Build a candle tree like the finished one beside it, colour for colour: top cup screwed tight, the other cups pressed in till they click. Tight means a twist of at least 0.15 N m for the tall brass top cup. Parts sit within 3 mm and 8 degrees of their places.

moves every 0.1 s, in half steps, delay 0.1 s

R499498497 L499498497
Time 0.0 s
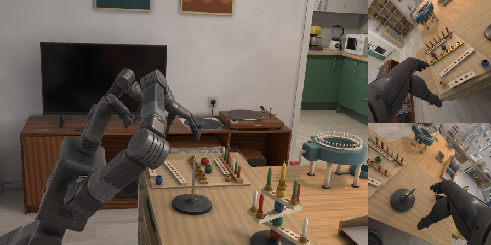C516 R503618620500600500598500521096t515488623i521606624m504606625r487607622l472604602e480605544 L466637725500600500402500479096t515512623i521394624m504394625r487393622l472396602e401643758

R497494497 L497494497
R495488496e503496503 L497486497e502494501
R493476496501500498500e505488504 L495476496501500498500e502484501
R493466496e503478503 L495466496e498474499
R492460497e497468503 L493460496e492464497
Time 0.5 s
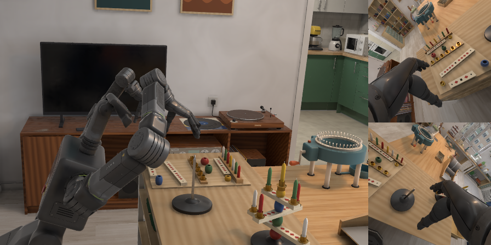C516 R503616620500600500598500521096t515488623i521606624m504606625r487607622l472604602e481604544 L465635724500600500402500479096t515512623i521394624m504394625r487393622l472396602e402642758

R494454498e494462504 L494452498e492456497
R497446497e492456504 L497446497501500498500e493450496
R499438497501500498500e490450505 L499438497e496444494
R499442497e489450503 L499442497e493444496
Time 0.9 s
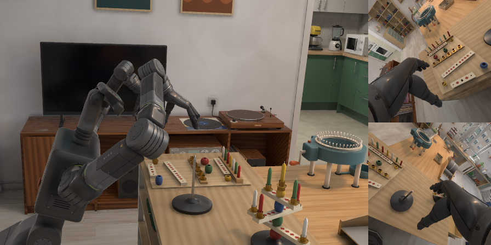C516 R502607620501600500598499521096t515488623i521606624m504606625r487607622l472604602e479597545 L464626724501600500402501479096t515512623i521394624m504394625r487393622l472396602e401634758

R499448497e487450500 L499444497e489444494
R499450497e487450500 L499448497e489444494
R499446497e485448501 L499444497e489442494
R499450497e487452500 L499450497e489446494
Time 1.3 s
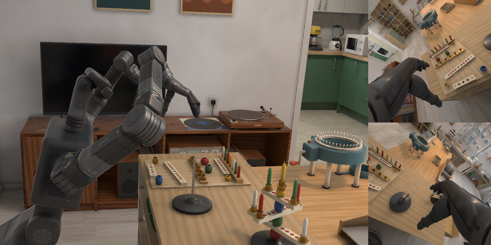C516 R502597620501600500598499521096t515488623i521606624m504606625r487607622l472604602e477587545 L464616724501600500402501479096t515512623i521394624m504394625r487393622l472396602e399623757

R501452498e487452500 L499452497e489448496
R501450498e487452500 L499450497e491448495
R499448497e487450502 L499446497e493448496
R499452496e487454500 L499450497e491450495
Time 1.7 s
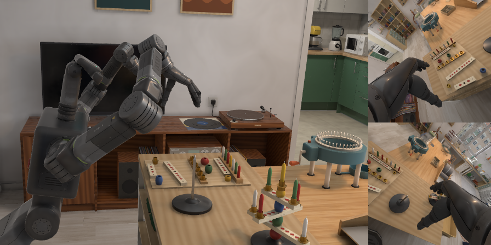C516 R502587620501600500598499521096t515488623i521606624m504606625r487607622l472604602e474577545 L464606724501600500402501479096t515512623i521394624m504394625r487393622l472396602e397612756

R499454496e489456501 L501454498e493452496
R501454498e489456503 L501452498e495452496
R499456497e491456503 L501456498e495456496
R501458498e491456501 L499456497e495456496
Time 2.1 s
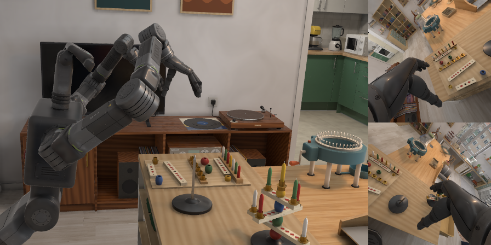C516 R502578620501600500598499521096t515488623i521606624m504606625r487607622l472604602e472569545 L465597724501600500402501479096t515512623i521394624m504394625r487393622l472396602e396603755

R499454497e491454501 L499454497e495454496
R501450498500500500500e491452503 L499448497500500500500e497450495
R499452497e491454503 L499450496e497450495
R501458498e493458502 L501456496e499456496
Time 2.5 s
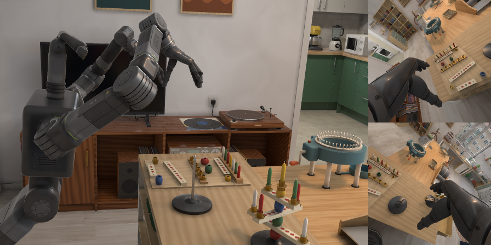C516 R502570620501600500598499521096t515488623i521606624m504606625r487607622l472604602e470560546 L465589724501600500402501479096t515512623i521394624m504394625r487393622l472396602e395594754

R501456496e493458502 L501456498e499456496
R501456496e493458502 L501456498e499458497
R501458496e495458503 L501456498e499458497
R501456498499500502500e495456503 L501454498e503458497
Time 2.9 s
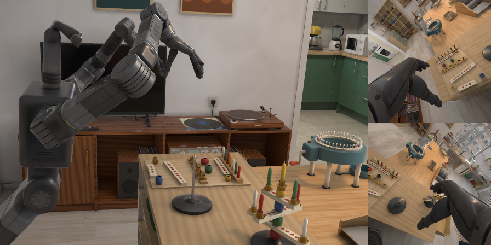C516 R503562620501600500598499521096t515488623i521606624m504606625r487607622l472604602e469552546 L465580724501600500402501479096t515512623i521394624m504394625r487393622l472396602e395586753

R501452498e497454503 L501452498499500502500e503454497
R501448498e495452503 L501450498e503452497
R501452498e497454501 L501452496e503454497
R501452498e497454501 L499448496e505456497
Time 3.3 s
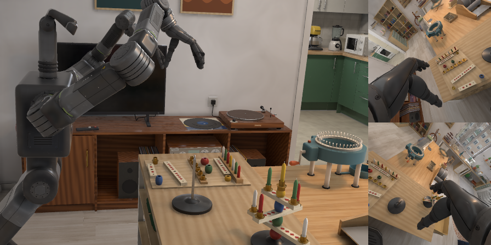C516 R503553620500600500598500521096t515488623i521606624m504606625r487607622l472604602e468543546 L465572725500600499402500479096t515512623i521394624m504394625r487393622l472396602e395577753

R499452497e499454502 L499450497e505458497
R499454497e500456500 L499454497e503458499
R499462497e503460497 L501462498e500462500
R501470496e503468497 L501470496e502472501
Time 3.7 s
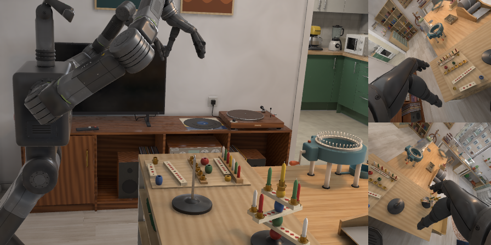C516 R503544620500600500598500521096t515488623i521606624m504606625r487607622l472604602e468535547 L465563725500600499402500479096t515512623i521394624m504394625r487393622l472396602e396569752

R501478496e503480499 L499478497e506484500
Le507496498
hold
L499494497
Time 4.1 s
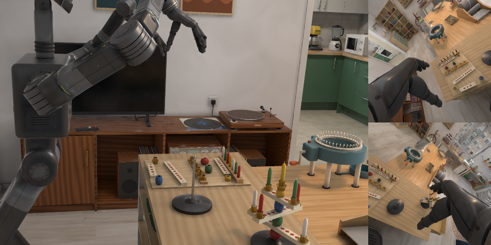C516 R504540620500600500598500521096t515488623i521606624m504606625r487607622l472604602e468530546 L466559725500600499402500479096t515512623i521394624m504394625r487393622l472396602e397566752

hold
hold
hold
B500501499
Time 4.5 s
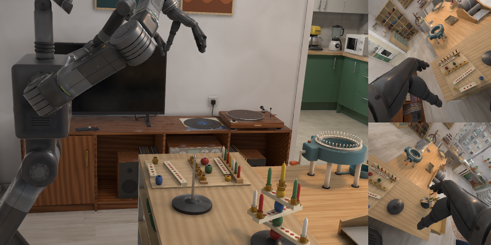C516 R503540620500600500598500521096t515488623i521606624m504606625r487607622l472604602e468530547 L466559725500600499402500479096t515512623i521394624m504394625r487393622l472396602e397566752

B501507493
B502517483
B503529472
R496496511500500500500 L497502510500500500500 B505538463
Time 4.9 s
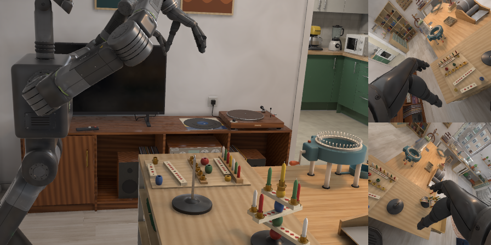C516 R503540619500600500598500518096t515488623i521606624m504606625r487607622l472604602e466530548 L469558725500600500402500482096t515512623i521394624m504394625r487393622l472396602e400566755

B506546455
B507552450
B508556446
B509557444
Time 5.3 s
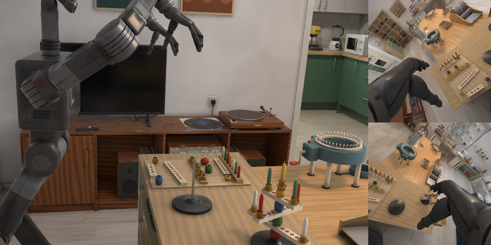C516 R501540626500600500600500504096t515488623i521606624m504606625r487607622l472604602e456530557 L481559735500600500400500495096t515512623i521394624m504394625r487393622l472396602e415566771

B509556445
B508553448
B507546454
B505539462
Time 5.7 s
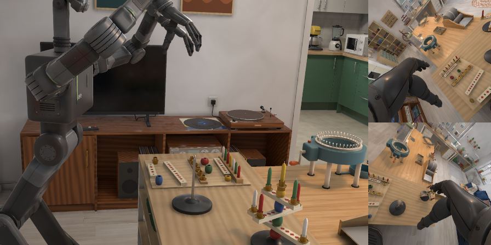C516 R500540631500600500599500489096t515488623i521606624m504606625r487607622l472604602e445530570 L498559742500600499401500511096t515512623i521394624m504394625r487393622l472396602e439566788

B504530471
B502520480
hold
hold
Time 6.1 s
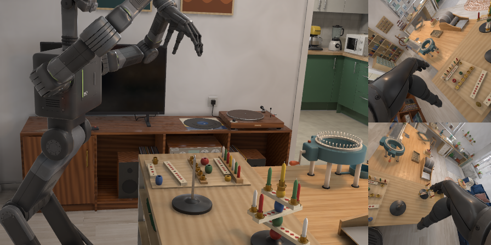C516 R501540634500600500598500481096t515488623i521606624m504606625r487607622l472604602e439531578 L507559744500600499402500519096t515512623i521394624m504394625r487393622l472396602e454565795

R493498493
hold
hold
hold
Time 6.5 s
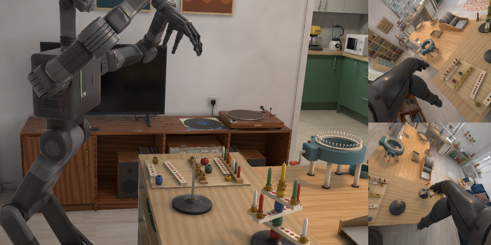C516 R500540632500600500598500481096t515488623i521606624m504606625r487607622l472604602e439531578 L505558743500600500402500519096t515512623i521394624m504394625r487393622l472396602e454565796

R498498502 L498498502 E501507
E505530
E511562
E516594
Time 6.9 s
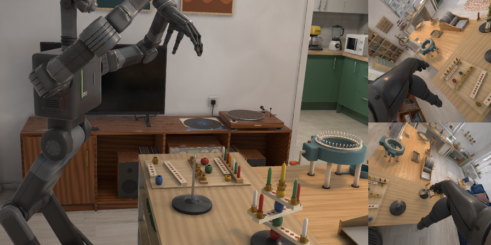C516 R500540633500600500598500481096t515488623i521606624m504606625r487607622l472604602e439531579 L506559744500600499402500519096t515512623i521394624m504394625r487393622l472396602e454566796

E519611
E519608
E515585
hold
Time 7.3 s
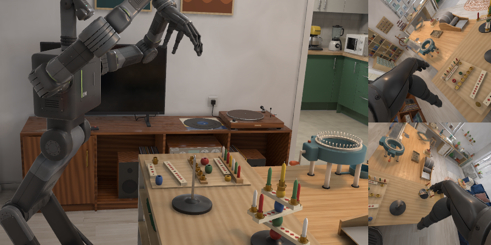C516 R500540633500600500598500481096t515488623i521606624m504606625r487607622l472604602e439531579 L506559744500600500402500519096t515512623i521394624m504394625r487393622l472396602e454566796

hold
hold
hold
hold
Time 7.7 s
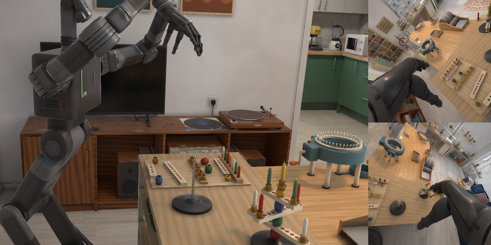C516 R500540633500600500598500481096t515488623i521606624m504606625r487607622l472604602e439531579 L506559744500600500402500519096t515512623i521394624m504394625r487393622l472396602e454566796

hold
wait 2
Li501500500r500505501
Lm501500500r500528499l501515506
Li502500500m502500500r501560478l505546502
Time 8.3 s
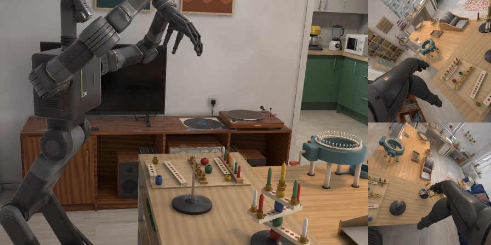C516 R500540633500600500598500481096t515488623i521606624m504606625r487607622l472604602e439531579 L506559744500600500402500519096t515512623i522395624m504394625r487397622l472396603e454566796

Lr502558452l507563477
Lr504532448l506546454
Lr502507468l503517460
Lr500500489l501501482
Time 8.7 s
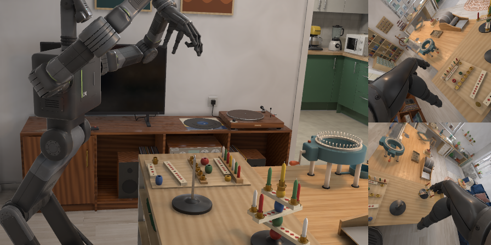C516 R500540633500600500598500481096t515488623i521606624m504606625r487607622l472604602e439531579 L506559744500600500402500519096t515512623i523394624m506394625r490460572l478463572e454566796

Ll500498495
R492498488 L498510498500498500500t500496501i500507501m500504500r500500499l501499496
R479498461e467494469 L502540498500494500500t500490501i500513501m500510500
R466498435e451498449 L506574498500488500500t500489501i501514501m500512500
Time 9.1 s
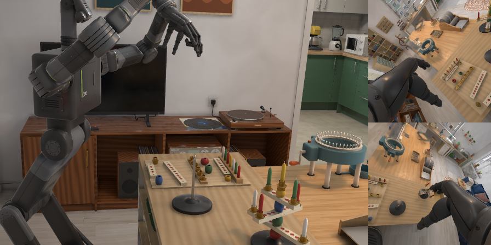C516 R500540632500600500598500481096t515488623i521606624m504606625r487607622l472604602e439531578 L506560744500600500402500518096t515510624i523399625m506396625r490460567l479461561e454566796

R456496419e446506438 L508598498500484500500t500488500i501511500m500512500
R454498415 L508608498500482500500t500488500i500511500m500512500
R456498415 L510614500500482500500t500487500i500511500m500512500
R458500417 L512616500500482500500t500487500i500511500m500512500
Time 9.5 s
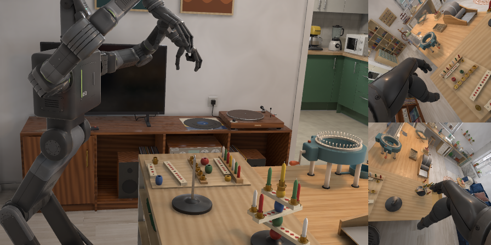C516 R492540617500600500598500481096t515488623i521606624m504606625r487607622l472604602e429532568 L508579744500600500400500508065t515494624i524416626m506412625r490460566l479461560e448572801

R458498417 L512616500500480500500t500489500i500505500m500512500
R458498417 L510614500500480500500t500497500i500505500m500505500
R456498415 L510612500500482498500t500498500m500504500
R456498415 L510614500502482498500t500497500
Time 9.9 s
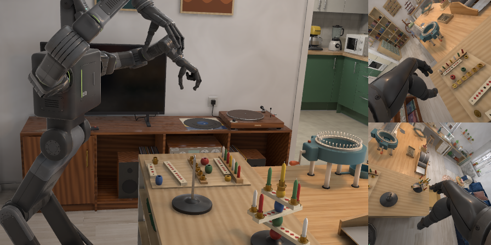C516 R485540601500600500598500481096t515488623i521606624m504606625r487607622l472604602e420537558 L511601744500600500400500495044t515483624i524424626m506424625r490460566l479461560e442576804

R456498417 L512614500502482500500t500490499i499505499m500506499r500500499l500500499
R458498417 L512616500500480500500t500499500i500501500m501501500
R458498419 L512614500500480500500t500501500
R458498417 L512614500500480500500r500500501e514526490
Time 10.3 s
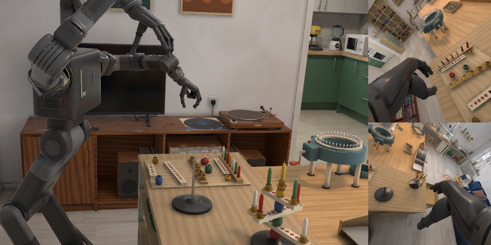C516 R477540585500600500598500481096t515488623i521606624m504606625r487607622l472604602e411543550 L513624745500600500402500482036t515478624i523428625m506428625r490460565l479461559e441581804

R458498419e449524476 L512612500500482500500t500501500i500499500m500499500r500500501l500500501
R460500421e451522481 L514614502500482498500
R466498431 L512614502500482498500
R474500447 L512614502500480500500
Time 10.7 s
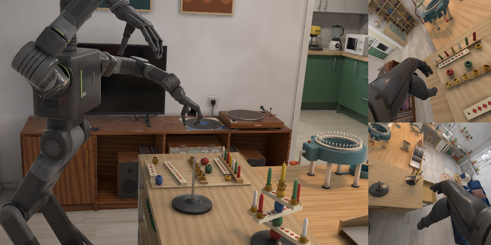C516 R470540570500600500598500481096t515488623i521606624m504606625r487607622l472604602e401548545 L516646745500600500404500471039t515480624i524426626m507426625r490460566l479461560e444587802

R485498470 L512612500500480500500
L512602502500482500500
L510582502500488500500
L506556502500492498500
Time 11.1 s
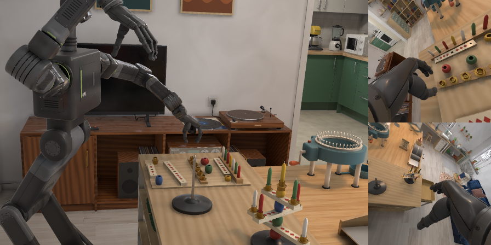C516 R467540564500600500598500481096t515488623i521606624m504606625r487607622l472604602e398550544 L518666745499600500409499459039t515480624i524426626m507426625r490460566l479461560e448597797

L502528500
L500510500
L500500500500498500500
hold
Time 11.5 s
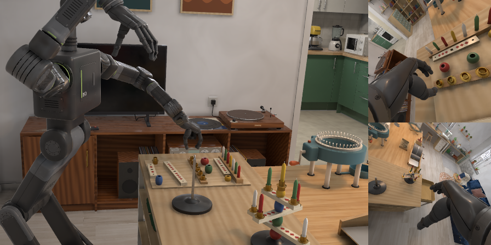C516 R467540565500600500598500481096t515488623i521606624m504606625r487607622l472604602e398550544 L519672745500600500410500457039t515480624i524426626m507426625r490460566l479461560e449600795

hold
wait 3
R498496500 L498496500
hold
hold
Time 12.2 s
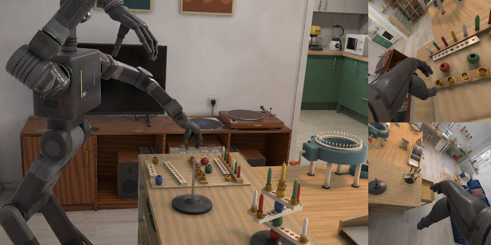C516 R467540565500600500598500481096t515488623i521606624m504606625r487607622l472604602e398550544 L519672745500600500410500456039t515480624i524426626m507426625r490460566l479461560e449601795

hold
L500530502t500496500i500505500m500504500
L500558504t500490500i500510500m500510500
L500570504t500488500i500513500m500512500
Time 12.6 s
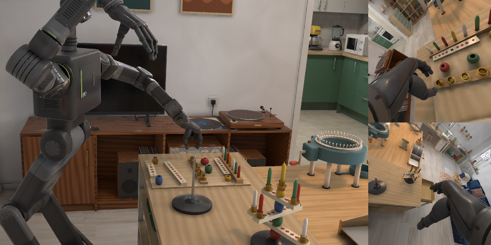C516 R467540564500600500598500481096t515488623i521606624m504606625r487607622l472604602e398550544 L519673745500600500410500456037t515480624i524427626m507427625r490460566l479461560e449601794

L502556504t500489500i500508500m500511500
L502534502t500497500i500506500m500505500
L500516500t500497500m500503500
Lt500498499i500502499
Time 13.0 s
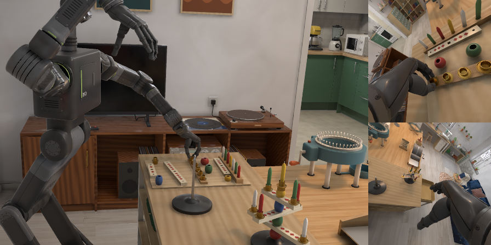C516 R467540564500600500598500481096t515488623i521606624m504606625r487607622l472604602e398550544 L519684746500600500410500456014t515468625i524439626m507439626r490460566l479461560e450606792

Lt501493498i499503499m500503499r500499498l500500498
Lt501489497i499505498m499505498r500500497
Lt501489497i499506498m499505497r500500497l501500497
Lt501489497i499507498m500506497r500500497
Lm500506498r500500497l501499497
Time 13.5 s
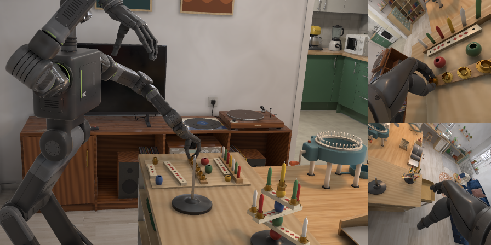C516 R467540564500600500598500481096t515488623i521606624m504606625r487607622l472604602e398550544 L519685746500600500410500456011t515467624i524440625m506441625r490460563l479461557e450606792

L498484500r500500497e504488502
L500468500r500500497l500500498
L510456502500492500500r500500497l500500498
L520458505502482500500
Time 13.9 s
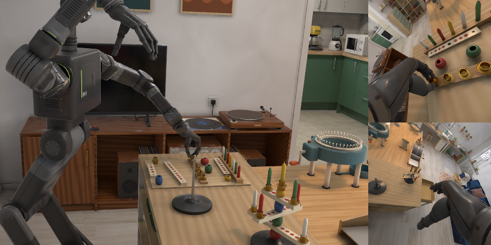C516 R467540564500600500598500481096t515488623i521606624m504606625r487607622l472604602e398550544 L519682746500600500410500456011t515467624i524441626m506441625r490460560l479460554e450605792

L534466505500472500500r500499498l500499498
L544478507500464500500
L548486509500462500500
L548488509500460500500r499499499l500499499
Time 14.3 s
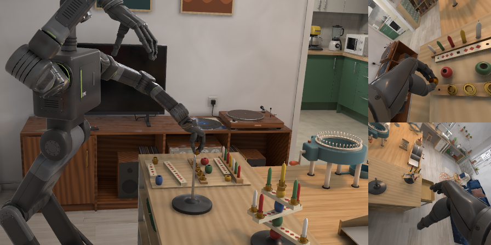C516 R467540564500600500598500481096t515488623i521606624m504606625r487607622l472604602e398550544 L526676747500600500420500440011t515467624i524441626m506441625r491459558l479459552e454605789

L548488509500460500500
L548488509500460500500
L546490509502460500500r500499499l500500499
L546488509502460500500e542502447
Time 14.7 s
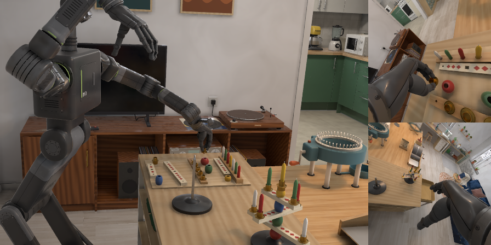C516 R467540564500600500598500481096t515488623i521606624m504606625r487607622l472604602e398550544 L535674749500600500438500421011t515467624i524441626m506441625r490458557l478458551e460608781

L546488507500460500500
L548486507500460498500
L546488507500462498500
L542492509500464500500
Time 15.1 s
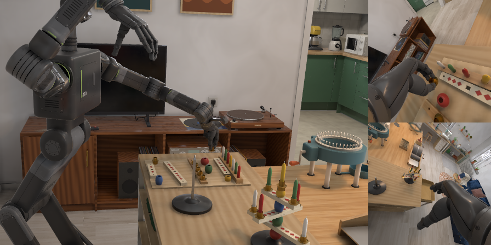C516 R467540564500600500598500481096t515488623i521606624m504606625r487607622l472604602e398550544 L544672750500600500461500408011t515467624i524441626m506441625r490458556l478458551e468608771

L532504507500472500500
L522516505502480500500
L510516502502490498500
hold
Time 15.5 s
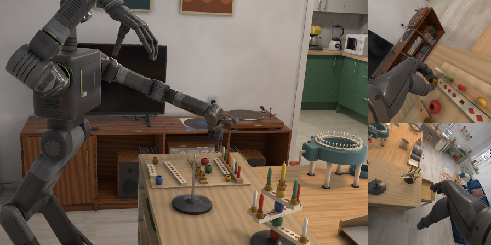C516 R467540564500600500598500481096t515488623i521606624m504606625r487607622l472604602e398550544 L550674751499600500478500402011t515467624i524441626m506441625r490458556l478458551e474608760

L498502504
L498500502500500500500
hold
R498498502
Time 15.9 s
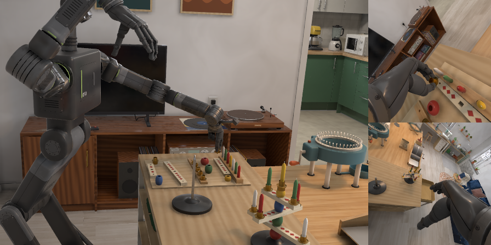C516 R467540564500600500598500481096t515488623i521606624m504606625r487607622l472604602e398550544 L550675751500600500479500402011t515467624i524441626m506441625r490458556l478458551e474609759

hold
L498498502
hold
hold
hold
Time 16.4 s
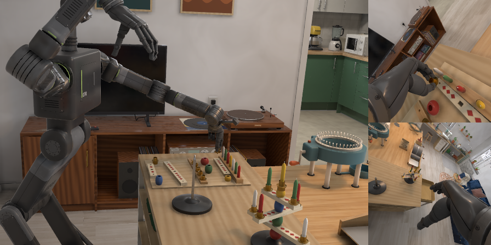C516 R467540564500600500598500481096t515488623i521606624m504606625r487607622l472604602e398550544 L550675751500600500479500402011t515467624i524441626m506441625r490458556l478458551e474609758

L498498502
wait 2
L498512502
L498526504502500500500
L498532502
L498526502502500500500
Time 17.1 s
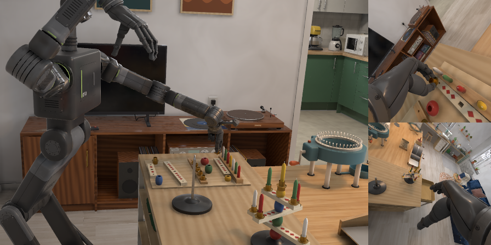C516 R467540564500600500598500481096t515488623i521606624m504606625r487607622l472604602e398550544 L550677752500600501479501402011t515467624i524441626m506441625r490458556l478458551e474610757

L498516502502500500500
L498508502
hold
hold
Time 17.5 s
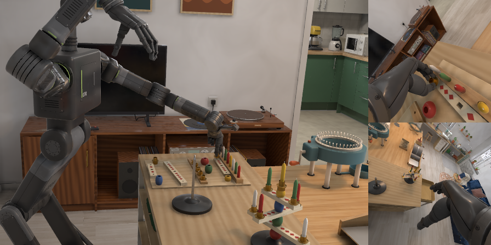C516 R467540564500600500598500481096t515488623i521606624m504606625r487607622l472604602e398550544 L550681752499600502479502402011t515467624i524441626m506441625r490458556l478458551e474611755

hold
L498504500
L498510500
L498512500
L498512502
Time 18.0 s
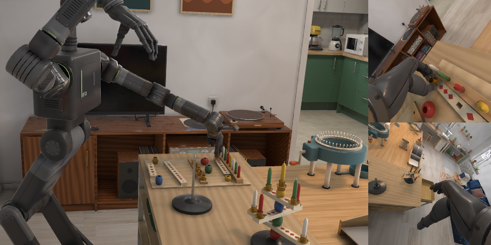C516 R467540564500600500598500481096t515488623i521606624m504606625r487607622l472604602e398550544 L550682752499600502479502402011t515467624i524441626m506441625r490458556l478458551e474612754

hold
hold
hold
L498488502
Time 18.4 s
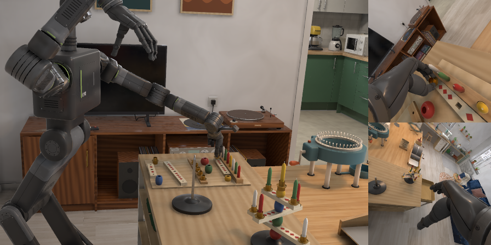C516 R467540564500600500598500481096t515488623i521606624m504606625r487607622l472604602e398550544 L550682752500600502479502402011t515467624i524441625m506441625r490458556l478458551e474612754

L498470502
L498456502
L498454502
L498466500
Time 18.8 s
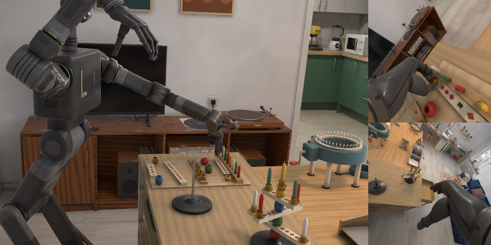C516 R467540564500600500598500481096t515488623i521606624m504606625r487607622l472604602e398550544 L550678752499600502479502402011t515467624i524441626m506441625r490458556l478458551e474611756

hold
hold
hold
hold
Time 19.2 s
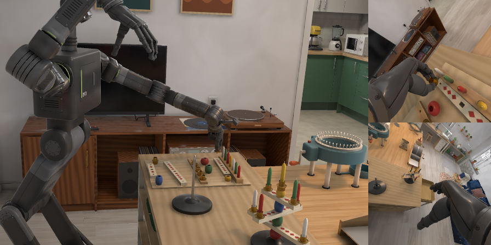C516 R467540564500600500598500481096t515488623i521606624m504606625r487607622l472604602e398550544 L550674752499600502479502402011t515467624i524441626m506441625r490458556l478458551e474609758

hold
L498512500506500502500
L500526500510500502500
L500534498510500502500
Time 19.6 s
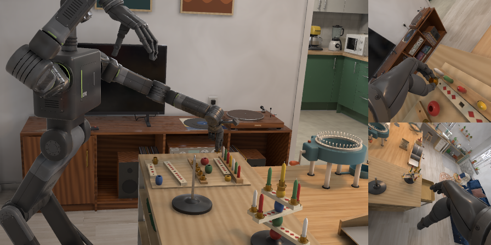C516 R467540564500600500598500481096t515488623i521606624m504606625r487607622l472604602e398550544 L550675752499600503479503402011t515467624i524441626m506441625r490458556l478458551e474610757

L500528500508500502500
L500518500506500500500
L500508502504500500500
hold
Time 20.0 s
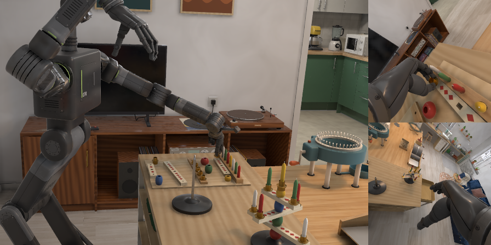C516 R467540564500600500598500481096t515488623i521606624m504606625r487607622l472604602e398550544 L550681751497600509479508403011t515467624i524441626m506441625r490458556l478458551e475612751

hold
hold
hold
L498504500
L498510500
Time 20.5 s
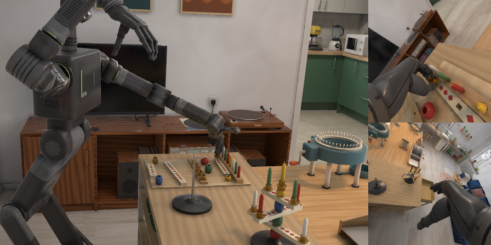C516 R467540564500600500598500481096t515488623i521606624m504606625r487607622l472604602e398550544 L550681752497599510479509403011t515467624i524441626m506441625r490458556l478458551e476612750

L498514500
L500510502498500498500
L498510502
hold
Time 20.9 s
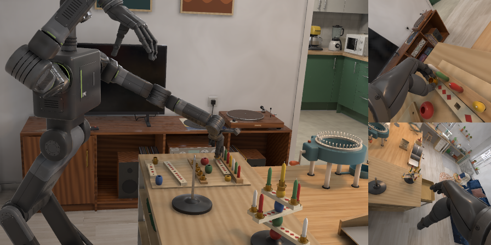C516 R467540564500600500598500481096t515488623i521606624m504606625r487607622l472604602e398550544 L551683751498600509479509403011t515467624i524441625m506441625r490458556l478458551e476612749

hold
L498488504e502490512
L496468504e503484524
L498456504e503478528
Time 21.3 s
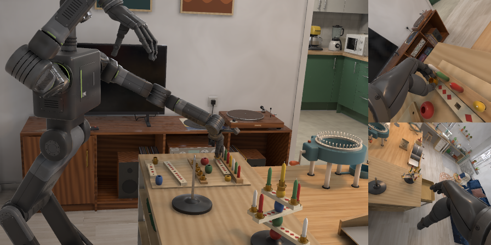C516 R467540564500600500598500481096t515488623i521606624m504606625r487607622l472604602e398550544 L551682751498600509479508403011t515467624i524441626m506441625r490458556l478458551e476612749

L498456502
L498468502
L498482500
hold
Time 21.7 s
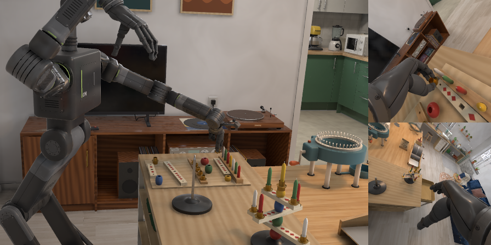C516 R467540564500600500598500481096t515488623i521606624m504606625r487607622l472604602e398550544 L551675751498600509479508403011t515467624i524441626m506441625r490458556l478458551e476609754

hold
hold
L496512504
L496526504500500498500
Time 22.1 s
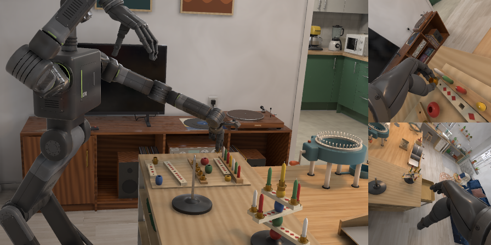C516 R467540564500600500598500481096t515488623i521606624m504606625r487607622l472604602e398550544 L551674751498600509479508403011t515467624i524441626m506441625r490458556l478458551e476608754

L494536504500500496500
L496530502
L496520504
L498508502
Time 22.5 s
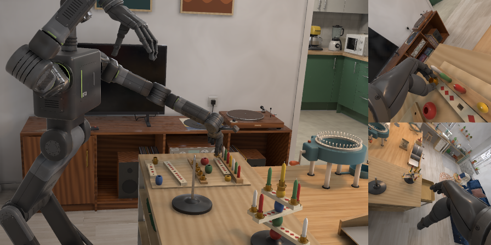C516 R467540564500600500598500481096t515488623i521606624m504606625r487607622l472604602e398550544 L550681752500600509479509403011t515467624i524441626m506441625r490458556l478458551e475611753

L498502502500500498500
hold
L498498502
hold
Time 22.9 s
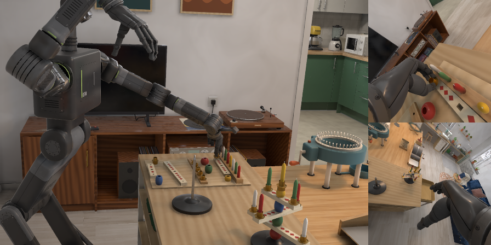C516 R467540564500600500598500481096t515488623i521606624m504606625r487607622l472604602e398550544 L550682752500600509479509403011t515467624i524441626m506441625r490458556l478458551e475612753

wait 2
L500504500
L500510500498500500500
L500512500
L498512502
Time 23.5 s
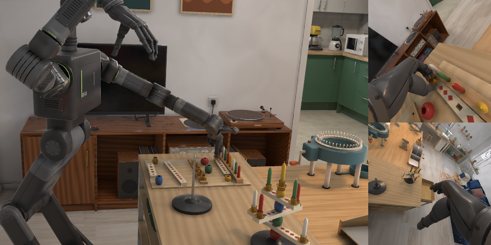C516 R467540564500600500598500481096t515488623i521606624m504606625r487607622l472604602e398550544 L550682752500600509479509403011t515467624i524441626m506441625r490458556l478458551e475612752

Lt500489497i498507498m500504498r500499500
hold
hold
L498490502
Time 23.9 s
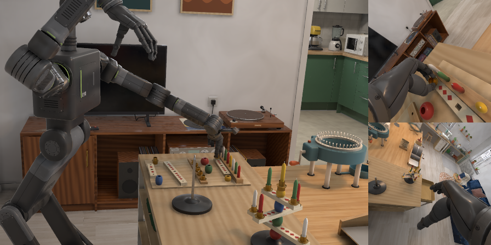C516 R467540564500600500598500481096t515488623i521606624m504606625r487607622l472604602e398550544 L550683752501600509479509403011t515467624i523441625m506441625r490457556l478458551e475612752

L496470502
L498456502
L498454504
L498468502
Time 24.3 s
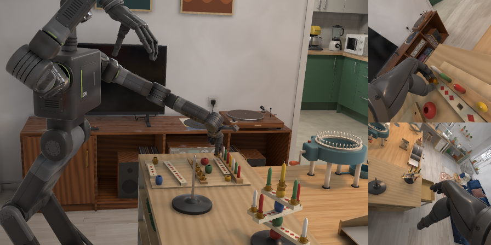C516 R467540564500600500598500481096t515488623i521606624m504606625r487607622l472604602e398550544 L550679752500600508479508403011t514467624i523441626m506441625r490457556l478458551e475611754

L498484502
Lt501490497i499505498m500504499
Lt501492498i499504498m500503499
hold
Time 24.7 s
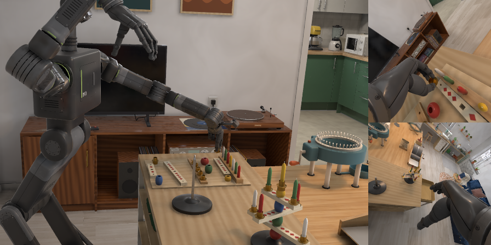C516 R467540564500600500598500481096t515488623i521606624m504606625r487607622l472604602e398550544 L550675752500600508479508403011t514467624i523441626m506441625r490457556l478458551e475609756

hold
hold
L498512502496500496500
L498526502492500494500
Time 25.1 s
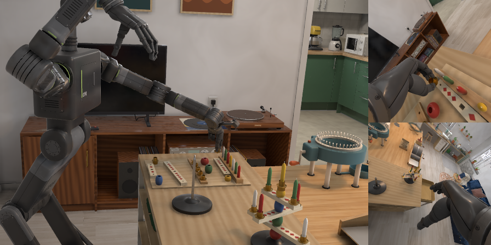C516 R467540564500600500598500481096t515488623i521606624m504606625r487607622l472604602e398550544 L550675752500600508479508403012t514468624i523440625m506440625r490457556l478458551e475609756

L498534502490500492500
L500528502490500494500
L500518502494500496500
L500508502
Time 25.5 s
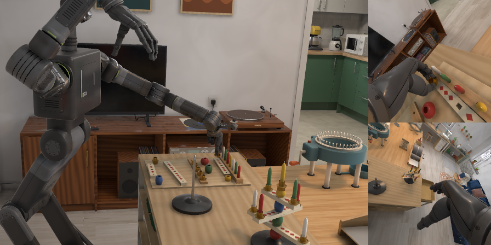C516 R467540564500600500598500481096t515488623i521606624m504606625r487607622l472604602e398550544 L550680751505600503479504402012t514468624i523440625m506441625r490457556l478458551e473612757

hold
L498498500
hold
hold
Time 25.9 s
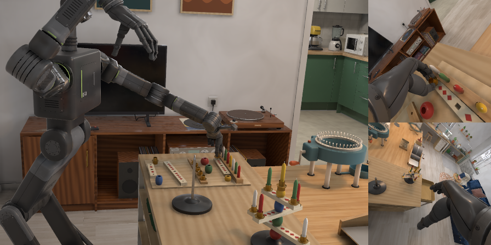C516 R467540564500600500598500481096t515488623i521606624m504606625r487607622l472604602e398550544 L551681751505600502479503402012t514468624i523440625m506441625r490457556l478458551e473612757

hold
L498506502498500498500
L500512502
L500514502
L500510502
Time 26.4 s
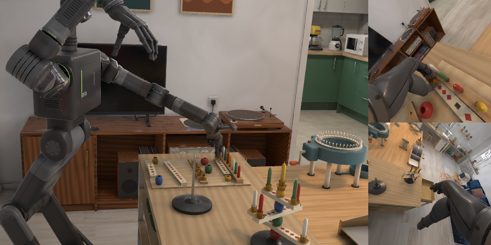C516 R467540564500600500598500481096t515488623i521606624m504606625r487607622l472604602e398550544 L551683751506600501479503402012t514468624i523440625m506441625r490457556l478458551e473613757

L498506500t502492497i500504499
Lt503490497m500504498
Lt503489497i499505499m500505498
Lt502488497
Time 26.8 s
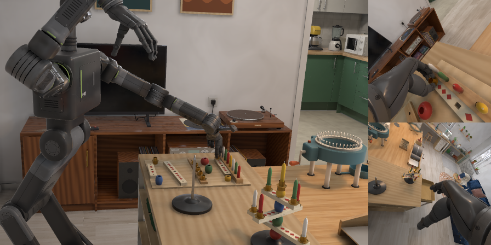C516 R467540564500600500598500481096t515488623i521606624m504606625r487607622l472604602e398550544 L551684751506600501480503402012t515468624i524441625m506441625r490457556l478458551e473613756

hold
L498510502
L496524502498502502500i499506498
L494536500498502504500
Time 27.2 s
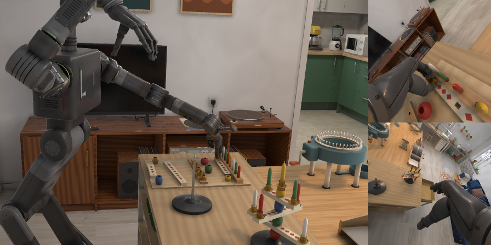C516 R467540564500600500598500481096t515488623i521606624m504606625r487607622l472604602e398550544 L551684751506600501480503402011t515467624i523441625m506441625r490457556l478458551e473613756

L492540500498500504500
L490544498498500506500
L490548500
hold
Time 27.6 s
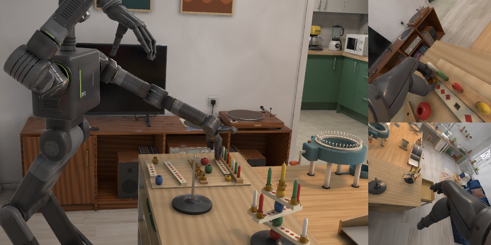C516 R466540564500600500598500481096t515488623i521606624m504606625r487607622l472604602e398550544 L550686752506600501479502402011t515468624i523442625m507442624r490457556l478458551e473614755

hold
L492536498
L496520498498500502500e500500504
L498504500
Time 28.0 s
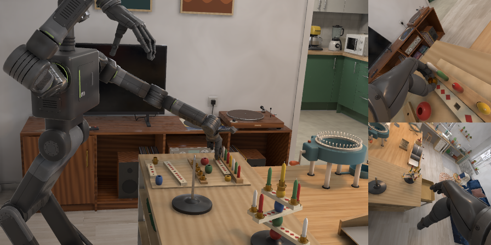C516 R466540564500600500598500481096t515488623i521606624m504606625r487607622l472604602e398549544 L550686752506600501479502402011t516468624i523442625m507442624r490457556l478458551e473614754

L500494500500500500500
L500488500
L500488500500500498500
L500490500500500498500
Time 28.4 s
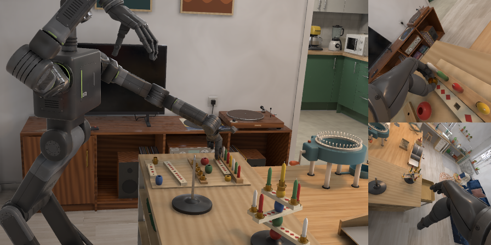C516 R467540565500600500598500481096t515488623i521606624m504606625r487607622l472604602e398550544 L551685752506600501479502402011t515468624i523441625m507442625r490457556l478458551e473613756

hold
hold
hold
hold
L498500500
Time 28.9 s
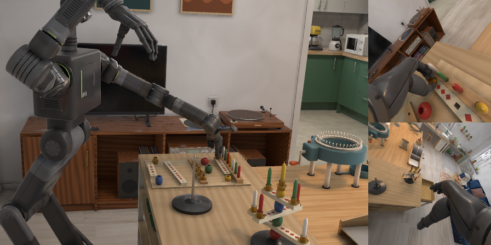C516 R467540564500600500598500481096t515488623i521606624m504606625r487607622l472604602e398550544 L551684751506600501479503402011t515468624i523441625m507441625r490457556l478458551e473613757

hold
Lt501489497m499505498
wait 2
L496514502498500502500
L494528502498500504500
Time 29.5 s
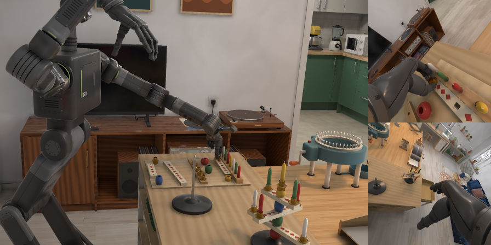C516 R467540564500600500598500481096t515488623i521606624m504606625r487607622l472604602e398550544 L551684751506600501479503402011t515468624i523441625m506442625r490457556l478458551e473613756

L490538502498500504500
L488550498498500506500
L488552500
L488556500496502508500
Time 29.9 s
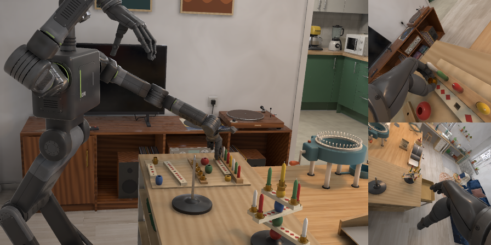C516 R466540564500600500598500481096t515488623i521606624m504606625r487607622l472604602e398550544 L550686752506600501480502402011t515468624i523442625m506443624r490457556l478458551e473614755

hold
L488550500
L492534498500500504500
L494514498500500502500
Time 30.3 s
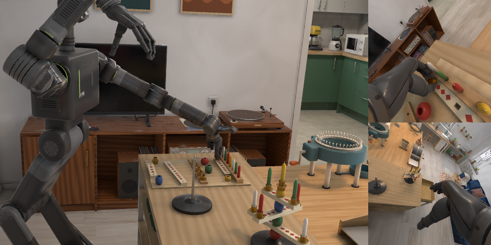C516 R466540564501600500598500481096t515488623i521606624m504606625r487607622l472604602e398549544 L550686752506600500479501402011t515469624i523442624m506443623r490457556l478458551e473614754

L498500500502500500500
L500490500
L500488500
L500488500500500498500
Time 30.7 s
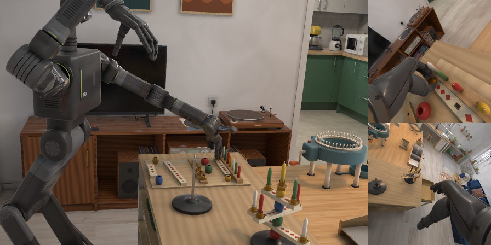C516 R467540565500600500598500481096t515488623i521606624m504606625r487607622l472604602e398550544 L551685752506600501479502402011t515468624i523442625m506442624r490457556l478458551e473614756

hold
hold
hold
L498498502
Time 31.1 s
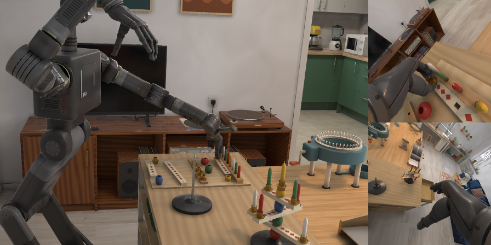C516 R467540564500600500598500481096t515488623i521606624m504606625r487607622l472604602e398550544 L551684751507600501479503402011t515468624i523441625m506442624r490457556l478458551e473613756

hold
hold
L498500502
hold
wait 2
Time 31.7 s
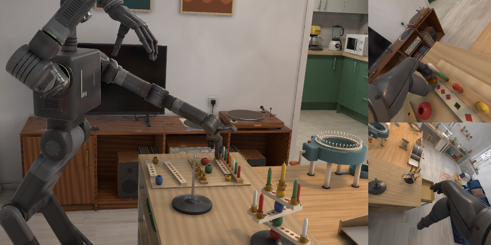C516 R467540564500600500598500481096t515488623i521606624m504606625r487607622l472604602e398550544 L551684752507600501479503402011t515468624i523441625m506442624r490457556l478458551e472614757

L496516500498500502500
L492532500498500504500
L490542500498500506500
L488552500498500506500
L486560500496500508500
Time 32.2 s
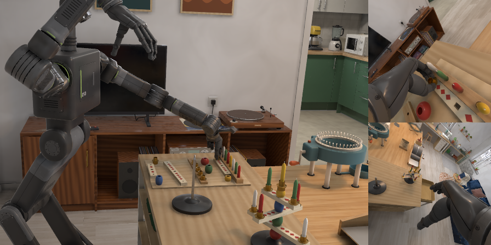C516 R466540564500600500598500481096t515488623i521606624m504606625r487607622l472604602e398550544 L551686752506600501479502402011t515468624i523442625m506443624r490457556l478458551e473614755

L486564500
hold
R514500506 L508506504500500502500
hold
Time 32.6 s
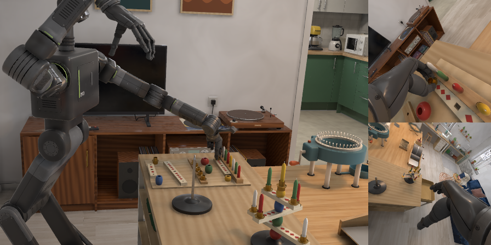C516 R465540564501600500598499481096t515488623i521606624m504606625r487607622l472604602e398549544 L551686752506600500479501402011t516469624i523442624m506443623r490457556l478458551e473614754

L508508504500500500500
hold
hold
L500508502
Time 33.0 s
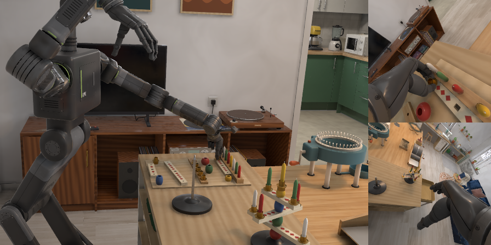C516 R467540564500600500598500481096t515488623i521606624m504606625r487607622l472604602e398550544 L551686752506600500479501402011t515470625i522443624m506444624r490457556l478458551e473614755

L500506502
L500504502
L498502502
L498500502
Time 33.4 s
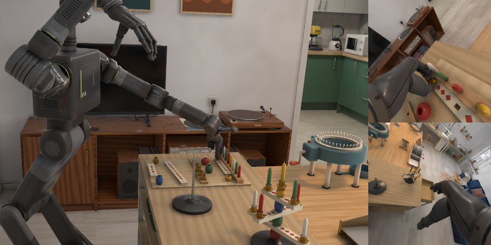C516 R467540564500600500598500481096t515488623i521606624m504606625r487607622l472604602e398550544 L551685752506600500479501402011t515469625i523443625m506443624r490457556l478458551e473614755

L496500502
L496494500
L494486498502500498500
L496484498t500489497i499506498
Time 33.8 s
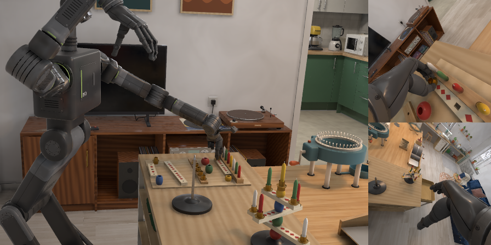C516 R467540564500600500598500481096t515488623i521606624m504606625r487607622l472604602e398550544 L551685752506600500479501402011t515469625i523442625m506443624r490457556l478458551e472614756

hold
hold
hold
hold
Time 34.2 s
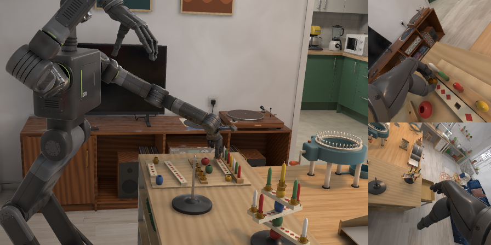C516 R467540564500600500598500481096t515488623i521606624m504606625r487607622l472604602e398550544 L551683751507600501479503402011t515469625i523442625m506443624r490457556l478458551e472614757

L488498504500494500500
L478496507500490500500
L468498511500486500500
L466498513498484500500
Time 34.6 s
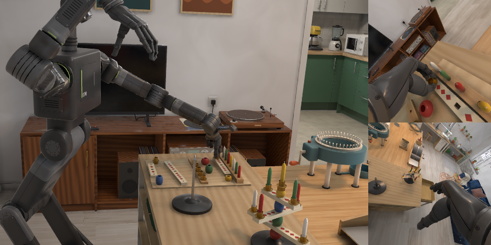C516 R467540564500600500598500481096t515488623i521606624m504606625r487607622l472604602e398550544 L549683752506600502482503402011t515469625i523442625m506443624r490457556l478458551e472614758

L466500513498484500500
L468498513500484500500
L470498511500486500500
L474498507500488500500
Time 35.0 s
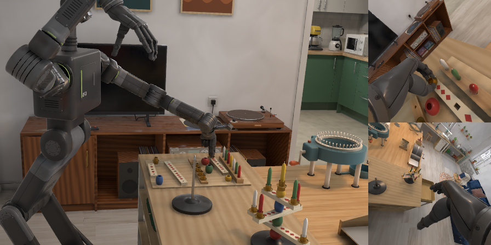C516 R467540564500600500598500481096t515488623i521606624m504606625r487607622l472604602e398550544 L543683754507600502493502400011t515469625i523442625m506443624r490457556l478458551e469615762

L484498508
hold
L498498502
L498498500
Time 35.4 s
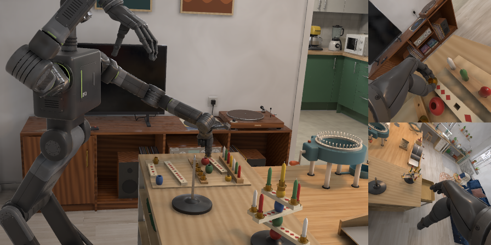C516 R467540564500600500598500481096t515488623i521606624m504606625r487607622l472604602e398550544 L540683755506600502498503400011t515469625i523442625m506443624r490457556l478458551e468616763

hold
L498500500t500494499i500503499m500502499
L498506502t499500500i500501500m500501500
L498510500t500501500i500499500m500499500
L498508502t500501500i500498500m500498500
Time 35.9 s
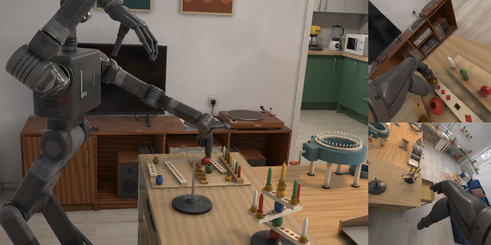C516 R467540564500600500598500481096t515488623i521606624m504606625r487607622l472604602e398550544 L539684755506600502498502400013t515470625i523441625m506442625r490457556l478458551e468616763

Lt500501500i500497500m500497500
L498498502t500502500i500497500m500497500
L498484502t500507499i500491500m500491500r500502503l500501503
L498462502t500510499i500488500m500488500r500503504e506480514
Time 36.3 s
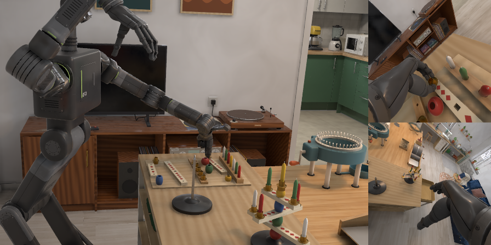C516 R467540564500600500598500481096t515488623i521606624m504606625r487607622l472604602e398550544 L539685755506600502498502400019t515472625i523438625m506439625r490457556l478458551e468617763

L492448494500506502500t500507499m501489500r500502506l501502506
L479452477500518502500m501494501r500500504l501501504
L463466463500530504500r500500503l500500503
L455478455500536504500r500500502l500500502
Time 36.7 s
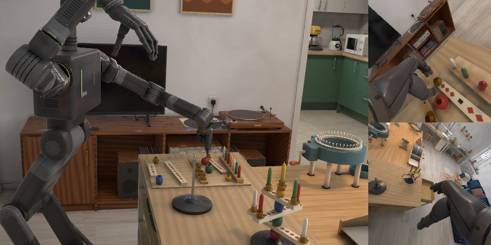C516 R467540564500600500598500481096t515488623i521606624m504606625r487607622l472604602e398550544 L537677752506600502491502400038t514480624i523427625m506426625r490459562l478460557e467613767

L453484451498538506500r500500502
L453486451498540506500r500500502
L455488453500540506500r500500502l501500501
L457488453500538504500
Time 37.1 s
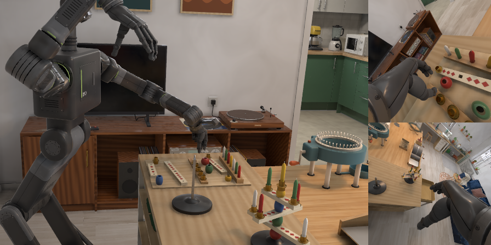C516 R467540564500600500598500481096t515488623i521606624m504606625r487607622l472604602e398550544 L529674743503600500466501406039t514480624i523427625m507426625r490460565l478460558e464613773

L461490459500534504500
L469490467498526504500
L479494479500518502500l500501501
L488496490
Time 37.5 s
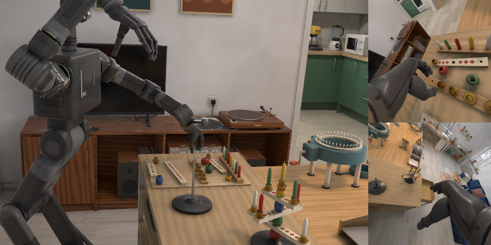C516 R467540564500600500598500481096t515488623i521606624m504606625r487607622l472604602e398550544 L522672735500600500447500415039t514480624i523427625m507426625r490460566l479460559e461613776

hold
hold
L500498500498500502500
hold
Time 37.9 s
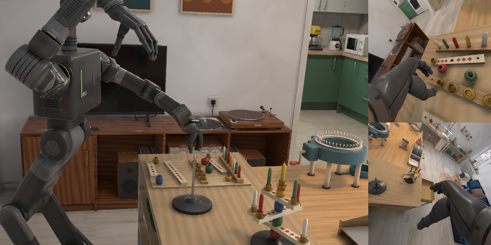C516 R467540564500600500598500481096t515488623i521606624m504606625r487607622l472604602e398550544 L521672734500600500445500416039t514480624i523427625m507426625r490460566l479461560e461613776

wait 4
L500500502
hold
hold
hold
L502528502500500498500t501498501i500502500m500503500e502504496
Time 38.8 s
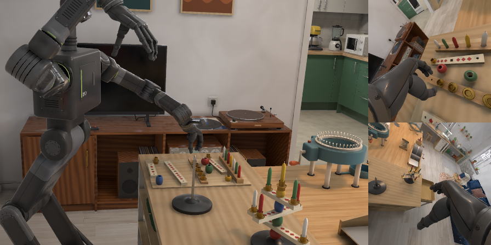C516 R467540564500600500598500481096t515488623i521606624m504606625r487607622l472604602e398550544 L521672734499600500445499416039t514480624i523427625m507426625r490460566l479461560e461613776

L504556502t501492501i500508500m500509500
L504568502t500489500i500511500m500512500
L502556502t500488500i500512500m500512500
L500534502t500495500i500505500m500506500
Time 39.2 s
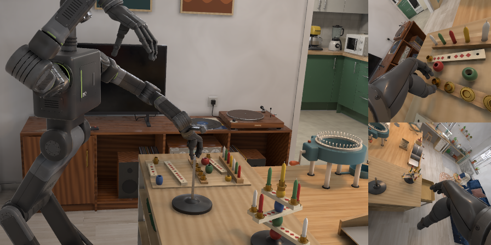C516 R467540564500600500598500481096t515488623i521606624m504606625r487607622l472604602e398550544 L522682734500600500445500416021t515472624i523436625m507436626r490460566l479461560e461615775

L498516502t500497500i500504500m500504500
Lt500498499i500501500m500502499
Lt501493498i500503499m500504498r500500499l500499498
Lt501489496i499505498m499505497r500500497l501500497
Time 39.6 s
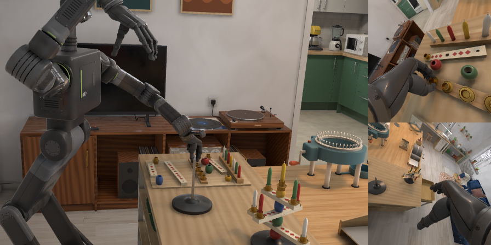C516 R467540564500600500598500481096t515488623i521606624m504606625r487607622l472604602e398550544 L522685734500600500445500416013t515469624i524440626m507441626r490460566l479461560e461617774

L500500500l501500497
Lt501489497i499506498m499506498r500500497l501500497
L500496502r500500497
L500482502r500500497l500500498
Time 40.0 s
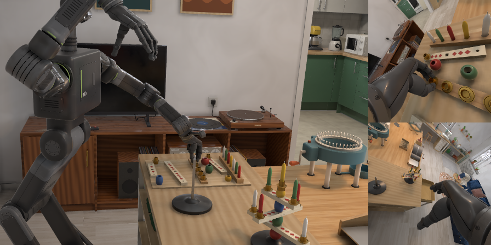C516 R467540564500600500598500481096t515488623i521606624m504606625r487607622l472604602e398550544 L522685734500600500445500416011t515467624i524440625m506441625r490460562l479461556e461617774

L496468502500502500500r500500497l500500498
L478458499500506500500
L452458499500512500500r500499497l500499498
L420468498500520500500e471478551
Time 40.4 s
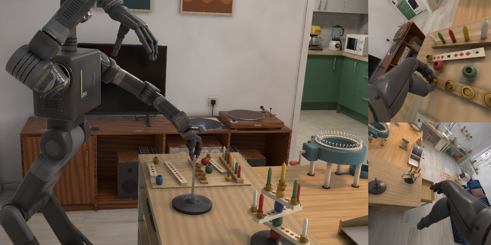C516 R467540564500600500598500481096t515488623i521606624m504606625r487607622l472604602e398550544 L520679734500600500443500418011t515467624i524441625m506441625r490460559l479461554e460615776

L398478499500526500500e462478557
L386486499500530502500t500490497r499499498l500499499e456480555
L388490497500530502500e457484549
L408492497500524502500e467486537
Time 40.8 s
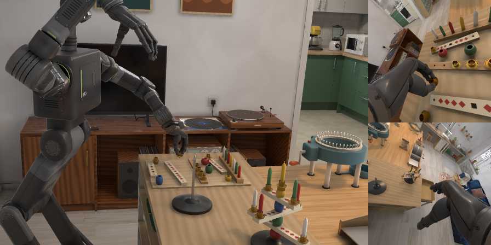C516 R467540564500600500598500481096t515488623i521606624m504606625r487607622l472604602e398550544 L501675733500600500430500429011t515468624i524441625m506441625r490459557l479459552e454612785

L432494498500518500500r500498499l500499499
L462496499
L484498500500504502500
hold
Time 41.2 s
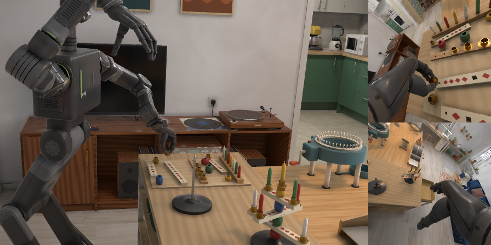C516 R467540564500600500598500481096t515488623i521606624m504606625r487607622l472604602e398550544 L489674733501600500423500437011t515467624i524441625m506441625r490457556l478458551e448610791

hold
hold
hold
L502512502502500498500
L504526502
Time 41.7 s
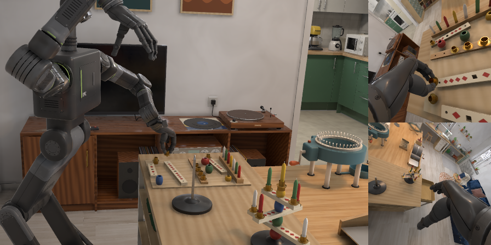C516 R467540564500600500598500481096t515488623i521606624m504606625r487607622l472604602e398550544 L489674733499600500423500437011t515467624i524441625m506441625r490457556l478458551e448610791

L504534502504500498500
L504530502504500498500
L504518500
L502510502
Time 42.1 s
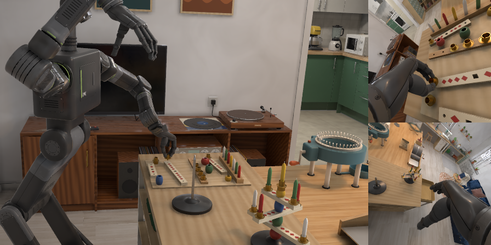C516 R467540564500600500598500481096t515488623i521606624m504606625r487607622l472604602e398550544 L490680733501600502423502437011t515467624i524441625m506441625r490457556l478458551e448612789

hold
hold
hold
L498504500
L498510500
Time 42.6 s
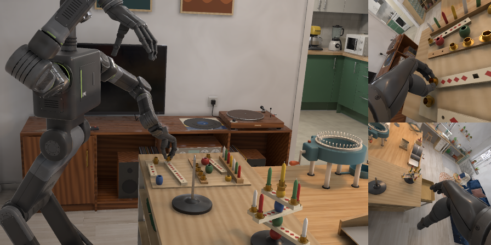C516 R467540564500600500598500481096t515488623i521606624m504606625r487607622l472604602e398550544 L490681733501600503423503437011t515467624i524441625m506441625r490457556l478458551e448613789

L498514500
L500512500
hold
hold
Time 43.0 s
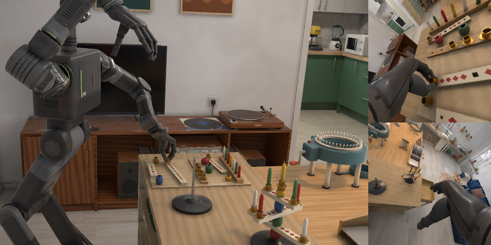C516 R467540564500600500598500481096t515488623i521606624m504606625r487607622l472604602e398550544 L490684733501600503423503437011t515467624i524441625m506441625r490457556l478458551e448614788

hold
L498512500500500502500
L496524500500500504500
L494532500
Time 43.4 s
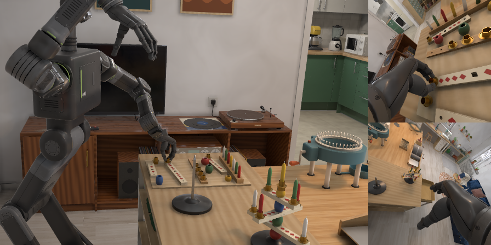C516 R467540564500600500598500481096t515488623i521606624m504606625r487607622l472604602e398550544 L490684733501600503423503437011t515467624i524441625m506442625r490457556l478458551e448614788

L492536502498500506500
L490538502
L488540500
L488540500
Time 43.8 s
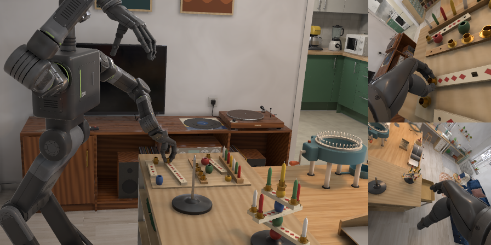C516 R466540564500600500598500481096t515488623i521606624m504606625r487607622l472604602e398550544 L490686733501600502423502436011t514468624i523442624m505442624r490457556l478458551e448615788

L488536500
L492522500500502506500
L494506500500502504500e504496498
L496496500502502502500
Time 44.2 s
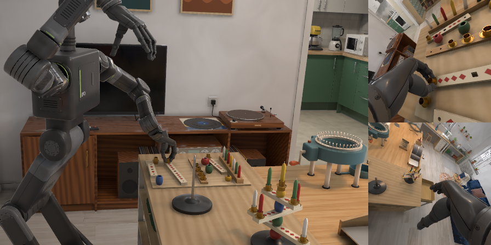C516 R466540564500600500598500481096t515488623i521606624m504606625r487607622l472604602e398550544 L490686733501600503423502436011t514468624i523442624m505442624r490457556l478458551e448615788

L498488500502500500500
L500486500500500498500
hold
L500492502
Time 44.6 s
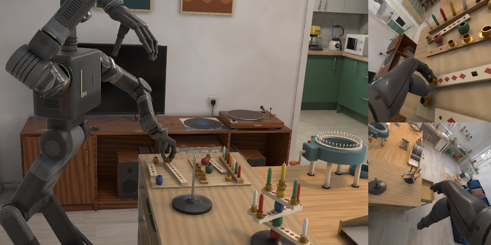C516 R467540564500600500598500481096t515488623i521606624m504606625r487607622l472604602e398550544 L490684733501600503423503437011t514468624i524441625m506442625r490457556l478458551e448614788

hold
hold
hold
hold
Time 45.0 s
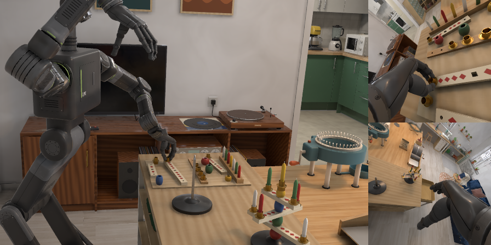C516 R467540564500600500598500481096t515488623i521606624m504606625r487607622l472604602e398550544 L490683733501600503422503437011t514468624i524441625m506442625r490457556l478458551e448614788

L500502500
hold
L500502500
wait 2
L498512500500500502500
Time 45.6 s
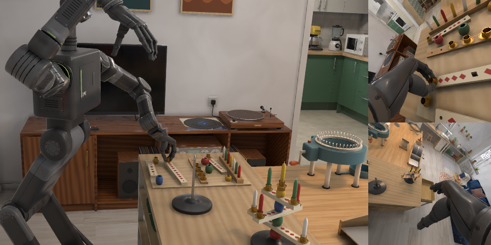C516 R467540564500600500598500481096t515488623i521606624m504606625r487607622l472604602e398550544 L490684733501600503423503437011t514468624i524441625m506442625r490457556l478458551e448614788

L496526500500500504500
L492534502500500506500
L490536502498500506500
L490542502
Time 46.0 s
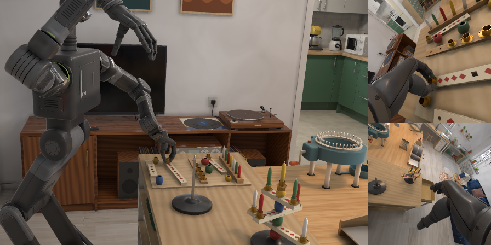C516 R466540564500600500598500481096t515488623i521606624m504606625r487607622l472604602e398550544 L490686733501600503423502437011t514468624i523442624m505443625r490457556l478458551e448615788

L488546502498502508500
L488544502
R510500504 L506502502500500500500
L506502502500500500500
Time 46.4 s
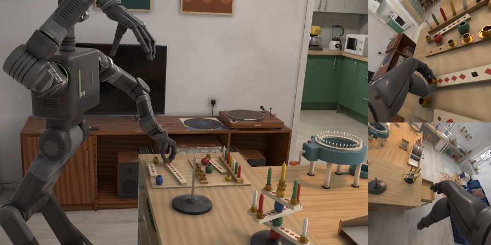C516 R466540564501600500598500481096t515488623i521606624m504606625r487607622l472604602e398550544 L490686733501600502423502437011t514469624i523442624m505443624r490457556l478458551e448614788

hold
hold
hold
hold
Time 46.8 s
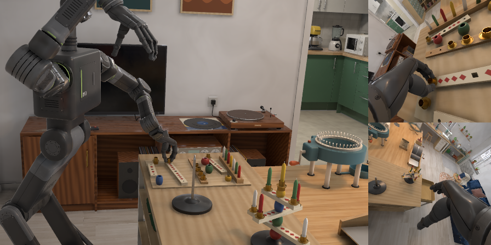C516 R467540564500600500598500481096t515488623i521606624m504606625r487607622l472604602e398550544 L491686733501600502423502437011t514469624i523442624m505443625r490457556l478458551e448615788

L494494502502500502500
L490488500
L492488500
L496492502
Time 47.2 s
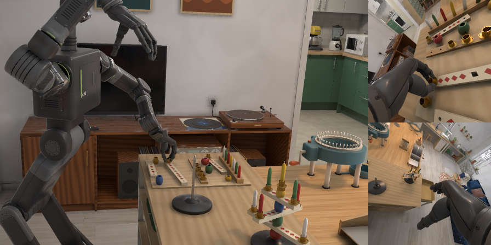C516 R467540564500600500598500481096t515488623i521606624m504606625r487607622l472604602e397550544 L490685733501600503423502437011t514468624i524442625m506442625r490457556l478458551e448615788

L498496502
hold
hold
hold
Lt501494499i500502500m500503499
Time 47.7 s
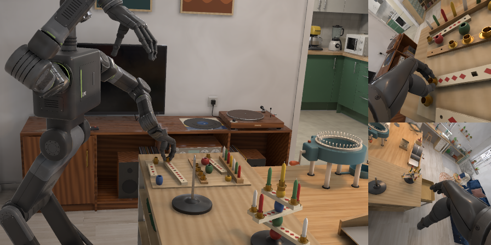C516 R467540564500600500598500481096t515488623i521606624m504606625r487607622l472604602e398550544 L490684733501600503423502437011t514468624i524442625m506442625r490457556l478458551e448614788

Lt500501500i500501500m500501500
Li500499500m500499500
Lt500501500i500498500m500498500
Lt500501500i500497500m500497500
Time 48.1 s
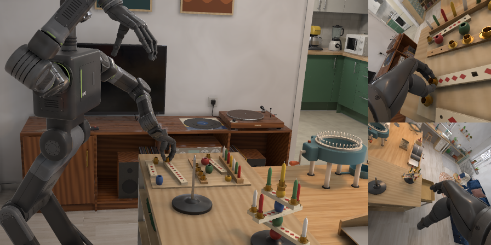C516 R467540564500600500598500481096t515488623i521606624m504606625r487607622l472604602e398550544 L490684733501600503423502437014t514471624i524441625m506441625r490457556l478458551e448614788

Lt500502500i500497500m500497500
Lt500508500i500491500m500490500r500502504l500501503
Lt501510500i500488500m500487500
Lt501507500r500502507l501502506
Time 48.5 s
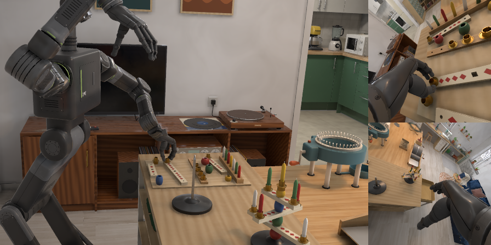C516 R467540564500600500598500481096t515488623i521606624m504606625r487607622l472604602e398550544 L490684733501600503423502437026t514475624i524434625m506434625r490458558l478459552e448614788

Lm501495500r500500504l500501503
Lr500500504l500500503
Ll500500502
L500498500r500500502
L500496500r500500502
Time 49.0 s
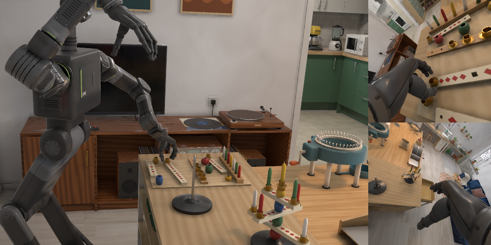C516 R467540564500600500598500481096t515488623i521606624m504606625r487607622l472604602e398550544 L490684733501600503423502437039t515480624i524426625m506426625r490459564l478460558e448614788

L504486498500502500500l501500501
L512468496500506500500r500501501
L528460493500516500500
L550468487500528502500l500501501
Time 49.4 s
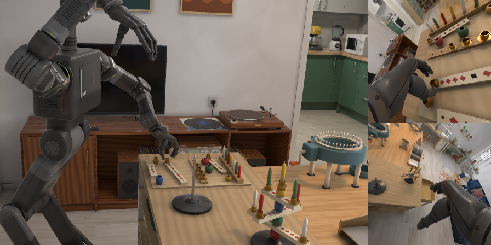C516 R467540564500600500598500481096t515488623i521606624m504606625r487607622l472604602e398550544 L491680733501600503421503439039t515480624i524426625m507426625r490459566l479460559e448613789

L567480482498538502500
L575484478498542502500e520472501
L577484478498542500500
L577482478498542500500
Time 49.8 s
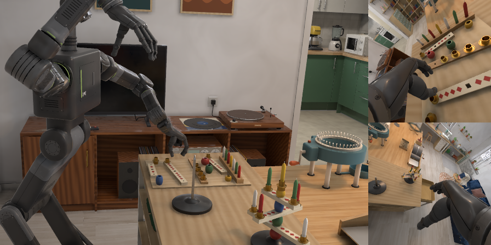C516 R467540564500600500598500481096t515488623i521606624m504606625r487607622l472604602e397550544 L503676729500600502409501459039t515480624i524426625m507426625r490460566l478461560e451609789

L575484478498542500500
L573482478498542500500
L565486482498536500500
L552488486498530500500
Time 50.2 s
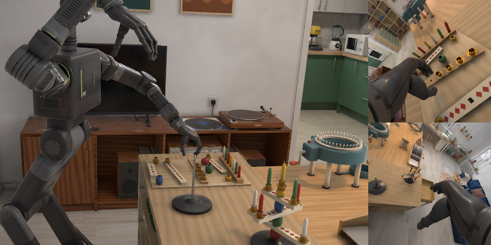C516 R467540564500600500598500481096t515488623i521606624m504606625r487607622l472604602e397550544 L518673725500600502401500486039t515480624i524426625m507426625r490460566l478461560e455605788

L534492491498520500500
L516494496498510500500
hold
L500498500
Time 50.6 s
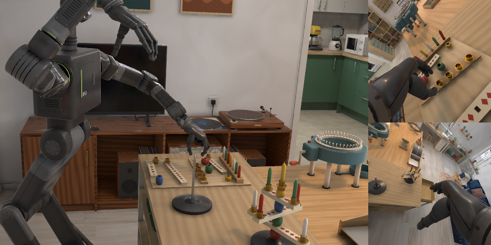C516 R467540564500600500598500481096t515488623i521606624m504606625r487607622l472604602e397550544 L524672723500600500400500498039t515480624i524426625m507426625r490460566l478461560e457604787

L498500500500500500500
L498500500
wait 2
L500528502t500494500i500505500m500506500
L500556502t500489500i500511500m500511500e502518488
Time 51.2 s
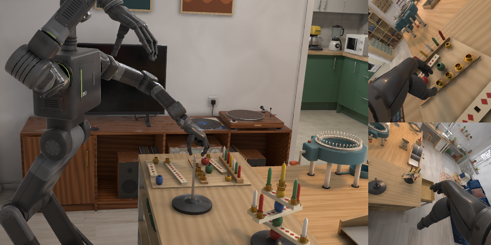C516 R467540564500600500598500481096t515488623i521606624m504606625r487607622l472604602e397550544 L524672723500600500400500498038t515480624i524427625m507426625r490460566l478461560e457604787

L498568502t500488500i500511500m500512500
L500556502i500508500m500505500
L500534500t500496499i499502500m500502499l500500499
L500516500t499500500i500502500m500503500l501500500
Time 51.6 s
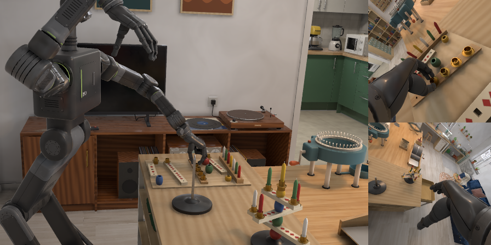C516 R467540564500600500598500481096t515488623i521606624m504606625r487607622l472604602e397550544 L524684723499600500400499498015t515468624i524438625m507438625r490460566l478461560e457608784

Lt500499500m500502500
Lt501495499i500503499m500503499r500500499l500500499
Lt501490497i499504499m499504498r500500497l500500497
Ll501500497
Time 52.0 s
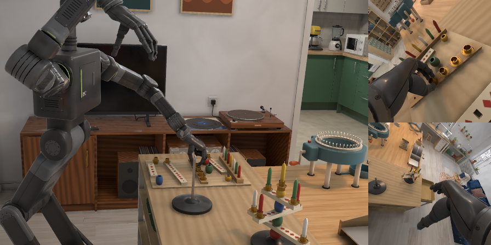C516 R467540564500600500598500481096t515488623i521606624m504606625r487607622l472604602e397550544 L524685723500600500400500498013t515467624i524439625m507439625r490460565l479461559e457609784

Li499505499m500504499r500500497l501499497
L500496502t500494499i499504499r500500497
L500484502l500500498
L496468502r500500497l500500498
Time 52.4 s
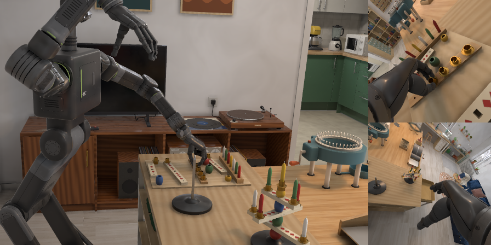C516 R467540564500600500598500481096t515488623i521606624m504606625r487607622l472604602e397550544 L524685723500600500400500498012t515467624i524440625m506439625r490460561l479460555e457609784

L478458501500508500500t501493498l500500498
L454458501500516500500
L422470500500526500500r500499498l500499498
L398482501500534500500
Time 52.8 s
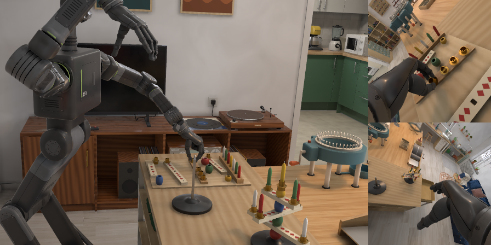C516 R467540564500600500598500481096t515488623i521606624m504606625r487607622l472604602e397550544 L519678723500600500400500504012t515467624i523440625m506440625r490460559l479460553e455606788

L386492503500538500500e450466553
L386492501498538500500t500491497i499505498r499499499l500499499e453464547
L384494501498540502500t500490497m500505498
L384494499500540502500r500499499
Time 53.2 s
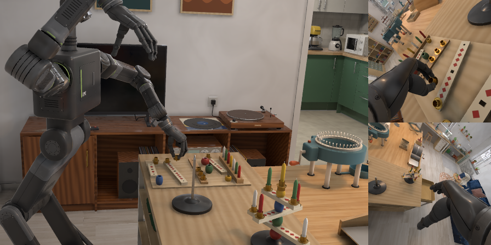C516 R467540564500600500598500481096t515488623i521606624m504606625r487607622l472604602e397550544 L498676723501600500404500528012t515467624i523440625m507440625r490459557l478459551e446600797

L388494501500538502500t501490497r500499499
L394492499500536500500
L414494502500530500500t501491498r500499499
L436496500500522502500t500493498i500503499m499504498
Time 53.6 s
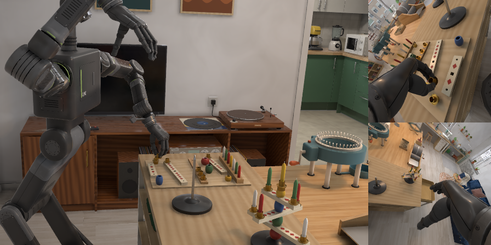C516 R467540564500600500598500481096t515488623i521606624m504606625r487607622l472604602e397550544 L477675723501600501414500551012t515467624i523440625m507440625r490458556l478459551e437594804

L464498501500514502500
L486498500
Lm500503499
L500500500
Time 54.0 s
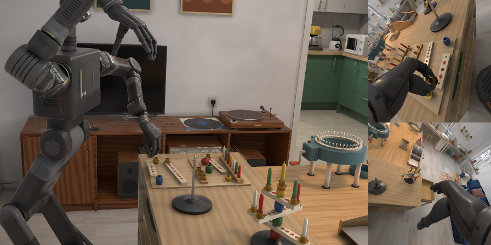C516 R467540564500600500598500481096t515488623i521606624m504606625r487607622l472604602e397550544 L470675723500600501418500558012t515467624i524440625m506440625r490457556l478459551e433591806

hold
hold
L500514500
L502528502500500498500
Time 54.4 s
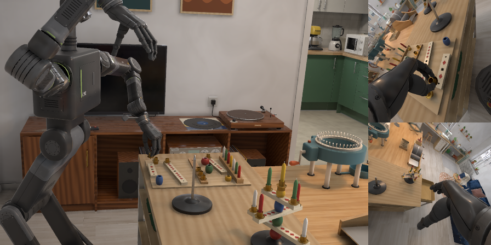C516 R467540564500600500598500481096t515488623i521606624m504606625r487607622l472604602e397550544 L470675723500600501418500558012t515467624i524440625m506439625r490457556l478459551e433591806

L502534502
L502528502
L502518502
L502510500
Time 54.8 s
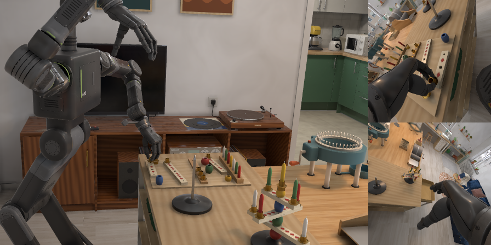C516 R467540564500600500598500481096t515488623i521606624m504606625r487607622l472604602e397550544 L470681723501600501418500558012t515467624i524440625m506439625r490457556l478459551e434594805

hold
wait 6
L502504500
L500510500498500498500
L500514500
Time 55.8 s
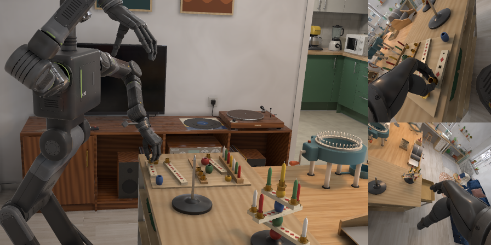C516 R467540564500600500598500481096t515488623i521606624m504606625r487607622l472604602e397550544 L471682723501600501418500558012t515467624i524440625m506439625r490457556l478459551e434595804

L500512500
L502506500
hold
hold
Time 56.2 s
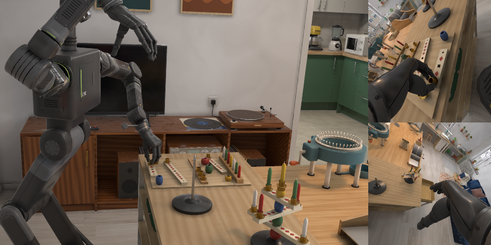C516 R467540564500600500598500481096t515488623i521606624m504606625r487607622l472604602e397550544 L471684723502600500418501558012t515467624i524440625m506439625r490457556l478459551e434597804

L498510500502500502500t501494498m500504498
L496520502
L494526502502500504500
L494528502t501492498i499504499m500504498
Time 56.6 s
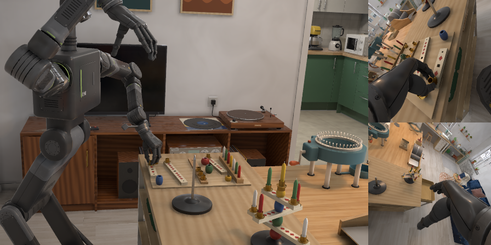C516 R467540564500600500598500481096t515488623i521606624m504606625r487607622l472604602e397550544 L471685723501600501418501558012t515467624i524440625m506440625r490457556l478459551e435597803

L492530504502500506500t501491497m500504499
L492532506t501488497i499504500
hold
L492528506t502488497i500503500
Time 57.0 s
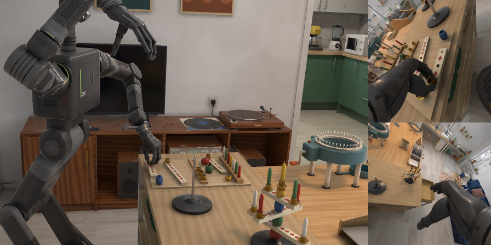C516 R466540564500600500598500481096t515488623i521606624m504606625r487607622l472604602e397550544 L471686722501600500419501558012t514469624i523442624m506441624r490457556l478459551e435598803

L494516508502500504500
L496504506502500502500
L498496506502500500500
L500490502502500498500
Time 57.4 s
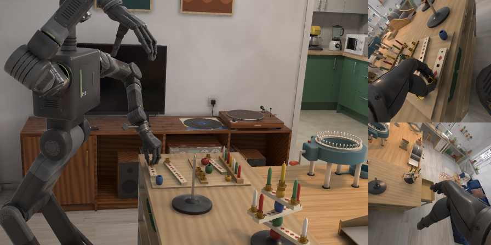C516 R467540564500600500598500481096t515488623i521606624m504606625r487607622l472604602e397550544 L471685723501600500419501558011t515467624i524441625m506440625r490457556l478459551e435598803

L502488502t501490497i499505498m500505498
L502488500
hold
Lt500494498i499503499m500504498
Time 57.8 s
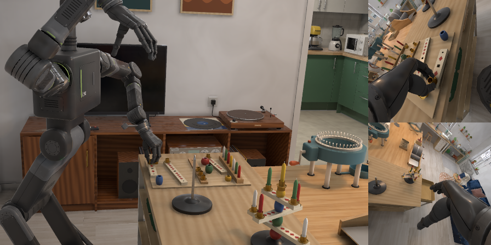C516 R467540564500600500598500481096t515488623i521606624m504606625r487607622l472604602e398550544 L471684723502600501419501558011t515467624i524441625m506440625r490457556l478459551e434597804

L500500500
hold
Lm500503499
hold
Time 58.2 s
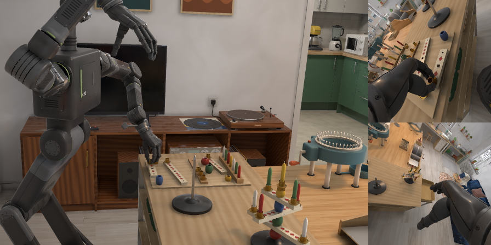C516 R467540564500600500598500481096t515488623i521606624m504606625r487607622l472604602e397550544 L471684723502600501419501558012t515468624i523441625m507440624r490457556l478459551e434597804

Lt500495499i500502499m500502499
Lt500498500i500501500m500501500
Lt500501500i500499500m500499500
Lt500501500i500499500
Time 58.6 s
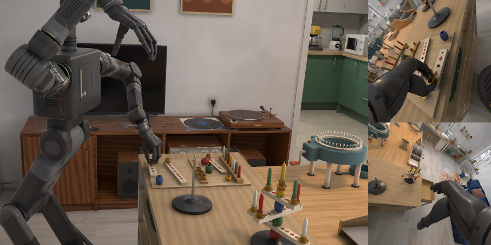C516 R467540564500600500598500481096t515488623i521606624m504606625r487607622l472604602e397550544 L471684723502600501419501558013t515468624i524440625m507440625r490457556l478459551e434597804

Lt500502500i500498500m500498500
Lt500502500i500497500m500498500
Lt500505500i500494500m500494500r500501501l500501501
Lt500504500r500503503l501502503
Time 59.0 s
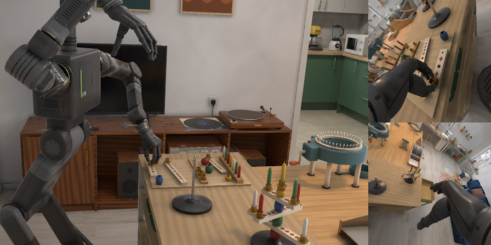C516 R467540564500600500598500481096t515488623i521606624m504606625r487607622l472604602e397550544 L471684723502600501419501558018t515471624i524437625m507437625r490457556l478459551e434597804

Li500496500m500496500r500502506l501502505
Lr500501504
Lm500499500r500500503
Lr500500502l500500502
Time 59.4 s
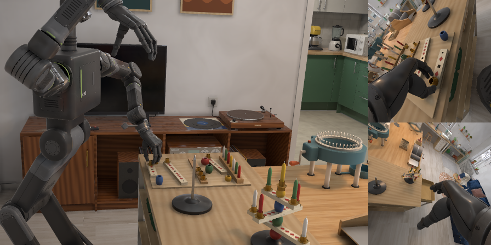C516 R467540564500600500598500481096t515488623i521606624m504606625r487607622l472604602e397550544 L471684723502600501419501558027t514474624i524432625m507432625r490460562l479461556e434597804

L502494500r500500502
L512478498r500500502l500500502e508484502
L528462495r500500502l500500502
L564462488r500500502
L597474479r500500502l500500501
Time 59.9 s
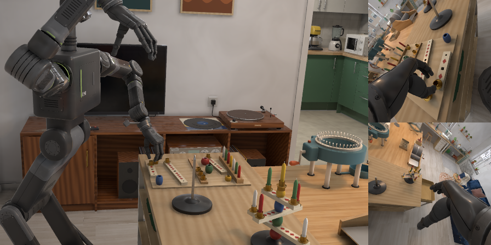C516 R467540564500600500598500481096t515488623i521606624m504606625r487607622l472604602e397550544 L474679722502600501419501558027t514474624i524432625m507432625r490460564l478461558e435595804

L621482474500502502500
L625484474
L627482474
L623484474e567502454
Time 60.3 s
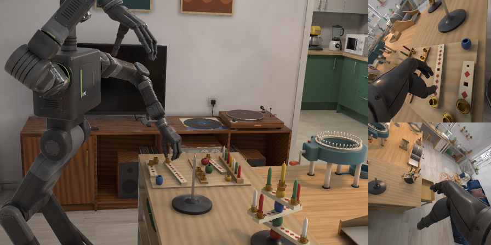C516 R467540564500600500598500481096t515488623i521606624m504606625r487607622l472604602e397550544 L496676718501600501419500559027t514474624i524432625m507432625r490460566l478461559e445596799

L621484474500502500500
L615484477
L597484481
L572488486
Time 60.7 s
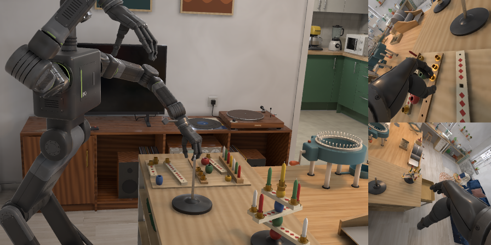C516 R467540564500600500598500481096t515488623i521606624m504606625r487607622l472604602e398550544 L519673713500600501420500560027t514474624i524432625m507432625r490460566l478461559e457596790

L540494493500500500500
L516496498
L502498502
hold
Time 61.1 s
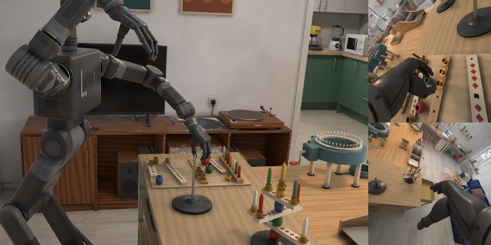C516 R467540564500600500598500481096t515488623i521606624m504606625r487607622l472604602e398550544 L526672712500600501420499560027t514474624i524432625m507432625r490460566l478461559e463596785

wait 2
L500498500
L500504500
L500528502498500500500
L498554504
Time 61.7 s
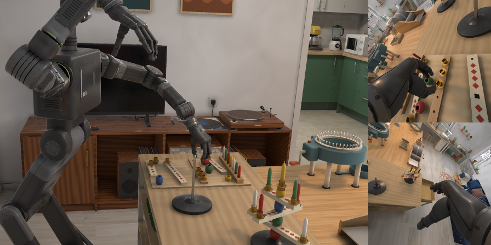C516 R467540564500600500598500481096t515488623i521606624m504606625r487607622l472604602e398550544 L527673712500600501420499560027t514474624i524432625m507432625r490460566l478461559e463596785

L498564504
L498556502
L500534502
L500516500
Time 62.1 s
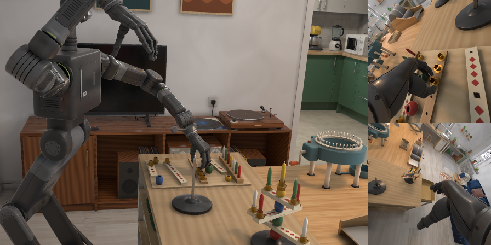C516 R467540564500600500598500481096t515488623i521606624m504606625r487607622l472604602e398550544 L526684712500600500420500560027t514474624i524432625m507432625r490460566l478461559e463602782

L500502500
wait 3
L498498502
hold
L498498502
L498496502
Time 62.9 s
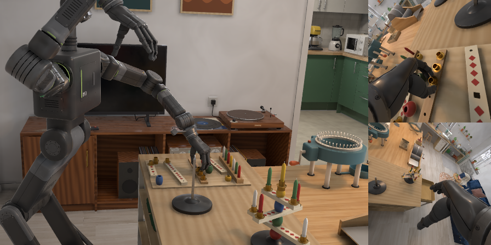C516 R467540564500600500598500481096t515488623i521606624m504606625r487607622l472604602e398550544 L526685712500600500420500560027t514474624i524432625m507432625r490460566l478461559e463603782

hold
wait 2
Lt501495500i500504500m500505500
Li500509500m500510500
Lm500505500
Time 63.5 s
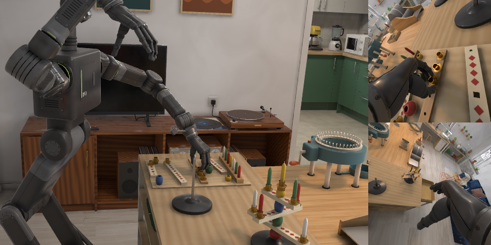C516 R467540564500600500598500481096t515488623i521606624m504606625r487607622l472604602e398550544 L526685712500600500420500560025t515473624i524433625m507433625r490460566l478461559e462603782

Lt500496500i500504500m500505500
Li500499500m499500500
Lt500499500
Lt500497499i499503499m500502499
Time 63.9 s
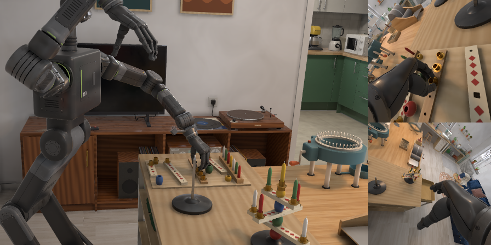C516 R467540564500600500598500481096t515488623i521606624m504606625r487607622l472604602e398550544 L526685712500600500420500560014t515469624i524439625m507439625r490460566l478461559e463603782

Lt501493498i499505499m500504498r500500498l501500498
Lt501490497i499506499m500506498r500500497
Ll501499497
L498492502t501490497i499506498r500500497
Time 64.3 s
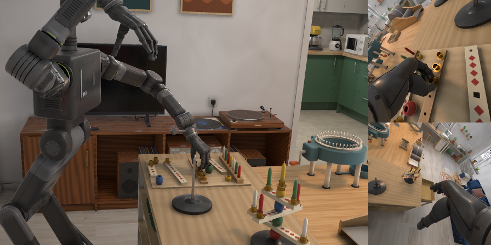C516 R467540564500600500598500481096t515488623i521606624m504606625r487607622l472604602e398550544 L526685712500600500420500560012t515467624i524440625m506440625r490460564l479461558e463603782

L500478502500498500500r500500497l501500498
L502468502500490500500r500500497l500500498
L506468502500480500500r500500497l500500498e500492504
L508476500500470500500e500502498
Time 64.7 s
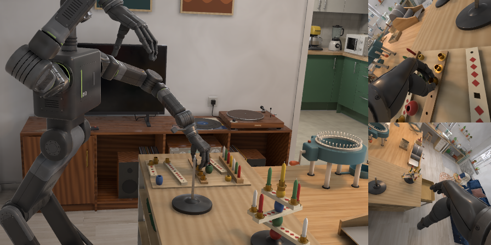C516 R467540564500600500598500481096t515488623i521606624m504606625r487607622l472604602e398550544 L527682712500600500419500558011t515467624i524440625m506441625r491460561l479460555e462602783

L514476502500462500500r500499497l500499498e502506494
L514478500500458500500
L516476502500458500500
L514476500500458500500t500490497r499499499l500499499
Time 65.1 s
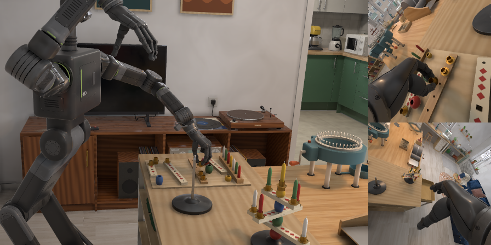C516 R467540564500600500598500481096t515488623i521606624m504606625r487607622l472604602e397550544 L529678713500600500408500538011t515467624i524440625m506441625r491459558l479459552e462602782

L514476502500458500500
L512478502500458500500
L512478502500460500500t501490497r500499499l500500499
L514478502502460500500
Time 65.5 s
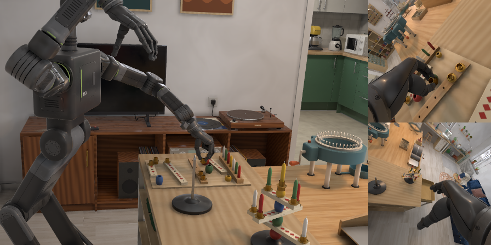C516 R467540564500600500598500481096t515488623i521606624m504606625r487607622l472604602e397550544 L532673713500600500401500511011t515467624i524440625m506441625r490458557l478458552e464604779

L514478502502460500500
L516478502500458500500e521500471
L516478502500458500500
L516480502500458500500
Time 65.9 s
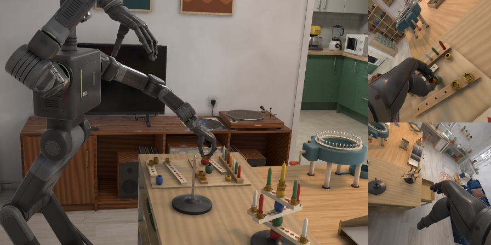C516 R467540564500600500598500481096t515488623i521606624m504606625r487607622l472604602e397550544 L535670713499600500401499484011t515467624i524440625m506441625r490458556l478459551e467606775

L516482502502458500500
L518482503502458500500
L518484503500460500500
L518488503500460500500
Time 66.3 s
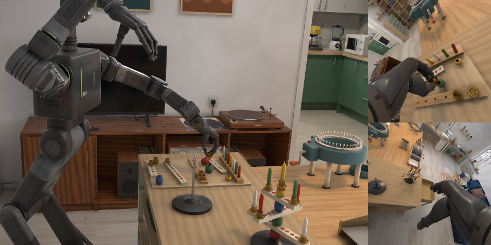C516 R467540564500600500598500481096t515488623i521606624m504606625r487607622l472604602e397550544 L538666714499600500409499457011t515467624i524440625m506441625r490458556l478459551e471606768

L520492505500458500500
L524494505502458500500
L528498505500458500500
L530504503500460498500e522498445
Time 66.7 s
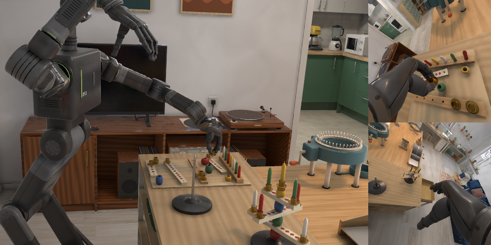C516 R467540564500600500598500481096t515488623i521606624m504606625r487607622l472604602e397550544 L542665714499600500424499435011t515467624i524440625m506441625r490458556l478459551e474608760

L532510505500460498500
L538522505502460500500
L546534505500460500500
L546538505500464500500
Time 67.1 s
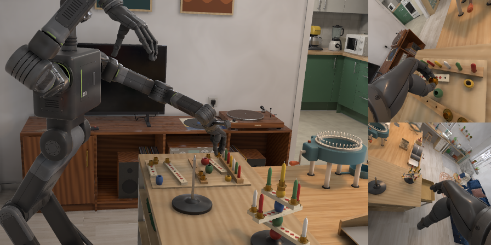C516 R467540564500600500598500481096t515488623i521606624m504606625r487607622l472604602e397550544 L549667715499600500445500417011t515467624i524440625m506440625r490458556l478459551e478608748

L538536507500470498500
L524524507500480498500
L512512504
hold
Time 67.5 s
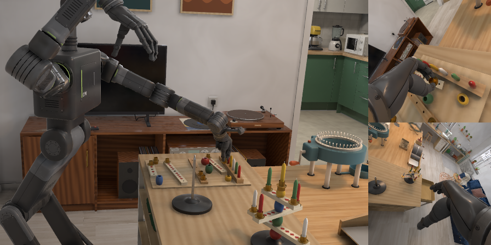C516 R467540564500600500598500481096t515488623i521606624m504606625r487607622l472604602e397550544 L556674715499600500462499407011t515467624i524440625m506440625r490458556l478459551e480608732

Lt502490498m500505498r500499500
hold
hold
hold
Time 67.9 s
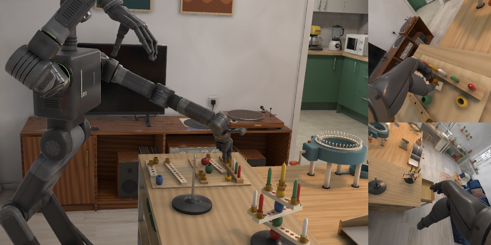C516 R467540564500600500598500481096t515488623i521606624m504606625r487607622l472604602e397550544 L557675715500600500463500407012t515467624i524440625m506441625r490457556l478459551e480607730

L494512502502500500500
L490526502
L488534502504500500500
L490528502
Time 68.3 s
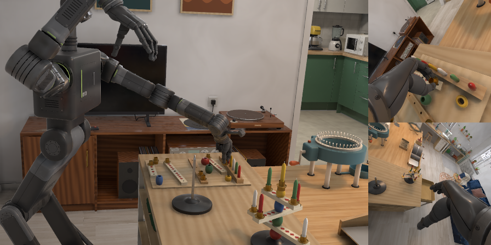C516 R467540564500600500598500481096t515488623i521606624m504606625r487607622l472604602e397550544 L556677715499600501463500407012t515467625i524440625m506441625r490457556l478459551e480609729

L492518502
L496508502
hold
hold
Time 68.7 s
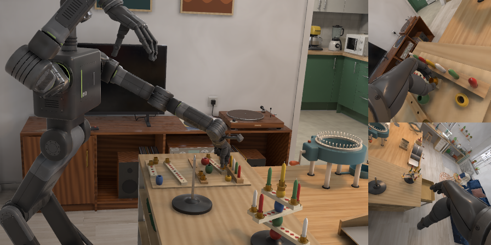C516 R467540564500600500598500481096t515488623i521606624m504606625r487607622l472604602e397550544 L555681715500600502463502407012t515467625i524440625m506441625r490457556l478459551e479610728

hold
L498502502
L498508502
L498512504
L498510502
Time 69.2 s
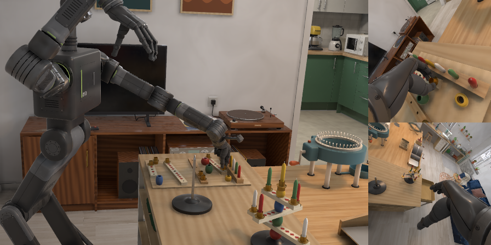C516 R467540564500600500598500481096t515488623i521606624m504606625r487607622l472604602e397550544 L555682715500600502463502407012t515467625i524440625m506441625r490457556l478459551e479611727

L498506504
hold
hold
hold
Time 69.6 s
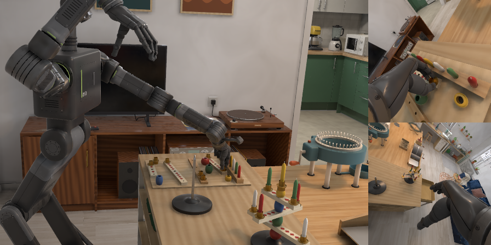C516 R467540564500600500598500481096t515488623i521606624m504606625r487607622l472604602e397550544 L555684715500600502463502407012t515467625i524440625m506441625r490457556l478459551e478611726

hold
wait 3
L496514504
L492530504500500502500
L490542504500500504500
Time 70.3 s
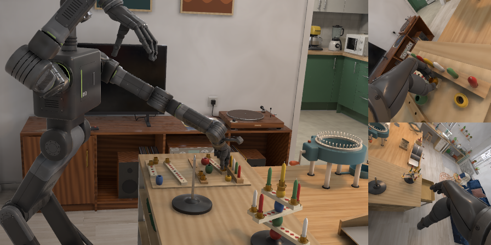C516 R467540564500600500598500481096t515488623i521606624m504606625r487607622l472604602e397550544 L555684716500600502463502407011t515467625i524440625m506441625r490457556l478459551e478611725

L488546502498500506500
L486552504498500508500
L484554504e484498422
Le486504444
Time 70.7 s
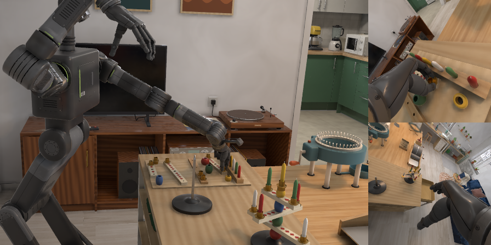C516 R465540564501600500598499481096t515488623i521606624m504606625r487607622l472604602e398550544 L555686716500600502463502407011t515468625i523441624m506442624r490457556l478459551e478610718

L484548504e490516492
L488534502498500504500e498530556
L490516502498500502500e502528578
L492502502500500500500e502518566
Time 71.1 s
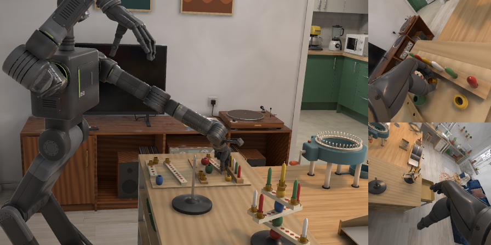C516 R466540564500600500598500481096t515488623i521606624m504606625r487607622l472604602e398549544 L555686716499600502463502407011t515468624i523441624m506442624r490457556l478459551e478609715

L494490502
L496486502500500498500
L498486502500500498500
L496490500
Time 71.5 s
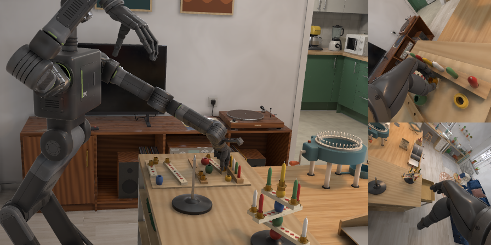C516 R468540564500600500598500481096t515488623i521606624m504606625r487607622l472604602e398550544 L555685716500600502463502407011t516468625i524441625m506441625r490457556l478459551e478611725

hold
hold
L500498504
Lt500490497i499506499
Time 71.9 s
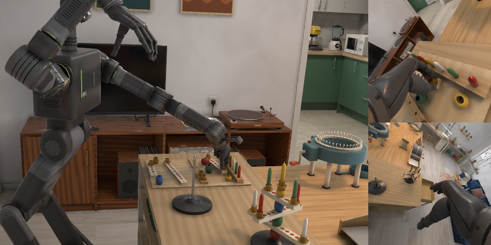C516 R467540564500600500598500481096t515488623i521606624m504606625r487607622l472604602e397550544 L555684716500600502463502407011t516468625i524441625m506441625r490457556l478459551e478611726

hold
hold
hold
L498502502t500493498i499504499m500503499
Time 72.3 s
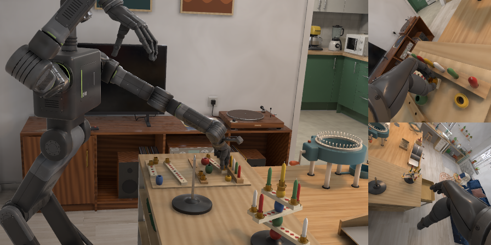C516 R467540564500600500598500481096t515488623i521606624m504606625r487607622l472604602e397550544 L555684716500600502463502407011t515468625i524441626m506441625r490457556l478459551e478611726

L498504502t500498500i500501500m500501500
L498506502t500501500i500499500m500499500
Lt500501500i500499500m500499500
Lt500501500i500498500m500498500
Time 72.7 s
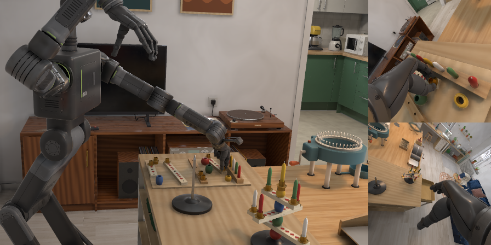C516 R467540564500600500598500481096t515488623i521606624m504606625r487607622l472604602e397550544 L555685716500600502463502407014t515470625i524440626m506440625r490457556l478459551e478611726

L498494502t500502500i500497500m500497500
L494478500500502500500t500506500i500493500m500494500r500501502l500501501
L488464496500506500500t500510500i500489500m500489500r500503503l500501503
L476464489498518500500i500490500m500489500r500502506l501502506
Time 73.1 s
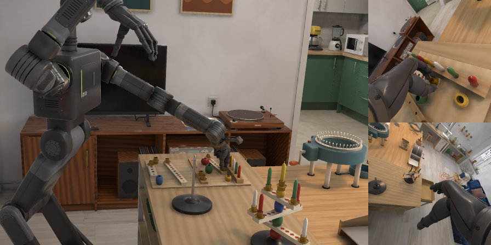C516 R467540564500600500598500481096t515488623i521606624m504606625r487607622l472604602e397550544 L555683715500600502463502407023t515474625i524435626m506435625r490458557l478459551e478611727

L462474483498528502500t500505499m500493500r500501505
L451482479498536502500l500500502
L447484474498538502500r500500502l500500502
L447484472498538500500r500500502
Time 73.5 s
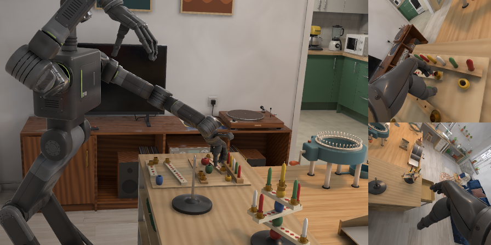C516 R467540564500600500598500481096t515488623i521606624m504606625r487607622l472604602e397550544 L548678712500600502446501416038t515480624i524426626m507426625r490459563l478460556e477612741

L449484472498538500500r500500502l501501503
L449484473498538502500r500500502l500500502
L449484475500536502500l500500501e491492542
L451486477500536502500e493490538
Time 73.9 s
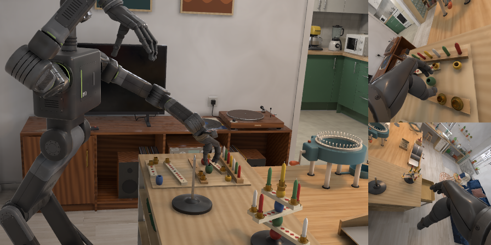C516 R467540564500600500598500481096t515488623i521606624m504606625r487607622l472604602e397550544 L538675706500600501427501432039t515480624i524426626m507426625r490460565l478461559e474613751

L455484479498534500500
L460488483498528502500
L470490485498520502500
L482494491500512502500
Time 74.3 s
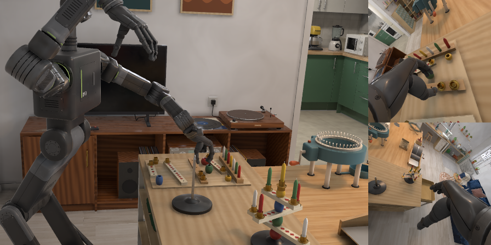C516 R467540564500600500598500481096t515488623i521606624m504606625r487607622l472604602e397550544 L530673702500600501414500448039t515480624i524426626m507426625r490459566l478461559e473612758

hold
L498498502500502500500
hold
hold
hold
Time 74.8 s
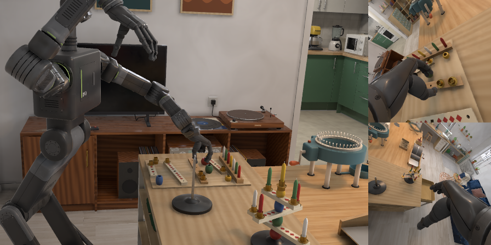C516 R467540564500600500598500481096t515488623i521606624m504606625r487607622l472604602e397550544 L529672701499600501412500452039t515480624i524426626m507426625r490459566l478461559e472612759

L498528502t500495500i500507499m500506500
L500556502t500489501i500513500m500511500
L498570502498500500500t500489500i500513500m500512500
L500556502498500498500t500489500i500505500m500505500
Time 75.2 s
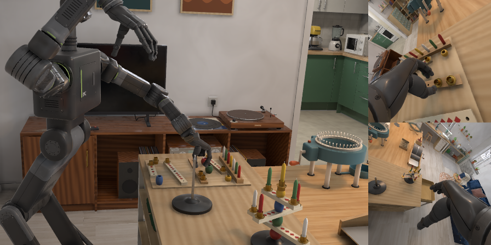C516 R467540564500600500598500481096t515488623i521606624m504606625r487607622l472604602e397550544 L529679701499600501412500452023t515473625i524435626m507434626r490459566l478461559e471614758

L500534502t500496500i500504500m500505500
L498514502t500496500
Lt500498499i499504499m500502499
L498500502t501493497i499504498m500502498r500500498l501500498
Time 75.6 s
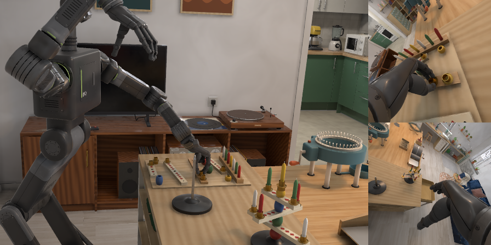C516 R467540564500600500598500481096t515488623i521606624m504606625r487607622l472604602e398550544 L529685701500600500412500452013t515468625i524440626m507439626r490459566l478461559e470617757

Lt501489496i499506498m499504498r500500497
Li499505498l501499497
Li499506498m500505498r500500497
L498496502r500500497l501500498
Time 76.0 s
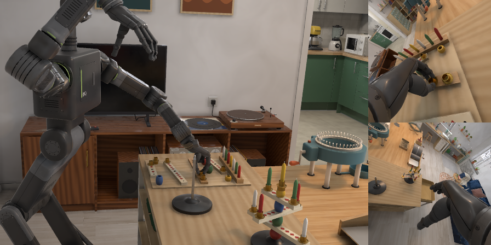C516 R467540564500600500598500481096t515488623i521606624m504606625r487607622l472604602e397550544 L529685701500600500412500452011t515467624i524441625m506440625r490459563l479460557e470617757

L498484502r500500497l500500498e506488504
L496470502
L480458501500504500500r500500497l500500498
L456458499500510500500
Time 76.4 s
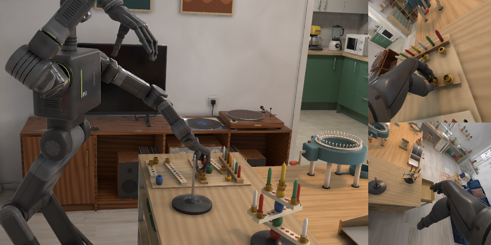C516 R467540564500600500598500481096t515488623i521606624m504606625r487607622l472604602e397550544 L528682701500600500412500452011t515467624i524441625m507440625r490460560l479460554e471616757

L426468496500518500500r500499498l500499498
L402482495500524500500e481496543
L388492495500528502500e477500543
L384492493500528502500m499504499r499499499l500499499e477502537
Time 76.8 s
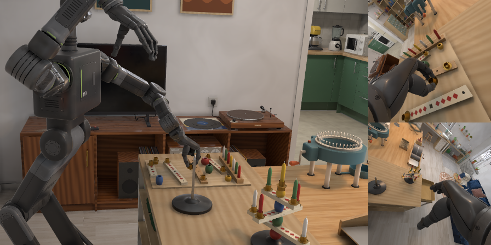C516 R467540564500600500598500481096t515488623i521606624m504606625r487607622l472604602e397550544 L514677699500600500407500463011t515467624i524441625m507440625r491459557l479459552e468614764

L384492493500528502500e477506531
L386494493500528500500e479508525
L392494493500526500500m500504498r500499499e481508519
L396494493500526502500
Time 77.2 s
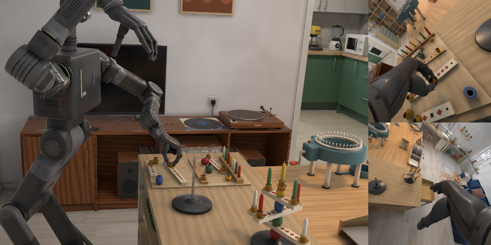C516 R467540564500600500598500481096t515488623i521606624m504606625r487607622l472604602e397550544 L492676697500600500402500481011t515467624i524441625m506440625r490458557l478458551e464615771

L414494493500520502500
L436496496500516502500
L464498499
L484498500500504500500
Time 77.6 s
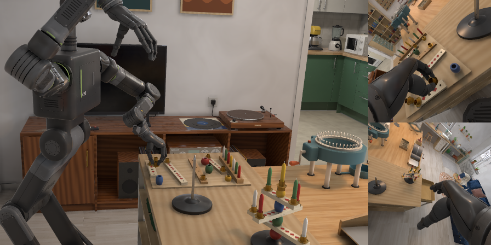C516 R467540564500600500598500481096t515488623i521606624m504606625r487607622l472604602e397550544 L477675696500600500400500494011t515467624i524441625m506440625r490457556l478458551e461617773

hold
hold
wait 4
L502498502
hold
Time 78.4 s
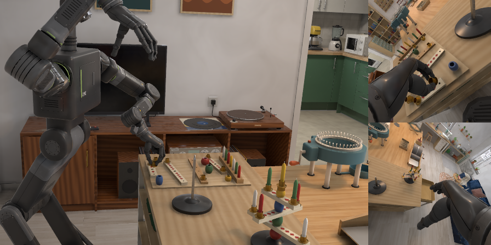C516 R467540564500600500598500481096t515488623i521606624m504606625r487607622l472604602e397550544 L476675696500600500400500494011t515467624i524441625m506440625r490457556l478458551e460618773

hold
hold
L500514500
L500528500500500498500
L498534500500500496500
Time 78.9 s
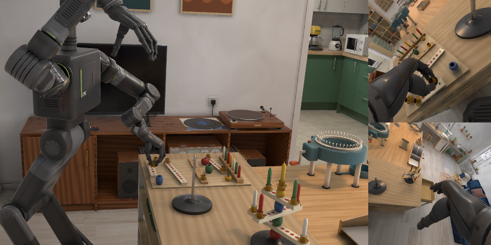C516 R467540564500600500598500481096t515488623i521606624m504606625r487607622l472604602e397550544 L476675696500600500400500494011t515467624i524441625m506440625r490457556l478458551e460618773

L500528500
L500518500500500496500e500504494
L500510500
hold
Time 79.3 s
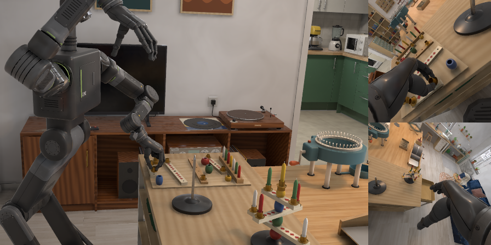C516 R467540564500600500598500481096t515488623i521606624m504606625r487607622l472604602e397550544 L476681695502600501400502494011t515467624i524441625m506440625r490457556l478458551e459620772

hold
hold
L500504504
L500510504500500502500
L500512504
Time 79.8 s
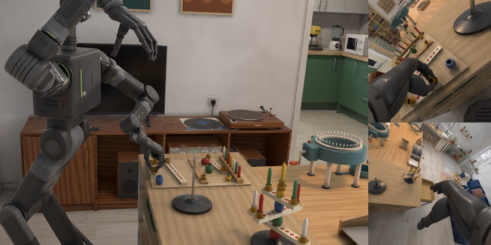C516 R467540564500600500598500481096t515488623i521606624m504606625r487607622l472604602e397550544 L476682695503600501400503495011t515467624i524441625m506440625r490457556l478458551e459620771

L500510502
L500506502
hold
hold
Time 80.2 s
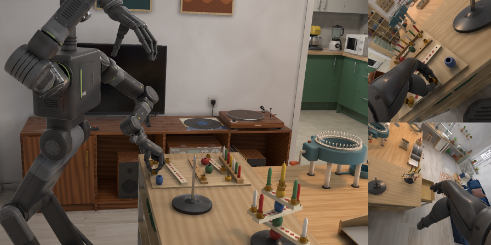C516 R467540564500600500598500481096t515488623i521606624m504606625r487607622l472604602e397550544 L476684696502600501400502494011t515467624i524441625m506440625r490457556l478458551e459621771

hold
L498510502
L498520504502500502500
L496528504502500504500
L494530506
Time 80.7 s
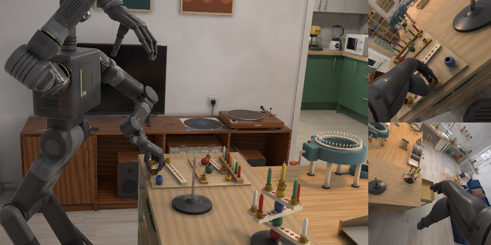C516 R467540564500600500598500481096t515488623i521606624m504606625r487607622l472604602e397550544 L476685696502600501400502494011t515467624i524441625m506440624r490457556l478458551e458621771

L492532506502500506500
L490534508
hold
L490530508
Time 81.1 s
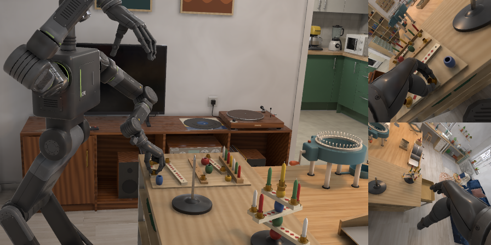C516 R466540564500600500598500481096t515488623i521606624m504606625r487607622l472604602e397550544 L477686695502600501400502494011t514468624i524442624m506441624r490457556l478458551e458622771

L492518506502502504500
L494504506502502502500
L498496504e506496498
L500490502502500500500e508494496
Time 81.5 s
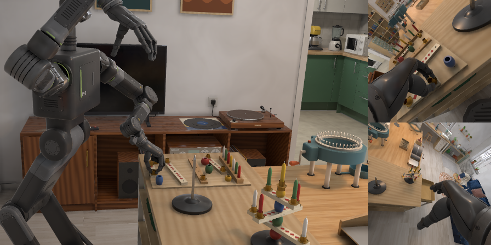C516 R467540564500600500598500481096t515488623i521606624m504606625r487607622l472604602e397550544 L476685696502600501400502495011t515467624i524441625m506440625r490457556l478458551e458622772

L502488502
L500488500
hold
hold
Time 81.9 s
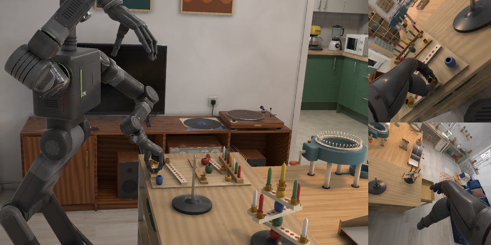C516 R467540564500600500598500481096t515488623i521606624m504606625r487607622l472604602e397550544 L476684696502600502400502495011t515467624i524441625m506440625r490457556l478458551e459621771

hold
L500504502t501493498i499504499
L500506502t500498500i500501500m500501500
L500508502t500501500i500499500m500499500
L500504502t500501500i500499500m500499500
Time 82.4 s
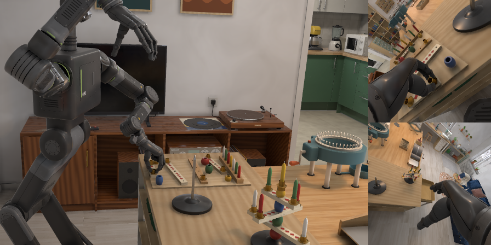C516 R467540564500600500598500481096t515488623i521606624m504606625r487607622l472604602e397550544 L476685695502600501400502495013t515468624i524441625m506439625r490457556l478458551e459621771

Lt500501500i500498500m500498500
L500494502t500502500i500497500m500497500
L500476502t500505500i500493500m500494500r500501501l500501501
L506458502t500511500i500488500m500489500r500503503l500501504
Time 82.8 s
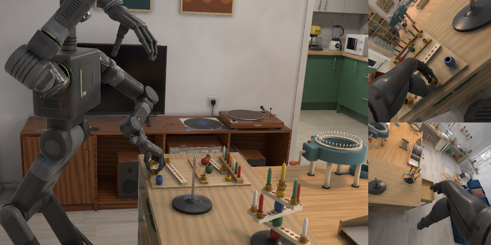C516 R467540564500600500598500481096t515488623i521606624m504606625r487607622l472604602e397550544 L476684696502600502400502495018t515470624i524438625m506437625r490457556l478458551e459621771

L530452499498498500500t500509500r500502506l500501503
L562458494500496500500l501501506e526472497
L590472489500496502500r500500503l501501504e532470489
L606482487500496502500r500500502l501501504e533472483
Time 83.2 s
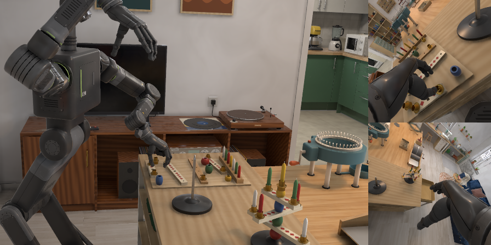C516 R467540564500600500598500481096t515488623i521606624m504606625r487607622l472604602e397550544 L484676695502600501400502493038t514479624i524427625m506427625r490460562l478460557e461618772

L610490487498494502500r500500502e529476481
L610488487498494500500r500500502e527480477
L610488489498494500500r500500502e529480471
L610488489500494500500r500500502
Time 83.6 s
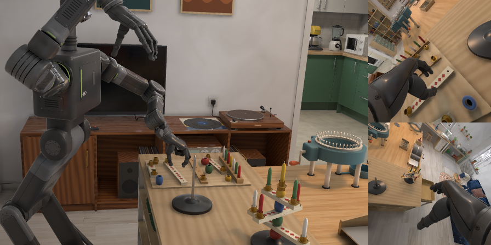C516 R467540564500600500598500481096t515488623i521606624m504606625r487607622l472604602e397550544 L505674692501600501401501490038t514480624i524426625m506426625r490460564l479461559e467613768

L606490489500494500500
L598490489498496500500
L582492490498496500500
L560494496
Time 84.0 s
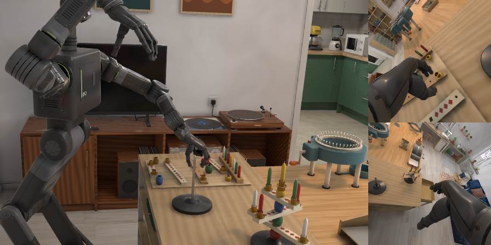C516 R467540564500600500598500481096t515488623i521606624m504606625r487607622l472604602e397550544 L525673690500600500401500487038t514480624i524426625m506426625r490460566l479461559e472610761

L534494497
L514496500
hold
hold
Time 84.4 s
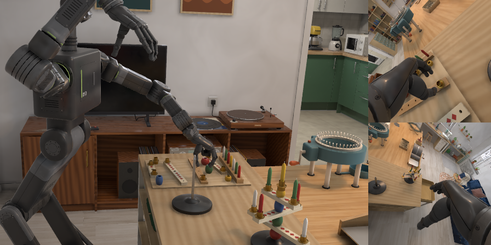C516 R467540564500600500598500481096t515488623i521606624m504606625r487607622l472604602e397550544 L531672689500600500401500486038t514480624i524426625m506426625r490460566l479461559e474610757

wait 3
L498498504
L496498504
hold
hold
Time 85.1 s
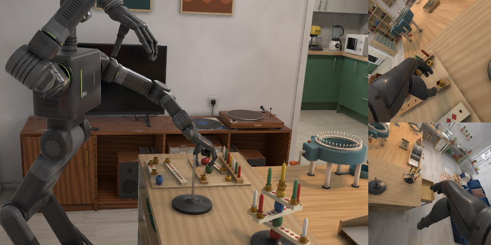C516 R467540564500600500598500481096t515488623i521606624m504606625r487607622l472604602e397550544 L531672689500600500401500486038t514480624i524426625m506426625r490460566l479461559e474610757

hold
L498528502t501498500i499503500m500502500e500504494
L498556502t501492500i499509500m500508500
L496568504t500489500i500512500m500512500
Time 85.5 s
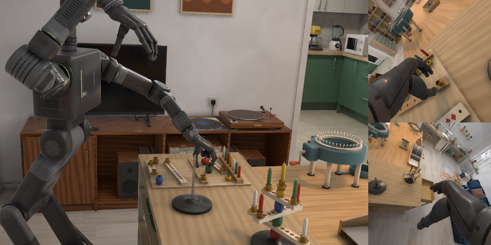C516 R467540564500600500598500481096t515488623i521606624m504606625r487607622l472604602e397550544 L531675689500600500401500486036t515479624i524428625m506427625r490460566l479461559e474610757

L498556504t500489500i500512500m500512500
L498532502t500491500i500506500m500505500
L498514502t500498500i500504500m500504500
Lt500500499i500502499m500501499
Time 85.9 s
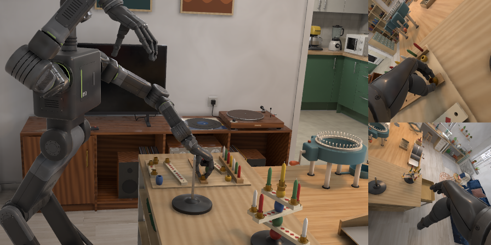C516 R467540564500600500598500481096t515488623i521606624m504606625r487607622l472604602e397550544 L531685689500600500401500486014t515468625i524439626m506439625r490460566l479461559e472614755

Lt501496498i499504498m500504498r500500499l500500499
Lt501491497i499506498m500505498r500500497l500500497
Ll501500497
Lr500500497
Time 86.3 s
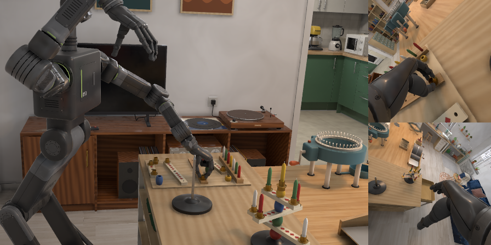C516 R467540564500600500598500481096t515488623i521606624m504606625r487607622l472604602e397550544 L531685689500600500401500486012t515467623i524441625m506440625r490460564l479461558e472615755

L498496502r500500497l501499498
L496486502l500500498
L490472500r500500497l500500498
L468464489500502500500t501492498m500505498r500500497l500500498
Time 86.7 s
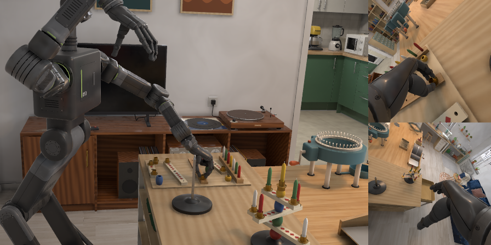C516 R467540564500600500598500481096t515488623i521606624m504606625r487607622l472604602e397550544 L530684690500600500401500486012t515467623i524441625m506440625r490460561l479461555e472614755

L441466478500506500500
L419470470500510500500m500504498r500499498l500499498e498496510
L413472469500512500500
L425474474500510500500
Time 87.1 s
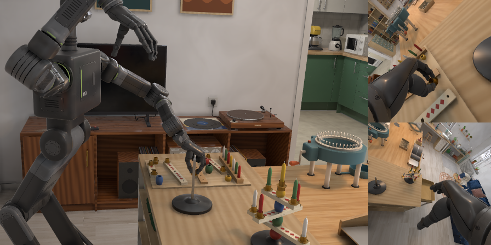C516 R467540564500600500598500481096t515488623i521606624m504606625r487607622l472604602e397550544 L519678685500600500401500490012t515468624i524441625m506441625r490460558l479460552e472614757

L442480482500506502500r499499499l500499499
L466488491
L484494496
Lr500499499l500499499
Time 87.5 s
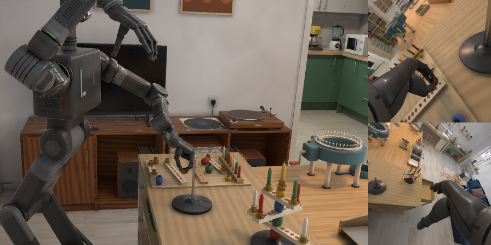C516 R467540564500600500598500481096t515488623i521606624m504606625r487607622l472604602e397550544 L509675681500600500400500494012t515468624i524441625m506441625r490459557l478459551e471614757

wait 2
L498498502
hold
L498506502
L500520502
L500530502502500502500
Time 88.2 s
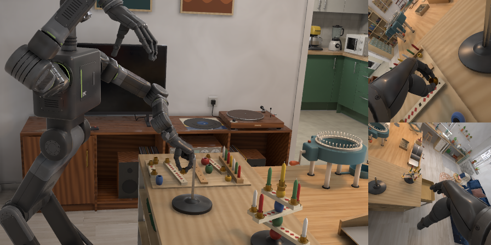C516 R467540564500600500598500481096t515488623i521606624m504606625r487607622l472604602e397550544 L509675681499600500400499494012t515468624i524441625m506441625r490458556l478458551e471614757

L502530502
L500522502
L500512502
L500504502
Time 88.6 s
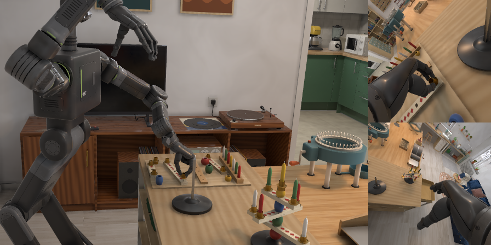C516 R467540564500600500598500481096t515488623i521606624m504606625r487607622l472604602e397550544 L509681681498600502400499494012t515468624i524441625m506441625r490458556l478458551e471617756

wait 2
L498498502
hold
L498498502500500502500
L500504502
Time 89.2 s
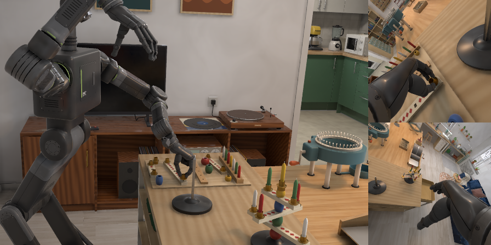C516 R467540564500600500598500481096t515488623i521606624m504606625r487607622l472604602e397550544 L509681681498600501400499494012t515468624i524441625m506441625r490458556l478458551e470617756

L500508502
L498512502e502500498
L498510502
L500506502
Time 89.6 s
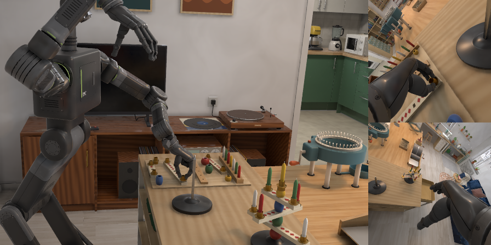C516 R467540564500600500598500481096t515488623i521606624m504606625r487607622l472604602e397550544 L509683681498600501400498494012t515468624i524441625m506441625r490458556l478458551e470617755

hold
hold
L496512504500500502500
L494526504502500504500
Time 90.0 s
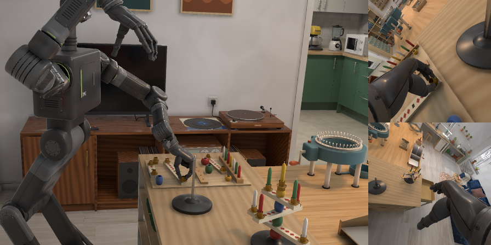C516 R467540564500600500598500481096t515488623i521606624m504606625r487607622l472604602e398550544 L509684681498600501400498494012t515468624i524441625m506441625r490458556l478458551e471617755

L492536506502500506500
L490540506t502491497i498505498m500502500r500499500
L488544508502500506500t501491498i499504499m500503500
L488546510504500508500
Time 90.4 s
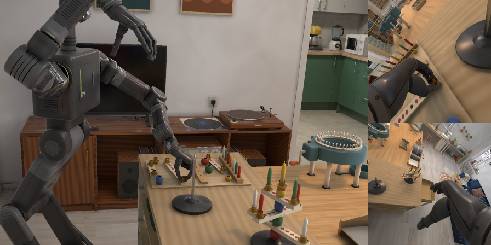C516 R466540564500600500598500481096t515488623i521606624m504606625r487607622l472604602e398550544 L510686681497600501400498494012t514469624i523443624m506442624r490458556l478458551e470618755

hold
L486540510504502508500
L488526508502502506500
L490508506502500502500
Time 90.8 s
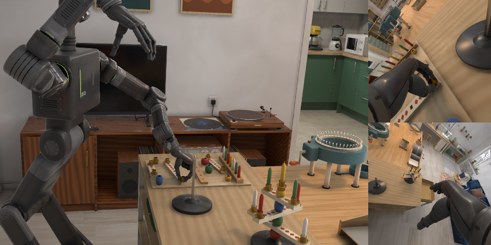C516 R466540564500600500598500481096t515488623i521606624m504606625r487607622l472604602e398550544 L510686681497600501400497494012t514471624i523444624m506443624r490457556l478458551e470618755

L494498506
L496490504502500500500e504492500
L500488504e506488502
L500486502
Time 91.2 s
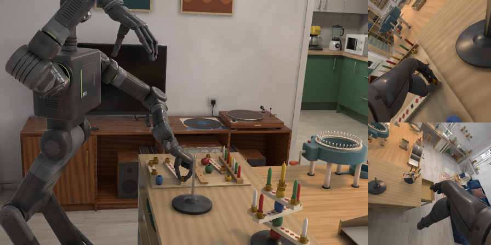C516 R467540564500600500598500481096t515488623i521606624m504606625r487607622l472604602e398550544 L509685681497600502400497494012t514468624i524442625m506441625r490457556l478458551e470618755

hold
Lt502491497i499505498m500504497
hold
hold
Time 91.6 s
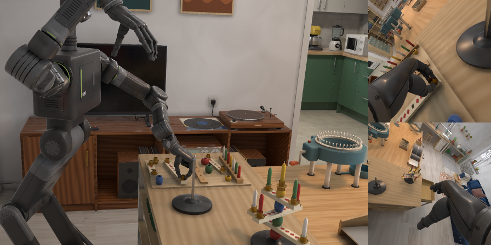C516 R467540564500600500598500481096t515488623i521606624m504606625r487607622l472604602e397550544 L509684681497600502400497494012t514469624i524442625m506441625r490457556l478458551e471617755

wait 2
L498504502t501493498i499503499m500503499
L498508502t500498500i500501500m500501500
L498510502t500501500i500499500m500499500
Lt500501500i500499500m500499500
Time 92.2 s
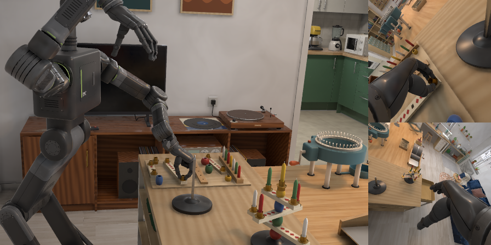C516 R467540564500600500598500481096t515488623i521606624m504606625r487607622l472604602e397550544 L509684681497600502400497494012t514469624i524442625m507441625r490457556l478458551e470617755

Lt500502500i500498500m500498500
L500494502t500502500i500497500m500497500
L502480506498504500500t500505500i500492500m500493500r500501501l500501501
L506464514498510500500t501510500i500486500m500488500r500501504
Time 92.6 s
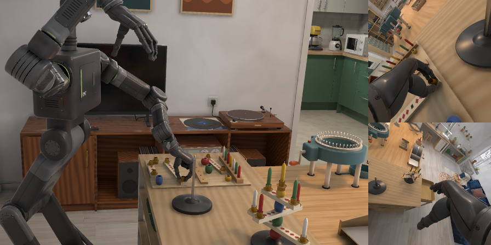C516 R467540564500600500598500481096t515488623i521606624m504606625r487607622l472604602e397550544 L509685681497600502400497494017t514472624i524440625m507439625r490457556l478458551e470618755

L513468532500522500500t501515500i500483501m500484501l501502505
L519480547500532500500t501517500i500482501m500482501r500501507l501501503
L524490559500538500500t500511500l501501506
L524492561498540500500t500506500r500501505l500501504e486456570
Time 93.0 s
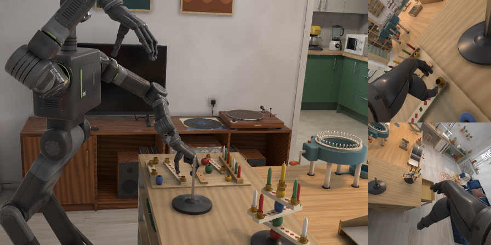C516 R467540564500600500598500481096t515488623i521606624m504606625r487607622l472604602e398550544 L511680686497600502400497506050t515486624i524421626m507421625r490459561l479460554e470613762

L524494561498540500500i500498500r500500502l500501504e484454566
L524492559498540500500m500499500r500500501
L524492559498540500500
L524492561498542500500
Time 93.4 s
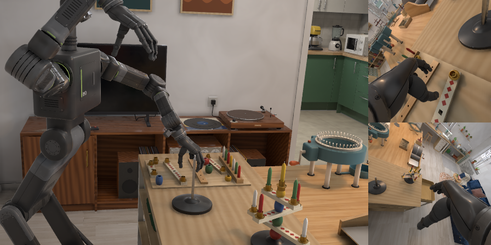C516 R467540564500600500598500481096t515488623i521606624m504606625r487607622l472604602e397550544 L516679697498600502405497532062t515492624i524415626m507415626r490459566l478461559e467605775

L524494561498542500500
L524492561498542500500
L524492559500540500500
L524492559500540498500
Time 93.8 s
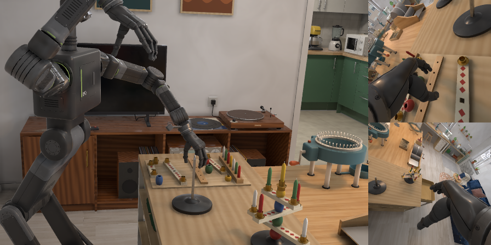C516 R467540564500600500598500481096t515488623i521606624m504606625r487607622l472604602e397550544 L521678708498600501418498557063t515492624i524415626m507414626r490459566l478461559e464597783

L524492555500538498500e506454510
L524492555498536500500
L524492553500536500500
L522492555500540500500
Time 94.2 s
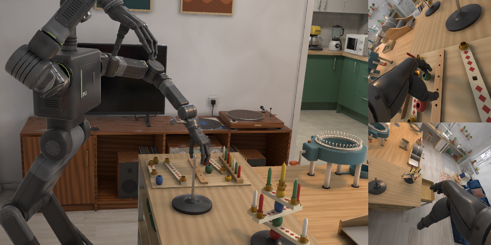C516 R467540564500600500598500481096t515488623i521606624m504606625r487607622l472604602e398550544 L526677719499600502434498575063t515492624i524415626m507414626r490459566l478461559e464589785

L522492557498542500500
L522494559498542500500
L522492557498542500500
L522492555498542498500
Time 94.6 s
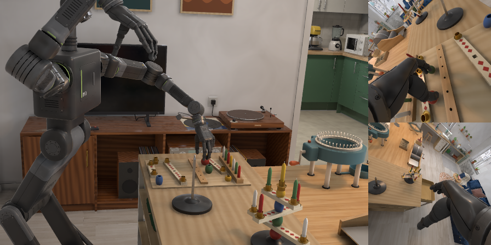C516 R467540564500600500598500481096t515488623i521606624m504606625r487607622l472604602e398550544 L530676730499600501455499589063t515492624i524415626m507414626r490459566l478461559e462593786

L521492547498536498500
L515496536500528500500
L509496520500516500500
L502498510500508500500
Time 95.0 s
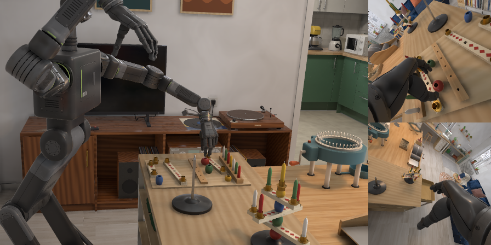C516 R467540564500600500598500481096t515488623i521606624m504606625r487607622l472604602e398550544 L534675739500600500478500597063t515492624i524415626m507414626r490459566l478461559e464596783

hold
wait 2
L500498500
Lt500498500m500501500
L500518500t500493500i499505500m500507500e506504490
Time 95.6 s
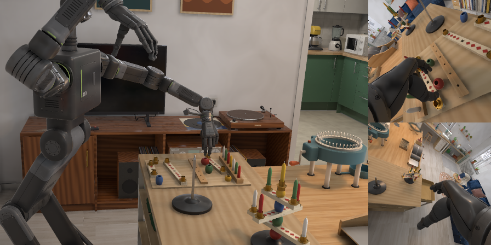C516 R467540564500600500598500481096t515488623i521606624m504606625r487607622l472604602e398550544 L535675740500600500481500598063t515492624i524415626m507414626r490459566l478461559e465597782

L500548502t500488500i499510500m500512500
L500564502t500488500i500511500m500512500
L500562502t500489500i500512500m500511500
L500540500t500492500i500507500m500506500
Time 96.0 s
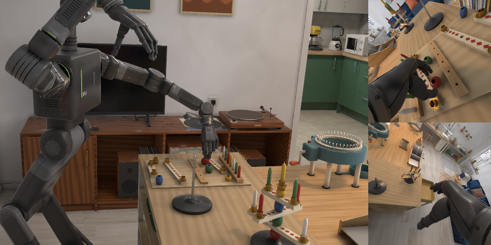C516 R467540564500600500598500481096t515488623i521606624m504606625r487607622l472604602e397550544 L535683740500600500481500598039t515480624i524425626m507427626r490459566l478461559e467602777

L498520500t500498500i500505500m500504500
L498506502i500503499m500502499
L498504502t501492498i499505498m500504498r500500498l500500498
L498504502502500500500t501487497i499507498m499506498r500500497l501500497
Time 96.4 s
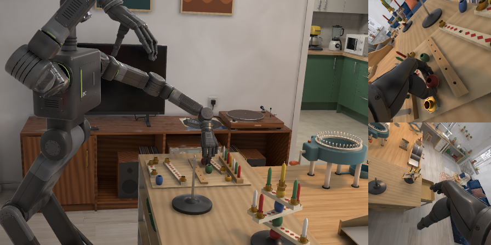C516 R467540564500600500598500481096t515488623i521606624m504606625r487607622l472604602e397550544 L535687740500600500481500598036t515480625i524429626m507429626r490459566l478461559e467604776

hold
Lr500500497l501499497
Lt501489498m500505499r500500497
Ll500499498
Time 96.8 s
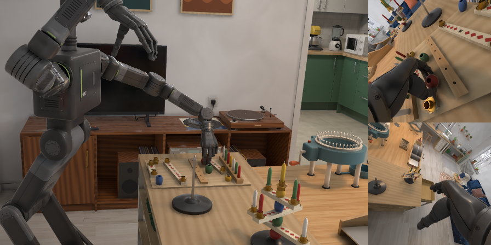C516 R467540564500600500598500481096t515488623i521606624m504606625r487607622l472604602e397550544 L535687740500600500481500598035t515480624i524429625m506430625r490460562l479461556e467604776

Lr500500497l500500498
L498490498
L496476492t501488498r500499497l500499498
L493460468500496500500
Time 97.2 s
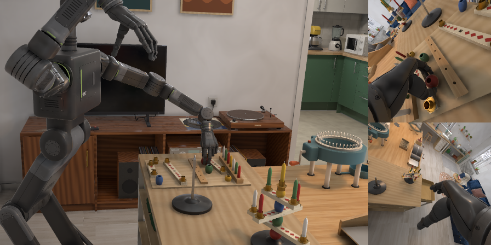C516 R467540564500600500598500481096t515488623i521606624m504606625r487607622l472604602e397550544 L535687740500600501481499598035t515480624i524430625m506430625r490460559l479460553e467603776

L488450436500494500500e499464520
L483446409500492500500t500490498m500508498r499499499l500499499e504458514
L481442397500490500500t500495499i500503500l500499499e512458504
L481442393500488500500t499506502i501497501m500497501r500501509l501502508e514462496
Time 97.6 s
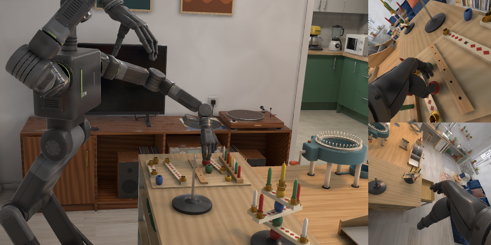C516 R467540564500600500598500481096t515488623i521606624m504606625r487607622l472604602e398550544 L534679730500600501478499598018t516468622i523436624m506435624r490458557l478459552e467598779

L479440391498490500500e520462489
L483450407498492500500i500496501
L490470448l500500502
L495488482
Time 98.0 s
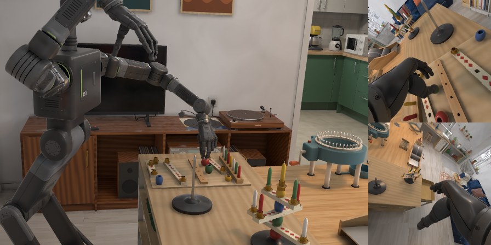C516 R467540564500600500598500481096t515488623i521606624m504606625r487607622l472604602e398550544 L530669710500600501472499596026t515474624i524433625m506433625r490460566l479461559e470590778

hold
hold
hold
L500498502
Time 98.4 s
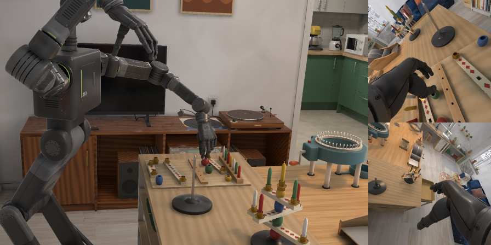C516 R467540564500600500598500481096t515488623i521606624m504606625r487607622l472604602e398550544 L530667707500600500471500596027t515474624i523432626m506432625r490459566l479461560e471590777

hold
hold
L499502518500502500500t500506500i500494500m500494500
L505508546500506500500t500511500i500489500m500488500
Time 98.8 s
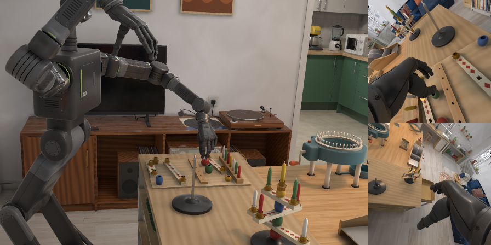C516 R467540564500600500598500481096t515488623i521606624m504606625r487607622l472604602e398550544 L530667707500600500471500596027t515474624i523432626m506432625r490459566l479461560e471590777

L512516576500508500500t500516500i500484500m500484500
L515520592498510500500t500513500i500488500m500488500
L517522599498510500500m500493500
L517522599500512500500e488514508
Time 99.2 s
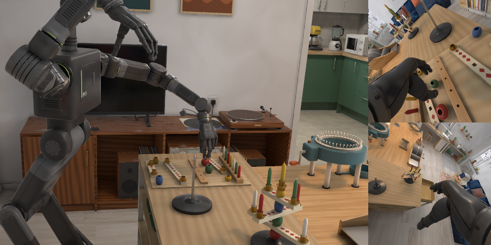C516 R467540564500600500598500481096t515488623i521606624m504606625r487607622l472604602e398550544 L532670719500600500475500597057t514489624i523417626m506417625r490459566l479461560e468593780

L514518582500510500500
L510512564500508500500
L505506538
L503502520
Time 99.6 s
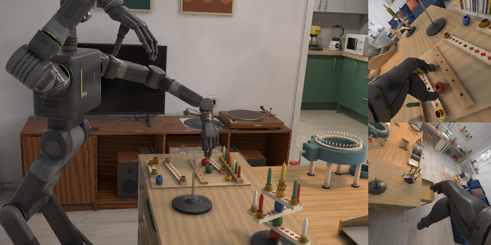C516 R467540564500600500598500481096t515488623i521606624m504606625r487607622l472604602e398550544 L535674735500600499482501598062t514492624i523415626m506414625r490459566l479461560e466596781

hold
L500498502
hold
hold
hold
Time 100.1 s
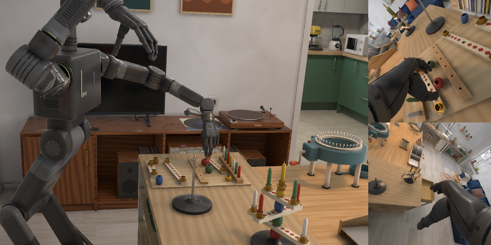C516 R467540564500600500598500481096t515488623i521606624m504606625r487607622l472604602e398550544 L535674738500600500482500598062t514492624i523415626m506414625r490459566l479461560e466596781

hold
L498498500
L498498498
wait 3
L498528500500502500500t501496500i500503500m500503500
L498556500i500501500m500501500
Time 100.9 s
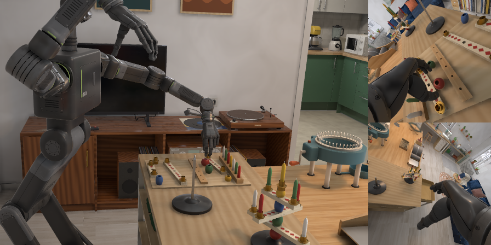C516 R467540564500600500598500481096t515488623i521606624m504606625r487607622l472604602e398550544 L535674737500600500482500598062t514492624i524415626m506414625r490459566l479461560e466596781

L498570500t501491500i500503500m500504500r500500498l500500498
L500556500t500499500i500499500m500501500r500501500l500501500
L500534500t500496500i500503500m500503500l500500499
L498514500t499503500i500501500m500501500r500500501l500500501
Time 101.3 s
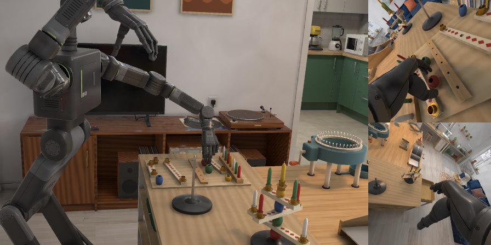C516 R467540564500600500598500481096t515488623i521606624m504606625r487607622l472604602e398550544 L535685737499600500483500599053t516486624i523417626m506417625r490460565l479461559e468603775

hold
hold
Lt500501500
hold
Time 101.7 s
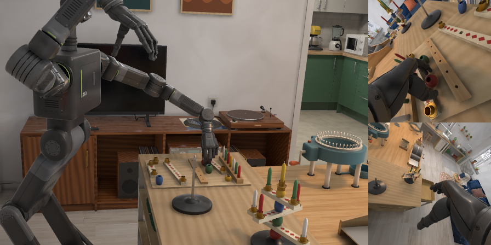C516 R467540564500600500598500481096t515488623i521606624m504606625r487607622l472604602e398550544 L535687737500600500483500599055t515488624i523418626m506418625r490460566l479461560e468604774

hold
Lt500495500i500505500m500505500
Lt500489500i500511500m500511500
Lt500488500i500512500m500512500
Lt500499500i500501500m500501500
Lt500495499i500502499m500501499r500500499l500500499
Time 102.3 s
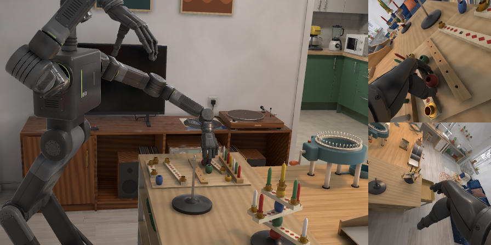C516 R467540564500600500598500481096t515488623i521606624m504606625r487607622l472604602e398550544 L535687737500600500483500599037t515480625i524428626m506428626r490460566l479461560e468604774

Lt501490498i500504499m500503499r500500497l501500497
L498494500t501488498i500507499m500506499
L498488500m500506499r500500497l501499497
L498480500t501489498i499507499m500506498r500500497l501500497
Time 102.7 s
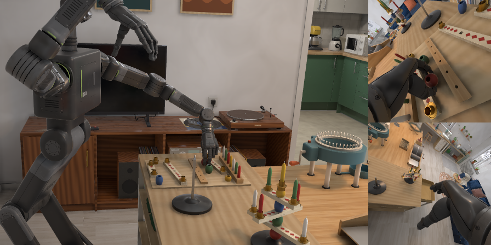C516 R467540564500600500598500481096t515488623i521606624m504606625r487607622l472604602e398550544 L535687737500600500483500599035t515478624i524428625m506428625r490460563l479461557e468604774

L498478502r500500497l500500498e502480510
L498476502r500500497l500500498e502480510
L498478502
L500480500m500505499r500499497l500499498
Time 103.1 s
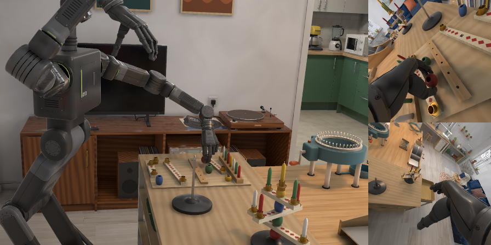C516 R467540564500600500598500481096t515488623i521606624m504606625r487607622l472604602e398550544 L535683737500600500483500599035t515479624i524428625m506429625r491460560l479461554e468601776

L498486500
hold
L498496500r499499499l500499499
hold
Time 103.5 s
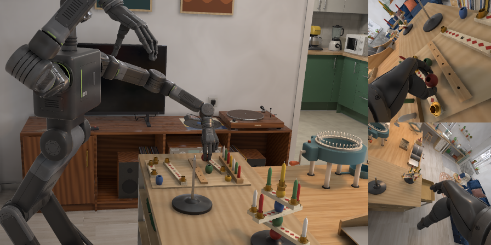C516 R467540564500600500598500481096t515488623i521606624m504606625r487607622l472604602e397550544 L535681737500600500483500599035t515479624i524428625m506428625r490459557l479459552e467600778

hold
L493482470500498500500r500499499l500499499
L488466438500494500500
L483450409500490498500
L481446399500488498500
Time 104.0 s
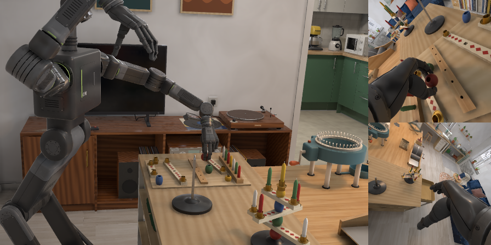C516 R467540564500600500598500481096t515488623i521606624m504606625r487607622l472604602e397550544 L534678730500600500481500598035t515479624i524428625m506428625r490458556l478458551e467598778

L479442393500488500500e518458495
L479444393500490500500
L479442393500490500500
L481444393500488500500
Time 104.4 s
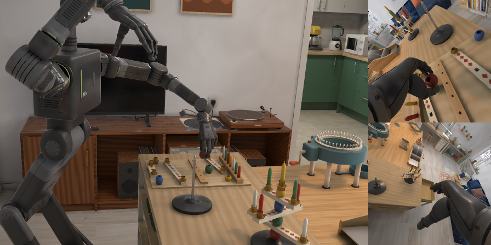C516 R467540564500600500598500481096t515488623i521606624m504606625r487607622l472604602e398550544 L531667710500600500474500596035t515479624i524428625m506428625r490458556l478458551e470591778

L481444393498488500500e531456463
L481444395498488500500
L479442395498488500500
L479442395500488502500
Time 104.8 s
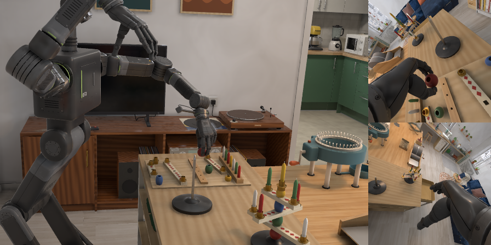C516 R467540564500600500598500481096t515488623i521606624m504606625r487607622l472604602e398550544 L528657689501600500466500594035t515479624i524428625m506428625r490458556l478458551e476583771

L479442393500488500500
L479444395500488500500e530452427
L479444395500488500500
L479442395498490500500
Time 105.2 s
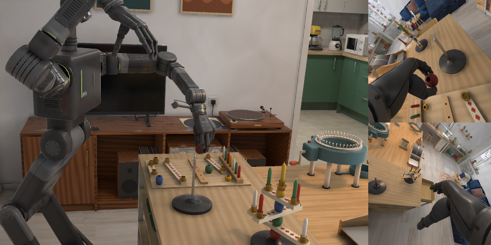C516 R467540564500600500598500481096t515488623i521606624m504606625r487607622l472604602e398550544 L524647669500600500459500591035t515479624i524428625m506428625r490458556l478458551e482575759

L481446397500488500500
L481444397500488500500e512462416
L481442397500488500500e509462410
L481448403498490500500e505470412
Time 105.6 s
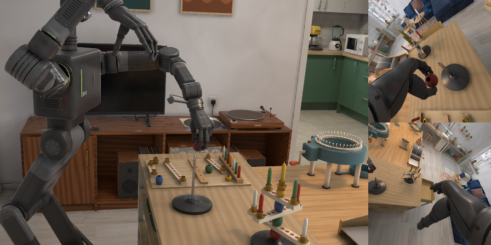C516 R467540564500600500598500481096t515488623i521606624m504606625r487607622l472604602e397550544 L521636648500600500453500588035t515479624i524428625m506428625r490458556l478458551e486568744

L484468424498492500500e502484428
L489494450
L495506478500496498500
L498506494
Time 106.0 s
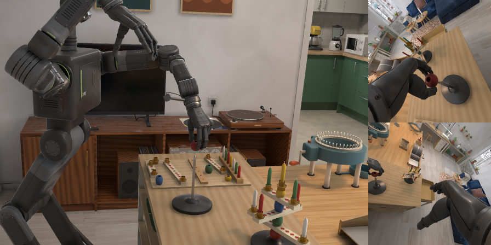C516 R467540564500600500598500481096t515488623i521606624m504606625r487607622l472604602e398550544 L519632635500600500449500586035t515479624i524428625m506428625r490458556l478458551e486564730

hold
hold
hold
hold
L496508502
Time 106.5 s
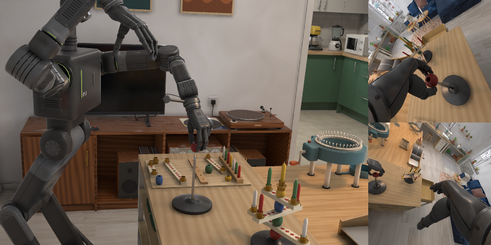C516 R467540564500600500598500481096t515488623i521606624m504606625r487607622l472604602e398550544 L519633634501600500448500585035t515479624i524428625m506428625r490458556l478458551e487564729

L496518504502500502500
L496528504
L498530504
L498534504
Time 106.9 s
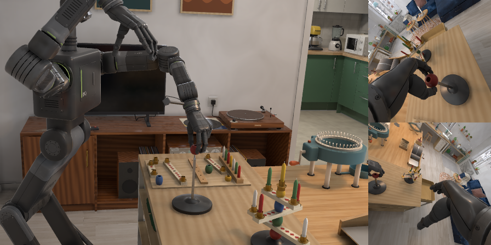C516 R467540564500600500598500481096t515488623i521606624m504606625r487607622l472604602e398550544 L519636634500600501448499585035t515479624i524428625m506428625r490458556l478458551e487566728

L498534504
L498542504
L498548502e500524488
L502544502494500508500
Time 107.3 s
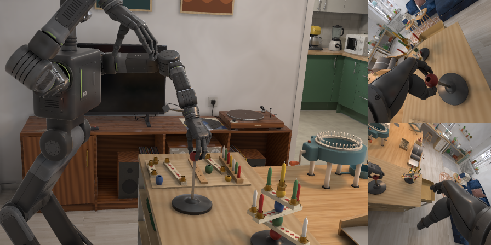C516 R467540564500600500598500481096t515488623i521606624m504606625r487607622l472604602e398550544 L518643634499600501448499585035t515479624i524428625m506428625r490458556l478458551e487570728

L502534504489500518500
L504526506485500526500
L504524506483500528500
L504522506481500529500
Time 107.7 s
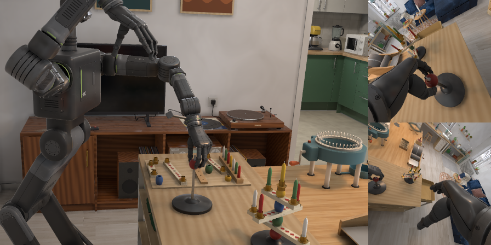C516 R467540564500600500598500481096t515488623i521606624m504606625r487607622l472604602e398550544 L519650635490599496448498585035t515479624i524428625m506429625r490458556l478458551e487577728

L504522506481498529500
L502524506481498529500
L502526504483500528500t500490498i499505499m500503499r500499499
L502538502485500526500t500493499m500501500r500499500
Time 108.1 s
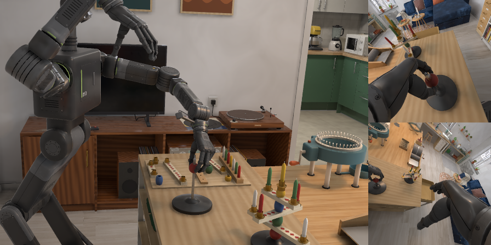C516 R467540564500600500598500481096t515488623i521606624m504606625r487607622l472604602e398550544 L519655635472595484448499585034t515478624i524428626m506430625r490458556l478458551e486590731

L502550502487500520500
L498568504
L498576502496500504500
L498580502e481544463
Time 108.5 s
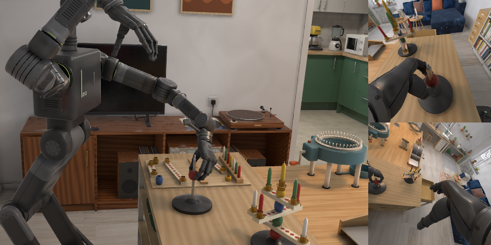C516 R467540564500600500598500481096t515488623i521606624m504606625r487607622l472604602e397550544 L519664635459588476448499585034t514478624i523428625m506430625r490457556l478458551e482602728

L498576502
L498562502
L498546502
L498526502
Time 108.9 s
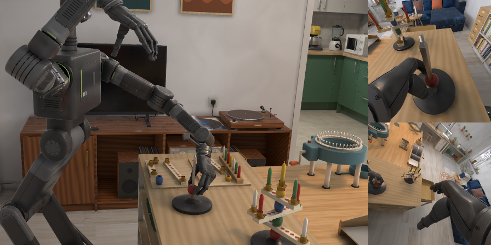C516 R467540564500600500598500481096t515488623i521606624m504606625r487607622l472604602e397550544 L519679635459588476448499585034t514478624i523428625m506430625r490457556l478458551e478610721

hold
hold
hold
hold
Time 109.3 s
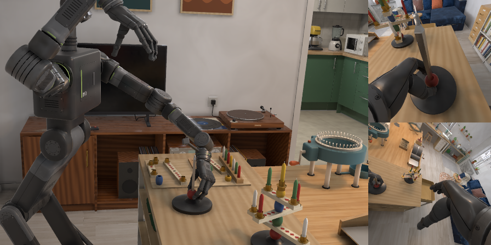C516 R467540564500600500598500481096t515488623i521606624m504606625r487607622l472604602e398550544 L519683635459588476448499585034t514478624i523428625m506430625r490457556l478458551e477612719

hold
Lt501496500i500502500
Lt500499500i500500501m500501500
L500494502t500501500i500499500m500499500
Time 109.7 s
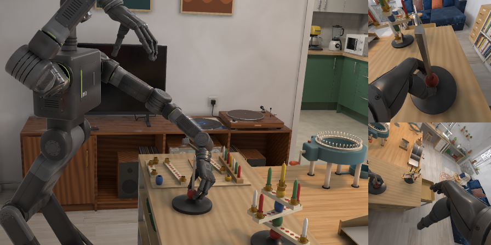C516 R467540564500600500598500481096t515488623i521606624m504606625r487607622l472604602e398550544 L519683635459588476448499585034t514478624i523428626m506430625r490457556l478458551e477612719

L500488502t500502500i500498500m500498500
L498468502t500502500i500498499m500497500
L498442502t500503500i500497500m500497500
L498410502t501506500i500493500m500493500r500502503l500502503
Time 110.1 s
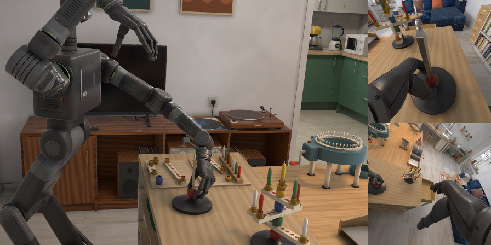C516 R467540564500600500598500481096t515488623i521606624m504606625r487607622l472604602e398550544 L519681635459588476448499585038t514480624i524426626m506428625r490457556l478458551e478611720

L500388504i500494500m500493500r500503504l500501503e533432541
L498376504t501504500r500502507l501502506
L498372502l500501503
L498372502r500500504l500500503
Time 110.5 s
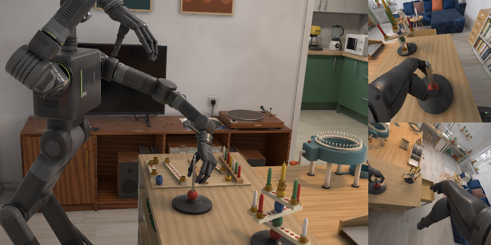C516 R467540564500600500598500481096t515488623i521606624m504606625r487607622l472604602e398550544 L519661635459588476448499585051t515486624i524420626m506420625r490460561l478460555e483600729

L498372504502500500500r500500502l500500502e515424522
L493384518502492500500r500500502e513420536
L489406536504484500500
L482456560506472498500l501500501
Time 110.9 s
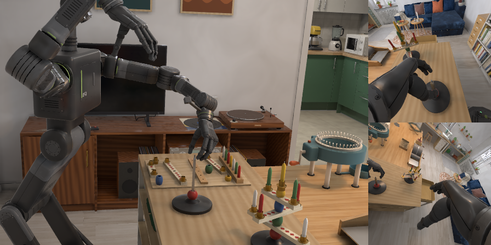C516 R467540564500600500598500481096t515488623i521606624m504606625r487607622l472604602e398550544 L519638635460588476446498584052t515487624i524419626m506420625r490460565l478460558e486585735

L478504577508464496500
L473538587508460496500
L473546587508460498500l500501501
L472548585508458498500
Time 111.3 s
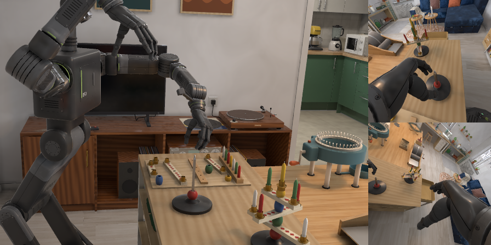C516 R467540564500600500598500481096t515488623i521606624m504606625r487607622l472604602e398550544 L516636648468591473430496571052t515487624i524419626m506420625r490460566l479460559e485574750

L472550583508458498500
L472550583508458496500
L473550585508458496500
L476546585508458496500
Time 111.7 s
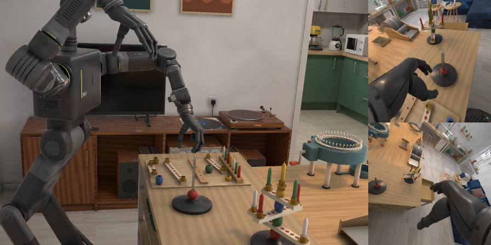C516 R467540564500600500598500481096t515488623i521606624m504606625r487607622l472604602e398550544 L510646664477592470413494549052t515487624i524419626m506420625r490460566l479461560e481572762

L476548585510458496500e472542551
L476548583510458496500e473538545
L474550581510458496500e473538541
L474550581508458496500e471540539
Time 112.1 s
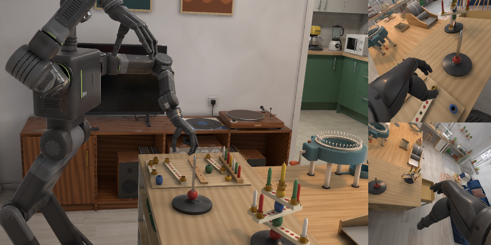C516 R467540564500600500598500481096t515488623i521606624m504606625r487607622l472604602e398550544 L506655680487595471403494523052t515487624i524419626m506420625r490460566l479461560e475580773

L474550583508458496500e471538533
L474550583510458496500e473536529
L474550583510460496500e473534527
L476550581510460496500e477532519
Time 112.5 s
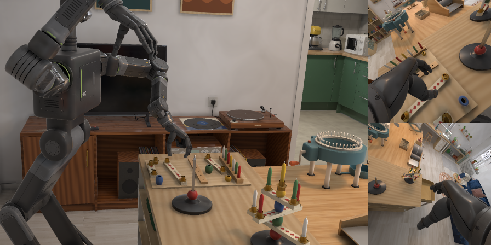C516 R467540564500600500598500481096t515488623i521606624m504606625r487607622l472604602e398550544 L501665695498596474400496495052t515487624i524419626m506420625r490460566l479461560e470587780

L478548579508462496500e477528517
L480540563508468498500
L485530550506476498500
L491516528504486498500
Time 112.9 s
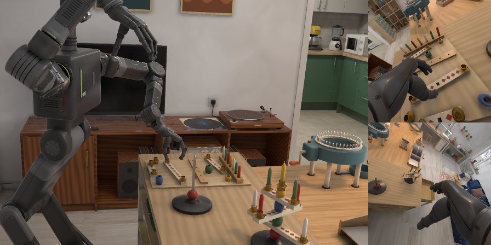C516 R467540564500600500598500481096t515488623i521606624m504606625r487607622l472604602e398550544 L497674710505598479404499471052t515487624i524419626m506420625r490460566l479461560e465593783

L496506512
L498500502500498500500
hold
hold
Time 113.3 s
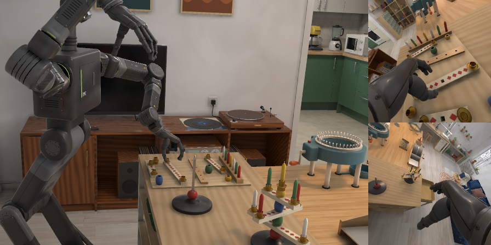C516 R467540564500600500598500481096t515488623i521606624m504606625r487607622l472604602e398550544 L496676713507598481407500464052t515487624i524419626m506420625r490460566l479461560e464594784

L502528496t500497500i500503500m500503500
L504558492i500501500m500501500
L504570490t501493500i500503500m500503500r500500499l500499499e511538468
L504558492t501500500i500501500m501500500r500500501l500499500e511530470
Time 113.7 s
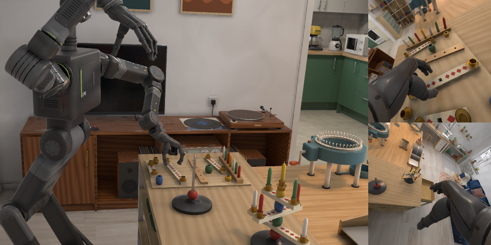C516 R467540564500600500598500481096t515488623i521606624m504606625r487607622l472604602e398550544 L497683712507598481407500464048t515484624i524421626m506421625r490460566l479461560e465597782

L502534496t500496500i500503500m500503500r499500500
L498516500t499500500m500502500r500500501l500500501
Lt500496500r500500499l501500500
L498502500t500501500r501500500
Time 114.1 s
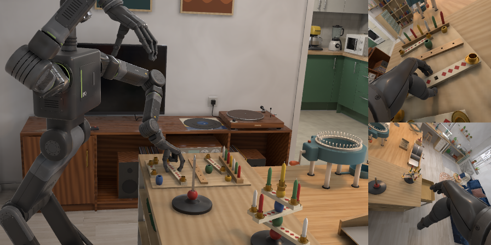C516 R467540564500600500598500481096t515488623i521606624m504606625r487607622l472604602e398550544 L497689712508598482407501464043t515481625i524424626m506423625r490460566l478461560e466601779

L498502500500498502500
hold
L498502500500500502500m500502501r499500500
hold
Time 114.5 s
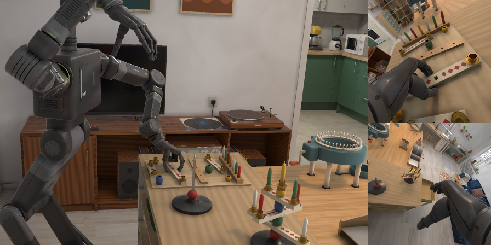C516 R467540564500600500598500481096t515488623i521606624m504606625r487607622l472604602e398550544 L497689711508598482407501464043t515482625i524424626m506423625r490460566l479460559e466601778

hold
Lt500494500i500506500m500505500
Lt500489500i500512500m500510500
Lt500488500i500512500m500512500
Lt500496500i500506500m500510500
Lt500501499i500500499m500505500
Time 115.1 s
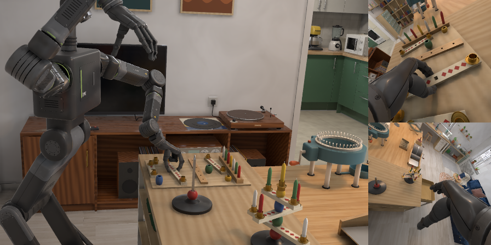C516 R467540564500600500598500481096t515488623i521606624m504606625r487607622l472604602e398550544 L497689711508598482407501464027t515474625i524433626m506431625r490460566l479460559e466601778

Lt501484496i499509498m499505498r500500499l500500499
Lt503469489i498516495m499511495r500500497l500500497
Lt505459482i497521492m499516492
L498492502i497521492r500500497l501500497
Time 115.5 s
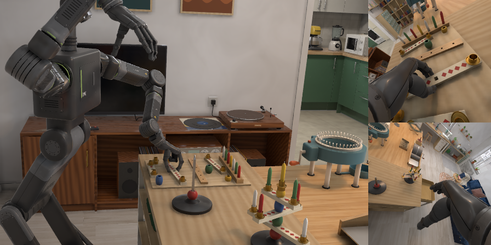C516 R467540564500600500598500481096t515488623i521606624m504606625r487607622l472604602e398550544 L497689711508598482407501464024t515474624i524434626m506434625r490460565l479460558e466601778

L498476502m499517493r500500497
L500448502t505462483l501499498
L500420502r500500497l500500498
L500396502e497446528
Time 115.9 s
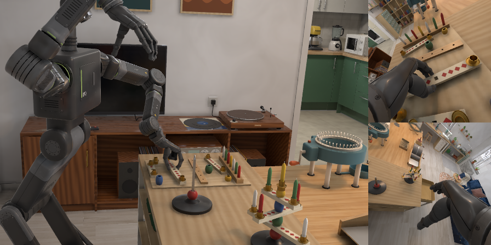C516 R467540564500600500598500481096t515488623i521606624m504606625r487607622l472604602e398550544 L497685711507598482407500464023t515473624i524434626m506434625r490460561l479460555e466600780

L500382500r500499497l500500498e497440526
L498376500e495438524
L498376502t505463484m499516493r500499498l500499498e491438526
L500376500
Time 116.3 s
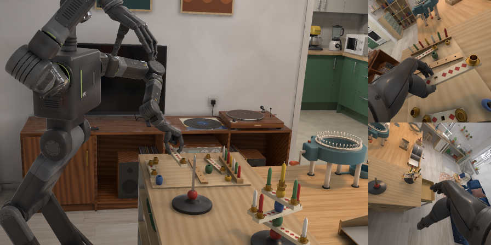C516 R467540564500600500598500481096t515488623i521606624m504606625r487607622l472604602e398550544 L497664711507598482407500464023t515473624i524434626m506434625r490460558l479460553e465589785

L502376494
L509392472500504500500r500499499l500499499
L518420438500510500500e539464459
L527452407498516500500e558478428
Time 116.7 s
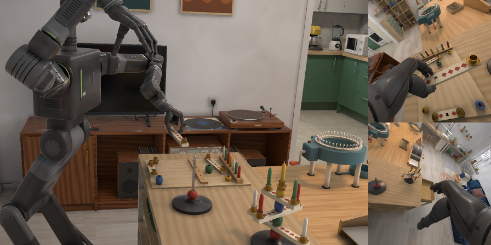C516 R467540564500600500598500481096t515488623i521606624m504606625r487607622l472604602e398550544 L498642710507598482406500465023t515473624i524434626m505434625r490459557l478459551e464579787

L533476387498518500500t505464484r499498499e565488412
L533492383498518500500e561496402
L533494381498520500500e553500401
L531498383498520500500e545504405
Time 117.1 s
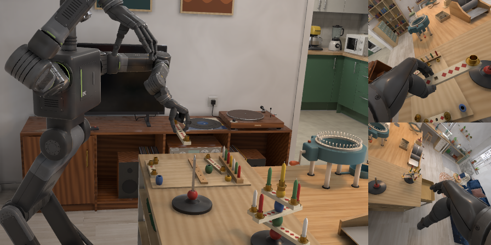C516 R467540564500600500598500481096t515488623i521606624m504606625r487607622l472604602e397549544 L503635690505598480403500475023t515473624i524434626m505434625r490457556l478458551e476576772

L533492385498520498500e537502405
L531496385498518498500e531504403
L533494385498518498500e525502405
L533496385496518498500e519502405
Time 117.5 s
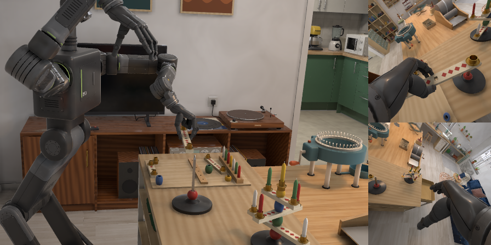C516 R467540564500600500598500481096t515488623i521606624m504606625r487607622l472604602e397550544 L510635667502598480401500488023t515473624i524434626m505434625r490457556l478458551e484576753

L533498389498518498500e513506406
L527494403498516500500e506504416
L520494421498514500500e504502432
L513496450e501502454
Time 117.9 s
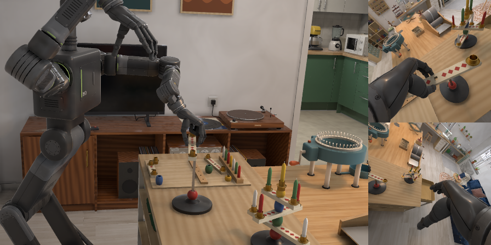C516 R467540564500600500598500481096t515488623i521606624m504606625r487607622l472604602e397549544 L516635646500598479400500500023t515473624i524434626m505434625r490457556l478458551e487577735

L507498478498504498500
L502492494
hold
hold
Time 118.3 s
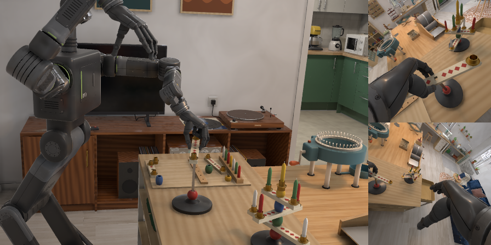C516 R467540564500600500598500481096t515488623i521606624m504606625r487607622l472604602e398550544 L518634639499598478400500503023t515473624i524434626m505434625r490457556l478458551e487577729

hold
L500506502500498500500
L500516502500496498500
L500526504
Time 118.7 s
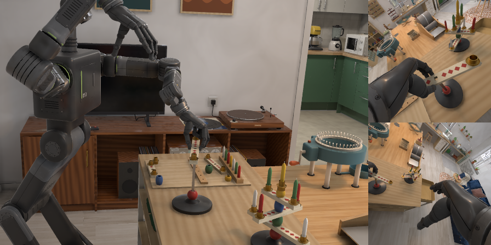C516 R467540564500600500598500481096t515488623i521606624m504606625r487607622l472604602e398550544 L519635638499598478400500503023t515473624i524434626m505434625r490457556l478458551e487577729

L500528504
L500520504
L498508502
L498502502
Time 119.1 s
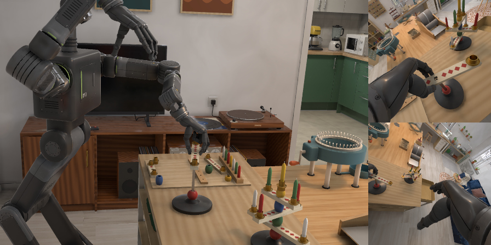C516 R467540564500600500598500481096t515488623i521606624m504606625r487607622l472604602e398550544 L519640639501598478400501502023t515473624i524434626m505434625r490457556l478458551e487581728

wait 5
L498496504
hold
hold
L498496504
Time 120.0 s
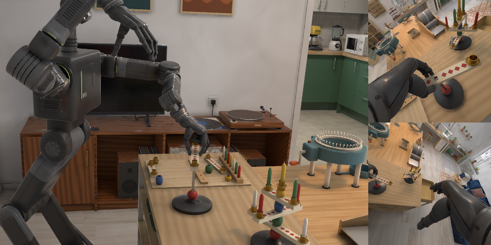C516 R467540564500600500598500481096t515488623i521606624m504606625r487607622l472604602e398550544 L519641639501598478400501502023t515473624i524434626m505434625r490457556l478458551e487581728

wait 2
L498500502t505463484i496522492m500516493
L498502502
L498508502
L498512502
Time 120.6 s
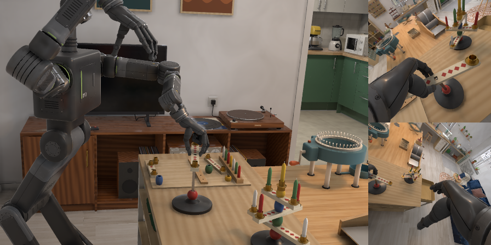C516 R467540564500600500598500481096t515488623i521606624m504606625r487607622l472604602e398550544 L519641639500598478400501502023t515472624i523434626m506434625r490457556l478458551e487581729

L498518502
L498522504
L498532504e498512494
L498544504
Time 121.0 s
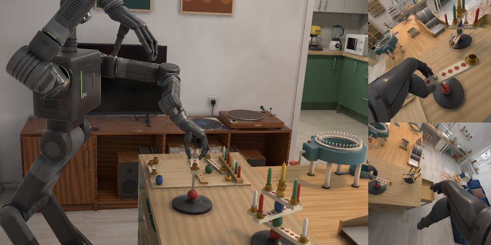C516 R467540564500600500598500481096t515488623i521606624m504606625r487607622l472604602e398550544 L519645639501598478400501502023t515472624i523434626m506434625r490457556l478458551e487583728

L498556502498498500500
L498566504
L498570504
L498572504500498500500e490538486
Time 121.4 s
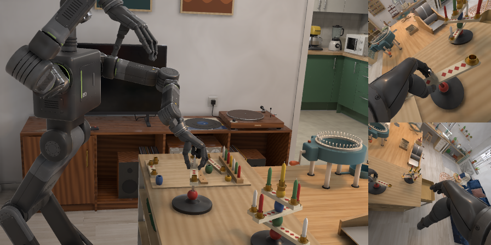C516 R467540564500600500598500481096t515488623i521606624m504606625r487607622l472604602e398550544 L519657639500597478400501501023t515472624i523434626m506434625r490457556l478458551e486589727

L498570502e488538484
L500568502e489536482
L498558504
L498542504
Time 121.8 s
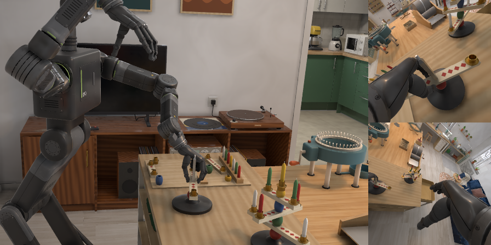C516 R467540564500600500598500481096t515488623i521606624m504606625r487607622l472604602e398550544 L519671639500598478400500500023t515472624i523434626m506434625r490457556l478458551e484596725

L498522504
L500510502500498500500
hold
hold
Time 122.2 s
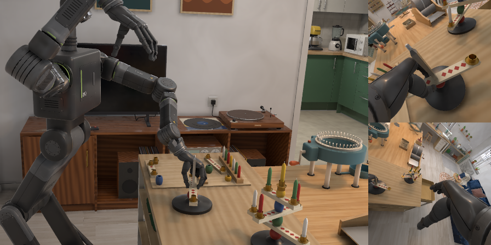C516 R467540564500600500598500481096t515488623i521606624m504606625r487607622l472604602e398550544 L519675639501598478400500500023t515472624i523434626m506434625r490457556l478458551e483600723

hold
Lt503471489i499517494m500513495
L498496504t501490498i500506499m500504499
L498494504t500501500i500499500m500499500
L498488502t500501500i499498500
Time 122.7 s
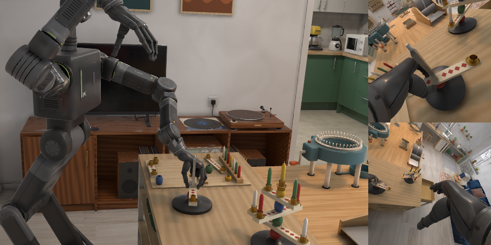C516 R467540564500600500598500481096t515488623i521606624m504606625r487607622l472604602e398550544 L519675639500598478400500499025t515474625i524433626m506433625r490457556l478458551e483600723

L498468502t500501500i499498500m500498500
L500444504t500501500i499498500m500498500
L502420514498496498500t500506500i500495500m500495500r500501501l500501501e513456522
L503416530498488498500t500510500i500490500m500489500r500501502e515448528
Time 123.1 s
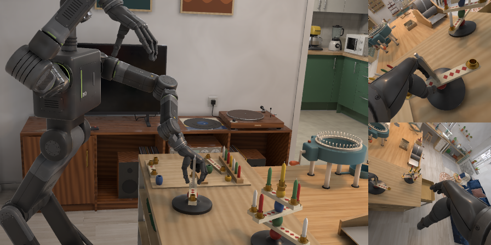C516 R467540564500600500598500481096t515488623i521606624m504606625r487607622l472604602e398550544 L519668639501597478400501499030t515476625i522431626m506430625r490457556l478458551e484598725

L508444556496476496500t500513499i501487499m500486500r500502506l501502505
L510484580492466496500m500491500r500501504l501501503
L513512594490462496500t500505500r501503504l501501506
L513518596490460496500i500499500r500501505e492516560
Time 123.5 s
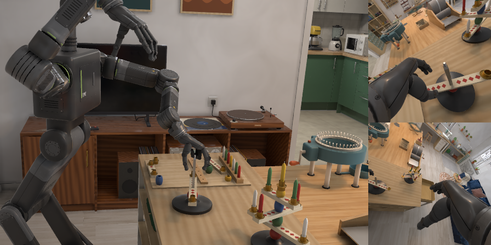C516 R467540564500600500598500481096t515488623i521606624m504606625r487607622l472604602e398550544 L520660650507597475402503483056t515488624i523417625m506417625r490459561l478460555e485592733

L513520596492460496500l501501504
L513520594492460494500r500499503
L513522594492460494500
L513522594492460494500e485518550
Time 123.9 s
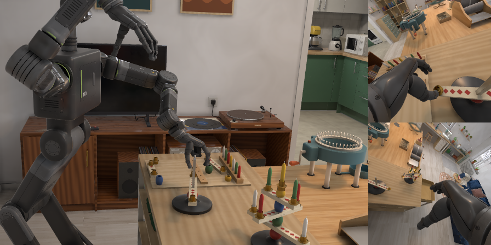C516 R467540564500600500598500481096t515488623i521606624m504606625r487607622l472604602e398550544 L524664668518595473410504457057t515489624i523417625m506417625r490460565l479461560e483596744

L513522594492460496500e485514548
L513520596492460496500e483514546
L513520594492460496500e481516545
L513520594492460494500e481514541
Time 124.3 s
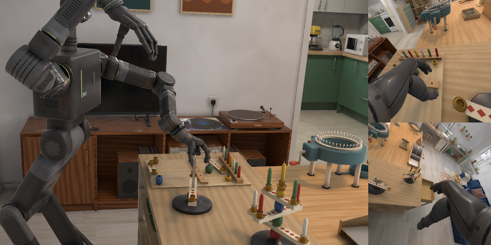C516 R467540564500600500598500481096t515488623i521606624m504606625r487607622l472604602e398550544 L527668686528592474424504435057t515489624i523417625m506417625r490460566l479461560e480599754

L513522592492460494500e481514539
L513520592492460494500e479514539
L513520592492460496500e479512537
L513518588492462496500e481510531
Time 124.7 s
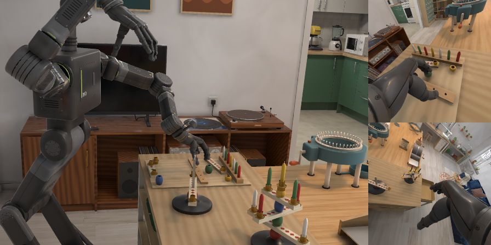C516 R467540564500600500598500481096t515488623i521606624m504606625r487607622l472604602e398550544 L529672703538590477444503417057t515489624i523417625m506417625r490460566l479461560e476602762

L512516574494468496500
L508512554494476496500
L505506532496486498500e486518514
L500502514e488518508
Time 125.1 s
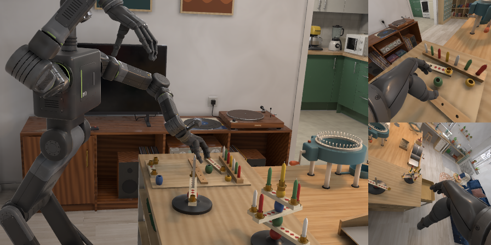C516 R467540564500600500598500481096t515488623i521606624m504606625r487607622l472604602e398550544 L532675716544588482461500408057t515489624i523417625m506417625r490460566l479461560e473603767

L500498504500498500500
L500498502
hold
hold
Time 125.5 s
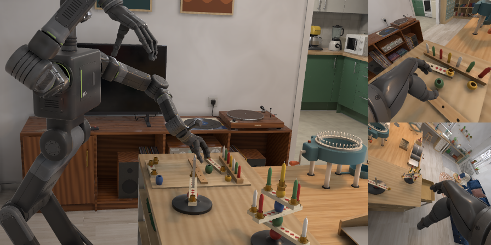C516 R467540564500600500598500481096t515488623i521606624m504606625r487607622l472604602e398550544 L532676717544588482463500407057t515489624i523417625m506417625r490460566l479461560e471606768

hold
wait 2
Le488520504
L498498500e476538507
Le468552505
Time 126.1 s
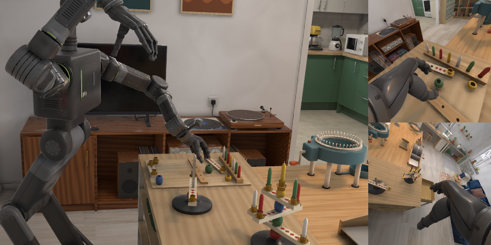C516 R467540564500600500598500481096t515488623i521606624m504606625r487607622l472604602e398550544 L532676717544588482463500407057t515489624i523417625m506417625r490460566l479461560e470607768

Le468550503
Le466552501
Le466550497
Le464552493
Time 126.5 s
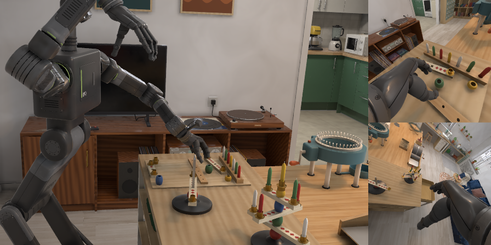C516 R467540564500600500598500481096t515488623i521606624m504606625r487607622l472604602e398550544 L532676717544588482463500407057t515489624i523417625m506417625r490460566l479461560e463619769

Le464550489
Le464548487
L500498502
hold
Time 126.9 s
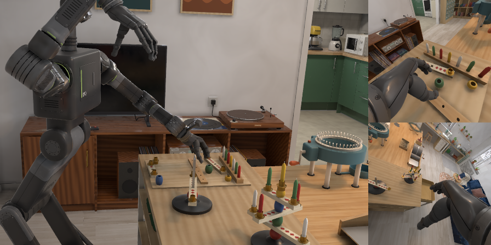C516 R467540564500600500598500481096t515488623i521606624m504606625r487607622l472604602e398550544 L532676717544588482463500407057t515489624i523417625m506417625r490460566l479461560e458626767

hold
hold
L512524496t500494500i500506500m500505500
L524550491t500489500i500511500m500511500
L530562489t500488500i500512500m500512500
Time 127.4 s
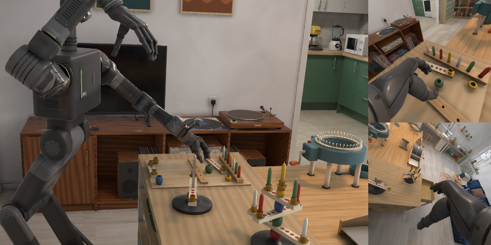C516 R467540564500600500598500481096t515488623i521606624m504606625r487607622l472604602e398550544 L533676717544588482463500407055t515488625i523418625m506418625r490460566l479461560e457627766

L526550491t500489500i500512500m500512500
L516530496500500498500t500491500i500505500m500505500
Lt500497500i500505500m500505500
L500504502t500498499i500502499m500501499
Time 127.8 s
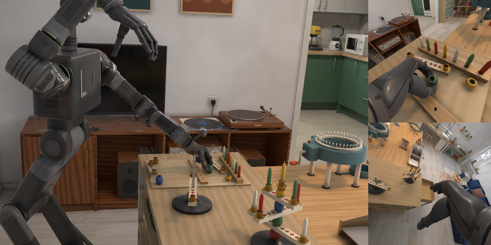C516 R467540564500600500598500481096t515488623i521606624m504606625r487607622l472604602e398550544 L538686715544588482463500407029t515476625i524431626m506432625r490460566l479461560e458630760

Lt501494498i500505499m500502499r500500498l500499498
Lt501489497i499506498m500503498r500500497l501500497
Lm500503499l501500497
Lt501489497i499507498m500504499r500500497l501500497
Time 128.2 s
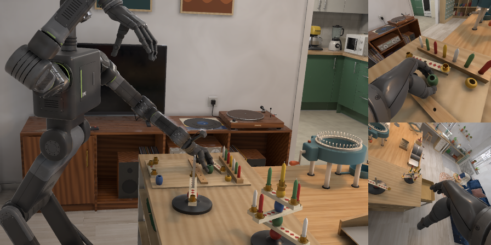C516 R467540564500600500598500481096t515488623i521606624m504606625r487607622l472604602e398550544 L538687715545588482463500407028t515475624i524432625m506433625r490460564l479461558e457631759

Lt501489498r500500497
Ll500500498
L500496500r500500497l500500498
L498484496500502500500
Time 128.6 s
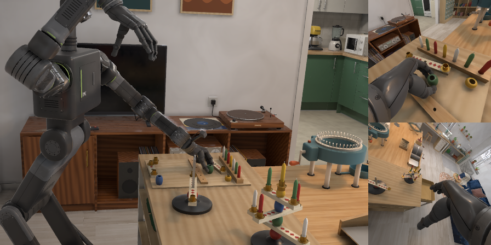C516 R467540564500600500598500481096t515488623i521606624m504606625r487607622l472604602e398550544 L538687715545588482463500407027t515475624i524432625m506433625r491460560l479461554e457631759

L496466486500506500500r500499497l500499498
L489450460500516500500
L482440433500526500500
L476436415500532500500r499499499l500499499e518488491
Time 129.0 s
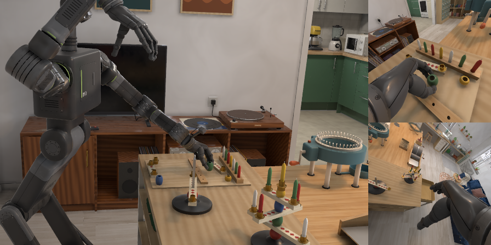C516 R467540564500600500598500481096t515488623i521606624m504606625r487607622l472604602e398550544 L537681710543588479457500410027t515475624i524432625m506433625r491459557l479460552e458630760

L477430407500536500500e522484487
L475428403500536500500e525484481
L475428403498536500500r500498499l500499499e525484475
L475430405498536500500e527484469
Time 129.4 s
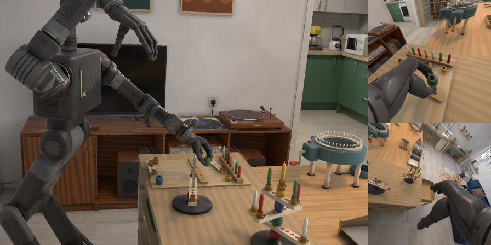C516 R467540564500600500598500481096t515488623i521606624m504606625r487607622l472604602e398550544 L532668691538588470437501422027t515475624i524432625m506433625r490458557l478459552e462627757

L477428403500536500500e529480465
L475430403500538500500e531480459
L475430403500536500500e531478457
L475430405500536500500e529476453
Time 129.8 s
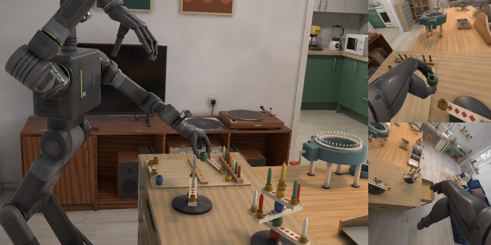C516 R467540564500600500598500481096t515488623i521606624m504606625r487607622l472604602e398550544 L528655672529588462420501439027t515475624i524432625m506433625r490457556l478458551e468624751

L475428403498536500500e530472449
L477428405498538500500
L477428403498538500500
L477430407500536500500
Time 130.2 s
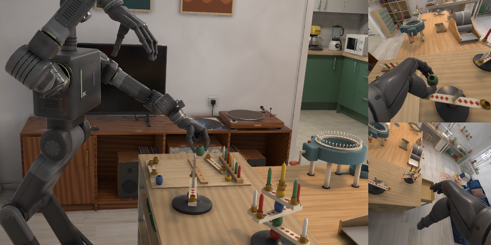C516 R467540564500600500598500481096t515488623i521606624m504606625r487607622l472604602e398550544 L523641653519588456408500460027t515475624i524432625m506433625r490457556l478458551e473619741

L477434411500534500500
L480458427500526500500e517472452
L485484452500518500500
L493502478500510500500
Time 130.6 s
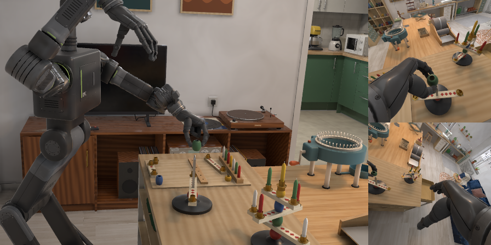C516 R467540564500600500598500481096t515488623i521606624m504606625r487607622l472604602e398550544 L519632637510588454402500480027t515475624i524432625m506433625r490457556l478458551e478613730

L496502494
L500502502498500500500
hold
hold
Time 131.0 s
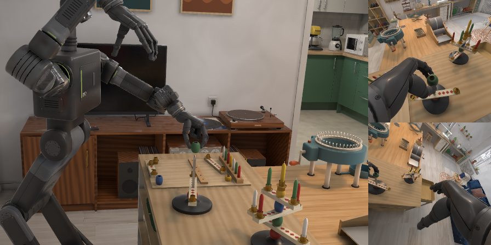C516 R467540564500600500598500481096t515488623i521606624m504606625r487607622l472604602e398550544 L518632635508588453402500483027t515475624i524432625m506433625r490457556l478458551e478613729

hold
L498506506
L498514508
L498522510
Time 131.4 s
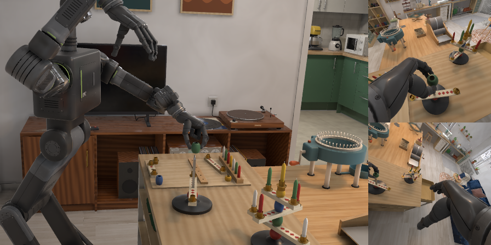C516 R467540564500600500598500481096t515488623i521606624m504606625r487607622l472604602e398550544 L518633635509588453402500482027t515475624i524432625m506433625r490457556l478458551e478613729

L500526508
L500530506
L500532504
L498536502
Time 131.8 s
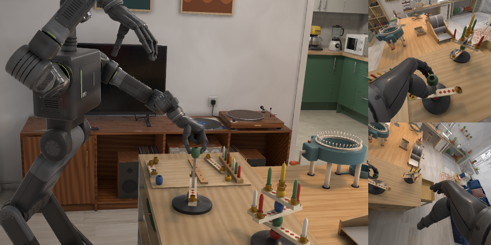C516 R467540564500600500598500481096t515488623i521606624m504606625r487607622l472604602e398550544 L519639636509588453402500482027t515475624i524432625m506433625r490457556l478458551e476616730

L498542502
L498554502e488518504
L498566502t502492498i498506499m500501500
L500574502
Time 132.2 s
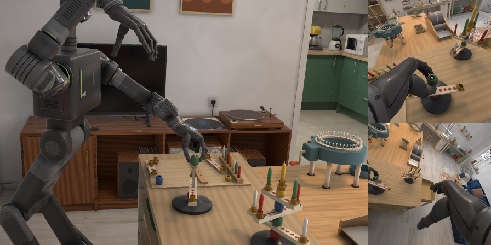C516 R467540564500600500598500481096t515488623i521606624m504606625r487607622l472604602e398550544 L518648636508588453402500482027t515475624i524432625m506433625r490457556l478458551e474619731

L500576502
L500572502
L498568502e484522498
L498556502
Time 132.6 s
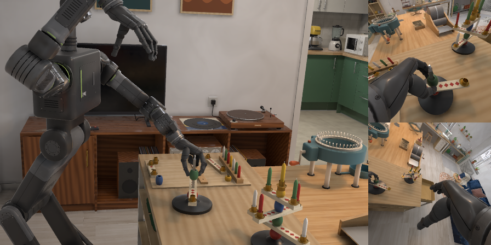C516 R467540564500600500598500481096t515488623i521606624m504606625r487607622l472604602e398550544 L519662636509588453402500482028t515476624i523432625m506433625r490457556l478458551e470625731

L500540502
L500520502
L500508502
hold
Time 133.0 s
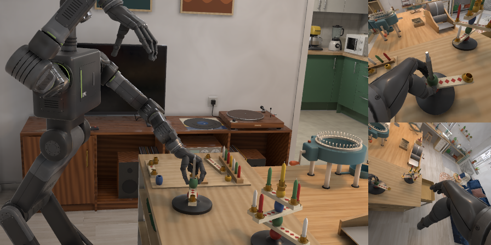C516 R467540564500600500598500481096t515488623i521606624m504606625r487607622l472604602e398550544 L518670636509588453402500482028t515476624i523432625m506433625r490457556l478458551e468627731

hold
Lt500496499i500503499
L500498502t499500500i500501500m500500501
L500496502t500501500i500499500m500499500
L498490502t500501500i500498500m500498500
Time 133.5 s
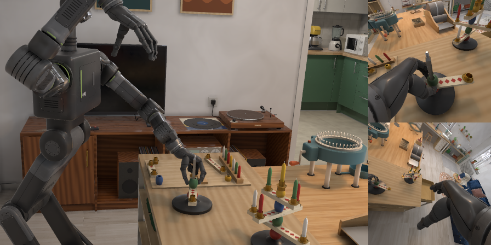C516 R467540564500600500598500481096t515488623i521606624m504606625r487607622l472604602e398550544 L519670636509588453402500482029t515477624i523432625m506433625r490457556l478458551e468627731

L498468502t501502500i500497500m500497500
L500448508t501503500i500497500m500497500
L511454542504498502500t500506500i500493500m500492500r500502504l500501503e515478532
L520476581506496502500r500501504e510480560
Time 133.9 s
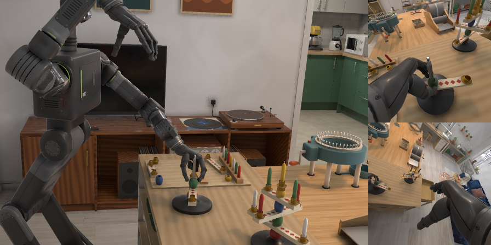C516 R467540564500600500598500481096t515488623i521606624m504606625r487607622l472604602e398550544 L519665636509588453402500482034t515479624i523429625m506430625r490457556l478458551e469626732

L529496609508494502500r500502507l501502506e504484580
L529506619508494502500t500501500m500498500l500501503e496488584
L528510621510492502500r500500503l500500503e492486584
L530510621510492502500r500500502l500500502e490482582
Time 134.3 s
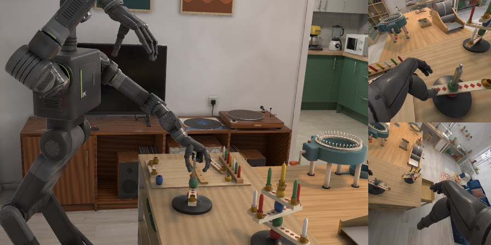C516 R467540564500600500598500481096t515488623i521606624m504606625r487607622l472604602e398550544 L523663654509590457402500479045t515484624i523423625m506423625r490459563l478460556e470623745

L531512619510494504500r500500502e488478580
L530512621510494504500e484478578
L528512621510494502500r500500502l501500501e482476574
L531512621510492502500e480474569
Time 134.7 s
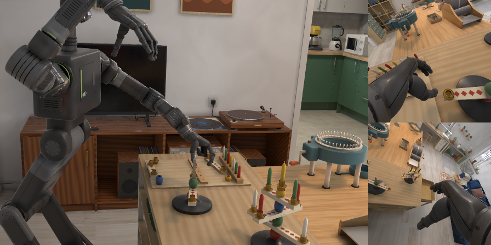C516 R467540564500600500598500481096t515488623i521606624m504606625r487607622l472604602e398550544 L529665677509593464403499475046t515484624i523423625m506423625r490459565l478460558e467619760

L531510621510492502500e478474563
L532510621510492502500l500501501e478472559
L531512621510494502500
L530512621510494502500
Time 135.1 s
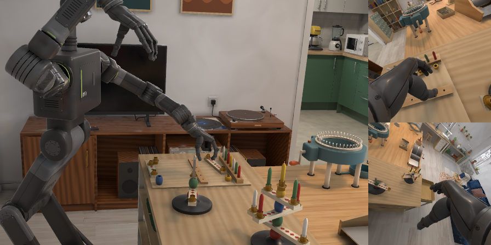C516 R467540564500600500598500481096t515488623i521606624m504606625r487607622l472604602e398550544 L534668700509595470405499470046t515484624i523423625m506423625r490459566l479460559e463614773

L530512621510492502500
L531512619510492502500
L529512617510492502500e483474536
L527512611508494502500e487474530
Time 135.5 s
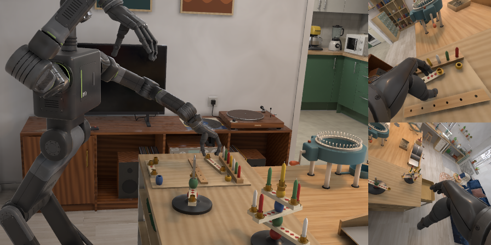C516 R467540564500600500598500481096t515488623i521606624m504606625r487607622l472604602e398550544 L540671723508597477406500465046t515484624i523423625m506423625r490459566l479461560e459610782

L521520587506494502500
L514528556
L505524524502498500500
L502512508
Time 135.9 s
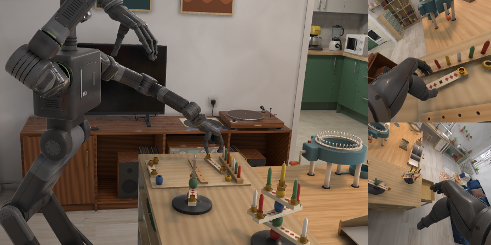C516 R467540564500600500598500481096t515488623i521606624m504606625r487607622l472604602e398550544 L545675740507598481408499462046t515484624i523423625m506423625r490459566l479461560e456607786

hold
hold
hold
hold
hold
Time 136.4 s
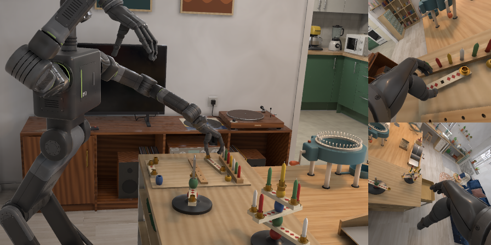C516 R467540564500600500598500481096t515488623i521606624m504606625r487607622l472604602e398550544 L545676741508598482408500462046t515484624i523423625m506423625r490459566l479461560e456607785

hold
L498498498
hold
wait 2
L502528494t500497500i500503500m500503500
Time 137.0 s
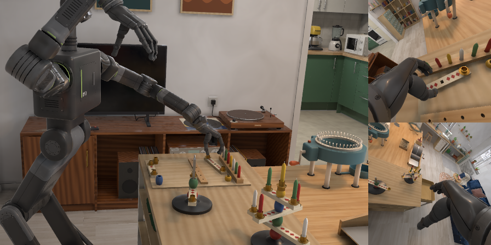C516 R467540564500600500598500481096t515488623i521606624m504606625r487607622l472604602e398550544 L545676741508598482408500462046t515484624i523423625m506423625r490459566l479461560e456608785

L502556488500502500500i500501500m500501500r500500499
L502570486t500493499i500503499m500503499r500500498l500500498
L502558488t499500500i501500500m499500500r500501500l501500500
L502534492t500497500i500502500m500502500r500501500
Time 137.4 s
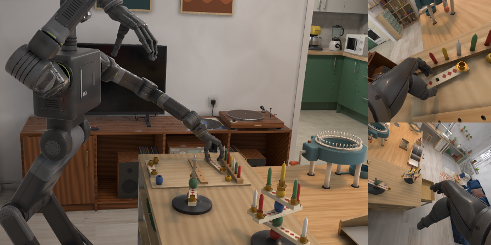C516 R467540564500600500598500481096t515488623i521606624m504606625r487607622l472604602e398550544 L545686739507598481407500462039t515479624i523426625m506426625r490459565l479461559e457612782

L498516498t500501501i500500501r500500501l500500501
L498502500t500497500i500501500m500501500
Lt500501500i500501500m500500501
hold
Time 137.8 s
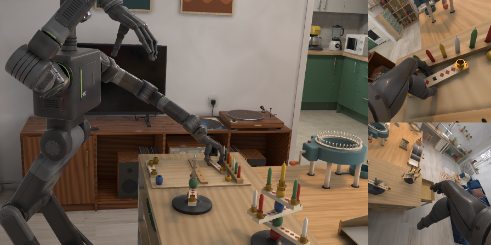C516 R467540564500600500598500481096t515488623i521606624m504606625r487607622l472604602e398550544 L546689738508598482407500462037t515479624i524426625m506426625r490460566l479461560e458614779

Lt500501500
hold
Lt500494500i500505500m500505500
Lt500489500i500510500m500510500
Lt500495500i500502500m500502500
Lt501484496i499507498m500507498r500500497l500499498
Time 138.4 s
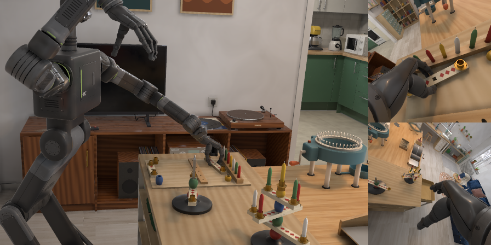C516 R467540564500600500598500481096t515488623i521606624m504606625r487607622l472604602e398550544 L546689738508598482407501462027t515474625i524432626m506432625r490460566l479461560e458614779

Lt503471489i498514495m499512495l501500497
Lt504464484i498519494m499517493r500500497l501500497
L496492500t504466485i498519494m499517493r500500497l501499497
L496476498500502500500t505466485i498521493m499519493r500500497l501500498
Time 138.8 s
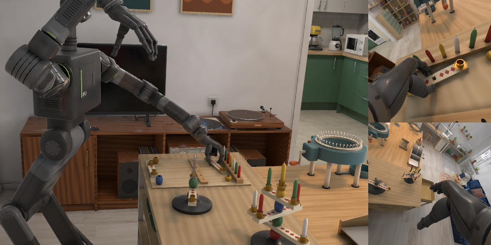C516 R467540564500600500598500481096t515488623i521606624m504606625r487607622l472604602e398550544 L546689738508598482407500462024t515471624i524432625m506432624r490460563l479461557e458614779

L494456484502510500500r500500497l500500498
L491442462504522500500t504472489i497517495m500515495r500500497l500500498
L486434442506532500500t503474490i497515496m500514495l500500498e514468508
L484426430508538498500t503470488i497517495m500515494r500499497l500499498e518464507
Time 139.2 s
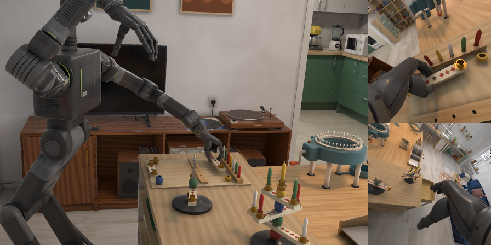C516 R467540564500600500598500481096t515488623i521606624m504606625r487607622l472604602e398550544 L545682733506598483404501471024t515471624i524432625m506432625r491460559l479460554e458612781

L482422425508540498500t504466485i498519494m499517493l500499498
L480422423508542500500t504464484i498520493m499518493
L482422425508542500500r499499499l500499499
L482422423508542498500
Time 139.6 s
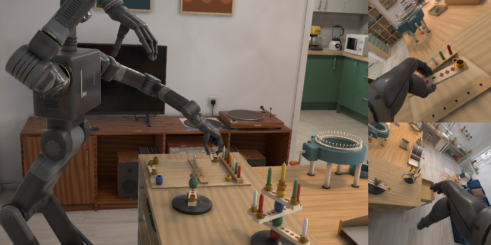C516 R467540564500600500598500481096t515488623i521606624m504606625r487607622l472604602e398550544 L541668719503599487400502497023t515471624i523433625m505433625r491459557l479459552e461606782

L482424425508542498500
L480422423508542498500r500498499
L480422425508542500500
L480424425508540500500
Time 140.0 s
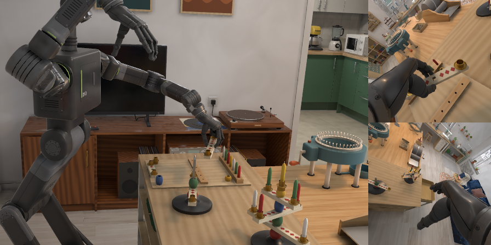C516 R467540564500600500598500481096t515488623i521606624m504606625r487607622l472604602e398550544 L538653705501600493403503525023t515471624i523433625m505433625r490457556l478459551e466601779

L480428423506542500500e535466467
L480434423506542500500
L482444425504542500500
L482456425502542502500
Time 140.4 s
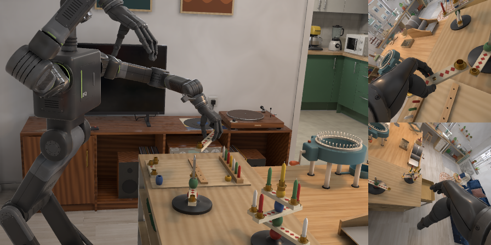C516 R467540564500600500598500481096t515488623i521606624m504606625r487607622l472604602e398550544 L535640690499600498414501551023t515471624i524433625m505433625r490457556l478459551e473595773

L482468427500542504500
L480478425498542506500
L480488427496540508500
L482492427496540508500
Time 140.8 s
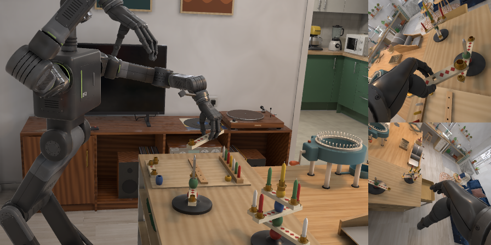C516 R467540564500600500598500481096t515488623i521606624m504606625r487607622l472604602e398550544 L531635674495600498433498575023t515471624i524433625m505433625r490457556l478459551e479593761

L482494429496540508500
L482496429496540508500
L482498427494542508500
L482498427494542508500e516498422
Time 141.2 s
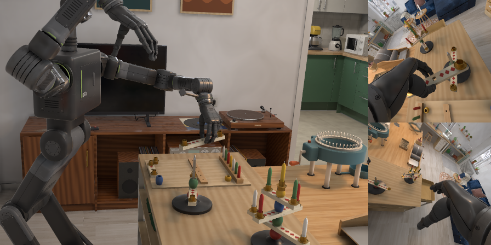C516 R467540564500600500598500481096t515488623i521606624m504606625r487607622l472604602e398550544 L528635661490599498453497588023t515471624i524433625m505433625r490457556l478459551e482594752

L480498427496540508500e512498418
L482496427496540508500e509496410
L482498429496540508500
L484496430496540508500
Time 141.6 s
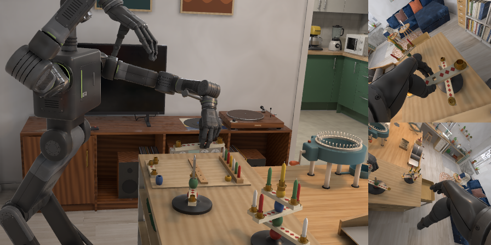C516 R467540564500600500598500481096t515488623i521606624m504606625r487607622l472604602e398550544 L525635647483599499478498598023t515471624i524433625m505433625r490457556l478459551e485594736

L484498438496536506500
L485498450496528504500
L489498470496518502500
L494496488498510502500
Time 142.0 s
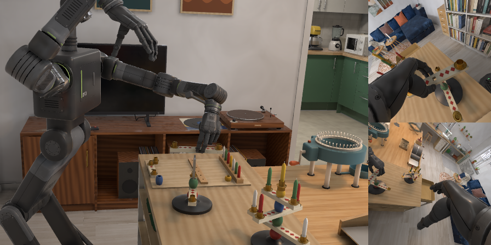C516 R467540564500600500598500481096t515488623i521606624m504606625r487607622l472604602e398550544 L522635635479598500500500600023t515471624i524433625m505433625r490457556l478459551e484592718

hold
L500496502t503465484
hold
hold
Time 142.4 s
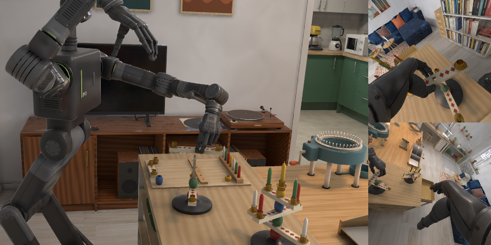C516 R467540564500600500598500481096t515488623i521606624m504606625r487607622l472604602e398550544 L522635634478598500503500600023t514471624i523433625m505433625r490457556l478459551e484592714

hold
hold
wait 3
L496498504
L496498506
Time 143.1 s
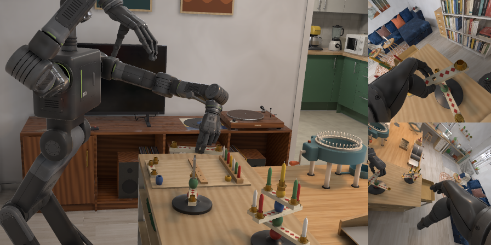C516 R467540564500600500598500481096t515488623i521606624m504606625r487607622l472604602e398550544 L522635634478598500503500600023t514471624i523433625m505432625r490457556l478459551e484592714

hold
hold
hold
L496504504
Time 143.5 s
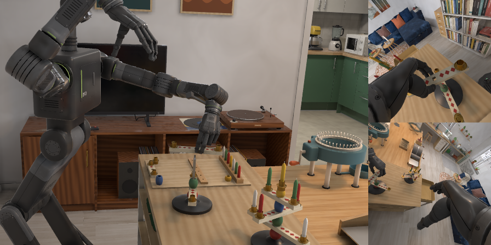C516 R467540564500600500598500481096t515488623i521606624m504606625r487607622l472604602e398550544 L522635634479598500503500600023t514471624i524433625m505432625r490457556l478459551e484592715

L494510504496498498500
L494516504
L496518504
L496520502498500500500
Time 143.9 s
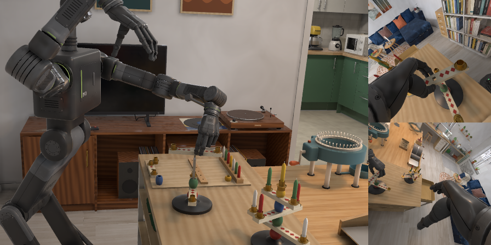C516 R467540564500600500598500481096t515488623i521606624m504606625r487607622l472604602e398550544 L521637634479598499502502600023t514471624i524433625m505432625r490457556l478459551e484594717

L498520502
L498512502
L498504502
hold
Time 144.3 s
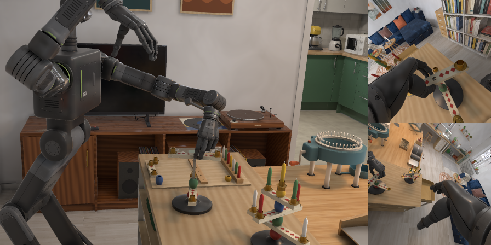C516 R467540564500600500598500481096t515488623i521606624m504606625r487607622l472604602e398550544 L521641634479598498502502600023t514471624i524433625m505432625r490457556l478459551e483596717

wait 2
L500502504
L500508504
L498514502
L498516502
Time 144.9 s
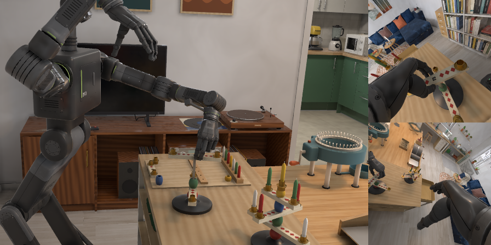C516 R467540564500600500598500481096t515488623i521606624m504606625r487607622l472604602e398550544 L522642634479598498502503600023t514471624i524433625m505432625r490457556l478459551e483597717

L498512502
hold
hold
hold
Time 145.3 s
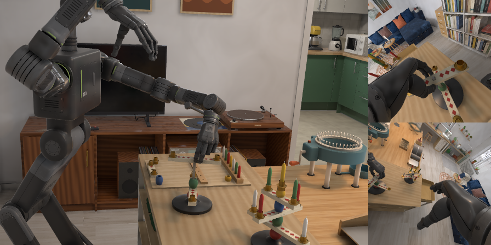C516 R467540564500600500598500481096t515488623i521606624m504606625r487607622l472604602e398550544 L522645634479598498502502600023t514471624i524433625m505433625r490457556l478459551e482598716

hold
hold
L498496502
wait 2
L498518502498498500500
L498542502
L498566502500496500500
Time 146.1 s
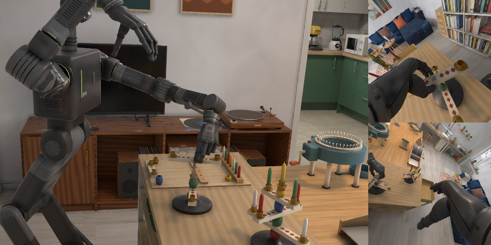C516 R467540564500600500598500481096t515488623i521606624m504606625r487607622l472604602e398550544 L521645634479598498502503600023t514472624i524433625m505433625r490457556l478459551e482598716

L498570502
L498562502
L498550502498498500500t506465485m500518492
L498528502e496506496
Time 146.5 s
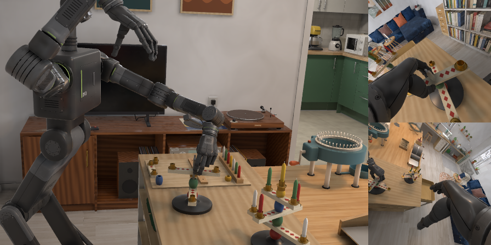C516 R467540564500600500598500481096t515488623i521606624m504606625r487607622l472604602e398550544 L521658634479598498500503600023t514472624i524433625m505433625r490457556l478459551e480604713

L498512502
hold
hold
Lt503472489i498515495m499514494
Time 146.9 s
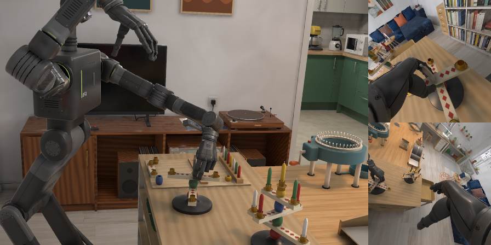C516 R467540564500600500598500481096t515488623i521606624m504606625r487607622l472604602e398550544 L521662634479598497499503600023t515472624i524433625m506433625r490457556l478459551e479605713

L498496502t501490498i499505499m500505499
L498494502t500501500i500499500m500499500
L498490502t500501500i500498500
L498468502t500501500i500498500m500498500
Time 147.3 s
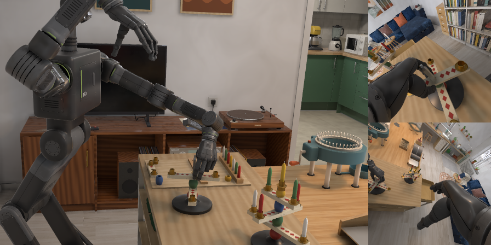C516 R467540564500600500598500481096t515488623i521606624m504606625r487607622l472604602e398550544 L521662634479598497499503600027t514474624i524432625m506432625r490457556l478459551e479605713

L498440504t501501500i500498500m500498500
L500408504t501506500i500495500m500494500r500501501l500501501
L498388504t501511500i500489500m500489500r500501502l500501504
L498374502t500511500i500489500m500489500r500502506l500501503
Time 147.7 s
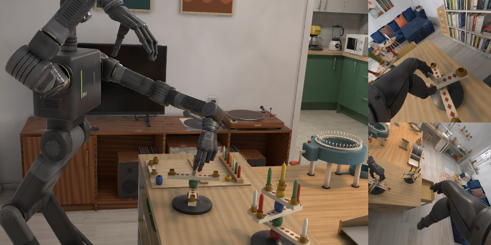C516 R467540564500600500598500481096t515488623i521606624m504606625r487607622l472604602e398550544 L521650634479598496499503600035t515478624i524428625m506427625r490458556l478459552e481602716

L494378506500498500500i500494500m500494500r500501504l501501506
L481410527502490500500i500498500r500501507l501501504e514468552
L463458551502482502500r500501505l501501504e507496592
L450516571500474502500r500501503l500500502e497524620
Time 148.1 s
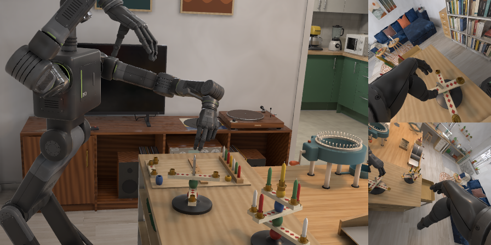C516 R467540564500600500598500481096t515488623i521606624m504606625r487607622l472604602e398550544 L519630637480598497495503600053t515487624i524420625m506419625r490459564l479461558e485593722

L442558576500472504500r500500501
L438582576500472504500r500500501
L438584574500472504500
L440584574500472504500
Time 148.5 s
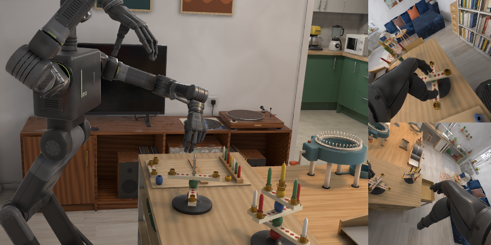C516 R467540564500600500598500481096t515488623i521606624m504606625r487607622l472604602e398550544 L509641650479598493477502597053t515487624i524420625m506419625r490460566l478461559e482600745

L440584576500472504500
L440584576500472504500
L440584576502472502500
L442584574502472502500
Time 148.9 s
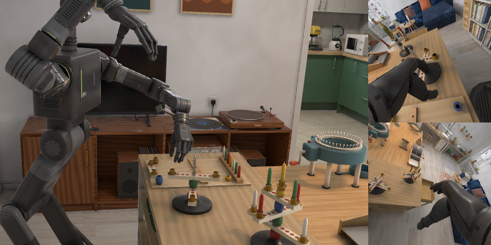C516 R467540564500600500598500481096t515488623i521606624m504606625r487607622l472604602e397550544 L498657664479597489459502591053t515487624i524420625m506419625r490460566l478461559e473608763

L444580572502474502500
L454566559500478502500
L465550545500484502500
L479528525500490502500
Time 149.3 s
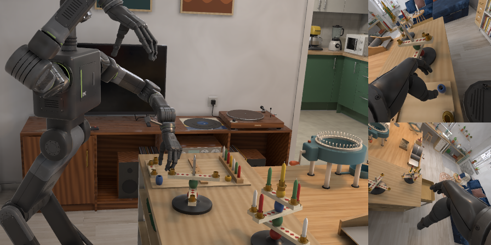C516 R467540564500600500598500481096t515488623i521606624m504606625r487607622l472604602e398550544 L488672676480597486445501583053t515487624i524420625m506419625r490460566l478461559e461613776

hold
L500502504
hold
hold
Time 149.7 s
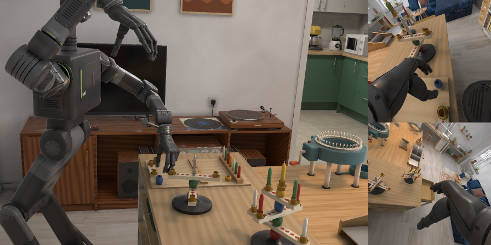C516 R467540564500600500598500481096t515488623i521606624m504606625r487607622l472604602e398550544 L486674678480597486442500582053t515487624i524420625m506419625r490460566l478461559e458615779

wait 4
L500500500
hold
hold
hold
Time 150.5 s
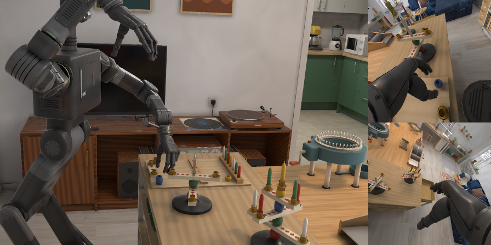C516 R467540564500600500598500481096t515488623i521606624m504606625r487607622l472604602e398550544 L486674678479597486442500582053t515487624i524420625m506419625r490460566l478461559e458615779

L494528500t500497500i500503500m500503500
L488554496t500491500i500508500m500508500e492522490
L484566496t500488500i500512500m500512500e490528486
L488554494500500498500t500489500i500512500m500512500e492524488
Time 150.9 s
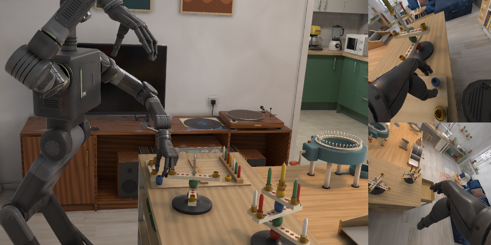C516 R467540564500600500598500481096t515488623i521606624m504606625r487607622l472604602e398550544 L485681678479597486442500582042t515482625i524425625m506424625r490460566l478461559e457617778

L492534498t500490500i500510500m500511500e494516492
L496514500t501497499i500502499m500502499r500500499e498506496
L500502502t501493498i499502499m500502498r500500498l501500498
L500502502t501489497i499503499m500504498r500500497
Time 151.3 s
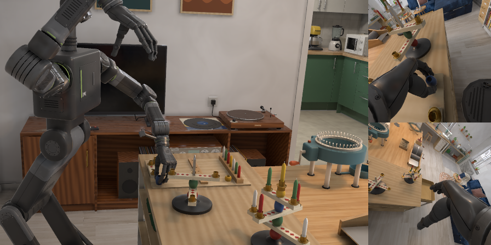C516 R467540564500600500598500481096t515488623i521606624m504606625r487607622l472604602e398550544 L483687677480597486442500582026t515475624i524434625m506433625r490460566l478461559e456620776

Lt500490498r500500497l501500497
Li500505499m500505499r500500497
Lt500490498r500500497l500500498
Lr500500497l500500498
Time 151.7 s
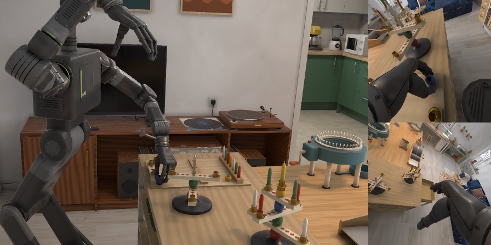C516 R467540564500600500598500481096t515488623i521606624m504606625r487607622l472604602e398550544 L484687677480597486442500582025t515473624i524434625m507433625r490460562l479461556e456620776

Lr500500497l500500498
L500498502
L500482502r500499497l500499498
L500462502
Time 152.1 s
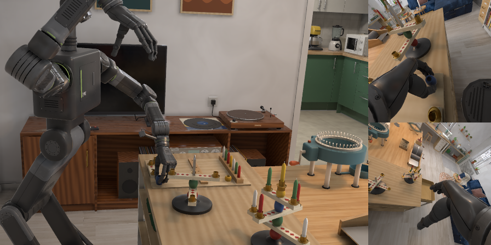C516 R467540564500600500598500481096t515488623i521606624m504606625r487607622l472604602e398550544 L484687677480597486442500582024t515473624i524434625m507433625r491460559l479460554e456620776

L500430500
L502408498m499506498r499499499l500499499
L510394488
L523392473
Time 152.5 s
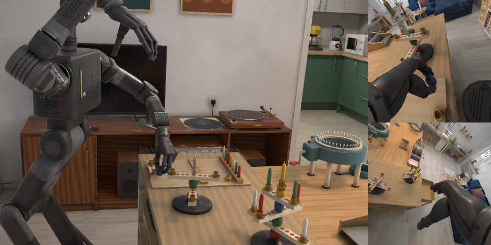C516 R467540564500600500598500481096t515488623i521606624m504606625r487607622l472604602e398550544 L484674677480597486442500582024t515473624i524434625m506433625r490459557l478459552e457616778

L537404453500502500500r500498499l500499499
L552418435500504500500
L560428426
L564432422500504500500e560472418
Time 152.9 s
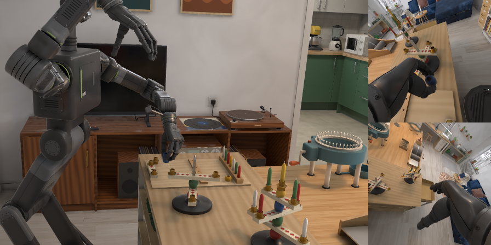C516 R467540564500600500598500481096t515488623i521606624m504606625r487607622l472604602e398550544 L492656667480597486443500582024t515473624i524434625m506433625r490457556l478458551e466611772

L564432422498504500500
L562434424498504500500
L560432424498504500500
L560434424500504500500
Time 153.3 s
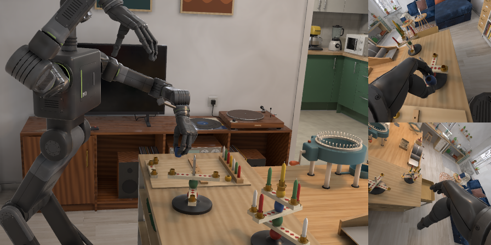C516 R467540564500600500598500481096t515488623i521606624m504606625r487607622l472604602e398550544 L504644652479597486446500584024t515473624i524434625m506433625r490457556l478458551e477606756

L560434426
L558440430500502498500
L546462445500502498500
L531488463
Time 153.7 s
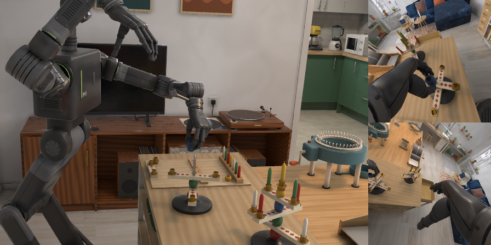C516 R467540564500600500598500481096t515488623i521606624m504606625r487607622l472604602e398550544 L516632638479597487448500585024t515473624i524434625m506433625r490457556l478458551e483599738

L514502484
L504504496
hold
hold
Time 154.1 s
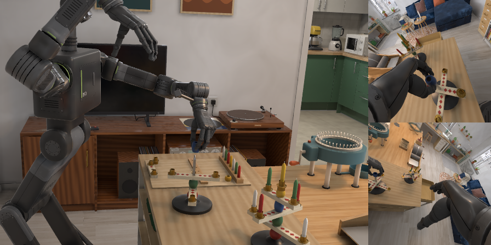C516 R467540564500600500598500481096t515488623i521606624m504606625r487607622l472604602e398550544 L519632634479597487448500585024t515473624i524434625m506433625r490457556l478458551e484597732

hold
hold
hold
hold
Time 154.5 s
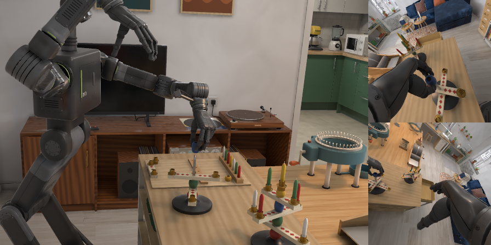C516 R467540564500600500598500481096t515488623i521606624m504606625r487607622l472604602e398550544 L519632634479597487448500585024t515473624i524434625m506433625r490457556l478458551e484597732

Lt499491498i499505499
hold
hold
L496512504
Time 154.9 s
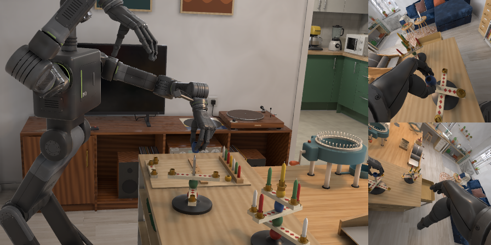C516 R467540564500600500598500481096t515488623i521606624m504606625r487607622l472604602e398550544 L519632634479597487448500585024t514473624i524435625m506433625r490457556l478458551e484598732

L496526504498500498500
L496538504
L498538502
L498542502
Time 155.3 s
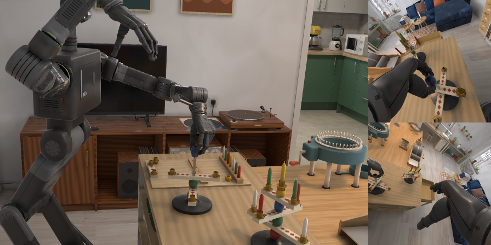C516 R467540564500600500598500481096t515488623i521606624m504606625r487607622l472604602e398550544 L518638634480597487448501585024t514473624i524435625m506433625r490457556l478458551e483600732

L498546502
L498558502e492522496
L498566502e490524494
L498562502t501490498i499504499
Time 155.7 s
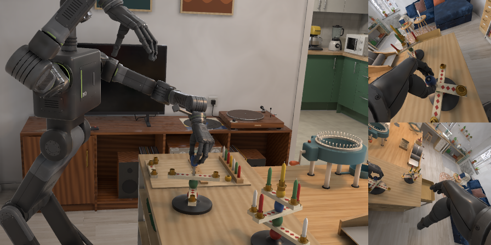C516 R467540564500600500598500481096t515488623i521606624m504606625r487607622l472604602e398550544 L518648634480597487448501585024t514473624i524435625m506433625r490457556l478458551e482604732

L498548504
L500528504
hold
hold
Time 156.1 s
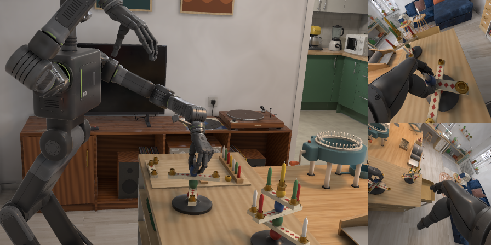C516 R467540564500600500598500481096t515488623i521606624m504606625r487607622l472604602e398550544 L518656634480597487448501585024t514473624i524435625m506433625r490457556l478458551e480608731

L498500502
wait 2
Lt501495499i500502500m500503500
L498498502t500499500i500500501m500500501
L498496502t500501500i500499500m500499500
L498490502t500502500i500498499m500498499
L500470502t500502500i500498499m500498499
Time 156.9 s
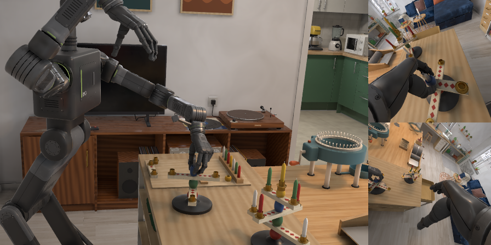C516 R467540564500600500598500481096t515488623i521606624m504606625r487607622l472604602e398550544 L518656634480597487448501585027t514475624i524434626m506432626r490457556l478458551e480608731

L500442502t500503500i500497500m500497500
L498412504t500507500i500492500m500493500r500502504l501502502
L494398510500498500500t501506500m500494500r500501504l500501502
L479414533502486500500r500502507l500501504
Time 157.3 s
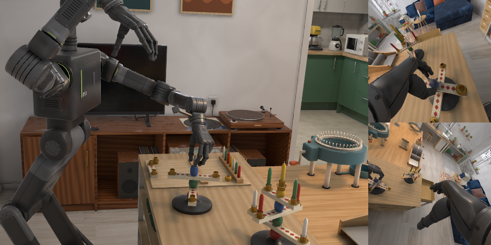C516 R467540564500600500598500481096t515488623i521606624m504606625r487607622l472604602e398550544 L518645634480597487448501585038t514480624i524428625m506427625r490458558l478459552e481605732

L464450559506474498500l500501503e504474568
L452496581508464498500r500500503l501503504
L447524587508462496500r500500502l501502503
L445542588508460498500r500500502l501500504
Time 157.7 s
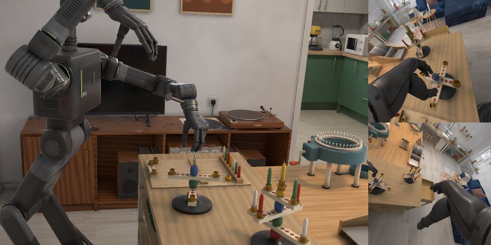C516 R467540564500600500598500481096t515488623i521606624m504606625r487607622l472604602e398550544 L512637645484598487434499575043t515482624i524425625m506424625r490459563l479461557e482600743

L445546586508460498500
L445546586508460498500r500500501
L445546586508460498500
L447544587508460498500
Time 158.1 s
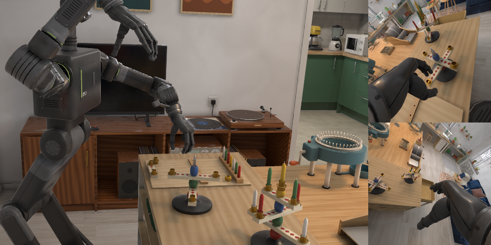C516 R467540564500600500598500481096t515488623i521606624m504606625r487607622l472604602e397550544 L502646662489599488416497555043t515482624i524425625m506424625r490459565l479461560e476605758

L447546587508458498500
L447546587508458496500e463522547
L447546587508460496500
L447546587510460496500
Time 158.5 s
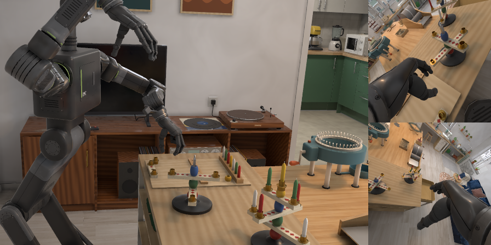C516 R467540564500600500598500481096t515488623i521606624m504606625r487607622l472604602e397550544 L491656680495599491404497527043t515482624i524425625m506424625r490459566l479461560e466611771

L447548587510460498500
L447546587508460498500
L447546587508460498500
L448546585508460498500
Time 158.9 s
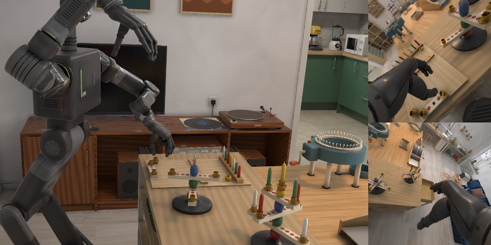C516 R467540564500600500598500481096t515488623i521606624m504606625r487607622l472604602e397550544 L482664694498600495400498503043t515482624i524425625m506424625r490459566l479461560e460615776

L452546581508462498500e459516529
L464546563506472498500e469510519
L477544539504482498500
L491530518
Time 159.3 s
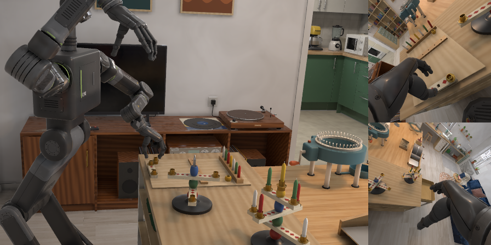C516 R467540564500600500598500481096t515488623i521606624m504606625r487607622l472604602e398550544 L474673708500600499402500481043t515482624i524425625m506424625r490459566l479461560e451618782

L498516506
L502504500502500500500
hold
hold
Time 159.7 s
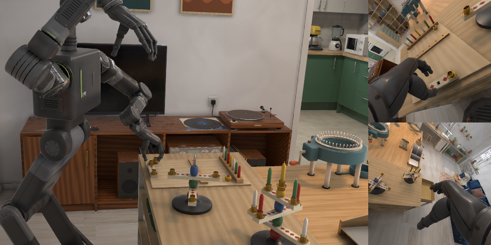C516 R467540564500600500598500481096t515488623i521606624m504606625r487607622l472604602e398550544 L473676709500600500402500479043t515482624i524425625m506424625r490459566l479461560e450619783

L500498502
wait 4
L502500500
hold
hold
hold
L502530502
L502558502
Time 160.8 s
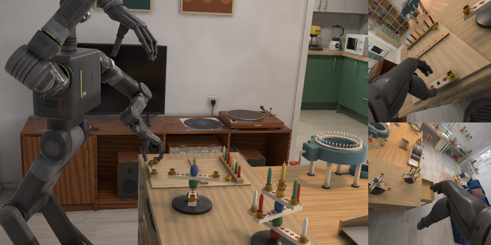C516 R467540564500600500598500481096t515488623i521606624m504606625r487607622l472604602e398550544 L473676709500600500402500479043t515482624i524425625m506424625r490459566l479461560e450620782

L500572502
L500558500498500500500
L500536500
hold
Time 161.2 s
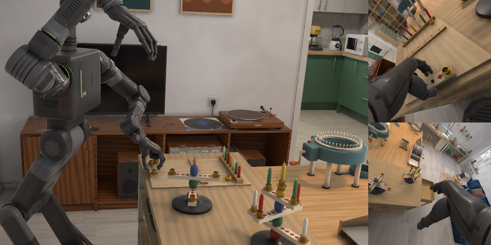C516 R467540564500600500598500481096t515488623i521606624m504606625r487607622l472604602e398550544 L473688709500600500402500479043t515482624i524425625m506424625r490459566l479461560e447623781

hold
L500500502
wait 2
Lt500494500i500504501m500505501
Lt500488500i500510501m500510501
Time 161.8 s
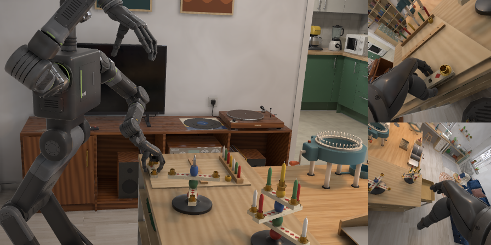C516 R467540564500600500598500481096t515488623i521606624m504606625r487607622l472604602e398550544 L473690709500600500402500479042t515482624i524425625m506424625r490459566l479461560e447624781

Lt500488500i500511500m500512500
Lt500495499i499504499m500503499
Lt501484495i499507497m500506496r500500498l500500498
Lt503470488i498513495m500513494r500500497
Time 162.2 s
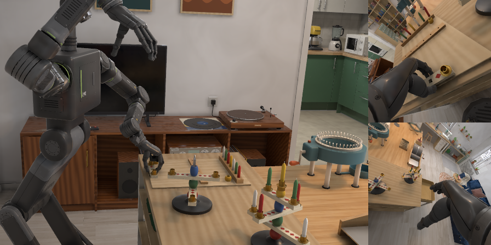C516 R467540564500600500598500481096t515488623i521606624m504606625r487607622l472604602e398550544 L474690709500600500402500479027t515474625i524432625m506432625r490459566l479461560e447624781

Lt504464484i498518494m500517493l500500497
Lt504466485r500500497
L500492500t504466485i498520494m499519493r500500497l501499498
L502476496m498519492l501499498e512492498
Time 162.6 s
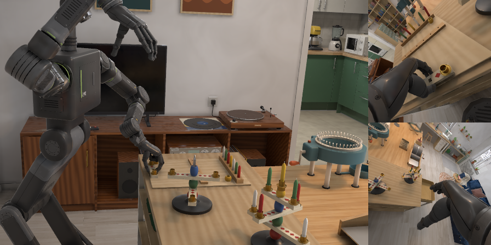C516 R467540564500600500598500481096t515488623i521606624m504606625r487607622l472604602e398550544 L473690709500600500402500479024t515471624i524432625m507432625r490459562l479461556e447624781

L513458480r500500497l501499498e522492487
L527446457500504500500e537498467
L540438433500506500500m500518492r500499497l500500498
L548434419500508500500
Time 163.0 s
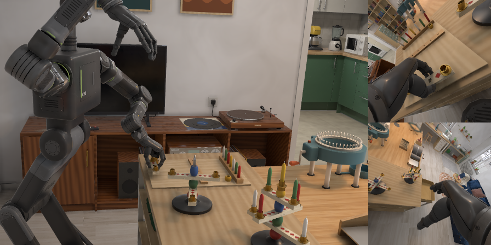C516 R467540564500600500598500481096t515488623i521606624m504606625r487607622l472604602e398550544 L476682704500600500402500480023t515471624i525433625m505432625r490459559l479459554e450623779

L552430415500508500500l500500498
L553428413500508500500
L551428413500508500500r499499499l500499499e558486418
L551428413500508500500
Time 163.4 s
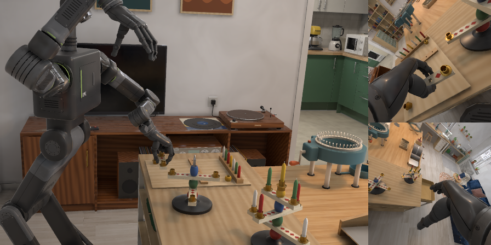C516 R467540564500600500598500481096t515488623i521606624m504606625r487607622l472604602e398550544 L486669688500600500401500485023t515471624i525433625m507432625r490458557l479459552e461624766

L550428415500508500500
L550430415500508500500
L550428415500508498500
L550428415498510498500
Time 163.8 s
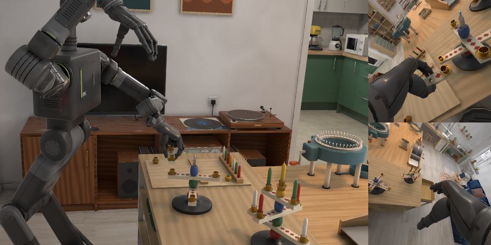C516 R467540564500600500598500481096t515488623i521606624m504606625r487607622l472604602e398550544 L496656671500600500400500491023t515471624i525433625m507432625r490458556l478459552e471620749

L550428415498510498500e536456417
L550428415498508500500e532450417
L548428415500508500500e528448415
L548428415500508500500e520448415
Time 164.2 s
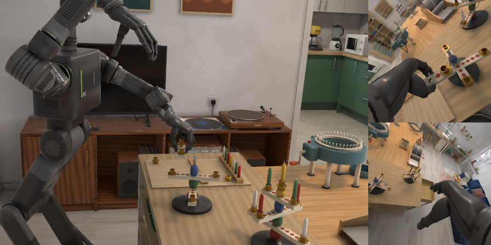C516 R467540564500600500598500481096t515488623i521606624m504606625r487607622l472604602e398550544 L506643655500600500400500496023t515471624i525433625m507432625r490458556l478459552e478612734

L548432415500508498500t505465484r500499499l500500499e514448414
L548438415498508498500e508446416
L540466431498506498500
L525506459498504498500
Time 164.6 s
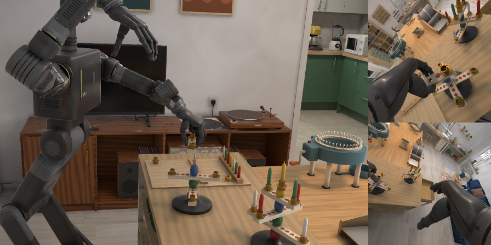C516 R467540564500600500598500481096t515488623i521606624m504606625r487607622l472604602e398550544 L516631638500600500400500502023t515471624i525433625m507432625r490457556l478459551e481602717

L510530484
L502526498
L500508502
hold
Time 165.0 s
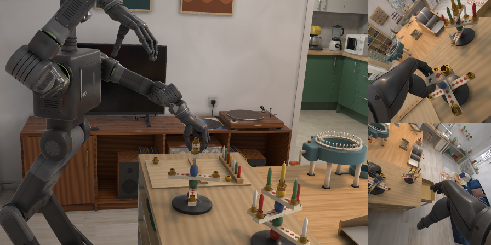C516 R467540564500600500598500481096t515488623i521606624m504606625r487607622l472604602e398550544 L519635634500600500400500503023t515471624i525433625m507432625r490457556l478459551e480602712

L498498502500500500500
hold
hold
hold
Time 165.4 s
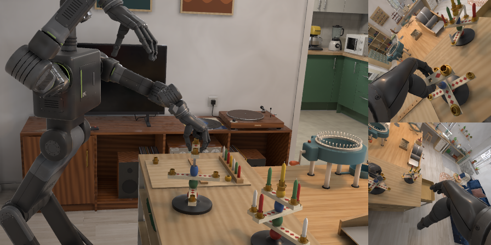C516 R467540564500600500598500481096t515488623i521606624m504606625r487607622l472604602e398550544 L519635634500600500400500503023t515471624i525433625m507432625r490457556l478459551e480602712

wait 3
L498496504
hold
L496496504
Lt506465484
L498498504
hold
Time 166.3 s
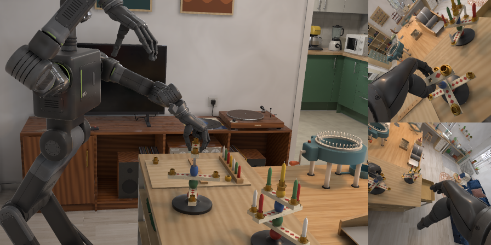C516 R467540564500600500598500481096t515488623i521606624m504606625r487607622l472604602e398550544 L518635634500600500400500503023t516471624i525433625m507432625r490457556l478459551e480602712

L498502504
L498508502
L498514502500498498500
L498520502
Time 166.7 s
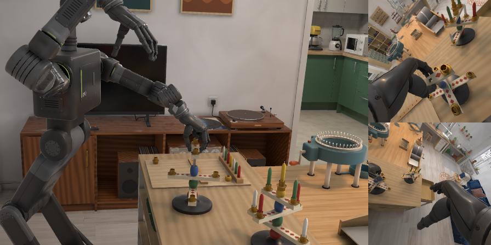C516 R467540564500600500598500481096t515488623i521606624m504606625r487607622l472604602e398550544 L518636634500600500400500503023t517471624i525432625m507433625r490457556l478459551e480602713

L498522504500498498500
L498522504
L500516504
L500510502
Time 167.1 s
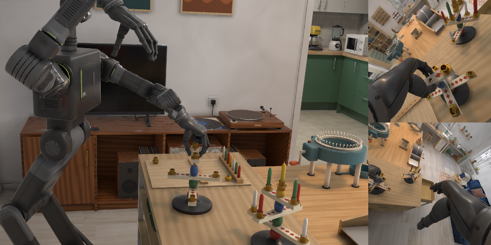C516 R467540564500600500598500481096t515488623i521606624m504606625r487607622l472604602e398550544 L518640634501600500400501502023t517471624i525432625m507433625r490457556l478459551e479604713

hold
hold
hold
hold
L496498504498502500500
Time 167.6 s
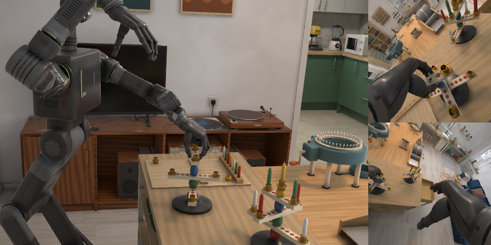C516 R467540564500600500598500481096t515488623i521606624m504606625r487607622l472604602e398550544 L518642634501600500400501502023t517471624i525432625m507433625r490457556l478459551e479605713

L496500504498506500500
L496506504
L498510502
L498516502
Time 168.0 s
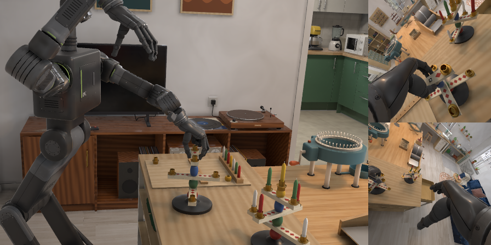C516 R467540564500600500598500481096t515488623i521606624m504606625r487607622l472604602e398550544 L518643634501600499400501504023t517471624i525432625m507433625r490457556l478459551e479606714

L498522502
L498522502500496500500
L498520502500494500500
L498516502498492500500
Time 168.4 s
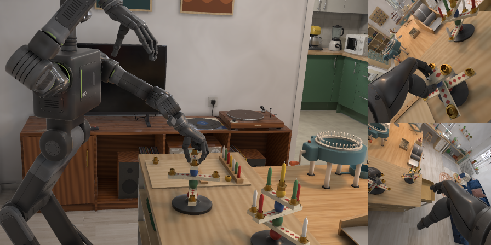C516 R467540564500600500598500481096t515488623i521606624m504606625r487607622l472604602e398550544 L518647634501600500400501503023t517471624i525432625m507433625r490457556l478459551e478608714

L498514502498492500500
L498510502t503465484m498517493
hold
hold
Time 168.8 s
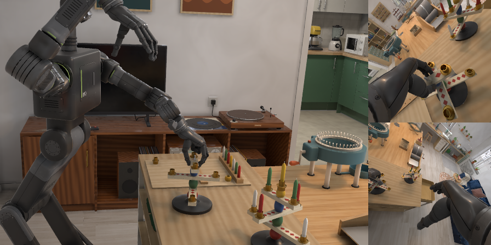C516 R467540564500600500598500481096t515488623i521606624m504606625r487607622l472604602e398550544 L518650634501600499400501499023t516471624i525432625m506433625r490457556l478459551e477610713

hold
Lt503473489i497515495m500513495
L498496504t501490498i499505499m500505499
Lt500501500i500499500m500499500
L498490504t500501500i501499500
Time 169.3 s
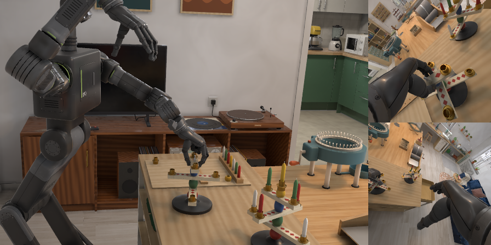C516 R467540564500600500598500481096t515488623i521606624m504606625r487607622l472604602e398550544 L518650634501600499400501499025t516472624i524432625m506432625r490457556l478459551e477610713

L498470502t500501500i500499500m500499500e508480496
L500444502t500502500i500498500m500498500
L500414502t500507500i500495500m500495500r500501501l500501501
L502402508500496500500i500496500r500501502
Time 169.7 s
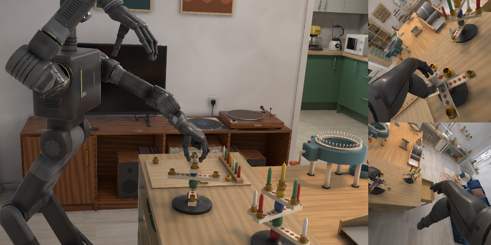C516 R467540564500600500598500481096t515488623i521606624m504606625r487607622l472604602e398550544 L518643634501600499400501499030t516474624i525429626m506429625r490457556l478459551e478607713

L513416526498486498500i499498500m500498500r500502506l500501504
L527452549496474498500t499502500r500501504
L536498567494466496500l501501506
L542530573494462496500r500502503e501518538
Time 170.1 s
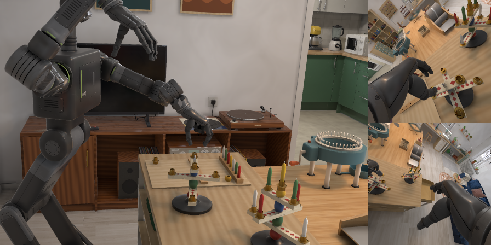C516 R467540564500600500598500481096t515488623i521606624m504606625r487607622l472604602e398550544 L522630640503600497401502488039t515480624i524426626m506426625r490459561l478460555e481601714

L542550575494460496500r500502504l501501504e497526540
L542552573492460496500e495528536
L540552573492460494500r500500502e493530534
L542552573492460494500r500499501
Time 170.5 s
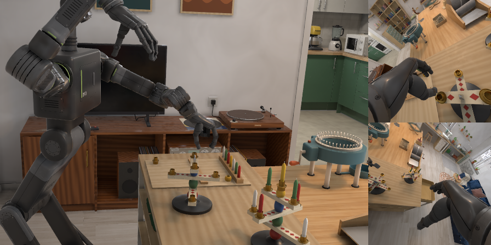C516 R467540564500600500598500481096t515488623i521606624m504606625r487607622l472604602e398550544 L530639653506600494407504463039t515480624i524426626m506426625r490461564l479461559e481605721

L542552573494462496500r500499501
L542554573494462496500r500499501
L542554573492460496500
L542552573492460494500
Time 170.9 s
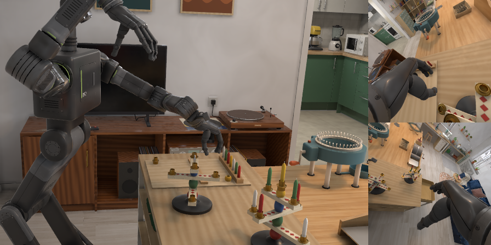C516 R467540564500600500598500481096t515488623i521606624m504606625r487607622l472604602e398550544 L538650667511599492420504440039t515480624i524426626m506426625r490460566l479461559e479611727

L542552573492460496500
L542552573494462496500e492512510
L542552573494462496500e494508506
L540550573494460494500e496506500
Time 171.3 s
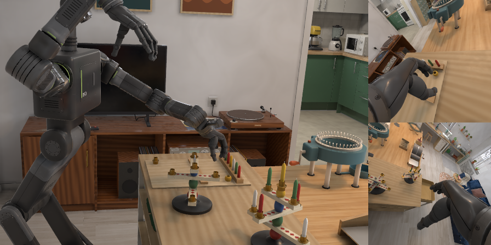C516 R467540564500600500598500481096t515488623i521606624m504606625r487607622l472604602e398550544 L546660681516598491438503421039t515480624i524426626m506426625r490460566l479461559e477615730

L540552571492460494500
L536550565492464494500
L529548551494474496500
L517544533498482498500
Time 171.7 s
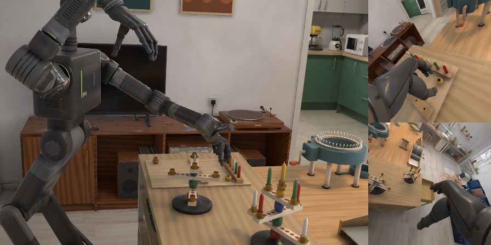C516 R467540564500600500598500481096t515488623i521606624m504606625r487607622l472604602e398550544 L554670693522597491460501408039t515480624i524426626m506426625r490460566l479461559e476616729

L508530516
hold
L498502502
hold
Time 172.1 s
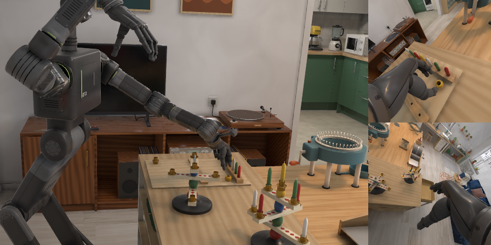C516 R467540564500600500598500481096t515488623i521606624m504606625r487607622l472604602e398550544 L556675696523597492465500406039t515480624i524426626m506426625r490460566l479461559e475617726

hold
hold
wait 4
L500498500
hold
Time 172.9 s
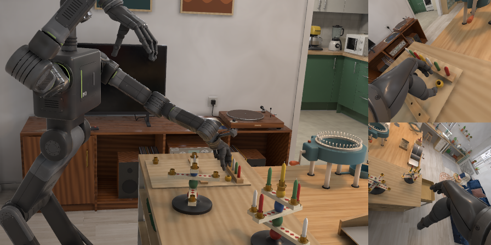C516 R467540564500600500598500481096t515488623i521606624m504606625r487607622l472604602e398550544 L556676696523597492465501406039t515480624i524426626m506426625r490460566l479461559e475617726

hold
hold
L506526500t500498500i500502500m500502500
L512552498498500500500t501492499i500505499m500504499r500500499
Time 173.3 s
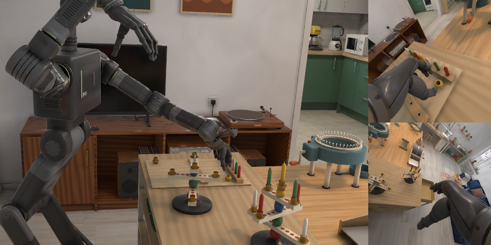C516 R467540564500600500598500481096t515488623i521606624m504606625r487607622l472604602e398550544 L556676696523597492465500406039t515480624i524426626m506426625r490460566l479461559e475617726

L514566496t500499500i500501500m500501500r500500501
L512552496498500498500r500500501
L506532498
L502514500
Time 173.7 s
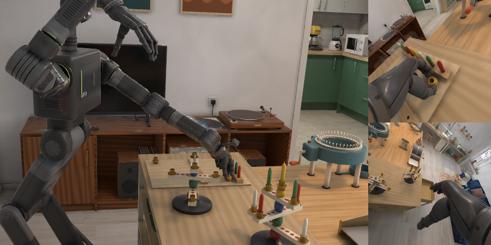C516 R467540564500600500598500481096t515488623i521606624m504606625r487607622l472604602e398550544 L559687695523597491465500406035t515478624i524428625m506428625r490460566l479461559e474616716

hold
hold
hold
hold
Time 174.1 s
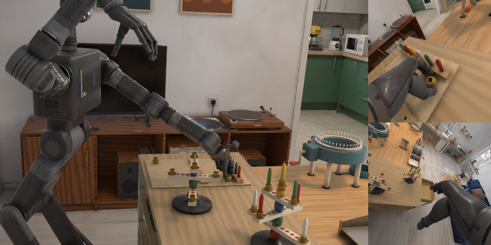C516 R467540564500600500598500481096t515488623i521606624m504606625r487607622l472604602e398550544 L559688695523597491465500406036t515479624i524428625m506428625r490460567l479461559e474616713

Lt500498500i500503500m500503500
Lt500492500i500505500m500508500
Lt500490500i500505500
Lt500496500i500505500
Lt500502500i500505500m501500500
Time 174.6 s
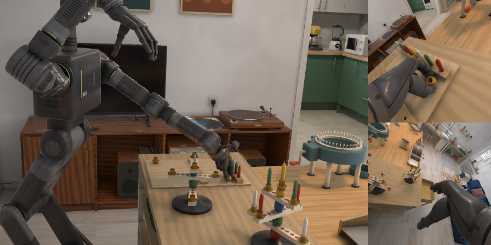C516 R467540564500600500598500481096t515488623i521606624m504606625r487607622l472604602e398550544 L559688695523597491465500406024t515473624i524433626m506433626r490460567l479461559e474616713

Lt500498499i500501499m500503499r500500499
Lt500492498i500502499m500504498r500500498l500499499
Lt501490498r500500497l501500497
L498496502m500504499r500500497l501500497
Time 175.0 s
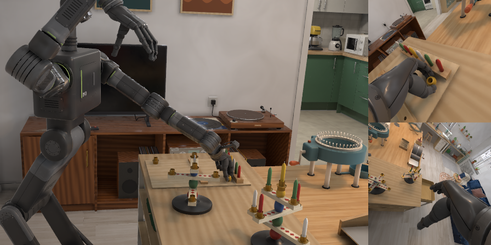C516 R467540564500600500598500481096t515488623i521606624m504606625r487607622l472604602e398550544 L559688695523597491465500406023t515473624i524435625m506434625r490460565l479461559e474616713

L496484500500502500500t500493499r500500497l501499497
L492468494500506500500r500500497l501500498
L483454479500516500500i499503499m500505498r500500497l500500498
L471446461500526500500r500500497l500500498e502512560
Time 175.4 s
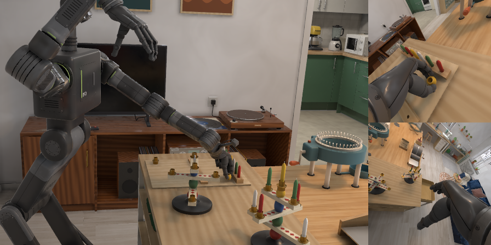C516 R467540564500600500598500481096t515488623i521606624m504606625r487607622l472604602e398550544 L558685694523597490462500407022t516472624i524435625m506433626r490460561l479460555e474617717

L461442449500534500500e502508558
L456438443500538500500t500492498m500505498r500499497l500499498
L454436443500540500500t500490497i500503499m500506498l500499498
L456434441500542500500i500504499
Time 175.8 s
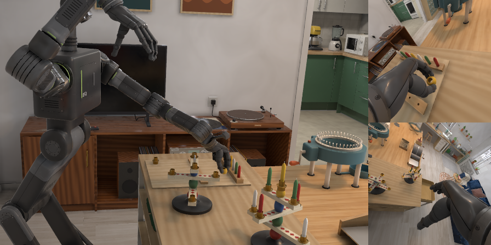C516 R467540564500600500598500481096t515488623i521606624m504606625r487607622l472604602e398550544 L551674684521597486443500418022t516472624i523436625m506434625r490460558l479460553e474619728

L458436441500542502500r499499499l500499499
L458436441500540502500l500499499
L458436441498540500500t500492498i499502499r500499499
L456434441498540500500t500494499i499502500m500505499r500498499e510482508
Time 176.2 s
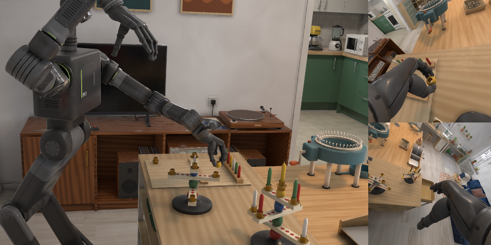C516 R467540564500600500598500481096t515488623i521606624m504606625r487607622l472604602e398550544 L543662672516597481423500436022t515472624i524436625m506434625r490459557l478458551e475618733

L458434441500540500500e512476502
L458434441500540500500e514474496
L458436441500540500500e512478494
L458436441500540500500e512478488
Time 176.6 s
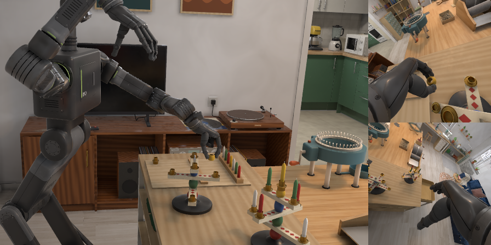C516 R467540564500600500598500481096t515488623i521606624m504606625r487607622l472604602e398550544 L535650660511597478409501458022t515472624i523436625m507434626r490457556l478458551e477614733

L456436441500540502500e512476484
L456434439498540502500e515472480
L458436441498540500500
L458436441498540500500
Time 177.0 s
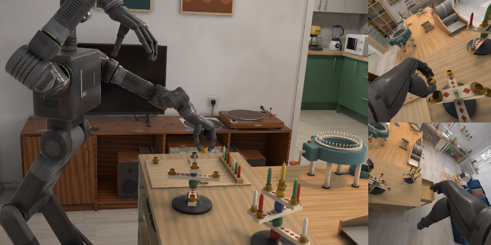C516 R467540564500600500598500481096t515488623i521606624m504606625r487607622l472604602e398550544 L527638648504597476401500484022t515472624i523436625m507434626r490457556l478458551e479610731

L458446443500538500500
L462460447500536500500
L471496463500526500500
L483522479500514500500
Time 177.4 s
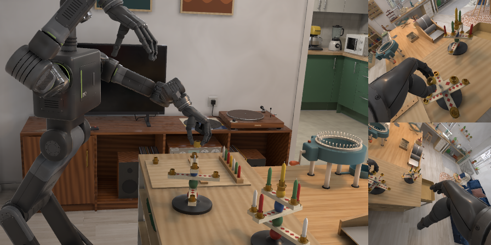C516 R467540564500600500598500481096t515488623i521606624m504606625r487607622l472604602e398550544 L520629636498597476400500508022t515472624i523436625m507434626r490457556l478458551e481605726

L492530496
L498516500498502500500
hold
hold
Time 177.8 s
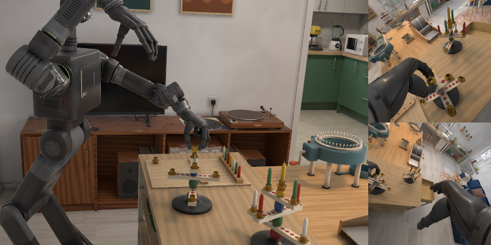C516 R467540564500600500598500481096t515488623i521606624m504606625r487607622l472604602e398550544 L518634635497597476401500513022t515472624i523436625m507434626r490457556l478458551e480607726

hold
L500502502504500500500
L500508502506500500500
L500512500508500498500
L498514500506500498500
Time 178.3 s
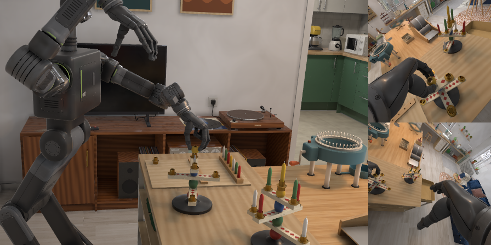C516 R467540564500600500598500481096t515488623i521606624m504606625r487607622l472604602e398550544 L518634635497597477401500513022t515472624i523436625m507434626r490457556l478458551e480607725

L498518500
L498524502502500500500
L498528502e498504500
L498528502e498504500
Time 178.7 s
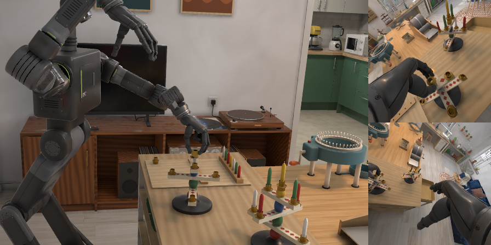C516 R467540564500600500598500481096t515488623i521606624m504606625r487607622l472604602e398550544 L519638634497598480401500513022t515472624i523436625m507434626r490457556l478458551e480608724

L500526504e496508500
L500524504
L500514504
L498506502
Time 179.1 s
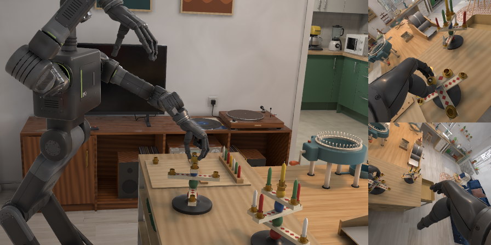C516 R467540564500600500598500481096t515488623i521606624m504606625r487607622l472604602e398550544 L519644634497598481401500513022t515472624i523436625m507434626r490457556l478458551e479610724

L498500502
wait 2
Lt500496499i500501500m500502499
L498498502t499500500i500501500m500501500
L498496502t500501500i500499500m500499500
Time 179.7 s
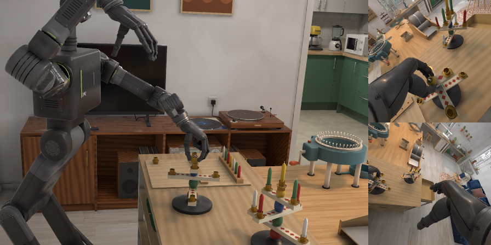C516 R467540564500600500598500481096t515488623i521606624m504606625r487607622l472604602e398550544 L519645634498598481401500513023t516473624i524436625m507434626r490457556l478458551e479610724

L498490502t500502500i500498500m500498500
L498472502t500502500i500497500m500497500
L500456508t500503500i500497500m500497500
L499460534506504498500t500505500i500493500m500494500r500502503l500501503
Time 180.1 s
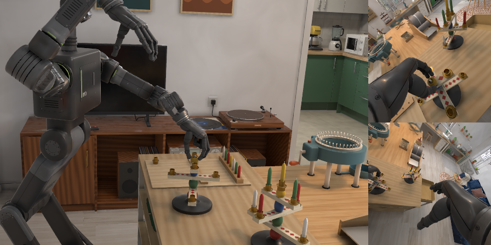C516 R467540564500600500598500481096t515488623i521606624m504606625r487607622l472604602e398550544 L519642634497598480401500513028t515475624i524433625m507431626r490457556l478458551e479610724

L502476564512510496500r500503504
L503498590516516496500r500502506l501502506
L503516602516518496500e499494588
L501534604518516497500m500500499l500500503e493498590
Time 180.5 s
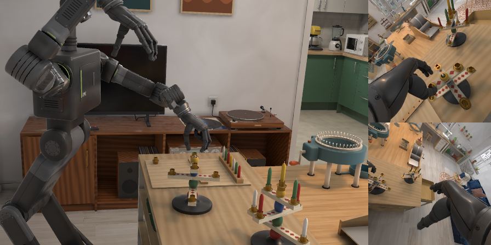C516 R467540564500600500598500481096t515488623i521606624m504606625r487607622l472604602e398550544 L519639647498599488402501519038t515479624i524427625m507426626r490460561l479460556e480607732

L501546598516516496500r500500502l500500502
L500566576514512498500r500500502l500500502
L500578554510510498500r500500502
L499576530r500500502
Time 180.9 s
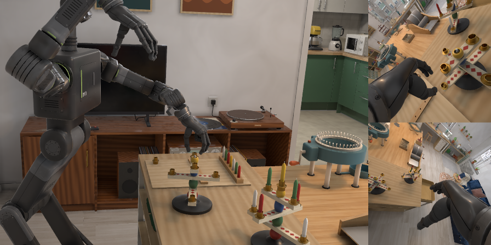C516 R467540564500600500598500481096t515488623i521606624m504606625r487607622l472604602e398550544 L519649664499600498404500529038t515480624i524427625m507426625r490460564l478461559e478608748

L500560516
L500534504
L498514502
hold
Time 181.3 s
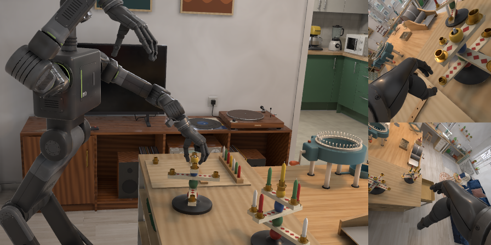C516 R467540564500600500598500481096t515488623i521606624m504606625r487607622l472604602e398550544 L520659666500600500405500530038t515480624i524427625m507426625r490460566l478460559e475613751

hold
hold
L498520502
L498540502e494512498
L498554502
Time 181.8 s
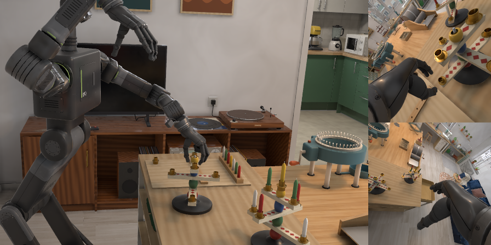C516 R467540564500600500598500481096t515488623i521606624m504606625r487607622l472604602e398550544 L520660666500600500405500530038t515480624i524427625m507426625r490460566l478460559e474614751

L498546502
L492532504
L486514504
L488502504
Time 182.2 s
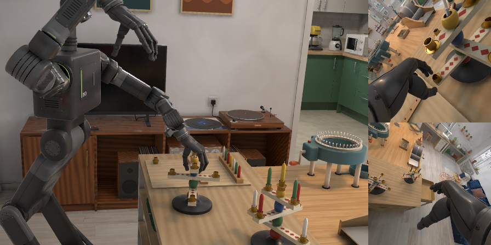C516 R467540564500600500598500481096t515488623i521606624m504606625r487607622l472604602e398550544 L519670666500600500405500530038t515480624i524427625m507426625r490460566l478460559e472617750

hold
L496498502
hold
hold
L500476504i500499500
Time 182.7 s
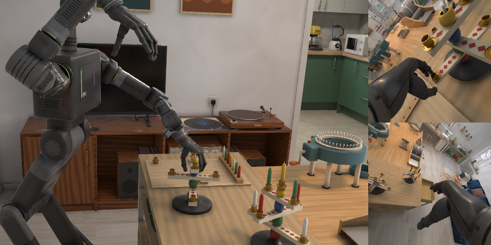C516 R467540564500600500598500481096t515488623i521606624m504606625r487607622l472604602e398550544 L517670666500600500405500530038t515480624i524427625m507426625r490460566l478460559e472618751

L500456510
L485460536500502500500
L464482567500506500500
L445502592500506500500e465488597
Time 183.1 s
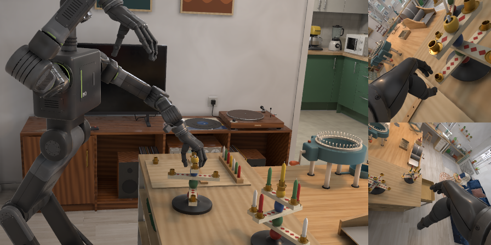C516 R467540564500600500598500481096t515488623i521606624m504606625r487607622l472604602e398550544 L517665668500600500405500531038t515480624i524426625m507426625r490460566l478460559e472616753

L439508600500506500500e457484605
L437510602500506500500e449480603
L437510600500508500500e441476602
L439510600500508500500e435468600
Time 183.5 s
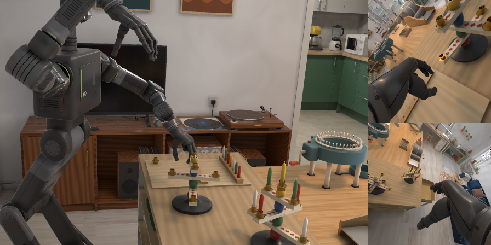C516 R467540564500600500598500481096t515488623i521606624m504606625r487607622l472604602e398550544 L506666686500600500406500534039t515480624i524426625m507426625r490460566l478460559e464613772

L437512602500508502500
L439510602500508502500
L439510602500506502500
L439510600500506500500
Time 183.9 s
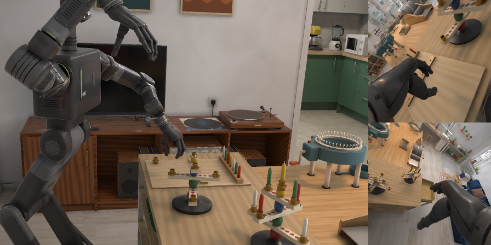C516 R467540564500600500598500481096t515488623i521606624m504606625r487607622l472604602e397550544 L494668705500600500408500539039t515480624i524426625m507426625r490460566l478460559e451606791

L439512600500506500500
L441510598500508500500
L443510592
L454508577500506502500
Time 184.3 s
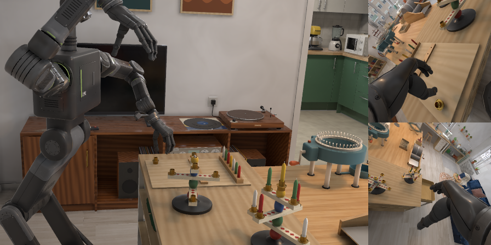C516 R467540564500600500598500481096t515488623i521606624m504606625r487607622l472604602e397550544 L482670724501600500410501543039t515480624i524426625m507426625r490460566l478460559e435593804

L466506557
L481502531
L492502514
hold
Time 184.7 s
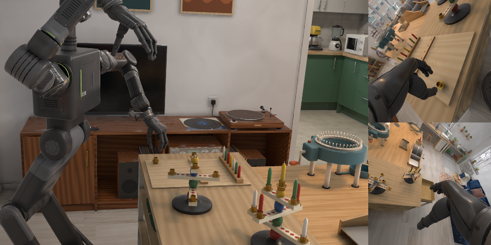C516 R466540564500600500598500481096t515488623i521606624m504606625r487607622l472604602e397550544 L475671736500600500411500546039t515480624i524426625m507426625r490460566l478460559e427582809

hold
hold
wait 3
L504500498
hold
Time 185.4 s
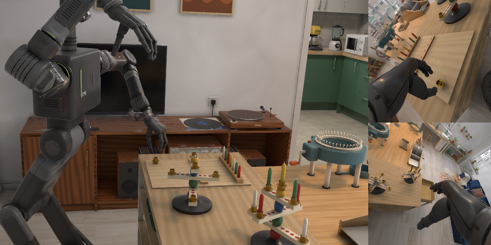C516 R467540564500600500598500481096t515488623i521606624m504606625r487607622l472604602e397550544 L475672736500600500411500546039t515480624i524426625m507426625r490460566l478460559e426582809

hold
hold
L502528500t500497500i500503500m500502500
L502556500t500491500i500508500m500508500
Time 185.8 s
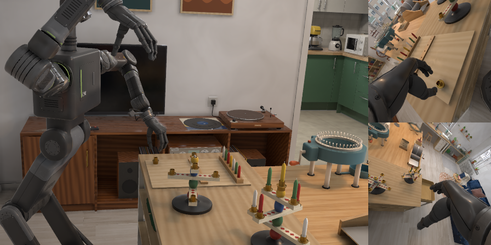C516 R467540564500600500598500481096t515488623i521606624m504606625r487607622l472604602e397550544 L475672736500600500411500546038t515480624i524426625m507426625r490460566l478460559e427582809

L502570500502502500500t500488500i500512500m500511500
L502558500t500489500i500512500m500511500
L502536500t500498500i500502500m500501500
L500516500t500494498i499503499m499503499r500500498l501500499
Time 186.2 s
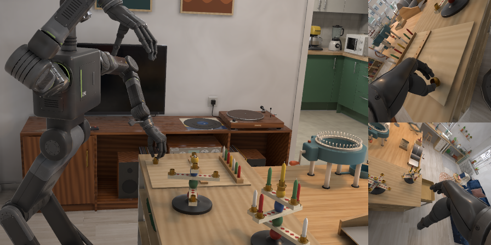C516 R467540564500600500598500481096t515488623i521606624m504606625r487607622l472604602e397550544 L476684736500600500411500546015t515468625i524438626m507438625r490460566l478460559e429590807

Lt500493498r500500497l501500497
Lt500491498i500505499m500505499
Lt501492498i500505499r500500497l500500498
Lr500500497l500500498
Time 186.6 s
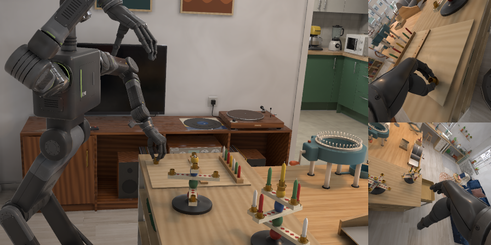C516 R467540564500600500598500481096t515488623i521606624m504606625r487607622l472604602e397550544 L475685736500600501411500546012t515466624i524439625m506438625r490460563l479460557e430591807

Lt501491497i499505498m500505498l500500498
L502496498r500500497l501499498
L506484488500498500500l501499498
L511470472i499505499r500499497l500499498
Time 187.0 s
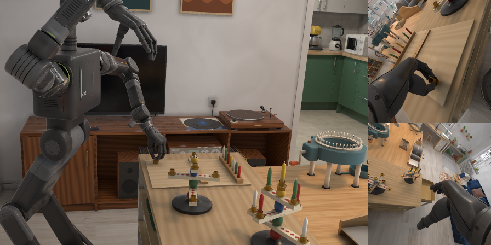C516 R467540564500600500598500481096t515488623i521606624m504606625r487607622l472604602e397550544 L476684736500600501411500546012t515466624i524439625m507439625r490460560l479460554e430591807

L522456445500496500500t501490497l500500498
L532448421500494500500l500499498e545534475
L541442405500492500500e561546462
L543442403500492500500r500499499l500499499e567550452
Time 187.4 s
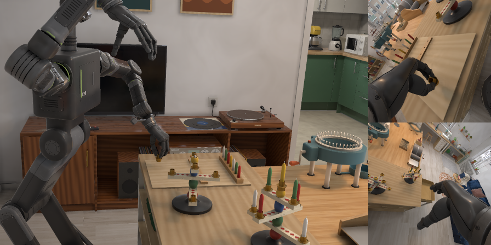C516 R466540564500600500598500481096t515488623i521606624m504606625r487607622l472604602e397550544 L480676725500600500410500543012t515466624i524439625m507439625r490459557l479459552e434594805

L541442399500492500500e574552440
L541442401500492500500e578548430
L539442401500492500500t502490497r499499499e580544420
L541442401500490498500e581538412
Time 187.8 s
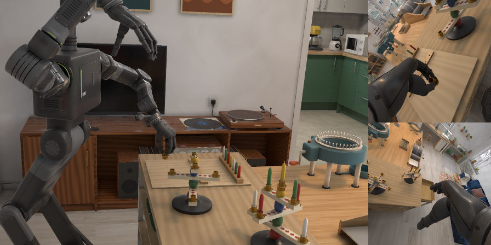C516 R467540564500600500598500481096t515488623i521606624m504606625r487607622l472604602e398550544 L488666706500600500408500538012t515466624i524439625m507439625r490458556l478458551e448604794

L541442401500490498500
L541442401500492500500
L541442401500492500500
L541442401500492500500
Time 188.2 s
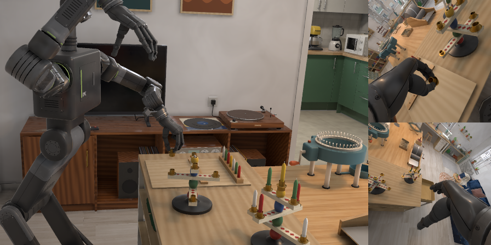C516 R467540564500600500598500481096t515488623i521606624m504606625r487607622l472604602e398550544 L496655687500600501406500533012t516466624i524439625m507439625r490458556l478458551e463610777

L541440401498490498500e561492390
L539440401498492498500
L539440403500492498500
L539442403500492500500
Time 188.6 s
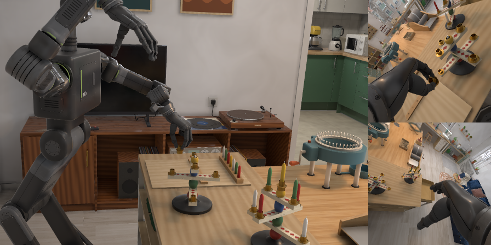C516 R467540564500600500598500481096t515488623i521606624m504606625r487607622l472604602e398550544 L504644668500600500404500527012t516466624i524439625m507439625r490458556l478458551e475609756

L539442405500490500500
L539442405498490500500
L539440405498492498500e517458392
L537442409498492498500e511452396
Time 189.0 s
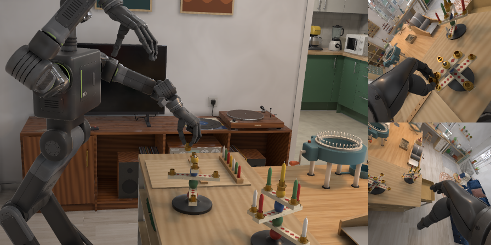C516 R467540564500600500598500481096t515488623i521606624m504606625r487607622l472604602e398550544 L512633649500600500402500522012t516466624i524439625m507439625r490458556l478458551e481604734

L530452425500494498500e507454414
L522466445
L513480470498498498500
L504488490
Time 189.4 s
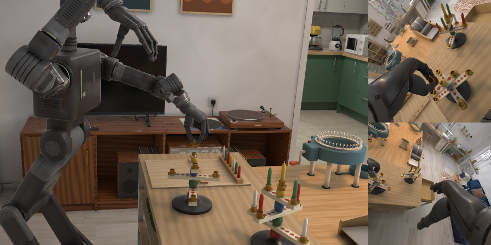C516 R467540564500600500598500481096t515488623i521606624m504606625r487607622l472604602e398550544 L518626635500600501402500518012t516466624i524439625m507439625r490458556l478458551e483596717

hold
L498496504500500500500
L498498502
hold
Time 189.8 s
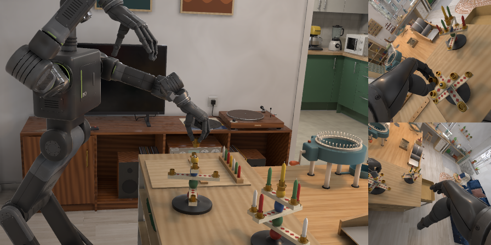C516 R467540564500600500598500481096t515488623i521606624m504606625r487607622l472604602e398550544 L519625634500600500402500518012t516466624i524439625m507439625r490458556l478458551e483596716

hold
hold
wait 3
L496496506
hold
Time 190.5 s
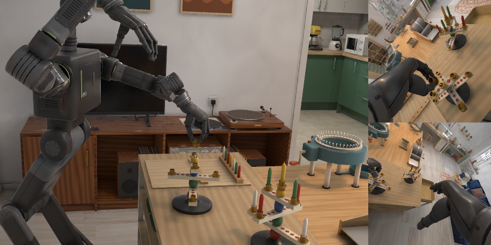C516 R467540564500600500598500481096t515488623i521606624m504606625r487607622l472604602e398550544 L519625634500600500402500518012t516466624i524439625m507439625r490458556l478458551e483595716

hold
L498498504t501491498i499506498m499505498r500499500
hold
hold
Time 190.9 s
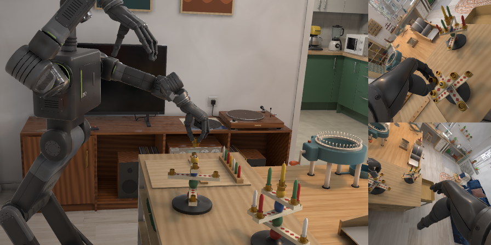C516 R467540564500600500598500481096t515488623i521606624m504606625r487607622l472604602e398550544 L518625635500600500402500518012t516466624i524439625m506439625r490458556l478458551e483596716

L498514502
L496530502498500498500
L496540502498500496500
L496534502496500496500
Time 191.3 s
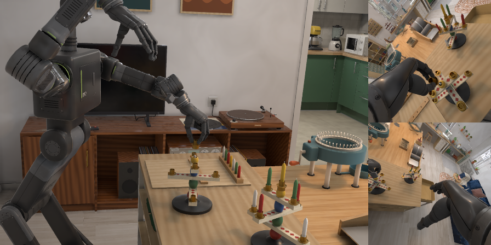C516 R467540564500600500598500481096t515488623i521606624m504606625r487607622l472604602e398550544 L518628635500600500402500518011t516466624i524440625m506439625r490457556l478458551e483597716

L498522502
hold
hold
hold
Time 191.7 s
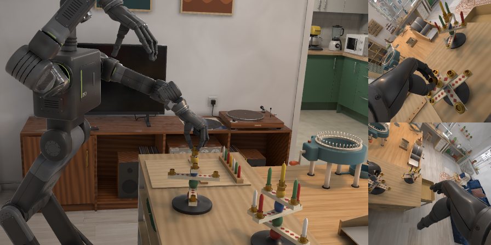C516 R467540564500600500598500481096t515488623i521606624m504606625r487607622l472604602e398550544 L518633634502600499402502518011t516466624i524440625m506439625r490457556l478458551e482601718

L498504504
L498508504500500498500
L498512504
L498506502
hold
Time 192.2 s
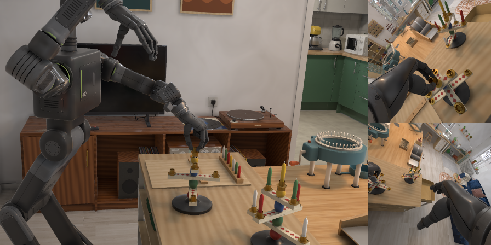C516 R467540564500600500598500481096t515488623i521606624m504606625r487607622l472604602e398550544 L518634635503600499402503518011t516466624i524440625m506439625r490457556l478458551e482601718

Lt500490497
L500500504
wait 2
L500500504502504504500
L500500504504516506500
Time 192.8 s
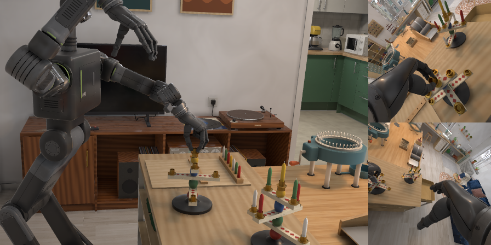C516 R467540564500600500598500481096t515488623i521606624m504606625r487607622l472604602e398550544 L518635634503600499402503518011t516466624i524439625m506439625r490457556l478458551e482602718

L500500504504552504500
L500500504502588502500e510492558
L500500504500610502500
L500500504498614500500
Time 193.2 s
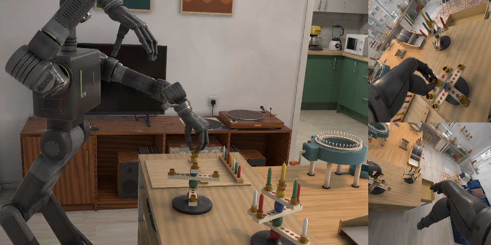C516 R467540564500600500598500481096t515488623i521606624m504606625r487607622l472604602e398550544 L518635635500600501415499553011t516466624i524439625m506440624r490457556l478458551e483601723

L498500502498610500500e509474534
L498500502498604500500e514452516
L498500502498598500500t498491497m501504499
L500500502498598500500
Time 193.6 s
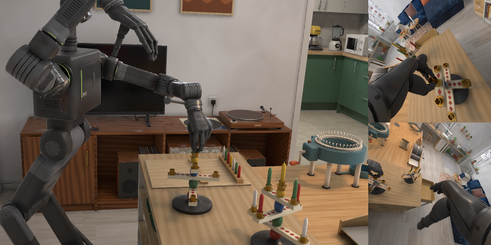C516 R467540564500600500598500481096t515488623i521606624m504606625r487607622l472604602e398550544 L518635635500600501470499595011t516466624i524440625m506440624r490457556l478458551e484596730

L498500502498598500500
L498500502498598502500
L498500502500596502500
L496500500500570500500
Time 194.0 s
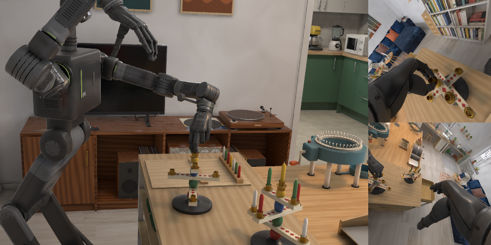C516 R467540564500600500598500481096t515488623i521606624m504606625r487607622l472604602e398550544 L518635635500600500531500595011t515466624i524440625m507439625r490457556l478458551e484593721

L496498500500536500500
L496498502
hold
hold
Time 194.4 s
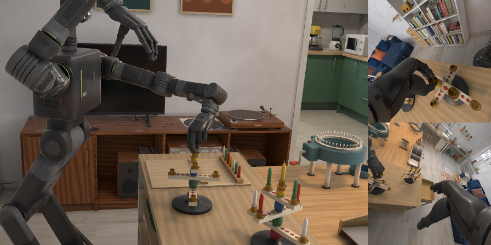C516 R467540564500600500598500481096t515488623i521606624m504606625r487607622l472604602e398550544 L518635635500600500553500585011t515467624i524440625m507440625r490457556l478458551e483590710

L498500502500462500500t500494498i499503499m500502499e509510548
L498500502500426500500t500499500i500501500m500501500
L496500504498404500500t500501500i500499500m500499500
L498500504498400500500t501501500i500498500m500499500
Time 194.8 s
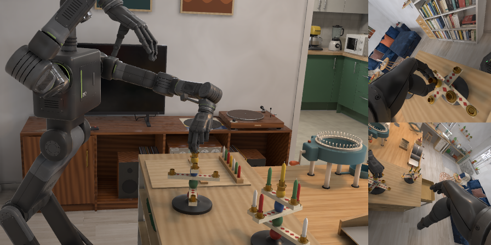C516 R467540564500600500598500481096t515488623i521606624m504606625r487607622l472604602e398550544 L518635635500600501526499597013t514468624i524440625m507439625r490457556l478458551e484592718

L498500502498402500500t501502500i500497500m500498500
L498498502500402500500t501502500i500497500m500498500e501498536
L496496500500402500500t500503500i500497500m500497500
L498496502500398500500i500498500m500498500r500500501l500500501
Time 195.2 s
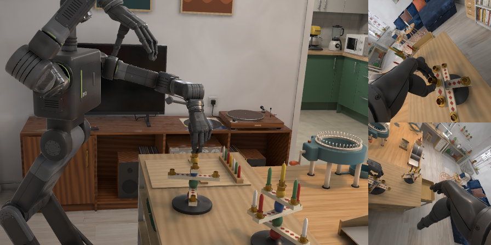C516 R467540564500600500598500481096t515488623i521606624m504606625r487607622l472604602e398550544 L518635635500600501463499593018t515470624i524437625m507436625r490457556l478458551e485593731

L498496502498394498500r500503503l500502504
L500496502498390498500i500499500r500502506l500501503
L500498500500386500500t500501500r500500504l501502505
L500498500500384500500r500500503l500500503
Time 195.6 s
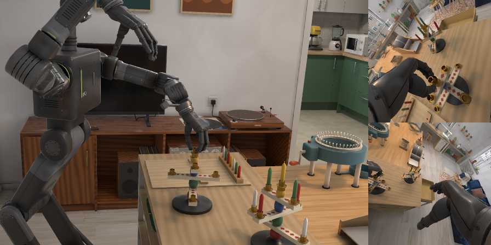C516 R467540564500600500598500481096t515488623i521606624m504606625r487607622l472604602e398550544 L518635635500600500412500548022t515471624i524435625m507435625r490459560l478460554e485593727

L500496502500382500500r500500502l500500503e483496395
L498498502502382500500r500500502l500500502e479472391
L498498504502382500500r500500502e477442387
L496496504502412500500r500500502e481442413
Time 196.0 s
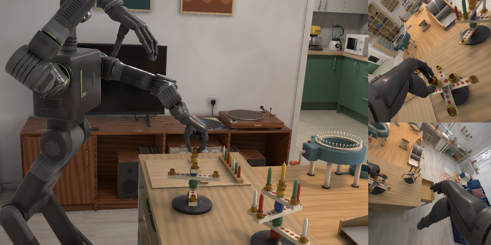C516 R467540564500600500598500481096t515488623i521606624m504606625r487607622l472604602e398550544 L518636634500600500403500474022t515472624i524434625m507435625r490459563l478460558e482593710

L498494504502454498500l501500501
L498496506500486500500r500500502
Lr500501501
Lr500501501l500501501
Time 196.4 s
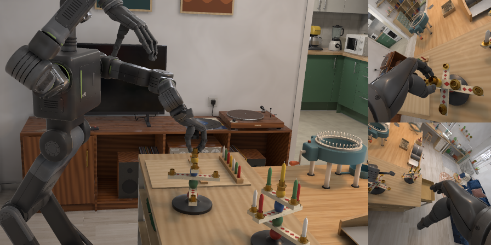C516 R467540564500600500598500481096t515488623i521606624m504606625r487607622l472604602e398550544 L518635635500600500415500447022t515472624i524434625m507435625r490459565l479460559e480585699

L498498502500498500500t500496500i500503500m500504500
L500498500500492500500t500495500i500504500m500505500
L500498500500488500500i500504500m500505500e493492482
Lt500501500i500504500m500504500
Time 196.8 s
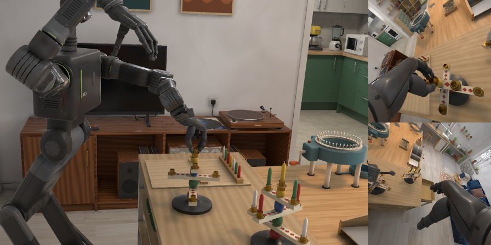C516 R467540564500600500598500481096t515488623i521606624m504606625r487607622l472604602e398550544 L518635635500600500417500444016t514469624i524437625m507438625r490460566l478461560e480585699

Lt501498500i499500500m500501500
Lt501494498i499501499m499502498r500500499l501500499
L498498504500512500500t501492498i499501499m499502498r500500497l501500497
L500498504500552500500t501495499m500501499
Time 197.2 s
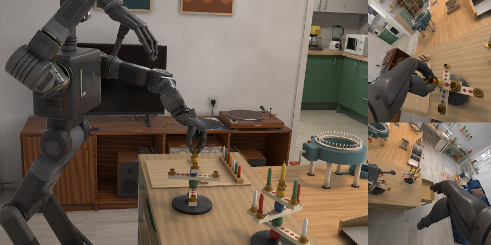C516 R467540564500600500598500481096t515488623i521606624m504606625r487607622l472604602e398549544 L518635634500600500418500442013t515468624i523439625m506440625r490460566l479461559e479584697

L500496504500590500500t500495499i500502500m500502500r500500497l501500497e534488585
L500496506500614500500t500494498i500503499r500500497l500500497
L498498504500620500500t500492498m500502499r500500497
L498496502498620500500t500491498i499504499m500502499r500500497l500499498e519492599
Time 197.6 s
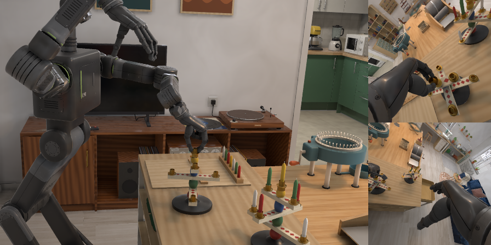C516 R467540564500600500598500481096t515488623i521606624m504606625r487607622l472604602e398550544 L518635635500600501400500496012t516468624i524439625m506441625r490460561l479461555e484583711

L498498502498618500500m500502499r500499497l501499498
L498496502498614500500t499491497i499505499l501499498
L498498502498610500500t498490497i499507498m500504499r500499498l500499498
L498496502498600502500t498491497r500499498
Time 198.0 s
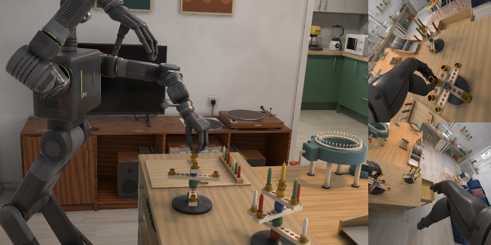C516 R467540564500600500598500481096t515488623i521606624m504606625r487607622l472604602e398550544 L518635635500600501424500565011t516466624i523438625m506441625r490460558l479460553e487583728

L498496502498594502500
L498496502498590500500
L498498502498592500500m500505498r499499499l500499499
L496498502498592500500
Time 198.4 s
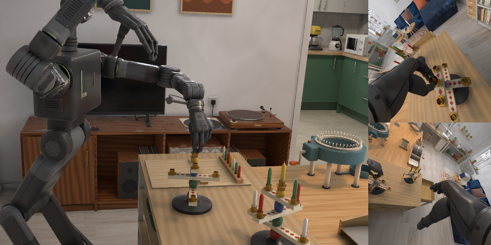C516 R467540564500600500598500481096t515488623i521606624m504606625r487607622l472604602e398550544 L519635635500600500476500597011t515466624i523439625m506441625r490459557l479459552e487585732

L496498502500596500500t499493498i499506498m500504498r499499499
L496496502500600500500t500492498r500499499
L496496502500590500500i499507498m500505498
L496496504498556500500t500491497i499506498e488484430
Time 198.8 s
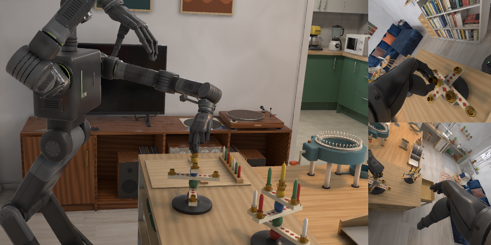C516 R467540564500600500598500481096t515488623i521606624m504606625r487607622l472604602e398550544 L519635635499600501537500593011t514467624i523439625m506441625r490458556l478458551e485589720

L496496504498524498500m500504499
hold
hold
L498496504502462498500t501491498i500504499m500503499
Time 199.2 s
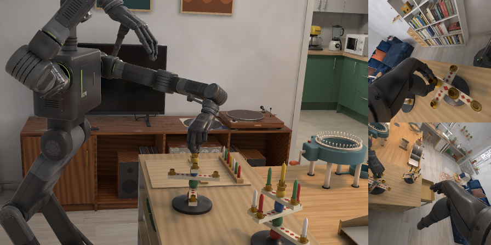C516 R467540564500600500598500481096t515488623i521606624m504606625r487607622l472604602e398550544 L518635634500600499553501585011t513467624i523440625m506441625r490457556l478458551e484587712

L498498504502424498500t501496499i500502499m500501499
L498496506500404500500t501500500i500499500m500499500e515500600
L498496506498406500500t501501500
L498498504498408500500t501502500i499498500m500499500
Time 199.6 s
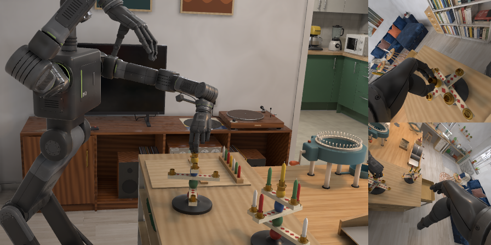C516 R467540564500600500598500481096t515488623i521606624m504606625r487607622l472604602e398550544 L518635635500600501511499599014t512468624i524439625m506439626r490457556l478458551e486588724

L498498502500410498500t500503500i500498500m500499499
L500498502500412498500t500503500i500497500m500499499e499496520
L500498502500410498500i500497500
L498498502498404500500i500499500
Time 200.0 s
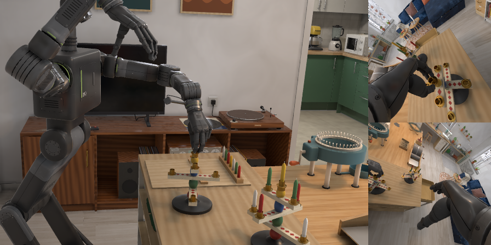C516 R467540564500600500598500481096t515488623i521606624m504606625r487607622l472604602e398550544 L518635635500600501455499589019t513471624i523436625m506437625r490457556l478458551e487584732

L498496502498398498500t501501500m500498500r500501502l500501501
L498496500498392498500r500501504l500502504
L500496500500386498500t502501500i500499500m500498500r500502507l500501503
L500498500500382500500r500501506l501501505
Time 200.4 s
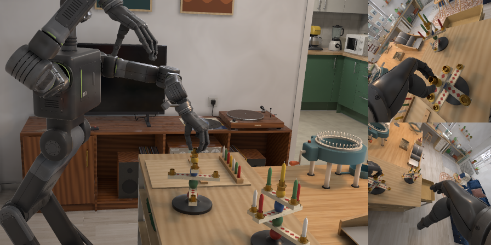C516 R467540564500600500598500481096t515488623i521606624m504606625r487607622l472604602e398550544 L518635635500600500409500541021t514472624i523436625m506435625r490459559l478460553e486585727

L500498502500382500500e479504391
L496500502502382500500r500500502l500500503e471488387
L496496504502392500500r500500502l500500502e467482391
L496496504502428500500r500500502l500500502
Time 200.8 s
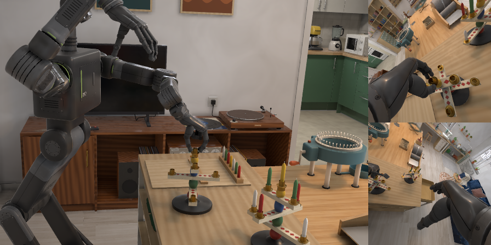C516 R467540564500600500598500481096t515488623i521606624m504606625r487607622l472604602e398550544 L519635634500600500406500467023t515472624i523434625m506434625r490460564l478460557e483586708

hold
hold
L500498504500500500500l501501501
hold
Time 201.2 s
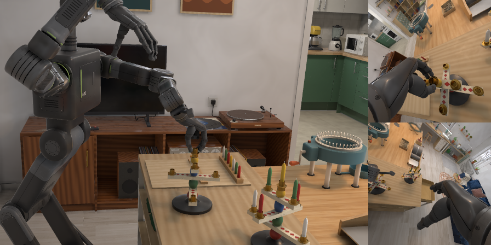C516 R467540564500600500598500481096t515488623i521606624m504606625r487607622l472604602e398549544 L518635635500600500415500447023t515472624i523434625m506434625r490459566l478460559e480584699

Li500499500
L496498502500496500500t500496500i500503500m500504500
L498498502500490500500
L498498502500488500500m500504500
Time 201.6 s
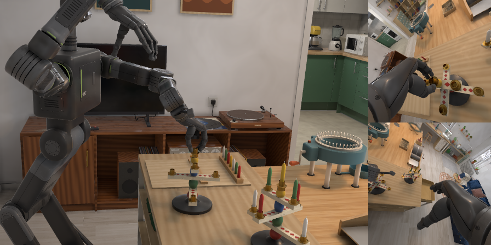C516 R467540564500600500598500481096t515488623i521606624m504606625r487607622l472604602e398549544 L518635635500600500416500445019t515470624i523436625m506436625r490460566l479461560e480584699

Lt500501500i500503500m500504500
Li500503500
Li500503500
L498498504498526500500t500498500i500499500
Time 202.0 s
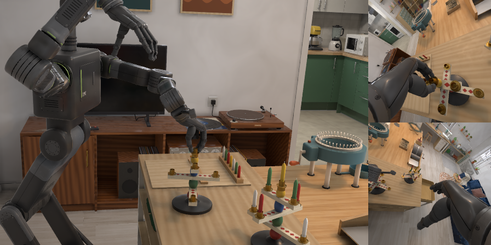C516 R467540564500600500598500481096t515488623i521606624m504606625r487607622l472604602e398549544 L518635635500600501419500442015t515470624i523439625m506440625r490460566l479461560e479585697

L498498502498568500500t501494499i500501500m500502499r500500499l500499499e528488565
L498498504500604500500t501490498i499503499m500504498r500500497l500500497
L498498504500618500500t501493498i500502499m500503498l501500497
L498496504500620500500i500502499r500500497l501500497
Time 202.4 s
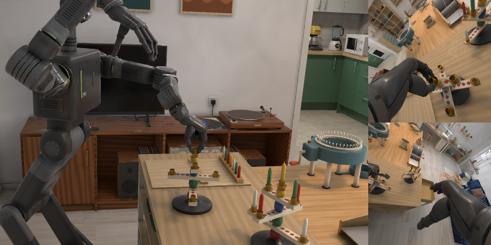C516 R467540564500600500598500481096t515488623i521606624m504606625r487607622l472604602e398550544 L518635635500600501401500484012t516468624i523439625m506441625r490460564l479461558e483583707

L498496504498620500500t498493498i500503499m500503499r500500497l501499497e515498598
L498496502498616500500t498492498i499504499m500504499
L498496502498608500500i499505499r500500497l500500498e504494566
L498498502498602500500i499506499m500506498l500500498e503490544
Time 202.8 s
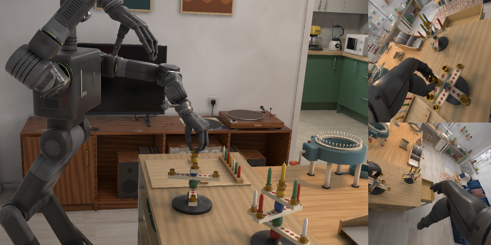C516 R467540564500600500598500481096t515488623i521606624m504606625r487607622l472604602e398549544 L518635635500600501418500557012t516467624i524438625m506441625r490460561l479460555e487583726

L498496502498596500500r500499497l500500498
L498496502498592502500
L498498502498590502500
L498498502500588502500i499505498r499499498l500499499
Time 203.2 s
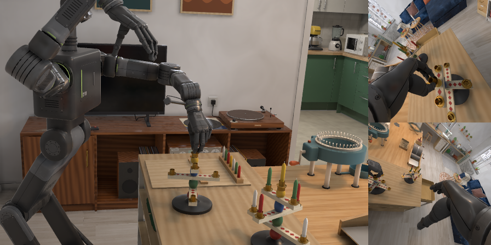C516 R467540564500600500598500481096t515488623i521606624m504606625r487607622l472604602e397550544 L519635635500600500466500594012t516467624i524439625m506441625r490459558l479460552e487582732

L498498502500590500500
L498496502500594500500
L498498504498600500500t498496499i499503499m500504498r500498499l500499499
L496496504498584500500
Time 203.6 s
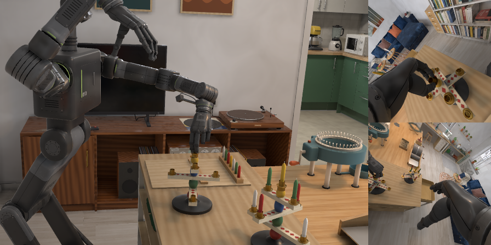C516 R467540564500600500598500481096t515488623i521606624m504606625r487607622l472604602e397550544 L519635635500600501525499597012t516467624i524439625m506441625r490458556l478459551e486588724

L496496504498548500500r500499500
Li500503499
hold
Lt499494498
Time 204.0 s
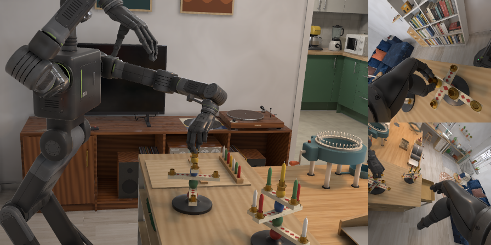C516 R467540564500600500598500481096t515488623i521606624m504606625r487607622l472604602e398550544 L518635634500600499553501585012t515468624i523440625m506441625r490457556l478458551e484587712

L498498504502494500500t500495499m500503499
L498498504502462500500t500498500i500501500m500501500e509500546
L498498504502428500500t500501500i500499500m500499500
L498496506500408498500t500501500i500498500
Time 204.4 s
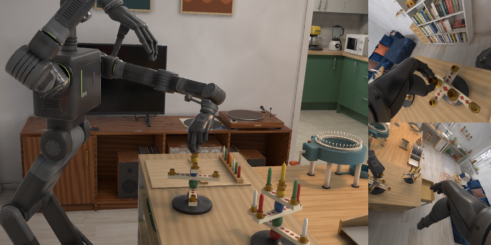C516 R467540564500600500598500481096t515488623i521606624m504606625r487607622l472604602e398550544 L518635634500600501540499592013t514468624i524440625m506440626r490457556l478458551e484587714

L498498504498406498500t501502500i500497500m500499499
L500498502498408498500t501503500i500497500m500499499
L498498502498410500500i500497500m500499499
L498496500498412500500
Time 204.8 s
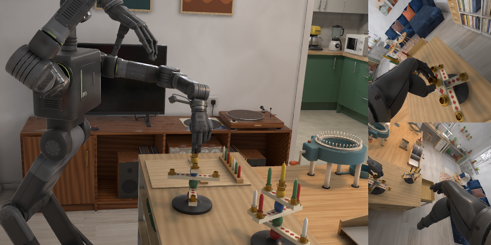C516 R467540564500600500598500481096t515488623i521606624m504606625r487607622l472604602e398550544 L518635635500600501481499598019t515471624i524436625m506437625r490457556l478458551e486585730

L496496500498410500500
L498496502498406500500i500501500m500498500r500500503l500501501
L498498502500402500500i500500501r500500504l501502505
L500496500500394498500r500501504l500501504
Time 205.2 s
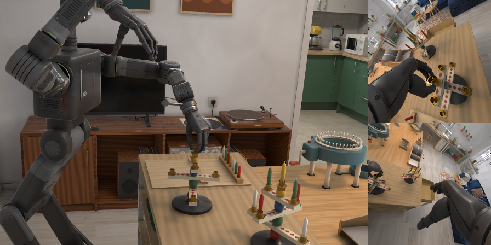C516 R467540564500600500598500481096t515488623i521606624m504606625r487607622l472604602e398550544 L518635635500600500429499571021t515472624i524435625m506435625r490457558l478459551e487580731

L498498500500388498500i500499500r500502506l500500504
L498498502500384498500r500503504l500501504e487504406
L498498502500384500500r500502503l501501504
L500496502500382500500r500500502e471504387
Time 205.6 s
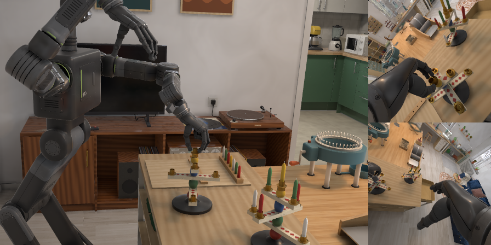C516 R467540564500600500598500481096t515488623i521606624m504606625r487607622l472604602e398550544 L518635635500600500400500506022t515472624i524434625m506435625r490460564l478461557e486581718

L498498502500388500500r500500502
L496498504502424500500
L494498504502464502500
hold
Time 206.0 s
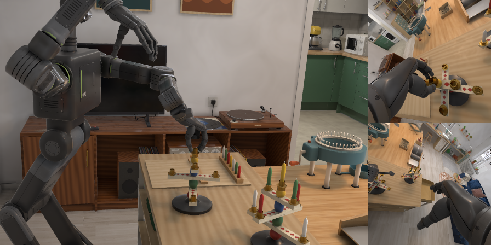C516 R467540564500600500598500481096t515488623i521606624m504606625r487607622l472604602e398550544 L518635634500600500415500448022t515472624i524434625m506435625r490460566l479461559e481582700

hold
hold
L498500502500494500500t500495500i500505500m500504500
L498500500500488500500
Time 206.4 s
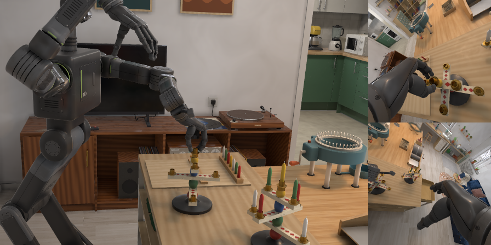C516 R467540564500600500598500481096t515488623i521606624m504606625r487607622l472604602e398550544 L518635635500600500416500446022t515472624i524434625m506435625r490460566l479461559e480582699

Li500505500m500504500
Lt501500500
Lt501496499r500500499
L500498504498506498500t501492498i499503499m500502499r500500497l500500498
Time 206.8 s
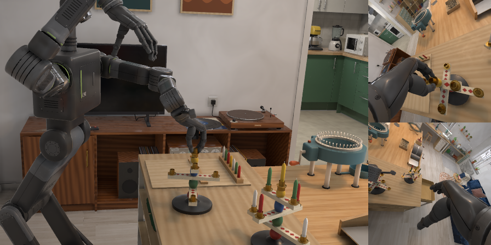C516 R467540564500600500598500481096t515488623i521606624m504606625r487607622l472604602e398550544 L518635634500600501419500442015t514469624i524439626m506439625r490460566l479461559e480582697

L500498504498542500500t501495498i499501499m500500499
L500498504500584500500t501495499i499503499m500501500r500500497l501500497e530488577
L500496504500612500500t501494499m500502500r500500497
L498496506500620500500t500492498i500504499l501499498e529486607
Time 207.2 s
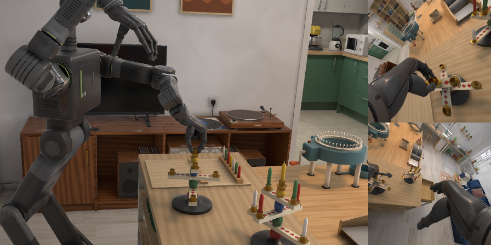C516 R467540564500600500598500481096t515488623i521606624m504606625r487607622l472604602e398550544 L518635634500600500404500473013t516468624i523439625m506440625r490460562l479461556e482582704

L498498504498620500500t499491498r500500497l500500498
L498498504498620500500t498490497i499505499m500503499l500500498e513496596
L498498504498614500500t498490497i499506498r500499497l500500498
L498498504500606500500t498490497m500504498l500499498e504488554
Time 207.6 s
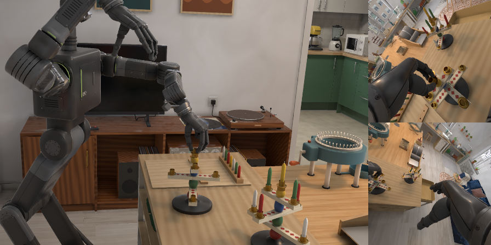C516 R467540564500600500598500481096t515488623i521606624m504606625r487607622l472604602e398549544 L518635635500600500412500548012t516467624i524439626m506440625r490460559l479461554e487580724

L500498502498598500500r500499498
L500496502498592500500r500499498l500499499
L500496502498588500500
L500498502498588500500
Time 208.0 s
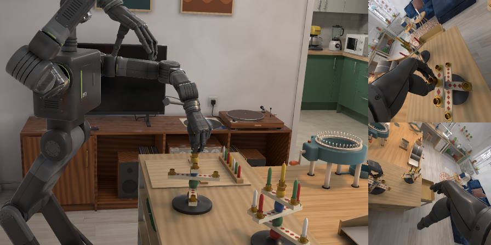C516 R467540564500600500598500481096t515488623i521606624m504606625r487607622l472604602e398550544 L518635635500600501458499591012t515466624i524439625m506440625r490459557l478459552e487580732

L498496502498588500500r499498499l500499499
L498496502498590500500
L498496502500596500500
L498498502500600500500
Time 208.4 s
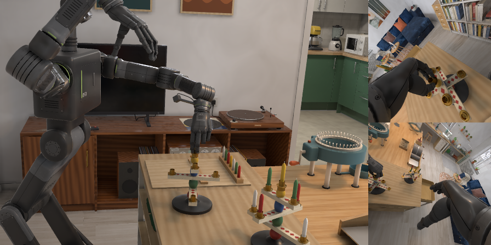C516 R467540564500600500598500481096t515488623i521606624m504606625r487607622l472604602e398550544 L519635635500600500514500599012t515466624i524439625m506440625r490457556l478458551e486586727

L498496502498574500500
L496496502498538500500
L498496504
hold
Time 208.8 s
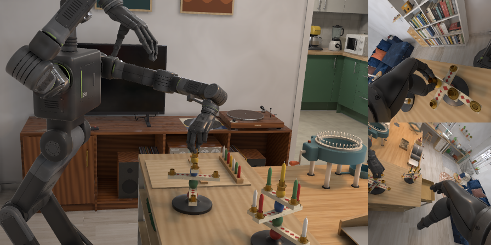C516 R467540564500600500598500481096t515488623i521606624m504606625r487607622l472604602e398550544 L518635635499600500552501585012t514467624i524441625m506440625r490457556l478458551e484587712

hold
L498498504500462498500t500494498i499502499m500503499e513498548
L498498504500426498500t500499500i500501500m500501500
L498496504500404498500t500501500i500499500m500499500
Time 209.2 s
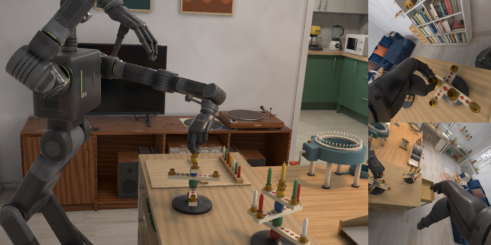C516 R467540564500600500598500481096t515488623i521606624m504606625r487607622l472604602e398550544 L518636634500600500541500591012t513468624i524440625m506440625r490457556l478458551e485587714

L498496504498406500500t501502500i500498500m500499500
L500498502498408500500t501502500i500497500m500499499e506464554
L498500502498412500500t501503500i500497500m500498499
L498498502500416500500i500498500m500497500e502486514
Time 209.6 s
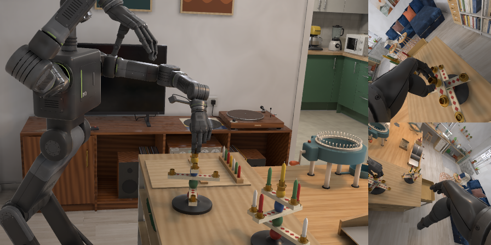C516 R467540564500600500598500481096t515488623i521606624m504606625r487607622l472604602e398550544 L518635635500600500481500598017t514470624i524437625m507437625r490457556l478458551e487584730

L496498502500412500500t500502500m500498500e498528496
L498496502500402500500t500501500i500499500r500501502l500500503e495546480
L500496502498392500500t501501500i500499500m500499500r500502506l501502505
L500496502498384500500i500499500r500501504l501503505
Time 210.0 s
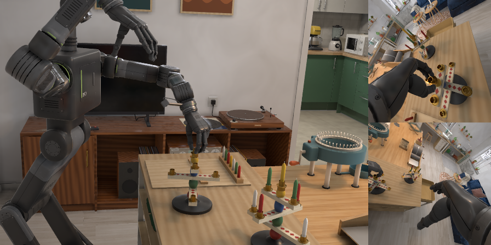C516 R467540564500600500598500481096t515488623i521606624m504606625r487607622l472604602e398550544 L518636635500600501429499571021t514472624i524436625m507435625r490458557l478458553e486585731

L500498502500382498500r500501506l501502504
L500498500502382500500r500501505l501501504e487492398
L500498502502382500500i500499500l500500502
L500496502502382500500l500500502e471486385
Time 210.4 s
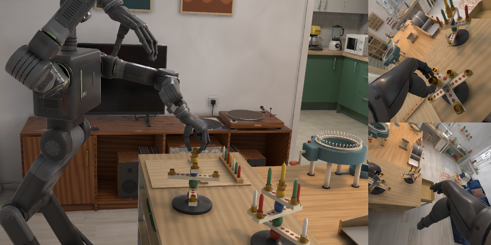C516 R467540564500600500598500481096t515488623i521606624m504606625r487607622l472604602e398550544 L518635634500600499400500502022t515472624i524435625m507434625r490460564l479461559e485587718

L496498504502394500500r500500501e467484395
L496496504502432500500
hold
hold
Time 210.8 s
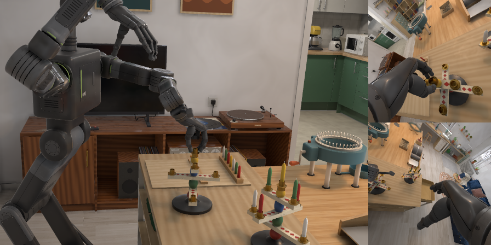C516 R467540564500600500598500481096t515488623i521606624m504606625r487607622l472604602e398549544 L518635634500600500415500447023t515472624i524434625m507434625r490460566l478461560e481584700

hold
L498500504500494500500t500499500
L498500502500488500500t500495500i500504500m500504500
hold
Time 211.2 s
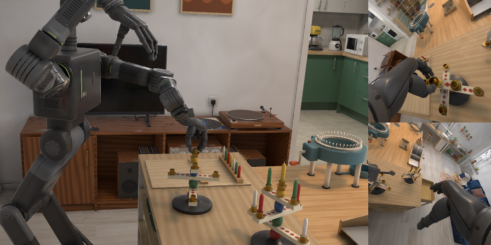C516 R467540564500600500598500481096t515488623i521606624m504606625r487607622l472604602e398549544 L518635635500600500417500444022t515472624i524434625m507434625r490460566l478461560e480584699

Lt500496500i500504500m500504500
L498496504500498500500t500501500i500504500m500504500
L500498504500506500500t500499499i500499500m500499500
L500498504500542500500t501494499i499501500m500500499r500500499l501500499e517488537
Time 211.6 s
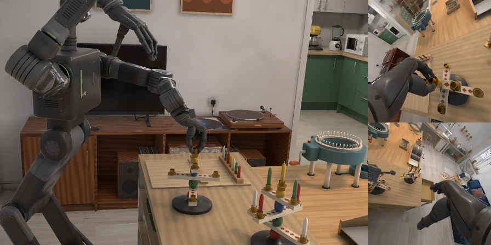C516 R467540564500600500598500481096t515488623i521606624m504606625r487607622l472604602e398550544 L518635635500600500419500442015t515469624i524439625m507439625r490460566l478461560e479585697

L500498504500584500500t501491498i499502499m500501499r500500497l501500497
L500496506500612500500t501491498
L500498506500620500500t501491497i500503499m499503499r500500497l501500497e529492609
L500498504498620500500t499491497r500500497l501499497
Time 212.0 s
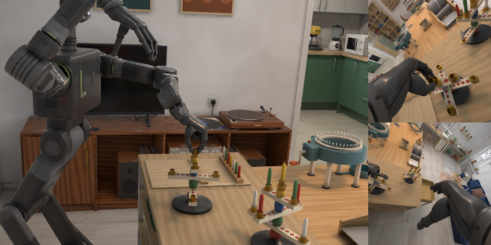C516 R467540564500600500598500481096t515488623i521606624m504606625r487607622l472604602e398549544 L518636634500600501400500502012t517467624i524439625m506439624r490460563l479461557e485583715

L500496504498618500500t498490497i499504499m500503499e513496594
L500496504498614500500r500500497l500500498
L500496502498608500500l500500498e504488558
L500496502498600500500i499505498m500504499r500499497l500500498
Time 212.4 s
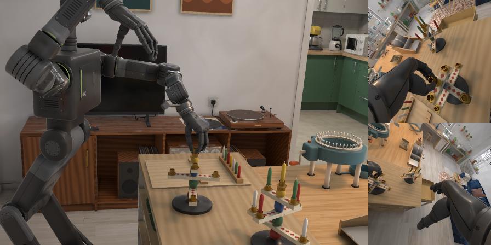C516 R467540564500600500598500481096t515488623i521606624m504606625r487607622l472604602e398550544 L518636635500600501422499563012t517466624i523438625m506439624r490460560l479461554e487582727

L500496502498592500500t497491497l500499498
L498496502498588500500r500499498
L498496502498586500500
L500496502498588500500
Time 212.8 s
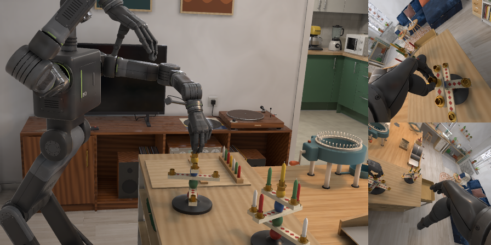C516 R467540564500600500598500481096t515488623i521606624m504606625r487607622l472604602e398550544 L518636635500600501471499596012t516466624i523439625m506439625r490459557l479460552e487583732

L500496502498592500500i500505499r500499499l500499499
L498496502498596500500
L498496502498600500500
L498496502498574500500
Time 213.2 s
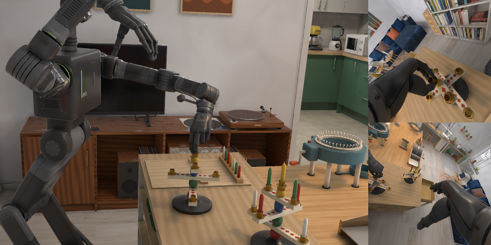C516 R467540564500600500598500481096t515488623i521606624m504606625r487607622l472604602e398550544 L519636635500600500529500596012t515466624i524439625m506439625r490458556l478459551e486588723

L496496502500538500500
L498496504500510498500
L498496504500502498500
Li499502499r499499500
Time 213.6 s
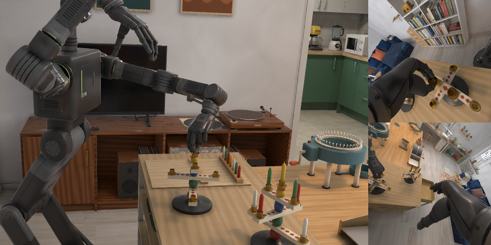C516 R467540564500600500598500481096t515488623i521606624m504606625r487607622l472604602e398550544 L518636635499600500552501585012t515467624i524440625m506440625r490458556l478459551e484587712

hold
L498496502500486498500t500494499i500501500m500503499r500499500e508494514
L498496502500452498500t500499500i500501500m500501500r501500500
L498496504500420500500t500501500i500499500m500499500r501501500
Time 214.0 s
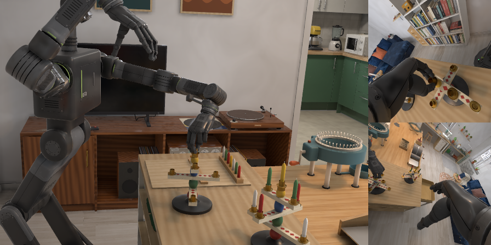C516 R467540564500600500598500481096t515488623i521606624m504606625r487607622l472604602e398550544 L518636635500600500548500588013t514467624i524440625m506439625r490457556l478459551e484587712

L498498504500406500500m500498500r500501500
L498498504498406500500t500501500i500498500m500498500e510476566
L498498502498410500500t500502500i500498500m500498500
L498498502498412500500i500498500
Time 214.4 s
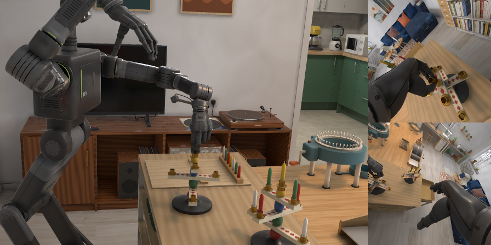C516 R467540564500600500598500481096t515488623i521606624m504606625r487607622l472604602e398550544 L518635635501600500491500600016t514469624i524438625m506437625r490458556l478459551e486586728

L498498502500412500500i500498500e502478510
L498498502500410500500i500499500r500500501l500500501
L498498502498404500500t501501500i500499500m500499500r500501504l500501503
L500496502498400500500t501502500l501503504e499490458
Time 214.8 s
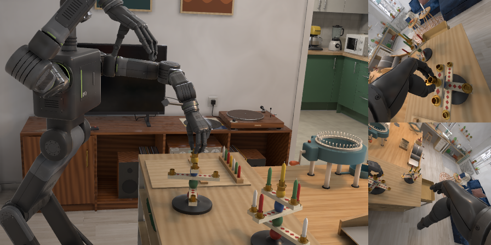C516 R467540564500600500598500481096t515488623i521606624m504606625r487607622l472604602e398550544 L518636635500600501438499578019t514470624i524436625m506436625r490458557l478459551e487581732

L500496500500392500500i500499500m500499500r500501506l501502505
L500496502500386500500e493492414
L498498500500382500500r500500504l500501502
L500498502500382498500l500500502
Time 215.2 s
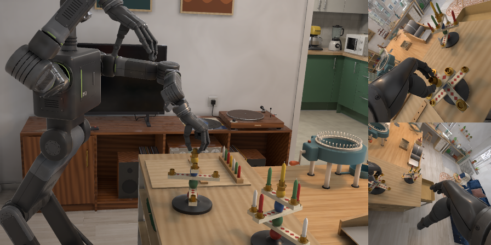C516 R467540564500600500598500481096t515488623i521606624m504606625r487607622l472604602e398550544 L518635635500600500402500520022t515472624i524435625m506435625r490460563l479461557e486580721

L498498502502382500500r500500502
L496498504502398500500e465508397
L496498504502436502500l500500501
hold
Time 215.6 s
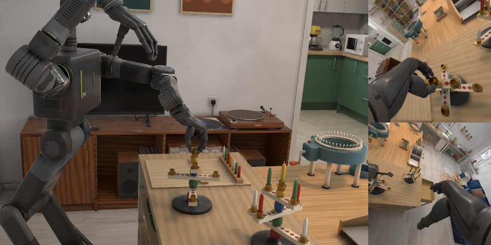C516 R467540564500600500598500481096t515488623i521606624m504606625r487607622l472604602e398550544 L518635634500600500413500451022t515472624i524435625m506435625r490460565l478461558e482582702

hold
L498498504500500500500
Lt500499500m500502500
L498498502500494500500t500496500i500504500m500505500l501500501
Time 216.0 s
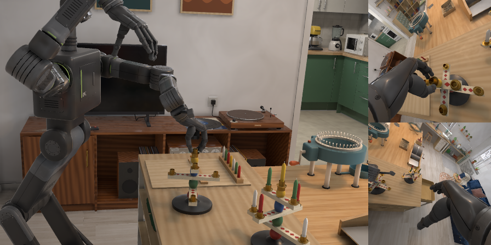C516 R467540564500600500598500481096t515488623i521606624m504606625r487607622l472604602e398550544 L518635635500600500415500447022t515472624i524435625m506435625r490460566l478461559e481581699

L498498502500488500500
L496498502500488500500t500496500i500504500m500505500
Lt500501500i500504500
Lt501498499i499500500m500501499
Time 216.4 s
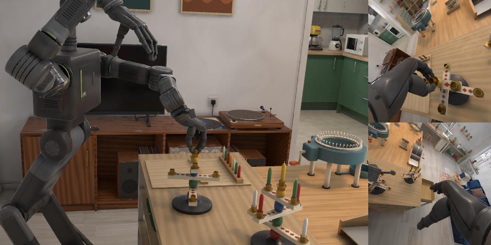C516 R467540564500600500598500481096t515488623i521606624m504606625r487607622l472604602e398550544 L518635635500600500419500442014t515469624i524438625m506440625r490460566l479461560e480582697

L500500504500502500500t501493498i499501499m500502498r500500498l500499498
L500498502500536500500t501492498i499502499m500502498r500500497l501500497
L500498502498578500500i500503499m500503499l501500497
L500498504498608500500t501493498r499500497l501500497e535488601
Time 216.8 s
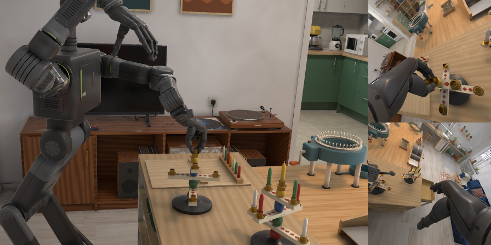C516 R467540564500600500598500481096t515488623i521606624m504606625r487607622l472604602e398550544 L518636634500600501412500453013t515468624i523439625m506441624r491460563l479461557e480582699

L500498504498618500500t500492498i500503499r499500497
L498498504500620500500t499491498i499504499m500503499l500500498e523490603
L498498502500620500500r500499497l500500498
L498498502500614500500t499491498m499504499l500500498e508500582
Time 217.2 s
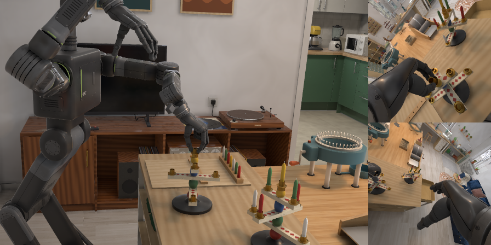C516 R467540564500600500598500481096t515488623i521606624m504606625r487607622l472604602e398549544 L518636635500600501404500527012t516467624i523439625m507441624r490460560l479461555e486580718

L498496502498606500500r500499497l500499498e504490558
L498498502498600500500
L498498502498594502500
L498498502498588502500t498492497i500506498r500499498l500499499
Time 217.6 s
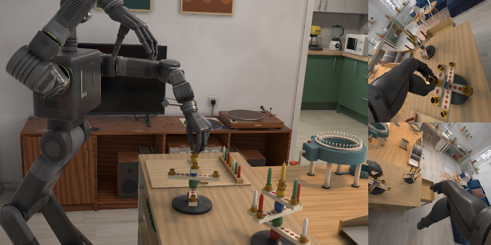C516 R467540564500600500598500481096t515488623i521606624m504606625r487607622l472604602e398550544 L518636635501600501443499582011t516466624i523439625m505441625r490459557l479460552e487579731

L498498502498586502500
L498498502498588500500
L498498502498590500500
L498498502500594500500e490516426
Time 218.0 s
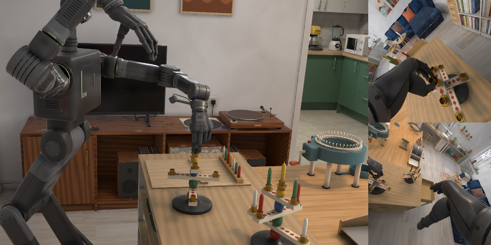C516 R467540564500600500598500481096t515488623i521606624m504606625r487607622l472604602e398550544 L519636635500600500496500600011t515467624i524439625m505441625r490458556l478459551e487584730

L498498502500600500500
L496496502500582500500
L496498504498546500500
Lt498491497i499503499r500499500l500499499
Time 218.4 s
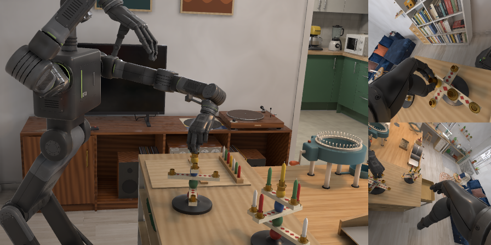C516 R467540564500600500598500481096t515488623i521606624m504606625r487607622l472604602e398550544 L518636634499600500550500586011t515467624i524440624m505441625r490458556l478459551e485586714

hold
hold
L498498504502462498500t500494499i500502500m500503499
L498498504502426498500t501498500i500501500m500501500e515500586
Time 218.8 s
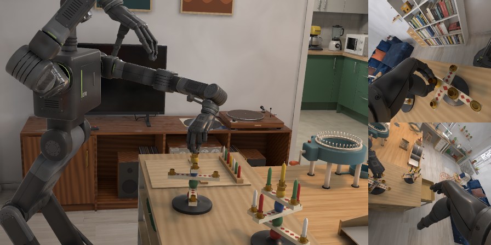C516 R467540564500600500598500481096t515488623i521606624m504606625r487607622l472604602e398550544 L518636635500600500552500585011t513467623i524440624m505441625r490457556l478458551e484586712

L498496504500404498500t501501500i500499500m500500499
L498496504498406500500t501502500i500498500m500499500
L498498504498410500500t501502500i500498500m500499500e506464556
L500498502498414500500t500503500i500498500m500499500
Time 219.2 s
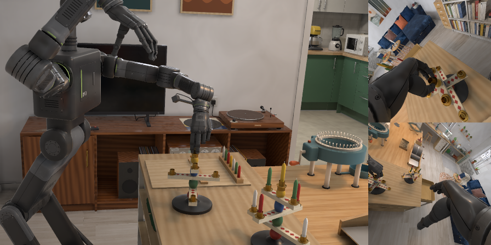C516 R467540564500600500598500481096t515488623i521606624m504606625r487607622l472604602e398550544 L518636635500600501496499600015t514469624i524439625m505438626r490457556l478458550e486585727

L498498502498416500500t500501500i500498500m500499499e501484520
L498498502498414500500e500504502
L498498502500410500500
L500496502500404498500i500501500
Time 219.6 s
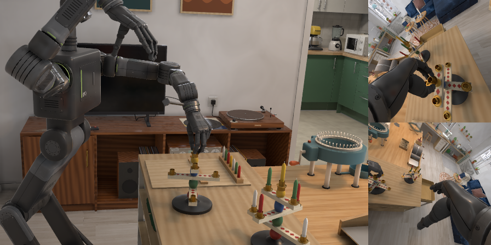C516 R467540564500600500598500481096t515488623i521606624m504606625r487607622l472604602e398550544 L518636635500600500444500583019t513470624i524436625m505437625r490457556l478458550e487581732

L500496500500396498500i500501500m500499500r500501501l500501501
L500496500500390498500
L500496500500384500500e489498408
L500496502500382500500t501501500i500499500m500499500r500501502l501500501
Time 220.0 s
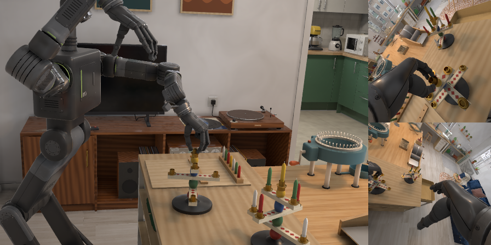C516 R467540564500600500598500481096t515488623i521606624m504606625r487607622l472604602e398550544 L518636635500600500404500529019t513470624i524437625m505436625r490458557l478459551e487581724

L500496502500382498500i500498500m500499500r500500503l501500503
L498498502500384500500m501499500r500501503l501501503
L496498502500418500500t501501500l500501502
L496500504502458500500r500500502l500500502
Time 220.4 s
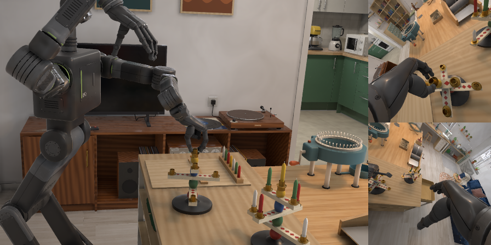C516 R467540564500600500598500481096t515488623i521606624m504606625r487607622l472604602e398550544 L519635634500600499411500455021t514471624i524435625m506435625r490459560l479460554e483583704

Lr500500502l500500502e492494484
Li500499500
Lr500500502l500500502
Lm500499500
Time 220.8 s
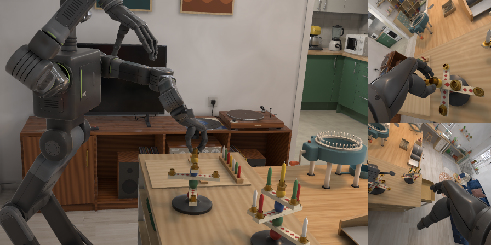C516 R467540564500600500598500481096t515488623i521606624m504606625r487607622l472604602e398549544 L519635635500600500416501446022t515472624i524435625m506435625r490459562l478460556e480583699

Lr500500502l500500502
Lr500500502
L498496500
L498496500r500501502l501501501
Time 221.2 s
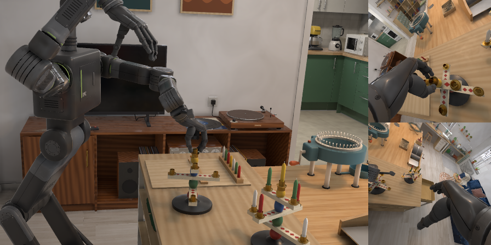C516 R467540564500600500598500481096t515488623i521606624m504606625r487607622l472604602e398550544 L518636635500600501416501447022t515472624i524434625m506434625r490459565l478460558e480583699

Ll501501501
hold
L498498502
hold
L498498502500498500500t500497500i500503500m500504500
L498498502500492500500i500504500
L498498502498488500500m500504500
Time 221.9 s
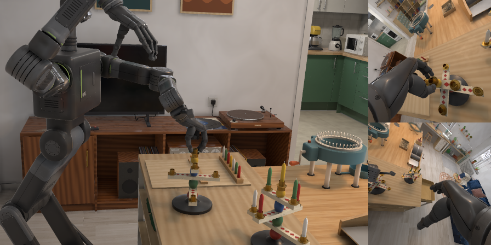C516 R467540564500600500598500481096t515488623i521606624m504606625r487607622l472604602e398550544 L518635634500600501416501446021t515471624i524435625m506435625r490460566l479461559e480583698

Lt500497500i500504500m500504500
L498498504500496500500i500504500m500504500
Lt500497500m500500501
L498498504500516500500t500498499i499500499m500501499
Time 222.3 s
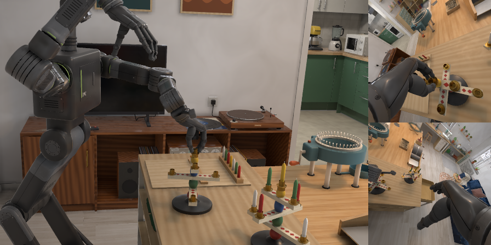C516 R467540564500600500598500481096t515488623i521606624m504606625r487607622l472604602e398550544 L518635634500600500419500442014t515469624i524440625m506439625r490460566l479461559e480583697

L498498502500556500500t501494498i499501499m500503498r500500497l500500498
L500498504500594500500i499502499e533490589
L500498504500616500500t500494499i499503500m500504499r500500497l501500497
L498498504498620500500r500500497e527488607
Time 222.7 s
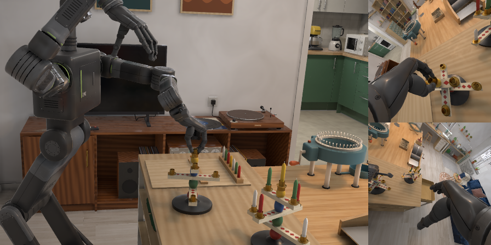C516 R467540564500600500598500481096t515488623i521606624m504606625r487607622l472604602e398550544 L518636634500600501405500469013t516467624i524439625m506440625r491460564l479461558e483582705

L498498504498620502500t499492498i499504499l501499497
L498498502500616502500t499491497m500504498r500500497
L498500502500610500500i500505498r500500497l500500498e506500570
L498498502498604500500t498491497l500500498e505488548
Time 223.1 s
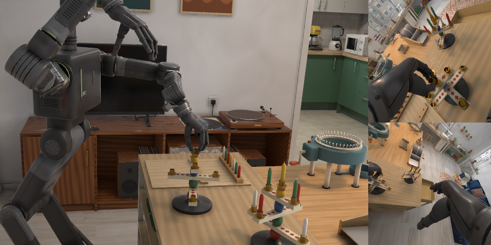C516 R467540564500600500598500481096t515488623i521606624m504606625r487607622l472604602e397549544 L518636634500600501411499545012t516467624i523440625m507440625r491460561l479460555e487581724

L498498502498596500500r499499497l500500498
L500496502498590500500
L500498502498586500500
L500498502498588500500r500499499l500499499
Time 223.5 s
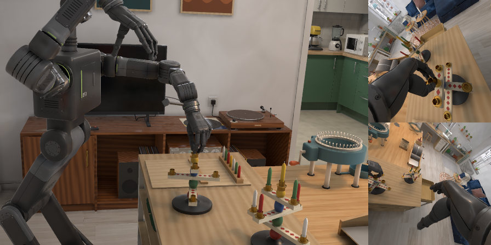C516 R467540564500600500598500481096t515488623i521606624m504606625r487607622l472604602e398550544 L518636634500600501455499589011t515467624i524440625m507440625r490459557l479460552e487580732

L498498502498588500500
L498496502500592500500
L500498502500596500500i499503499r500498499l500499499
L498498500500594500500
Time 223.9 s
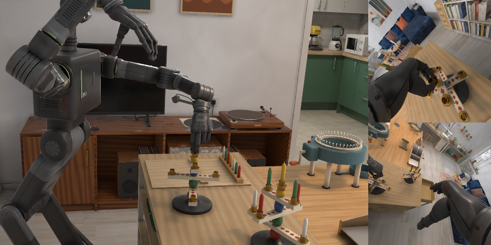C516 R467540564500600500598500481096t515488623i521606624m504606625r487607622l472604602e398550544 L518636635500600500511500599012t515467624i524440625m507440625r490459557l478459552e486587726

L498496502500564500500
L496496502500530500500
hold
hold
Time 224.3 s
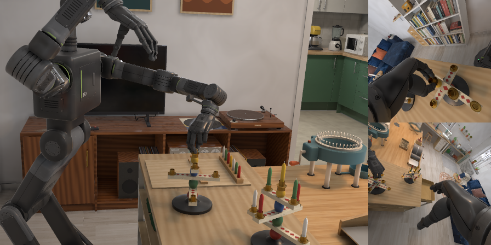C516 R467540564500600500598500481096t515488623i521606624m504606625r487607622l472604602e398550544 L518636634500600500552501585012t516467624i524440625m507440625r490457556l478458551e484587712

hold
L498498502502464498500t499495499i500502500m500502500e509498546
L498498502502426498500t501500500i500501500m500501500
L498496504500404500500t500501500i500499500m500499500
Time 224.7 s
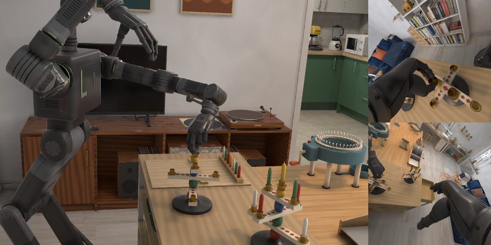C516 R467540564500600500598500481096t515488623i521606624m504606625r487607622l472604602e398550544 L519636634500600500547500588012t515468624i524440625m507440625r490457556l478458551e484587714

L498498504498406500500t501501500i500498500m500498500e510480576
L498498502498410500500t501502500i500497500m500498500
L496498502498414500500
L496498500498416500500t500501500i500498500m500498500
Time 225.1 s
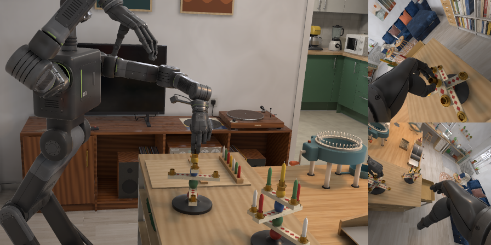C516 R467540564500600500598500481096t515488623i521606624m504606625r487607622l472604602e398550544 L519636635501600501488499599016t516470624i524438625m507438625r490457556l478458551e487584730

L498496502498414500500i500498500m500497500r500501502l500501501e502478498
L498496502498408500500t499501500i500498500r500502506l501502505
L500498502500402500500r500502505l500502504
L500498500500396500500i500499500r500503504l501502504
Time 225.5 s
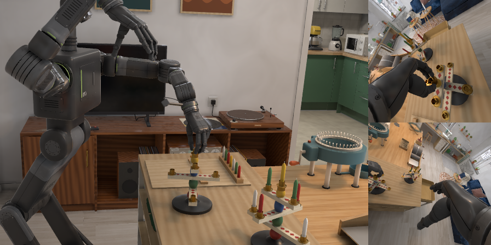C516 R467540564500600500598500481096t515488623i521606624m504606625r487607622l472604602e398550544 L518636635500600500437500577020t516471624i524436625m507435625r490458558l478460552e487579731

L500498500500388500500r500502503l500501505e492496422
L500496502500382500500r500501503
L500496502500382500500e481500395
L498498504500382500500
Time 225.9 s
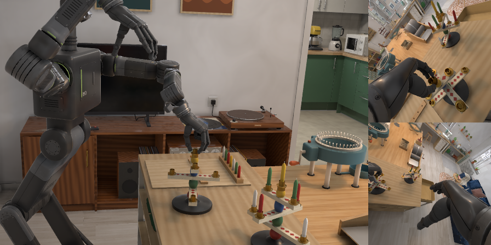C516 R467540564500600500598500481096t515488623i521606624m504606625r487607622l472604602e397549544 L518635634500600500402500517022t515471624i524435625m507435625r490461564l478461559e486578718

L496498504502386500500r500499501
L496494504502420500500r500499501
L496498504502462500500r500499501
hold
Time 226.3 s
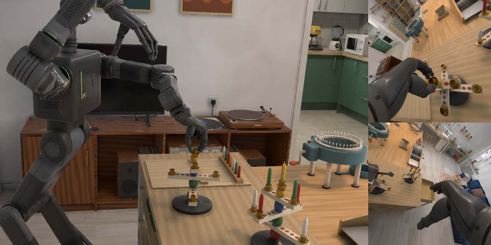C516 R467540564500600500598500481096t515488623i521606624m504606625r487607622l472604602e398550544 L518635634500600500413500450022t515472624i524435625m507435625r490460565l478461559e481581700

hold
hold
hold
L498500500500492500500t500499500i500501500m499503500
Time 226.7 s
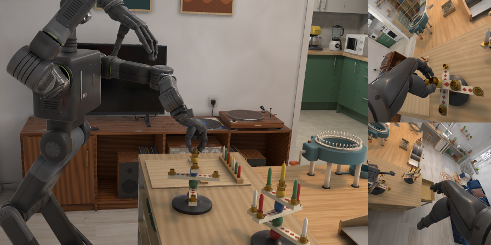C516 R467540564500600500598500481096t515488623i521606624m504606625r487607622l472604602e398550544 L518635635500600500415500447022t515472624i524435625m507435625r490460566l478461560e481581699

L498500502500488500500t500496500i500504500m499505500
L496498502500490500500m500505500
Lt500496500i499504500m500504500
L498496504500498500500t500497500i499504500
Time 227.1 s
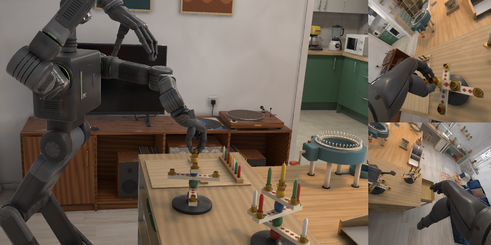C516 R467540564500600500598500481096t515488623i521606624m504606625r487607622l472604602e398550544 L518636634500600500418500442015t515469624i524438625m506439625r490460566l478461560e480581697

L500498502500506500500t500499500i499500500
L500498502500542500500t500495498i500501499m500503498r500500499l501500499
L500498502498584500500t501493498i500502499m500504498r500500497l501500497
L498498504498612500500t500495498m500503498e537484607
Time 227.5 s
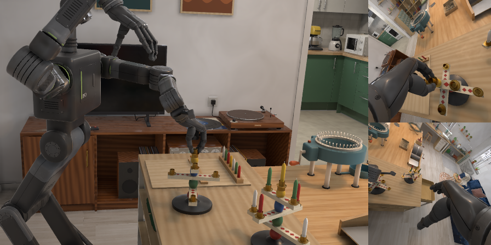C516 R467540564500600500598500481096t515488623i521606624m504606625r487607622l472604602e398550544 L518636634500600501414500449013t515468624i523439625m506440626r490460565l479461559e481581699

L498498504500620500500t500495499m500503499r500500497l501500497
L498498502500620500500t500493498r500500497l501499497
L498496502500620502500t499492498i499503499m500503499e513498590
L498498502498612502500t499491497m500504498r499500497l500500498
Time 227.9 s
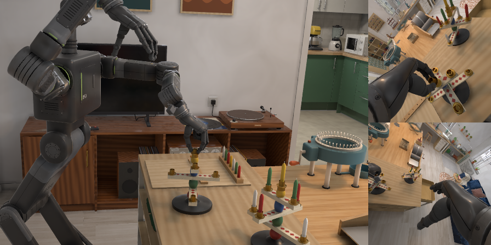C516 R467540564500600500598500481096t515488623i521606624m504606625r487607622l472604602e399551545 L518636634500600501402500521013t516468624i524439625m506440625r491460561l479461555e486579719

L498496502498606500500t499491497i499504499m500505498l500500498e502494558
L498498502498598500500r500499497
L498496502498590500500r500499498l500499498
L498498500498586500500
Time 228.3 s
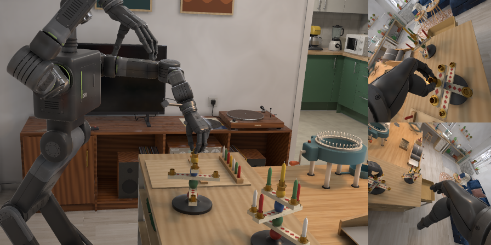C516 R467540564500600500598500481096t515488623i521606624m504606625r487607622l472604602e398550544 L518636635500600501440499580012t516467624i523439625m506440625r490460558l479460553e487579731

L498496502498588500500
L498496502498590500500r500499499l500499499
L498496502500590500500
L498496502500594500500
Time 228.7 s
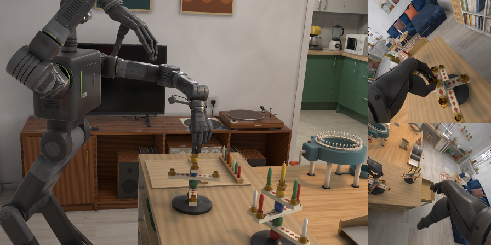C516 R467540564500600500598500481096t515488623i521606624m504606625r487607622l472604602e398550544 L518636634500600500492500600012t516467624i523440625m506441625r490459557l479459551e487585729

L498496502500596500500t498491498r499498499l500499500
L498496502498574500500
L496496502498540498500
hold
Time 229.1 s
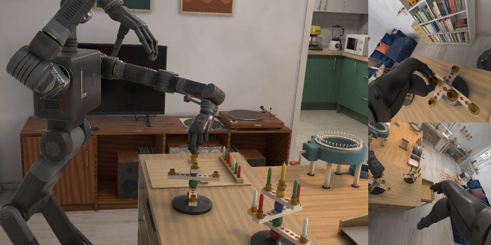C516 R467540564500600500598500481096t515488623i521606624m504606625r487607622l472604602e398550544 L518636634499600500548500588012t515468624i523440625m506441625r490457556l478458551e484587713

hold
hold
L500496502502464500500t500493498i500501499m500502499e509496542
L500496502502426500500t500499500i500501500m500501500
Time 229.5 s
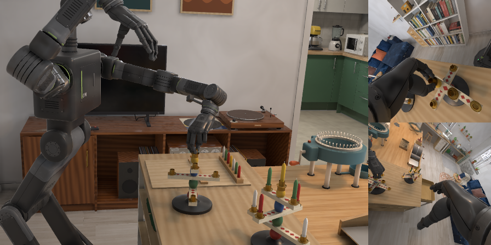C516 R467540564500600500598500481096t515488623i521606624m504606625r487607622l472604602e398550544 L518636634500600499552501585012t515468624i523440625m506441625r490457556l478458551e484587712

L498496504500404500500t500501500i500499500m500499500
L496498504498406500500t500502500i500499500m500499500e510474580
L498498502498410500500t501502500i500498500m500498500
L498498502498412500500t501503500i500497500m500498499
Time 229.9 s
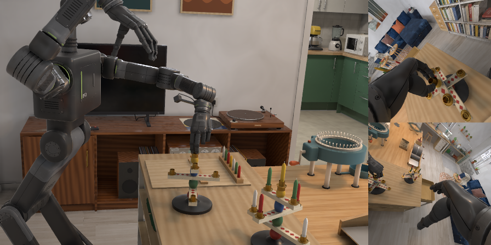C516 R467540564500600500598500481096t515488623i521606624m504606625r487607622l472604602e398550544 L518636634500600501502499600015t514470624i524439625m506439626r490457556l478458551e487585727

L498498502500416500500i500497500m500497499e502476514
L496498502500414500500m500496500r500502504l501502502e500500500
L498498502500408500500i500498500r500501503l500501503
L500496500498402500500r500502507l501502505
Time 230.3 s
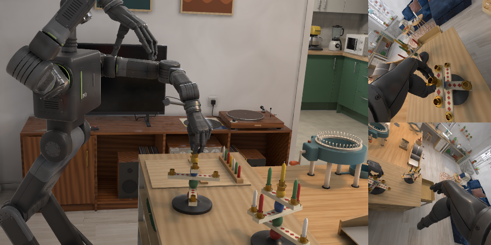C516 R467540564500600500598500481096t515488623i521606624m504606625r487607622l472604602e398550544 L518636634500600501449499586021t515472624i524436625m506436625r490457557l478458551e487580732

L500496500498396498500r500500504l500501504
L500496502500390498500r500500504
L500498502500384500500r500500502l500500502e487502406
L500498502500380500500r500500502
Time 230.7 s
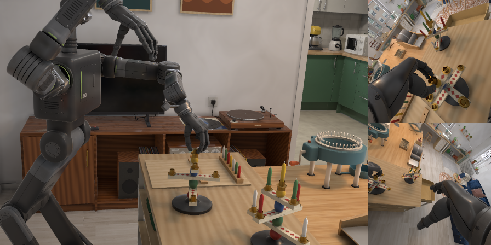C516 R467540564500600500598500481096t515488623i521606624m504606625r487607622l472604602e398550544 L518636634500600500407500537023t515472624i524435625m506434625r490459563l478460557e487580723

L498498502502380500500r500500502l501500502e469506385
L496500504502386500500
L496498504502420500500r500501501
L496498504502460500500
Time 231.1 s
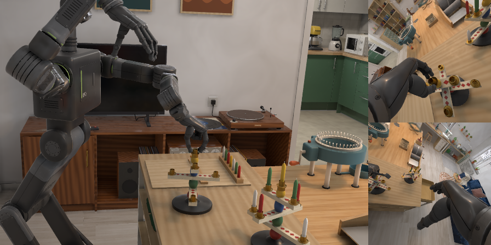C516 R467540564500600500598500481096t515488623i521606624m504606625r487607622l472604602e398550544 L519636634500600500407500462023t515472624i524435625m506434625r490459565l479460559e482582703

Lr500501501
hold
hold
hold
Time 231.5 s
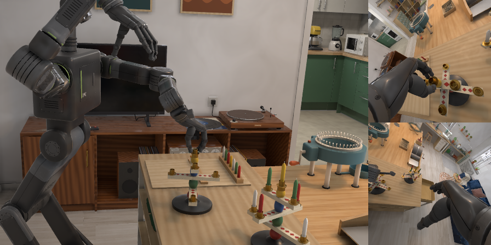C516 R467540564500600500598500481096t515488623i521606624m504606625r487607622l472604602e398550544 L518636634500600501416501446023t515472624i524435625m506434625r490460566l479460559e480582698

L498498500500494500500t500498500i500501500m500502500
L498500502498488500500t500495500i500504500m500505500
Lt500495500m500505500
Lt500495500i500504500m500505500
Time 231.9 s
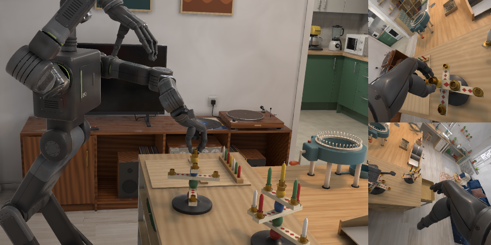C516 R467540564500600500598500481096t515488623i521606624m504606625r487607622l472604602e398550544 L518636634500600500417500443019t515471624i524436625m506436625r490460566l479460559e480583697

Lt500496500i500504500
L498496504500506500500t500497499i499500500m500501499
L500496502500542500500t501493497i499501499m500503498r500500498l500500499e517488535
L500498502500584500500t501489496i499503498m500505497r500500497l500500497
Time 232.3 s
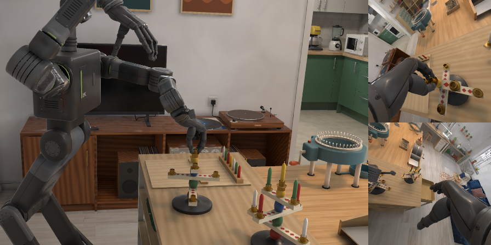C516 R467540564500600500598500481096t515488623i521606624m504606625r487607622l472604602e398550544 L518636634500600500418500443013t515468625i524439625m506439626r490460566l479460559e480583697

L500498504500612500500l501500497
L498496504500620500500r500500497e529488607
L498496504500620500500r500500497l501499498
L498496502500620500500t499490497l500500498
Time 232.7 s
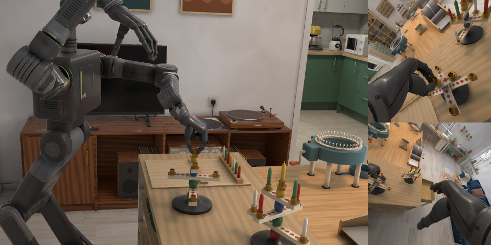C516 R467540564500600500598500481096t515488623i521606624m504606625r487607622l472604602e398550544 L518636634500600500400500502012t516467624i523439624m507440625r490460563l479460556e485581714

L498496502498612500500i500504499r500500497l500500498e508498574
L498496502498606500500l500500498e504492556
L498496502498598500500r500499497l500499498
L500496502498592502500
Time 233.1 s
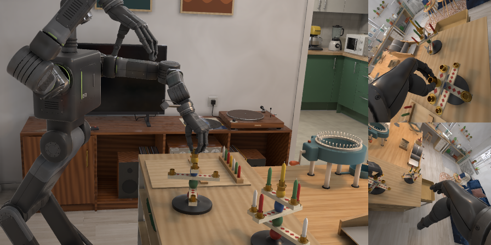C516 R467540564500600500598500481096t515488623i521606624m504606625r487607622l472604602e398550544 L518636635500600501428499569012t516466624i524439624m507440625r490460560l479460554e487580729

L500496500498588502500
L500496500498588500500r500499498l500499498
L498496502498588498500
L498496502498590500500e494524448
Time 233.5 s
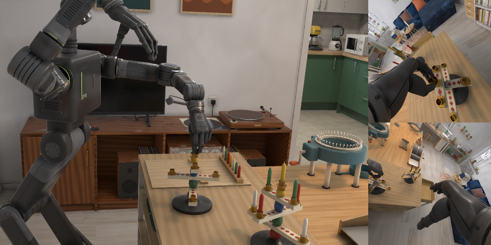C516 R467540564500600500598500481096t515488623i521606624m504606625r487607622l472604602e399551544 L518636634500600501478499597012t516467624i524440624m507440625r490459557l478459552e487584731

L498496500500594500500t499490497r500498499
L498496500500598500500t498492498i499502500m499504499
L496496500498576500500t498490497i499503499
hold
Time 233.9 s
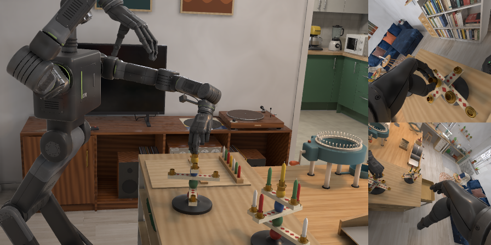C516 R467540564500600500598500481096t515488623i521606624m504606625r487607622l472604602e398550544 L519636634500600500536500593012t516467624i524439625m506440625r490457556l478458551e485587718

hold
hold
hold
L498496502502464498500t499493498i500502500m500502499
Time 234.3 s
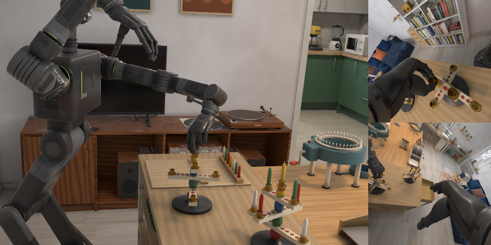C516 R467540564500600500598500481096t515488623i521606624m504606625r487607622l472604602e398550544 L518636634499600499552501585012t515467624i523440624m506441625r490457556l478458550e484587712

L498496502502428498500t500498500i500501500m500501500e515498586
L496496502500404498500t500501500i500499500m500499500
L496496502498404500500t501501500i500498500m500498500
L496498502498410500500t501502500i500497500m500497500
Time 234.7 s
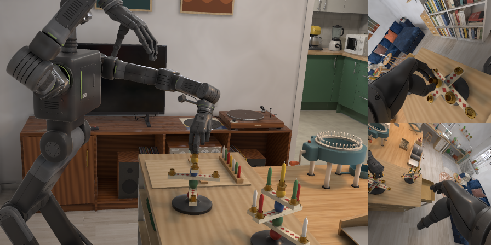C516 R467540564500600500598500481096t515488623i521606624m504606625r487607622l472604602e398550544 L519636634500600501518499598014t515469625i524439625m506440625r490457556l478458550e486587724

L496498502498414500500t501502500i500497500m500497500
L496500502500416500500i500499500e502486514
L498498502500412500500m500497500r500501502l500501501e498522498
L500498502500402500500t500501500i500499500r500502506l501502505e495542482
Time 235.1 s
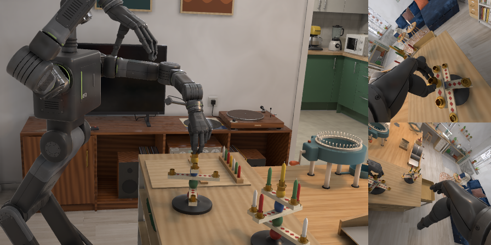C516 R467540564500600500598500481096t515488623i521606624m504606625r487607622l472604602e398550544 L518636634500600500462500592019t515471624i524436625m506437625r490457556l478458550e487582732

L500496502498392500500r500501505l500502504
L500496502498386500500i500498501r500501503l500500504
L500498502500382500500r500500502l500501504
L500498502502380500500l501501504e487490400
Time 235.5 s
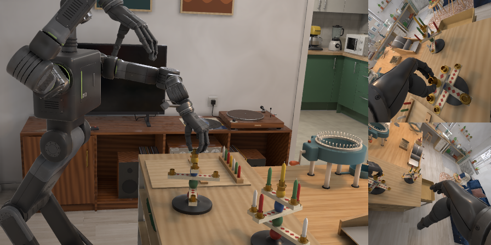C516 R467540564500600500598500481096t515488623i521606624m504606625r487607622l472604602e398550544 L518636634500600500413500549022t515472624i524435625m506435625r490459561l478460555e486587726

L498498502502380500500r500500502
L498496504502382500500r500500502e471488385
L496498504502394500500l500500501e467480393
L496498506502432500500r500500502
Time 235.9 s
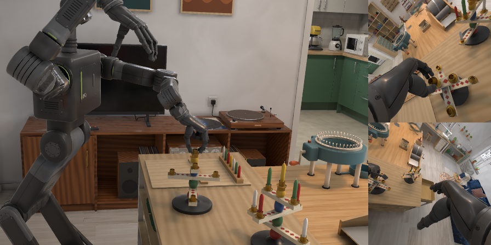C516 R467540564500600500598500481096t515488623i521606624m504606625r487607622l472604602e398550544 L518636634500600499403500474022t515472624i524434626m506435625r490459563l479461559e483586707

hold
hold
Lr500501501
hold
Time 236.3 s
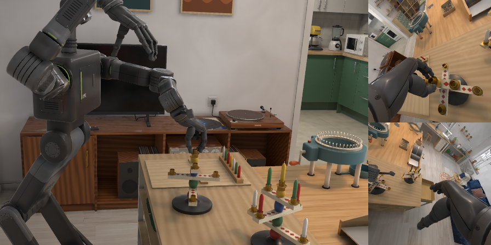C516 R467540564500600500598500481096t515488623i521606624m504606625r487607622l472604602e399550544 L518636634500600500415500447022t515472624i524434626m506435625r490459565l479461560e481584699

hold
L498498500500494500500t500496500i500505500m501503500
L498498500500488500500t500495500i500506500m501504500
L498498502500488500500t500495500i500507500m500505500
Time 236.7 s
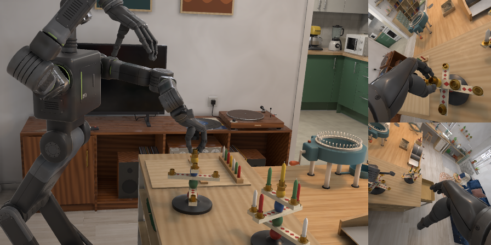C516 R467540564500600500598500481096t515488623i521606624m504606625r487607622l472604602e398550544 L518636634500600500416500446021t515471624i524435626m506435625r490460566l479461560e480584699

Li500502499m500502500
Lt500496498i499503498m500501499
L498498504500508500500t500491497i499504498m500502498r500500497l501499498
L500498502500544500500t501490497i499505499m500503499
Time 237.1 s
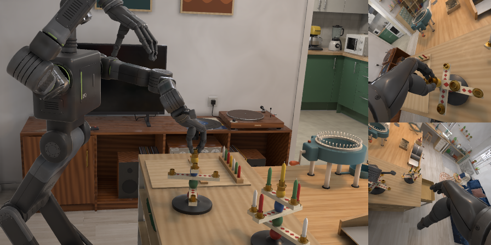C516 R467540564500600500598500481096t515488623i521606624m504606625r487607622l472604602e398550544 L518636634500600500419500442014t515468625i524439625m506439625r490460566l479461560e480584697

L500496504500584500500i499506499m500503499r500500497l501500497e530490577
L500496504500612500500r500500497l500500497
L500496504498618500500t500490497i499506498m500504498e529488609
L500498504498620500500m500503499r500500497l500500498
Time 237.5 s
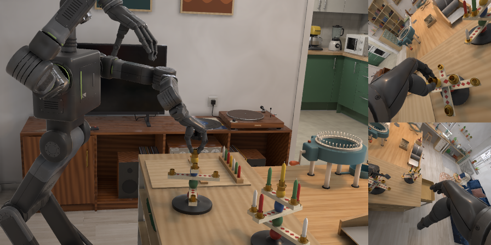C516 R467540564500600500598500481096t515488623i521606624m504606625r487607622l472604602e398550544 L518636634500600501402500482012t516467624i524440626m506439625r491460562l479461556e484583709

L498498502498620500500r499500497l500499498e513496596
L498496502498612500500i499505498l500499498
L498496502498606500500r500499498l500499498e504492554
L500498502498598500500
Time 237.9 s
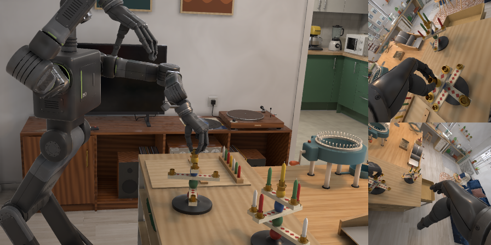C516 R467540564500600500598500481096t515488623i521606624m504606625r487607622l472604602e398550544 L518636634500600501417499556012t516467624i524440625m506439625r490460559l479460553e487582727

L500496502498592500500
L500496502498586500500r500499499l500499498
L500496502498586500500
L500496502498588500500
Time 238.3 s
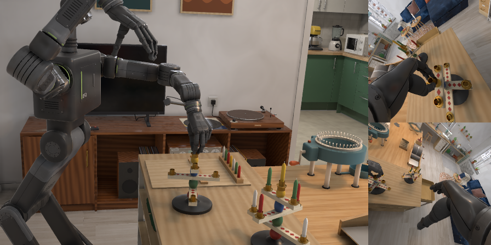C516 R467540564500600500598500481096t515488623i521606624m504606625r487607622l472604602e398550544 L518636634500600500464499593012t516467624i524440625m506439625r491459557l478459552e487584732

L498496500500590500500t499490497r499499499
L498496500500594500500
L498496500500598498500
L498496500498576500500
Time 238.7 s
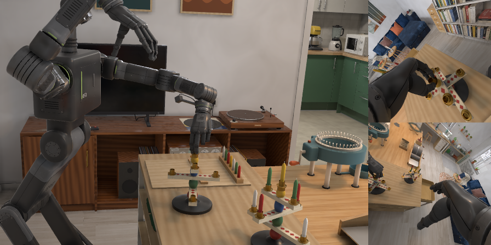C516 R467540564500600500598500481096t515488623i521606624m504606625r487607622l472604602e398550544 L519636635500600501521499598012t516467624i524440625m506440625r490458556l478458551e486589723

hold
L496496502500512500500
hold
hold
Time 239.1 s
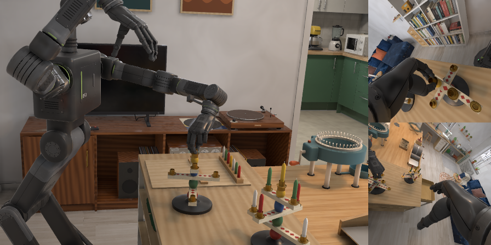C516 R467540564500600500598500481096t515488623i521606624m504606625r487607622l472604602e398550544 L519636634499600499552501585012t517467624i524440625m506440625r490458556l478458551e484588712

L498496502502464498500t498493498i499503499m500502499r500499500e511496544
L498496500502426500500t500498500i500501500m500501500r500499500
L496496502500404500500t500501500i500499500m500499500r500501500
L496498504498406500500t501501500i500498500m500498500r500501500
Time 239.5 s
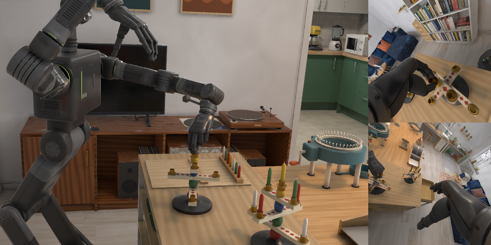C516 R467540564500600500598500481096t515488623i521606624m504606625r487607622l472604602e398550544 L519636634500600501533499594013t516468624i524440625m506440625r490457556l478458551e485588719

L496498504498410500500t501501500i500497500m500497500e508468554
L496498502498412500500t501502500i500497500m500497500
L498498502500412500500i500497500r500500501l500500501e504468514
L498498502500410500500t500502500m500498500r500502502l500501501
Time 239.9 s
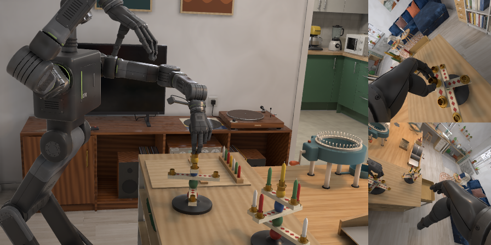C516 R467540564500600500598500481096t515488623i521606624m504606625r487607622l472604602e398550544 L518636634500600500474500596018t516470625i524437625m506437625r490458556l478458551e487583731

L500498502500406500500t499501500i500498500r500501506l501502505
L500496502498402500500r500500505l500501503
L498498502498394500500m500499501r500500503l501501506
L500496502500388500500r500500502e492496420
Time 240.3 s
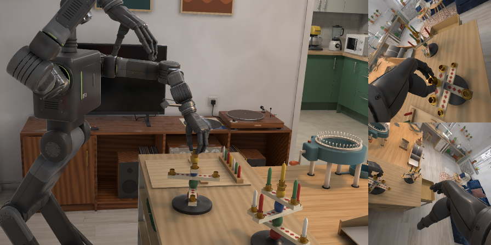C516 R467540564500600500598500481096t515488623i521606624m504606625r487607622l472604602e398550544 L518636634500600500424500565022t516472625i524434625m507435625r490459561l478460554e487580729

L498496500500384500500r500500502l501501504
L500496500502382500500r500500502l500500502e479500391
L498500502502382500500r500500502l500500501
L498500504502388500500r500500502
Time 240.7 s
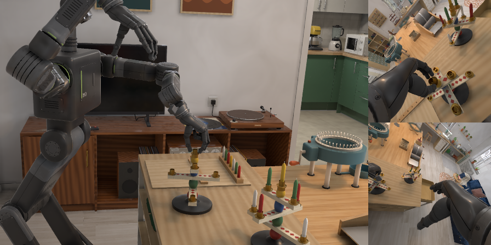C516 R467540564500600500598500481096t515488623i521606624m504606625r487607622l472604602e398550544 L519636634500600499400500497022t516472625i524434625m507434626r490459564l479461559e485580713

L496496504500424500500
L496498504502464500500
hold
hold
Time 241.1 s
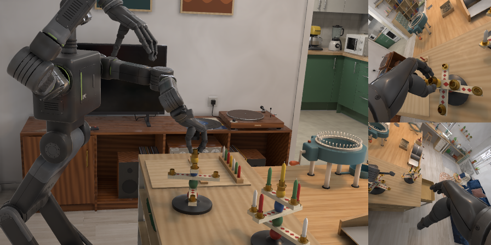C516 R467540564500600500598500481096t515488623i521606624m504606625r487607622l472604602e399550545 L518636634500600500415500447022t516472625i524434625m507434626r490459566l479461559e481582699

L498498504
L496500502500496498500t499495500i500505500m500506500
L496500500504490492500
L496500500506488490500t500495500i500505500m500506500
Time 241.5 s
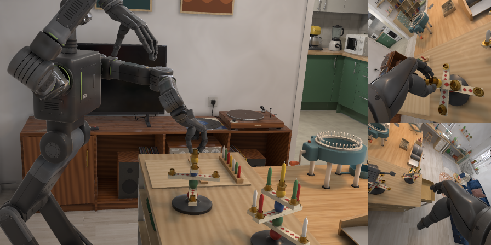C516 R467540564500600500598500481096t515488623i521606624m504606625r487607622l472604602e399550545 L518636634500600501416501446020t515471625i524435625m507435626r490459566l479461559e480582698

Lt500500499i500505500m500504500
L498500504t501495498i499501499m500503498
L498504504t501491497i499502498m499505497r500500497l500500498
L496508504i499502499m499504498l501500497
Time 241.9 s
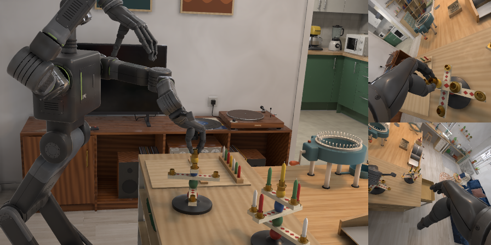C516 R467540564500600500598500481096t515488623i521606624m504606625r487607622l472604602e399551545 L518636634505600504419506442014t515469624i524440626m507440626r490459566l479461559e479583695

L496512504502500502500r500500497
L496512504502518502500t501491498r500500497l501499497e504500512
L498514506500550502500i499504499m500504498e521496549
L498514506500578502500t500490498i499506498m500505498r500500497l500500498e532506585
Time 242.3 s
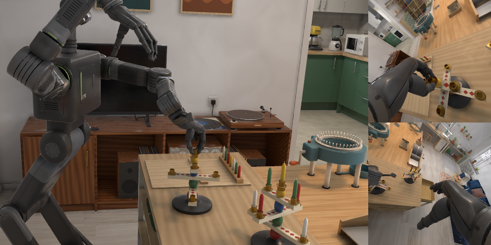C516 R467540564500600500598500481096t515488623i521606624m504606625r487607622l472604602e399550544 L518637634505600504417506444012t515467624i524439625m506441625r490460562l479460556e479583696

L498516506500592504500i500505499r500499497l500500498e531516595
L498516506500596504500l500500498e527510597
L498516506500596504500t501490497r500499497l500499498
L498518504500594502500
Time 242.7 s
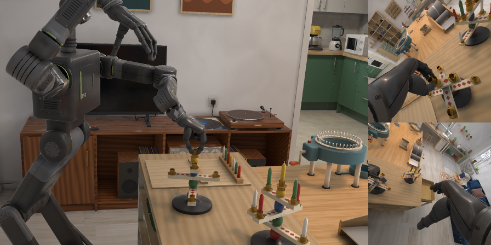C516 R467540564500600500598500481096t515488623i521606624m504606625r487607622l472604602e398550544 L518637634506600501400506494011t516466624i524439625m506441625r490459558l479460553e485583712

L498518504500594502500
L496518504500596504500t500490497i499505498r499499499l500499499e506502572
L496520504500596504500e502500560
L496522504500592504500
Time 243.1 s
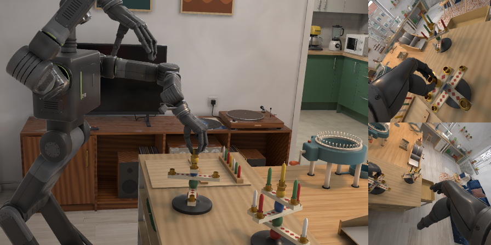C516 R467540564500600500598500481096t515488623i521606624m504606625r487607622l472604602e398550544 L518637635505600498415506553011t516466624i524439625m506441625r490458557l478459552e487582728

L496522504500586504500
L496522504500580504500
L494522504500580504500
L494524504500580502500
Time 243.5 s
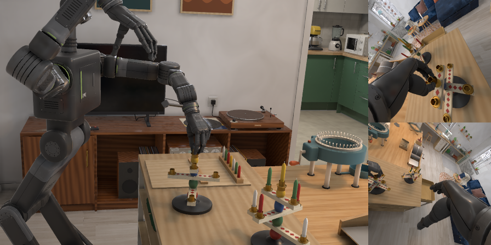C516 R467540564500600500598500481096t515488623i521606624m504606625r487607622l472604602e398550544 L518637635502600495456505590011t516466624i523439625m506441625r490458556l478458551e487582734

L494524502500586502500
L494524502500590502500
L494524502502594504500
L492524502502592502500
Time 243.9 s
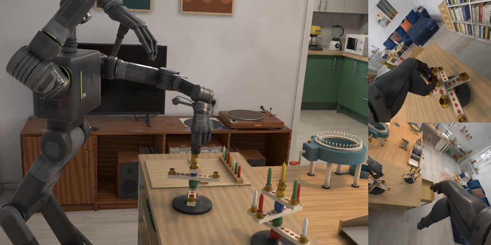C516 R467540564500600500598500481096t515488623i521606624m504606625r487607622l472604602e398550544 L519637635499600495508506600011t518466624i523438625m505442624r490458556l478458551e486589728

L490524502500574502500
L490524504500542502500
hold
hold
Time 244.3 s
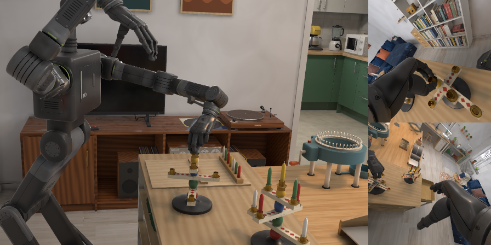C516 R467540564500600500598500481096t515488623i521606624m504606625r487607622l472604602e398550544 L519637634496600495551506586010t520466624i523439625m505443624r490458556l478458551e484589712

hold
L490514504500492500500
L492504504500482500500
L492498502502478498500e507498542
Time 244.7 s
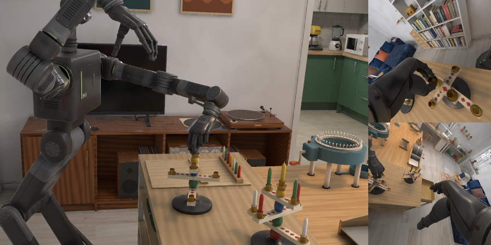C516 R467540564500600500598500481096t515488623i521606624m504606625r487607622l472604602e398550544 L519637634496600496550506586010t519466624i523439625m505443624r490458556l478458551e484589712

L492492500502482496500
L492492500502490496500
Lt501489497r500499499
hold
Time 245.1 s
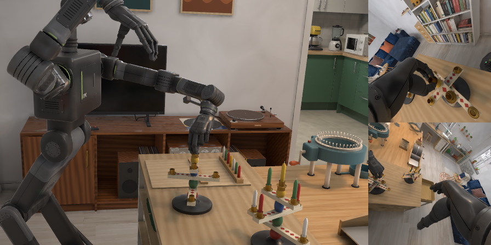C516 R467540564500600500598500481096t515488623i521606624m504606625r487607622l472604602e398550544 L519637635499600497539503592011t517467624i524439625m506442625r490458556l478458551e485588718

hold
L496494500502464500500t501492497i499503499m500503498
L496494500506428498500t500497500i500501500m500501500
L494494502504408498500t499500500i500499500m500499500
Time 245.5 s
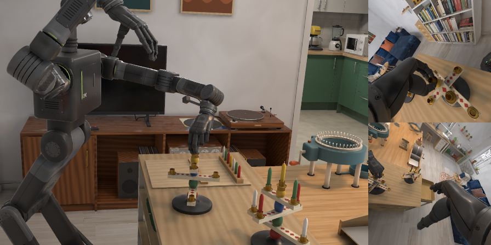C516 R467540564500600500598500481096t515488623i521606624m504606625r487607622l472604602e398550544 L519637634499600498534502594011t518467624i524439625m506442625r490457556l478458551e486588720

L496494502500410500500t500501500i500499500m500499500e506458554
L496496502498412500500t501501500i500498500m500499500
L498498502500414502500t501502499i500497500m500499499e502472516
L498500500500416500500t501502500i500497500m500498500e500500498
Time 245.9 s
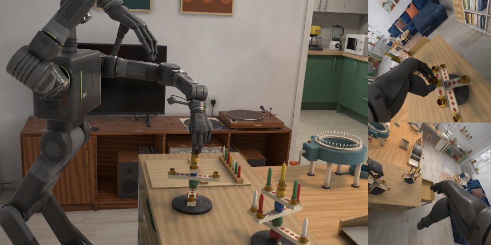C516 R467540564500600500598500481096t515488623i521606624m504606625r487607622l472604602e398550544 L518636634501600500476500597015t517469624i524438625m506439626r490457556l478458551e487581731

L500498502500412500500t500502500i500499500m500498499
L498498502498404500500r500500501
L500496502498396500500t499501500m500497500r500501502l500500503
L500498502500392500500t498501500i500499500r500502506l500501504
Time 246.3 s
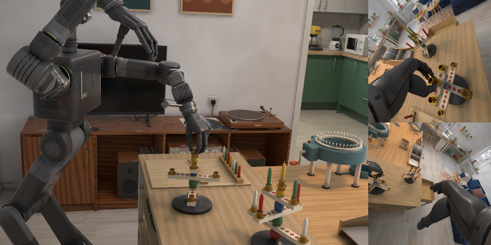C516 R467540564500600500598500481096t515488623i521606624m504606625r487607622l472604602e398550544 L518636634500600500427499568019t517471624i524436625m506437625r490457556l478458551e487580729

L500498500500390498500r500501504l501502506e489498412
L498498502500388498500m501499500r500503504
L498498502502388500500r500502504l500500502
L498498504502388502500l500500502e467512389
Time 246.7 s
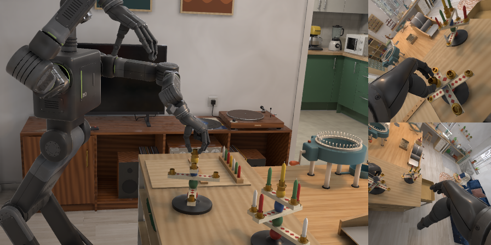C516 R467540564500600500598500481096t515488623i521606624m504606625r487607622l472604602e398550544 L518636634500600499400500505022t515472624i524435625m506434625r490459561l478460557e486580715

L498498504502406500500
L496498504502444500500r500499501l501501502
Lr500499501
L498498506500496500500r500499501
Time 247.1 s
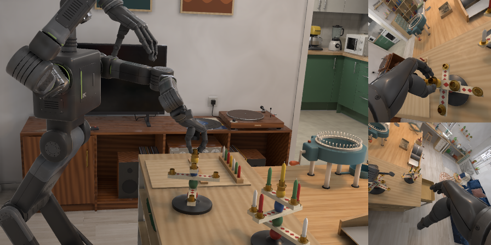C516 R467540564500600500598500481096t515488623i521606624m504606625r487607622l472604602e398550544 L518636634500600500415500448022t515472624i524435625m507434625r490461565l478460559e481582699

hold
Lr500500501
Lt500498500i500501500m500502500
L496498500502494496500t500495500i500503500m500504500
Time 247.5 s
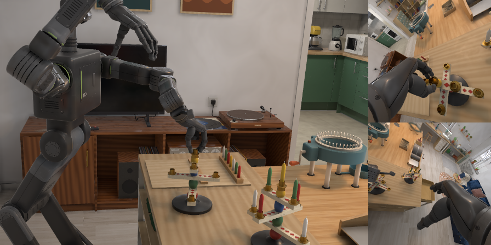C516 R467540564500600500598500481096t515488623i521606624m504606625r487607622l472604602e398550544 L518636635500600500416500446022t515472624i524435625m507434625r490460566l479461560e480583699

L496498500506488490500m500504500
L496498500506490490500t500496500i500503500m500504500
Lt500501500i500504500m500504500
L500502504m500502500
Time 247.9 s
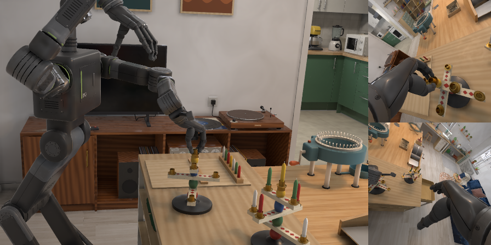C516 R467540564500600500598500481096t515488623i521606624m504606625r487607622l472604602e398550544 L518636634505600503419506442015t515468624i524438625m507438625r490460566l479461560e479583696

L498504504i500504500m500499500
L498508504500500502500t500494499i500499500m500501499
L496510504502500502500t501489497i499501499m499504498r500499498l500500498
L496514504r500500497l501500497
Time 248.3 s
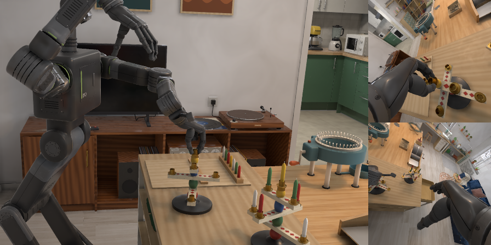C516 R467540564500600500598500481096t515488623i521606624m504606625r487607622l472604602e398550544 L518637634505600504419506442014t515469624i524440625m507439625r490460566l479461560e479583695

L496518506502502502500t501490498i499504499r500500497
L496520508500528504500t501491498m500505499r500500497l501499497e513502526
L498520508500558504500t501490497m500505498r500500497
L498522508500580504500r500500497l500500498e532512581
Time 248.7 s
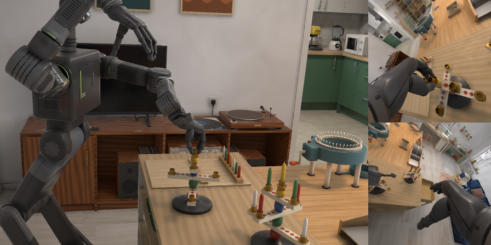C516 R466540564500600500598500481096t515488623i521606624m504606625r487607622l472604602e398550544 L518637634505600504416506446012t516466624i524438625m506439625r490460563l479461556e479583696

L498524506500586504500t499490497m500505498r500500497l500500498e528520585
L498524504502586504500l500500498
L498526504502586506500r500499497l500499498
L496528504502588506500
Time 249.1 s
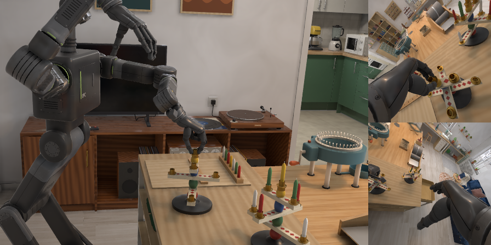C516 R466540565500600500598500481096t515488623i521606624m504606625r487607622l472604602e398550544 L518637635506600501400506501011t520466624i523438625m506441624r490460559l479460553e486583716

L496528504500588506500e510506576
L494530504500588504500r500499499l500499499e506504568
L494532504502588504500
L494532504502588506500
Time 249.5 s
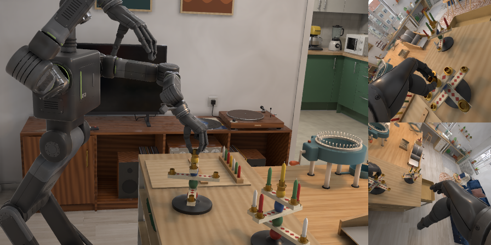C516 R466540564500600500598500481096t515488623i521606624m504606625r487607622l472604602e398550544 L518637635505600497412506548011t520466624i523438625m506441624r490459557l478459552e487582727

L492534504504588506500r499499499l500499499
L492534504502586506500
L492536504502582504500
L492536504502582504500
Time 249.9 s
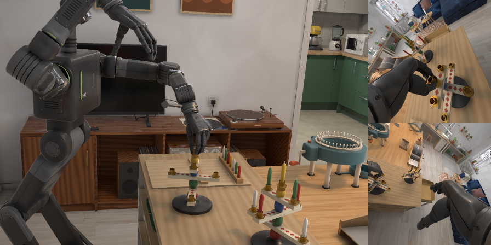C516 R467540564500600500598500481096t515488623i521606624m504606625r487607622l472604602e398550544 L519637635502600495450505587011t520466624i522438625m506442624r490458556l478458551e487582734

L492534504502584502500
L490534504502568502500
hold
L488534504504516502500
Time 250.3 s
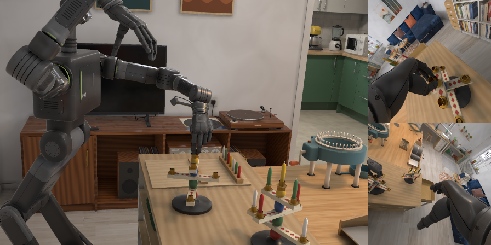C516 R467540564500600500598500481096t515488623i521606624m504606625r487607622l472604602e398550544 L519637635499600494497506600010t525466624i523438625m505444624r490458556l478458551e486588731

hold
hold
hold
hold
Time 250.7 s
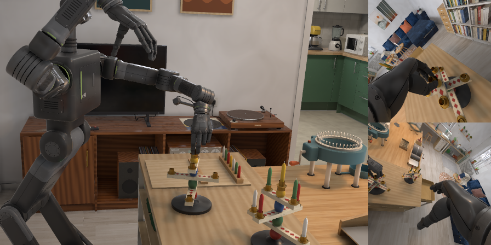C516 R467540564500600500598500481096t515488623i521606624m504606625r487607622l472604602e398550544 L519637634498600493502507600009t525466624i523438625m505444624r490458556l478458551e486589729

hold
L492532508504532500500
L494532508504560500500
L494530506504578502500
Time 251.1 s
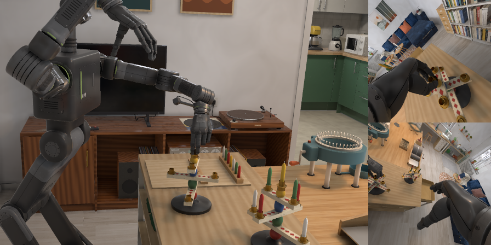C516 R466540564500600500598500481096t515488623i521606624m504606625r487607622l472604602e398550544 L518637634498600494507506600009t525465624i523438625m505444624r490458556l478458551e486589728

L494530506502578502500
L492528508502556500500
hold
hold
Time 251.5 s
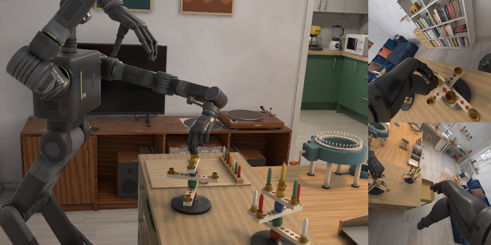C516 R467540564500600500598500481096t515488623i521606624m504606625r487607622l472604602e398550544 L519637634494600494549508587009t526466624i523438625m505445623r490458556l478458551e484590712

hold
hold
L494518508502494498500e503504518
L494508506502484496500
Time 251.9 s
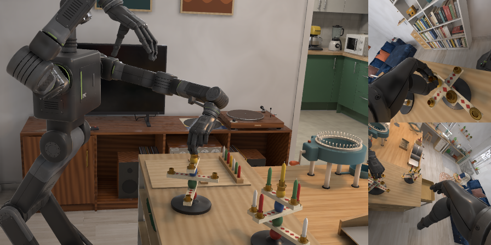C516 R467540564500600500598500481096t515488623i521606624m504606625r487607622l472604602e398550544 L519637634495600495551507586009t527465624i522438625m505445623r490458556l478458551e484589711

L494498506504480494500
L496492504504484494500
L494492504504490496500t493491497i500507498r500499500
Lt497491497i499507498
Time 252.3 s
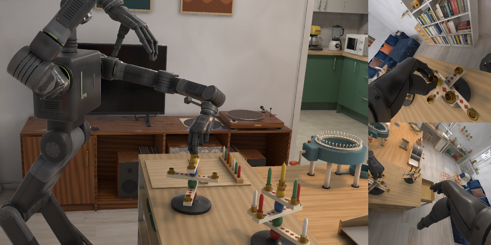C516 R467540564500600500598500481096t515488623i521606624m504606625r487607622l472604602e398550544 L519637634497600496541505591009t522465624i523437626m506444624r490458556l478458551e485589718

hold
L496494502t498491498m500502499
hold
Lt499491497i499508498
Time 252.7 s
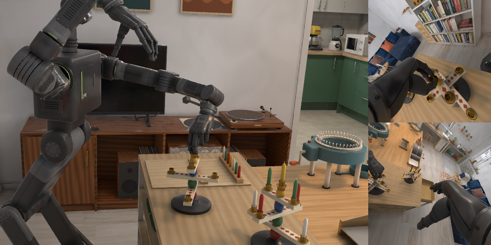C516 R467540564500600500598500481096t515488623i521606624m504606625r487607622l472604602e398550544 L519637634498600497539503592010t522465624i524437626m506444624r490457556l478458551e485588719

hold
R504516508t500505501i500495501m500494500r500495500l500496502 Lt500496499i499504499m500501500
R515546518504500500500t500511501i500489501m500489500r500489500l500492504 Lt499500500i500500499m500499500
R527580529506498498500t500511501i500488501m500488500r500488500 Lt499501500i500499500
R535600533508498498500t500513500i500488500m500488500r500488500l500495502 Lt499501500i500498500m500498500
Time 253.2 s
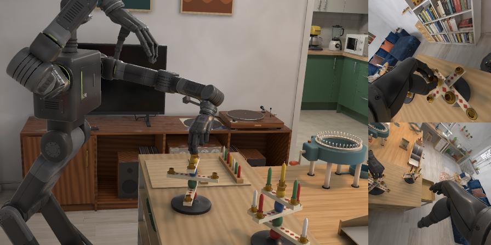C516 R468544565500600501598500481091t515493624i521599626m504600625r488601622l472600604e398552544 L519637634498600497539503592011t522466624i523436626m505443624r490457556l478458551e485588718

R539610535508498498500t500512500i500489500m500488500r500488500l501494503 L496494502502502498500t500502500i500498500m500498500
R541612537508500498500t500501500i500501500m500499500r500494500l501493503 L494496502504502496500t500503500i500497500m500497500
R541612539508498498500t501515500i500493500m500495500r500494500l500490502 L494496502506500496500t500503500i500498500m500496500
R539612537508498498500t500502500i500498500m500497500r500498500l500495501e490530494 L494498502i500499500m500497500
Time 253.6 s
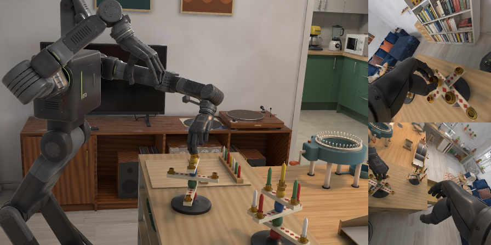C516 R476564571501600506598500482065t515507624i521587626m504587625r488586622l472592608e396561541 L518636634499600498540502592016t522468624i523434626m505440624r490457556l478458551e485588718

R539612537508498498500t500503500m500495500r500497500l500496500e494524496 L496498502t498502500i500501500m500497500r500501502l500501501
R539610537508500498500t500506500i500497500 Lt496502500m500498500r500503503l500501502
R539612537508500498500t501527495i500486499m500493499 Lt495502500m501498501r500502506l501502505
R539610537508498496500t500502500i500499500m500499500 Lt496501500m501498501r500501505l501501503
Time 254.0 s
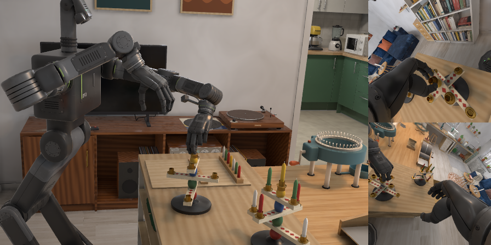C516 R484585578501599511599501483056t515512625i521584626m504584625r488583622l473585609e395566540 L517636634500600500539500592021t520471624i523433626m505436624r490458558l478458552e485587718

R539612537508498496500t499490500i500503500 Lt497501500l501502505
R539610537508498498500 Lr500500502
R541612535508500498500 Lr500500502
R541610535508500498500t500498500 Lr500500502l500500502
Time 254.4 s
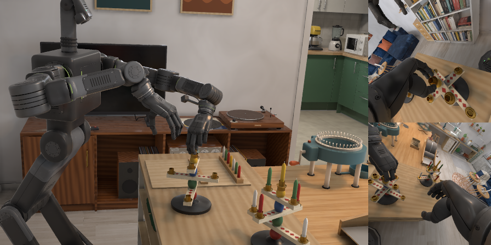C516 R492607585502599517599501484053t515514624i521582626m504582625r488583622l473585609e399571540 L518636634500600500539500592023t516472624i523434626m506435625r490460563l479461557e485587718

R539610535508500496500e540530509 Lr500500502
R539610537508498496500e544528511
R539610537508498496500 Lr500500501
R539612537508498498500
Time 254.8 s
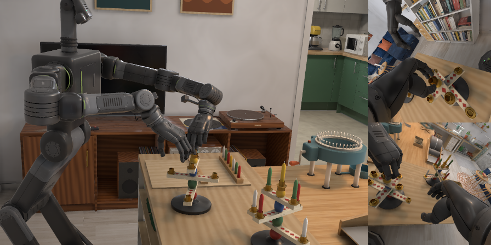C516 R500629592503597522599500485056t515511624i521582626m504583625r488583622l473585609e407577542 L518636634500600500539500592023t515472624i523434626m506435625r490460565l478461559e485587718

R539610535508500498500
R539608533506500498500
R533600531506500498500
R529590529
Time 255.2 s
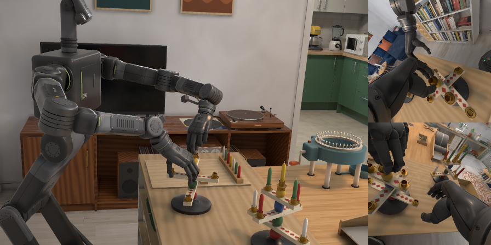C516 R507650598503596527599501486056t515512624i521582626m504583625r488583622l473585609e417586546 L518636634500600500539500592023t515472624i523434626m506435625r490460566l478461559e486587718

R523580525502500498500
R519572523
R515564518
R514556516
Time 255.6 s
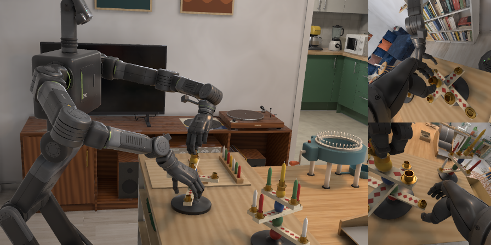C516 R512667603504596529599500486056t515512624i521582626m504583625r488583622l473585609e424594552 L518636634500600500539500592023t515472624i523434626m506435625r490460566l478461559e486587718

R510542512
R504520508
R500504504
hold
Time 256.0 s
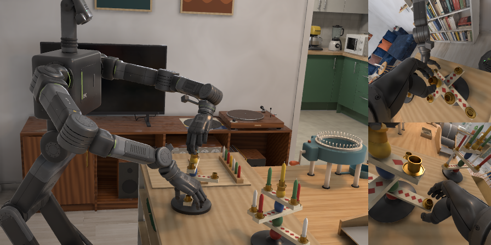C516 R515676606504596529599500486056t515511624i521582626m504583625r488583622l473585609e427600555 L518636634500600500539500592023t515472624i523434626m506435625r490460566l478461559e486587718

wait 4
R500498504 L498498504
hold
R498498504
L498498504
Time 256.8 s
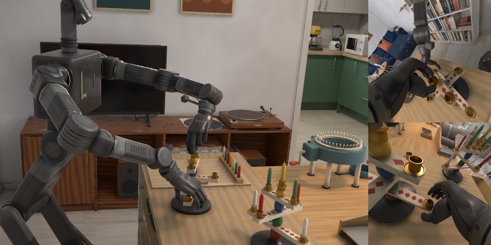C516 R515676606504596529599500486056t515511624i521582626m504583625r488583622l473585609e427600555 L518636634500600500539500592023t515472624i523434626m506435625r490460566l478461559e486587718

hold
hold
L498498504494500504500t500497500i500504500m500503500
L498498504488500506500t500495500i500506500m500505500
Li500506500m500505500
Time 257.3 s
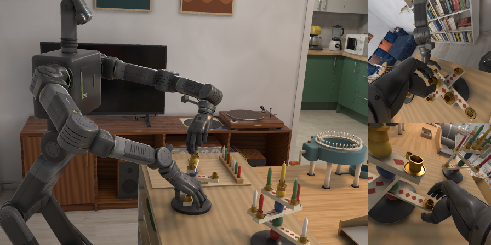C516 R515676606504596529599500486056t515512624i521582626m504583625r488583622l473585609e427600555 L517636634499600498539502592020t516471624i523436626m506436625r490460566l478461559e486588718

L500498504494500502500t499496500i500506500m500505500
L498502504t500498499i500502499m500501499
R500496502 L498506504t500494498i500503498m500503498r500500499l501500499
R504496502 L496514506502500502500t501490497i499504498m500505497r500500497l501500497
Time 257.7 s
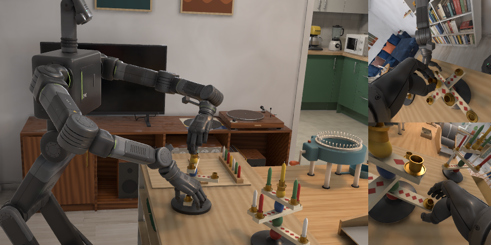C516 R515676606504596529599500486056t515511624i521582626m504583625r488583622l473585609e427600555 L517637634498600494539506592014t515469624i524440625m506439625r490460566l478461559e485589720

R508496502 L496518506t501490497
R508498500 L494524506i499504499r500500497l501500497
R508498500 L494530506504500502500r500500497l501499498
R508498500 L494532506l501499498
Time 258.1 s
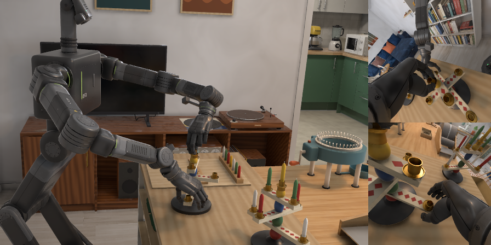C516 R516676606504596529599500486056t515512624i521582626m504583625r488583622l473585609e428600556 L517637634497600494539507592012t515467624i523441625m507439625r490460562l479461556e485590720

R510498500 Lr500500497l500500498
R510498498
R508498500 L496532508502502502500r500499497l500500498
R506498500
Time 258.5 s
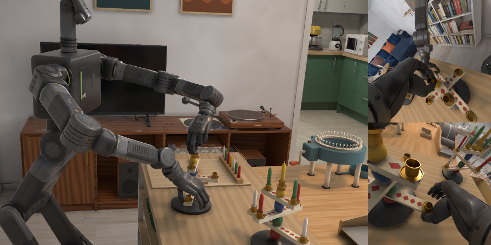C516 R517676606504596529599500486057t515511624i521582626m504583625r488583622l473585609e429600557 L517637634497600495539506592012t515468623i523441625m507439624r490460559l479461554e485590719

hold
R504498500 Lt501490498r500499498l500499499
hold
hold
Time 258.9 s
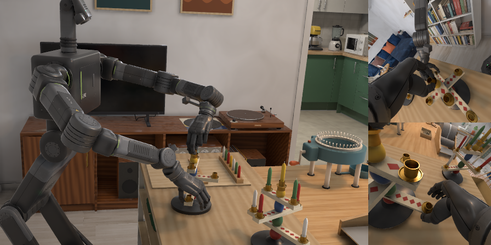C516 R518676605504596529599500486057t515510624i521582626m504583625r488583622l473585609e430600557 L517637634496600494539507592012t515467623i523441625m507439624r490458557l479460552e485590719

Rt501503500 Lr499499499l500499499
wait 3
R502500502t500503500
Rt500504500
hold
R502498500
hold
hold
R504498502t501504500
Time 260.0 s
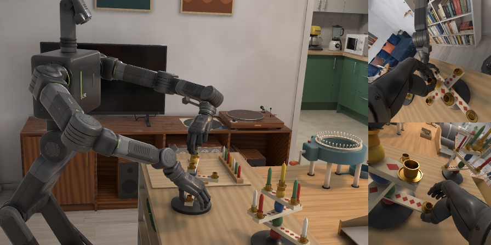C516 R518676605504596529599500486057t515511624i521582626m504583625r488583622l473585609e430600557 L517637634496600494539507592012t515467624i523441625m507439624r490458556l478458551e485590719

R506498500
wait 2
Rt500505500
hold
Rt500506500
R502500502
hold
Rt500506500
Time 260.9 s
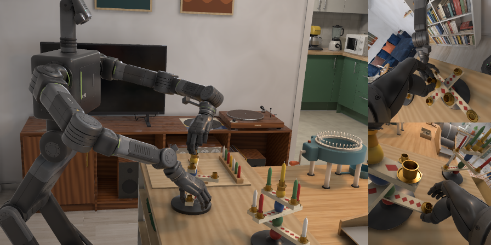C516 R519676605504596529599500486057t515510624i521582626m504583625r488583622l473585609e430600557 L517637634496600494539507592012t515467624i523441625m507439624r490458556l478458551e485590719

R504498502t500507500
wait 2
R500500500t501507500 L496526506
R496500502 L496514504502502500500
R490496502 L498506502502502498500
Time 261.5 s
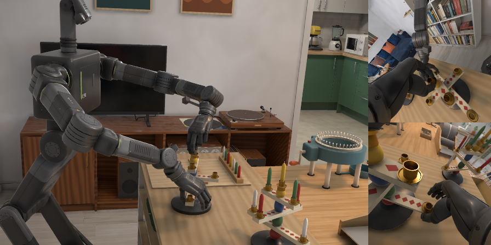C516 R519676605504596529599500486056t515511625i521582626m504583625r488583622l473585609e430600558 L517637634496600495539506592012t515467624i523441625m507439625r490458556l478458551e485590719

R486490504t501506499 L498496502504500496500
R488488504 L498492502504500496500
R492490504
Rt500501500 L498494502r500499500
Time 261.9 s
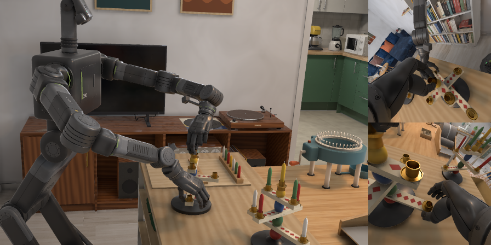C516 R517675605504596529599500486052t515516624i521582626m504583625r488583622l473585609e429599556 L517637634498600497539503592012t516467624i524441625m507439625r490458556l478458551e485589719

Rt500499500
hold
Rt500498500 Li499505498
Rt500498500
R496498504t500497501
R494498504
Rt500498500
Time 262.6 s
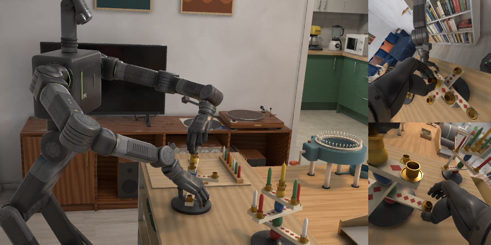C516 R517675605504596529599500486054t515513624i521582626m504583625r488583622l473585609e428599556 L517637634498600497539503592012t516467624i524441625m507439625r490457556l478458551e485589719

hold
hold
R490466490e492474488 Lt500493498i499503499m499504499
R483434475 L498494502t500498500i500501500m500501500
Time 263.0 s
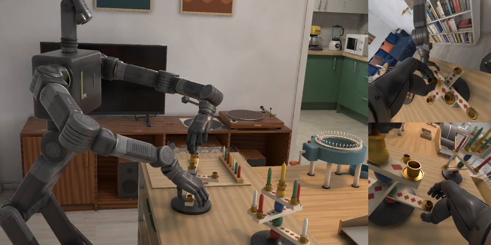C516 R516675606504596529599500486056t515511624i521582626m504583625r488583622l473585609e428599556 L517637634498600497539503592012t516467624i524441625m507439625r490457556l478458551e485589719

R471410455 L498492502t500501500i500499500m500499500
R458412443498502500500 L498488502t500501500i500499500
R446422428498504500500 L498468502t500502500i500498500m500498500
R438434422498506502500 L500450506500498500500t500502500i500498500m500497500
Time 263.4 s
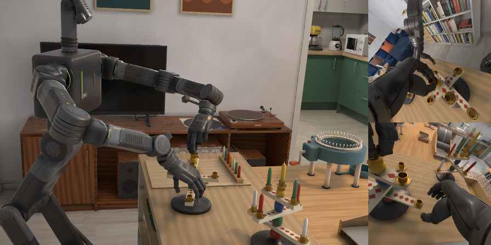C516 R512661598505596529599500485056t515511624i521582626m504583625r488583622l473585609e421590549 L518636634499600497539503592015t516469625i524439625m507438625r490457556l478458551e485588719

R432446416496506502500 L511446524500490500500t500505500i500494500m500494500r500501501l500501501e507468524
R432448414496506502500 L525462547502480500500t500508500i500491500m500492500r500500503
R432450414496506502500 L538494569502468500500r500502506l501502505
R434448416496506502500 L546522579500462500500i500495500r500501503l501501504
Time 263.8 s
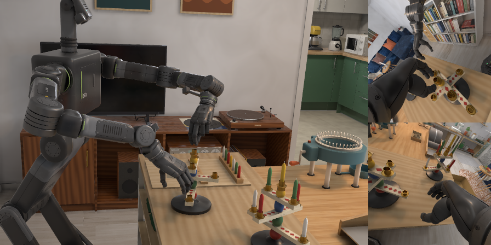C516 R500650582505596526598500481056t515511624i521582626m504583625r488583622l473585609e404583542 L520627638499600497534503594026t516474625i524433625m507432625r490458557l478459552e487583724

R434448414494506502500 L549540587500460500500r500503504
R432448414496506502500 L551542588500460500500r500502504l500500502e494514576
R432448414496506502500 L550542585502460500500
R432448414496506502500 L550540583502458500500l500500502
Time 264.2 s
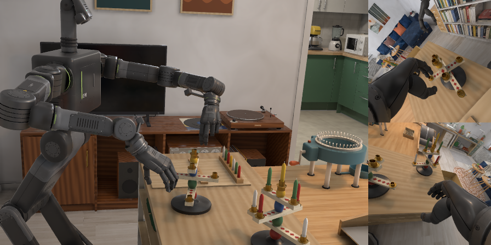C516 R488640565505597523597500477056t515511624i521582626m504583625r488583622l473585609e386578539 L529633653499600497509503600034t515478625i524428625m507429625r490460563l478460556e486586739

R434450414496506502500 L550542585500458500500r500499502
R438452418496506502500 L550542585500460500500l501500502
R448460434496506500500 L549540587500460500500
R461470451 L552540586502460500500e485508544
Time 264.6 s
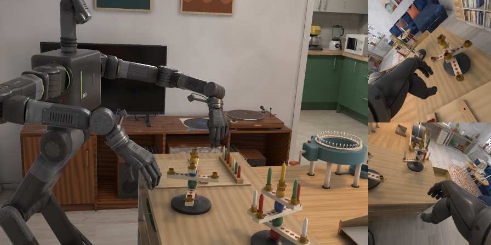C516 R476631548506598521596500473056t515511624i521582626m504583625r488583622l473585609e371576540 L538641669500600498482502598034t515478625i524428625m507429625r490460566l478460558e484589750

R477482473 L551540588502458500500e487504540
R490490488 L552542586502458500500e487506534
L550542585500458500500e489506530
L550542585500460498500e491508524
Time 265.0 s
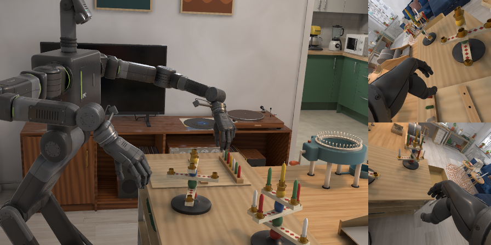C516 R470628541506598520596500472056t515511624i521582626m504583625r488583622l473585609e366575541 L548649685500600499456501590034t515478625i524428625m507429625r490460566l479460559e481591758

L552540586502460498500e489512518
L550540585502460500500e494514510
L550540581502460500500
L548538579500462500500
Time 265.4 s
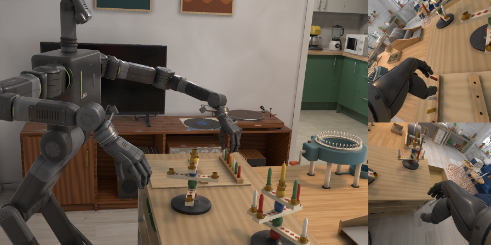C516 R471627541506598520596500472056t515511624i521582626m504583625r488583622l473585609e366575541 L558657701500600499434500575034t515478625i524428625m507429625r490460566l479460559e479593761

R498496502 L538530565500468498500
L529522551500476498500
L515512530502486498500
L506504514
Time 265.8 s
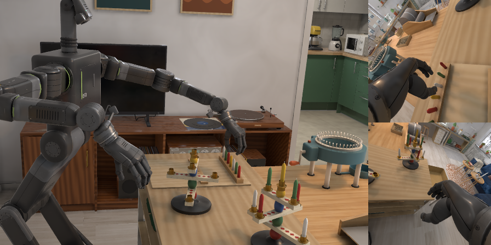C516 R471627541506598520596500472056t515511624i521582626m504583625r488583622l473585609e366576541 L566664714500600499419500559034t515478625i524428625m507429625r490460566l479460559e479596761

hold
L500498502500500500500
hold
hold
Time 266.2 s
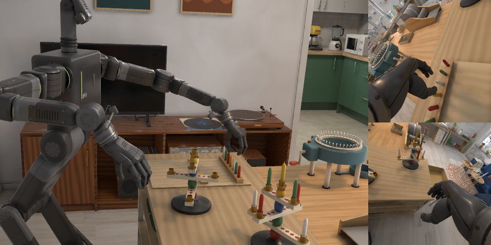C516 R470627541506598520596500472056t515511624i521582626m504583625r488583622l473585609e366576541 L567665716500600500417500556034t515478625i524428625m507429625r490460566l479460559e479596760

hold
L498528502t500495500i500504500m500505500
L498556500
L496570500t499495500i500504500m500505500
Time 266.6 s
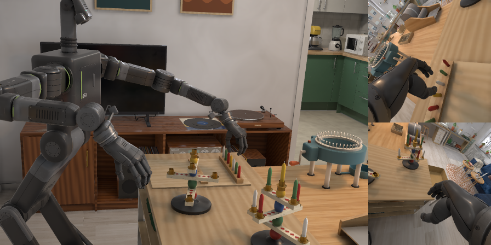C516 R470627541506598520596500472056t515511624i521582626m504583625r488583622l473585609e366576541 L567666716500600500417500556032t516477625i524429625m507430625r490460566l479460559e479597760

L498556500t499495500i500504500m500505500
L498534502t500495500i500504500m500505500
L500514502t500495500i500504500m500505500
L500500502t500495500i500505500m500505500
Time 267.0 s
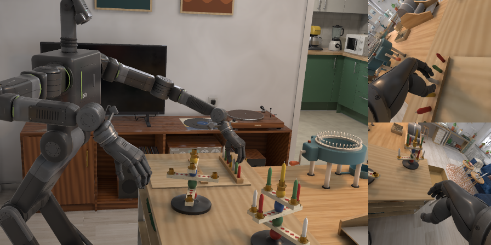C516 R471628540506598520596500472056t515511624i521582626m504583625r488583622l473585609e366576541 L566677715500600500417500556019t515470625i524435625m507437625r490460566l479460559e478603755

Lt500495500i500505500m500505500
Lt500495500i500505500m500505500
Li500505500m500503500
Lt500497499i500501500m500502499
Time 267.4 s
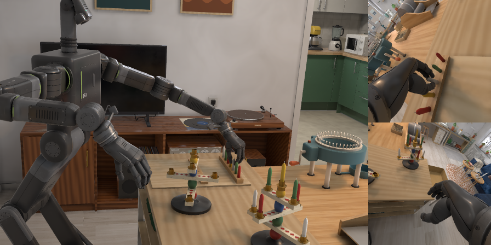C516 R470627541506598520596500472056t515511624i521582626m504583625r488583622l473585609e366576541 L567678715500600500417500556008t515465625i524440625m507443626r490460566l479460559e479604754

L498496502t500493497i499502499m499503498r500500498l500500499
L498484502t501490496i499503498m499504497r500500497l500500497
L498468502i499504498m500503498
L498452500i499506498m500504499r500500497l501499498e505470520
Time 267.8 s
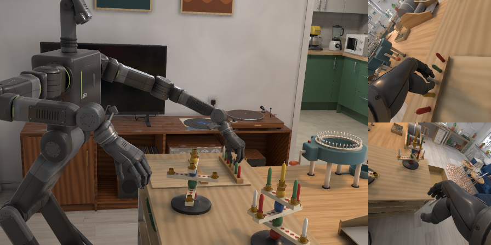C516 R471627541506598520596500472056t515511624i521582626m504583625r488583622l473585609e366576541 L566677715500600500417500556004t515462624i524441625m506444625r490460565l479460558e478603755

L496444494r500500497l501499498e503462522
L481442463500502500500l501499498e503458522
L464444433500504500500t501492498r500500497l500500498e508458516
L453448409500506500500
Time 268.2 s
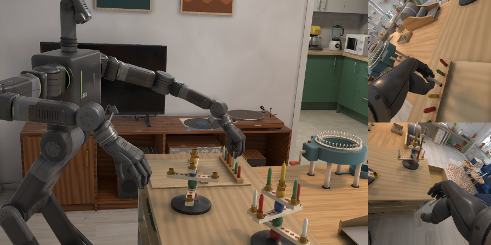C516 R471627541506598520596500472056t515511624i521582626m504583625r488583622l473585609e366575541 L566668713500600500418500557004t515462624i524441625m506445625r490460561l479459555e479597759

R498496502 L451448405498506500500t501490497r500499497l500500498
L449450402498506502500
L449448400500506502500r500499498l500499498
L449450400500506500500i499506498r500499498e515470470
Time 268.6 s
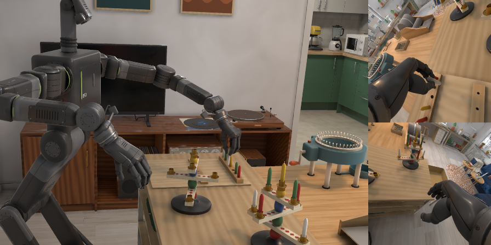C516 R470627541506598520596500472056t515511624i521582626m504583625r488583622l473585609e366575541 L557658695500600500420500560004t515462624i524441625m506445625r490459558l479459552e480590760

L449450400500506500500e517470462
L449450402500506500500e515472460
L449450402500508500500r499498499e515476454
L449450402498508500500e513474452
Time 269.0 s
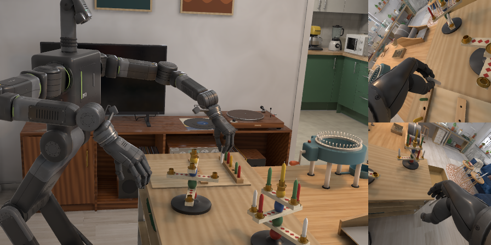C516 R470628541506598520596500472056t515511624i521582626m504583625r488583622l473585609e366575541 L548649675500600500422500563003t515462624i524441625m506445625r490458556l478458551e483585753

L449448400498506500500
L449450402500506502500
L449448402500506500500
L449450402500506500500
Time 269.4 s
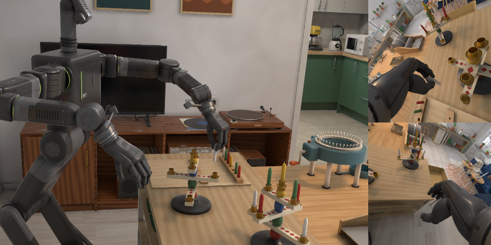C516 R470627541506598520596500472056t515511624i521582626m504583625r488583622l473585609e366575541 L538640656500600500425500566003t515462624i524441625m506445625r490457556l478458551e486580743

L449448402498506500500e504470426
Re500504500 L449450402500506500500e498470418
L451450403500506500500e496474416
L449452400500506500500e493476410
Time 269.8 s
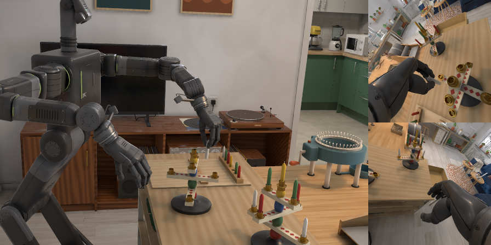C516 R471627540506598520596500472056t515511624i521582626m504583625r488583622l473585609e366575541 L529630637500600500428500569003t515462624i524441625m506445625r490457556l478458551e487575730

L449452400498506500500
L447470400498506500500
L451498407500506498500
L462544429
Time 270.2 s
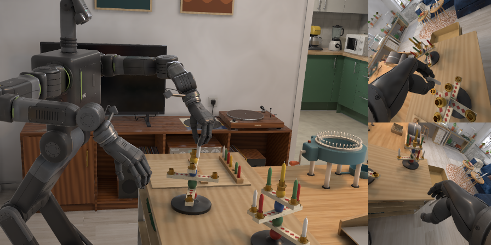C516 R470627540506598520596500472056t515511624i521582626m504583625r488583622l473585609e366576541 L520623617500600500431500572003t515462624i524441625m506445625r490457556l478458551e485571713

L475584457500504498500e483568455
L488610484498502500500e489582478
L496610498e488582488
L500594504e488570490
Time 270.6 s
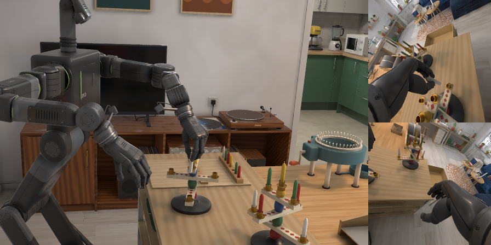C516 R470627540506598520596500472056t515511624i521582626m504583625r488583622l473585609e366575541 L515636607500600500433500574003t515462624i524441625m506445625r490457556l478458551e482581703

L498568502500500500500e486556492
L498538502e490532494
hold
hold
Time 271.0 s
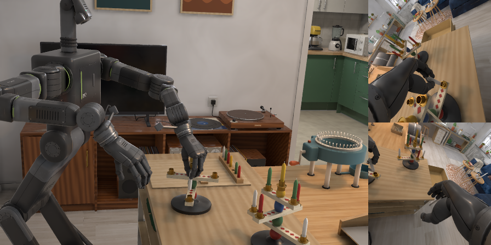C516 R470627541506598520596500472056t515511624i521582626m504583625r488583622l473585609e366576541 L515651607500600500433500574003t515462624i524441625m506445625r490457556l478458551e480592702

L500498504
hold
hold
L498506504496500496500
L498514506494500494500
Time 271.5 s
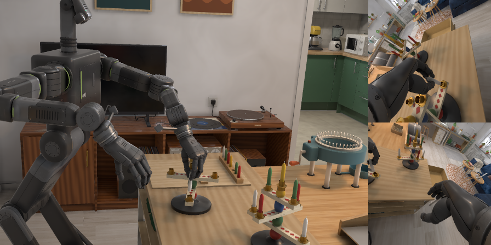C516 R470627541506598520596500472056t515511624i521582626m504583625r488583622l473585609e366576541 L515651607500600500432500574003t515462624i524441625m506445625r490457556l478458551e480592702

L498518508492500492500
L496516506492500494500
hold
L498504502498500498500t501491497i498507497
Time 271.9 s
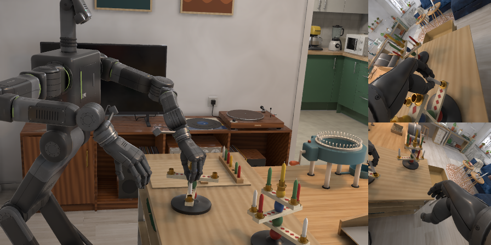C516 R470627541506598520596500472056t515511624i521582626m504583625r488583622l473585609e366576541 L515654607504600496433506574003t515462624i524441625m506445625r490457556l478458551e481595705

hold
hold
L498498504
hold
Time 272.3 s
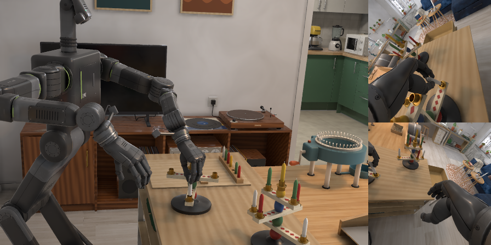C516 R470627541506598520596500472056t515511624i521582626m504583625r488583622l473585609e366576541 L515655607505600495433507574003t515462624i523442625m506445625r490457556l478458551e480596705

hold
hold
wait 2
L500500504
L500506504
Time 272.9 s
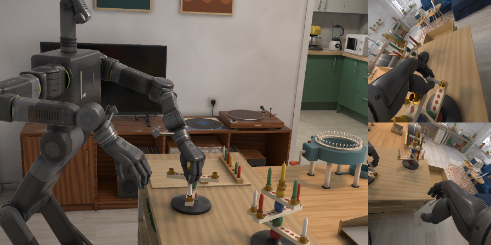C516 R470627541506598520596500472056t515511624i521582626m504583625r488583622l473585609e366576541 L515655607505600495433507574003t515462624i523442625m506445625r490457556l478458551e480596705

L500514504
L498518502e492522494
L498518502e490528496
L498512502
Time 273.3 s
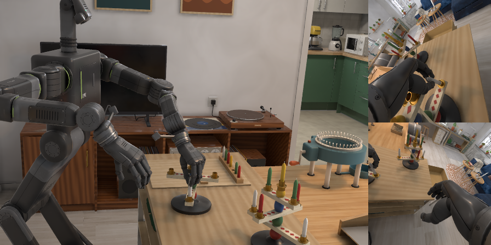C516 R470627541506598520596500472056t515511624i521582626m504583625r488583622l473585609e366576541 L515658607505600495433507574003t515462624i523442625m506445625r490457556l478458551e480598705

hold
hold
hold
Lt500496499i499503499m500502499
Lt500499500i500501500m500501500
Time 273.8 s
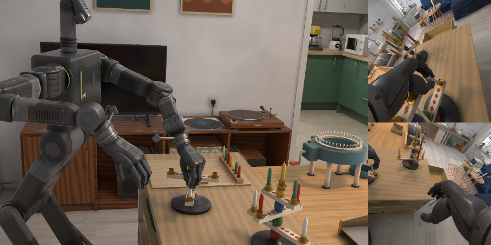C516 R470627541506598520596500472056t515511624i521582626m504583625r488583622l473585609e366576541 L515660607505600495433507574004t515462624i523442625m506445625r490457556l478458551e479600705

L498496504t500501500i500499500m500499500
Lt500501500i500498500m500498500
L500494504t500502500i500498500m500497500
L500488502t500503500i500497500m500497500
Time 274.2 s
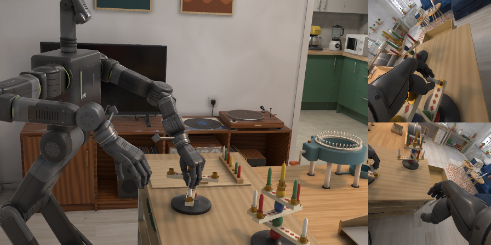C516 R470627541506598520596500472056t515511624i521582626m504583625r488583622l473585609e366576541 L515659608505600495433507574007t515464624i523439625m506444625r490457556l478458551e479600705

L498470502t500509500i500491500m500489500r500502504l501502502
L498448502t500512500i500488500m500486500r500501503l501503503
L498422502t500510500i500492500r500502507l500502505
L500400502t500506500i500497500r500500504
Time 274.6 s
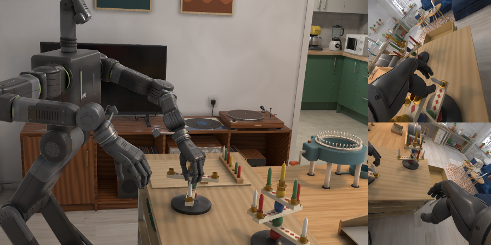C516 R470627541506598520596500472056t515511624i521582626m504583625r488583622l473585609e366576541 L515653608505600495433507574029t515474624i523429625m506431625r490458559l479461554e480598706

L500384504r500500504l500500502e514440504
L502380510r500500502l501500502e514436508
L509400540500496500500r500500502e519442531
L520434575500494500500r500500502l501500502
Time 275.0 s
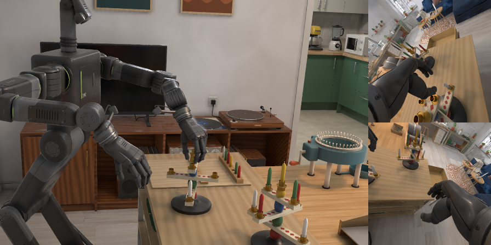C516 R470627541506598520596500472056t515511624i521582626m504583625r488583622l473585609e366576541 L515632608506600495433507574034t515478624i523428625m506428625r490459564l478461557e483588707

L529476605500492502500
L535506619500492502500r500501501l500500502
L536526623502490502500l500500501
L534530621502490502500e501514596
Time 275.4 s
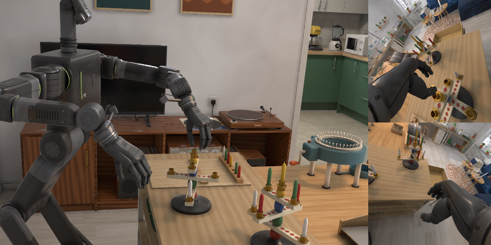C516 R471627541506598520596500472056t515511624i521582626m504583625r488583622l473585609e366576541 L521628628505600495429507570035t515478624i523428625m506428625r490459566l479461559e486585723

L533528619502490502500e495510596
L535528619502490502500e489508596
L534528621502490502500e483512596
L534530621500492502500e479510591
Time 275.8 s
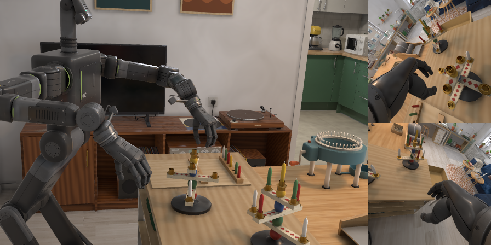C516 R470627541506598520596500472056t515511624i521582626m504583625r488583622l473585609e366576541 L527634650505600497424506565035t515478624i523428625m506428625r490460566l479461560e486587742

L535528621500492502500
L535528621502490502500
L535526619502490502500
L536528621502490502500
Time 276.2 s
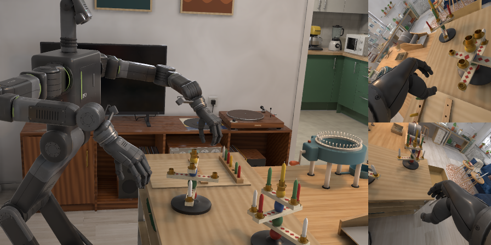C516 R470627541506598520596500472056t515511624i521582626m504583625r488583622l473585609e366576541 L534640673503600498420504560035t515478624i523428625m506428625r490460566l479461560e481589760

L536528621500490502500e466502567
L534528621500490502500e464496565
L534528621500490500500e466496557
L534530621502490500500
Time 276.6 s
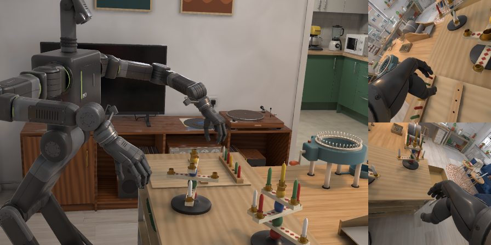C516 R470627541506598520596500472056t515511624i521582626m504583625r488583622l473585609e366576541 L540646696502600498417503555035t515478624i523428625m506428625r490460566l479461560e474590773

L536528621502490502500
L537528619502492502500
L536528621500492502500
L535530619500490500500
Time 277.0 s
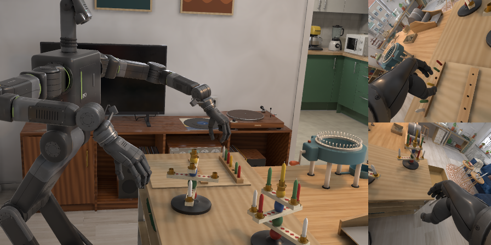C516 R470627541506598520596500472056t515511624i521582626m504583625r488583622l473585609e366576541 L547651719501600499413502550035t515478624i523428625m506428625r490460566l479461560e468590781

L534528621500490500500
L535528619502490500500e488502514
L537526619502490502500
L533528613502490502500
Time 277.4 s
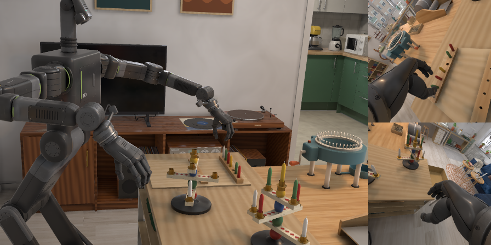C516 R470627541506598520596500472056t515511624i521582626m504583625r488583622l473585609e366576541 L554657741501600499410501544035t515478624i523428625m506428625r490460566l479461560e464592786

L526534585
L514538554500496500500
L507528524
hold
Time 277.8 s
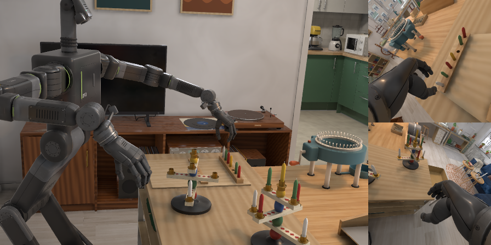C516 R470627541506598520596500472056t515511624i521582626m504583625r488583622l473585609e366576541 L558664756500600499409500540035t515478624i523428625m506428625r490460566l479461560e464595785

hold
hold
L498498500
hold
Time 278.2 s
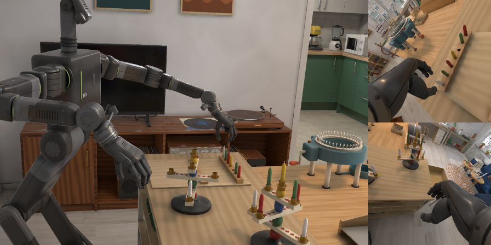C516 R470627541506598520596500472056t515511624i521582626m504583625r488583622l473585609e366576541 L558665757500600500408500540035t515478624i523428625m506428625r490460566l479461560e464596784

hold
hold
hold
L500500500
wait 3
L500528498t500497500i500501500m500502500
L500556496t500495500i500504500m500505500
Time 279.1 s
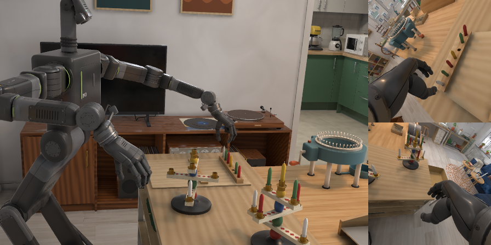C516 R470627541506598520596500472056t515511624i521582626m504583625r488583622l473585609e366576541 L558665757500600500408500540035t515478624i523428625m506428625r490460566l479461560e464596784

L500568496
L500556500t500496500i500504500m500505500
L500534500t500496500i500504500m500505500
Lt500496500m500505500
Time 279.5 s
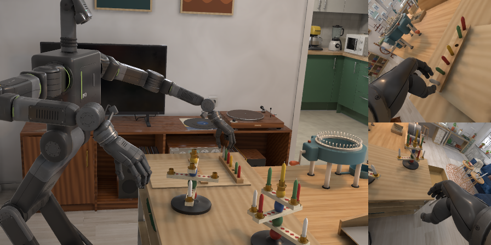C516 R470627541506598520596500472056t515511624i521582626m504583625r488583622l473585609e366576541 L558675756500600500408500540025t515473624i523432625m506433625r490460566l479461560e465601780

L500502500t500496500i500504500m500505500
Lt500496500i500504500m500505500
Lt500496500i500504500m500505500
Lt500496500i500504500m500504500
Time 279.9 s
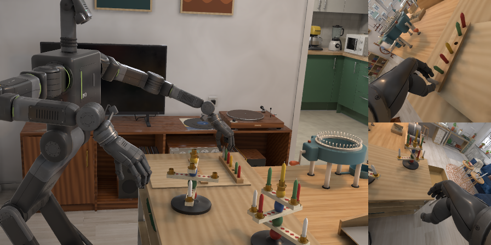C516 R470627541506598520596500472056t515511624i521582626m504583625r488583622l473585609e366576541 L558678756500600500408500540014t515468624i523437625m506440625r490460566l479461560e466603779

Lt500496500i500504500m500503500
L498494502t500498500i500504500m500501500
L498484502i500499500m500501499
L498468502t500495498i500500499m500503498r500500499l500499499
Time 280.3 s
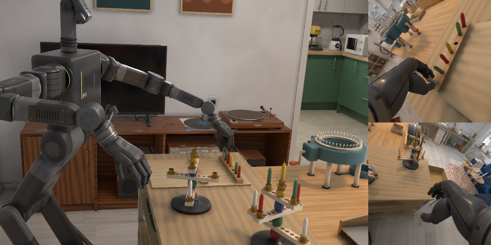C516 R470627541506598520596500472056t515511624i521582626m504583625r488583622l473585609e366576541 L558678756500600500408500540008t515465625i523442625m506443626r490460566l479461560e465603779

L500454500r500500497l501500497e500470516
L498442498i500501500m500504499l501500497
L492424486t500496499i500502500r500500497l501500497
L485416468t500495499m500505499r500500497
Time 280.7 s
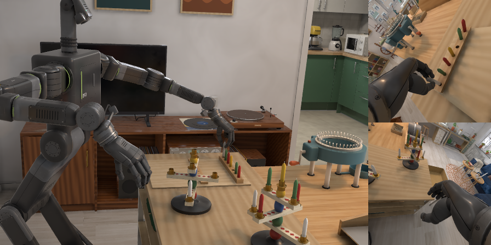C516 R470627541506598520596500472056t515511624i521582626m504583625r488583622l473585609e366576541 L558670756500600500408500540006t516464624i524441625m506443625r490460563l479461557e465598782

L472434437500498500500t500493498i499503499m500505498l500500498
L461462409500496500500r500500497l500499498
L451484391l500499498
L453488389500496500500t500492498r500499497l501499498
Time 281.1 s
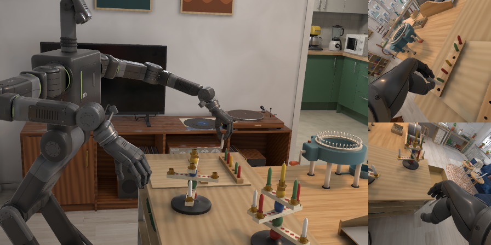C516 R470627541506598520596500472056t515511624i521582626m504583625r488583622l473585609e366576541 L554658745500600500408500539005t516463624i523442625m506444626r490460560l479461554e463592786

L453490389t500491497i500503499m499505497l500499498e514498484
L453490389500496500500t500490497m499506497r500499498e521500477
L453488389500496500500l500499499e525502471
L451490391500496502500i499504499r500499499l500499499e527508465
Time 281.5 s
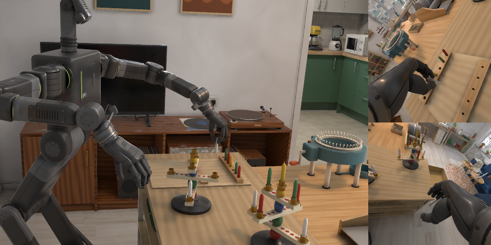C516 R470627541506598520596500472056t515511624i521582626m504583625r488583622l473585609e366576541 L545656724501600500407500537004t516463624i524442625m506444625r490459557l478459552e465591784

L451488391498496502500e529510459
L453488391498496500500e531512451
L453488391498496500500t499491497r499499499e534514443
L453490391500496500500t499492497m500504498e536514435
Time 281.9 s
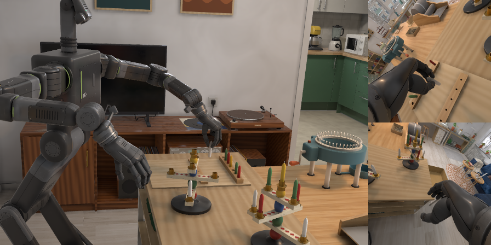C516 R470627541506598520596500472056t515511624i521582626m504583625r488583622l473585609e366576541 L537654703500600500406500535004t516462624i523442625m505445625r490458556l478458551e471593777

L453490391500496500500t499495498i499503499m501503499e536514429
L451490391500496500500e534514423
L453488395t499494498e530512421
L455488399500496500500i500503499e526512419
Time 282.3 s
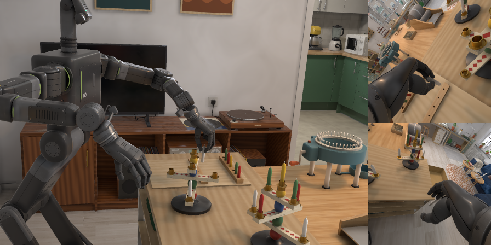C516 R470628541506598520596500472056t515511624i521582626m504583625r488583622l473585609e366576541 L528653681500600500405500532005t515463624i523442625m506444625r489457556l478458551e478596764

L462490417e520510429
L472494439e514506442
L485496468
hold
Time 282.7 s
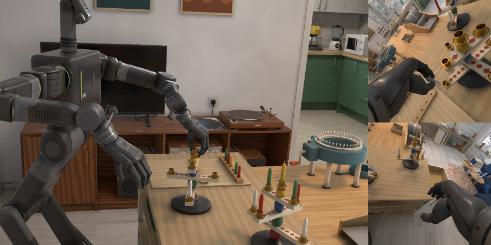C516 R470627540506598520596500472056t515511624i521582626m504583625r488583622l473585609e366576541 L521651664500600500405500530005t515463624i524442625m507444625r489457556l478458551e482597750

L498498500
hold
hold
hold
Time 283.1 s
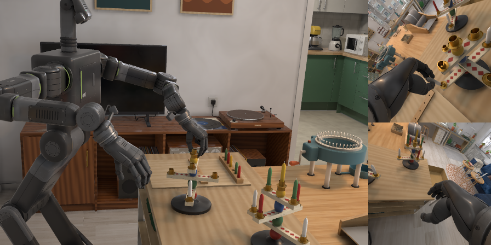C516 R470627541506598520596500472056t515511624i521582626m504583625r488583622l473585609e366575541 L520651662500600500405500530005t515463624i524442625m507444625r489457556l478458551e482597748

L498506502498500496500
L496514502498500490500
L494518504496500488500
L494514504496500488500
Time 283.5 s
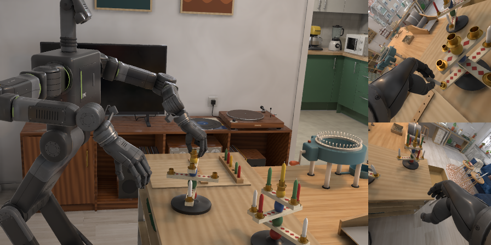C516 R470627541506598520596500472056t515511624i521582626m504583625r488583622l473585609e366576541 L520653662504600500405504530005t515463624i524442625m507444625r489457556l478458551e482599749

L496508504
L496506502
hold
hold
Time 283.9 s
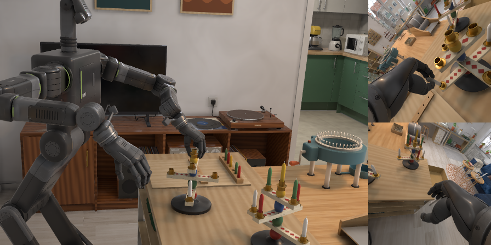C516 R470627541506598520596500472056t515511624i521582626m504583625r488583622l473585609e366576541 L520655662508600498405508530005t515463624i524442625m507444625r489457556l478458551e481601750

hold
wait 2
L500498504t500494499
L502500504
L502508504
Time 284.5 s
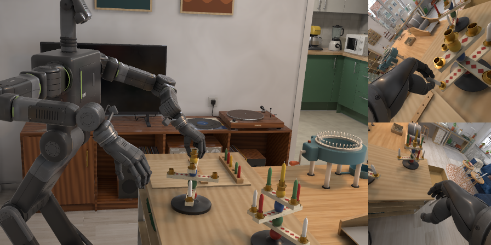C516 R470627541506598520596500472056t515511624i521582626m504583625r488583622l473585609e366576541 L520655662508600498405508530005t515463624i524442625m507444625r489457556l478458551e481601750

L500516502
L498520502
L498522504
L500518504t501492498i499504499
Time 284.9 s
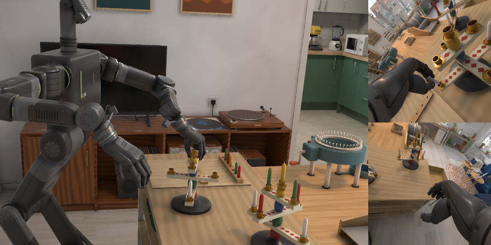C516 R470627541506598520596500472056t515511624i521582626m504583625r488583622l473585609e366575541 L520657662508600498405508530004t515463624i524442625m507446625r489457556l478458551e480602750

L500510502t502491497i499506498
Lt502491497
Lt502490497i498508498m499502500
Li498508497
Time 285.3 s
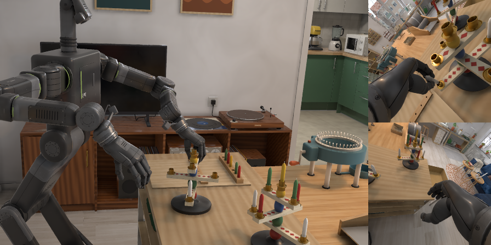C516 R470627541506598520596500472056t515511624i521582626m504583625r488583622l473585609e366575541 L520659662508600498405508530003t514462624i524442625m506447624r489457556l478458551e480603749

hold
hold
L500492502
L498482502
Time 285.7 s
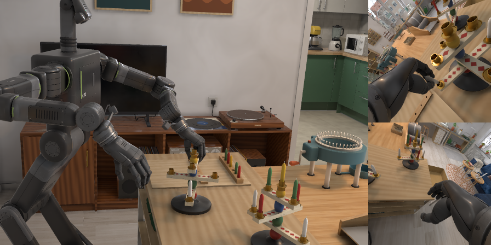C516 R470627541506598520596500472056t515511624i521582626m504583625r488583622l473585609e366576541 L520659662508600498405508530002t514462624i524442625m505448624r489457556l478458551e480603749

L500474502t504492498m501500500
L500474502t504494498i498506498m501499500e508480498
L500482504e506486498
L498488502i499506498
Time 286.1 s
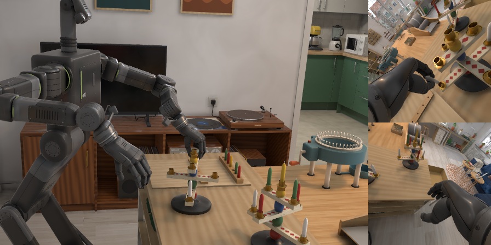C516 R470627541506598520596500472056t515511624i521582626m504583625r488583622l473585609e366576541 L520655662508600498405508530003t515462624i524441625m506447625r489457556l478458551e481601750

Lt502494498i499507498
L500496502
hold
hold
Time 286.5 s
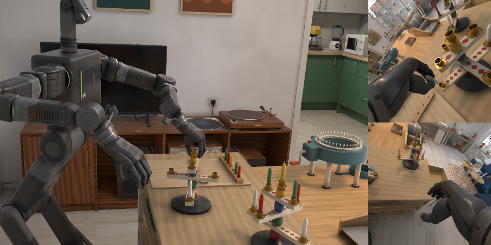C516 R470627541506598520596500472056t515511624i521582626m504583625r488583622l473585609e366576541 L520654662508600498405508530003t515462624i524441625m506447624r489457556l478458551e481600750

hold
L500506504498500504500
L500514506494500508500
L500518506492500510500
L502516506492498510500
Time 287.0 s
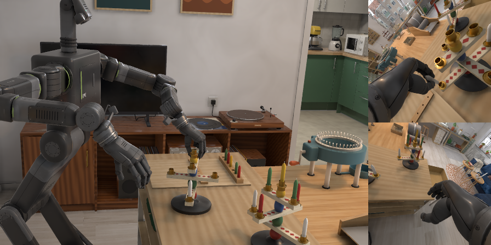C516 R470627541506598520596500472056t515511624i521582626m504583625r488583622l473585609e366576541 L520655662506600497405506530003t515462624i524441625m506447624r489457556l478458551e481601750

hold
L500504504
hold
hold
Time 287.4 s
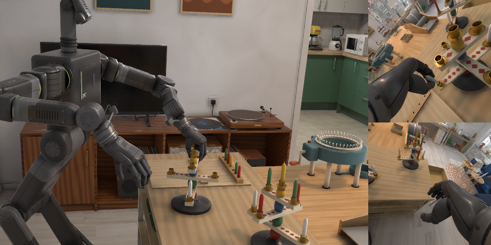C516 R470627541506598520596500472056t515511624i521582626m504583625r488583622l473585609e366576541 L520658663502600493404503529003t515462624i524441625m506447624r489457556l478458551e480602752

hold
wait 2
L498506502
L498514500
L498522500
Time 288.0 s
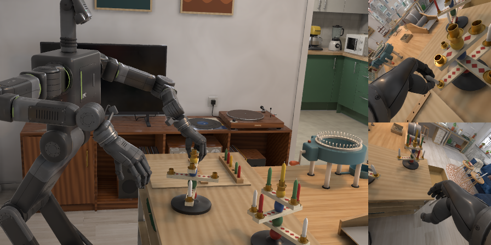C516 R470627541506598520596500472056t515511624i521582626m504583625r488583622l473585609e366576541 L520658663502600493404504529003t515462624i524441625m506447624r489457556l478458551e480602752

L500520502
L500514502
L500508502
hold
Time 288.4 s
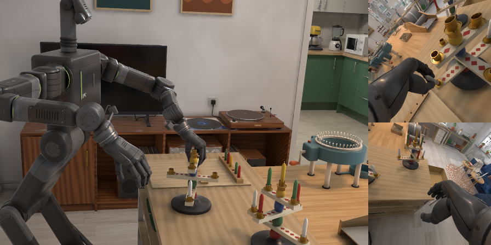C516 R470627541506598520596500472056t515511624i521582626m504583625r488583622l473585609e366576541 L520662663502600493404503529003t515462624i524441625m506447624r489457556l478458551e479605751

hold
hold
Lt501497499i499504499
L498496502t500499500i500501500
Lt500501500i500499500m500499500
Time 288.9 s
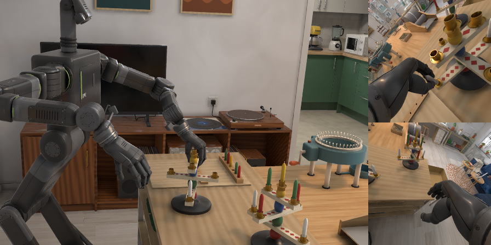C516 R470627541506598520596500472056t515511624i521582626m504583625r488583622l473585609e366576541 L520663663502600493404503529004t515463624i524441626m506447624r489457556l478458551e479605751

L500494502t500502500i500498500m500498500
L500494502t500502500i500498500m500497500
L500490502t500503500i500497500m500496500
L498476502t500508500i500492500m500489501r500500503l501502502
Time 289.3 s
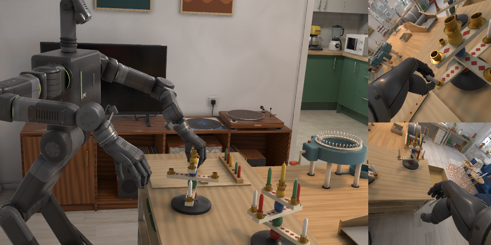C516 R470627541506598520596500472056t515511624i521582626m504583625r488583622l473585609e366576541 L520662663502600493404503529008t515465624i524438626m506444624r489457556l478458551e479605751

L500458504t500513500i499489500m500485501r500501504l500501503
L510444508i499492500r500502507l501502506e510466506
L524446517500498500500i500497500m500493500l500500504
L549472531502494502500r500499503l500500502
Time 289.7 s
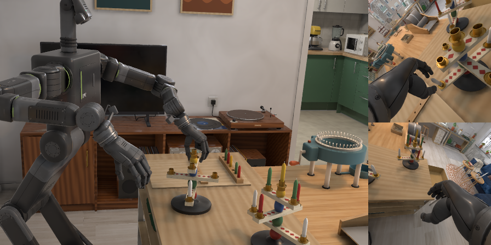C516 R470627541506598520596500472056t515511624i521582626m504583625r488583622l473585609e366576541 L521654664502600493404504529033t515477624i524428626m506430625r490459562l478460556e480601752

L573502546502490502500r500500502l500500502
L590520557504490502500r500500502
L594524561504488500500
L594524561504488500500r500500501l501500501e502496496
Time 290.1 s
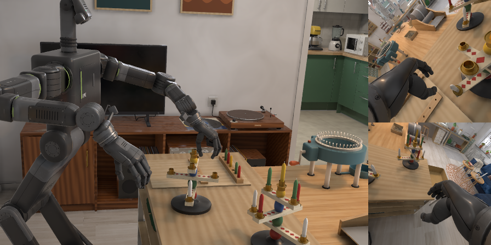C516 R470627541506598520596500472056t515511624i521582626m504583625r488583622l473585609e366576541 L535655672500600495403502524035t515478624i524428626m506428625r490459565l478460558e480598754

L592524559502488500500r500501501e504496490
L592524559502488500500
L592524559504488500500l500501501
L590524557504488500500
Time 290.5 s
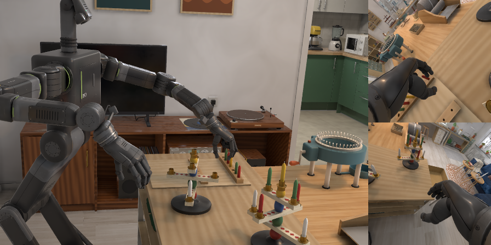C516 R470627541506598520596500472056t515511624i521582626m504583625r488583622l473585609e366576541 L553660683500600497401500516035t515478624i524428626m506428625r490460566l479460559e481598752

L585522552504490498500
L569518544502492498500
L551512535502494498500
L527506521
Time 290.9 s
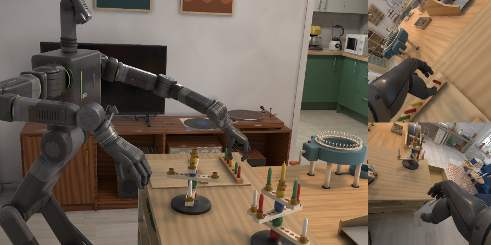C516 R471627541506598520596500472056t515511624i521582626m504583625r488583622l473585609e366576541 L568664693500600500400500510035t515478624i524428626m506428625r490460566l478461560e482599745

L512502510
L502500502500498500500
L500498502
hold
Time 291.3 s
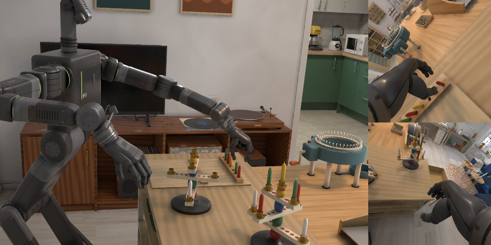C516 R470627541506598520596500472056t515511624i521582626m504583625r488583622l473585609e366576541 L571665695500600500400500508035t515478624i524428626m506428625r490460566l478461560e483600742

hold
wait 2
L498526502t500498500i500504500m500503500
L498556502t500495500i500507500m500505500
L496570502m500505500
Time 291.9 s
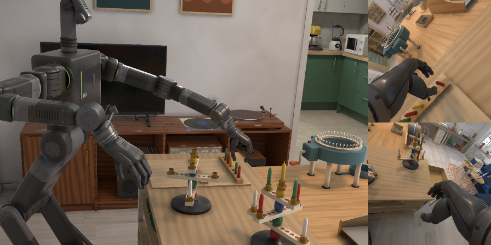C516 R470627541506598520596500472056t515511624i521582626m504583625r488583622l473585609e366576541 L571668695500600500400500508032t515477624i524430626m506430625r490460566l478461560e483600741

L498556502t500496500i499507499m500505500
L498532502t500496500i499507499m500505500
L498514502t500496500i500506500m500505500
L500502504500500498500t500496500i500504500m500505500
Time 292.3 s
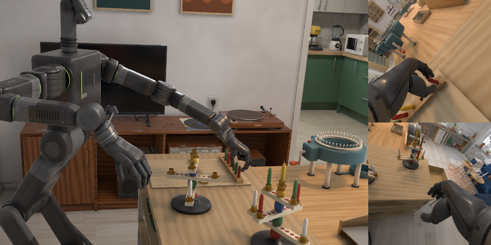C516 R471627541506598520596500472056t515511624i521582626m504583625r488583622l473585609e366576541 L570677694500600500400500508019t515472624i523440625m506436625r490460566l478461560e481606736

Lt500496500i500504500m500505500
L498498502t500496500m500505500
Lt500496500m500504500
Lt500496500
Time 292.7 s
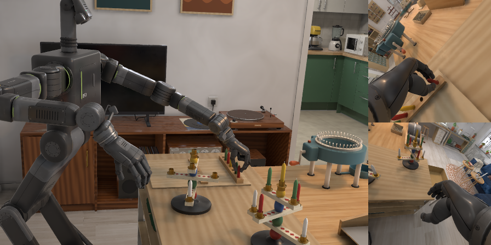C516 R470627541506598520596500472056t515511624i521582626m504583625r488583622l473585609e366576541 L570678695500600500400500508009t515467624i524444625m506443625r490460566l478461560e481606736

L498496502t500499500
L498484502t500496499i500503499m500502499r500500499l501500499
L498470502t501492497i499505498m500505497r500500497l501499497e506480516
L494458492t501489496i499506498
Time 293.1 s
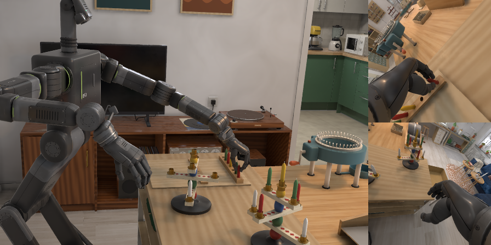C516 R471627541506598520596500472056t515511624i521582626m504583625r488583622l473585609e366576541 L570676694500600500400500508007t515466624i524444625m506444625r490460565l479461559e481606736

L485454476m499505498r500500497l501500497
L469454449m499505498r500500497l501500498
L458450425l501500498
L449448408r500500497l500500498
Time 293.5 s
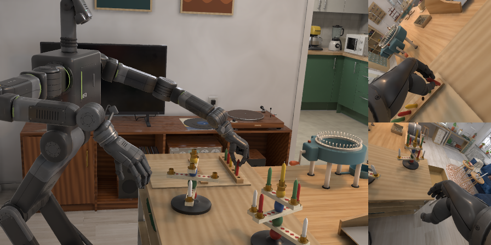C516 R471627541506598520596500472056t515511624i521582626m504583625r488583622l473585609e366576541 L567668688500600500400500508004t516464624i524445625m506444625r490460562l479461555e483601739

L447444402l500500498e509476470
L449444404i499505498r500499497l500500498
L447446404
L447446406r500499498l500499498
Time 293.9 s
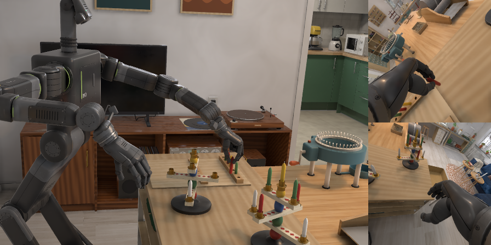C516 R470627540506598520596500472056t515511624i521582626m504583625r488583622l473585609e366576541 L558658669501600500400501508004t516464623i524445625m506444625r490460558l479460553e484598735

L447446406
L447444404e502474436
L447446404t500491498r500499499l500499499e500470430
L449446406
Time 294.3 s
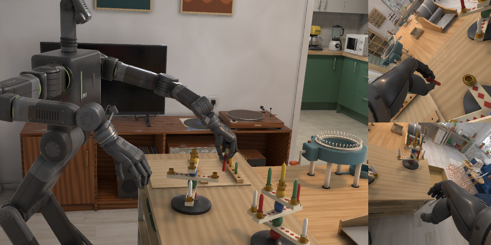C516 R471627541506598520596500472056t515511624i521582626m504583625r488583622l473585609e366576541 L548648651500600500400500508004t516464624i524446625m506444625r490459557l478459551e485594725

L451450413
L458456429t500491497r500498499
L468466447
L483480471
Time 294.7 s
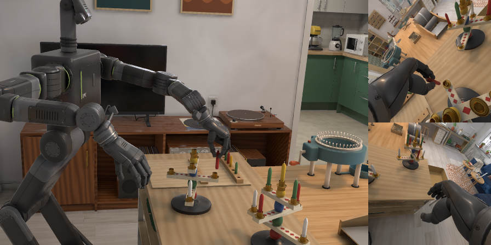C516 R470628540506598520596500472056t515511624i521582626m504583625r488583622l473585609e366576541 L540640635500600500400500508004t515464624i524446625m506444625r490458556l478459551e484589712

hold
L498496500
hold
hold
hold
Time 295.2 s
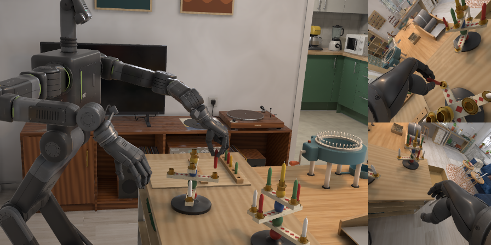C516 R471627541506598520596500472056t515511624i521582626m504583625r488583622l473585609e366576541 L538638632500600500400500508004t515464624i524446625m506444625r490457556l478459551e483588708

hold
hold
L498498504
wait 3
L498510502
L498520502500500498500
L498520502
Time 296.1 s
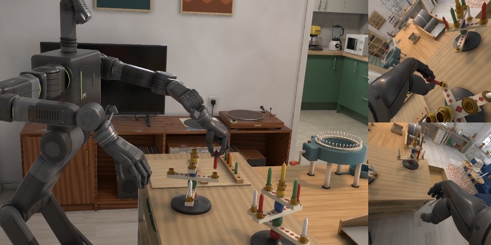C516 R470627541506598520596500472056t515511624i521582626m504583625r488583622l473585609e366576541 L538639632500600500400500508004t515464624i524446625m506444625r490457556l478459551e483589708

L498510502
hold
L498500504500500498500
hold
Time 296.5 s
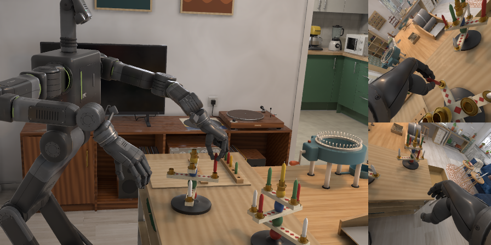C516 R471627541506598520596500472056t515511624i521582626m504583625r488583622l473585609e366576541 L538642632501600500400501508004t515464624i524446625m506444625r490457556l478459551e483590708

hold
L498496502
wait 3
L498498502
L498500500
L498508500
L498516500
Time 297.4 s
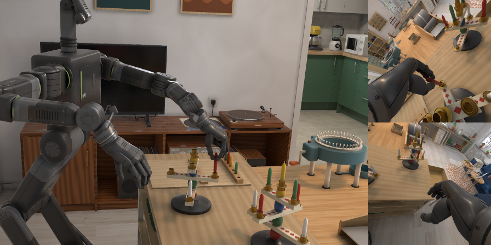C516 R470627541506598520596500472056t515511624i521582626m504583625r488583622l473585609e366576541 L538642632502600501400502508004t515464624i524446625m506444625r490457556l478459551e483590708

L498520502
L500518502
L500512504i498506498
hold
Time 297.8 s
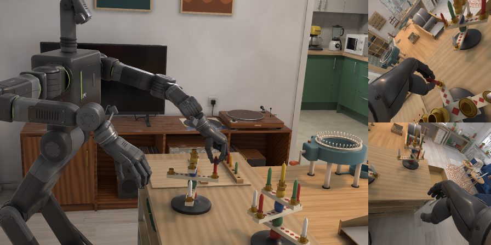C516 R470627541506598520596500472056t515511624i521582626m504583625r488583622l473585609e366576541 L538645631502600501400502508004t515464624i524446625m506444625r490457556l478459551e482592708

L498500504
hold
hold
L498496502t500495499i499503499m500502499
Lt501500500i501500500m500501500
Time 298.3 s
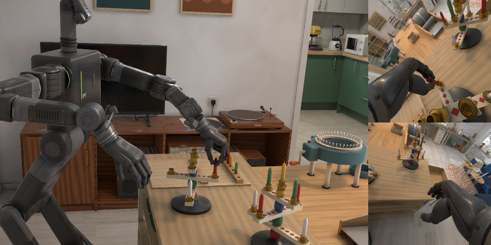C516 R470627541506598520596500472056t515511624i521582626m504583625r488583622l473585609e366576541 L538647632502600501400502508004t515464624i523446625m506444625r490457556l478459551e482593708

L498494502t500501500i500499500m500499500
Lt500501500i500498500m500498500
L498494502t500502500i499498500m500497500
L498490502t500503500i500497500m500497500e502486496
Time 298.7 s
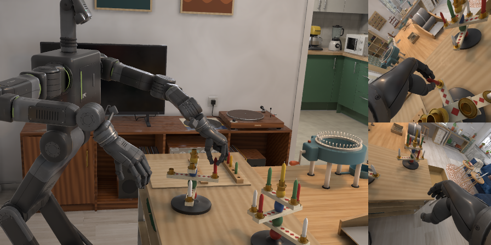C516 R470627541506598520596500472056t515511624i521582626m504583625r488583622l473585609e366576541 L538646632502600501400502508008t515466624i524444625m506443625r490457556l478459551e482593708

L498470502t500508500i500490500m500491500r500502504l500501503e504478498
L500456508t500511500i500486500m500487500
L507462536r500502507l501502506
L514486570500502502500l501501503
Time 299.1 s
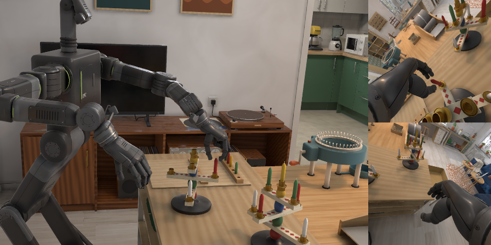C516 R470627540506598520596500472056t515511624i521582626m504583625r488583622l473585609e366576541 L538641632502600500400502508028t515475624i523432625m506431625r490459559l478460553e483590708

L523508603i500498500r500501504
L527522615498504502500l500500502e513512602
L528528621498504500500i500499500r500500502l500501502e507512604
L527530619500506500500l500501502e499510604
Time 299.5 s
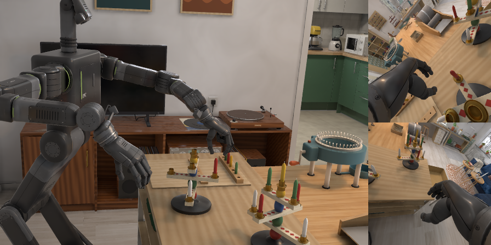C516 R471627541506598520596500472056t515511624i521582626m504583625r488583622l473585609e366576541 L543643651501600500400501510035t515479624i523429625m506428625r491460564l478461557e486591724

L527528619r500500502l500500502e491512600
L526528621500504500500e487510596
L526528621500504502500
L527530621500504502500
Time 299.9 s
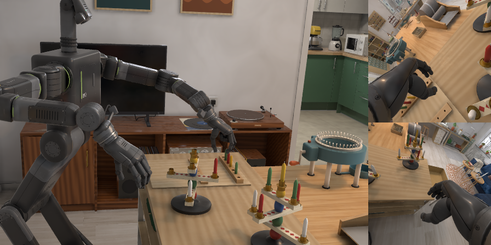C516 R470627541506598520596500472056t515511624i521582626m504583625r488583622l473585609e366576541 L548648673501600500401501513035t515479624i523428625m506428625r491460566l478461559e484593744

L527528619500504502500
L527528621500504500500
L529526619500504500500e474502567
L526530621500504500500e474500561
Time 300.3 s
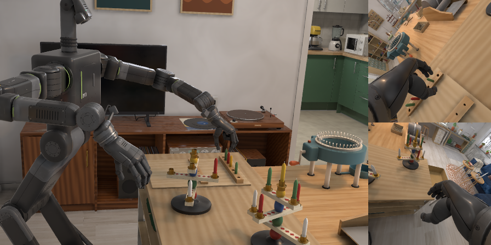C516 R470627541506598520596500472056t515511624i521582626m504583625r488583622l473585609e366576541 L553655698500600500401500516035t515479624i523428625m506428625r491460566l478461559e478595763

L528528621500504500500e474498555
L526528621500504500500e475500549
L527528619500504500500e477502541
L525528615500504500500e479504533
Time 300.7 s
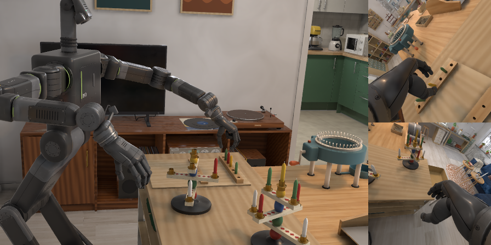C516 R470627541506598520596500472056t515511624i521582626m504583625r488583622l473585609e366576541 L558660718500600500402500518035t515479624i523428625m506428625r491460566l478461559e474595770

L521522595e483504524
L516514570498502500500
L509508540
L503504518
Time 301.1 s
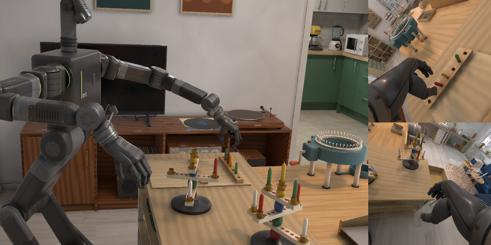C516 R470627541506598520596500472056t515511624i521582626m504583625r488583622l473585609e366576541 L562664735500600500402500520035t515479624i523428625m506428625r491460566l478461559e471595775

hold
hold
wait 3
L500498500
hold
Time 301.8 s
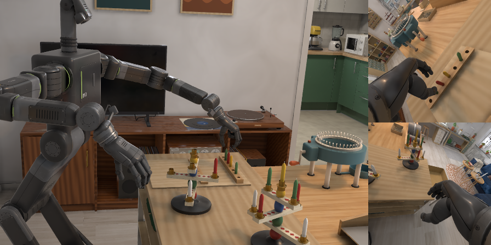C516 R470627541506598520596500472056t515511624i521582626m504583625r488583622l473585609e366576541 L562665736500600500402500520035t515479624i523428625m506428625r491460566l478461559e471596776

hold
hold
L500526500t500495500i500504500m500505500
L500554500
L498570500502502500500t500495500i500504500m500505500
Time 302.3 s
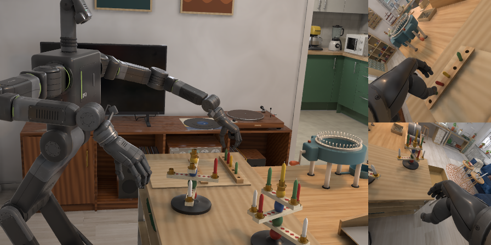C516 R470627541506598520596500472056t515511624i521582626m504583625r488583622l473585609e366576541 L562667736500600500402500520031t515476624i523430625m506431625r491460566l478461559e471596775

L500558502t500496500i500504500m500505500
L500534500t500496500i500504500m500505500
L500514502t500496500i500504500m500505500
L498502502t500496500i500504500m500505500
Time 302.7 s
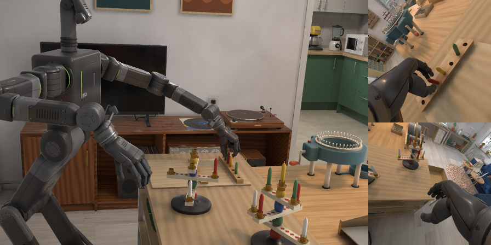C516 R471627541506598520596500472056t515511624i521582626m504583625r488583622l473585609e366576541 L563677735500600501402500521020t515471624i523435625m506437625r491460566l478461559e472602771

Lt500496500i500504500m500505500
Lt500496500i500504500m500505500
Lt500496500i500504500
Lt500496500i500504500
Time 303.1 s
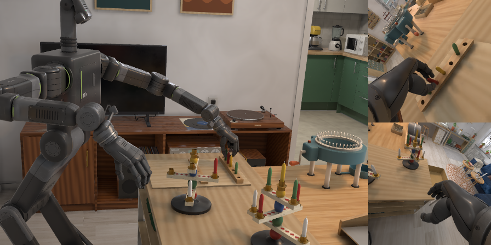C516 R470627541506598520596500472056t515511624i521582626m504583625r488583622l473585609e366576541 L562678736500600501402500521010t516466624i523440625m506443625r491460566l478461559e472602771

L498496502t500498499i500501500m500501499
L498484502t500494498i500501499m500504498r500500498l501500498
L500470502t500496498r500500497
L500454500t500495498i500502499l501500497
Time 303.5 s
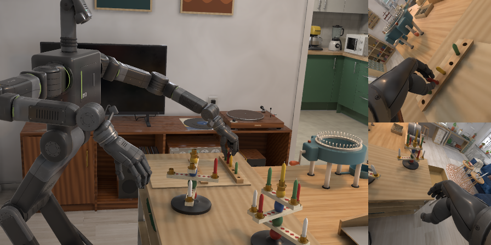C516 R470627541506598520596500472056t515511624i521582626m504583625r488583622l473585609e366576541 L562676736500600501402500521006t516464624i524442625m506444625r491460565l479461558e471602771

L494446494t500494498m500505498r500500497
L477444469i499502500r500500497l501500497e497468522
L456452439
L440458416i499502499r499500497l500500498
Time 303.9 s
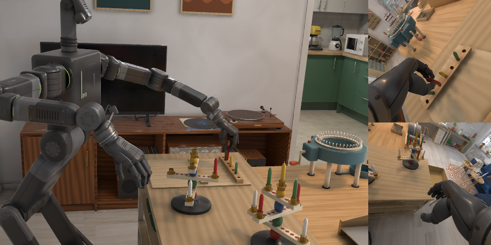C516 R470627541506598520596500472056t515511624i521582626m504583625r488583622l473585609e366576541 L560667732500600501402500521005t516464624i523442625m506444625r491460562l479461555e471597775

L435462408t499493498i500503499l500499498
L435462408498498500500t499491498m500505498r500500497
L435462406i500503499r500499498l500499498
L435462408m500506498r500499498e515494480
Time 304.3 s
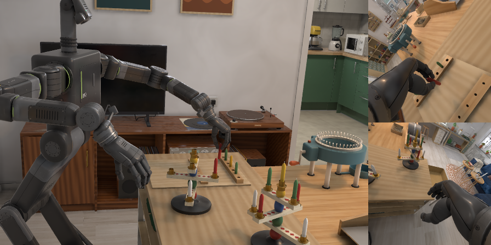C516 R470627541506598520596500472056t515511624i521582626m504583625r488583622l473585609e366576541 L548660714501600500402501520005t516464624i524443625m506444625r490460559l479460553e471595776

L435462408t500491497i499504499l500499499e521488473
L435462408m499507497r500499499l500499499e523492467
L437462408
L435462408
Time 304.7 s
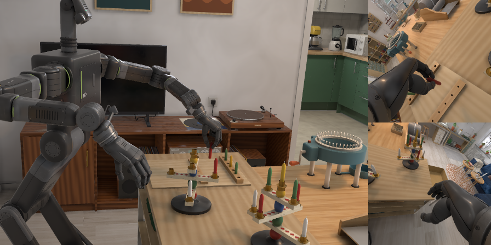C516 R470627541506598520596500472056t515511624i521582626m504583625r488583622l473585609e366576541 L536653696501600500402501520004t516463624i524443625m506444626r490459557l478459551e474594772

L435460408r499499499
L435462408
L437462408e530490427
L437462410500498502500
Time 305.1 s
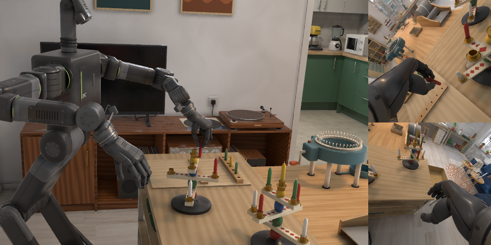C516 R470627541506598520596500472056t515511624i521582626m504583625r488583622l473585609e366576541 L524645678501600500402501520004t516463624i523443625m506445625r490458556l478459551e479594762

L437462410
L435462408
L435462408500500500500
L435460408e515486400
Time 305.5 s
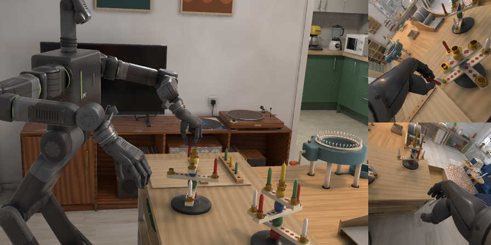C516 R470627541506598520596500472056t515511624i521582626m504583625r488583622l473585609e366576541 L512639660500600500402500519004t516463624i523443625m506445625r490458556l478459551e484593747

L435462410e511480400
L437474412
L440490418
L458514443
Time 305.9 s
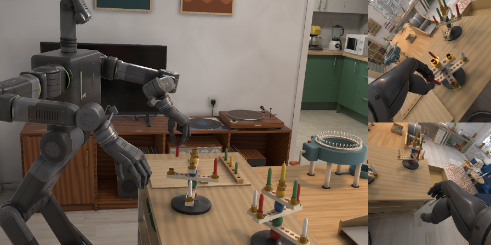C516 R470627541506598520596500472056t515511624i521582626m504583625r488583622l473585609e366576541 L500633642500600500402500519004t516463624i523443625m506445625r490458556l478459551e486590729

L479532473
L494532496
L498516502t499491497r500499499
hold
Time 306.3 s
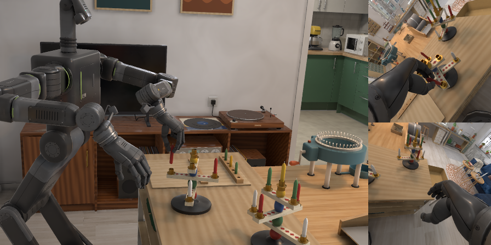C516 R470627541506598520596500472056t515511624i521582626m504583625r488583622l473585609e366576541 L496638637500600500402500519004t516463624i523443625m506445625r490458556l478459551e485593721

hold
hold
L498512500500500494500
L496524498502500490500
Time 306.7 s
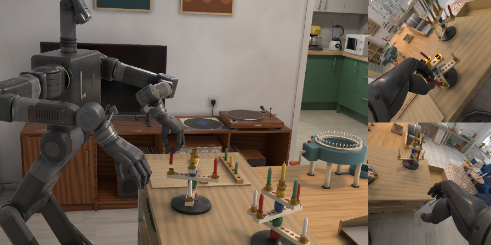C516 R470627541506598520596500472056t515511624i521582626m504583625r488583622l473585609e366576541 L496638636500600500402500519004t516463624i523443625m506445625r490457556l478459551e485594720

L494524500502500490500
L498510500
L500502502
hold
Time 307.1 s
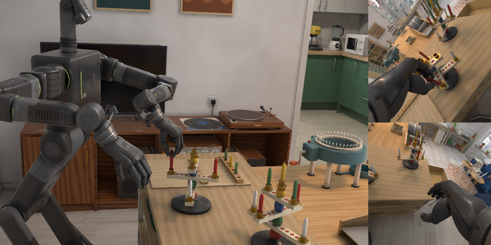C516 R470627541506598520596500472056t515511624i521582626m504583625r488583622l473585609e366576541 L496642636505600501402505519004t516463624i523443625m506445625r490457556l478459551e484595719

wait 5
L500502504
L500508504
L500516504
L500520502e498504496
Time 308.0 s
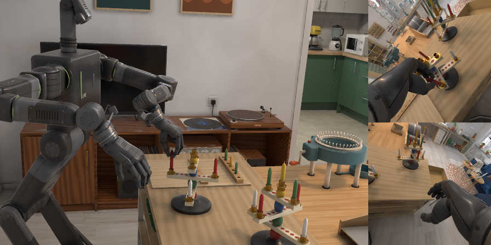C516 R470627541506598520596500472056t515511624i521582626m504583625r488583622l473585609e366576541 L496643636505600501402505519004t516463624i523443625m506445625r490457556l478459551e484596719

L500518502
L500512502t498491497
hold
hold
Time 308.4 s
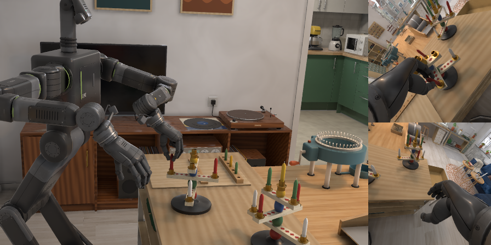C516 R470627541506598520596500472056t515511624i521582626m504583625r488583622l473585609e366576541 L496646636505600501402505519004t516463624i523443625m506445625r490457556l478459551e484597719

hold
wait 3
L500498504
hold
hold
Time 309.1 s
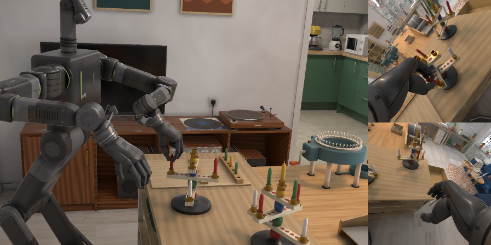C516 R470627541506598520596500472056t515511624i521582626m504583625r488583622l473585609e366576541 L496647636505600501402505519004t515463624i523443625m506445625r490457556l478459551e484597719

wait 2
Lt499492498
Lt499496499i500501500m500503499
L498496502t500500499i500499500m500499500
Lt500501500
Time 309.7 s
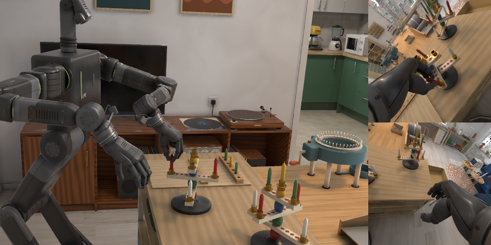C516 R470627541506598520596500472056t515511624i521582626m504583625r488583622l473585609e366576541 L496647636505600501402505519005t515464624i523443625m506445626r490457556l478459551e484597719

L498494502t500501500i500498500m500498500
L500494502t500502500i500498500m500498500
L500490502t500503500i500496500m500497500
L500472502t500509500i500491500m500490499r500502503l501502502
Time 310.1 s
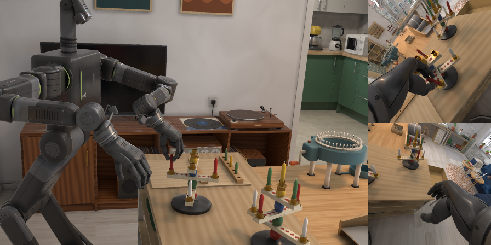C516 R470627541506598520596500472056t515511624i521582626m504583625r488583622l473585609e366576541 L496646636505600501402505519009t515466624i524441625m506442626r490457556l478459551e484597719

L500452504t500511500i500488500m500487499r500502506l500502505
L506430510r500501505l500501504
L517428521500498500500t500505500m500495500r500500503l500500503
L545458543500496500500r500500502e511470542
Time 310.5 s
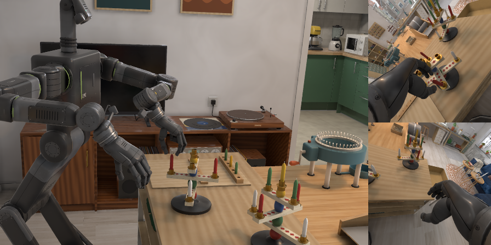C516 R470627541506598520596500472056t515511624i521582626m504583625r488583622l473585609e366576541 L497638637505600501402505519031t515476624i524430625m506430625r490459561l478461555e485594720

L568504566500496502500r500500502l501500502
L584534582500496502500r500500502
L588542585498494502500r500500502l500500502
L590540585498494502500r500500502l500500502
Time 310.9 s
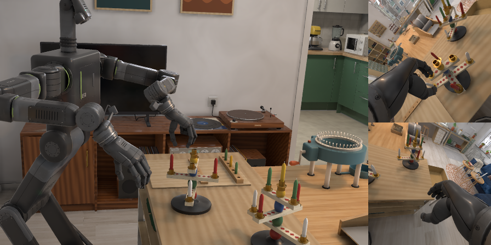C516 R470627541506598520596500472056t515511624i521582626m504583625r488583622l473585609e366576541 L507636647504600501402504517035t515478624i524428625m506429625r490459563l479461557e486591731

L586538583498494502500r500500502e492508568
L586538583e490504562
L586538583500496500500l501500501e488506556
L588540585500494500500e489508546
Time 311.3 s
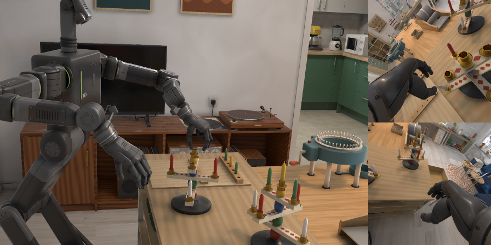C516 R470627541506598520596500472056t515511624i521582626m504583625r488583622l473585609e366576541 L524644663503600501401503513035t515478624i524428625m506429625r490459565l478461559e484593745

L586540585500494502500
L586540585498494502500
L588538585498494502500
L588538585
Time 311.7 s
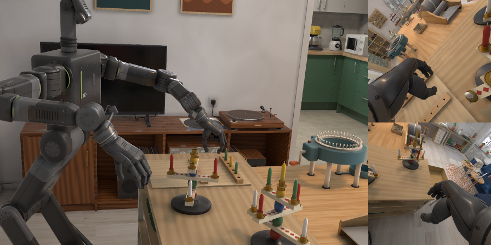C516 R470627541506598520596500472056t515511624i521582626m504583625r488583622l473585609e366576541 L541652679501600501401501510035t515478624i524428625m506429625r490459566l479461560e482595753

L586540583500496500500
L584538582500494500500e500508496
L582536578500494500500e500508488
L568528566e505504482
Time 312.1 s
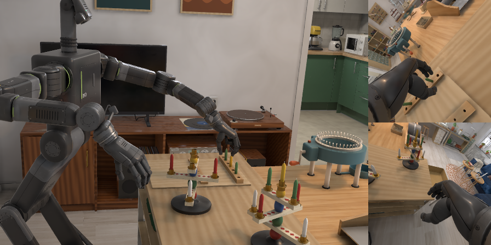C516 R470627541506598520596500472056t515511624i521582626m504583625r488583622l473585609e366576541 L557660694500600500400500507035t515478624i524428625m506429625r490459566l479461560e481597755

L549522549500498500500
L527512529
hold
hold
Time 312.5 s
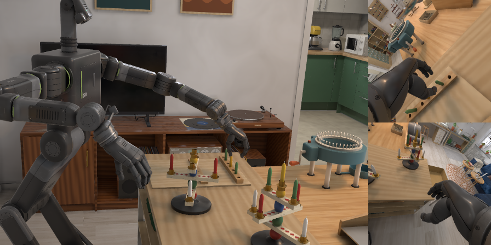C516 R471627541506598520596500472056t515511624i521582626m504583625r488583622l473585609e366576541 L568665705500600500400500505035t515478624i524428625m506429625r490459566l479461560e481598752

L500496502
hold
L500498502
hold
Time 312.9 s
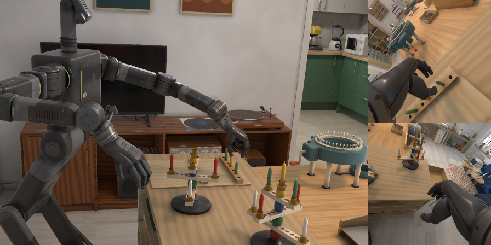C516 R470627541506598520596500472056t515511624i521582626m504583625r488583622l473585609e366576541 L568665705500600501400500505035t515478624i524428625m506429625r490459566l479461560e481598751

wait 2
L498528502498498500500t500498500i500502500m500502500
L498556502t500495500i500504500m500504500
L498570502
L500556502t500496500i500504500m500504500
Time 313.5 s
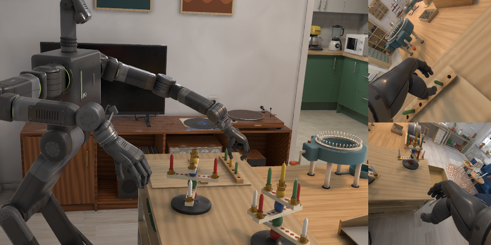C516 R470627541506598520596500472056t515511624i521582626m504583625r488583622l473585609e366576541 L568670705500600500400500504031t515476624i524430625m506430625r490459566l479461560e481601750

L500534502t500496500i500504500m500504500
Li500504500m500504500
L498502502t500496500i500504500m500504500
Lt500496500i500504500m500504500
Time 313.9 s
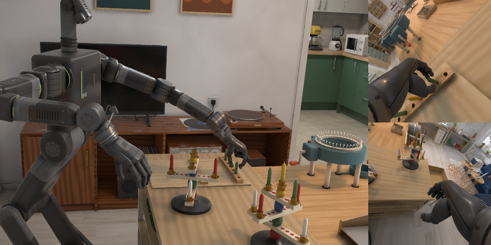C516 R471627541506598520596500472056t515511624i521582626m504583625r488583622l473585609e366576541 L568678705500600500400500504021t515471624i524435625m506435625r490459566l479461560e480605746

Li500504500m500504500
Lt500496500i500504500m500504500
Lt500496500i500504500m500504500
L500494502t500496500i500504500m500504500
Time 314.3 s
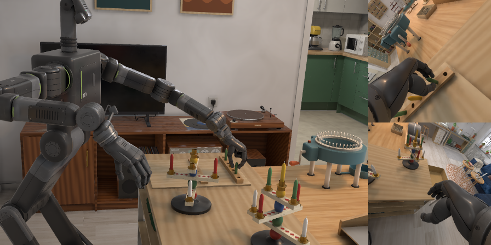C516 R470627541506598520596500472056t515511624i521582626m504583625r488583622l473585609e366576541 L568678705500600500400500504012t515467624i524440625m506440625r490459566l479461560e480605746

L500482502t499500500i500501500m501500500
L498468502t500496498i500501499m500501499r500500499l500500499
L492458492t501491497i499503499m500503498r500500497l500500497
L483452479500502500500t501489497i499504499m500505498
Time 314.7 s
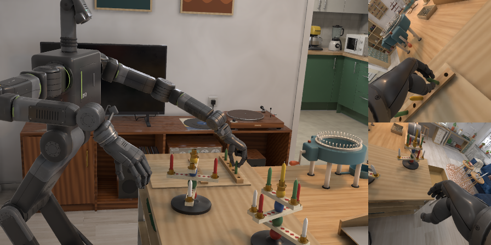C516 R471627541506598520596500472056t515511624i521582626m504583625r488583622l473585609e366576541 L568674705500600500400500504007t515464624i524442625m506442625r490459565l479461559e480603748

L469446455t501491497r500500497l501500497e506472514
L456440435500504500500i499506498m500505498r500500497l501499498e508470508
L446436418500504500500l501499498e510474496
L442434416500504500500r500500497l500500498e510476490
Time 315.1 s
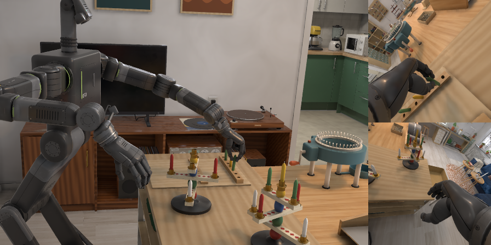C516 R470627541506598520596500472056t515511624i521582626m504583625r488583622l473585609e366576541 L564666697500600500400500505005t515463623i524442625m507443625r490459562l479460556e481599750

L442434414500504500500l500500498e511474482
L442432414500504500500
L442432416500506502500r500499497l500499498
L444432416
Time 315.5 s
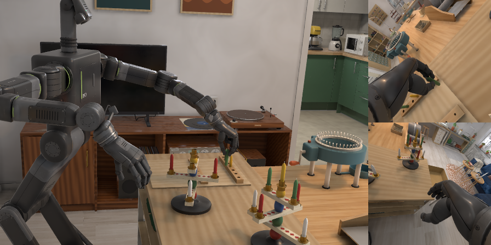C516 R470627541506598520596500472056t515511624i521582626m504583625r488583622l473585609e366576541 L553654680501600500400501508005t515463623i524443625m507443625r490460559l479460553e483595748

L442434416500504502500
L442432414500504500500r500499499l500499499e512470448
L442432414500506500500e512464442
L444432414
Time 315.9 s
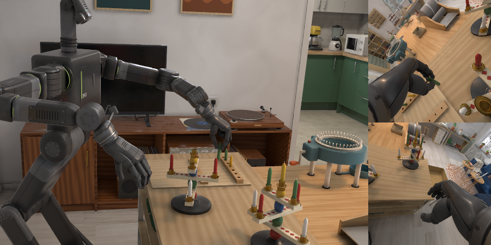C516 R471627541506598520596500472056t515511624i521582626m504583625r488583622l473585609e366576541 L543641664500600500401500511005t515463623i524443625m507443625r490458557l478459552e485590740

L444434416500504500500
L442432416500504500500
L442432416500504500500
L442434416500504502500
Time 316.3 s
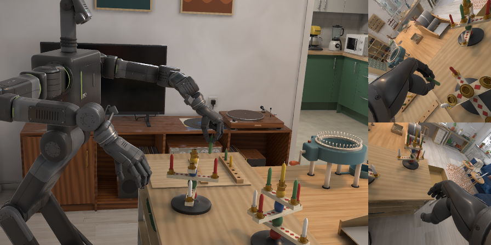C516 R470627541506598520596500472056t515511624i521582626m504583625r488583622l473585609e366576541 L532629647500600500401500513005t515463623i524443625m506443625r490458556l478458551e487584728

L442434416500504500500e490460420
L442442416500506500500e486460420
L446476420e482474425
L454516433498504500500e482488433
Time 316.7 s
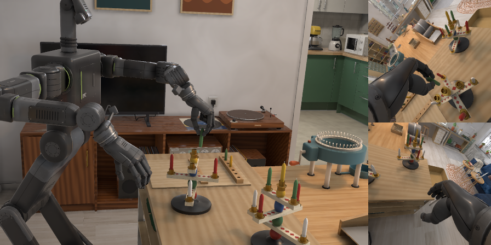C516 R471627541506598520596500472056t515511624i521582626m504583625r488583622l473585609e366576541 L522617630500600500401500516005t515463623i524443625m506443625r490458556l478458551e485577713

Re500494500 L469544457498502500500e487500460
L486552484
L496542500
hold
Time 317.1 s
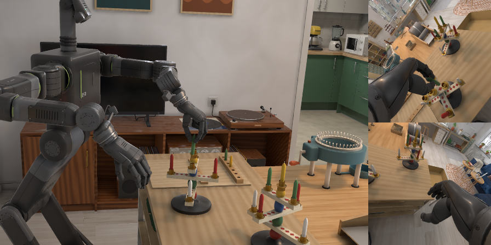C516 R470628540506598520596500472056t515511624i521582626m504583625r488583622l473585609e366576541 L516623620500600500402500518005t515463623i524443625m507443625r490458556l478458551e483577705

hold
L498500502
hold
hold
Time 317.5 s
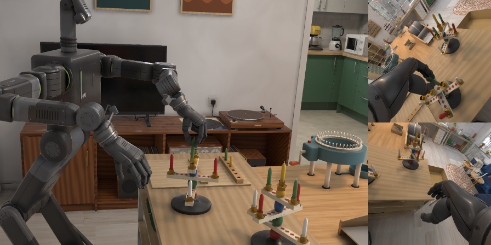C516 R470627541506598520596500472056t515511624i521582626m504583625r488583622l473585609e366576541 L516625620500600500402500518005t515463623i524443625m507443625r490458556l478458551e483578705

L500496504
hold
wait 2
L498506504498500496500
L496514504494500494500t502492498m499505498r499499499
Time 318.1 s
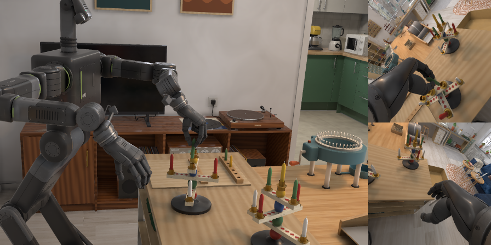C516 R470627541506598520596500472056t515511624i521582626m504583625r488583622l473585609e366576541 L516625620500600500402500518005t515463623i524443625m507443625r490458556l478458551e483578705

L494520506492500494500
L496516504492500494500
hold
L498504504
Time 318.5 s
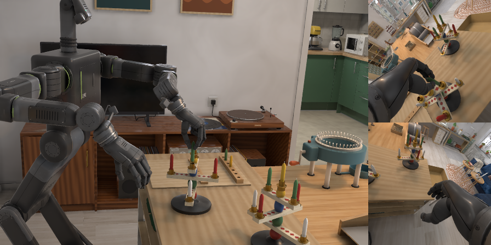C516 R470627541506598520596500472056t515511624i521582626m504583625r488583622l473585609e366576541 L515628621504600496402505518004t516463624i524443625m506445624r490457556l478458551e484581707

hold
hold
hold
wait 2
L498498500t500491497i499506498m500503499
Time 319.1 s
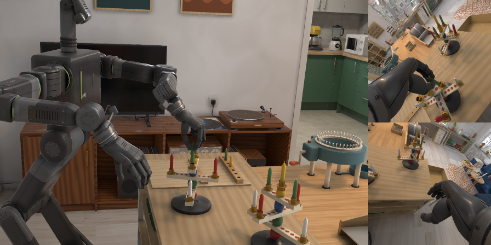C516 R470627541506598520596500472056t515511624i521582626m504583625r488583622l473585609e366576541 L515629621505600495402505518004t516463624i524443625m506445624r490457556l478458551e484581708

L498500500
L498506500
L498514502
L498518502
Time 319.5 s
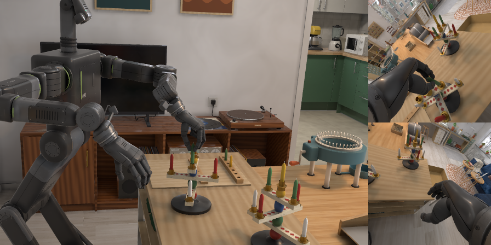C516 R470627541506598520596500472056t515511624i521582626m504583625r488583622l473585609e366576541 L515630620505600495402505518004t516463624i524443625m506444625r490457556l478458551e484581707

L498518504
L498514504
hold
L500500502
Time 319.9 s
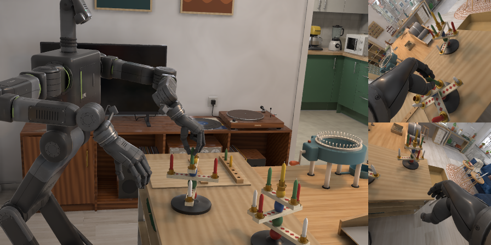C516 R470627541506598520596500472056t515511624i521582626m504583625r488583622l473585609e366576541 L515634620505600495402505518004t516463624i524443625m506444625r490457556l478458551e484584707

hold
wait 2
Lt500496499i499503499m500502499
L498496502t501500500i500501500m500501500
Lt500501500i500499500m500499500
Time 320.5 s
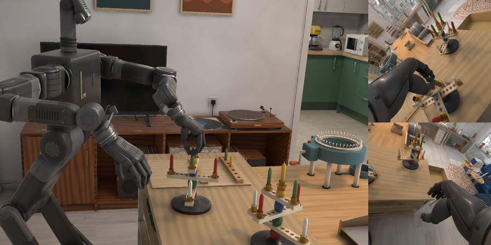C516 R470627541506598520596500472056t515511624i521582626m504583625r488583622l473585609e366576541 L515634620505600495402505518004t516463624i524443625m506444625r490457556l478458551e483584707

L498494502t500501500i500498500m500498500
L498494504t500502500i500497500m500497500
L498488504t500503500i500497500m500497500
L498474504t500509500i500492500m500490500r500501504l501502502
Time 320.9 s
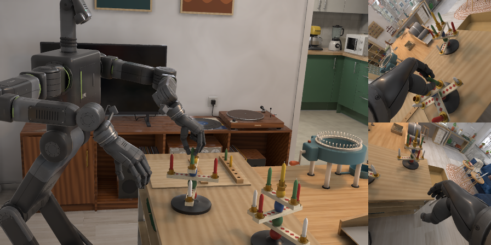C516 R470627541506598520596500472056t515511624i521582626m504583625r488583622l473585609e366576541 L515633620505600495402505518009t516465624i524441625m506442625r490457556l478458551e483584707

L500458506t499511500i500489500m500487500l500501502
L509466530t499509500r500502507l501502506e509476526
L520484561i500495500l500500504
L531510589t500502500r500500503l500501502
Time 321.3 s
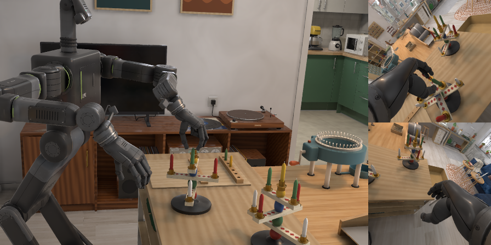C516 R470627540506598520596500472056t515511624i521582626m504583625r488583622l473585609e366576541 L516628622505600495402506518030t515476624i524430625m506430625r490459560l478460554e484581709

L537522603m501499500r500500502l500500502
L539532609502500502500t500501500r500500502
L539534611e503512596
L539532609r500500502l501500501e497510594
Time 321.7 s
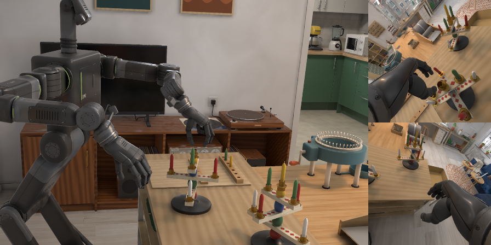C516 R471627541506598520596500472056t515511624i521582626m504583625r488583622l473585609e366577541 L522631640505600496402505518034t515478624i524429625m506428625r490459564l478460558e487583726

L539532609502498502500e493506592
L539534609l500500501e487512590
L539530609l500501501e484512586
L539530611e480510583
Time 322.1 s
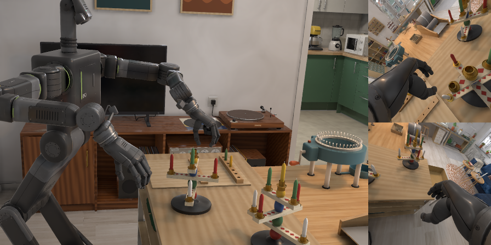C516 R470628541506598520596500472056t515511624i521582626m504583625r488583622l473585609e366576541 L530638660503600497402504517034t515478624i524429625m507428625r490459566l479460559e486584744

L537534611e476510581
L539532609502500502500e474506575
L539532609e472508569
L539532609e472504563
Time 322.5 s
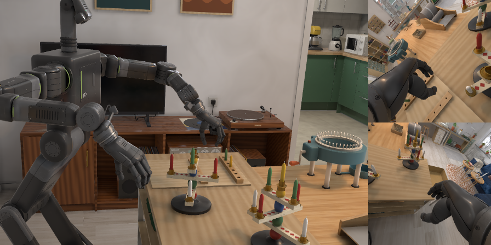C516 R470627541506598520596500472056t515511624i521582626m504583625r488583622l473585609e366576541 L537644681503600497402503517034t515478624i524429625m507428625r490459566l478461560e481586760

L539532611
L541532611502498500500
L539532611
L539532609
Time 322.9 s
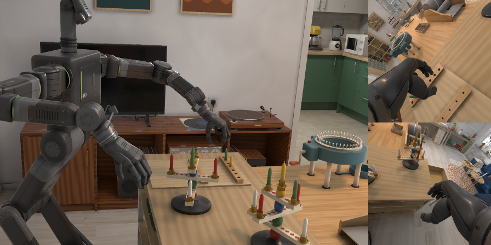C516 R470627541506598520596500472056t515511624i521582626m504583625r488583622l473585609e366576541 L545651702502600498401502517034t515478624i524429625m507428625r490459566l478461560e475587772

L539532609500500502500
L539534609e481500527
L539532609
L539530607502500500500
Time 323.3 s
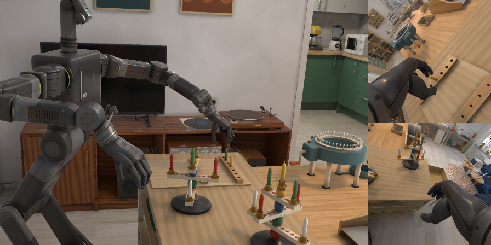C516 R470627541506598520596500472056t515511624i521582626m504583625r488583622l473585609e366576541 L552657722501600499401501517034t515478624i524429625m507428625r490459566l478461560e470589779

L537530603
L530524585502498500500
L522518565
L513508534
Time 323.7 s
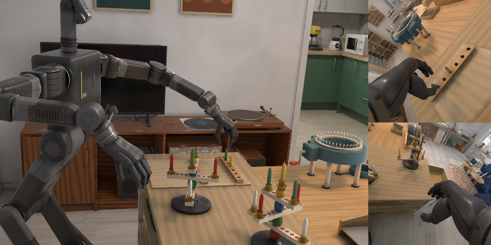C516 R470627541506598520596500472056t515511624i521582626m504583625r488583622l473585609e366576541 L559663742500600500401500516035t515478624i524429625m507428625r490459566l478461560e468590781

L506504516
hold
hold
hold
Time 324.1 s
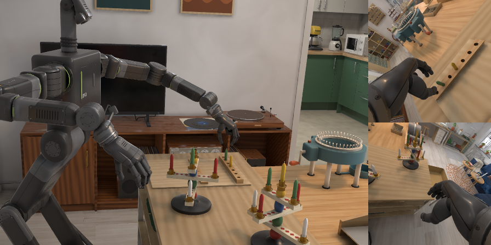C516 R470627541506598520596500472056t515511624i521582626m504583625r488583622l473585609e366576541 L560665746500600500401500516035t515478624i524429625m507428625r490459566l478461560e468591781

hold
hold
hold
L498500500
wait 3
L498528500t500498500i500503500m500502500
L498556500t500496500i500505500m500504500
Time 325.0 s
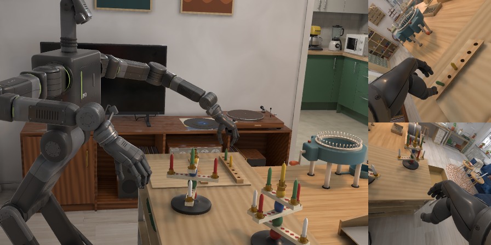C516 R470627541506598520596500472056t515511624i521582626m504583625r488583622l473585609e366576541 L560665746500600500401500516034t515478624i524429625m507428625r490459566l478461560e468591781

L498568500i500505500
L500556500500502500500t500496500i500505500m500504500e509522478
L498534502t500497500i500505500m500504500
L498514502t500497500i500505500m500504500
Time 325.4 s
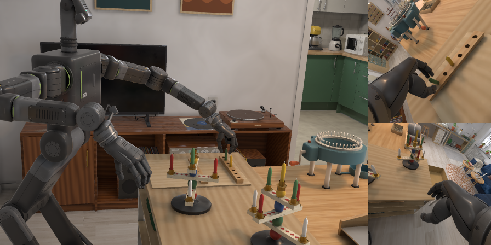C516 R471627541506598520596500472056t515511624i521582626m504583625r488583622l473585609e366576541 L560677746500600500401500517024t515473624i524435625m507433625r490459566l478461560e469596777

Lt500497500i500505500m500504500
Lt500497500i500505500m500504500
Lt500496500i500505500m500504500
Lt500496500m500504500
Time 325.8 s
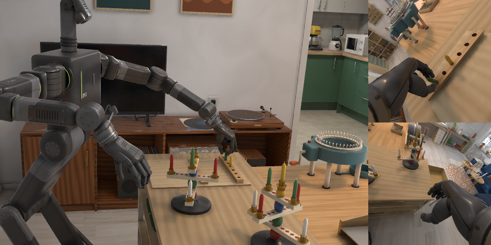C516 R470627541506598520596500472056t515511624i521582626m504583625r488583622l473585609e366576541 L560678746500600500401500517014t515469624i524442626m507438625r490459566l478461560e470597776

Lt500496500m500504500
L500496500t500496500m500504500
L500484500t500496500
L498470498t500499500i499501500m499500500
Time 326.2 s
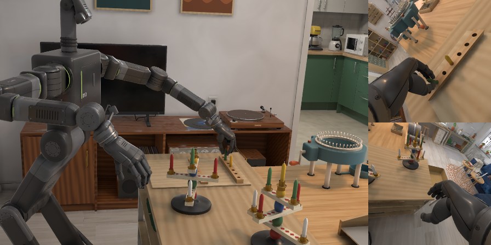C516 R470627541506598520596500472056t515511624i521582626m504583625r488583622l473585609e366576541 L560677746500600500401500517007t515466624i524444626m507442625r490459566l478461560e470597776

L492458490t500496499i499503499m499502499r500500498l500499499
L485456472t500493497i499505498m500503498r500500497l501500497
L474454441500504500500t500494498l501499497
L464452417500506500500t500493498m500504499r500500497
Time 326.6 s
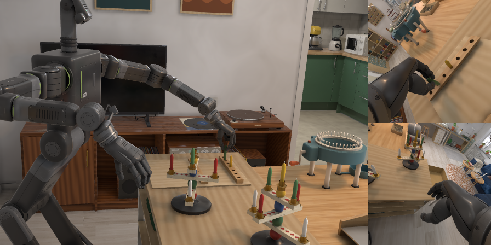C516 R470627541506598520596500472056t515511624i521582626m504583625r488583622l473585609e366576541 L558670742500600500401500517005t515464624i524446625m506443625r490460564l479461558e469594779

L457450401500506500500r500500497l501499498
L453448397500506502500t501492498i499504499m500505498l500500498e510480492
L453448395498506502500t501491497r500500497l500500498e514478486
L453450397500506500500t501490497i499505499m500506498l500500498
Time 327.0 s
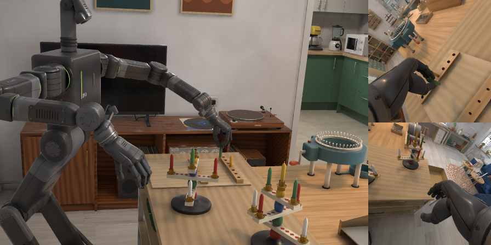C516 R470627541506598520596500472056t515511624i521582626m504583625r488583622l473585609e366576541 L551661724500600500402500521004t515464624i524446625m506443625r490460561l479460555e469590779

L453450397500506500500r500499497l500499498
L455448397500508500500r500499497l500499498
L455448397m499506497l500499498e527484461
L455448397500506500500e529482455
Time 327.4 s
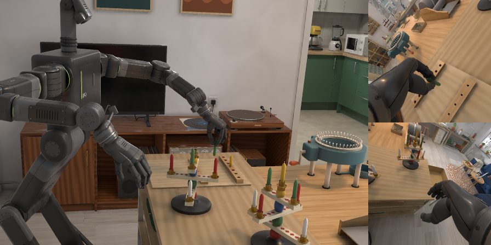C516 R470627541506598520596500472056t515511624i521582626m504583625r488583622l473585609e366576541 L542652704500600500403500525004t515464624i524446625m507443625r490459558l478459552e473588775

L453450399500506500500t501491497i499504498m499505497r500499499l500499499e529480451
L453448399500508502500t500492498i499503499m500504498
L453448399500508502500t500493498i499502499m500503498r500499499
L455448399
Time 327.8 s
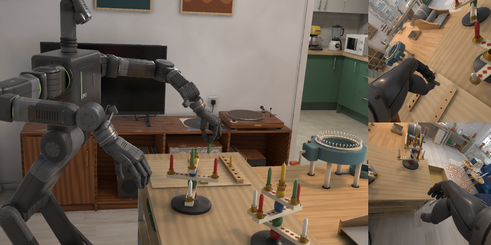C516 R470627541506598520596500472056t515511624i521582626m504583625r488583622l473585609e366576541 L534642684500600500404500529004t515464624i524446625m506443625r490458557l478458551e479584765

L455450399498506500500
L455448399498506500500t500494498e524476421
L455450401500508500500e520474421
L457450405500506500500e516474418
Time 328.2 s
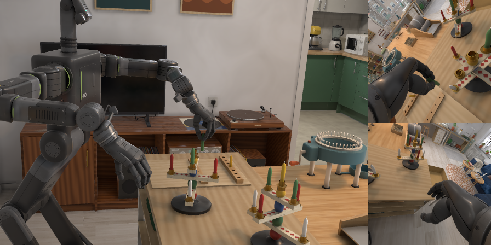C516 R470627541506598520596500472056t515511624i521582626m504583625r488583622l473585609e366576541 L526633664500600500406500533004t515464624i523446625m506443625r490458556l478458551e484581752

L462460421500506500500e512480426
L472468441e508484444
Re500504500 L483482469e503490468
hold
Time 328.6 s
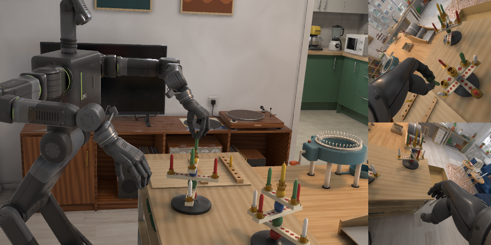C516 R470628540506598520596500472056t515511624i521582626m504583625r488583622l473585609e366577541 L519626649500600501407500536004t515464624i523446625m506443625r490458556l478458551e487577738

L498496502
hold
hold
hold
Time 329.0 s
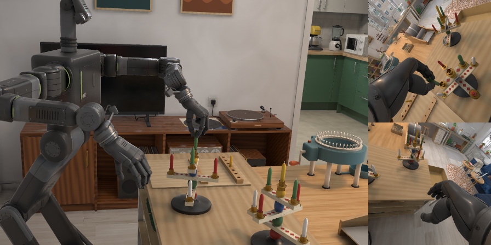C516 R471627541506598520596500472056t515511624i521582626m504583625r488583622l473585609e366576541 L519625648500600500407500536004t515464624i523446625m506443625r490458556l478458551e487576737

L496510500496500496500
L494520500492500494500
L494520502
L496510502496500498500
hold
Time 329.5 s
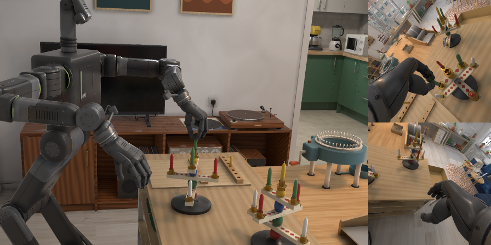C516 R470627541506598520596500472056t515511624i521582626m504583625r488583622l473585609e366576541 L518628648502600497407503536004t515464624i523446625m506443625r490458556l478458551e487579738

hold
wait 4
L500498504
hold
L500496504
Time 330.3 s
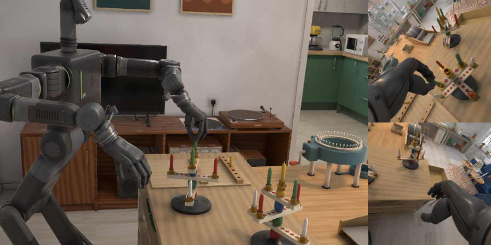C516 R470627541506598520596500472056t515511624i521582626m504583625r488583622l473585609e366576541 L518629648503600497407504536004t515464624i523446625m506443625r490458556l478458551e487579738

hold
hold
L498506504
L498514504
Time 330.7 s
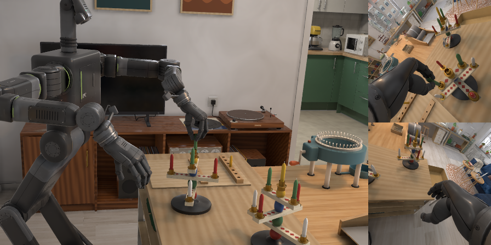C516 R470627541506598520596500472056t515511624i521582626m504583625r488583622l473585609e366576541 L518628648503600497407504536004t515464624i523446625m506443625r490458556l478458551e487579738

L498522504
L498520502
L500516502
hold
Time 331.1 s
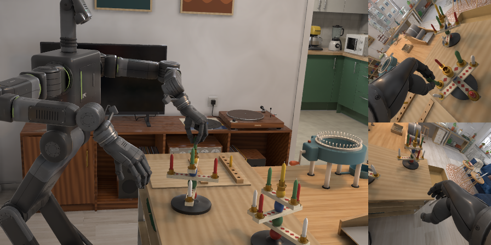C516 R470627541506598520596500472056t515511624i521582626m504583625r488583622l473585609e366576541 L518632648503600497407504536004t515464624i523446625m506443625r490458556l478458551e487581738

hold
hold
Lt500495499m500503499
Lt500498500i500501500m500501500
L498496504t500501500i500499500m500499500
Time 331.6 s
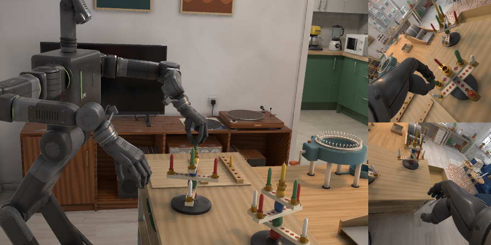C516 R470627541506598520596500472056t515511624i521582626m504583625r488583622l473585609e366576541 L518633648503600497407504536005t515464624i523446625m506443625r490458556l478458551e487582738

Lt500501500i500498500m500499500
L498494502t500502500i500498500m500498500
L498488502t500502500i500497500m500497500
L498470502t500506500i500493500m500494500r500501501l500501501
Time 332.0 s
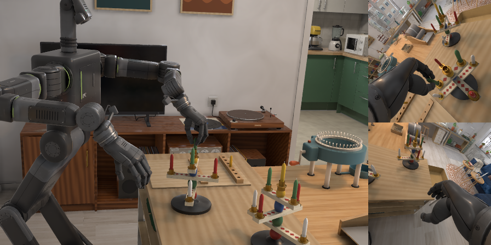C516 R470627541506598520596500472056t515511624i521582626m504583625r488583622l473585609e366576541 L518633648503600497407504536009t515466624i524444625m506441625r490458556l478458551e487582738

L502458508t500511500i500487500m500489500r500503503l500500503
L517470531t500510500i500487500m500490500r500501506l500501504e499478520
L532498559500498500500r500501505l501503504
L548526585500496502500l501502505
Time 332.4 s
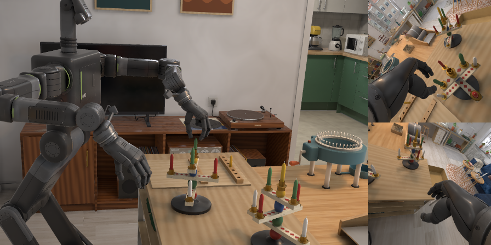C516 R470628540506598520596500472056t515511624i521582626m504583625r488583622l473585609e366576541 L520627651503600497407504536031t515477624i524431625m506430625r490460561l478459554e487579740

L555540596500496502500r500500502
L559548600502496502500r500500502
L559550600502496500500r500500502l500500502e480520561
L557550600502496500500r500500502e478514559
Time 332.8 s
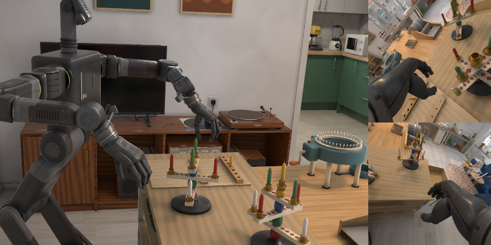C516 R471627541506598520596500472056t515511624i521582626m504583625r488583622l473585609e366577541 L530635668502600497406502533034t515478624i524429625m506429625r490460564l479461559e484582753

L559550600500496500500r500500502e478516553
L557550600500496500500e479516549
L557550602500494500500
L557548602502496500500
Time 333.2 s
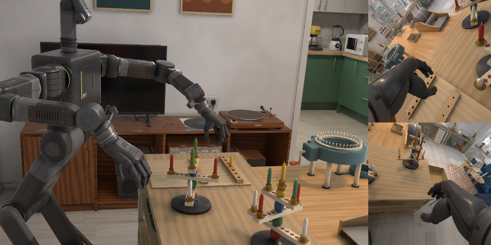C516 R470628541506598520596500472056t515511624i521582626m504583625r488583622l473585609e366576541 L542645687501600498405502531034t515478624i524429625m506429625r490460566l478461560e480585764

L559550602502496502500
L559548600502496500500
L557548598500496500500
L557548598502496500500e492516508
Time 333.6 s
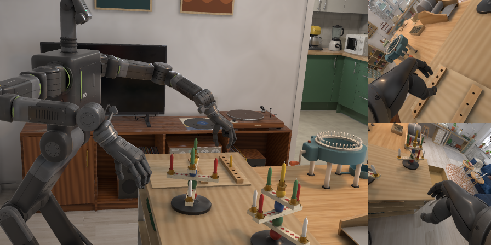C516 R470627541506598520596500472056t515511624i521582626m504583625r488583622l473585609e366576541 L553655706501600499404501528034t515478624i524429625m506429625r490460566l478461560e476589769

L555546594500496500500e500510498
L546536579502496500500e500510494
L534528559
L519514533
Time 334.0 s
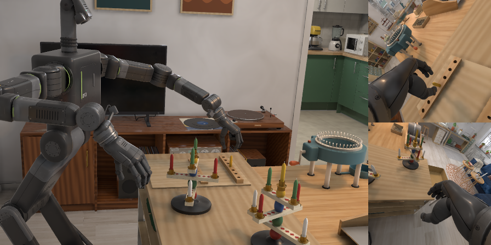C516 R470627541506598520596500472056t515511624i521582626m504583625r488583622l473585609e366576541 L562663723500600500403500526034t515478624i524429625m506429625r490460566l478461560e475591770

L508506516
hold
hold
hold
hold
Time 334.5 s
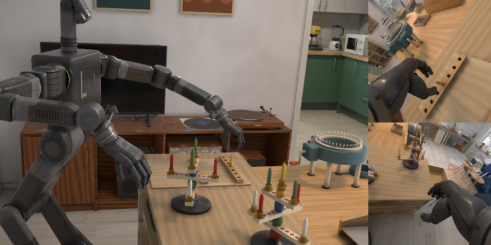C516 R470627541506598520596500472056t515511624i521582626m504583625r488583622l473585609e366576541 L564665726500600500403500526034t515478624i524429625m506429625r490460566l478461560e476593769

hold
L500528502t500495500i500505500m500505500
L500556502498498500500
L498572502t500495500i500505500m500505500
L500556500t500496500i500505500m500505500
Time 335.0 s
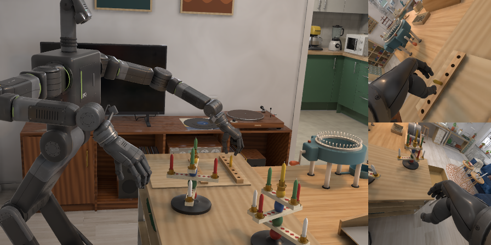C516 R470627541506598520596500472056t515511624i521582626m504583625r488583622l473585609e366576541 L564671726500600500403500525026t515474624i524433625m506433625r490460566l478461560e476595767

L500534500t500496500i500505500m500505500
L500516502t500496500i500505500m500505500
Lt500496500i500505500m500505500
Lt500496500i500505500m500505500
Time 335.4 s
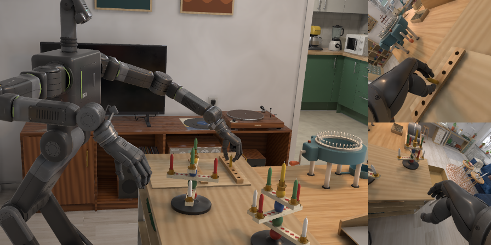C516 R471627541506598520596500472056t515511624i521582626m504583625r488583622l473585609e366576541 L564678726500600500403500525015t515469624i524439625m506439625r490460566l478461560e476600764

Lt500496500i500505500m500505500
Lt500496500m500503500
Lt500499500i500501500m500501500
L498496502t501495498i499503499m500502499r500500499l501500499
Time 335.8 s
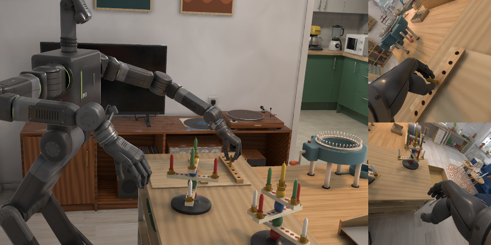C516 R470627541506598520596500472056t515511624i521582626m504583625r488583622l473585609e366576541 L564678726500600500403500525007t515466625i524443626m506444625r490460566l478461560e476600764

L498484502t501492497i499504498m500503498r500500497l501500497
L498468502
L498450500t501492498i499505498m500504498r500500497l501500497
L494440494m500504499r500500497l501500497e501464520
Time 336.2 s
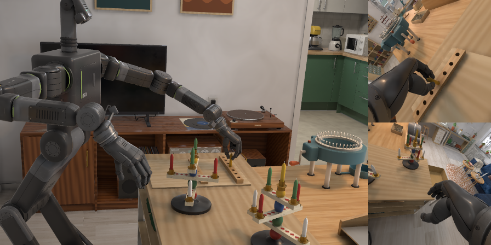C516 R471627541506598520596500472056t515511624i521582626m504583625r488583622l473585609e366576541 L564674726500600500403500525005t515464624i524443625m506444625r490460563l479461557e476599765

L479436465500502500500r500500497
L464436437500504500500r500500497l500500498
L452436415500506500500r500500497l500500498
L451434409500506500500
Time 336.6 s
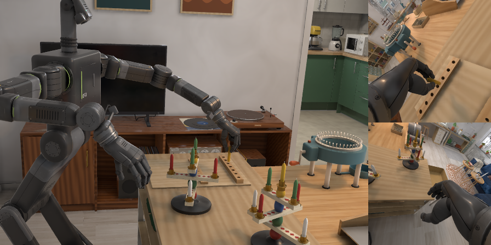C516 R470627541506598520596500472056t515511624i521582626m504583625r488583622l473585609e366576541 L560663718500600500404500526005t515464624i524444625m506445625r491460560l479461554e476592769

L449434406500506500500t501491497i499506498r499499498l500499498
L449434406t501490497m500504498e517470478
L449436408500506502500t501489497
L449436406m499505498r500498499l500499499
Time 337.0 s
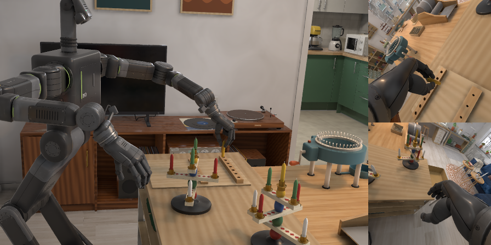C516 R470627541506598520596500472056t515511624i521582626m504583625r488583622l473585609e366576541 L551651700501600500404501529005t515464624i524444625m507445625r490460557l479460552e477588768

L449436408500506500500
L449436406500506500500t500492497m500504498l500499499
L449434408500506500500t501491497r500499499e521470451
L449436408500506502500e522464445
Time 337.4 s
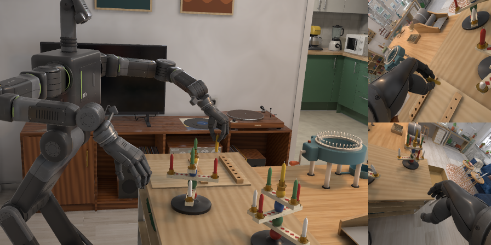C516 R470627541506598520596500472056t515511624i521582626m504583625r488583622l473585609e366576541 L542639681500600500406500533004t515464624i524444625m506446625r490458556l478459551e481583761

L449436408t500494498i499505499m500502499
L449436408500506500500
L449434408500506500500
L449436410500506500500t501493498
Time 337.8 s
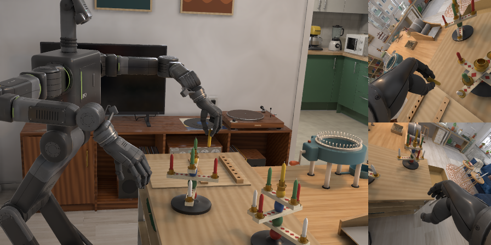C516 R470627541506598520596500472056t515511624i521582626m504583625r488583622l473585609e366576541 L532627663500600500407500537004t515464624i524444626m506445625r490458556l478458551e485577750

L449434410498504500500e508464424
L449438410500504500500e504458422
L449444408500506500500
L451458413500506500500
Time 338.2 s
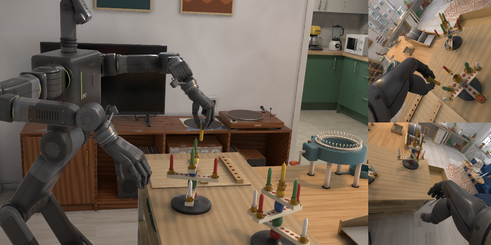C516 R471627541506598520596500472056t515511624i521582626m504583625r488583622l473585609e366576541 L523615646500600500408500539004t515464624i524444626m506445625r490458556l478458551e487570736

L466492439
L481524469
L494532494
hold
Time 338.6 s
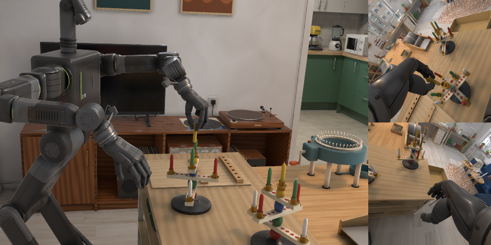C516 R470627540506598520596500472056t515511624i521582626m504583625r488583622l473585609e366576541 L517615634500600501409500541004t515464624i524444626m506445625r490458556l478458551e487569725

L500502502
L498500502
hold
hold
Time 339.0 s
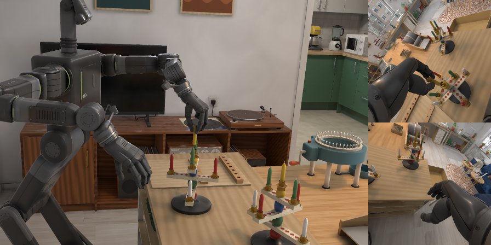C516 R471627541506598520596500472056t515511624i521582626m504583625r488583622l473585609e366576541 L517616634500600500409500541004t515464624i524444626m506445625r490458556l478458551e487570724

hold
hold
L498510504494500498500t502493498
L498522504490500496500
L498522504490500498500
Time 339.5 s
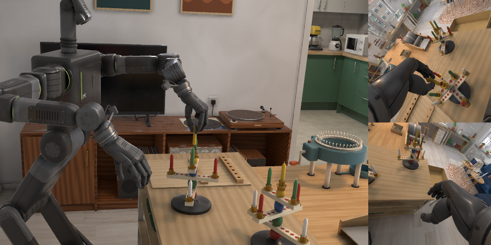C516 R470627541506598520596500472056t515511624i521582626m504583625r488583622l473585609e366576541 L517617634501600499409501541004t515464624i524444626m506445625r490458556l478458551e487571725

L500510504
hold
hold
L498498502
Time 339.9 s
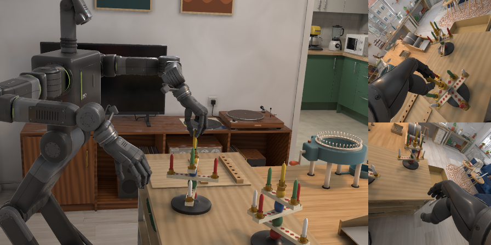C516 R470627541506598520596500472056t515511624i521582626m504583625r488583622l473585609e366576541 L517620634502600495409504541004t515464624i524444626m506445625r490458556l478458551e487573727

hold
Lt502493498i498506497
hold
hold
L500506502
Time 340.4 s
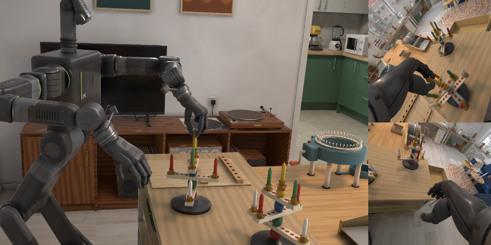C516 R470627541506598520596500472056t515511624i521582626m504583625r488583622l473585609e366576541 L517620634502600495409503541004t515464624i524444625m506445625r490458556l478458551e487573727

L500514502
L498522502
L498520502
L498522504t502491498i499505499m500501500
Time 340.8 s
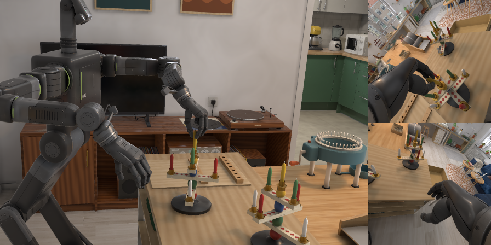C516 R470627541506598520596500472056t515511624i521582626m504583625r488583622l473585609e366576541 L517622634502600495409504541004t515465624i524445625m506446624r490458556l478458551e487575727

L500518502t502490497i499505499
Lt501489496i499506498m500502499
Lt501489497
Lt501490497
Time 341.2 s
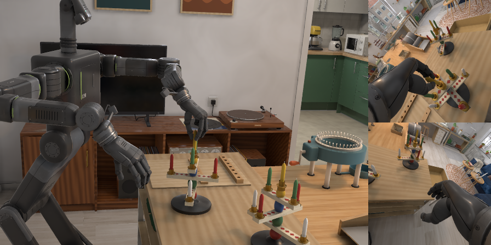C516 R470627541506598520596500472056t515511624i521582626m504583625r488583622l473585609e366576541 L517623634502600495409504541003t516464624i524445625m506446624r490458556l478458551e487576727

hold
hold
L498498504e500492496
L498486502e498484498
Re500494500 L500476502
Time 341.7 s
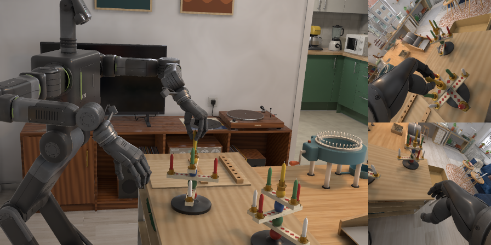C516 R470627541506598520596500472056t515511624i521582626m504583625r488583622l473585609e366577541 L517623634502600495409504541003t516464624i524445625m506446624r490458556l478458551e487575727

L500470502t500492498m500502500
L498484504t500493498i498505498m500501500
L498484504
hold
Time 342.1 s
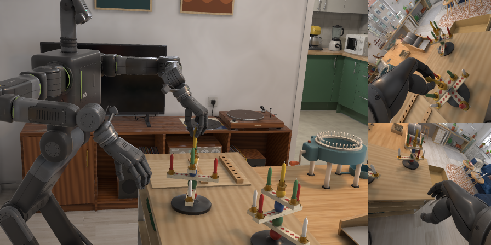C516 R471628541506598520596500472056t515511624i521582626m504583625r488583622l473585609e366576541 L517620634501600495409503541004t516464624i524444625m506445625r490458556l478458551e487573727

hold
hold
L498504502504500498500
L498510500508500496500
L498514500508500494500
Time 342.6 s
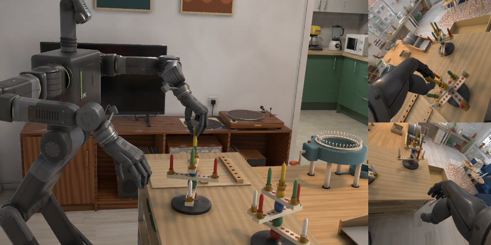C516 R471627541506598520596500472056t515511624i521582626m504583625r488583622l473585609e366576541 L518619634502600496409503541004t515464624i524444625m506445625r490458556l478458551e487573727

L498512500506500496500
L498508502504500498500
hold
L498500504502500498500
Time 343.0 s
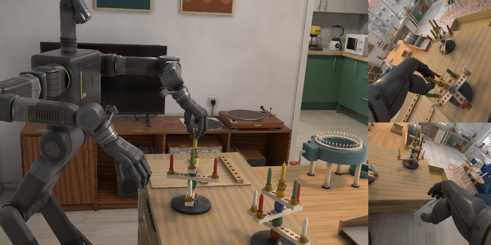C516 R470627540506598520596500472056t515511624i521582626m504583625r488583622l473585609e366576541 L517622634504600500409504541004t515464624i524444625m506445625r490458556l478458551e487573724

hold
hold
hold
hold
hold
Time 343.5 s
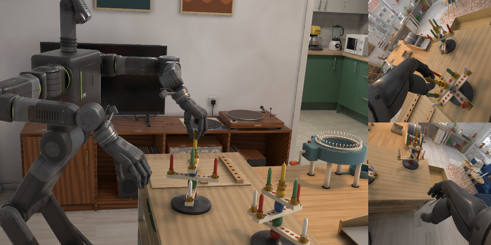C516 R470627541506598520596500472056t515511624i521582626m504583625r488583622l473585609e366576541 L517622634505600502409504541004t515464624i524444625m506445625r490458556l478458551e487573724

L496498502
L496506502
L496514502
L498520504e500508498
L498518504e500506498
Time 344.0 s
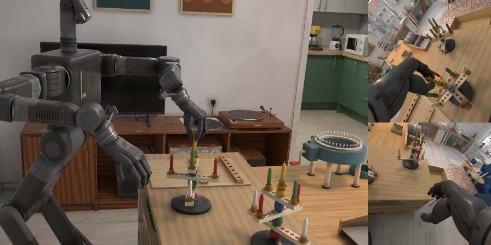C516 R470627541506598520596500472056t515511624i521582626m504583625r488583622l473585609e366576541 L517624634505600501409504541004t515464624i524444625m506445625r490458556l478458551e487574724

L498512504t499493498e500504498
L498504502e500500496
Re500496500
hold
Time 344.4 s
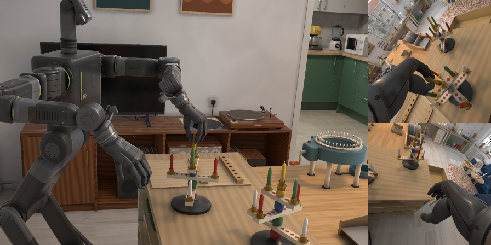C516 R470628541506598520596500472056t515511624i521582626m504583625r488583622l473585609e366577541 L517627634505600501409504541004t514464624i523444625m506445625r490458556l478458551e487575724

hold
hold
hold
Lt501497499i500502499
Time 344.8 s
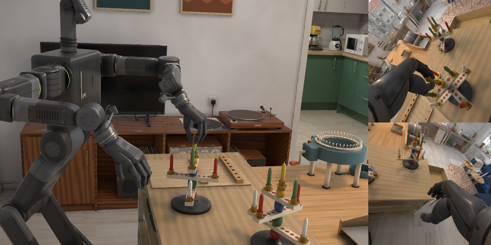C516 R470628541506598520596500472056t515511624i521582626m504583625r488583622l473585609e366576541 L517627634505600501409504541004t514464624i523444625m506444625r490458556l478458551e487574724

Lt501500500i500501500m500501500
L498496502t500501500i500499500m500499500
L500494502t500501500i500498500m500498500
Lt499502500i500498500m500497500
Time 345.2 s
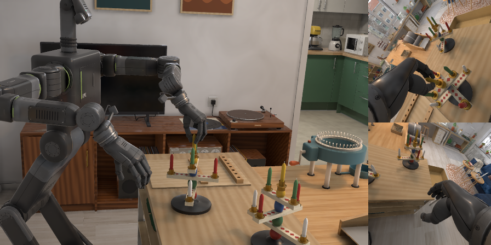C516 R470627541506598520596500472056t515511624i521582626m504583625r488583622l473585609e366576541 L517626634505600501409504541007t514466624i524443625m506444625r490458556l478458551e487574724

L498490504t500503500i500497500m500496500
L498476504t500508500i500491500m500490500r500500503l500501503
L498460506t501513500i500486500m500486500r500501503
L501450520498496502500t501514500i500485500m500485500r500502507l501502506
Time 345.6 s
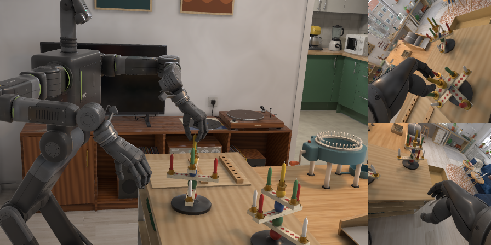C516 R471627541506598520596500472056t515511624i521582626m504583625r488583622l473585609e366576541 L517624634505600501409504541020t514471624i524436625m506436625r490458557l478459552e487573724

L503450542498490502500t500509500r500501504
L506454570500484502500t500504500l500500503
L505460590500478502500r500500502l500500502
L507462602498476504500
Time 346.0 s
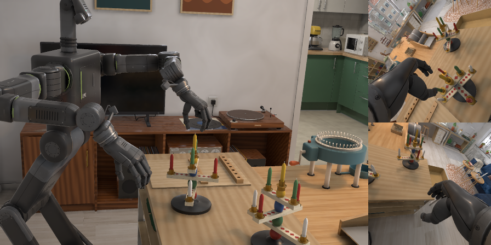C516 R470627540506598520596500472056t515511624i521582626m504583625r488583622l473585609e366576541 L518615643504600501406503535043t515482624i524424625m506424625r490459562l478460557e487569730

L507464604498476504500r500500502
L507462600500476504500r500500502l500500501e488476574
L505466592500478504500
L504472574500482502500
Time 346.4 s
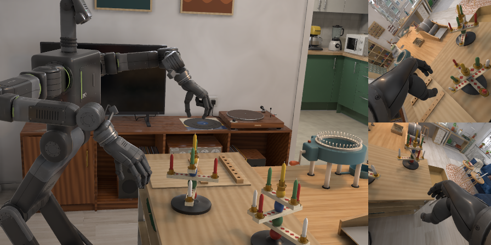C516 R471627541506598520596500472056t515511624i521582626m504583625r488583622l473585609e366576541 L519608662501600500402501519044t515483624i524424625m506424625r490459565l478461559e485566745

L502480556500486502500
L501486532
L502492516
hold
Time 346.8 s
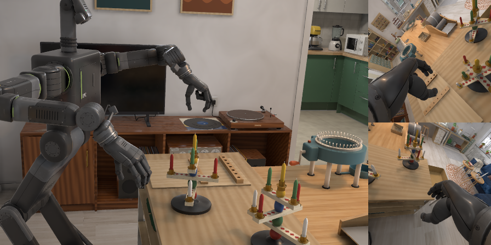C516 R470627541506598520596500472056t515511624i521582626m504583625r488583622l473585609e366576541 L519605671500600500401500511044t515483624i524424625m506424625r490459565l478461559e483564753

hold
hold
hold
hold
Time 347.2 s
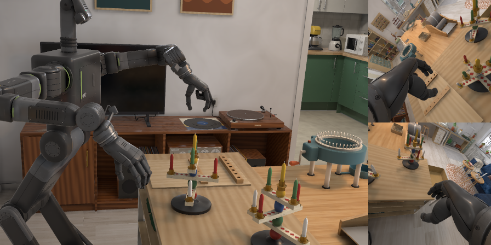C516 R470627541506598520596500472056t515511624i521582626m504583625r488583622l473585609e366576541 L520605672500600500401500511044t515483624i524424625m506424625r490459565l478461559e483564753

hold
hold
hold
hold
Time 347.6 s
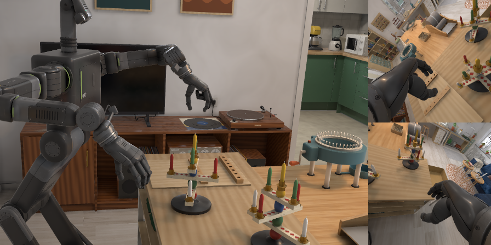C516 R470627541506598520596500472056t515511624i521582626m504583625r488583622l473585609e366576541 L520605672500600500401500511044t515483624i524424625m506424625r490459565l478461559e483564753

done
